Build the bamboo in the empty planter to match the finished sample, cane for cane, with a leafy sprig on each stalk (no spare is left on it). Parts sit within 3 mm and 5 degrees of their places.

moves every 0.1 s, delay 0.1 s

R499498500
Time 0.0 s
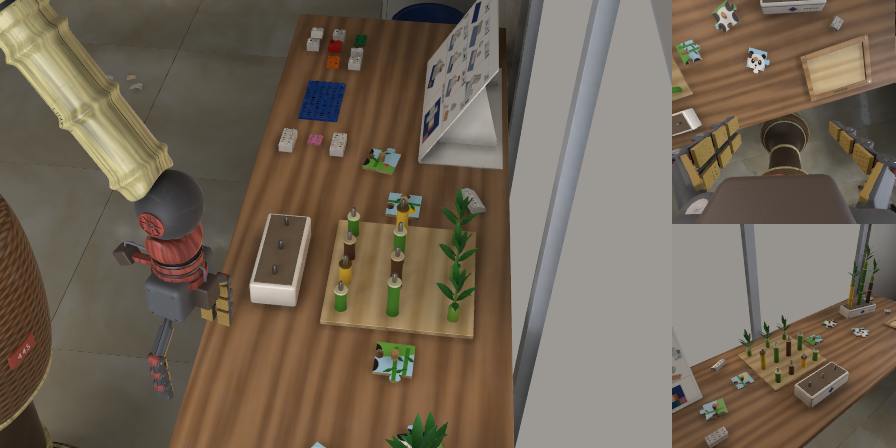C542 R449748453500600500461500408132e383603484

R498499500 B503504504
B509514515
B516526529
B523538541
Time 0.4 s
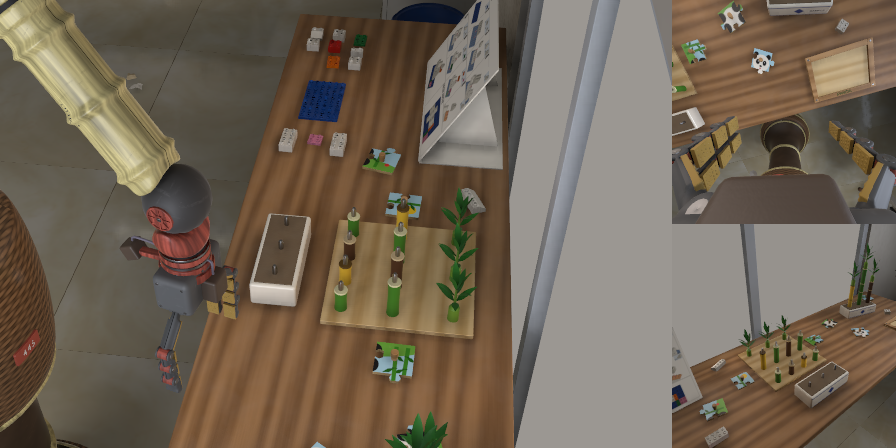C542 R453748458501600500464501407132e386603487

B528546549
B530549553
B528547551
B525541544
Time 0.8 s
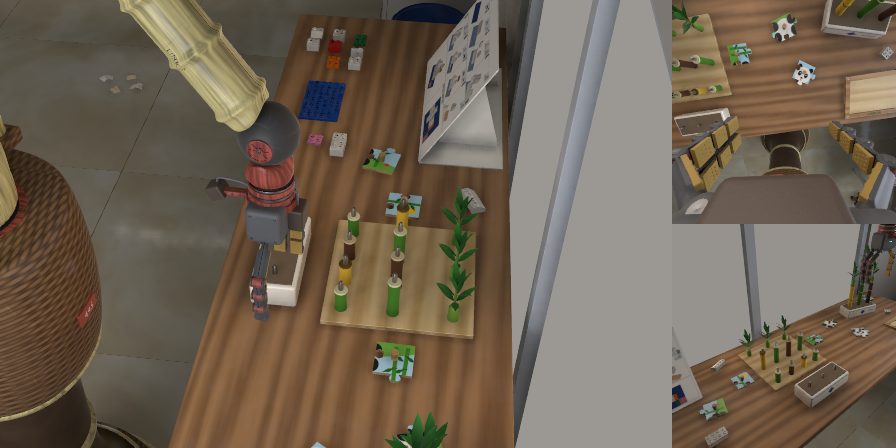C542 R480749493500600500478499403132e406603508

B519531533
B511518520
hold
hold
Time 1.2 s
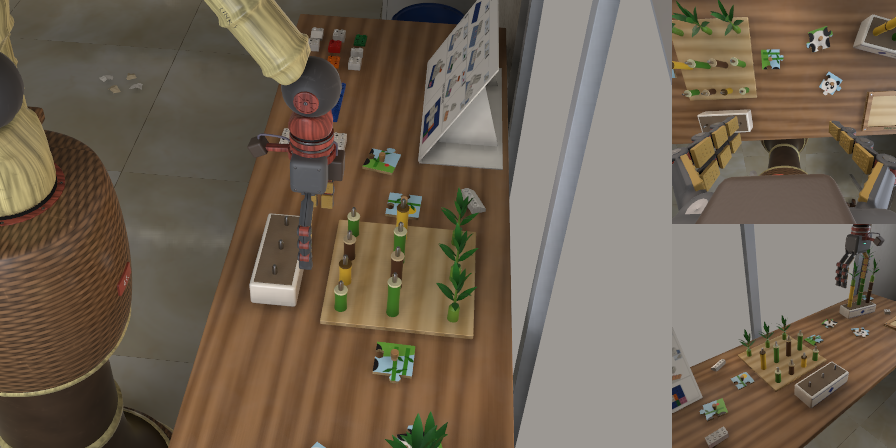C542 R490748514500600499486499401132e417602526

hold
hold
hold
hold
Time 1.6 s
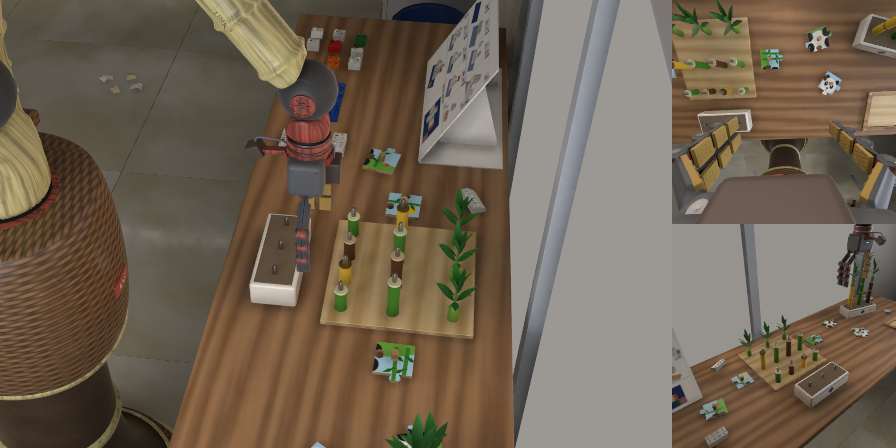C542 R490748512500600500486500401132e418603526

hold
hold
R498498498
hold
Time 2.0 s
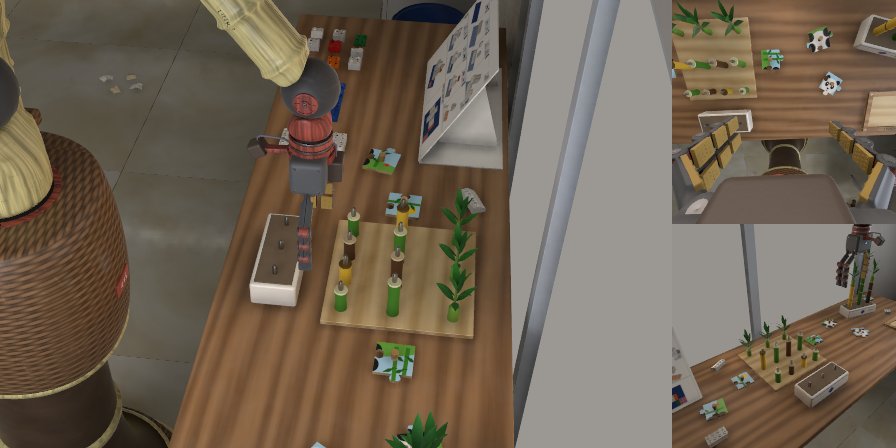C542 R490748513500600500486500401132e418603526

R500503504500500500460
R502511513500500500460
R505521523500500500460
R508529531
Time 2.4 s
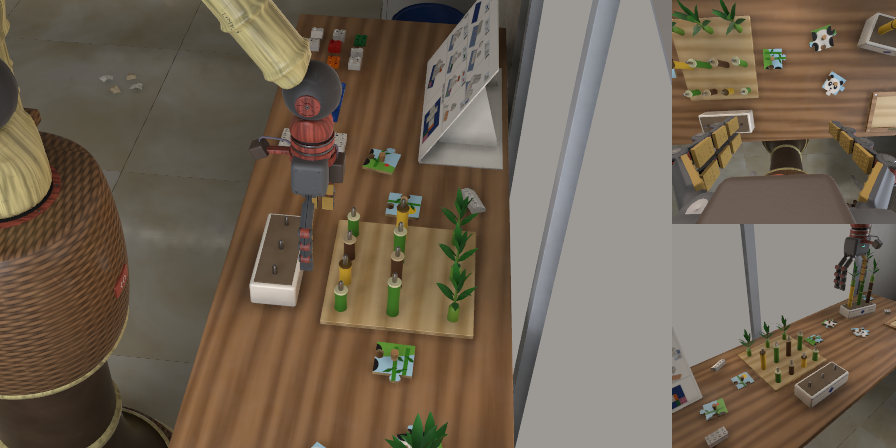C542 R491752516500600500486499401131e420604527

R509533536500500499460
R508535538501500499460
R507535538501500499460
R508534537501500499460
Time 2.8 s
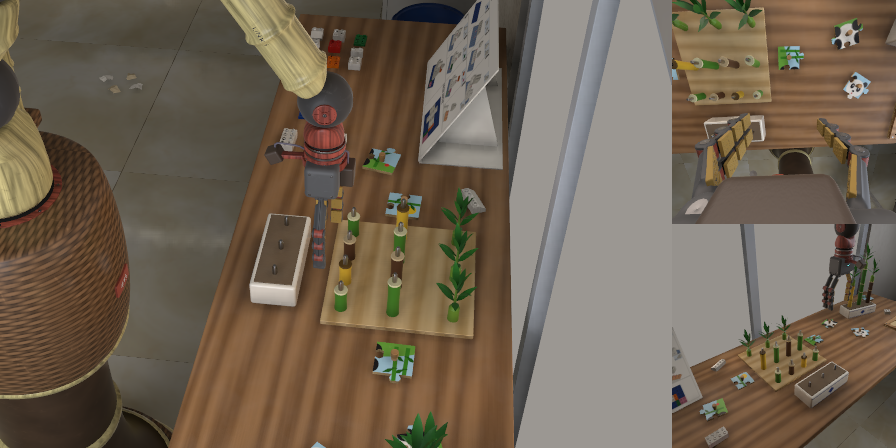C542 R495767532499600499485499401099e431612533

R509534538501500499460
R509535538501500499461
R509535538
R509535537
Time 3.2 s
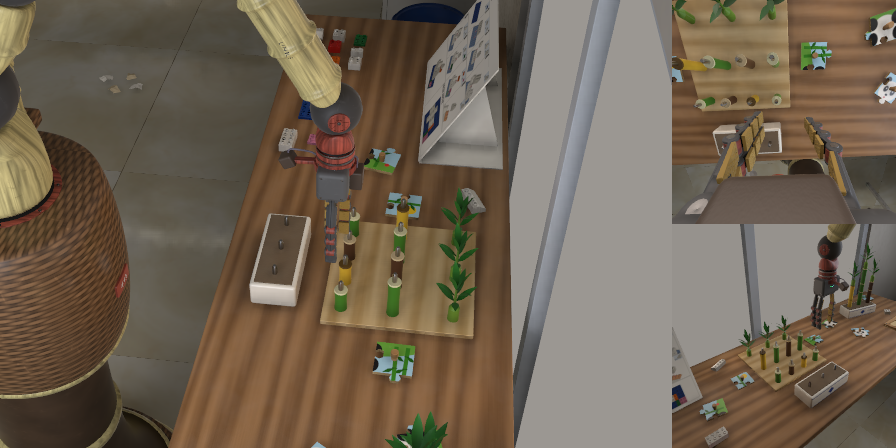C542 R500783549499600499485499401062e442624542

R508534537
R508534536
R507531530
R504527518
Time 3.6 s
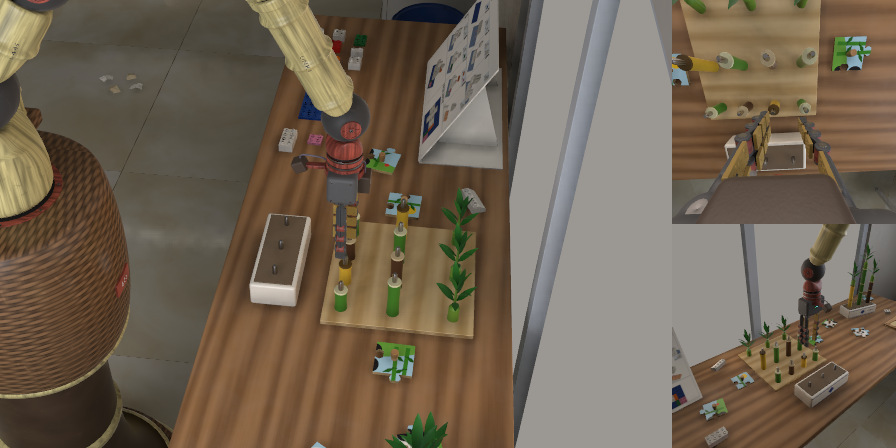C542 R504798565499600499485499401046e450637553

R501519507
R499510501
R500503499
hold
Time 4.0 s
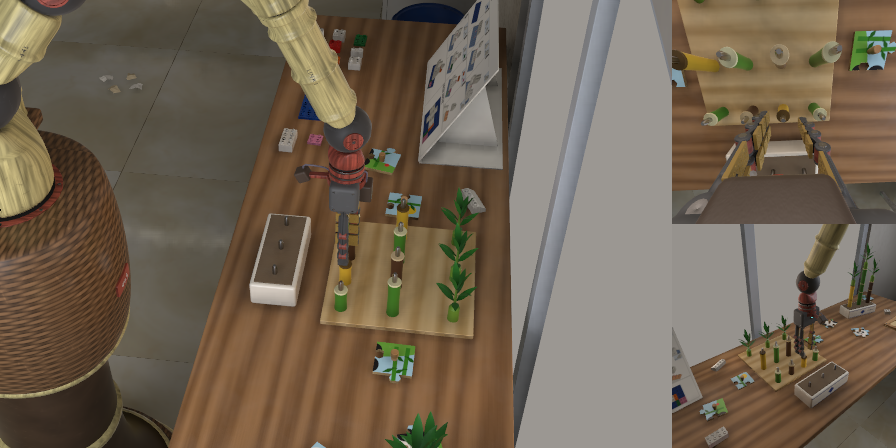C542 R505806568500600500486500401046e454645556

hold
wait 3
R498497499
R498496499
hold
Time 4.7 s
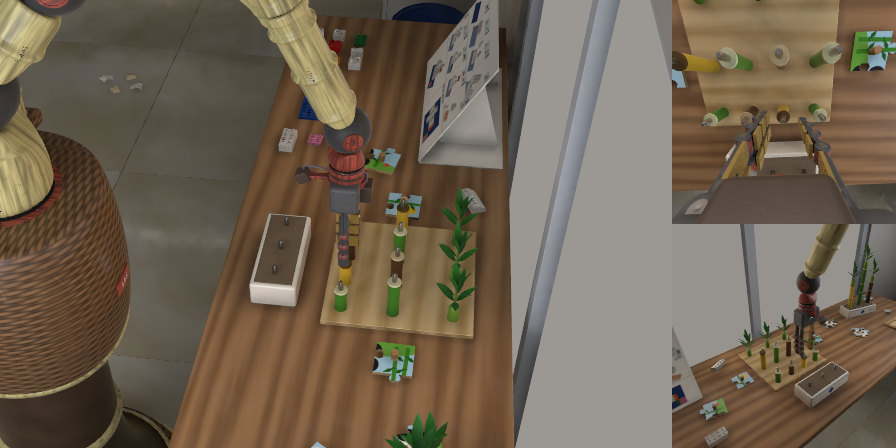C542 R505806568500600500486500401046e454645556

hold
hold
R499508499
R500519500
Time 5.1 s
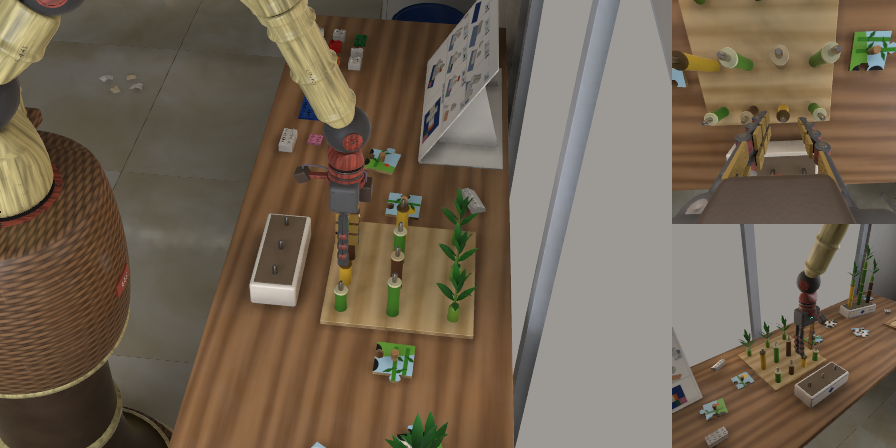C542 R505806568500600500486500401046e454645556

R499526500
R500526500
R499521499
R498513499
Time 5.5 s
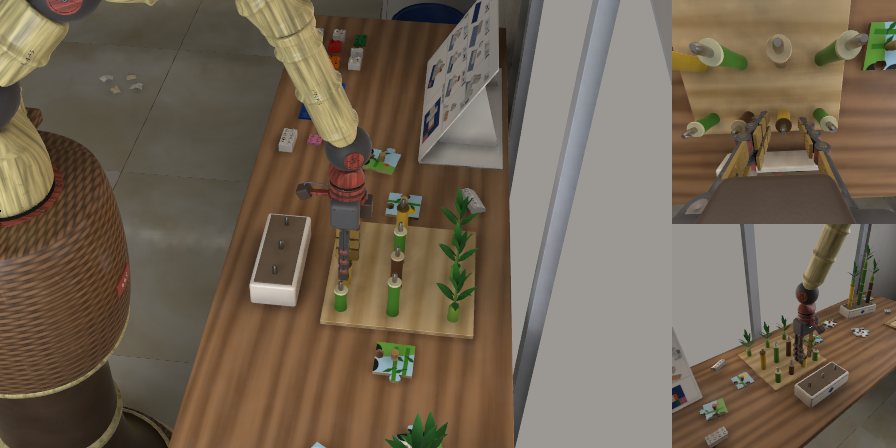C542 R505818568500600500485500401046e458653557

R498504499
hold
hold
hold
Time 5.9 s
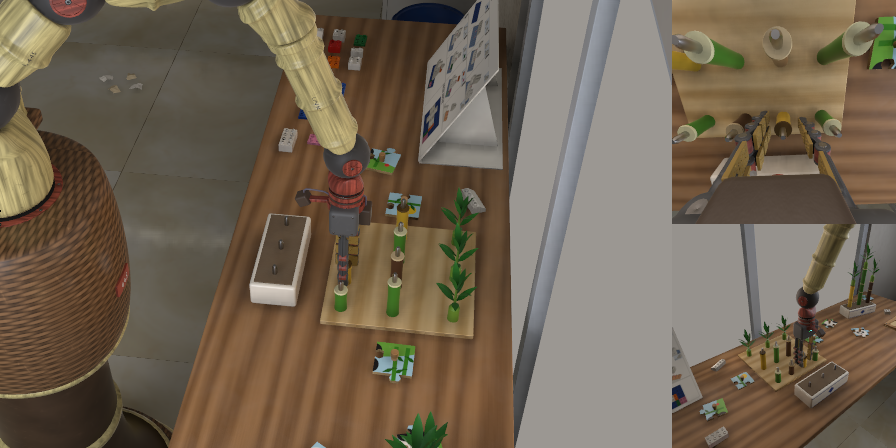C542 R505820568500600500486500401046e459656557

R499499499500500500472
hold
hold
hold
R499498500
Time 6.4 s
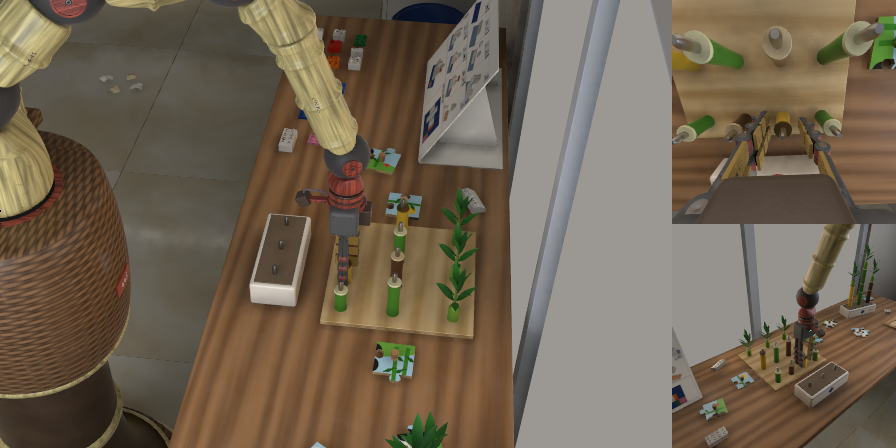C542 R505820568500600500486500401044e459656557

hold
hold
R499498499
hold
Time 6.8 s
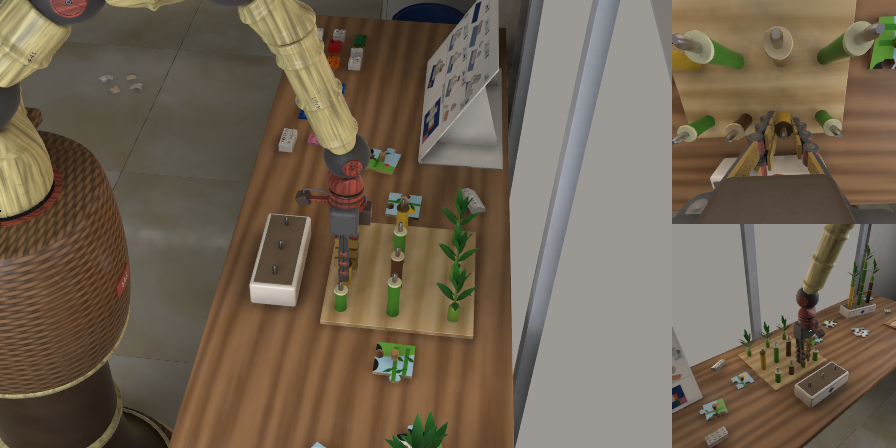C542 R505820568500600500485500401023e459656558

R499498499500500500494
R499496499
R499485500
R497473501
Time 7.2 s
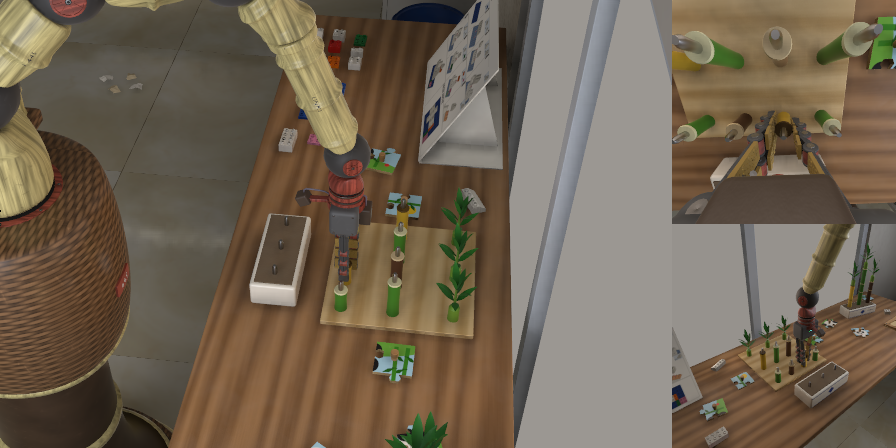C542 R505819568500600500486500401023e459656557

R488466510
R477467521
R469472529
R465477533
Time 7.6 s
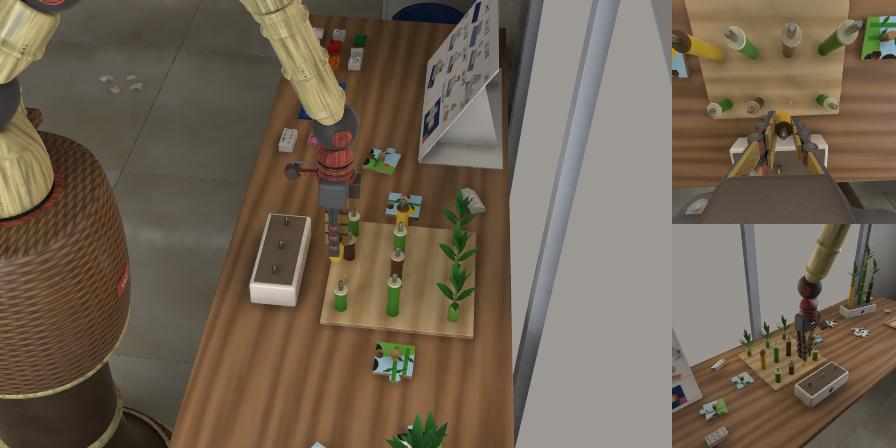C542 R499806574501600500486500401023e452645560

R464480534
R465480534
R465480532
R467483529
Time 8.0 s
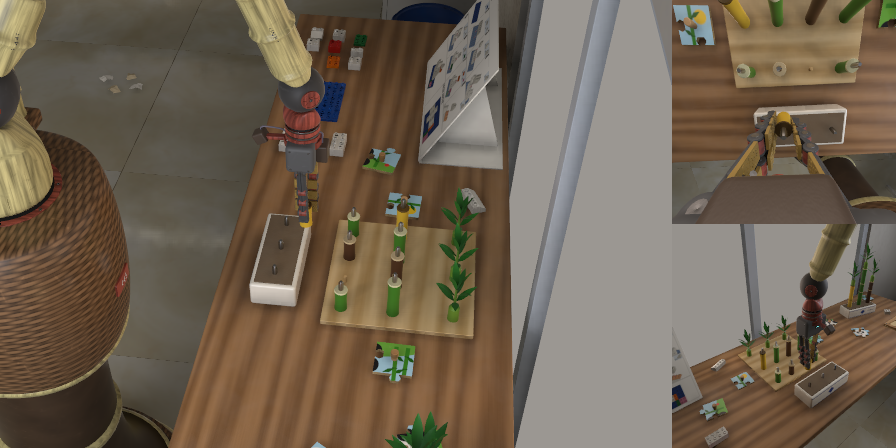C542 R484798590501600500486500401023e442635569

R477495520
R488507510
R496509503
R499504501
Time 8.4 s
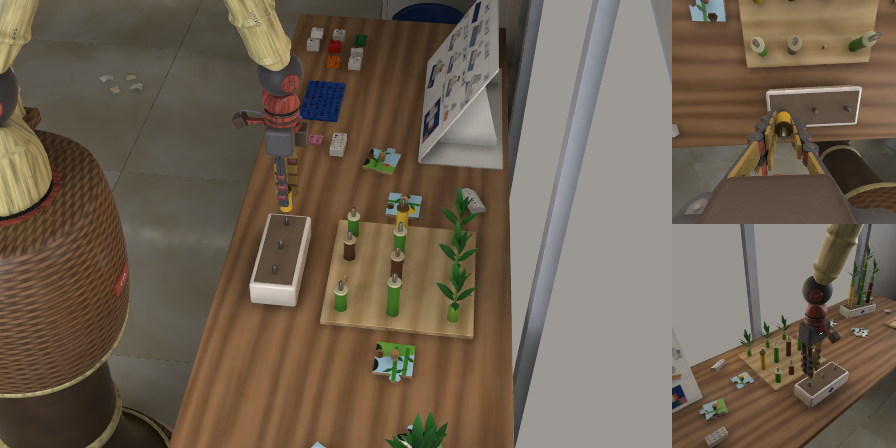C542 R476798597500600500486500401023e436633576

R499500500
R498499499
hold
hold
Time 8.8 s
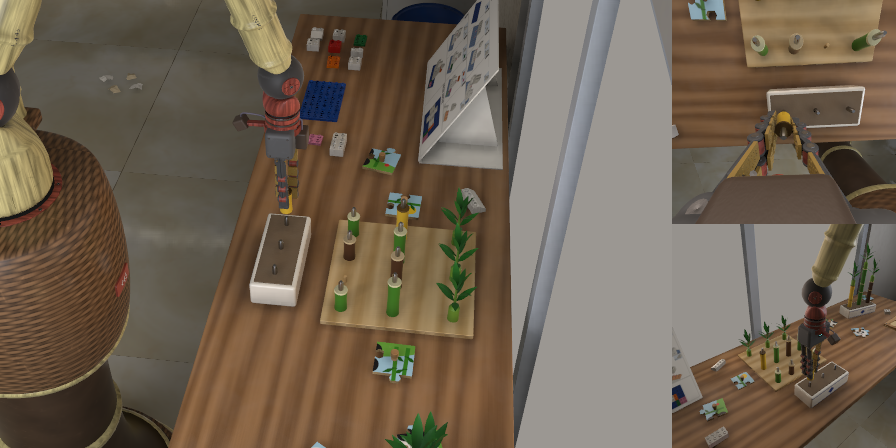C542 R476799597500600500486500401023e437634576

R499506500
R499513500
R499516499
R500513500
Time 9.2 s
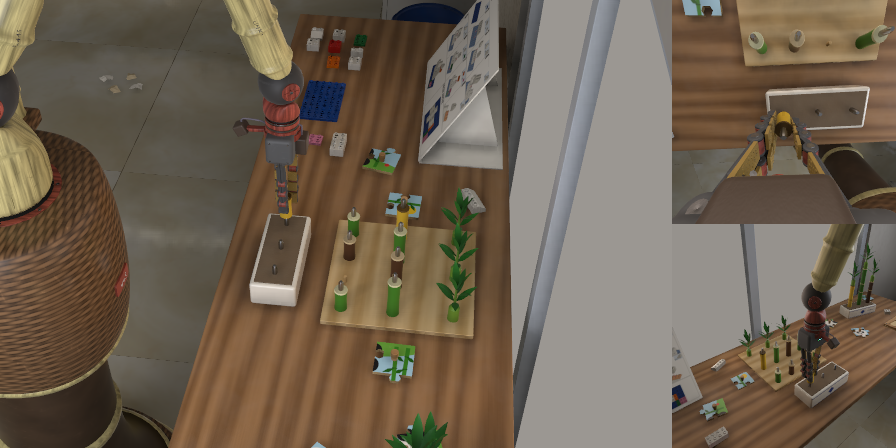C542 R476803598500600500486500401023e438636577

R499513499
R498512499
R498508499
hold
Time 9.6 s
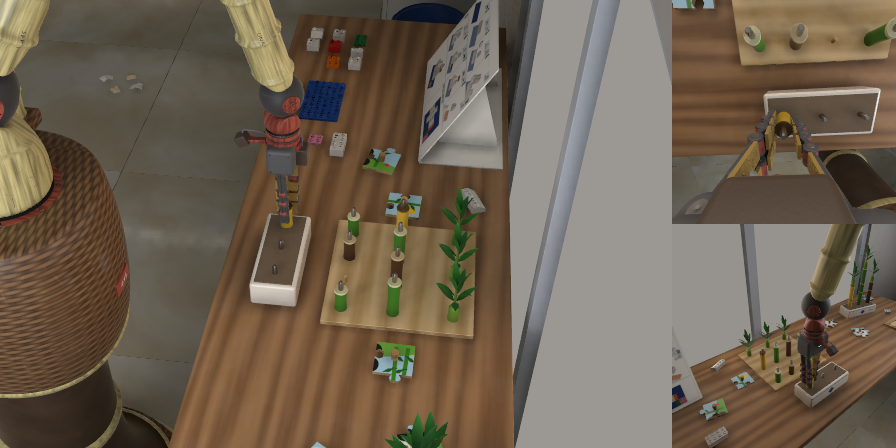C542 R476809598500600500486500401023e441642578

hold
R499500499500500500523
hold
hold
hold
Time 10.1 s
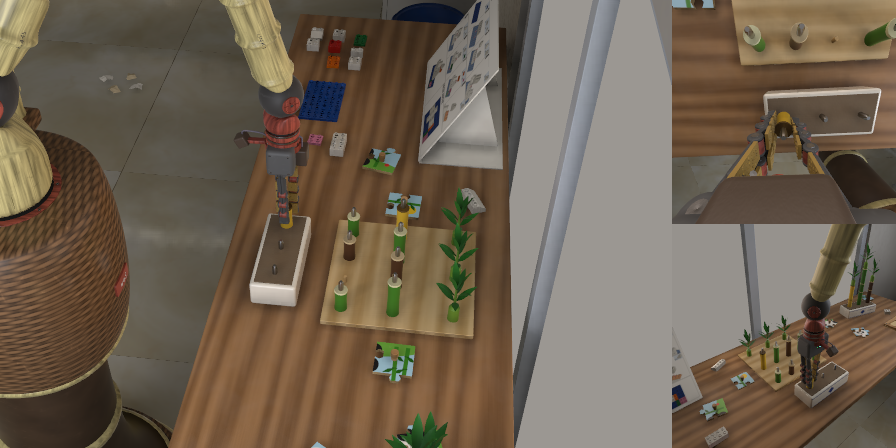C542 R476809598500600500486500401023e441642579

hold
hold
hold
hold
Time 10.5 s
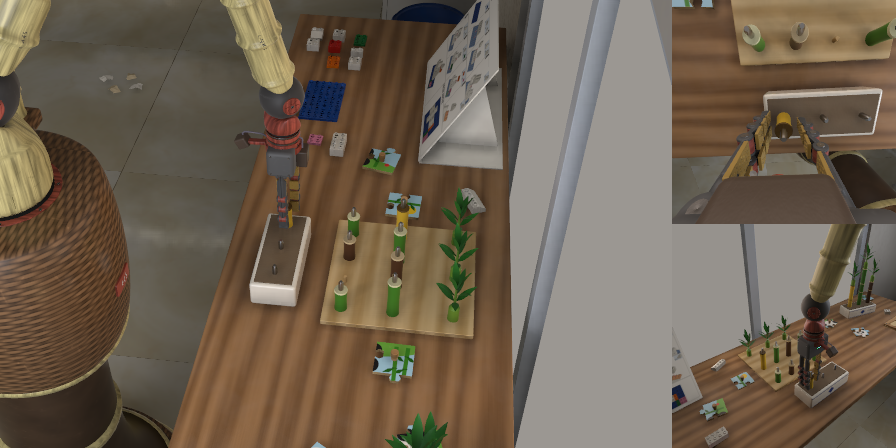C542 R476809598500600500486500401046e441642579

R499491500
R499480500
R503469499
R508461496
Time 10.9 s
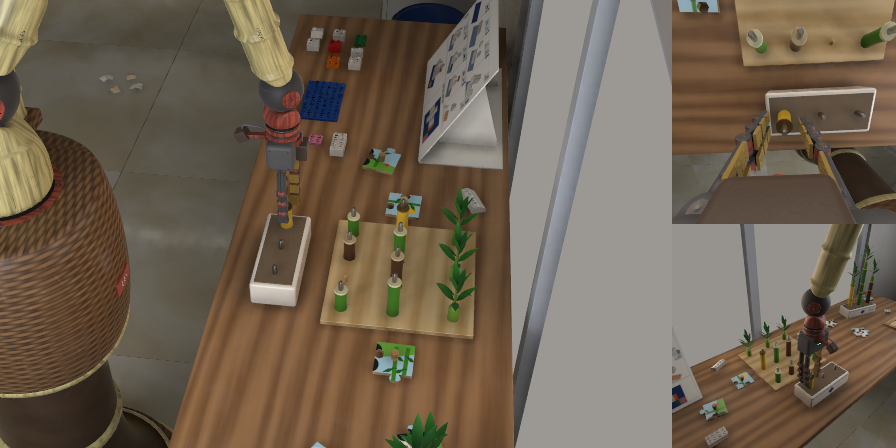C542 R476804598500600500486500401046e440639578

R520466493
R536481490
R546494487
R550498486
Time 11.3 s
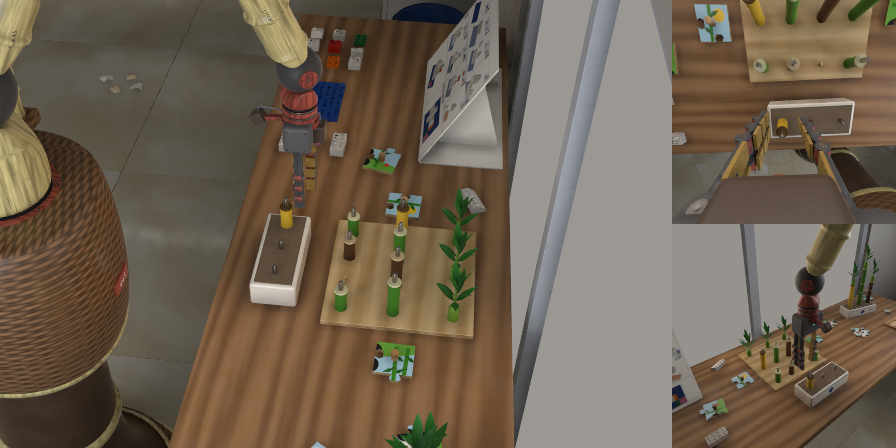C542 R487793594500600500486500401046e439632572

R549497486
R547495486
R546495486
R547496486
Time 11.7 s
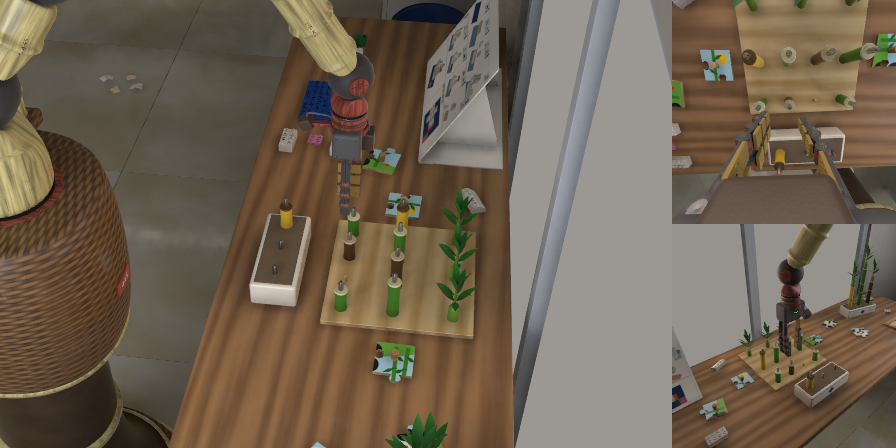C542 R508793588499600500486500401046e448638567

R547497487
R546498487
R536502490
R520509494
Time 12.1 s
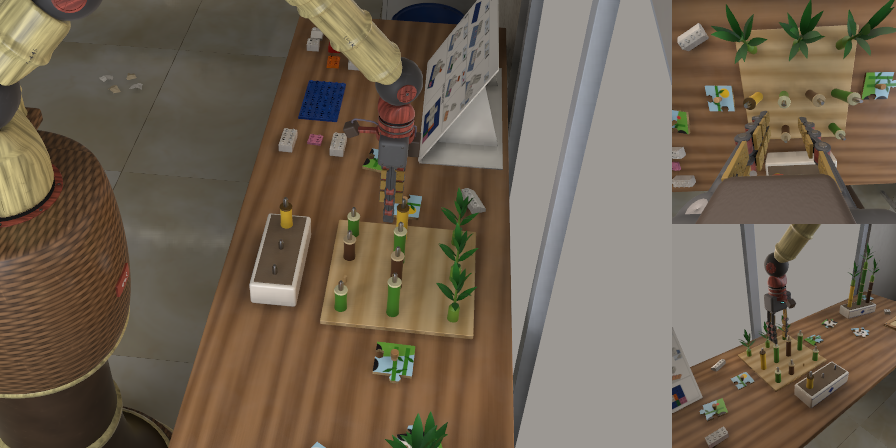C542 R529793583499600500486500401046e456647563

R506511497
R500507499
hold
R498500499
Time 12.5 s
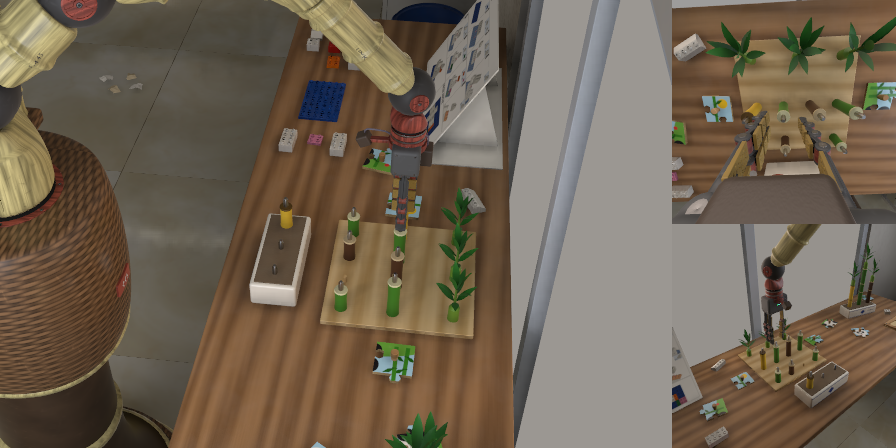C542 R532797582500600500486500401046e460653562

hold
hold
hold
R498508500
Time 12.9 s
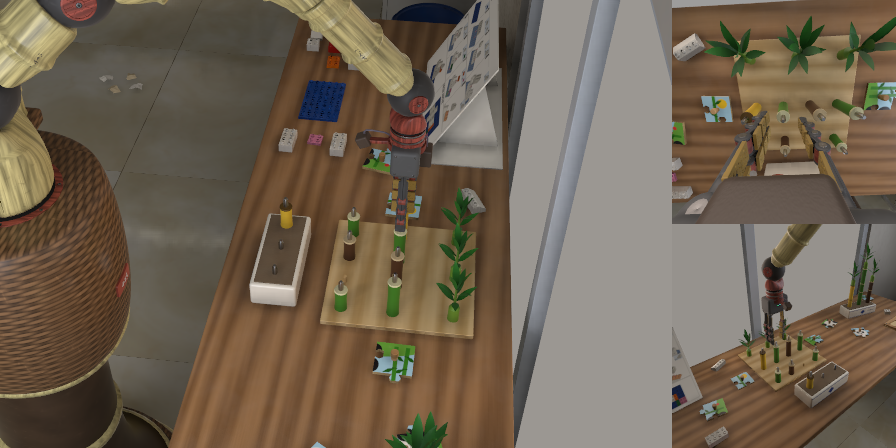C542 R532797582500600500486500401046e460653562

R498519500
R498527500
R501527500
R499521499
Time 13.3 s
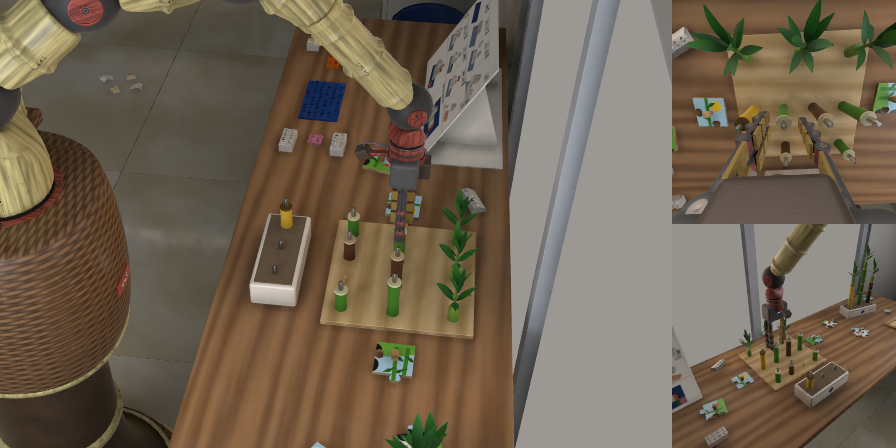C542 R532806582500600500486499401046e462659563

R499513499
R499504499
hold
hold
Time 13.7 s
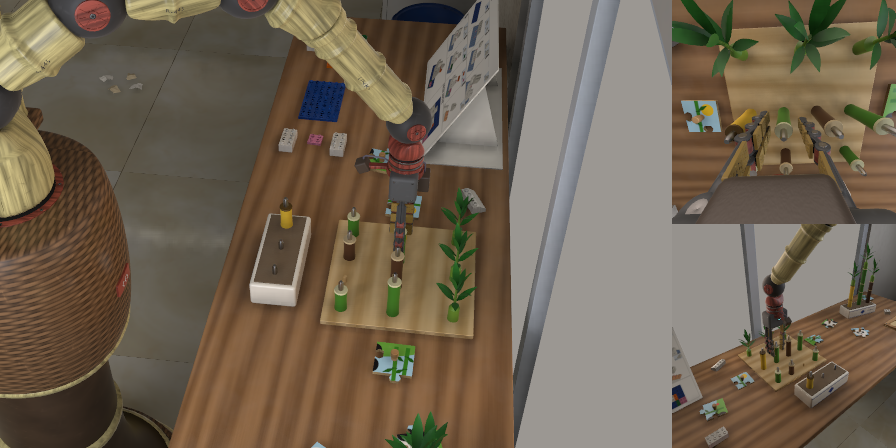C542 R532812582500600500486500401046e464664563

hold
R499498499500500500472
hold
hold
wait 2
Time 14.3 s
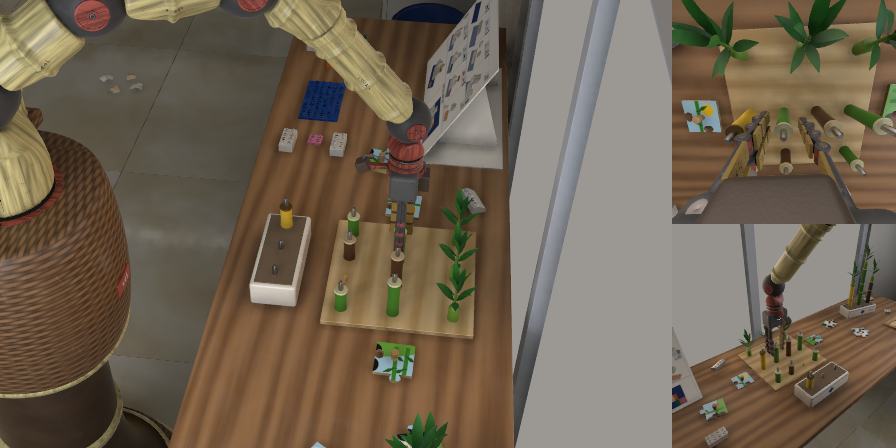C542 R532812582500600500486500401045e464664563

hold
hold
hold
hold
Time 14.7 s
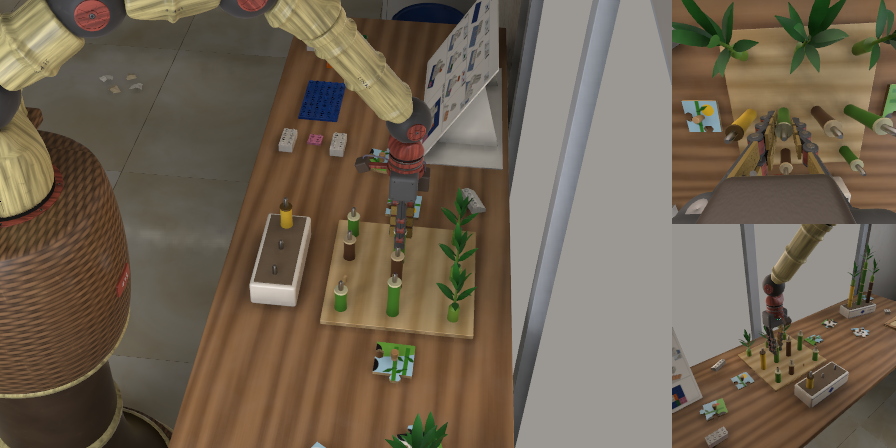C542 R532812582500600500486500401023e464664563

hold
R498496499501500500494
R498486499
R497474499
R489464499
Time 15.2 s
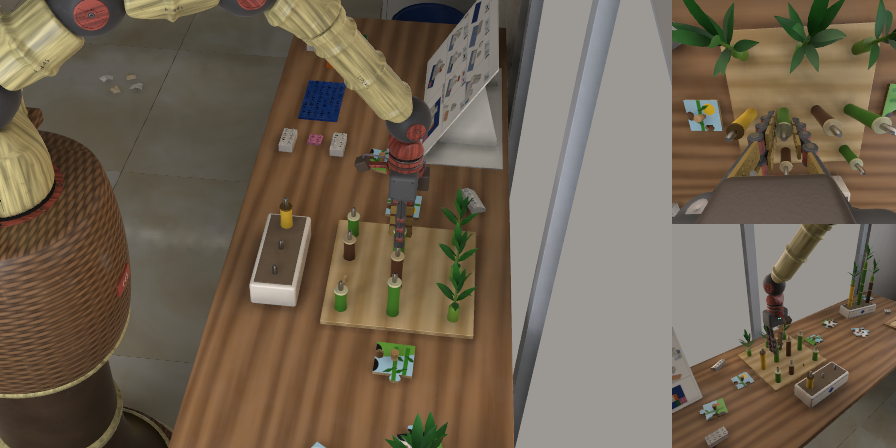C542 R532810582500600500485500401022e463662563

R478461499
R464469498
R454481497
R449488497
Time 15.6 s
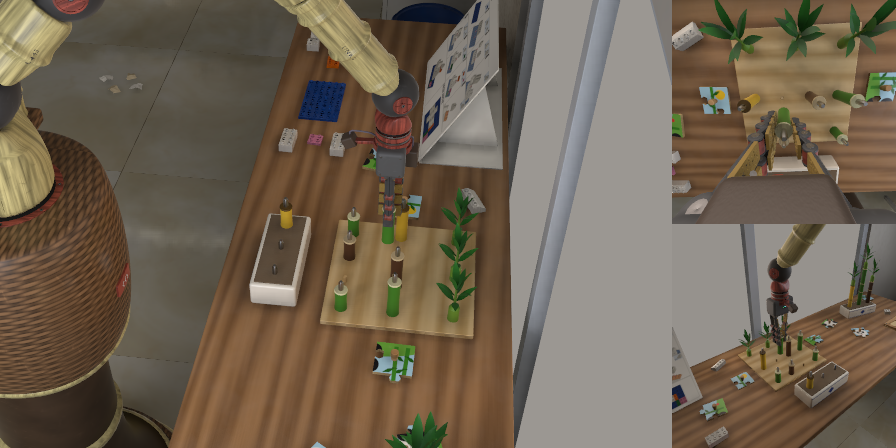C542 R524796582501600501486501401022e456647562

R450488498
R450488497
R449488497
R449487497
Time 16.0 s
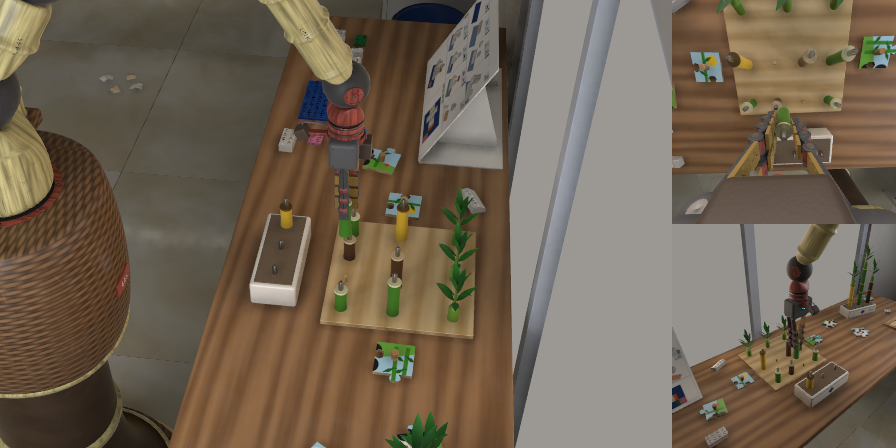C542 R502791581501600500486501401022e446634562

R449487497
R452490497
R457493497
R472501498
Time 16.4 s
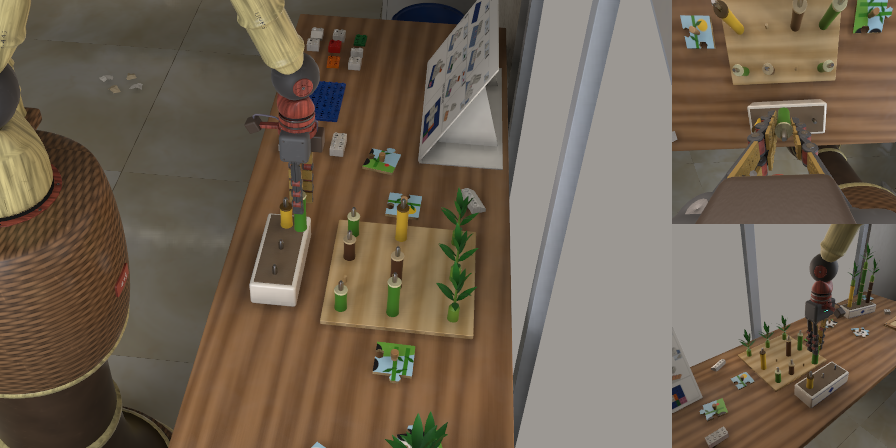C542 R481787580501600500486501401022e435624563

R486509499
R496510499
R499505499
hold
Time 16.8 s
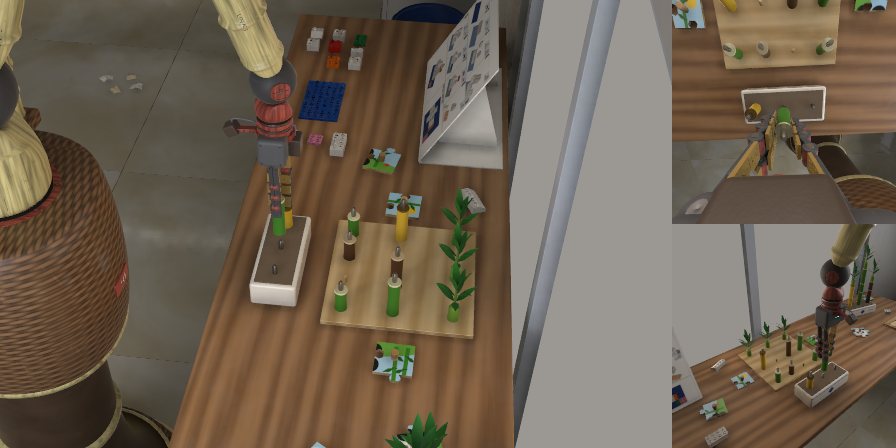C542 R473790580499600500486500401022e433625564

hold
hold
hold
R500506499
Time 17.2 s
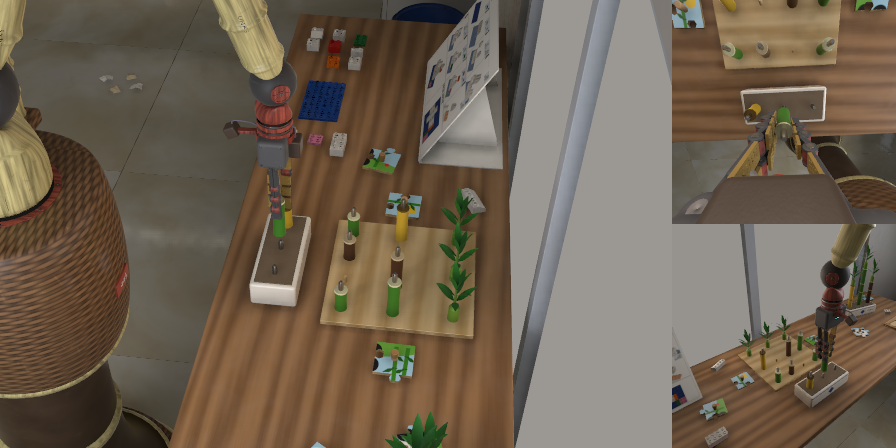C542 R473790580500600500486500401022e433625564

R501514499
R500516499
R499514499500500499500
R499513499
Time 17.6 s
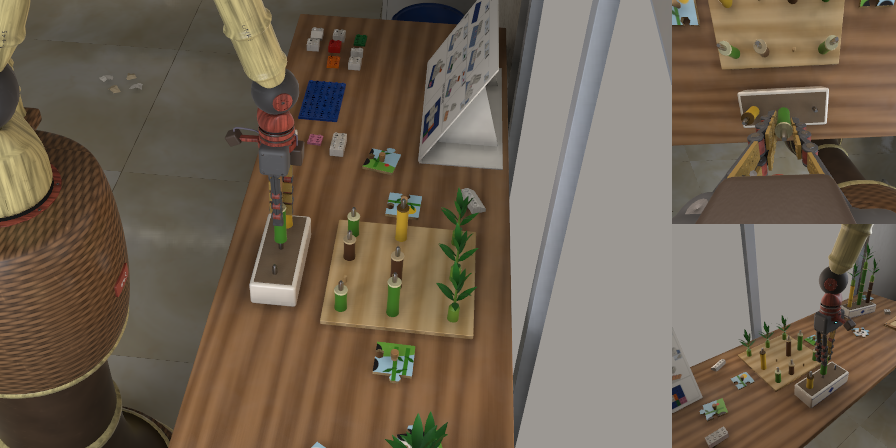C542 R474795580499600500486500401022e436629565

R498513499
R499507500
hold
R499500499
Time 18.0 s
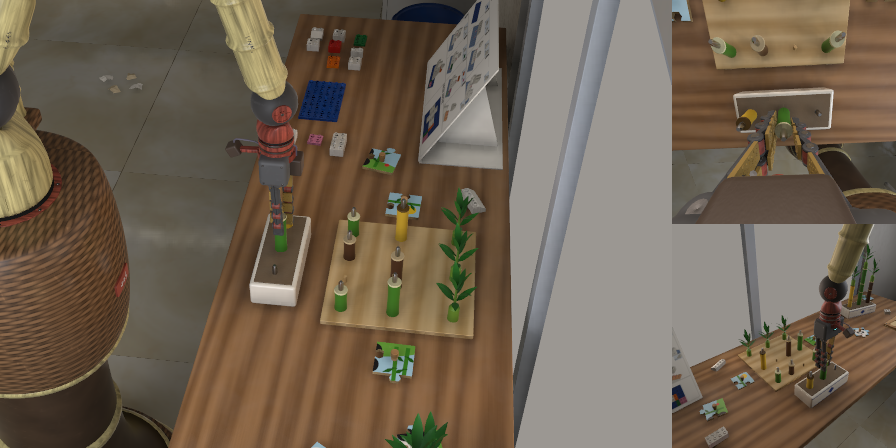C542 R474800580500600500486500401022e439633566

hold
R499500499500500500524
hold
hold
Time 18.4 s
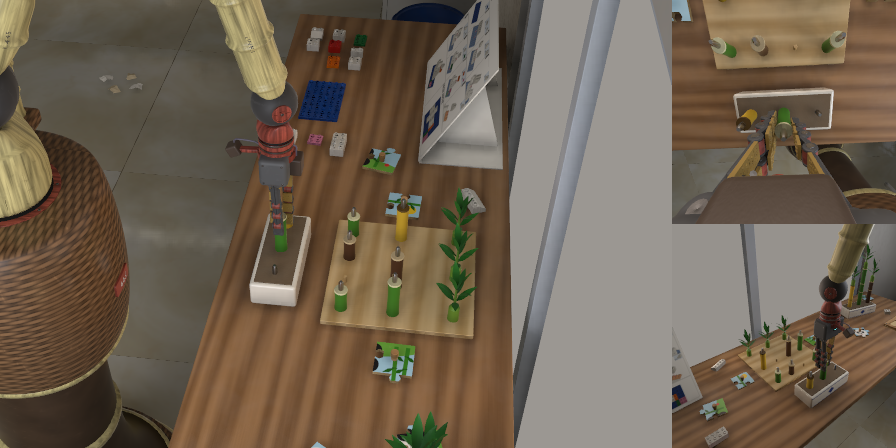C542 R474800580500600500486500401022e439633566

hold
hold
hold
hold
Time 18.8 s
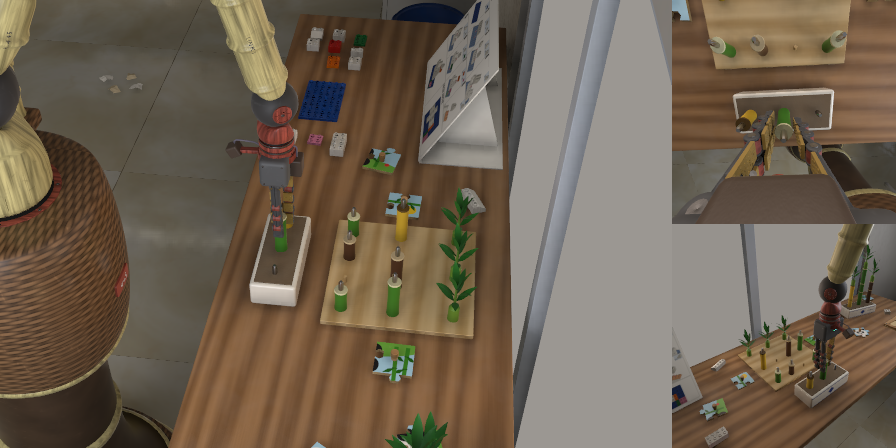C542 R474801580500600500486500401033e439633566

hold
R498496499
R499486499
R500475499
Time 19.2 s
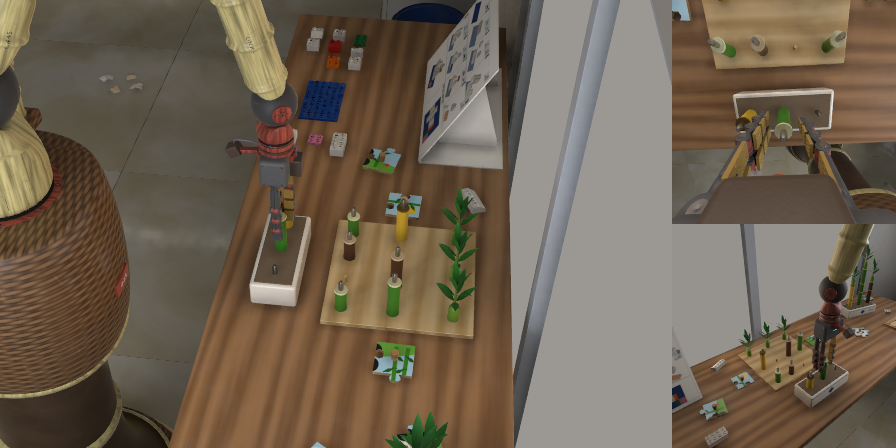C542 R473801580500600500486500401046e439633566

R506465498
R514463495
R529477491
R542496488
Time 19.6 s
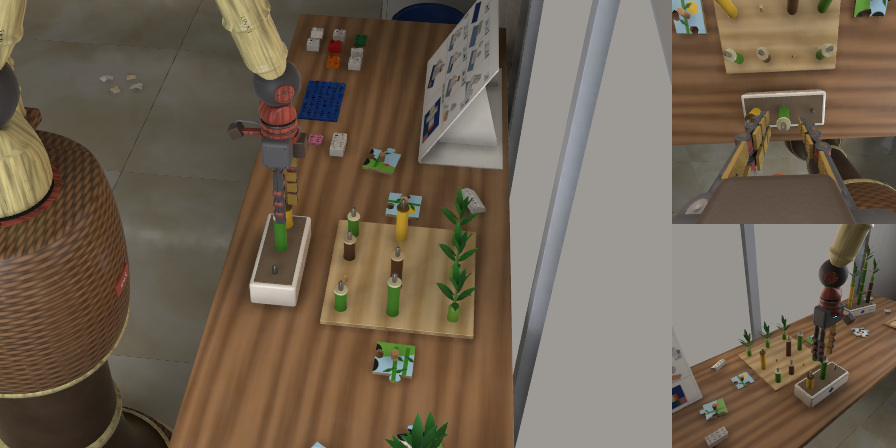C542 R476788579501600500486500401046e433624562

R549505487
R550505487
R547504487
R546503486
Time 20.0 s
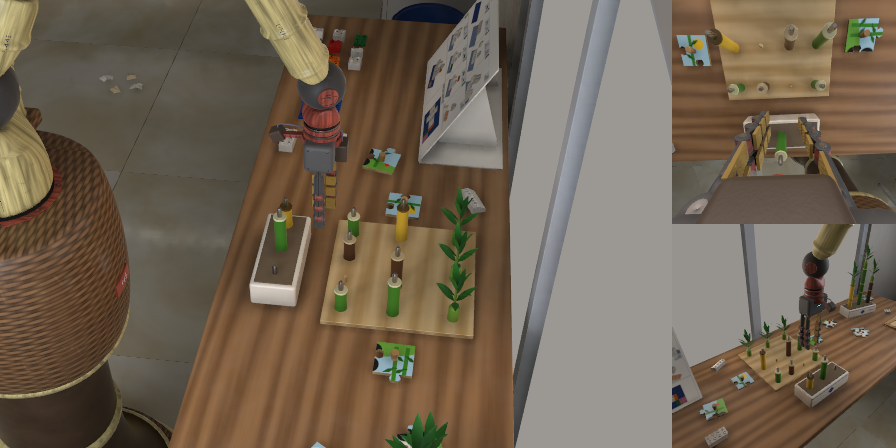C542 R496788574499600500486500401046e442630558

R546503486
R547503487
R545505487
R542506488
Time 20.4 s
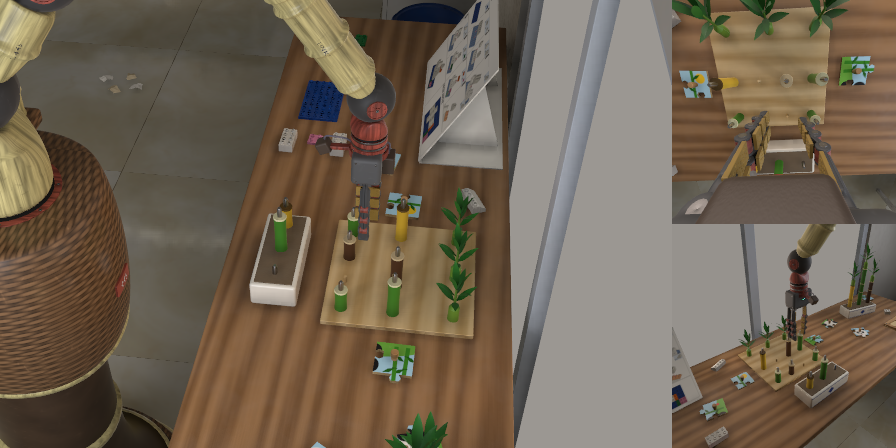C542 R517791568499600500486500401046e452639554

R527511492
R512514496
R502510498
R499504499
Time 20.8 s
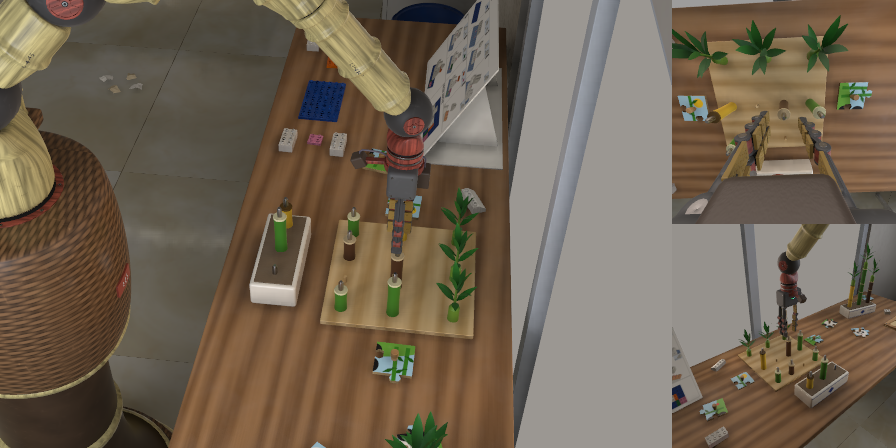C542 R530796565499600500486500401046e459649552

hold
hold
hold
R499509500
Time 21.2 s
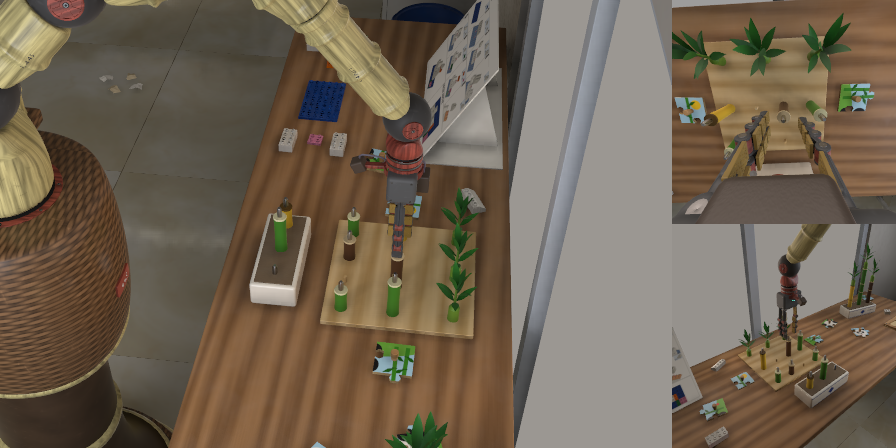C542 R530798564500600500486500401047e459650552

R499519500
R498527500
R499526500
R498521499
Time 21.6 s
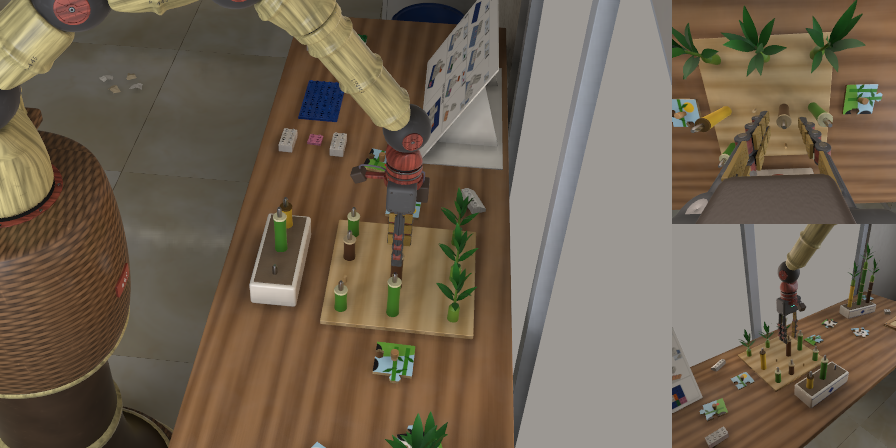C542 R530805565500600500486500401046e462655553

R499513499
hold
R498500499
hold
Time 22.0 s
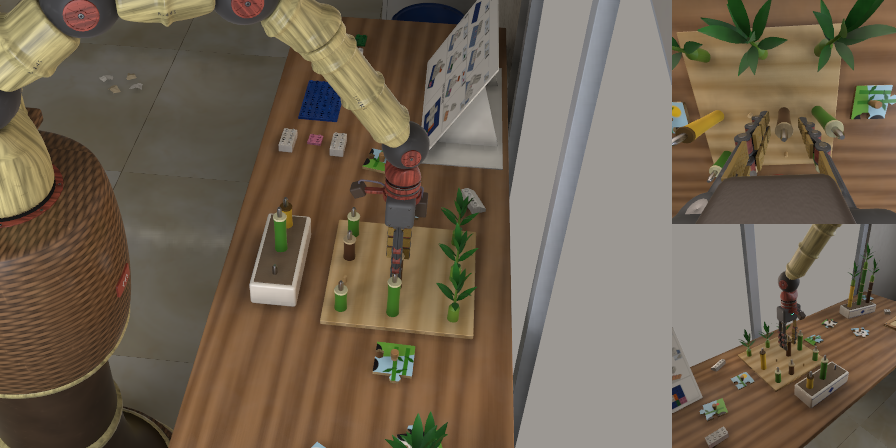C542 R529812565500600500486500401046e464661553

hold
R499498499500500500471
hold
hold
hold
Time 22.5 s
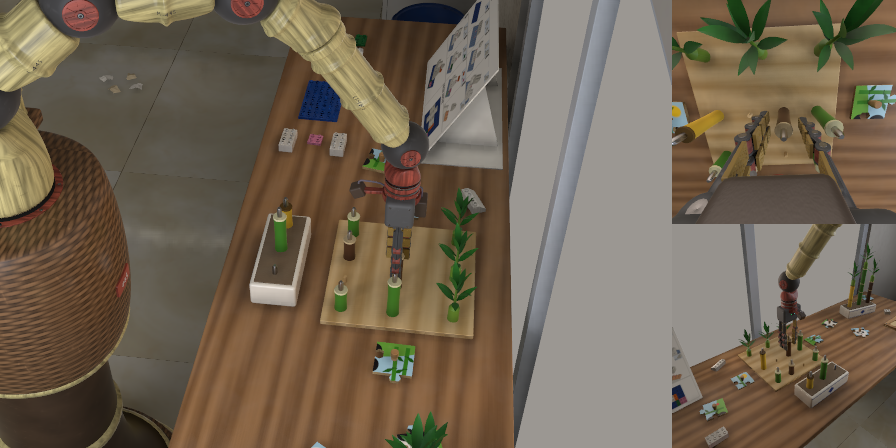C542 R530812565500600500486500401046e464661553

hold
hold
hold
hold
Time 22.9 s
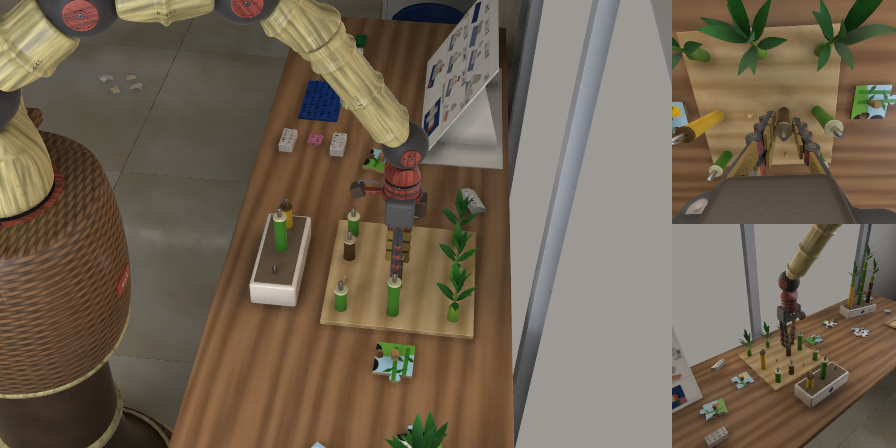C542 R530812565500600500486500401023e464661553

hold
hold
R499496500
R499484500
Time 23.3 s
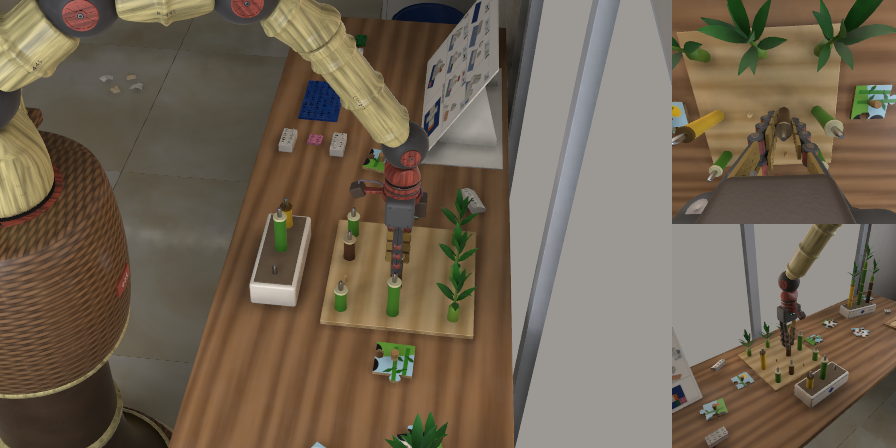C542 R530812565500600500486500401022e464661553

R496471499
R480467498
R461471497
R450476497
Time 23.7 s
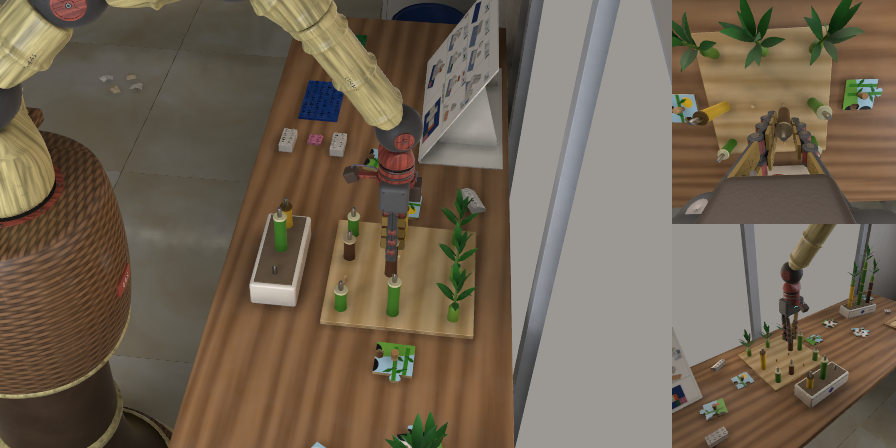C542 R524802564501600500486500401022e460652553

R447480497
R445483497
R445484497
R445483497
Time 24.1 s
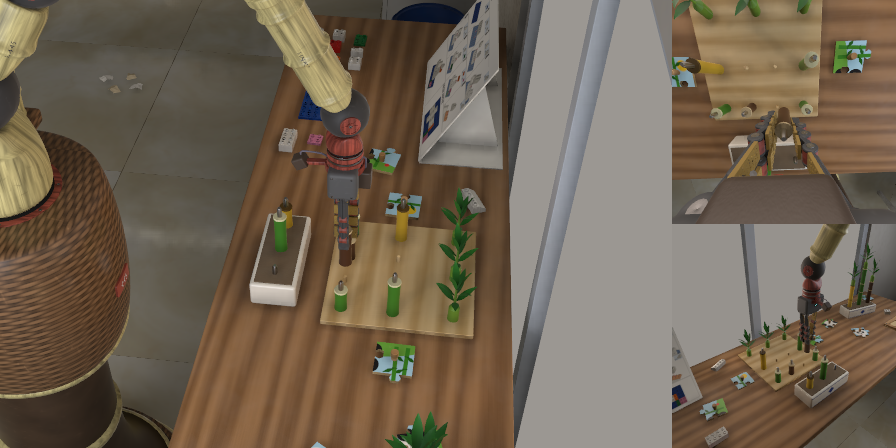C542 R501794564501600500486500401022e448636553

R445483497
R446483497
R450486497
R464497498
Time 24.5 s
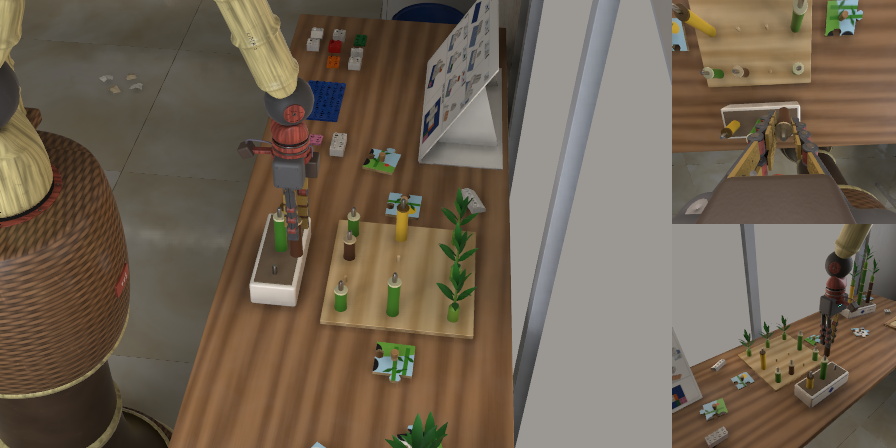C542 R478787563501600500486500401022e436624553

R480507499
R492510499
R498505499
R500500499
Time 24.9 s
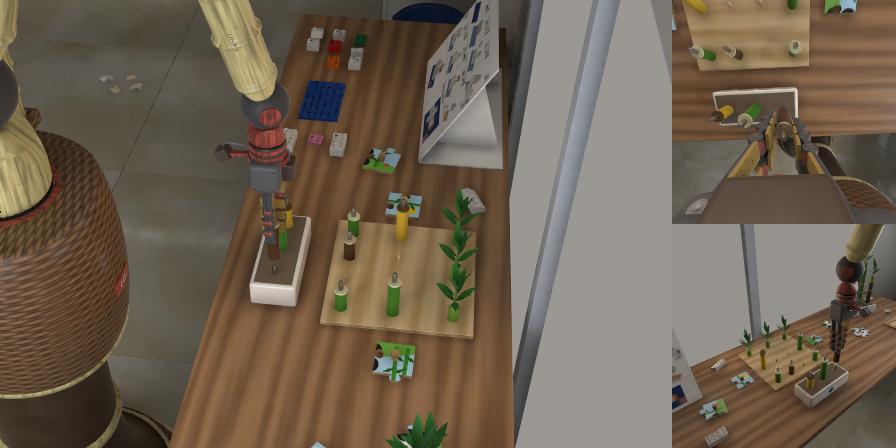C542 R471790563500600500486500401022e433623553

hold
R498498499
hold
R499500500
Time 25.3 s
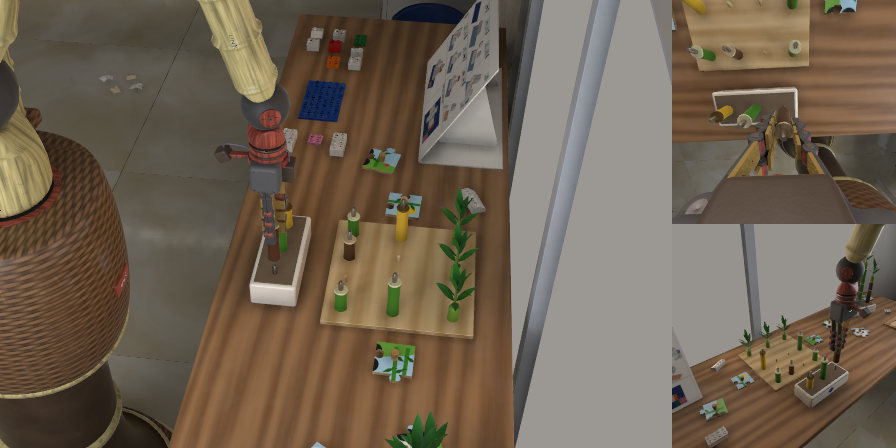C542 R471790563500600500486500401022e433623553

R499507500
R499514499
R498516498
R498514499
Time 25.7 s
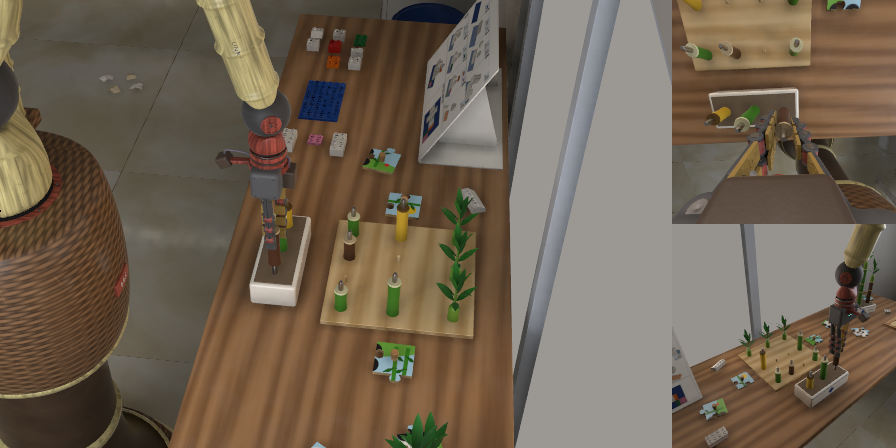C542 R471794563500600500486500401022e435626554

R498514499
R499513499
R499508499
hold
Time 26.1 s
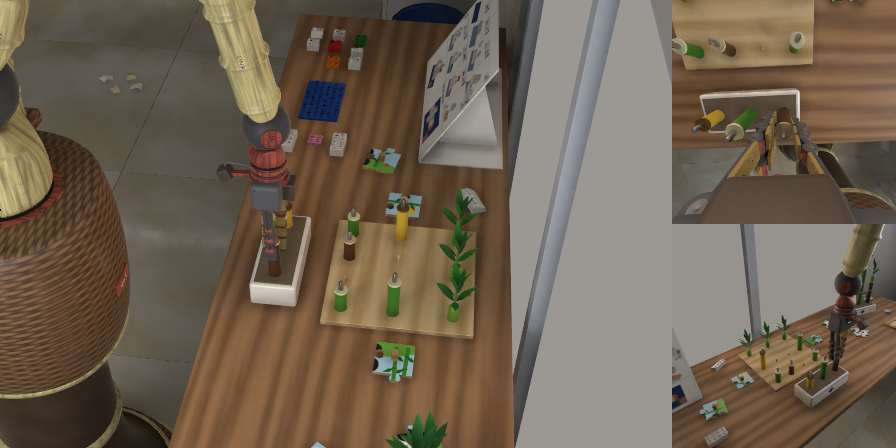C542 R471801563500600500486500401023e439631555

hold
R499500499500500500524
hold
hold
hold
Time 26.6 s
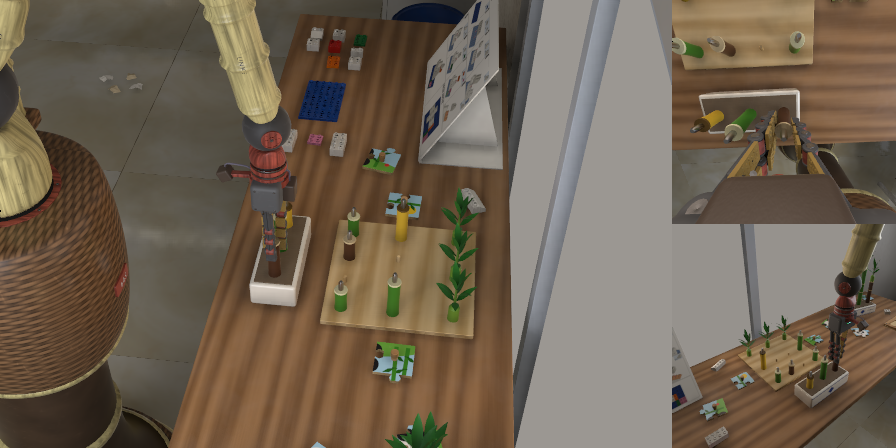C542 R471801563500600500486500401022e440632555

hold
hold
hold
hold
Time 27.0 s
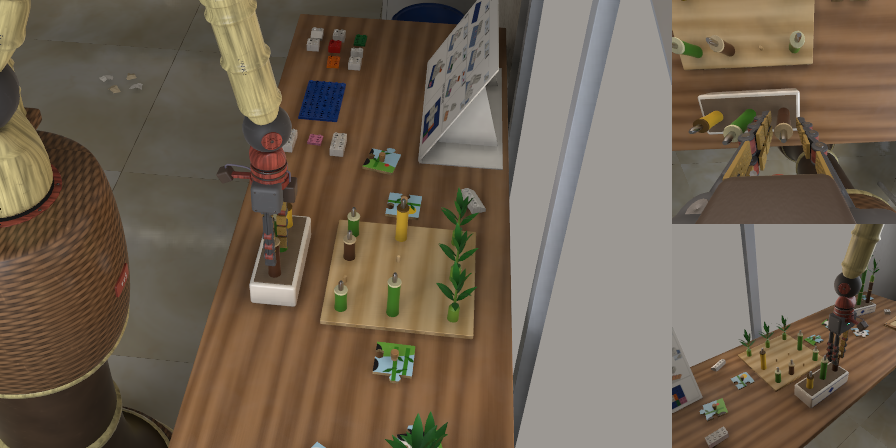C542 R471801563500600500486500401045e440632555

hold
R499498500
R499491500
R499479499
R501464500
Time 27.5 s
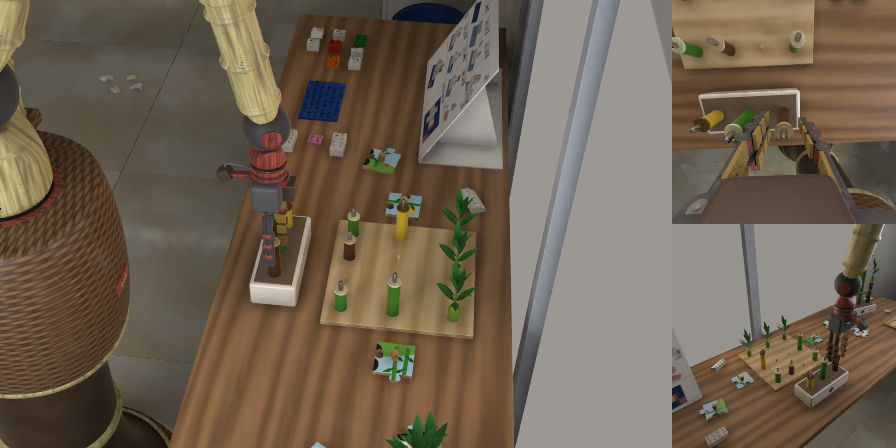C542 R471800563500600500486500401047e439631555

R502454502
R513460509
R528481518
R539502524
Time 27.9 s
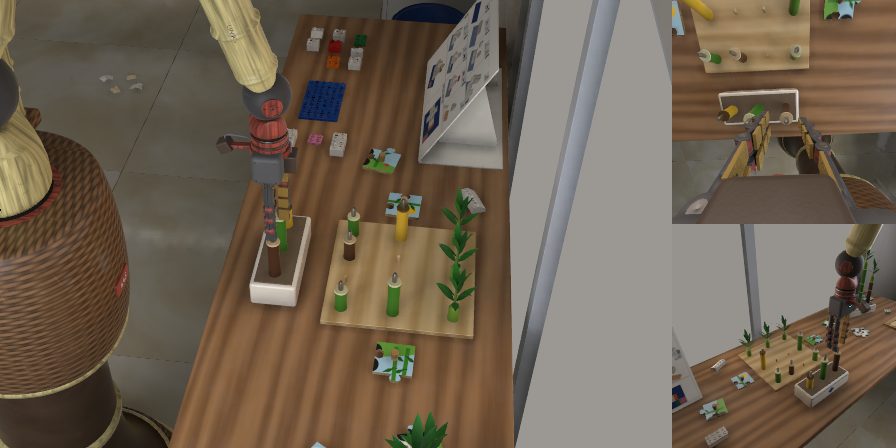C542 R473784565501600500486500401047e430620553

R543515526
R542519526
R539519525
R537520523
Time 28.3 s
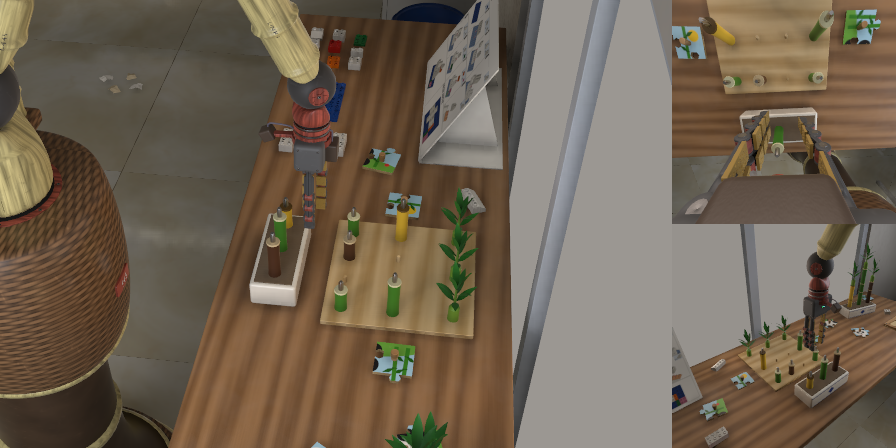C542 R491789576499600499486499401047e440629560

R534524522
R526527516
R513526508
R503519502
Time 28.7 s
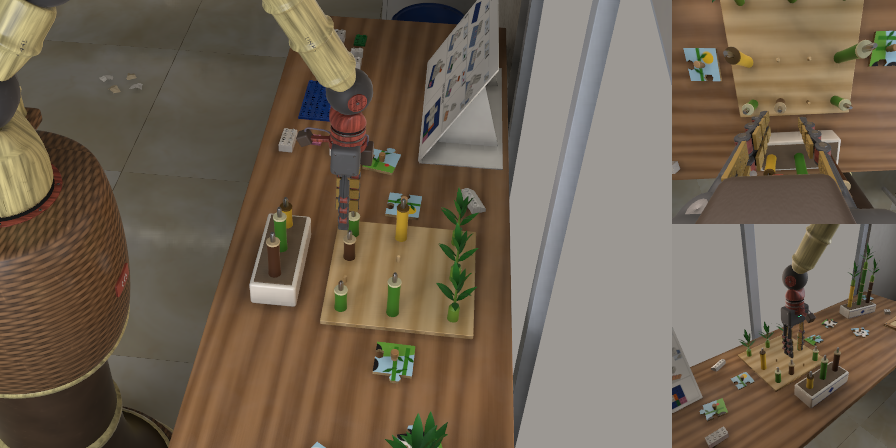C542 R506800585499600499486499401047e450643565

R499509499
R498502499
R499500499
hold
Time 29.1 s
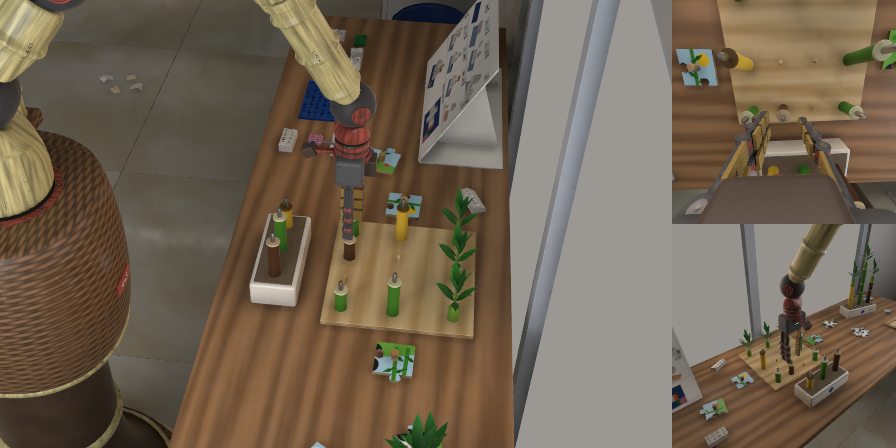C542 R507806585500600500486500401047e452648566

hold
hold
R499508499
R499519500
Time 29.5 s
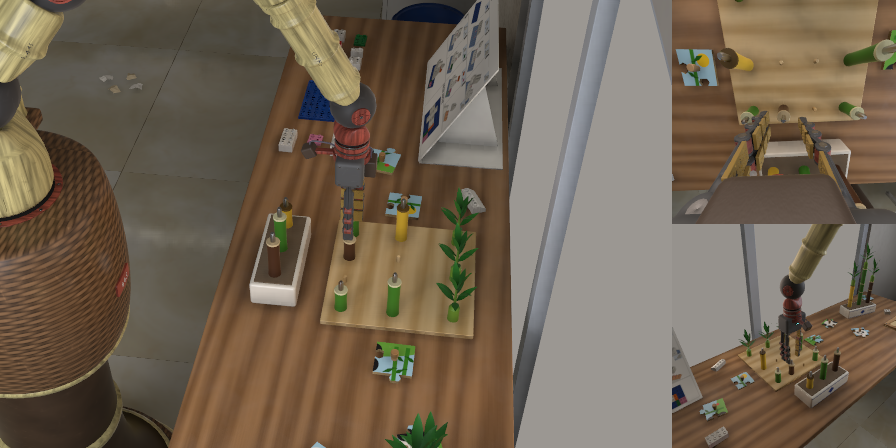C542 R507806585500600500486500401047e453648566

R499527500
R499527500
R499521499
R498513499
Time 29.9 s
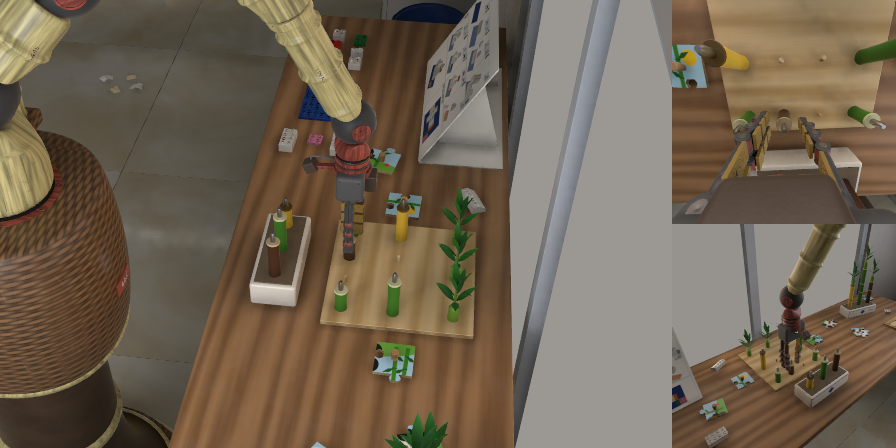C542 R508817586499600500486500401047e456657568

R499504499
hold
hold
hold
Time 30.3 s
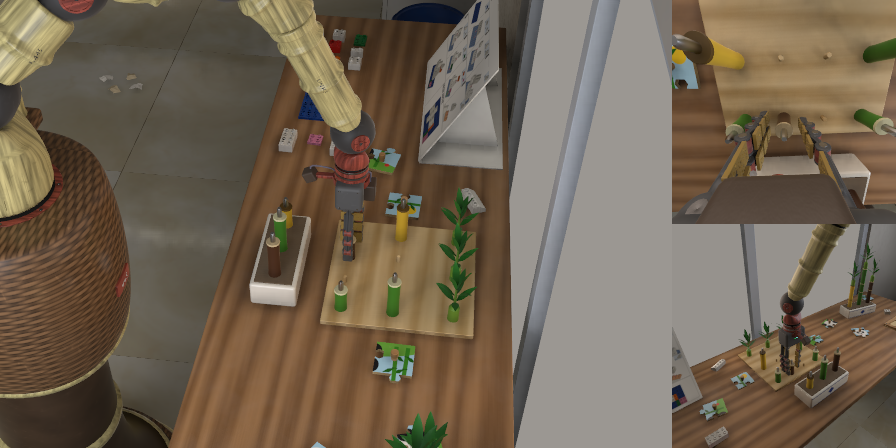C542 R508820586500600500486500401047e457660568

R499499499500500500471
hold
hold
hold
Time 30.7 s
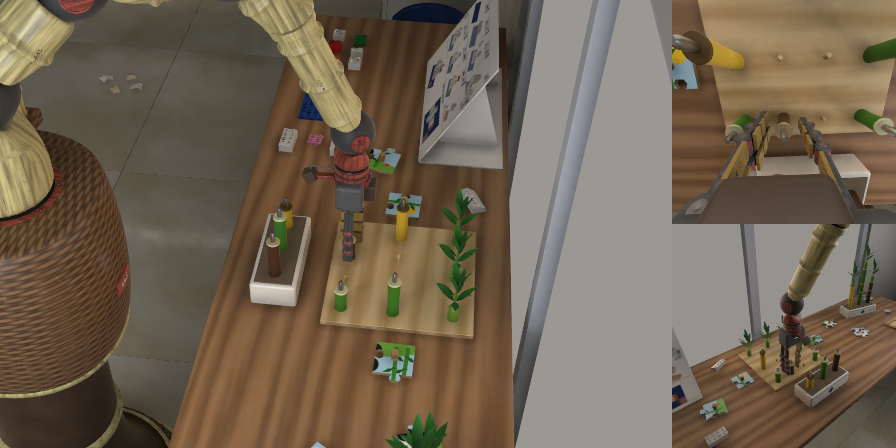C542 R508821585500600500486500401045e457660568

hold
hold
hold
hold
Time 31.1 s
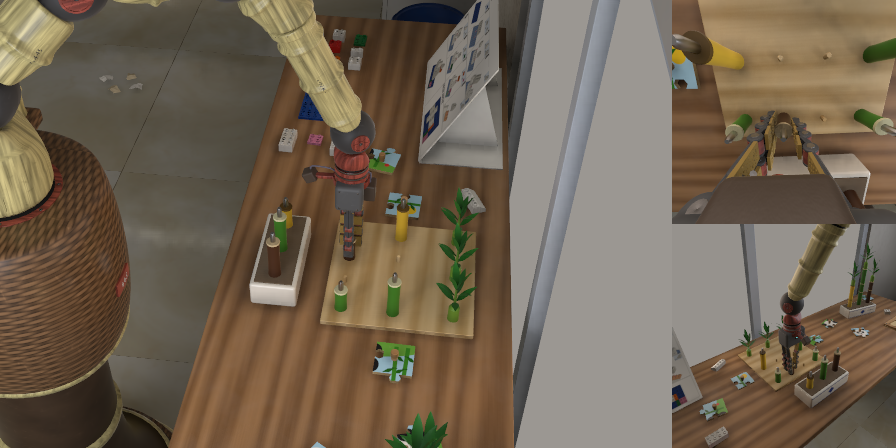C542 R508821585500600500486500401023e457660568

R499496500
R499485500500500499494
R497472498
R489461492
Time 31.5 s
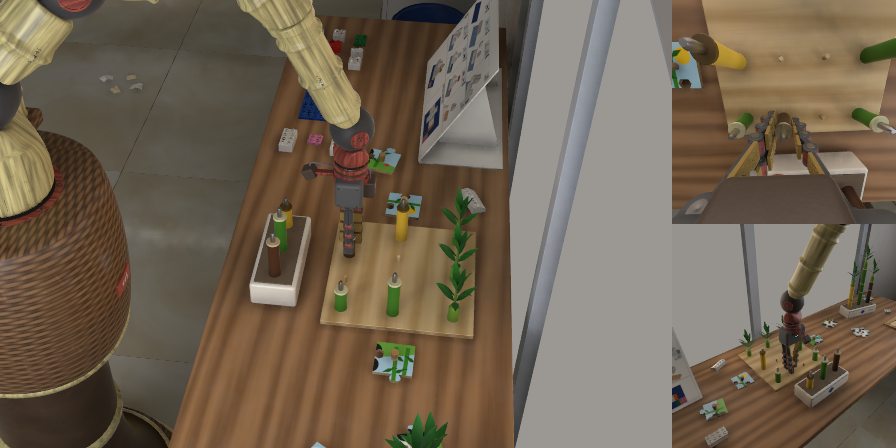C542 R508817586501600500486500401023e456658568

R478458486
R470459481
R466461478
R465463478
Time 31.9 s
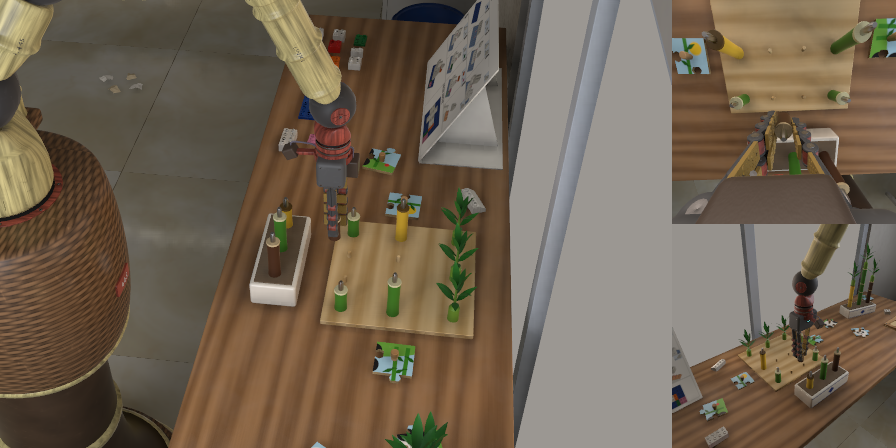C542 R498800579501600500486500401023e448642564

R465463478
R464464478500500502500
R465463478
R465464478
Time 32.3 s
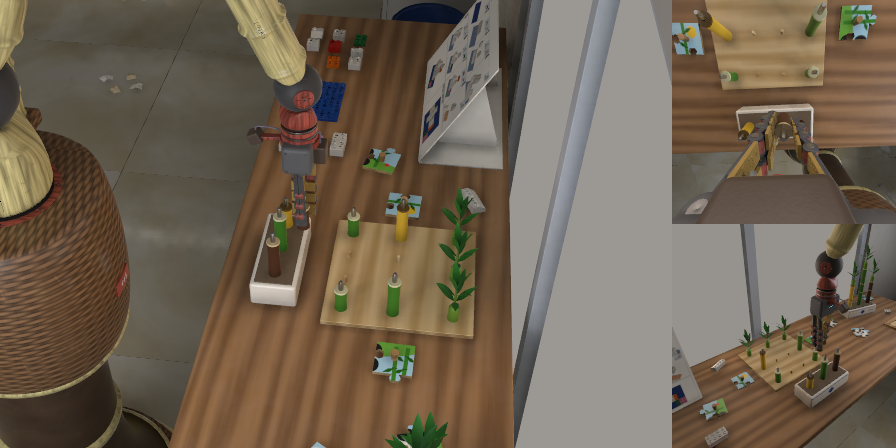C542 R483785571501600501486501401023e436625557

R468468479
R476484485
R486500491
R494507496
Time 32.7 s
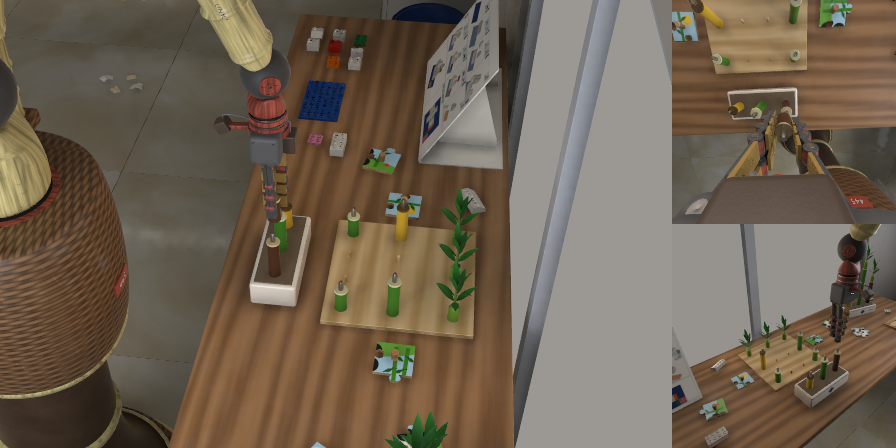C542 R471775564501600501486501401023e424613551

R499505499
hold
R498498499
hold
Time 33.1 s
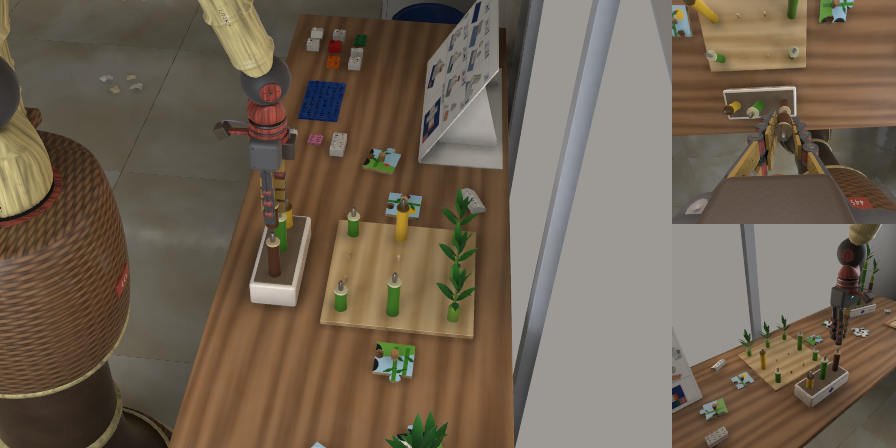C542 R471778563500600500486500401023e425615551

hold
R499507498
R499514497
R499516498
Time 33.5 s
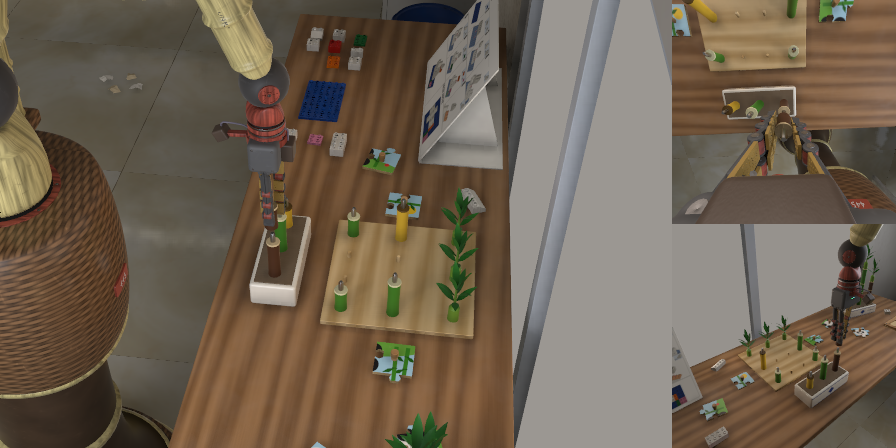C542 R470780563499600500486500401023e426615551

R499514499
R498514499
R499513499
R499507499
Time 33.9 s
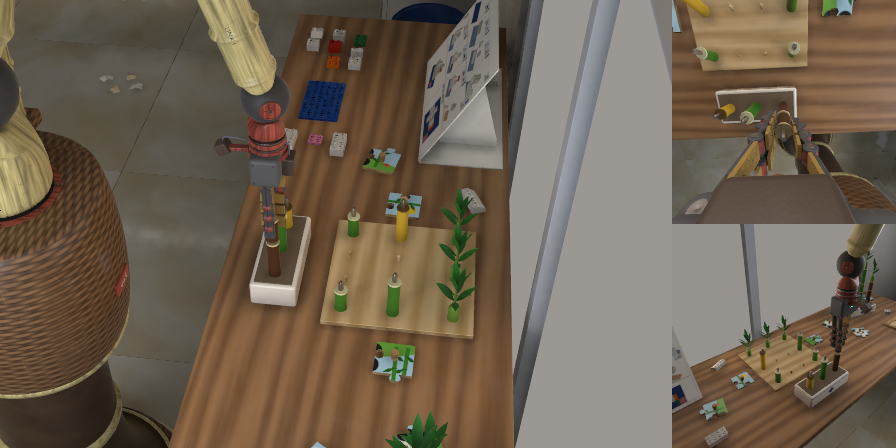C542 R471787563499600500486500401023e430620552

hold
hold
R499500499500500500523
hold
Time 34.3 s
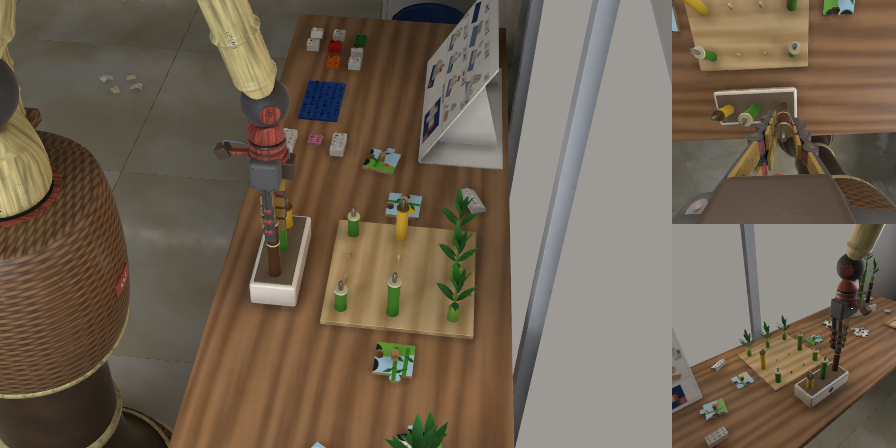C542 R471788563500600500486500401023e432622553

Re509499504
hold
hold
hold
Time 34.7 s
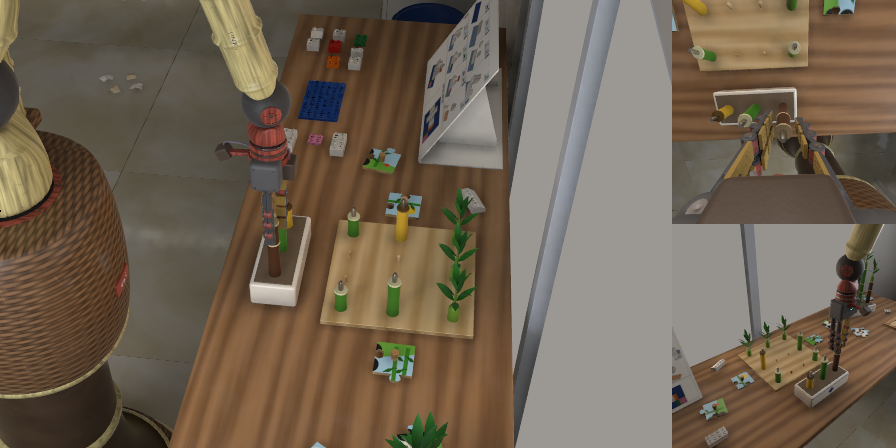C542 R471789563500600500486500401040e433622553

hold
hold
R499491499
R499477500
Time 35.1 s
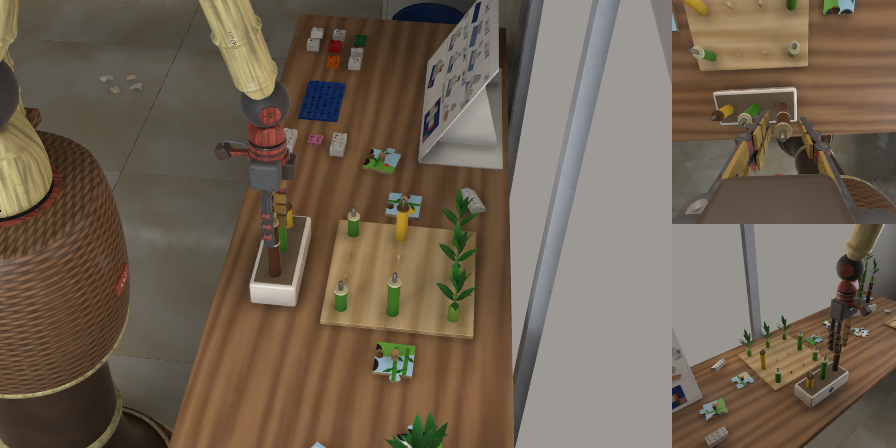C542 R471788563500600500486500401046e433622553

R504470498
R513473494
R524490489
R536512486
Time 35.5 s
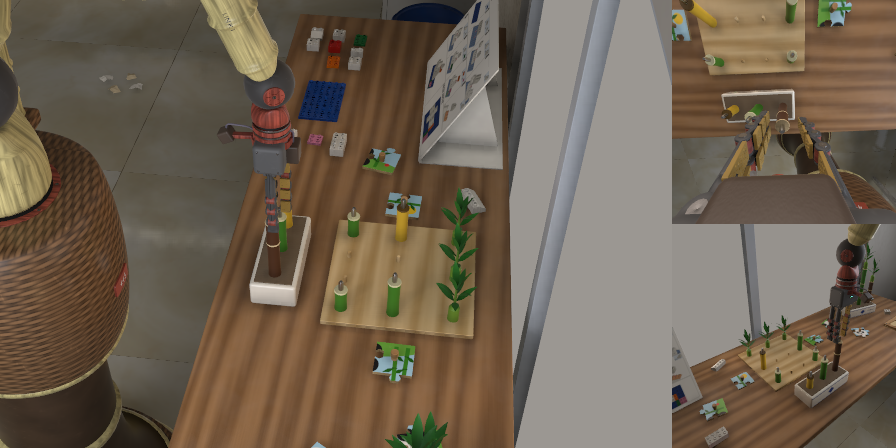C542 R474778561500600500486500401046e428615551

R541528484
R543532484
R540532485
R535533486
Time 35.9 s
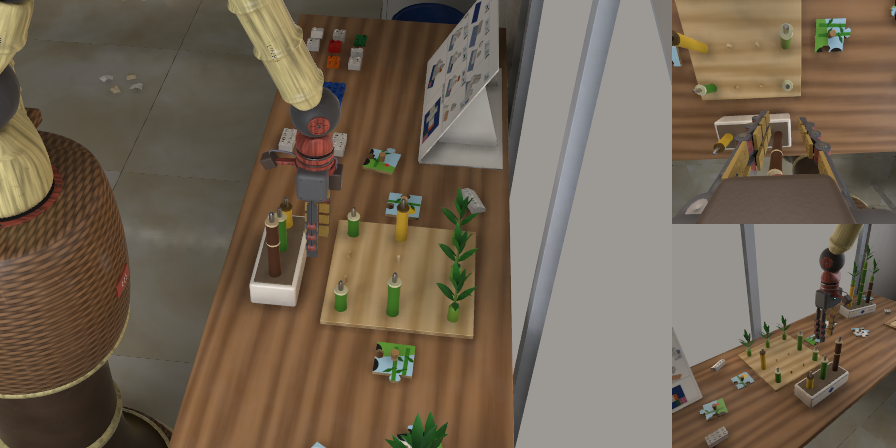C542 R493790555499600500486500401046e441626547

R526533489
R513530494
R504522497
R500511499
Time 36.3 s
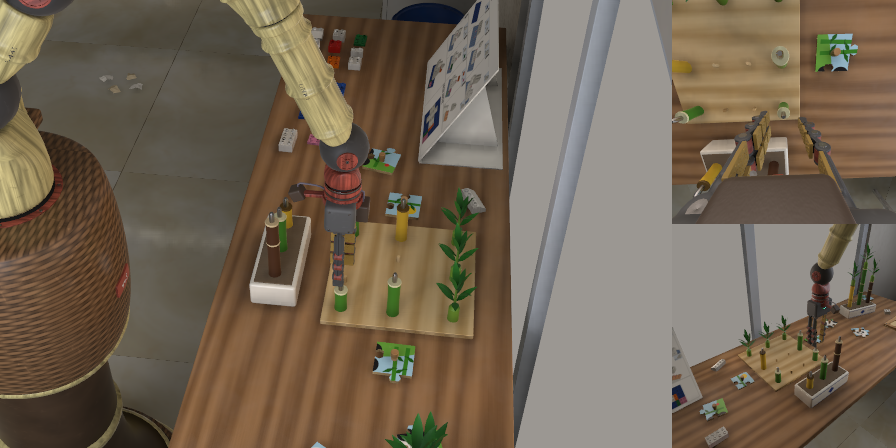C542 R502804551499600500486500401046e452641545

R499503500
hold
hold
R499499499
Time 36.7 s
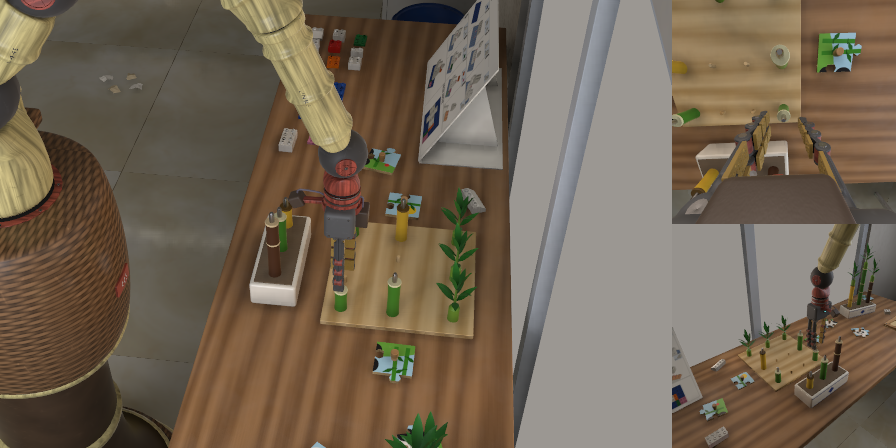C542 R502806551500600500486500401046e453643545

hold
hold
R499508499
R499519500
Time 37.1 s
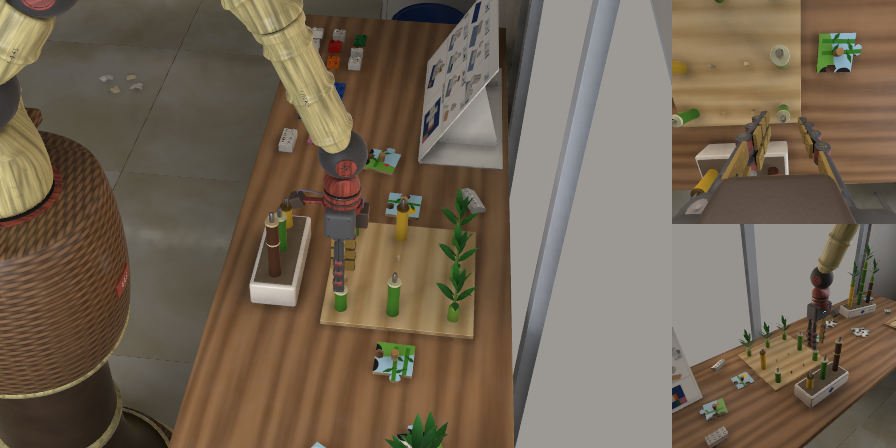C542 R502806551500600500486500401046e453643545

R499527500
R501527500
R499521499
R498512499
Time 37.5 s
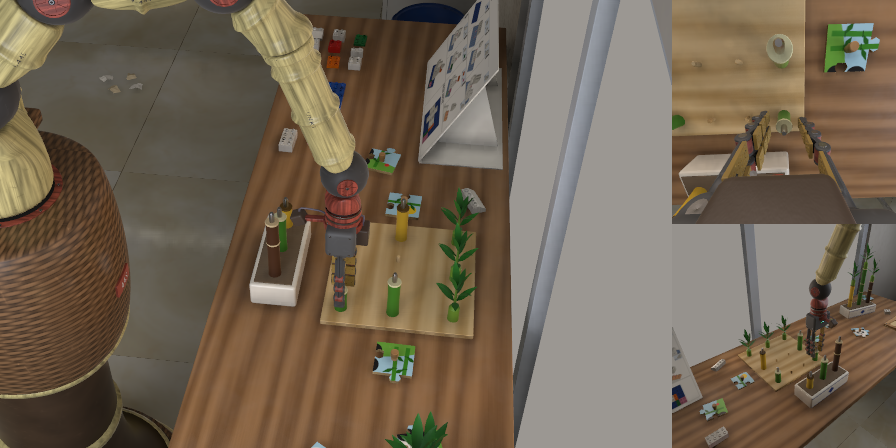C542 R503818551499600500486500401046e458652546

R498504499
hold
hold
R500499499500500499472
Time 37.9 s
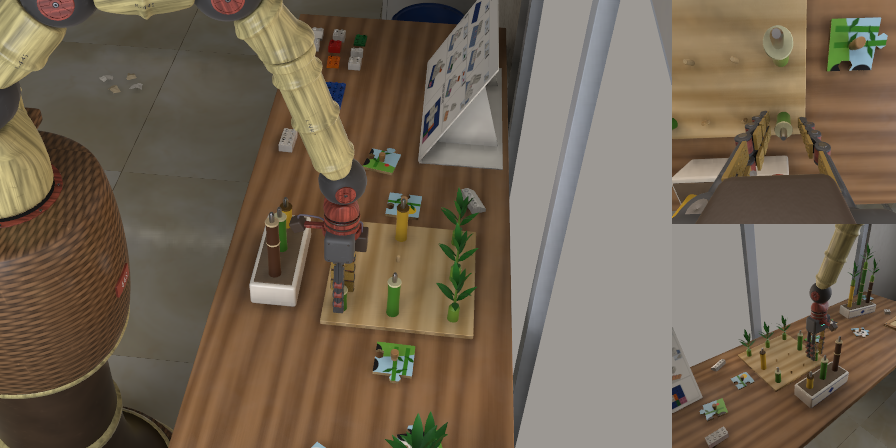C542 R502820551500600500486500401046e459655546

hold
R499498500
hold
hold
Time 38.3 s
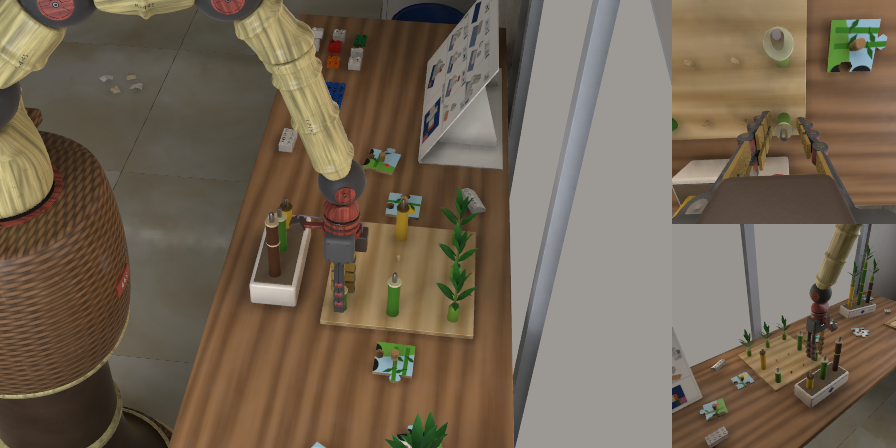C542 R503820551500600500486500401038e459655546

hold
hold
hold
R499496499
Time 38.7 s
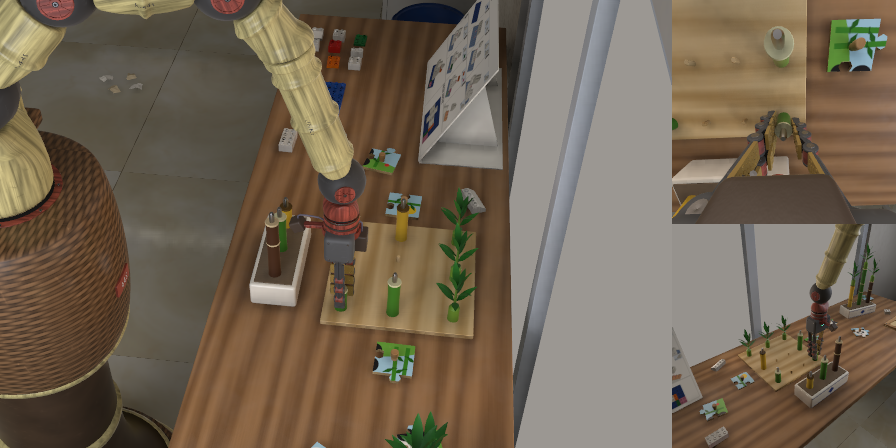C542 R502820551500600500486500401023e459655546

R499486499500500500494
R497473500
R490463507
R482458516
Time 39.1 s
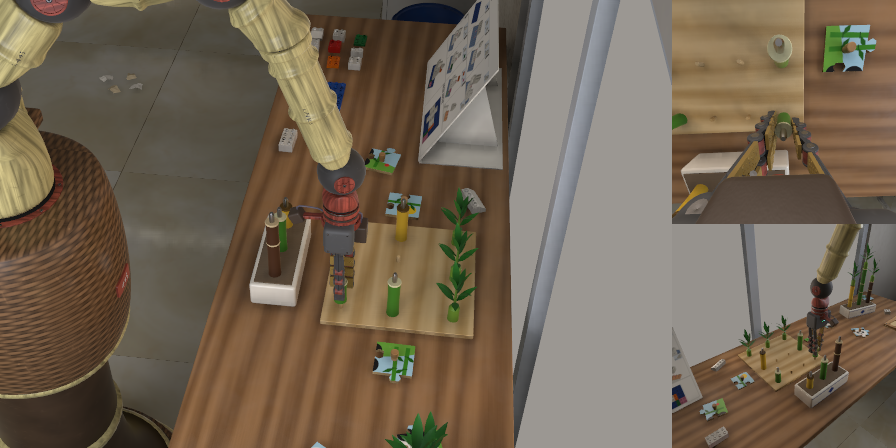C542 R502813551501600500486500401023e457651546

R476458523
R472461526
R471463527
R471463527
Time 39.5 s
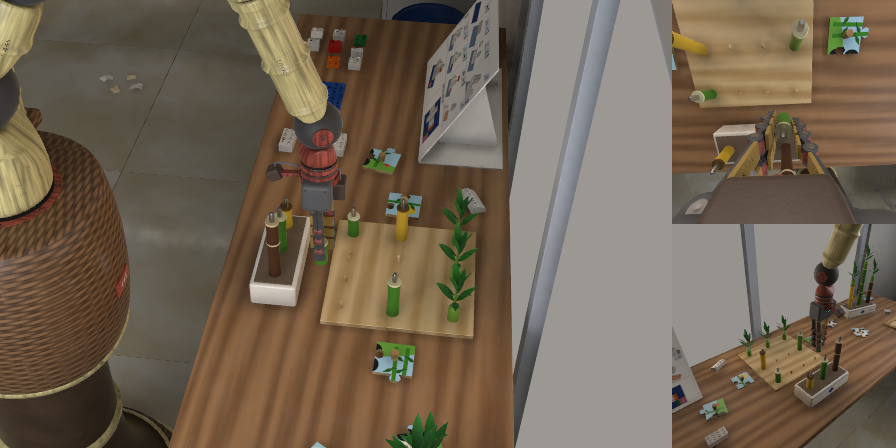C542 R492796562501600500486500401023e446635551

R471463527
R471463527
R472464526
R474468524
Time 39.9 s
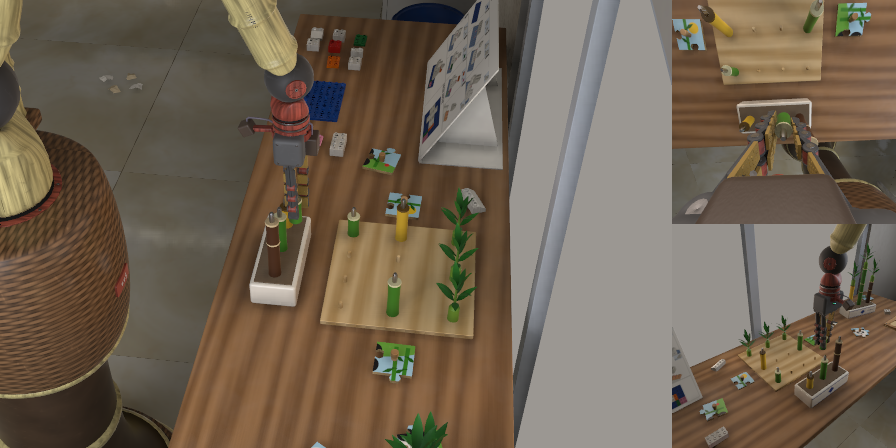C542 R480781574501600500486500401023e432621557

R482484517
R489501509
R495508503
R499504501
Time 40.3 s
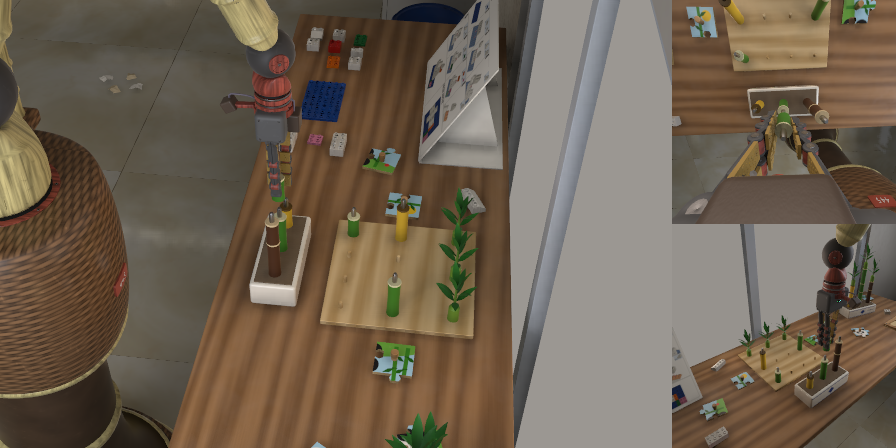C542 R473777580500600500486500401023e425615560

R499500499
hold
hold
hold
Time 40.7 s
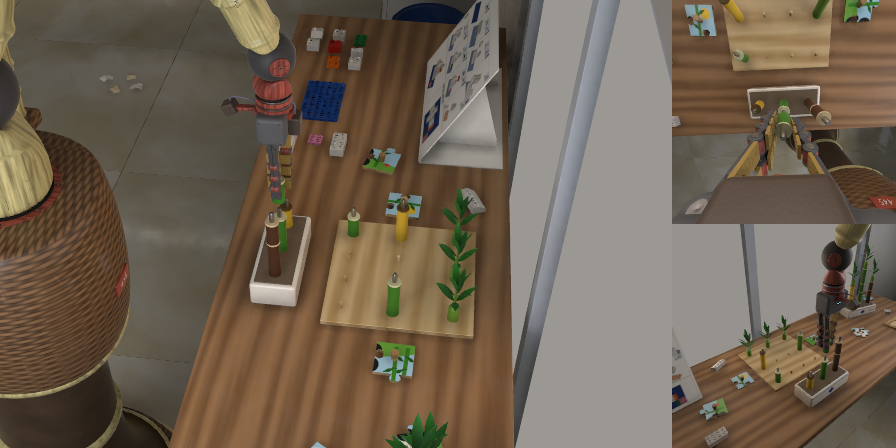C542 R473777580500600500486500401023e426616561

R499506499
R500514499
R500516499
R500513499
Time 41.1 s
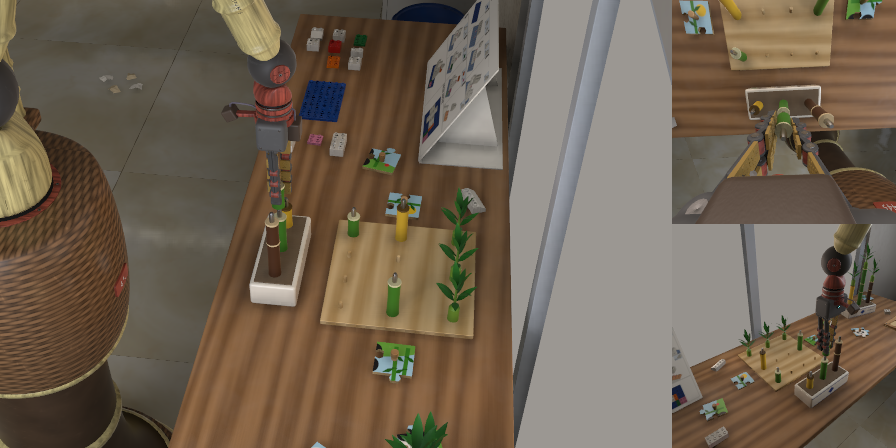C542 R473782580500600500486500401023e428619562

R498513499
R498513499
R498508499
hold
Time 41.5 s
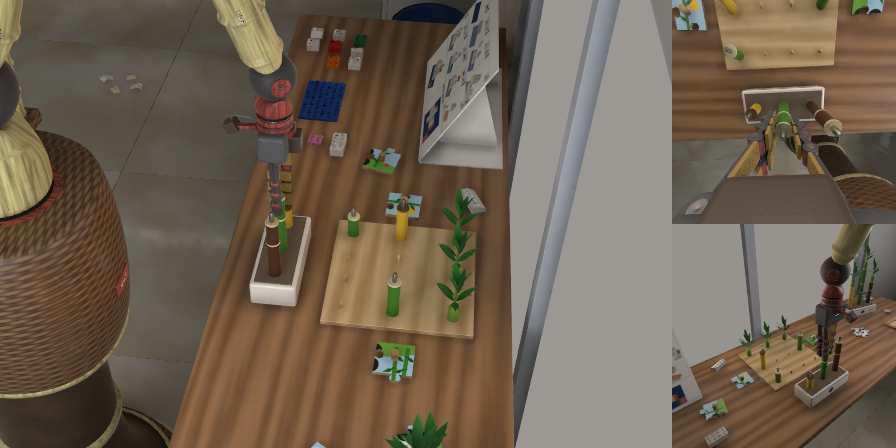C542 R473788580500600500486500401023e432623563

hold
R499499500500500500523
hold
Re508502502
hold
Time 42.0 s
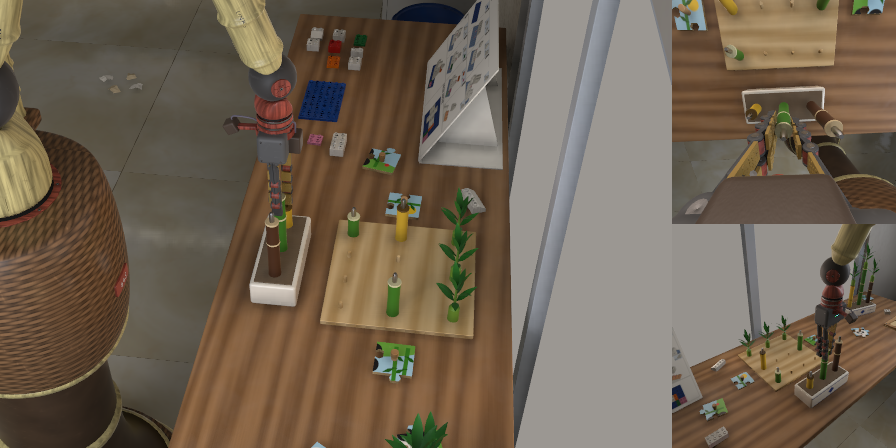C542 R473788580500600500486500401023e432623564

R499499499
hold
hold
hold
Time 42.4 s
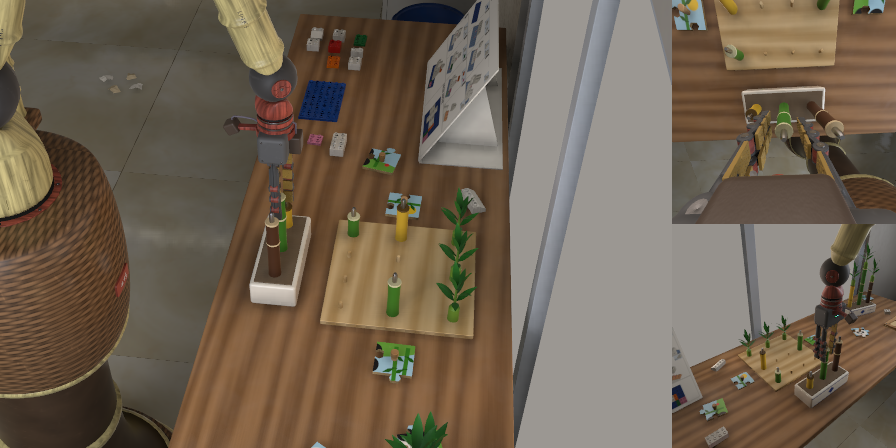C542 R473788580500600500486500401046e432623564

R499491499
R499478499
R504469501
R513467504
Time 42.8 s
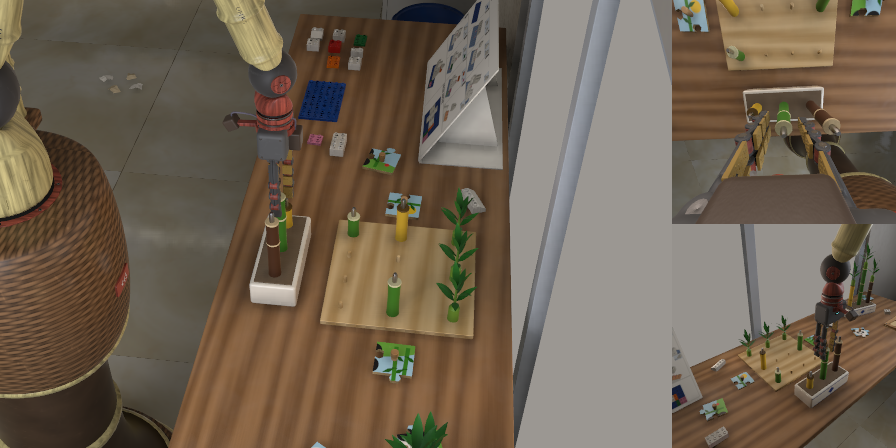C542 R473784580500600500486500401046e430621563

R527479508
R541497513
R548512515
R550516516
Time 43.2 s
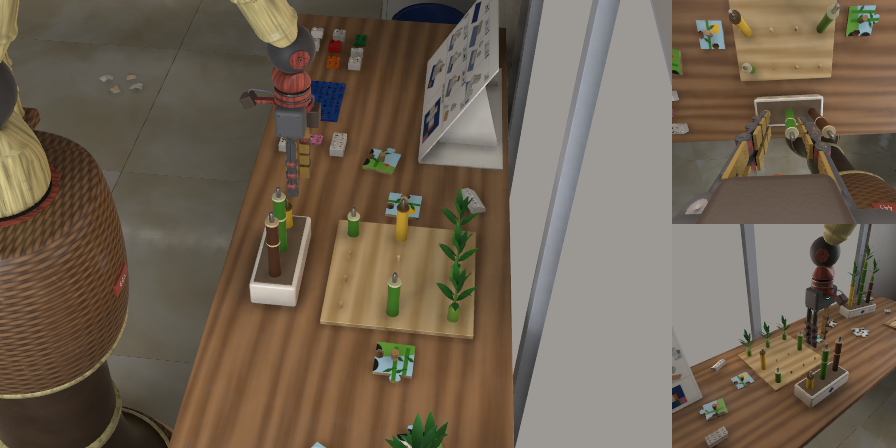C542 R484776584500600500486500401046e431619562

R549514516
R547513515
R547513515
R548514515
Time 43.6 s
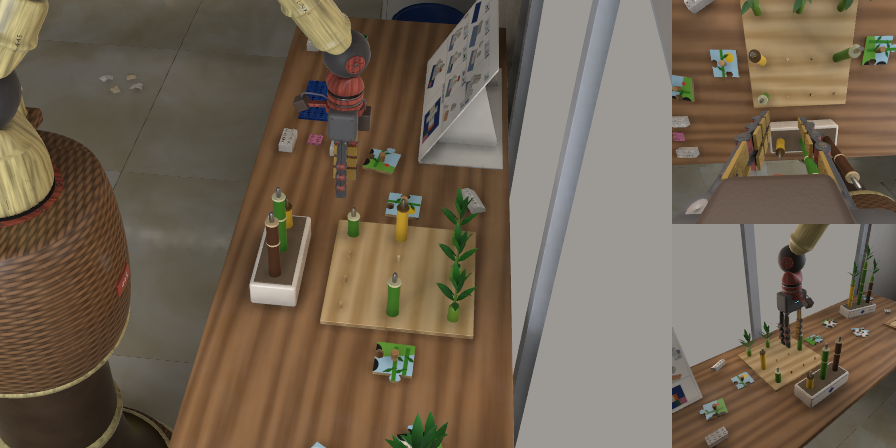C542 R507783591499600499486499401046e444632567

R549514515
R548514515
R539516512
R523518507
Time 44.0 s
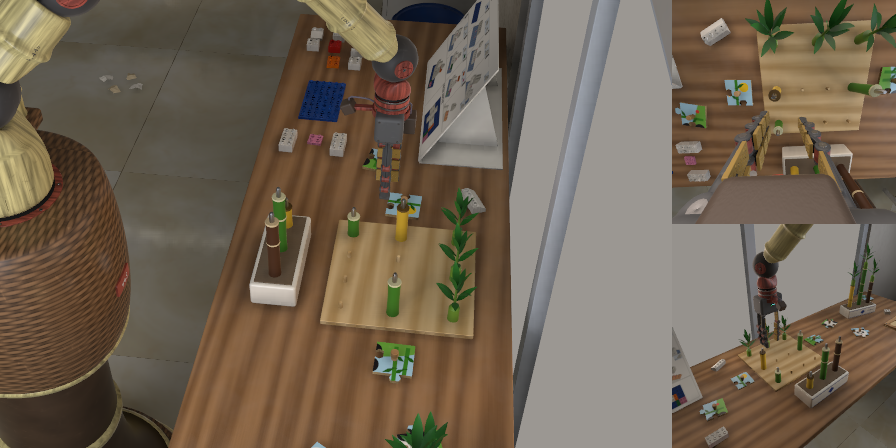C542 R528790597499600499486499401046e456649570

R509515502
R501508500
R499502500501500499500
hold
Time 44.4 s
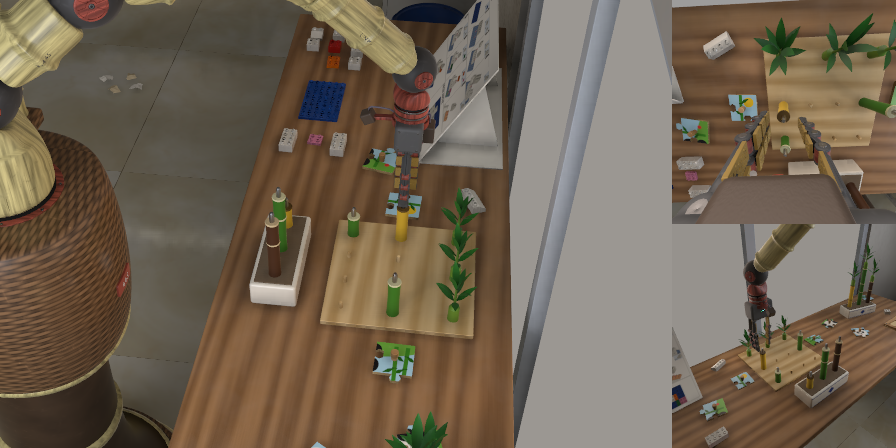C542 R535797599500600499486499401046e460658571

R499499499
hold
hold
hold
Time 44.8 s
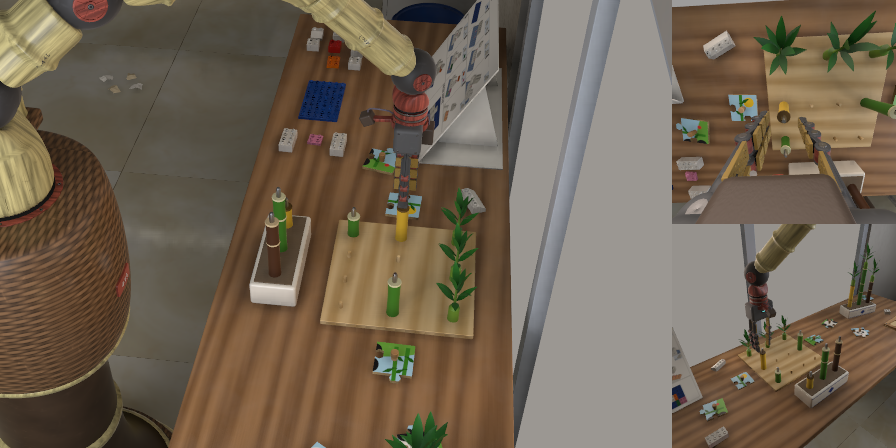C542 R535798599500600500486500401046e460659571

hold
R498497499
hold
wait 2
R499508500
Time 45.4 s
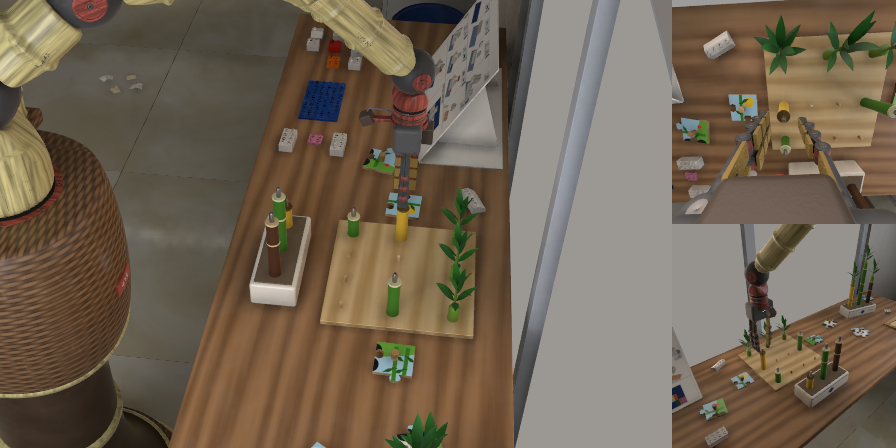C542 R535798599500600500486500401046e460658571

R499518500
R498525499
R499525499
R499520499
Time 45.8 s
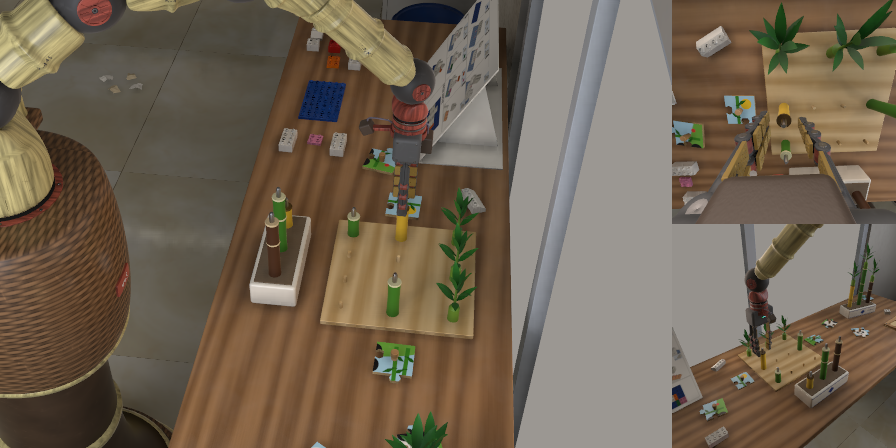C542 R535805599500600500486500401046e461664572

R499512499
R498504499
hold
hold
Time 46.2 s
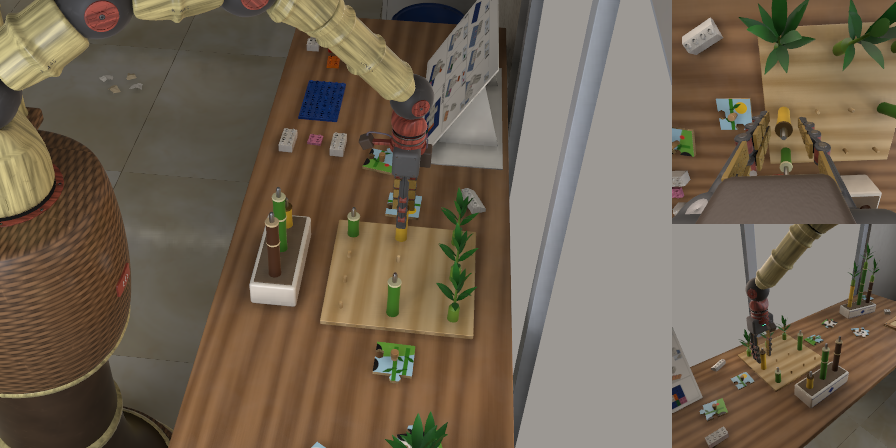C542 R535812599500600500486500401046e463669572

hold
R500498500500500500472
hold
R499498499
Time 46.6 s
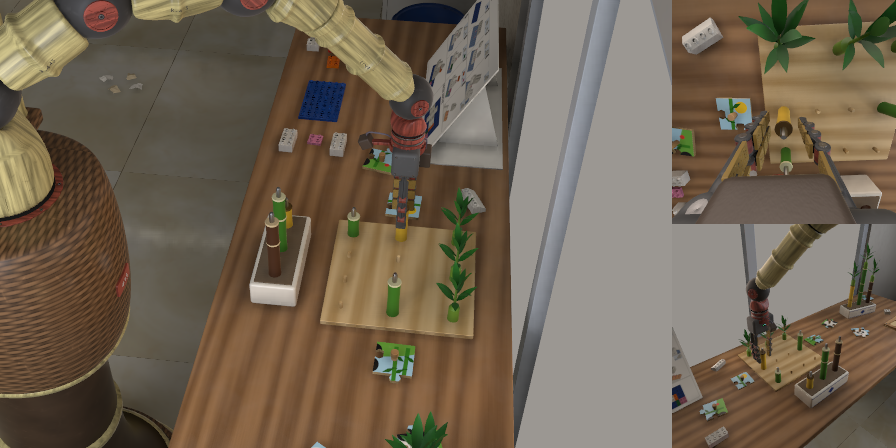C542 R535811599500600500486500401046e463669572

hold
hold
hold
hold
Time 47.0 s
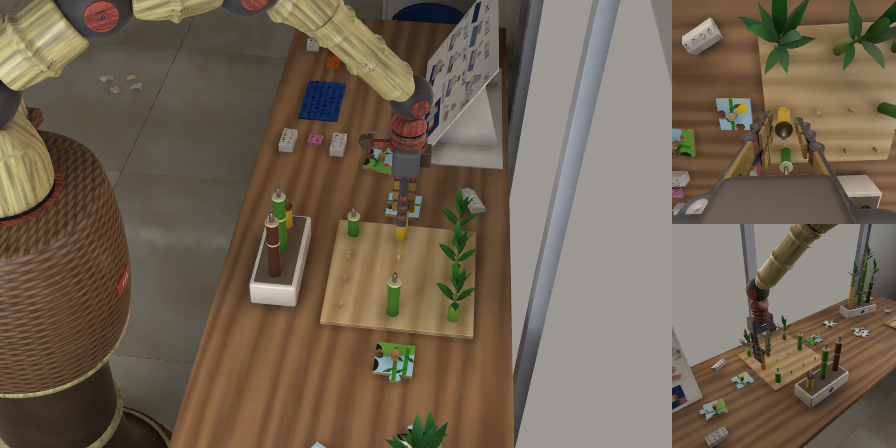C542 R535812599500600500486500401031e463669572

hold
hold
R499498499500500499494
R499495499
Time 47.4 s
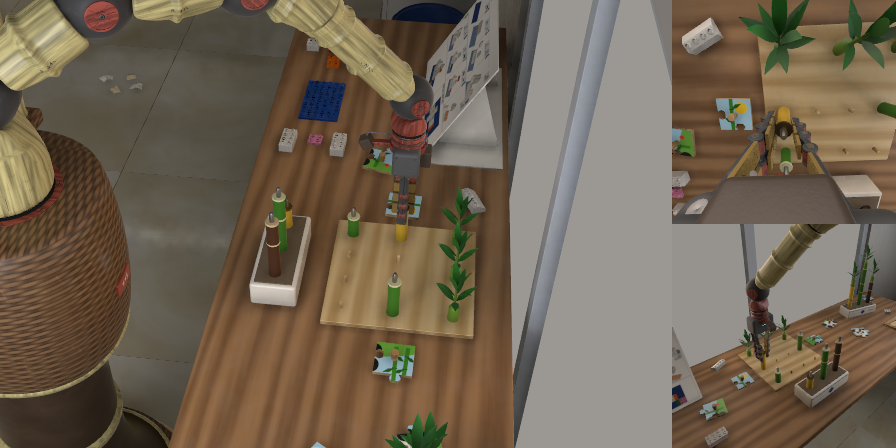C542 R535812599500600500486500401022e463669572

R499485499500500500500
R497473500
R484466499
R469465498
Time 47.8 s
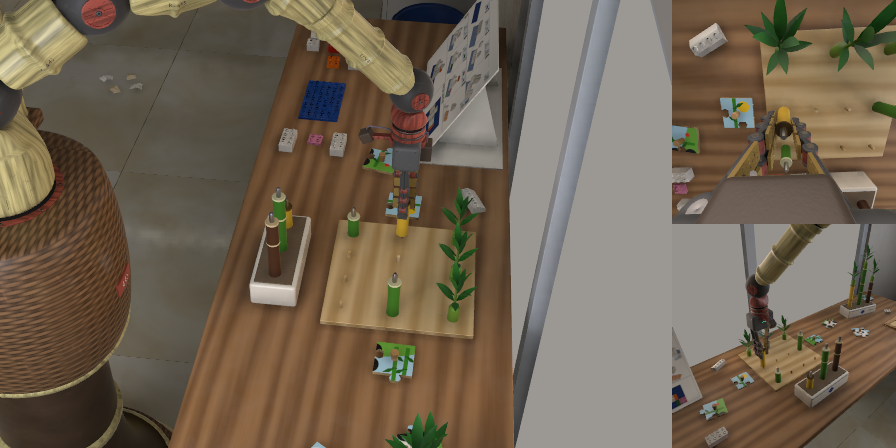C542 R535806599500600500486500401022e461664572

R459468497
R454472497
R452476497
R452477497
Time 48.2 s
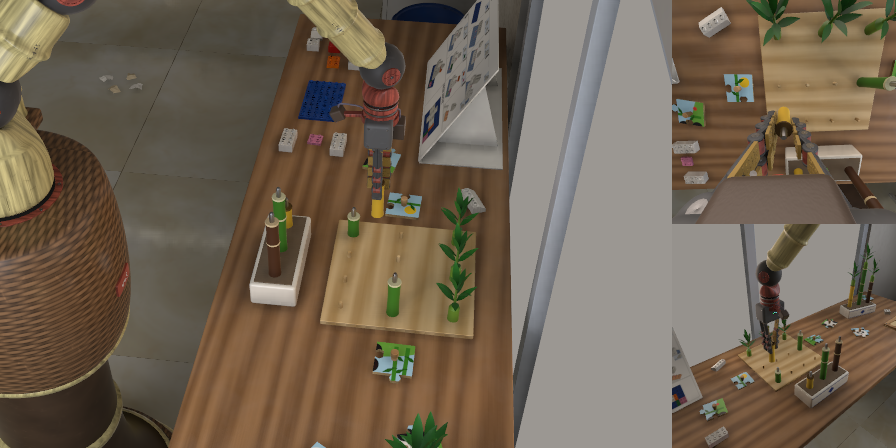C542 R519793599501600500485500401022e452646572

R452476497
R452476497
R451476497
R452476497
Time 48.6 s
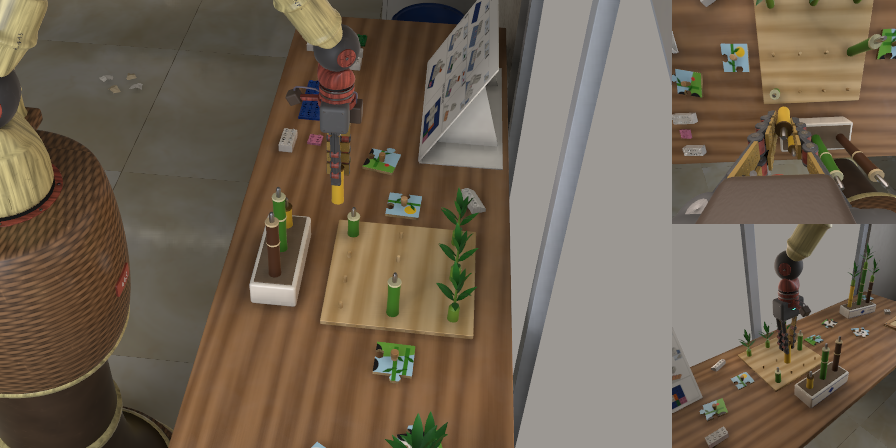C542 R499784598501600500486500401022e439630571

R453477497
R458480497
R471494498
R485506499
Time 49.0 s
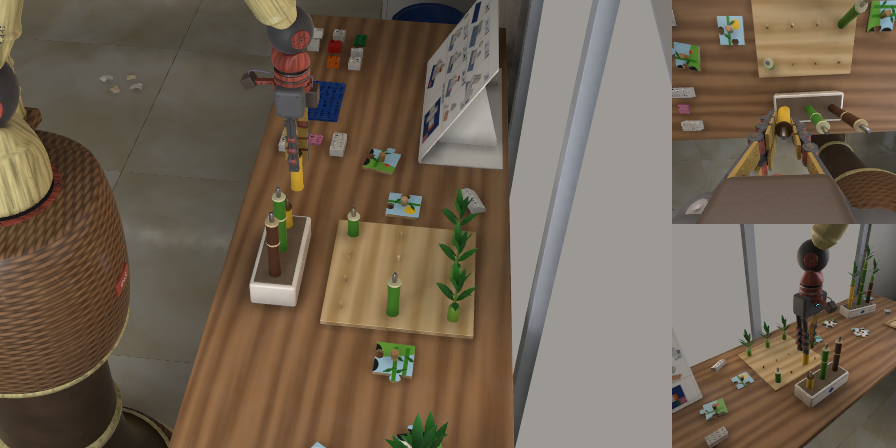C542 R479774598501600500486500401022e426618569

R494509499
R499505500
R499500499
hold
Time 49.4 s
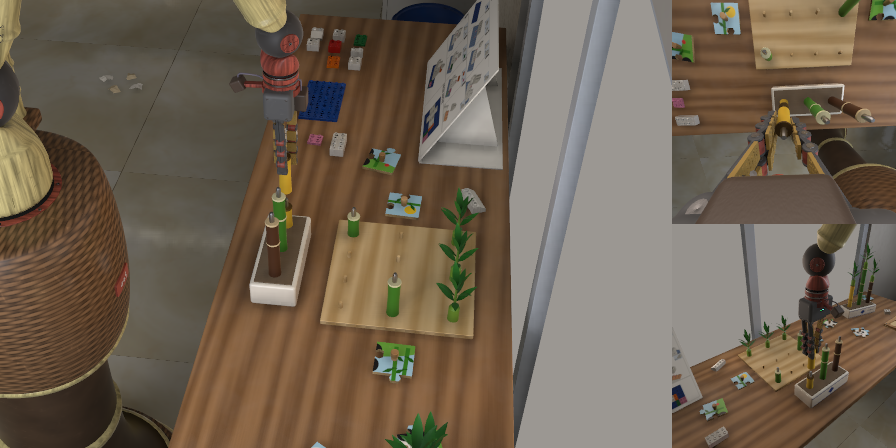C542 R476777598500600500486500401022e426619570

hold
hold
hold
hold
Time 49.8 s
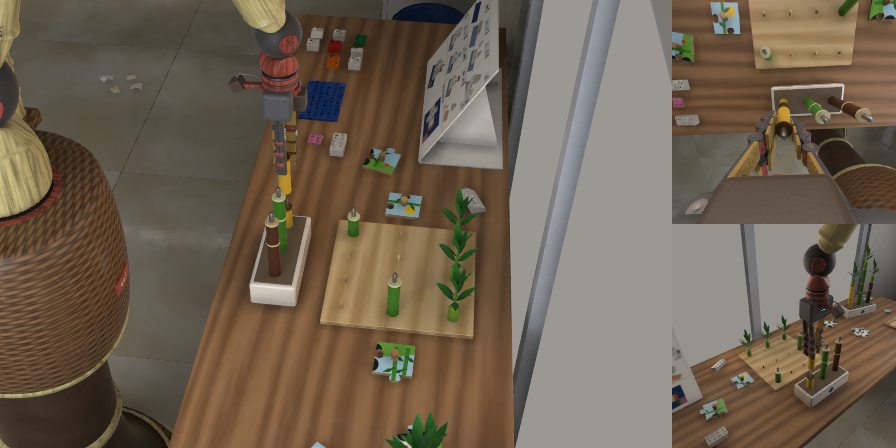C542 R475777597500600500486500401022e426619570

R499499500
R499499499
R499499499
hold
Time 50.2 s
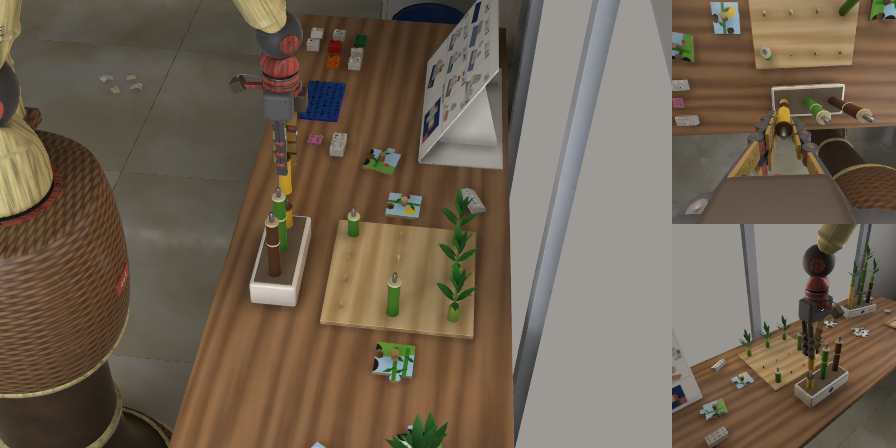C542 R476778598500600500486500401022e426619570

hold
R499505499
R499512499
R499515499
R499514500
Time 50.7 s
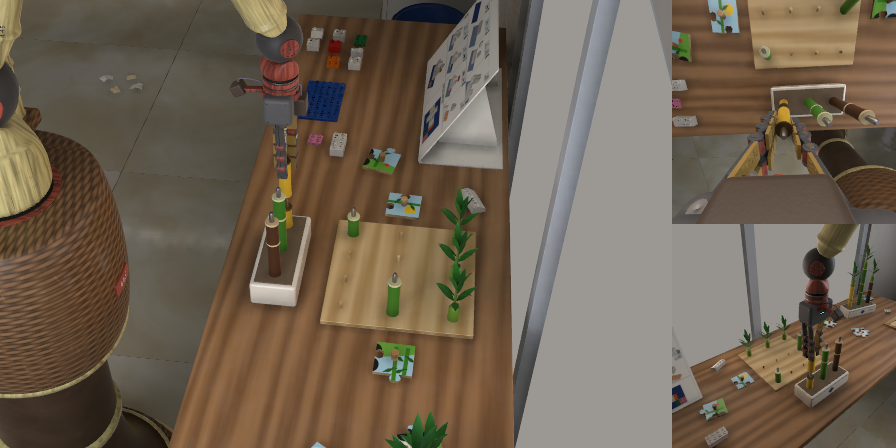C542 R476781598500600500486500401022e428621571

R499513500
R498512499
R498507499
R499501499
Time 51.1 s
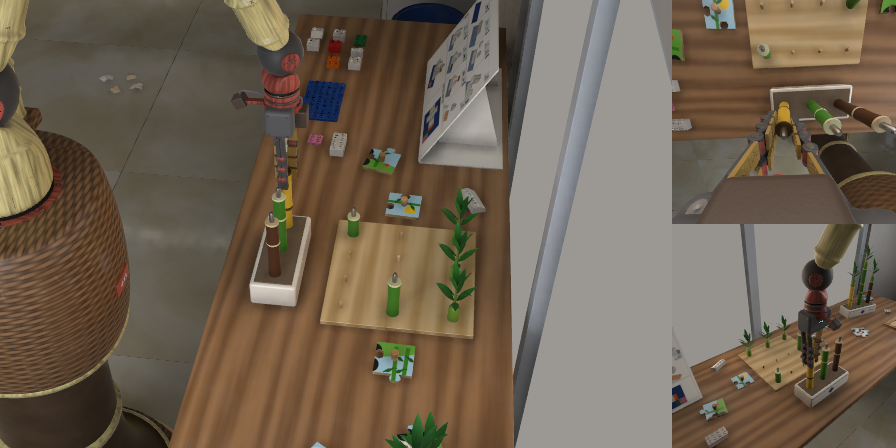C542 R476787598500600500486500401022e431626573

hold
hold
R499500499500500500524
hold
hold
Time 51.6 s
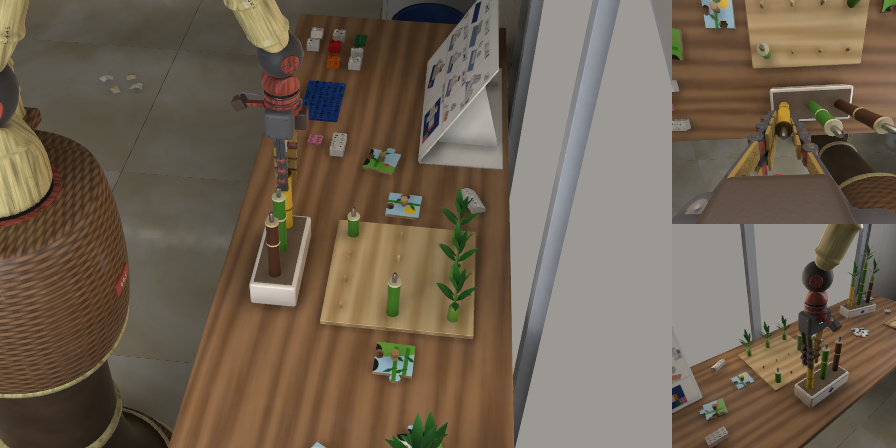C542 R476788598500600500486500401022e431626573

hold
hold
hold
hold
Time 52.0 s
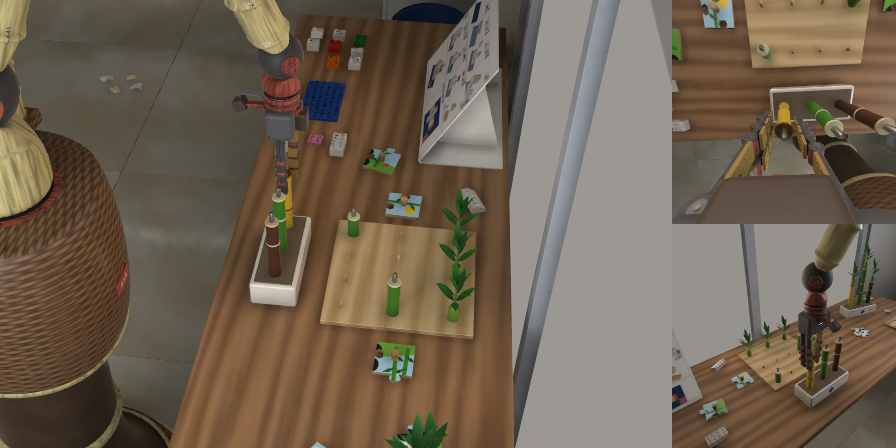C542 R476788598500600500486500401038e431627573

hold
R499491499
R499478499
R501462498
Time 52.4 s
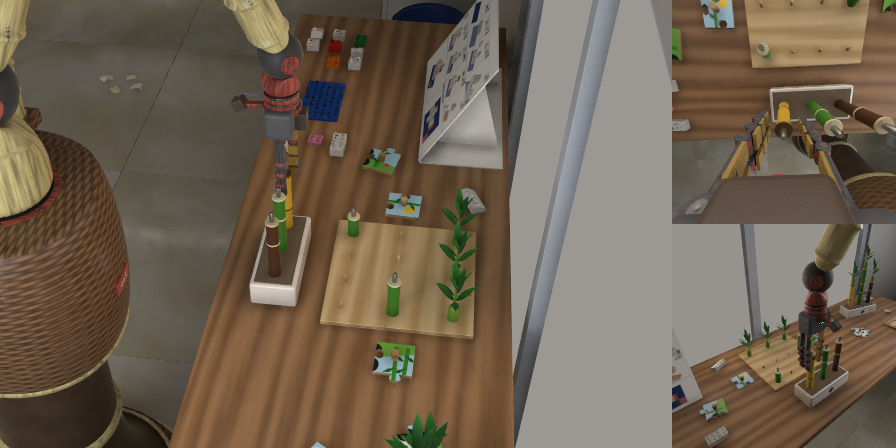C542 R476787598500600500486500401046e431626573

R503452494
R513459486
R526482473
R537503465
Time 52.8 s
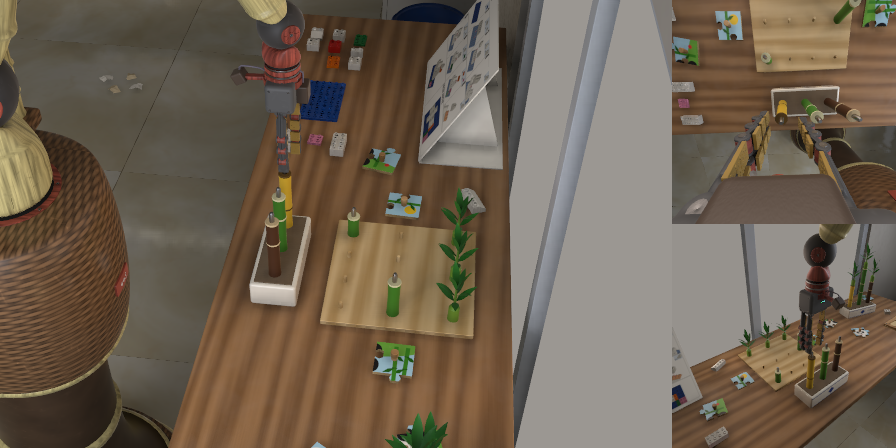C542 R478770595501600500486500401047e424615567

R539515463
R537518463
R536519463
R536518463
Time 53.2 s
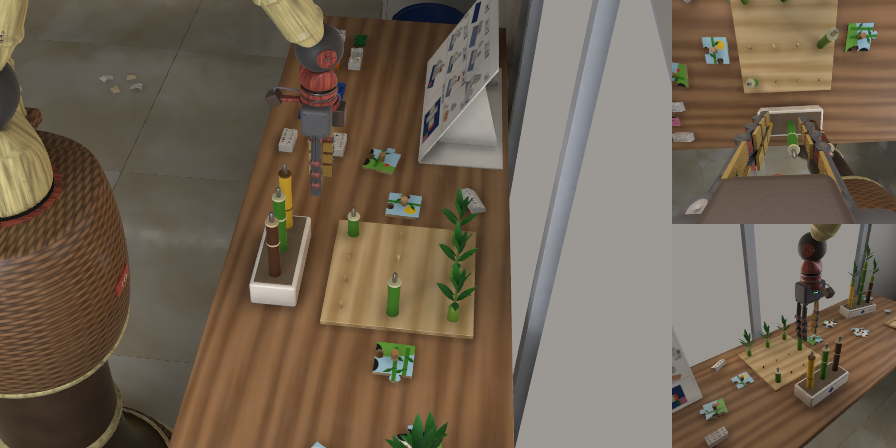C542 R494775580499600500486500401046e435621559

R536518463
R537518463
R537519463
R537519464
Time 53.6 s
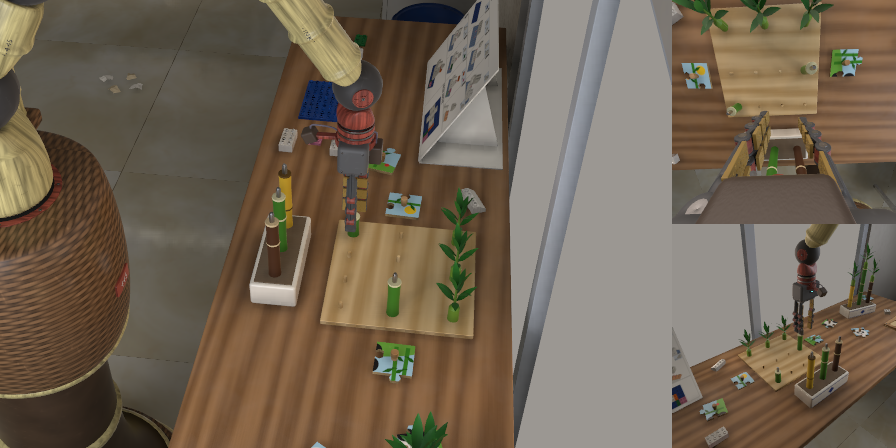C542 R510784564499600500486500401046e447631552

R536518464
R529519470
R517521481
R508517491
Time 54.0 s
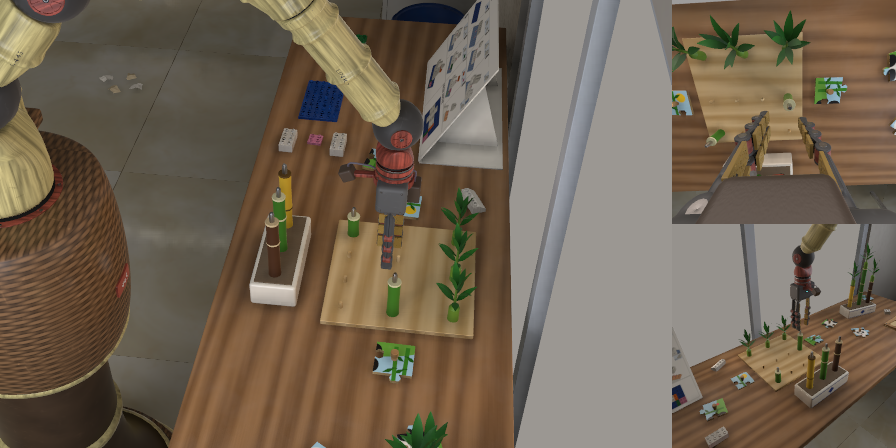C542 R525793549499600500485500401046e457643543

R502509497
R499503500
hold
hold
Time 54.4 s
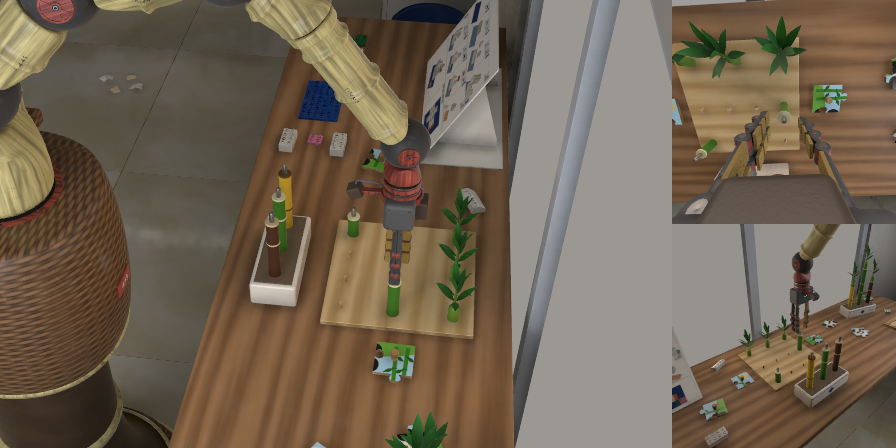C542 R527798547500600500486500401047e459648543

hold
R499508499
R498518499
R498525500
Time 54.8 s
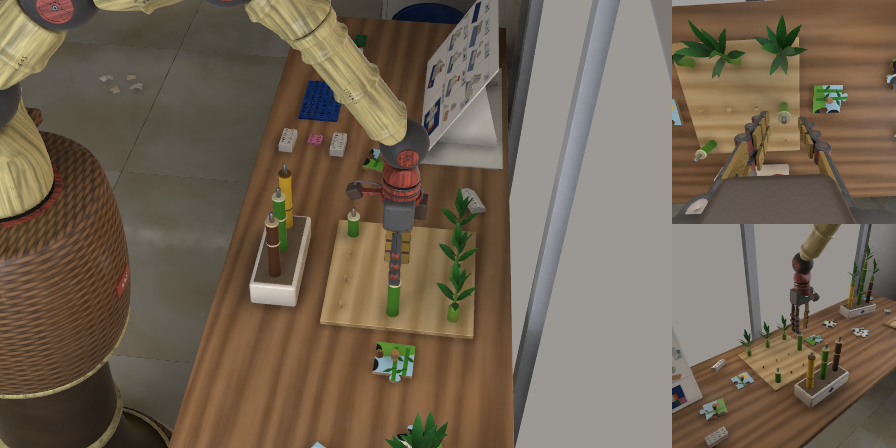C542 R527799547500600500486500401046e460649543

R500525500
R499520499
R498512499
R499503499
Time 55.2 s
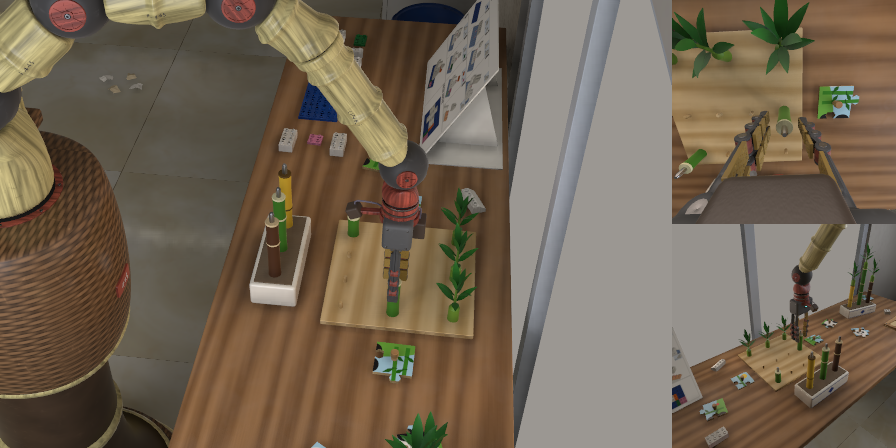C542 R527811547499600500486500401047e463657543

hold
hold
hold
R499499500500500500471
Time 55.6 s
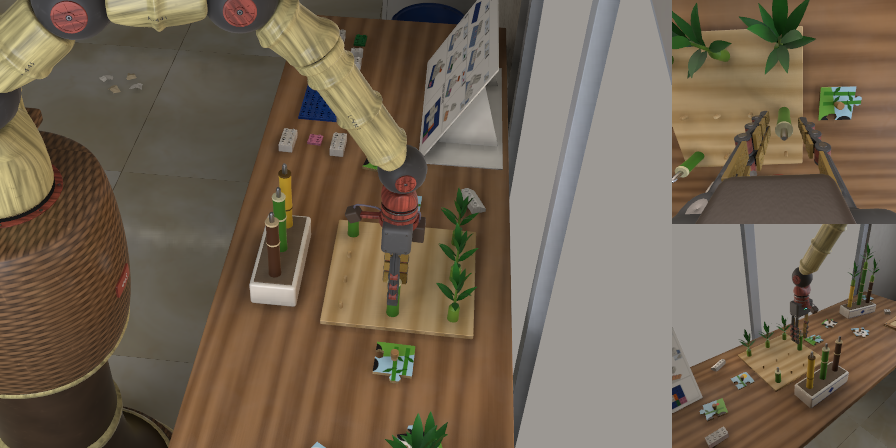C542 R527812547500600500486500401047e463658543

hold
hold
hold
R498498499
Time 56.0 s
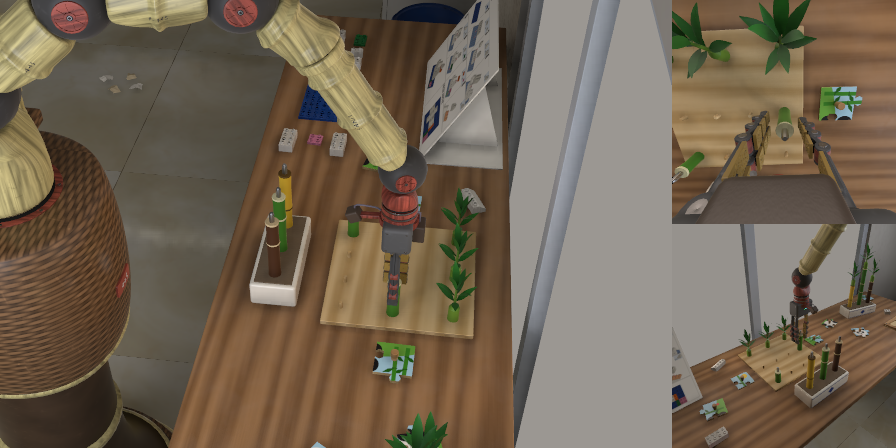C542 R527812548500600500486500401044e463658543

hold
hold
hold
hold
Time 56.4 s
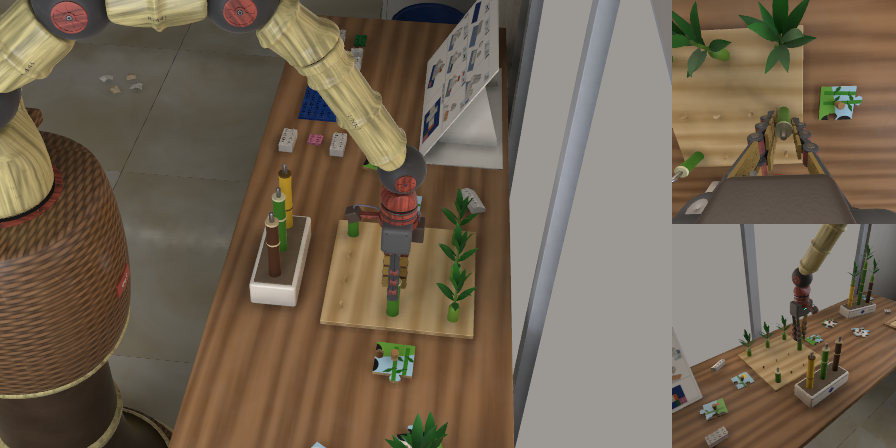C542 R527812547500600500486500401023e463658543

hold
R499496499500500500494
R499485499
R497472500
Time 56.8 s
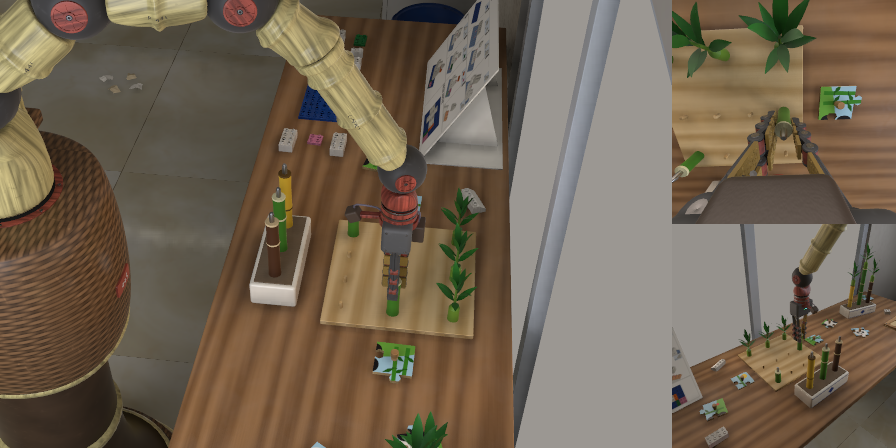C542 R527811547500600500486500401023e463658543

R488461506
R476459513
R468460518500500500500
R464463520
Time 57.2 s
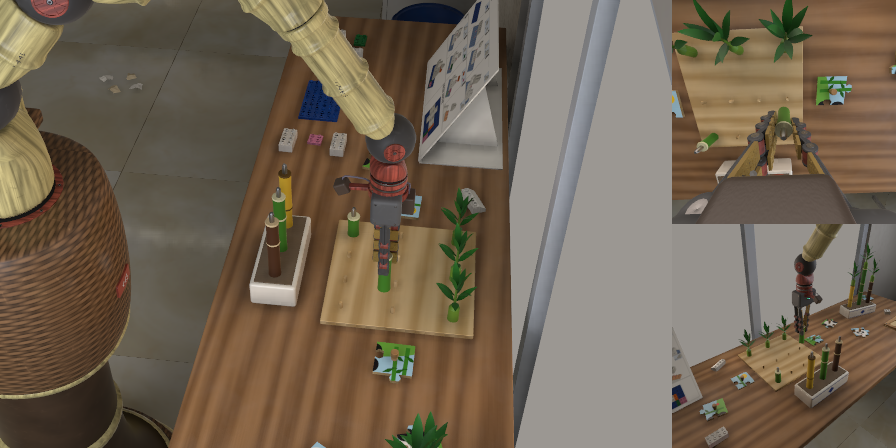C542 R520796551501600500486500401022e457645545

R463465521
R463466520
R463465520
R463465521
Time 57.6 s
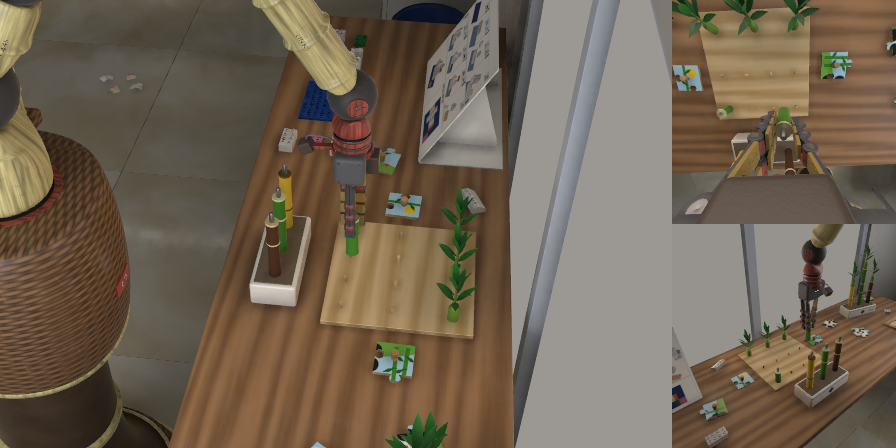C542 R505781561501600500486500401022e444629549

R462465521
R462465521
R462464521
R463464520
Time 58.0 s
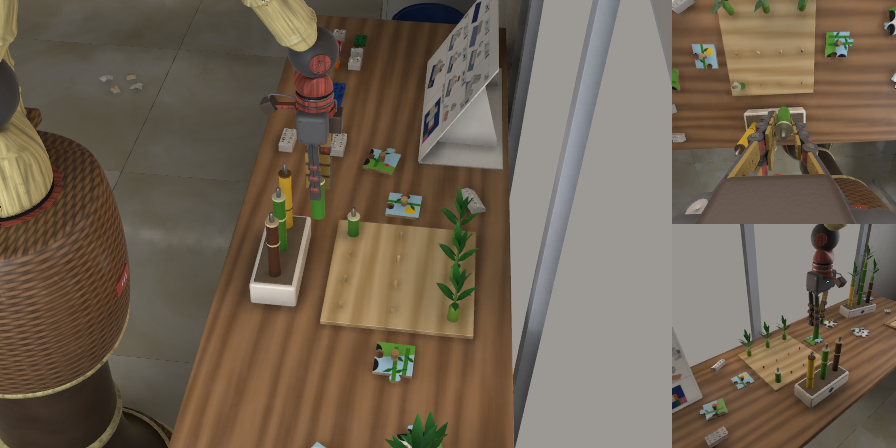C542 R490767570501600500486500401022e429615553

R464466519
R467470518
R476485513
R486501508
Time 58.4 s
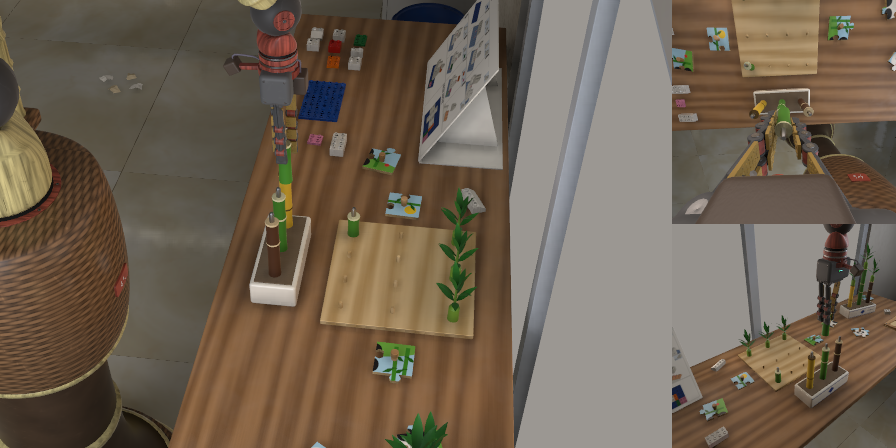C542 R475754579501600500486500401022e413604554

R494507503
R499504501
R499500499
hold
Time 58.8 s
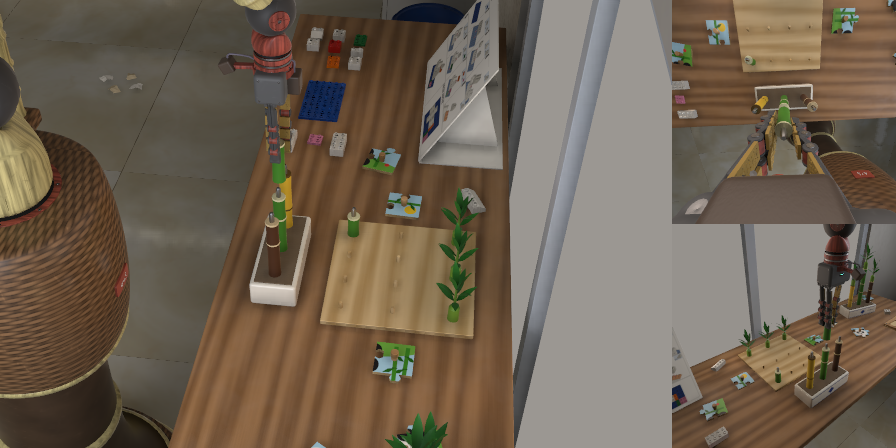C542 R474757581500600500486500401022e413605556

hold
hold
R498506500
R498514500
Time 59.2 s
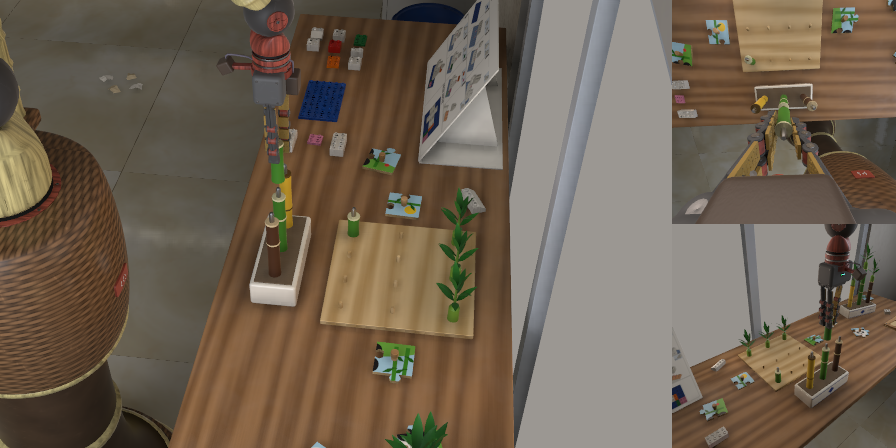C542 R473757580500600500486500401022e413605555

R498516499
R499513499
R498513499
R498513499
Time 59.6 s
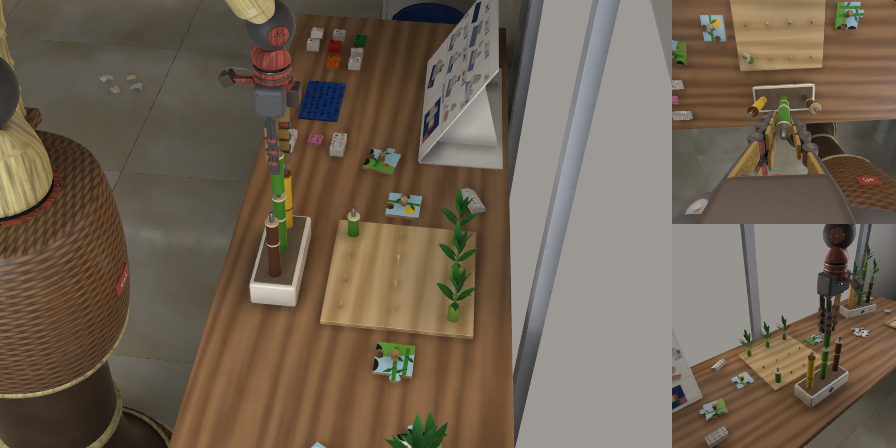C542 R473764581500600500486500401022e417608557

R498508499
hold
hold
R499500499500500500516
hold
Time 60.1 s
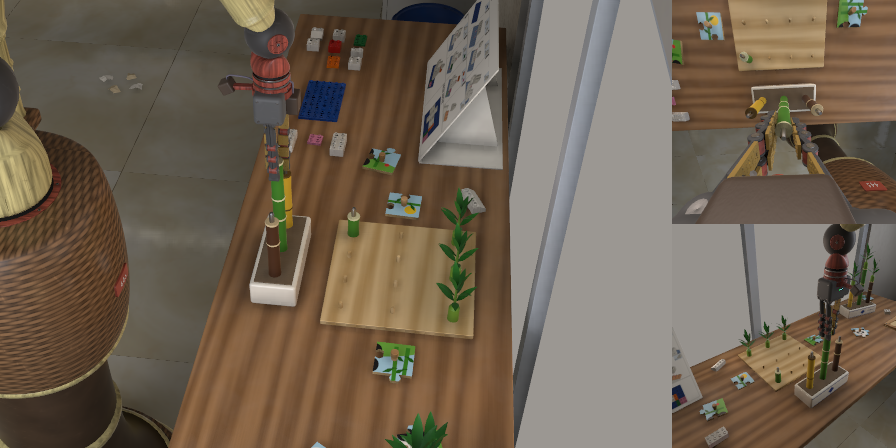C542 R473767581500600500486500401022e419610558

hold
hold
hold
R499497499
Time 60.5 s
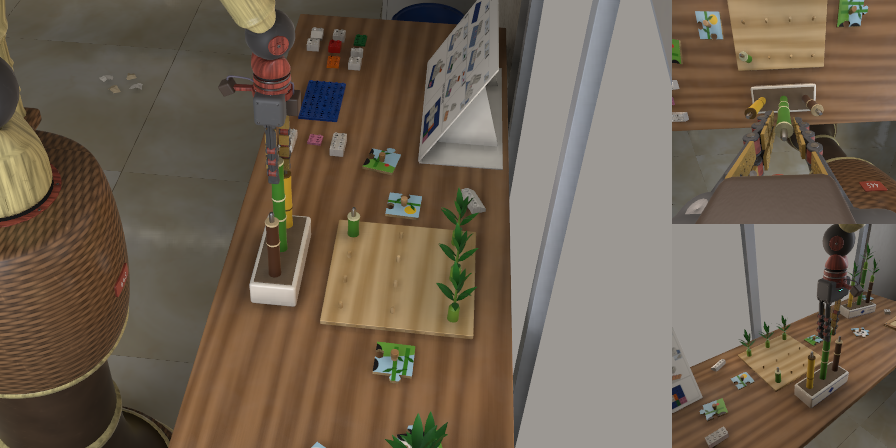C542 R473767581500600500486500401035e419610558

R499490499
R499477499
R500462498501501500500
R500450495502502501500
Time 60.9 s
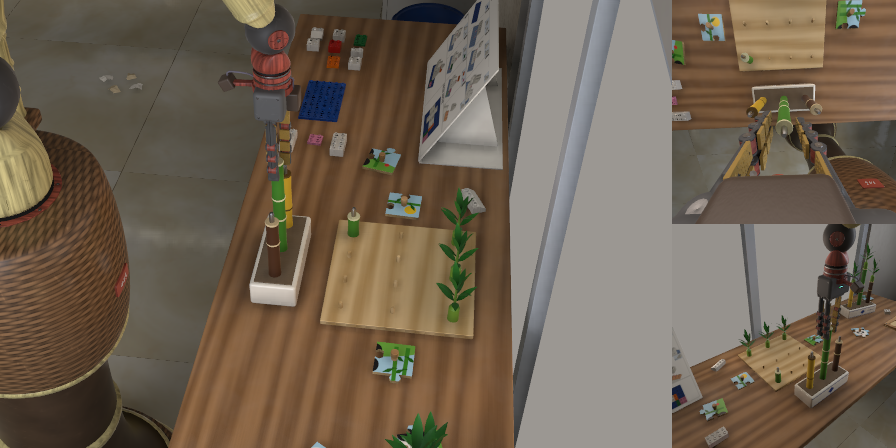C542 R473763581500600500486500401039e417608557

R504456489505506502500
R510477482508511503500
R514500476510515504500
R515513475511516504500
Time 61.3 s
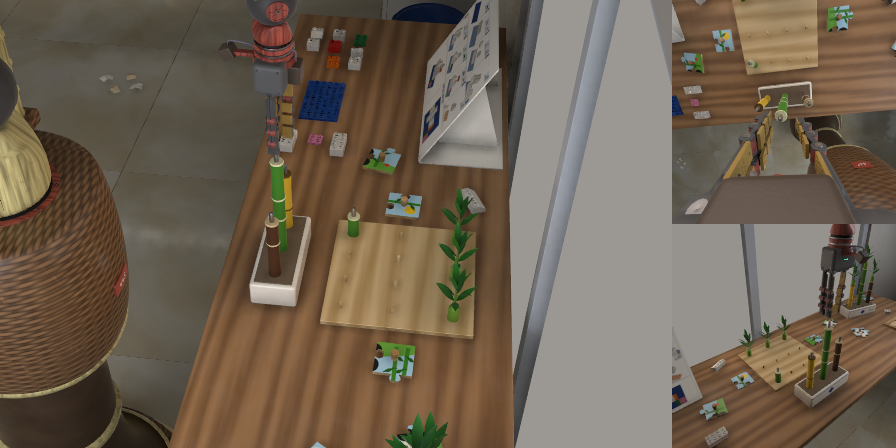C542 R475747576499600507477507403039e409601550

R514518476511516503500
R512519477511515503500
R511520477511515503500
R512520477511516503500
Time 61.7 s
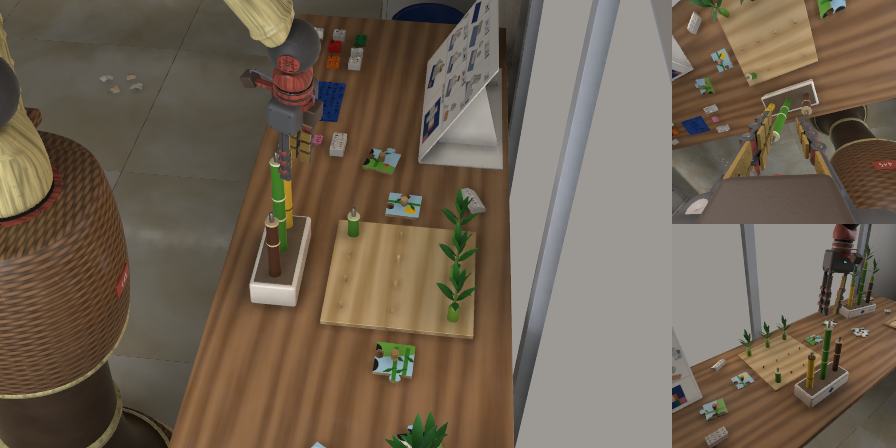C542 R482755566496597524454520413039e418606542

R512520478511516503500
R513519478511516503500
R512519478510516503500
R512519478510516503500
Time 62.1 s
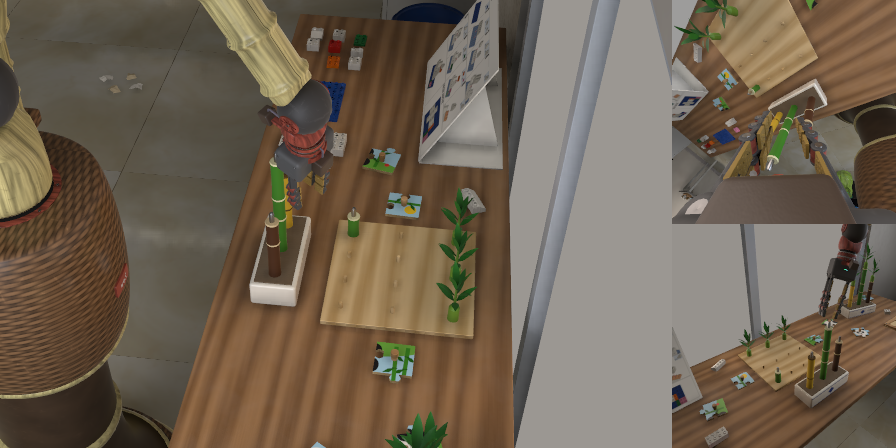C542 R487764557499591541434530431039e428614532

R512519478511515503500
R513519478511515502500
R513519479511516502500
R514519479511516503500
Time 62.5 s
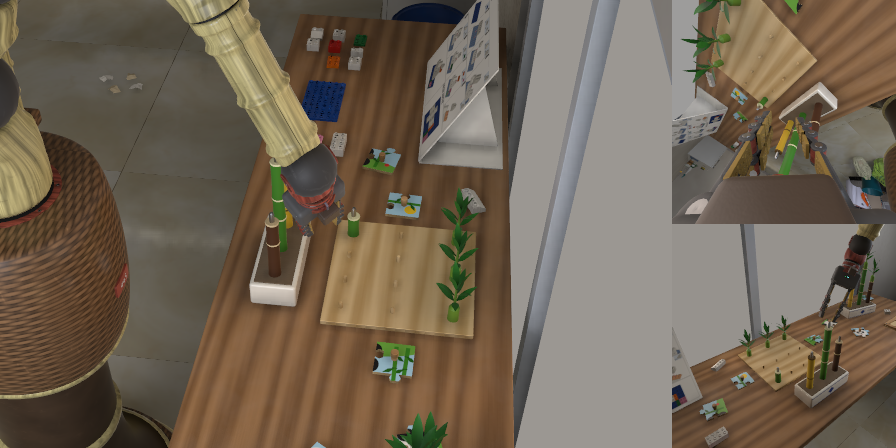C542 R493773547506584555419536453039e436625521

R514520480511516503500
R515520480510516503500
R515520482510516503500
R516520483511516503500
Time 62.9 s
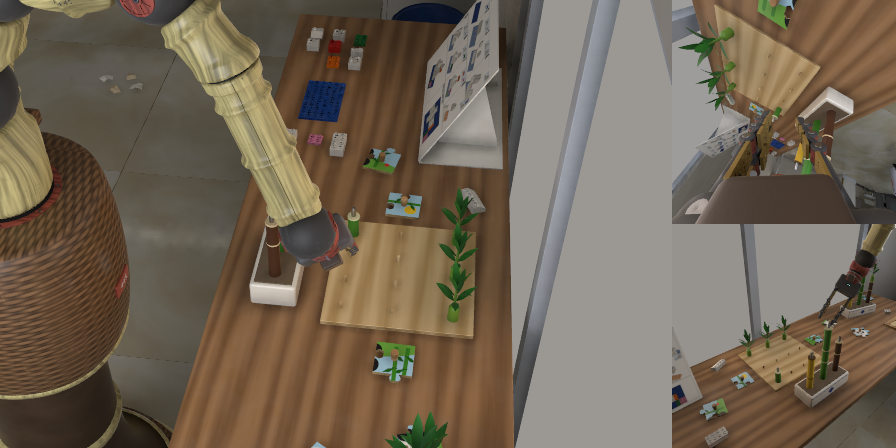C542 R500782539516574565409537480039e442638509

R517520484511516503500
R518519485511516503500
R519520488511516503500
R521520490511516503500
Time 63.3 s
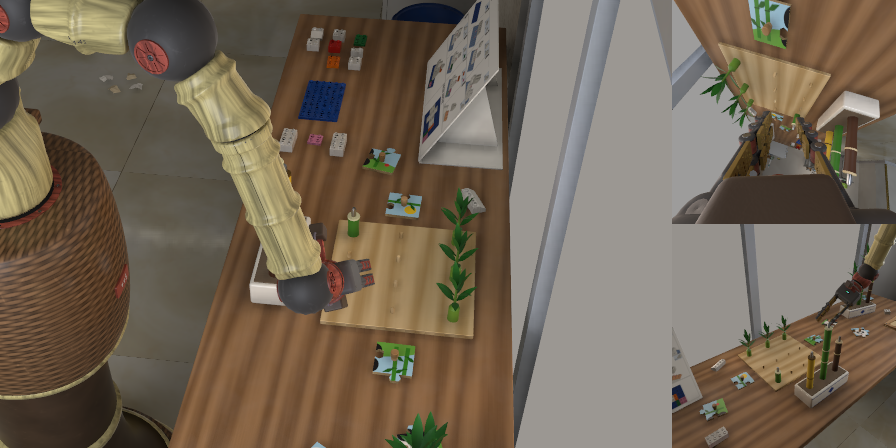C542 R507791531529564571406533508039e447652500

R522520492510516503500
R523519495510516503500
R525519498511516503500
R526518502511516503500
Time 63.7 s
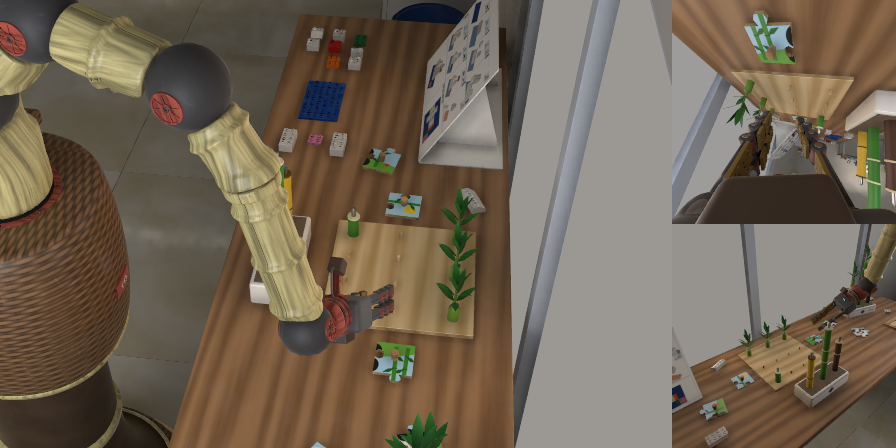C542 R517801527542554573409525534039e451666495

R527518504511516503500e516533503
R528517506511517503500
R529518507511517503500
R530519509511516503500
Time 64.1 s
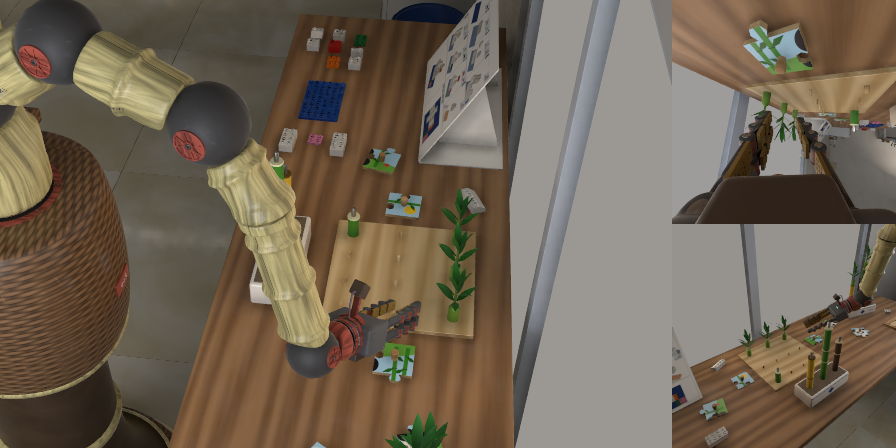C542 R529809528557544569419513558039e456680495

R530518512509514503500
R530517517506510502500
R524512517503506501500
R514506512
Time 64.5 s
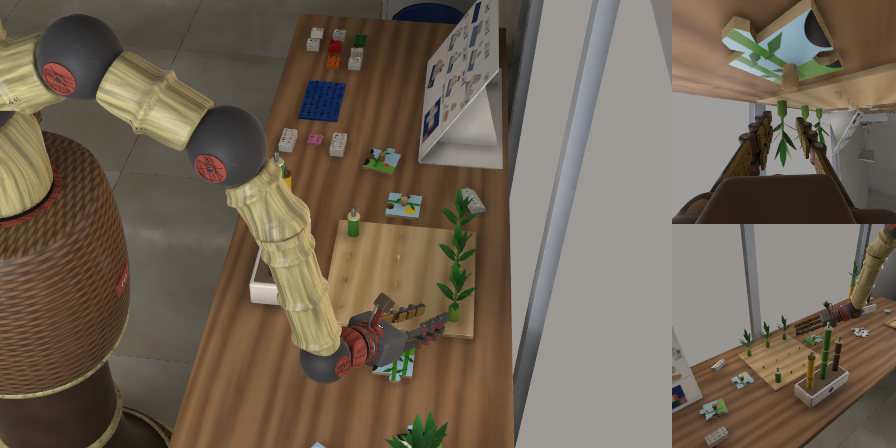C542 R543818532568538563432501573039e460693501

R505500507500501500500
R502498503
R501498502
hold
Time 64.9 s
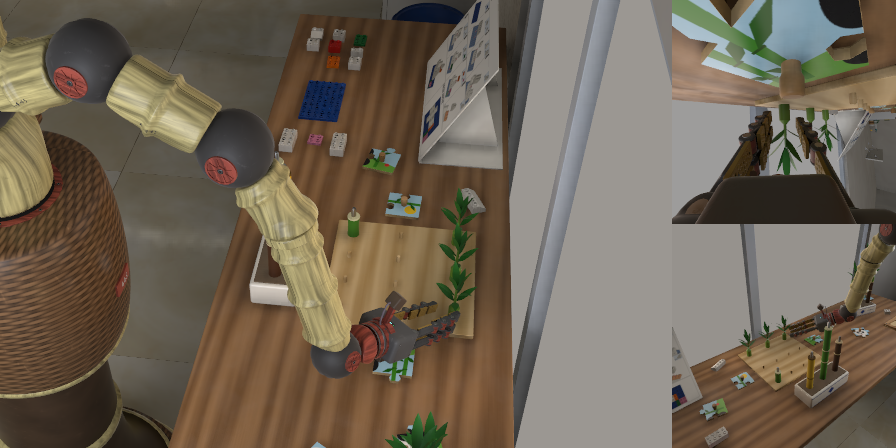C542 R547820535569537562434500575039e462696505

hold
hold
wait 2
R498498501
hold
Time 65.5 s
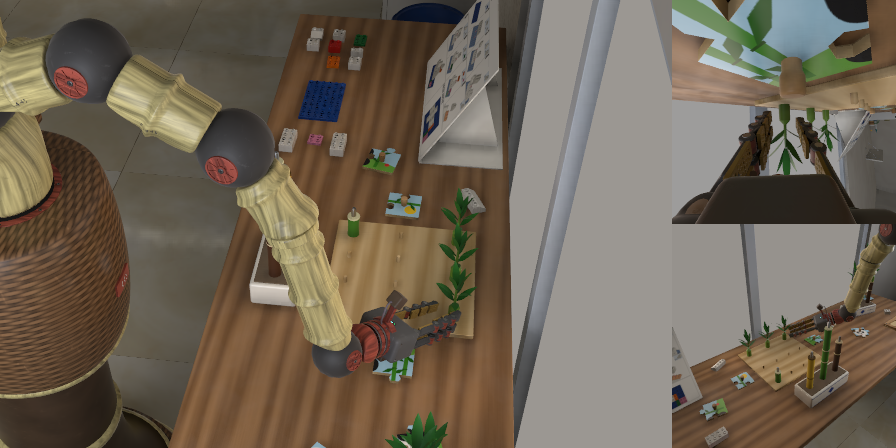C542 R547820536569538562433500575039e462696505

hold
hold
R507501508
R514504515
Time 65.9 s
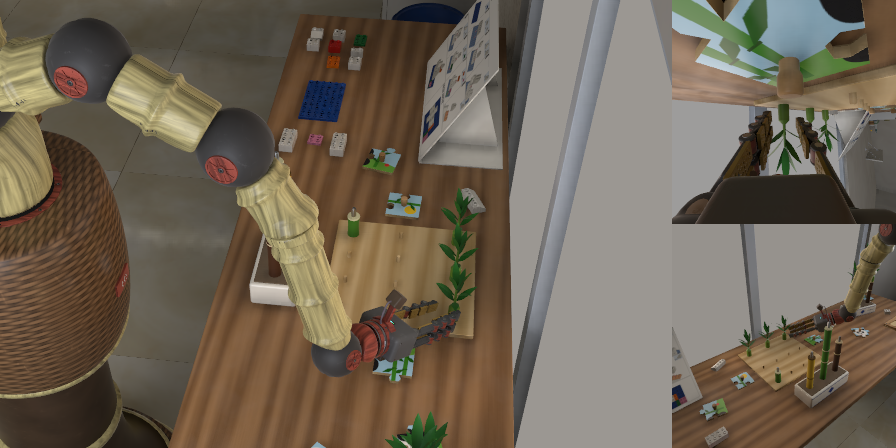C542 R547820536569538562434500575039e462696505

R514505516
R510504511
R504501505
hold
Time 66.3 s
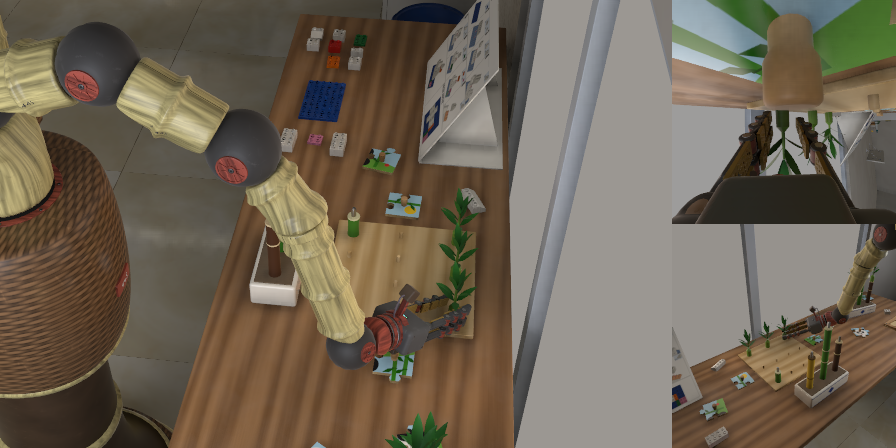C542 R553823542569538562433500575039e464700510

hold
hold
R500498500500500500477
hold
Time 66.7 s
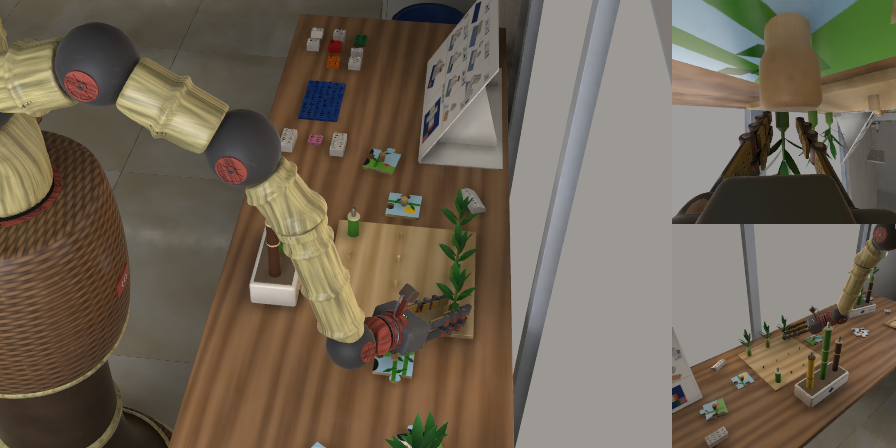C542 R553823542569538562433500575039e464701510

R499498500
hold
hold
hold
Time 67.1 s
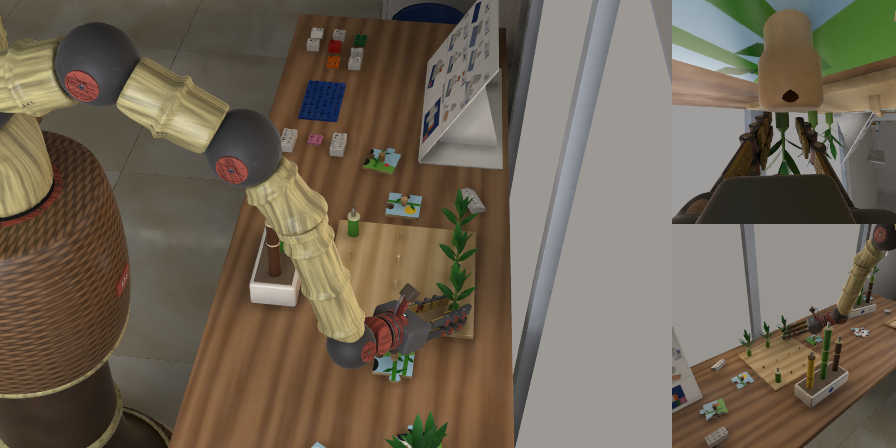C542 R553823542569538562433500575035e464701510

hold
hold
hold
hold
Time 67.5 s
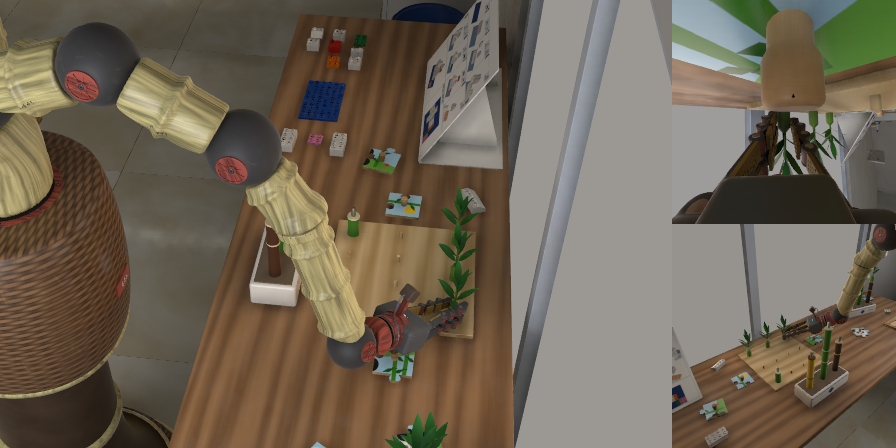C542 R553823542569538562433500575020e464701510

R499496500
R499484500
R497469500
R489457504500497500500
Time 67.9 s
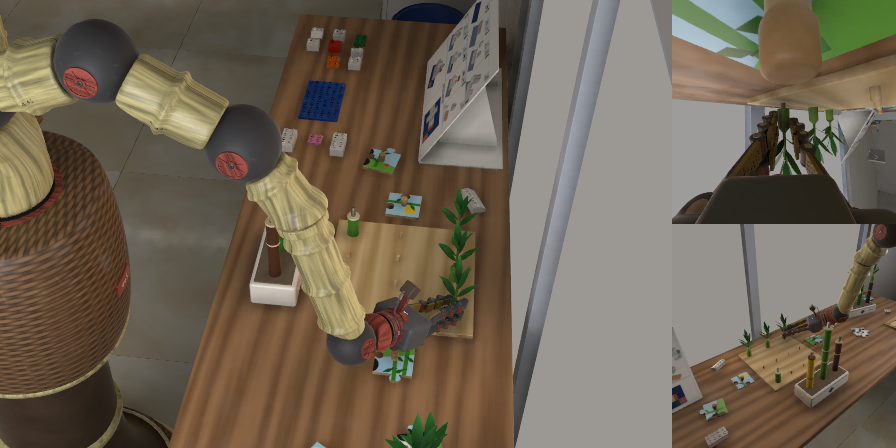C542 R553819542569538561434500575019e464698510

R479453509500494500500
R469455513501491500500
R461461516501489500500
R457464518501487500500
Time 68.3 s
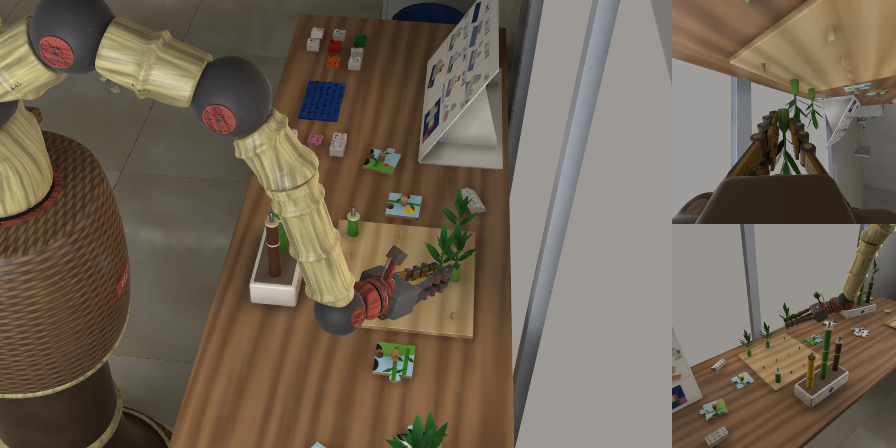C542 R543801547564538567427500569018e462679510

R456465518500487500500
R456465518500487500500
R456465518501486500500
R456464518501486500500
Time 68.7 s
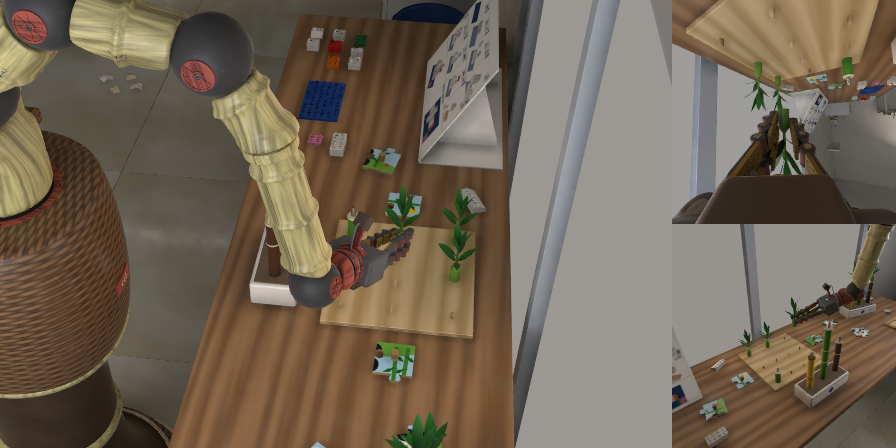C542 R525786555551538577417501555017e456663511

R456464518501487500500
R456464518501487500500
R456465518501486500500
R456465518501486500500
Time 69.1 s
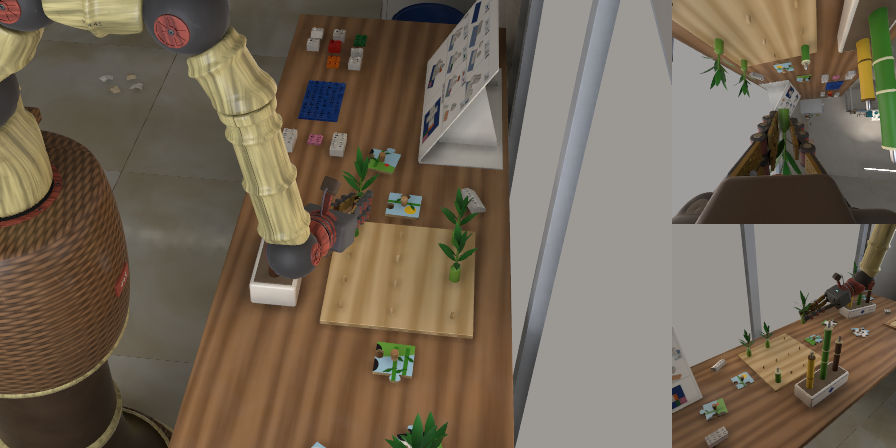C542 R507771563537538585408501539017e450648512

R456465518500486501500
R456464518500487501500
R456464517501487500500
R456465517501487500500
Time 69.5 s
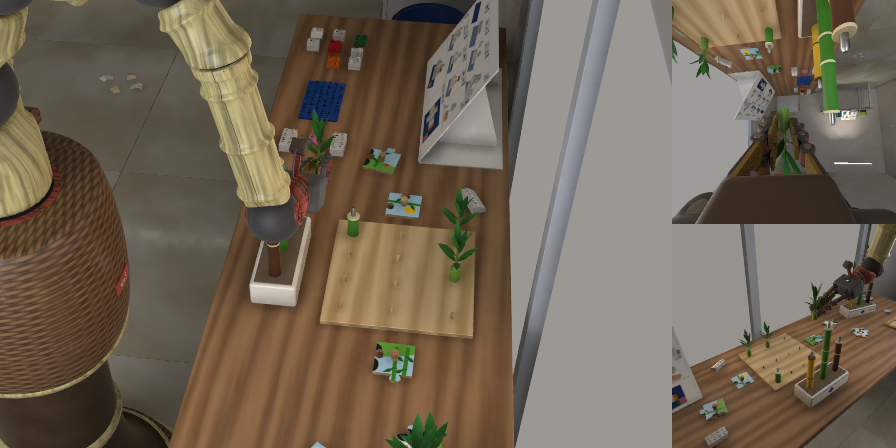C542 R489757571521538590403500522017e441633516

R459468516501487500500
R469482512501490501500
R480497507501493501500
R490503503
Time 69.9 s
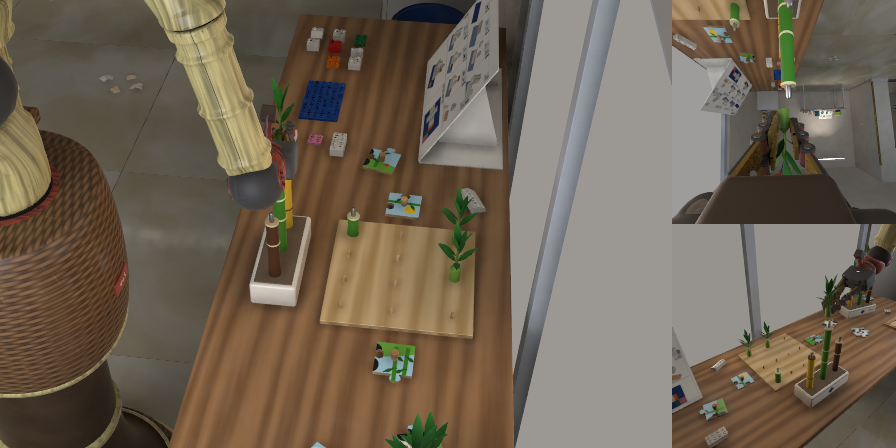C542 R474747577507538592400500508017e433623521

R497502500
R498501499
hold
R498499499
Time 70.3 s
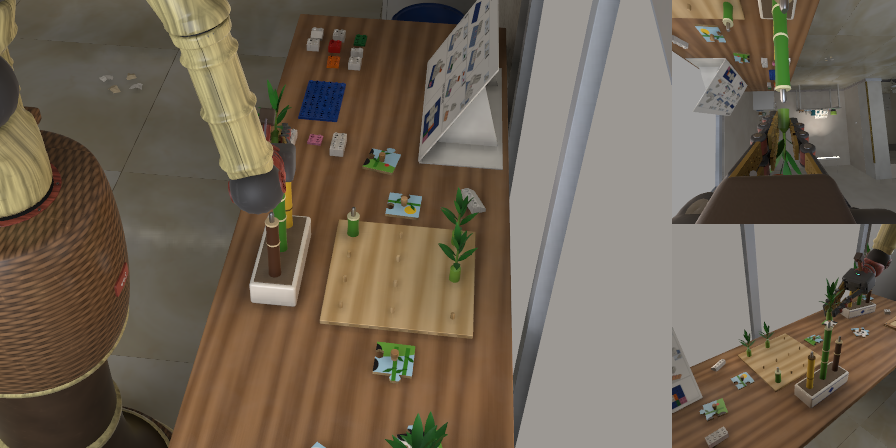C542 R473749578505537593400500506017e435624521

hold
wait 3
R499499499
hold
hold
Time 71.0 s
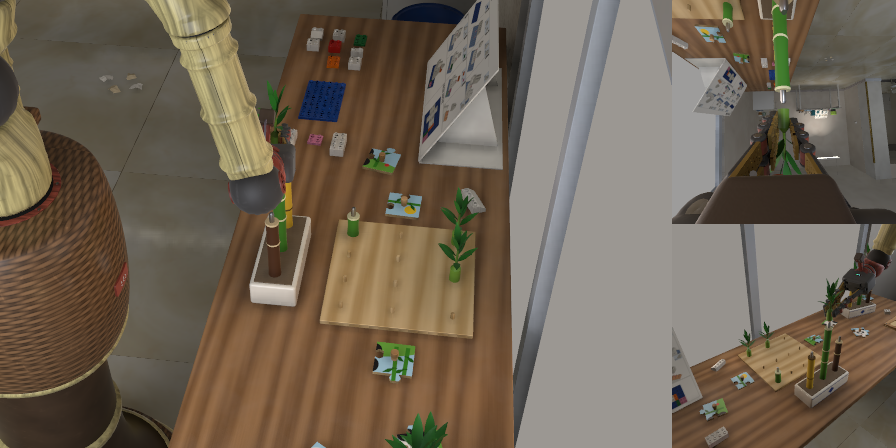C542 R473749578505537593400500505017e435625521

hold
R498503498501500499500
R498507498
R498506498501500499500
R499503499
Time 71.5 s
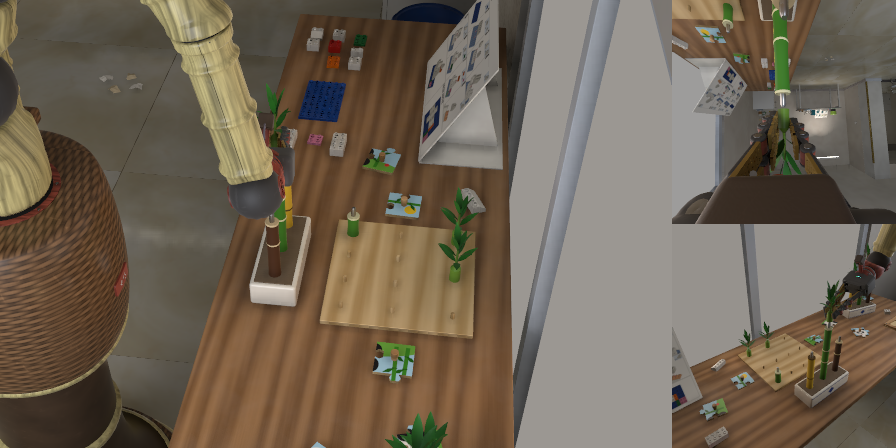C542 R473751577505537593400500505017e436627520

R499502499
R499502500
R499503499
R498505499
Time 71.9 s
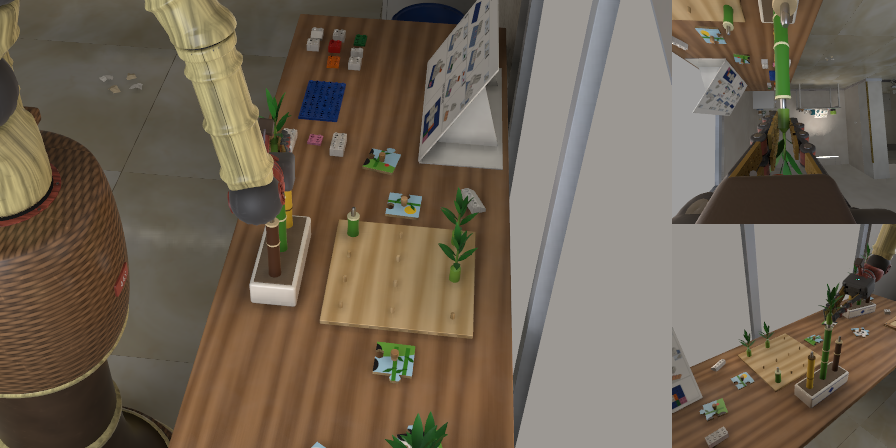C542 R473753577505536593400501505018e437628520

R498509499
R499508500
R499505500
hold
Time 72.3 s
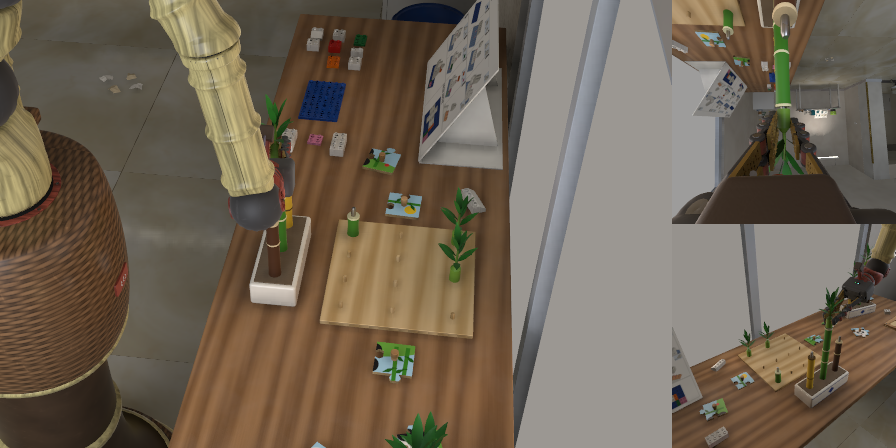C542 R473756578505536593400501505019e439631519

hold
R498499499500500500519
hold
hold
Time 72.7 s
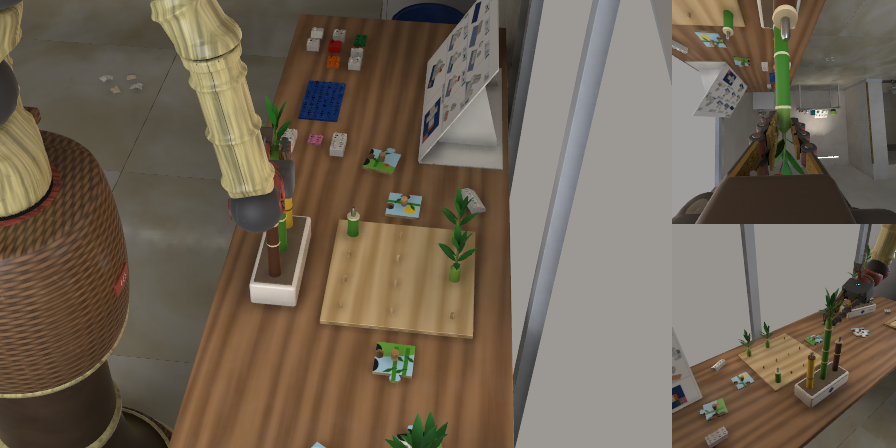C542 R473757578505536593400501505020e440632519

R499499499
hold
hold
R499497497
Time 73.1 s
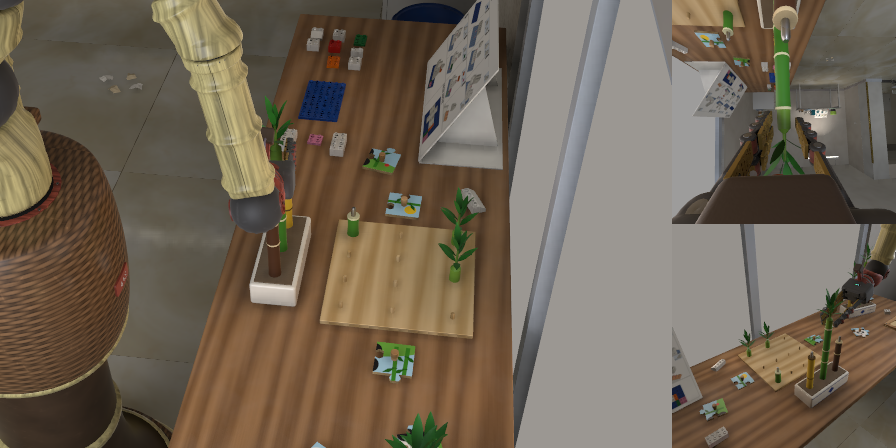C542 R473757578505536593400501505039e440632519

R498493487
R499490475
R506493463500502500500
R515500458500503500500
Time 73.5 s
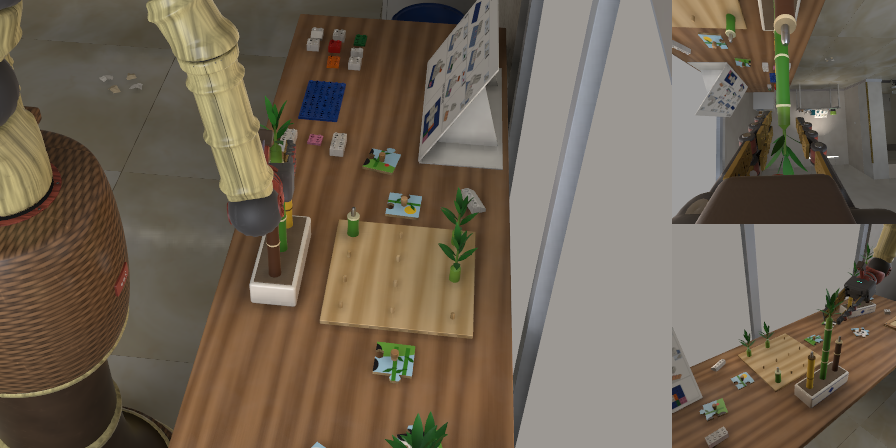C542 R473755572506536593400501506039e438630516

R526514464500505500500
R534526474500507500500
R538531480500508500500
R538531481499508500500
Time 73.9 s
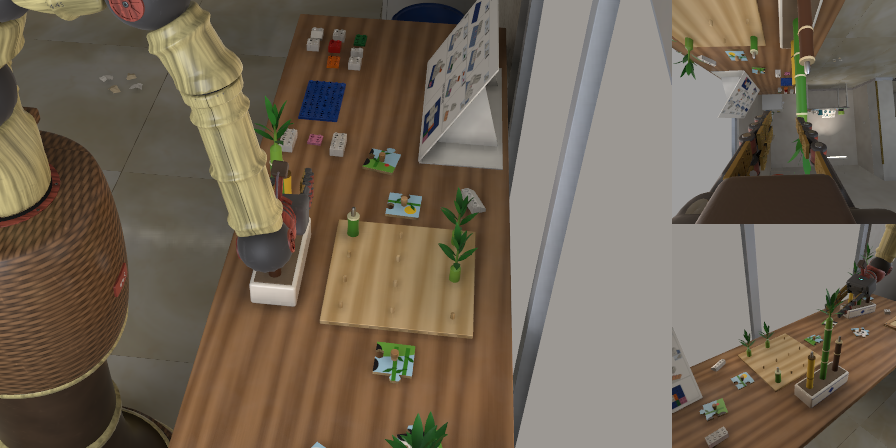C542 R483761557512536593401501513039e441637506

R537530480499508500500
R538530479499508500500
R538531479499508500500
R538531480499509500500
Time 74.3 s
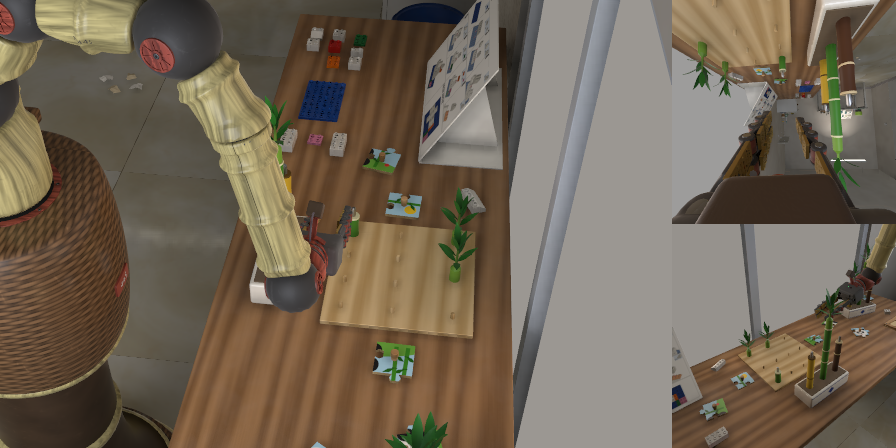C542 R499774548521536591403500523039e449651500

R539531482499509500500
R539532484499509500500
R540533489499508500500
R540533494499508500500
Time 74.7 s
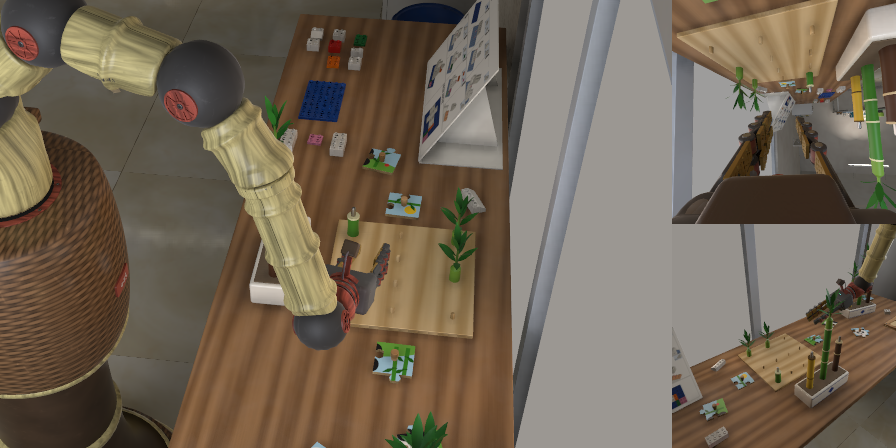C542 R516788540531537588406500534039e455667496

R541533502499508499500
R540533509499507499500
R538532517499506500500
R536530524499505500500
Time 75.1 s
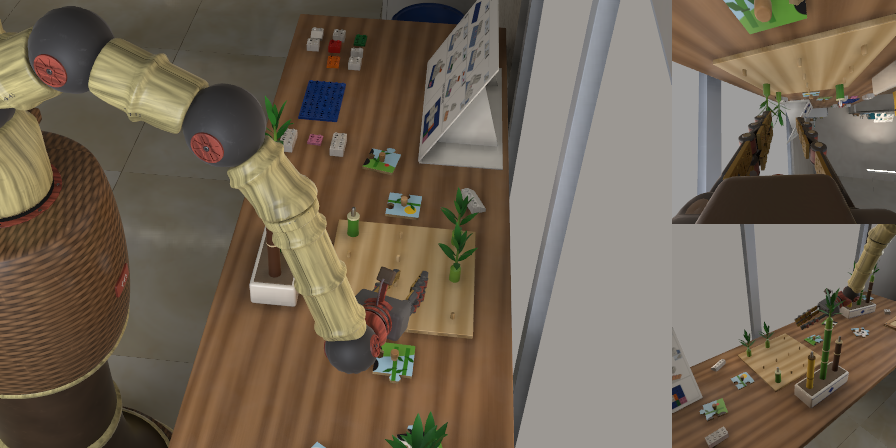C542 R534803539539537584409500542039e461684499

R533527532500504500500
R529524536500504500500
R522519534
R516513528
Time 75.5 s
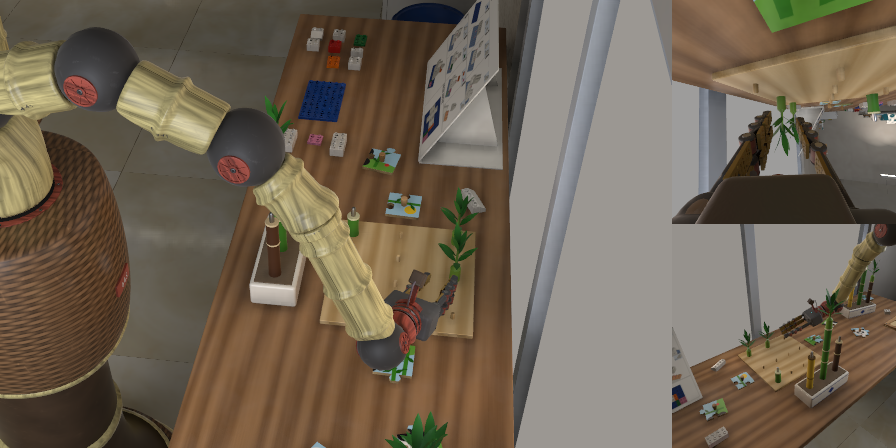C542 R548815551543537583411499546039e466699508

R508507518499501499500
R504502510
R501500504
R500499502
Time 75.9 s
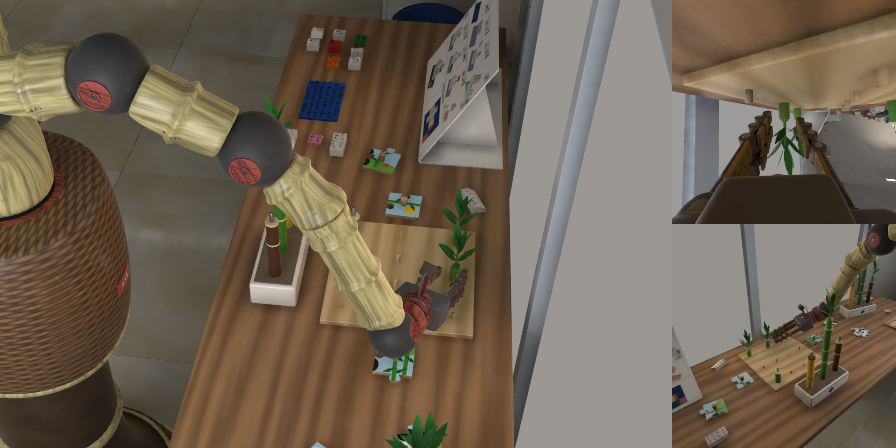C542 R554820559544538582412500547039e467704514

hold
hold
R499498500
hold
R500499501
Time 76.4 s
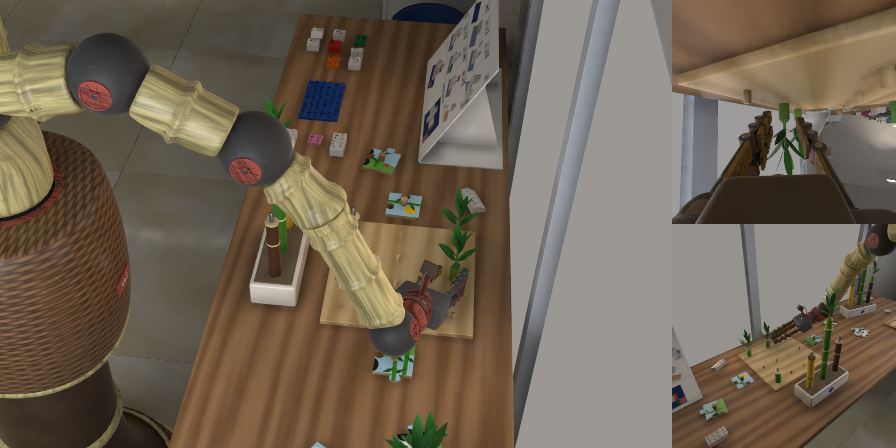C542 R554820560544538581412500548039e468705515

R504502509
R507505518
R507506519
R506505514
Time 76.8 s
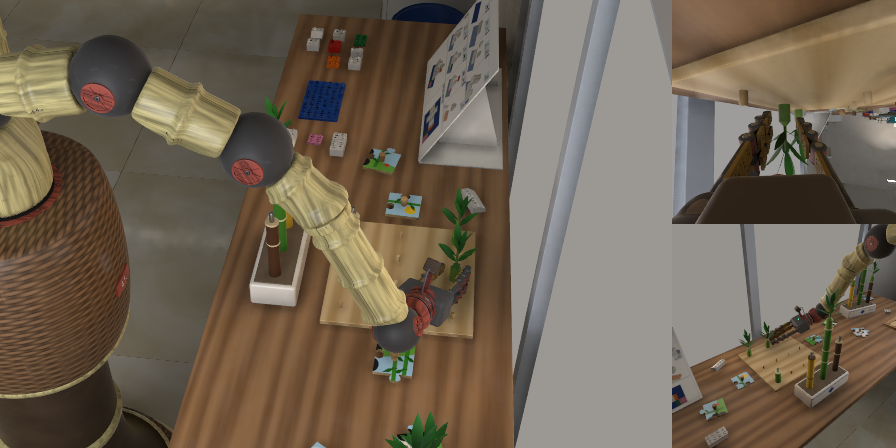C542 R556821564544538582412500547039e468707517

R503501506
hold
hold
hold
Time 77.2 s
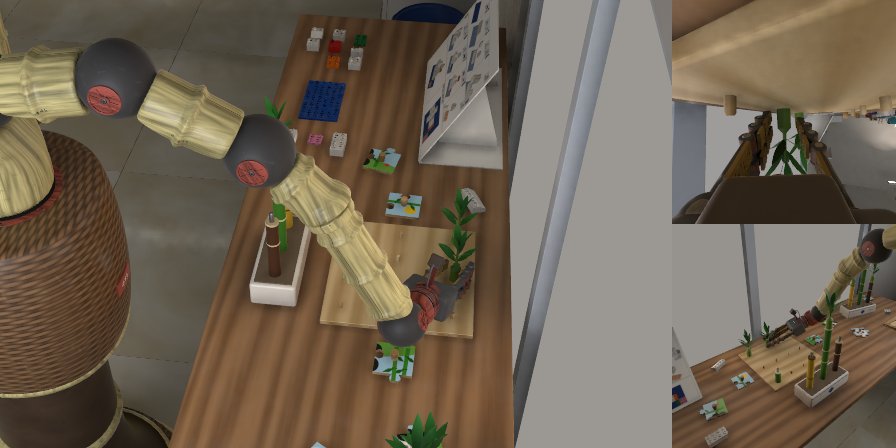C542 R558823567544538581412500548039e469710520

R499498500500500500477
hold
hold
hold
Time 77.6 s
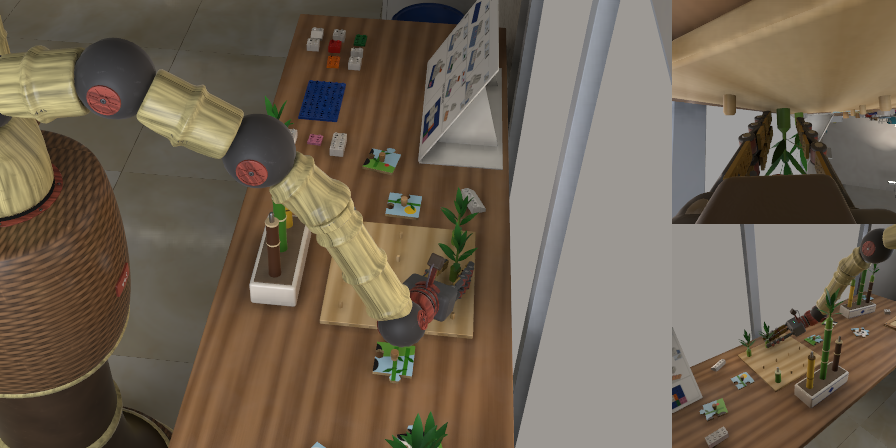C542 R558823568544538581412500548039e469710520

hold
hold
hold
hold
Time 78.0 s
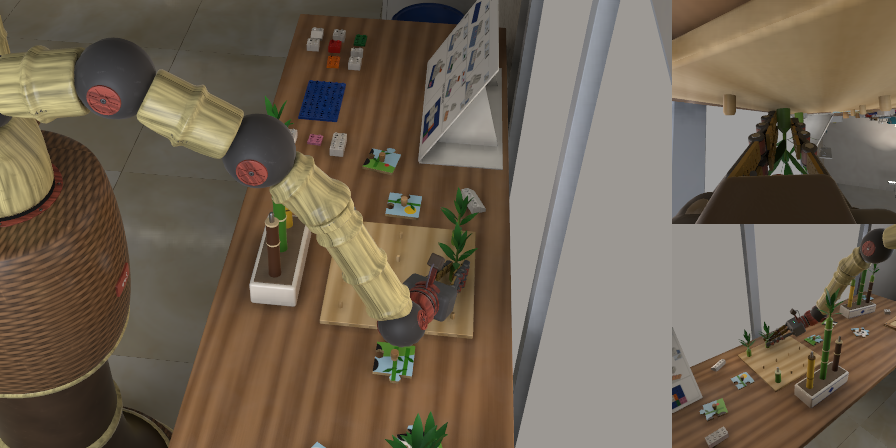C542 R558823568544538581412500548021e469710520

R499495499
R499484499500500500496
R496471499500499500500
R482463499500494500500
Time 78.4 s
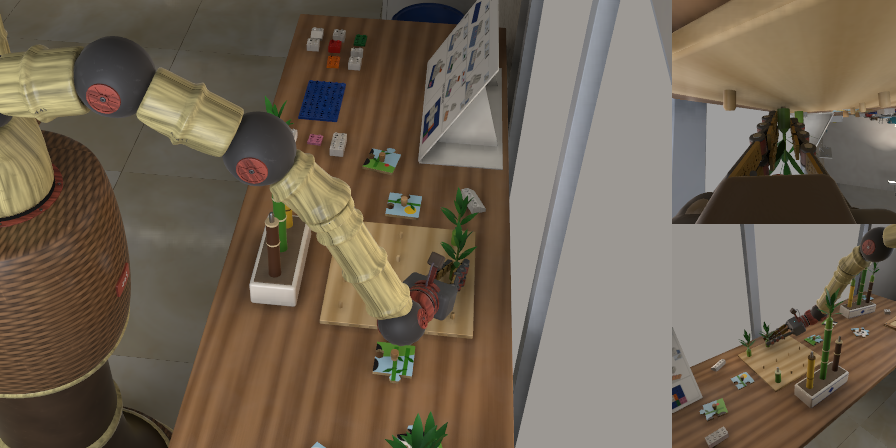C542 R558821567544538581412500548019e469707520

R466462498501488500500
R455465496501483500500
R451469495500480500500
R449471495500479500500
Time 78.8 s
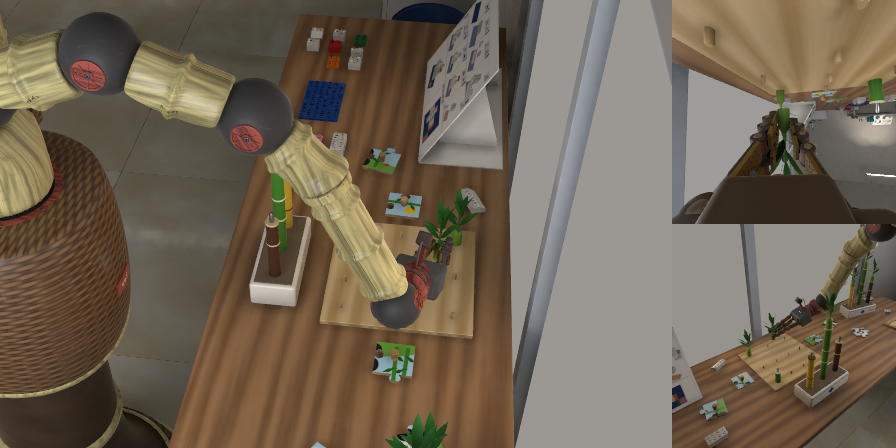C542 R546806567533537587406500535018e468691517

R449472495500479501500
R448472495501479501500
R448471495501479500500
R448471495501479500500
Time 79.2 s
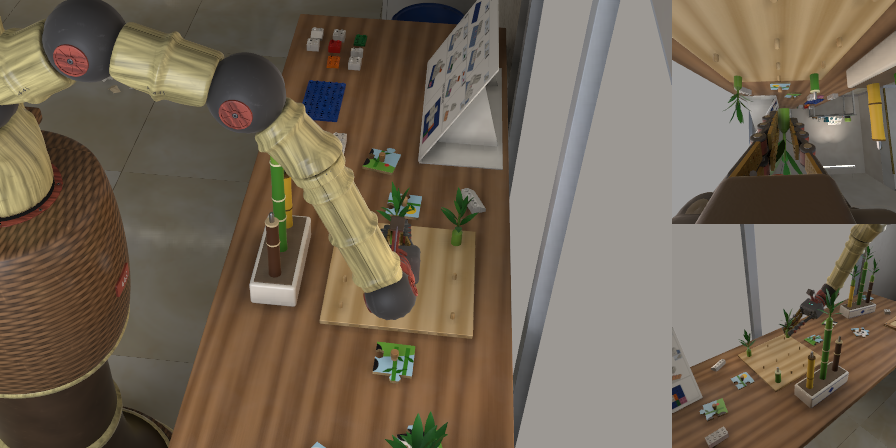C542 R525794565507538592400500507017e466679514

R449471494500479501500
R449471494500479501500
R449471494500479501500
R448471494501479501500
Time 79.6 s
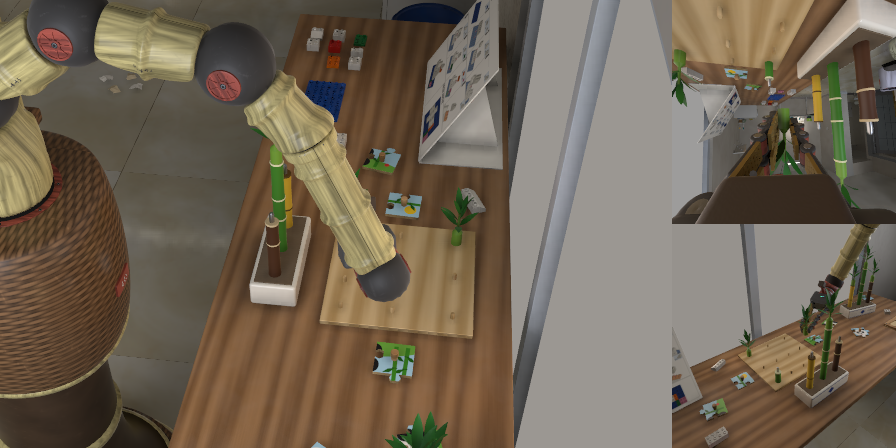C542 R504783564480538590402501479017e463667514

R448471494501479500500
R449472494500480500500
R453474494500481501500
R465487495500486501500
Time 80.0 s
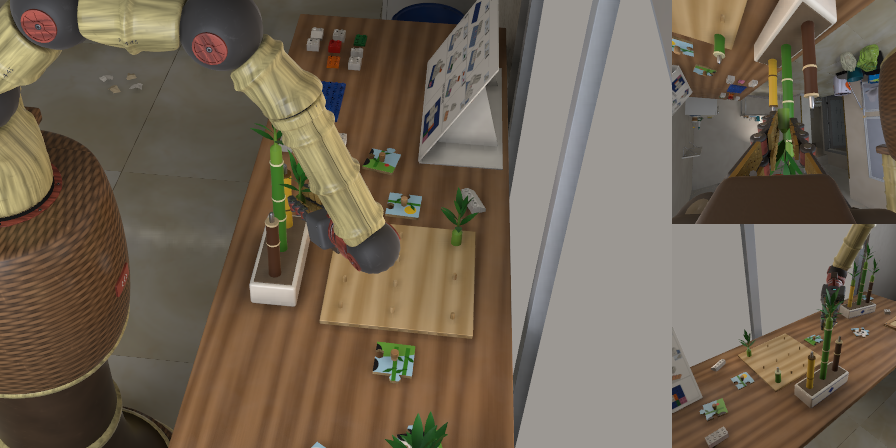C542 R482771562456538581412501452017e459654517

R479502497500491501500
R490506498501495501500
R496503499
R498501499
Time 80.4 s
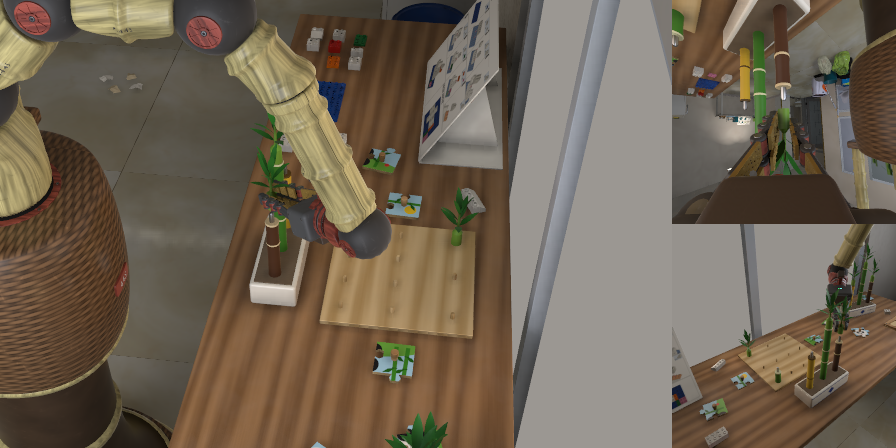C542 R472770561445538574420500440017e458653519

hold
R498499499
hold
hold
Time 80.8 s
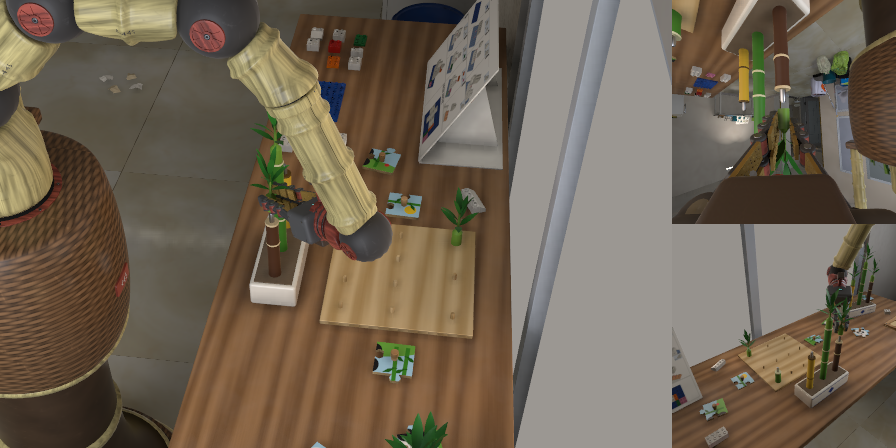C542 R472770561444537574420500440017e458653519

hold
R499502500502500500500
R498505500503500500500
R498506500
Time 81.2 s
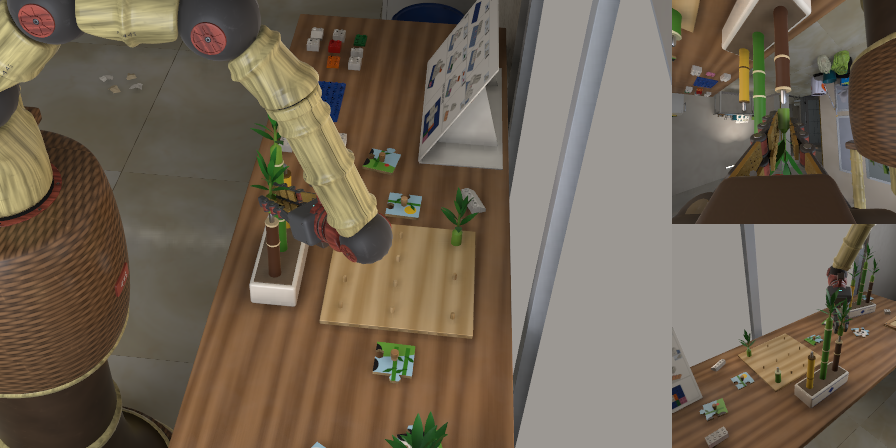C542 R472771561444536575420501440017e459654519

R499505499501500500500
R499504499
R499503499
R498503500
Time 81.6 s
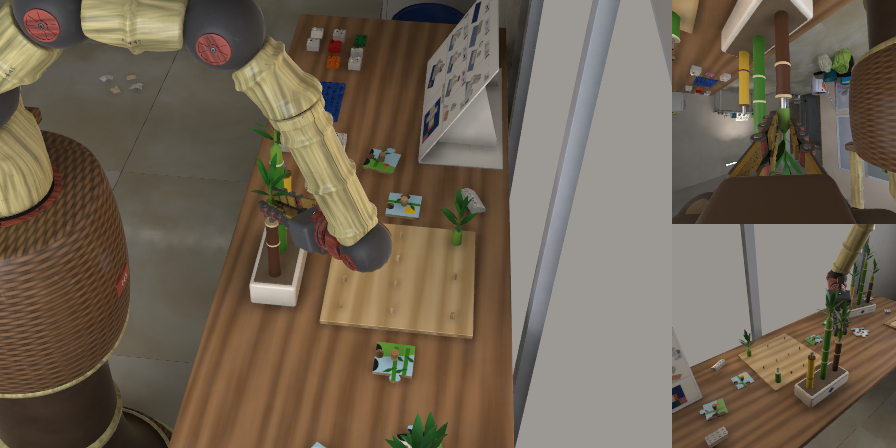C542 R472774561444535575420502440017e460658518

R498505500
R498509499
R499510499
hold
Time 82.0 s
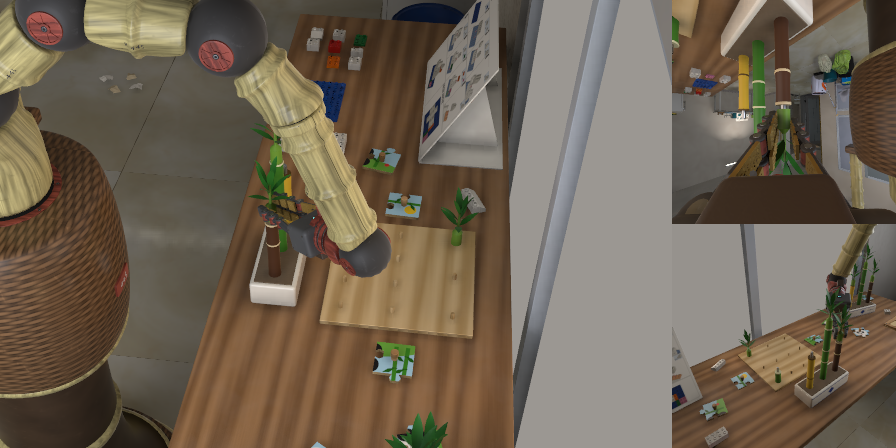C542 R472777561444535575420502440019e461660518

R499500500
hold
hold
hold
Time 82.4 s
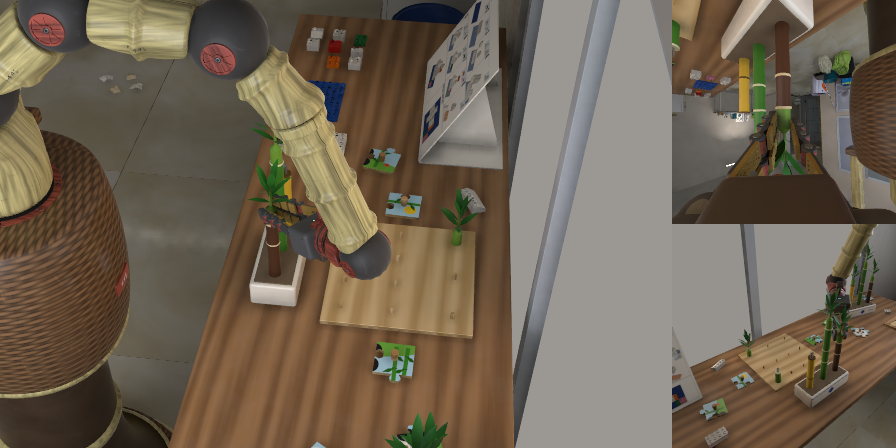C542 R472778561444535575420502440020e461661518

R499499499500500500518
hold
hold
hold
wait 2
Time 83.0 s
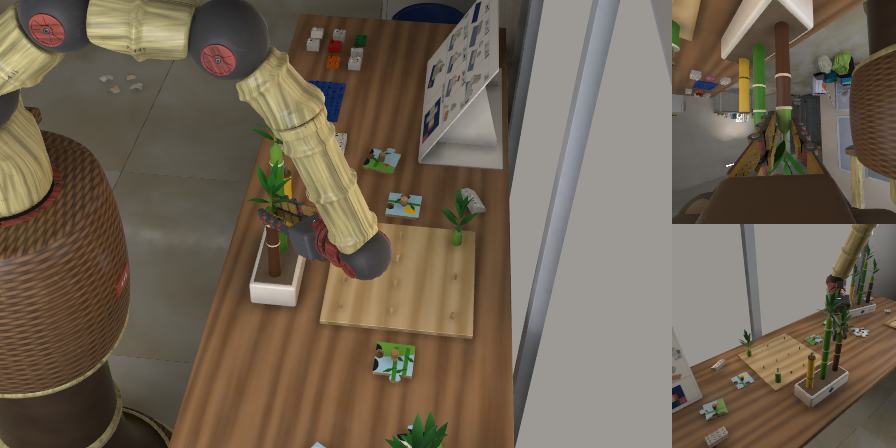C542 R472778561444535575420501440025e461662518

hold
hold
R500497497
R506494489
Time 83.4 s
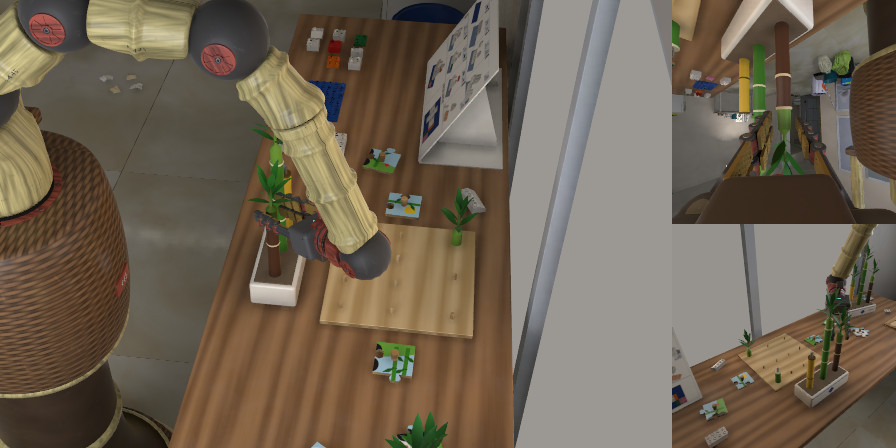C542 R472778561444535575420501440038e461661518

R515491482500501500500
R527497485500506500500
R536505493500512500500
R538514504500516500500
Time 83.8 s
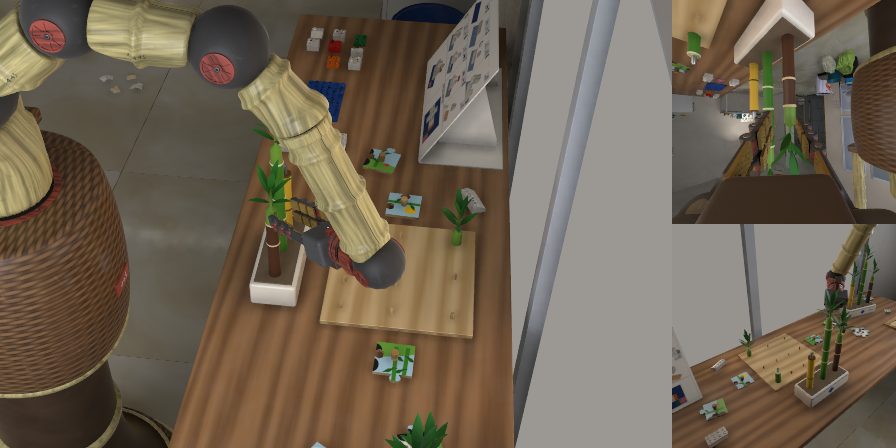C542 R481777556449535578417501445038e462663514

R539519512500518500500
R538521515500519500500
R537521515499520500500
R537520515499520500500
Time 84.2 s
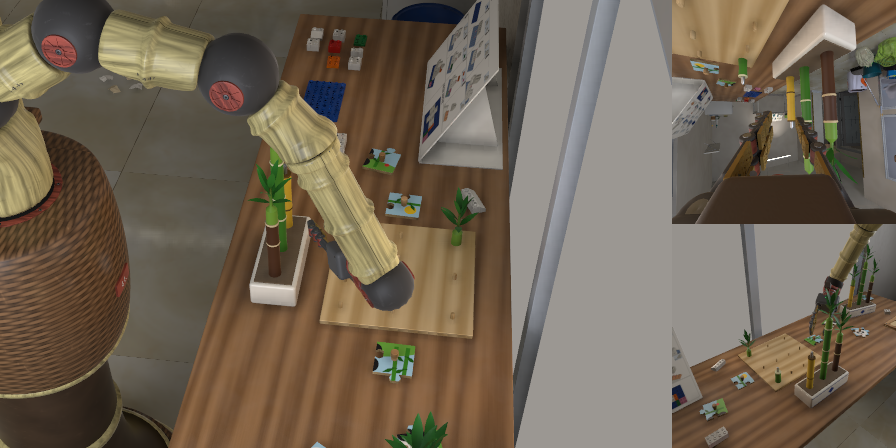C542 R498786560470535589405501467038e464671512

R537520515500520499500
R537520515500520499500
R537520514499520500500
R537520514499520500500
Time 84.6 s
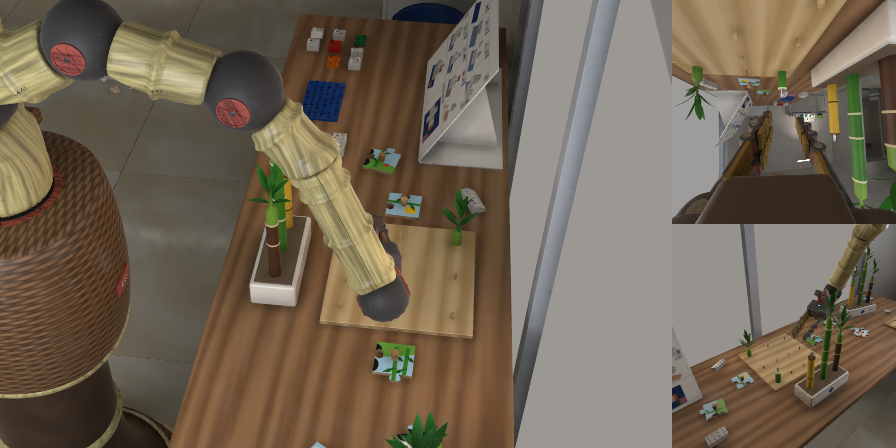C542 R514795566495535593400500495038e465679513

R537520514499520500500
R536520514499520500500
R537520514499520500500
R537521515499520500500
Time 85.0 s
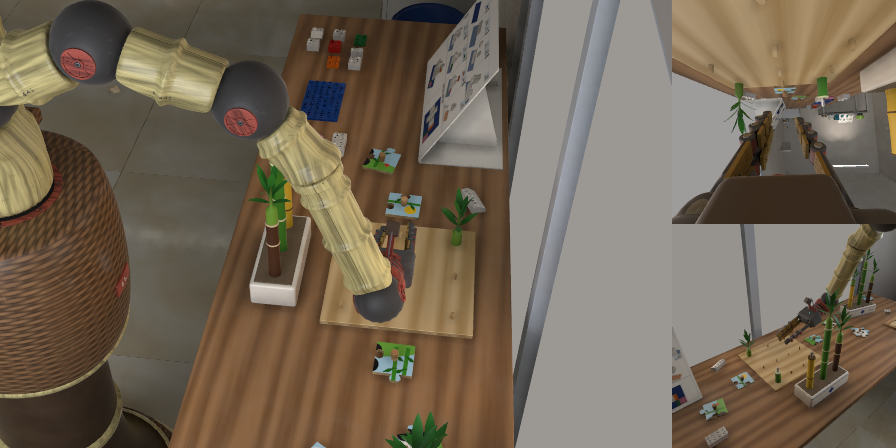C542 R531804572520536591402499522038e467685517

R538521515499520499500
R539522516499519499500
R537522518499517500500
R530518520499513500500
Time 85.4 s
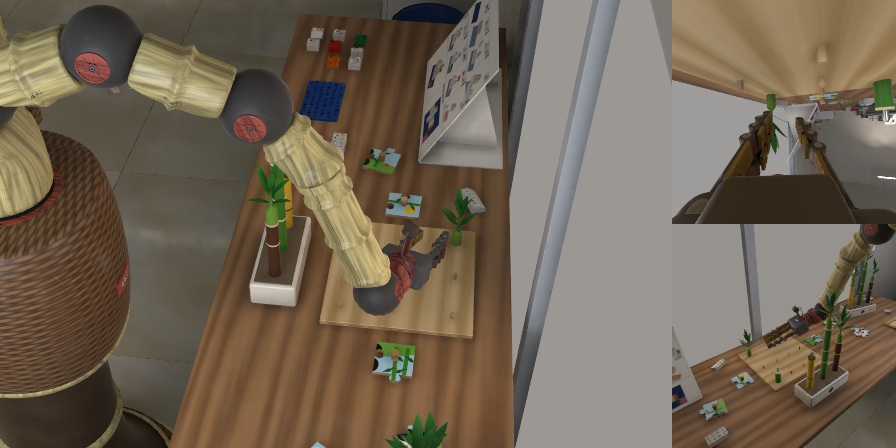C542 R548814579543537582412500547038e468694525

R522513521500508500500
R512507515
R504503507
R501499503
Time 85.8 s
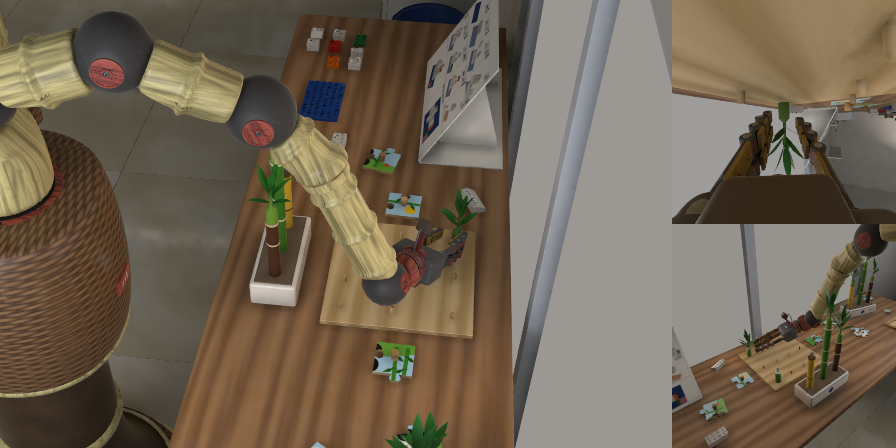C542 R557819586551537578416499555038e469702533

R499499502
R499499501
hold
hold
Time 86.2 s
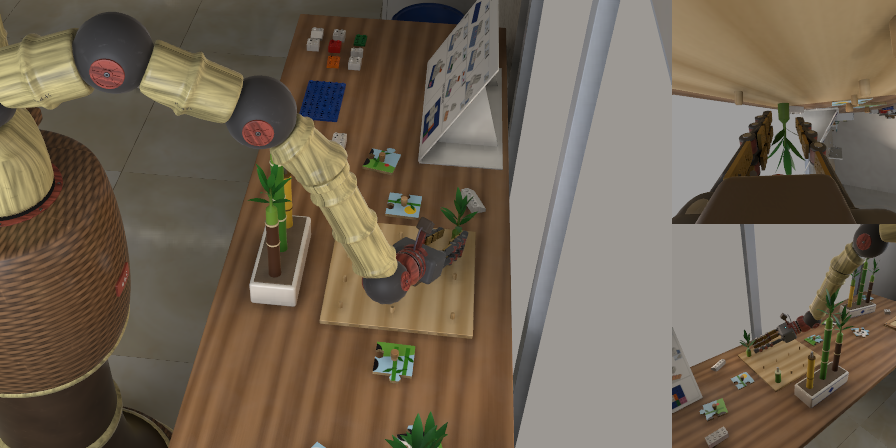C542 R557820587551537578416500555038e469703534

hold
hold
R504501508
R509505516
R510506517
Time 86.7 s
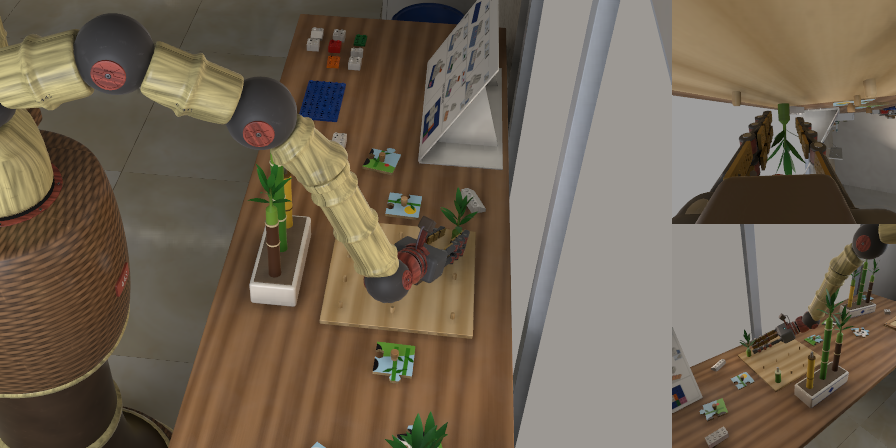C542 R558821589551537578416500555038e469704535

R507504512
R503500506
hold
hold
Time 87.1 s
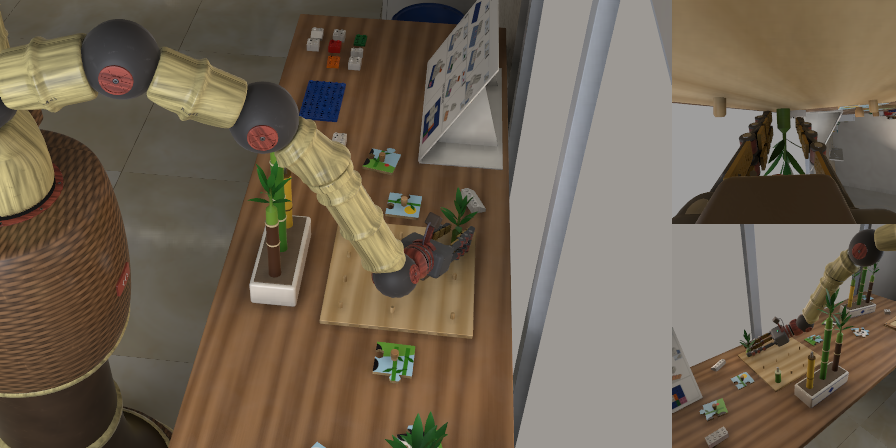C542 R562823594551537578416500555038e469708538

hold
R499498499500500500478
hold
hold
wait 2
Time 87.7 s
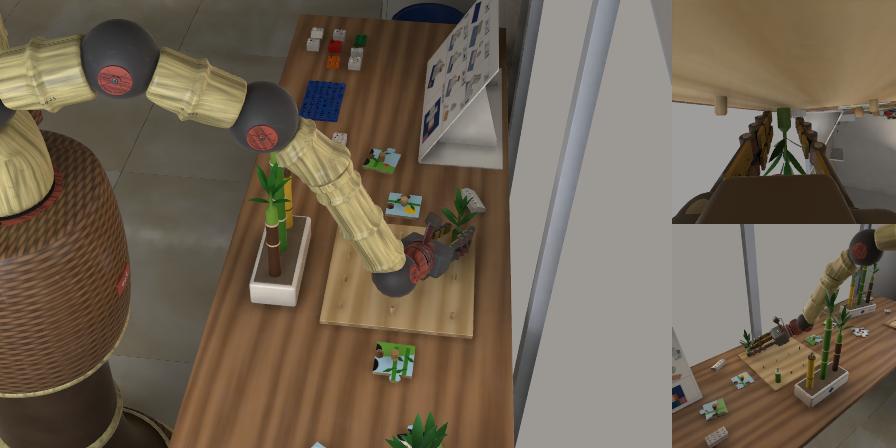C542 R562823594551537578416500555038e469708538

hold
hold
hold
hold
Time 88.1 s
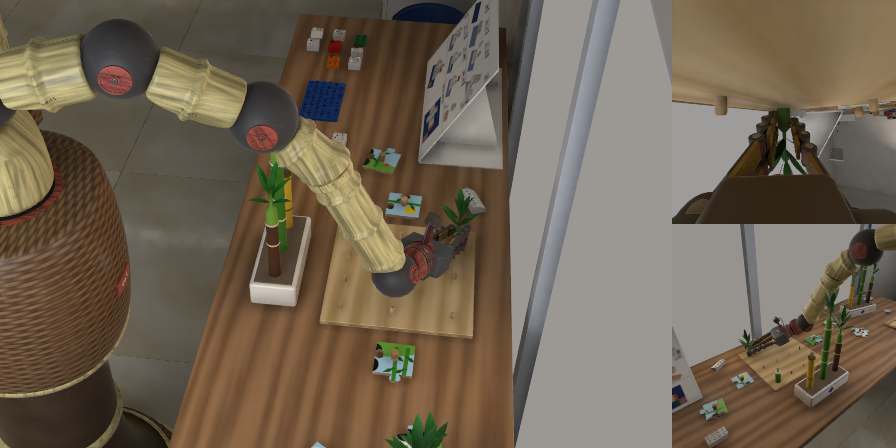C542 R562823593551537578416500555020e469708538

hold
R499496500500500500496
R499484500
R496471499500499499500
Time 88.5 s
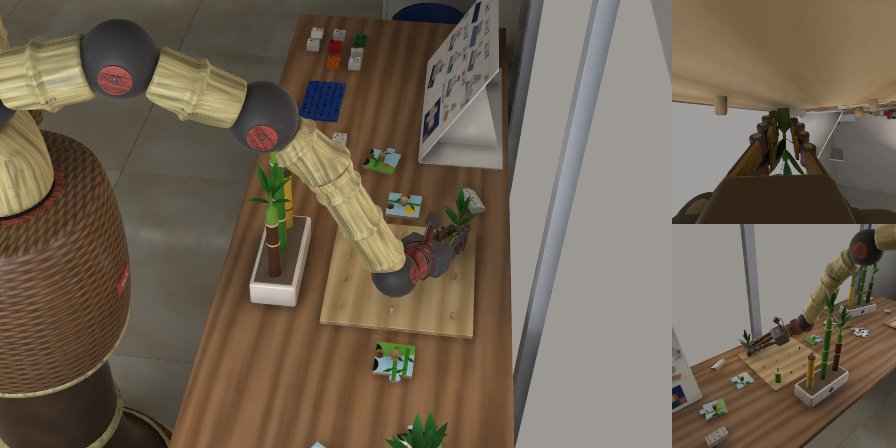C542 R562823594551537578416500555019e469708538

R485464500500493499500
R472466501500487500500
R466470501500483501500
R464475501500480501500
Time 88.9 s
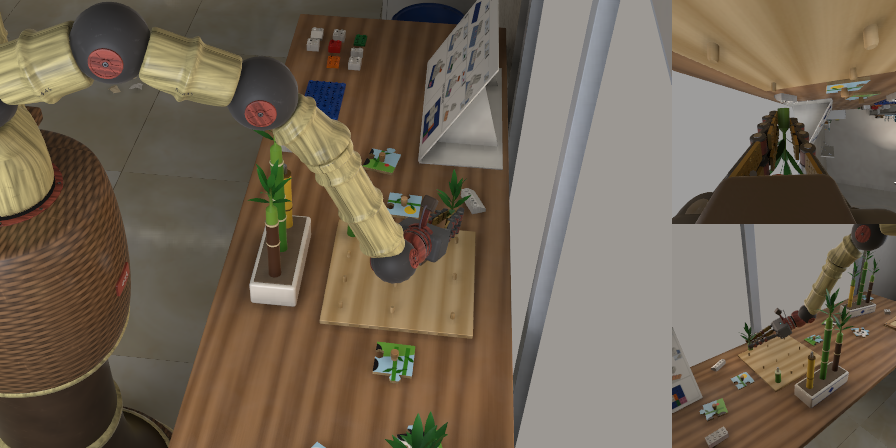C542 R556810594544537582412501548018e469695537

R463478501500479500500
R464479501500480500500
R463479500500480500500
R463479500501479500500
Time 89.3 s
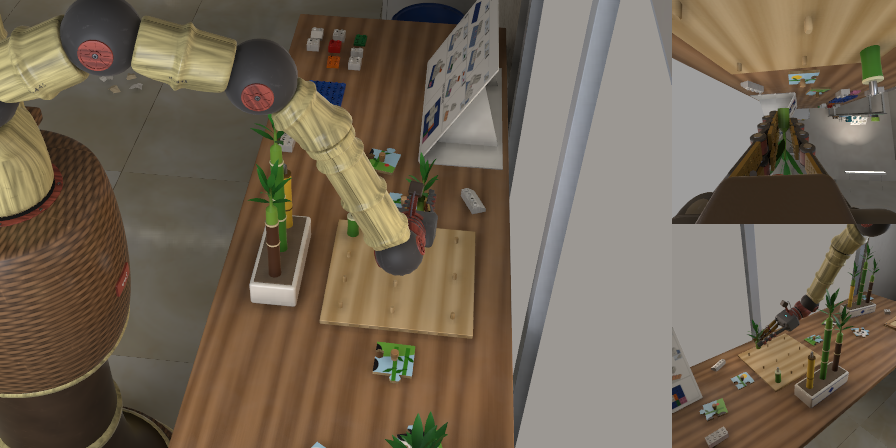C542 R541801595520538590402500522017e469686534

R464479500501479501500
R464480500500480501500
R465479500500480500500
R464479501500480500500
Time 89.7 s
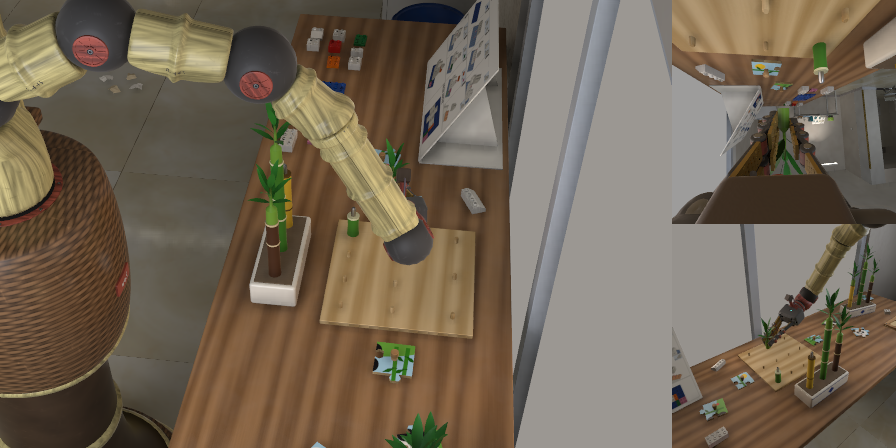C542 R526793595494538592400500493017e469680533

R464479500500479500500
R465479500500479500500
R465480499500480501500
R464480499501480501500
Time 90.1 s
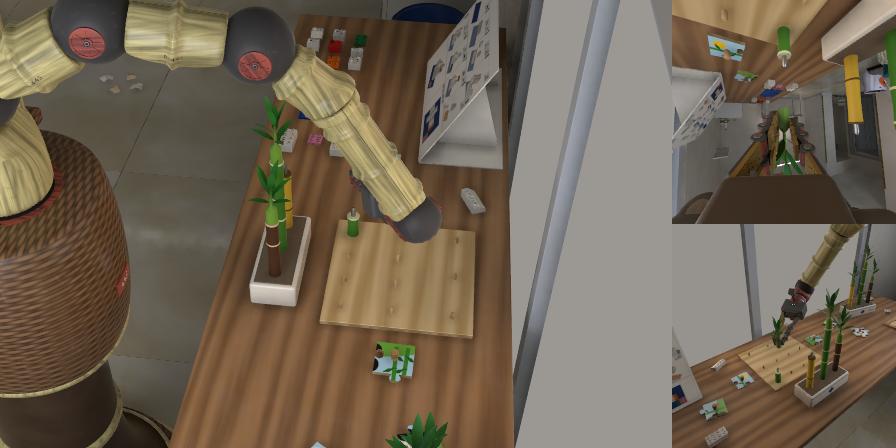C542 R512784596468538587406501465017e469674536

R464479500501480500500
R463479500500479500500
R463478499500479500500
R463478499500480501500
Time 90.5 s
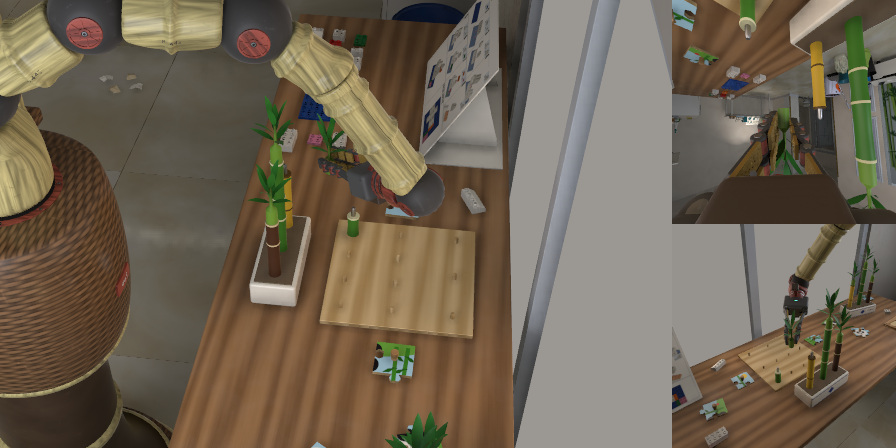C542 R497776596445538574420500440017e467668541

R464478499500481501500
R465481499500482500500
R473492499500486500500
R484504499500491500500
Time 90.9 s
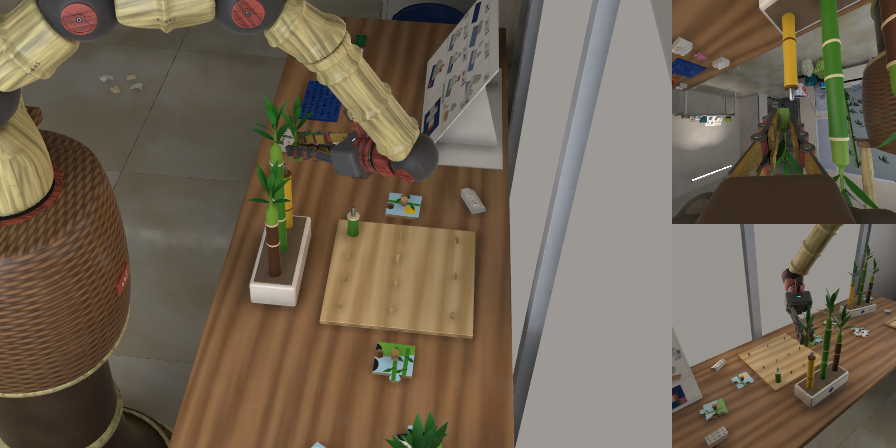C542 R482768596427538557438500421017e464660548

R492507499
R498503499501498501500
R499500499
R498500499500500500500
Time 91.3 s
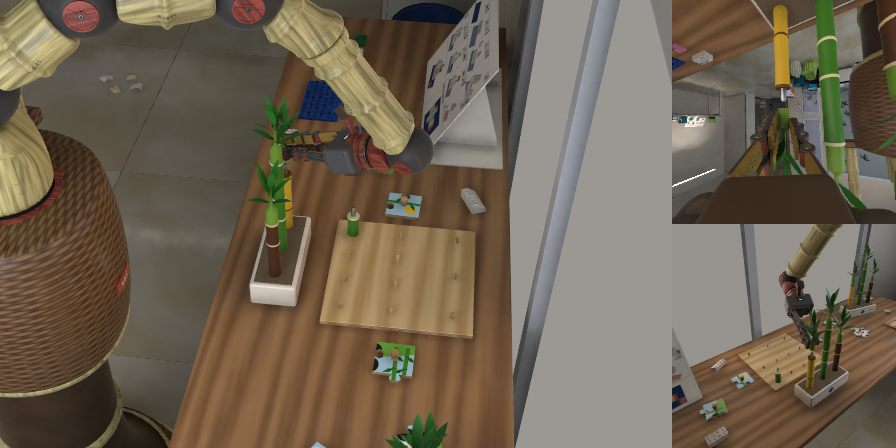C542 R478770596422537551445500416017e465662551

hold
hold
R499499499
hold
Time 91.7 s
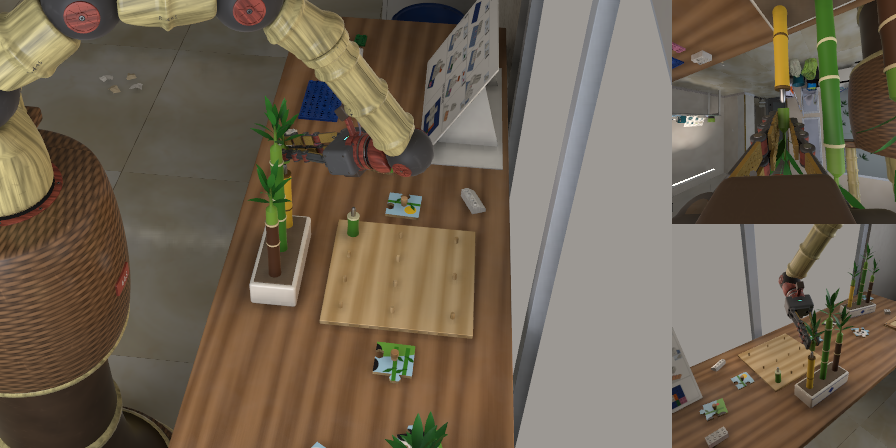C542 R478770596422537551445500416017e465663551

R499499499
R498502500
R498506500
R498506500
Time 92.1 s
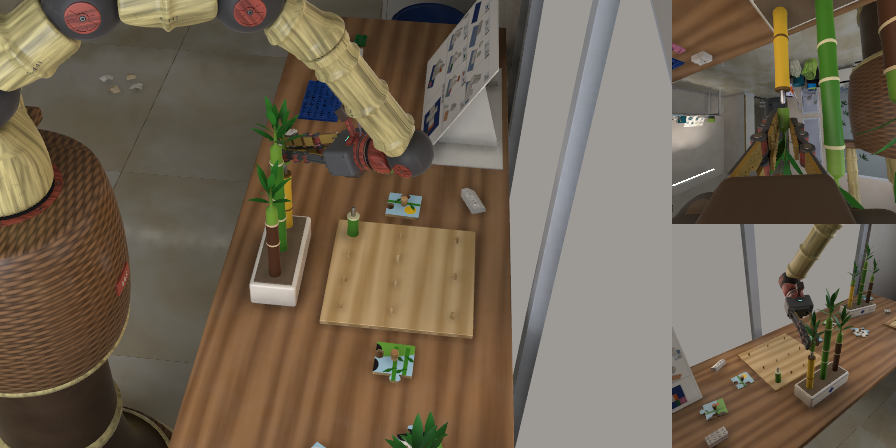C542 R478771596422537551445500416017e465663551

R499504499
R498502499
R498502499
R498503499
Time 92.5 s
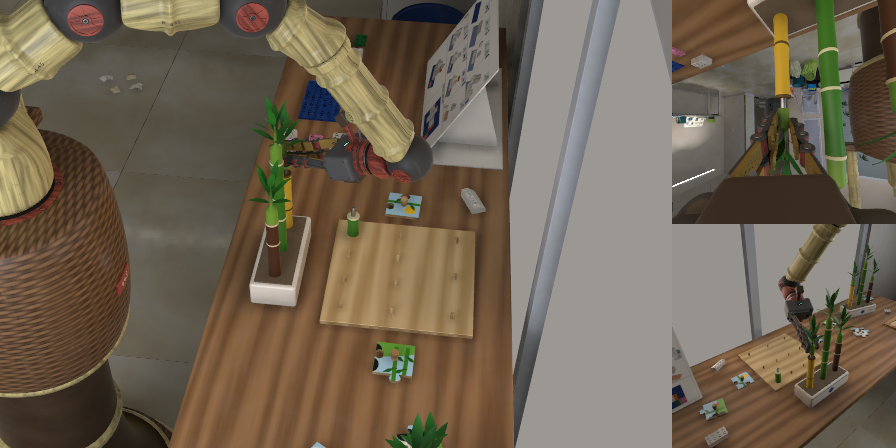C542 R478774597422537551445500416017e466666551

R499505499
R499508499
R499507499
R498504499
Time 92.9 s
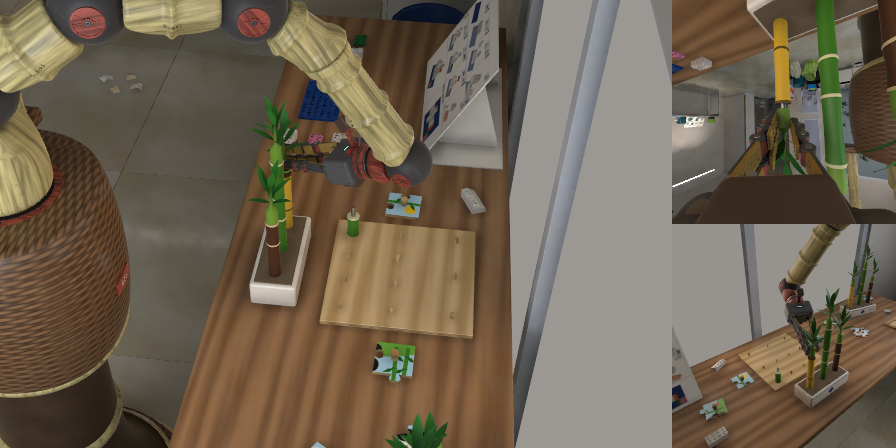C542 R478777597422537551445500416019e466668551

hold
hold
R499499499500500499519
hold
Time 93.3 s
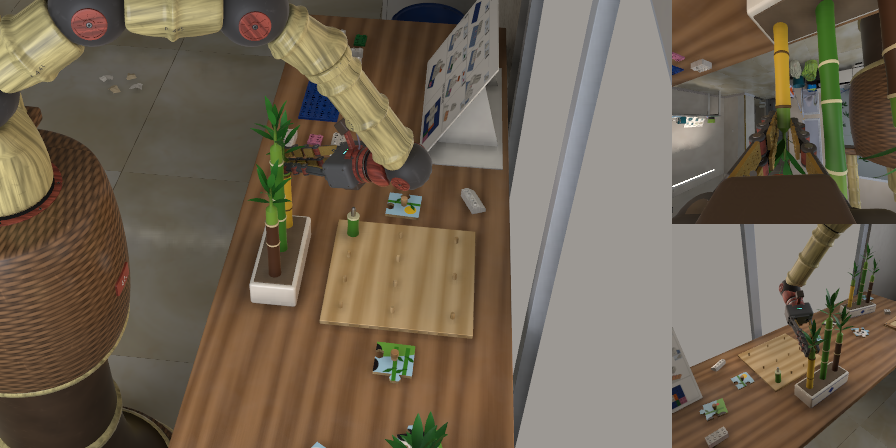C542 R477778596422537551445500416020e466669551

R498499499500500500500
hold
hold
R499498500
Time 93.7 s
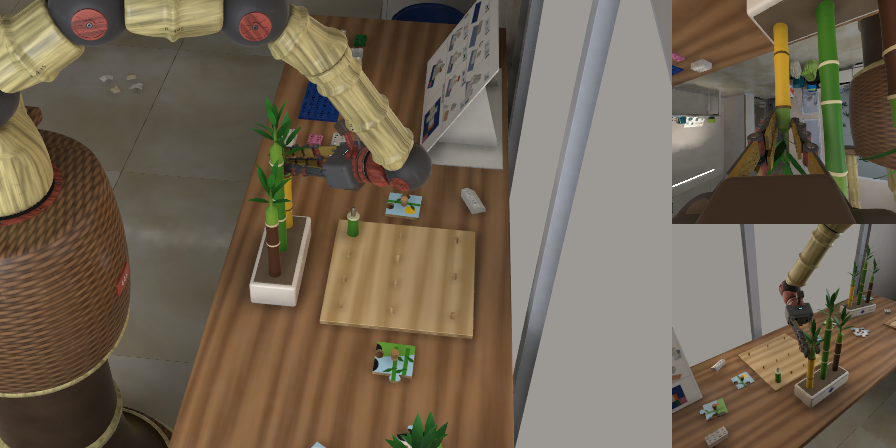C542 R477778596422537551445500416026e466669551

hold
hold
R504496496
R512492490
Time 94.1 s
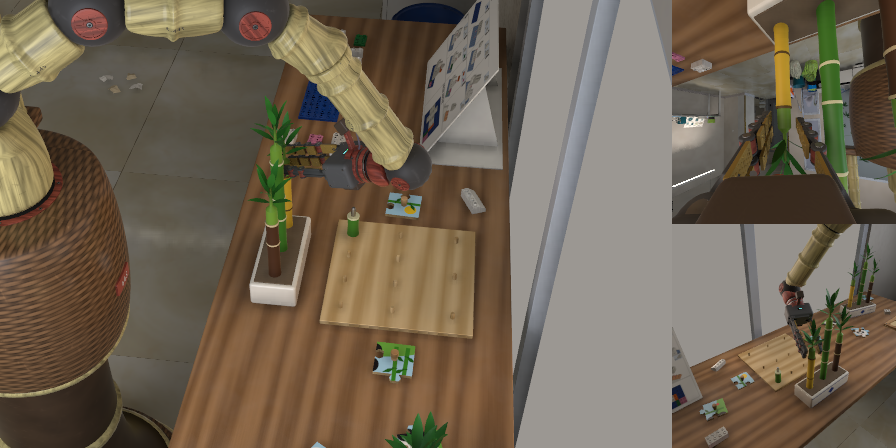C542 R477778597422537551445500416039e466669551

R521486484
R527481481
R526472483
R519463486
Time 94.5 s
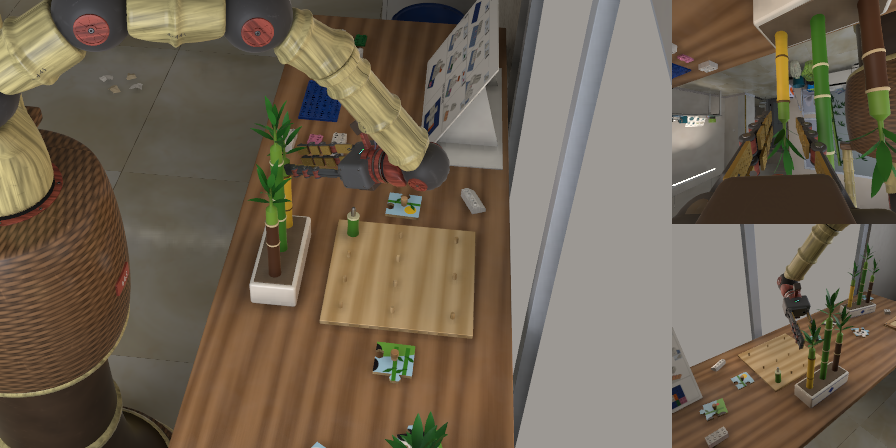C542 R486773591423537551445500416039e468670547

R511462491
R506471494
R502483497
R501492498
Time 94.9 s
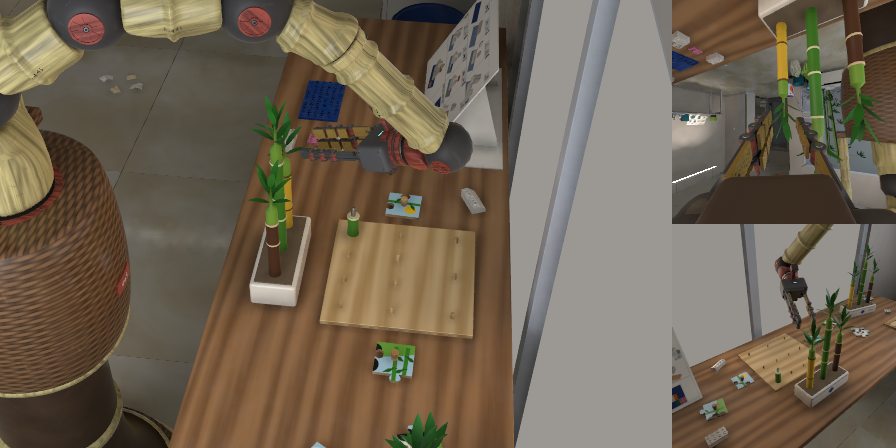C542 R492760587423538551445500416039e467663545

hold
hold
hold
hold
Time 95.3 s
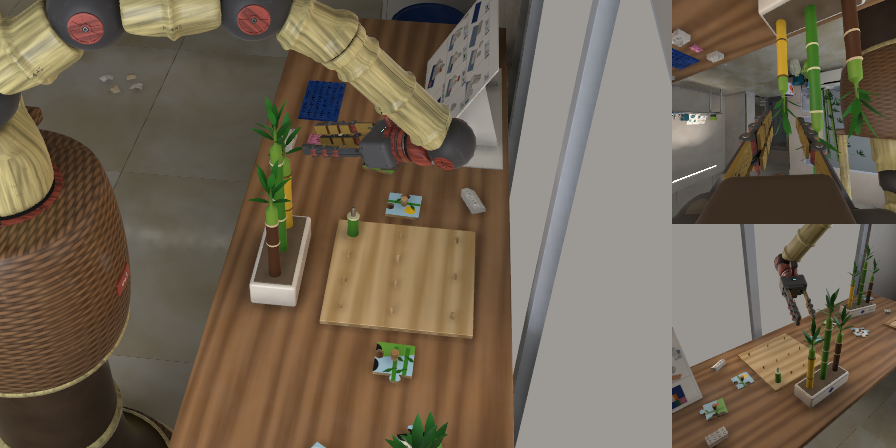C542 R493758586422537551445500416039e467662544

hold
hold
hold
hold
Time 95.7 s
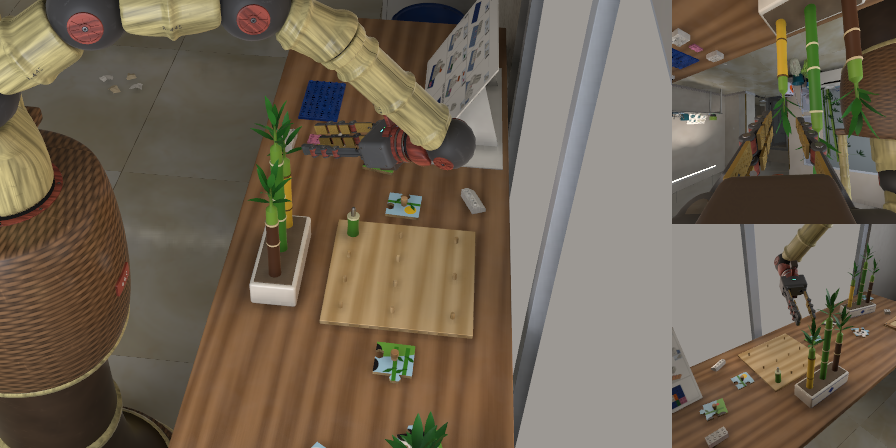C542 R493758586422537551445500416039e467662544

hold
hold
hold
hold
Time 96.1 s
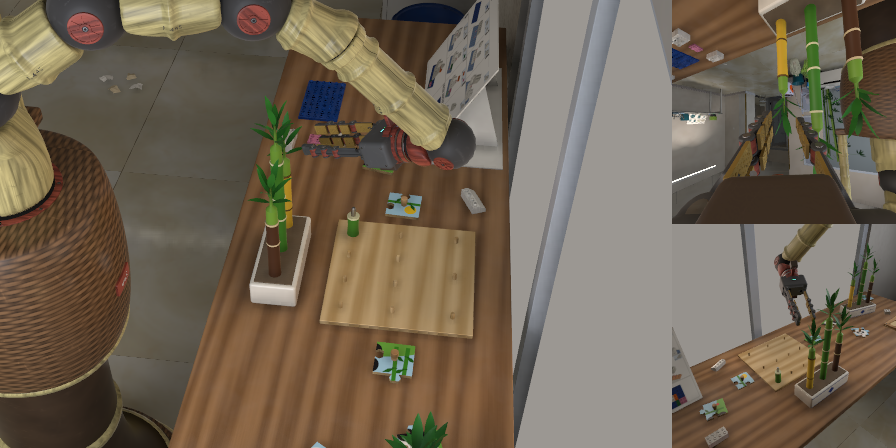C542 R493758586422537551445500416039e467662544

done
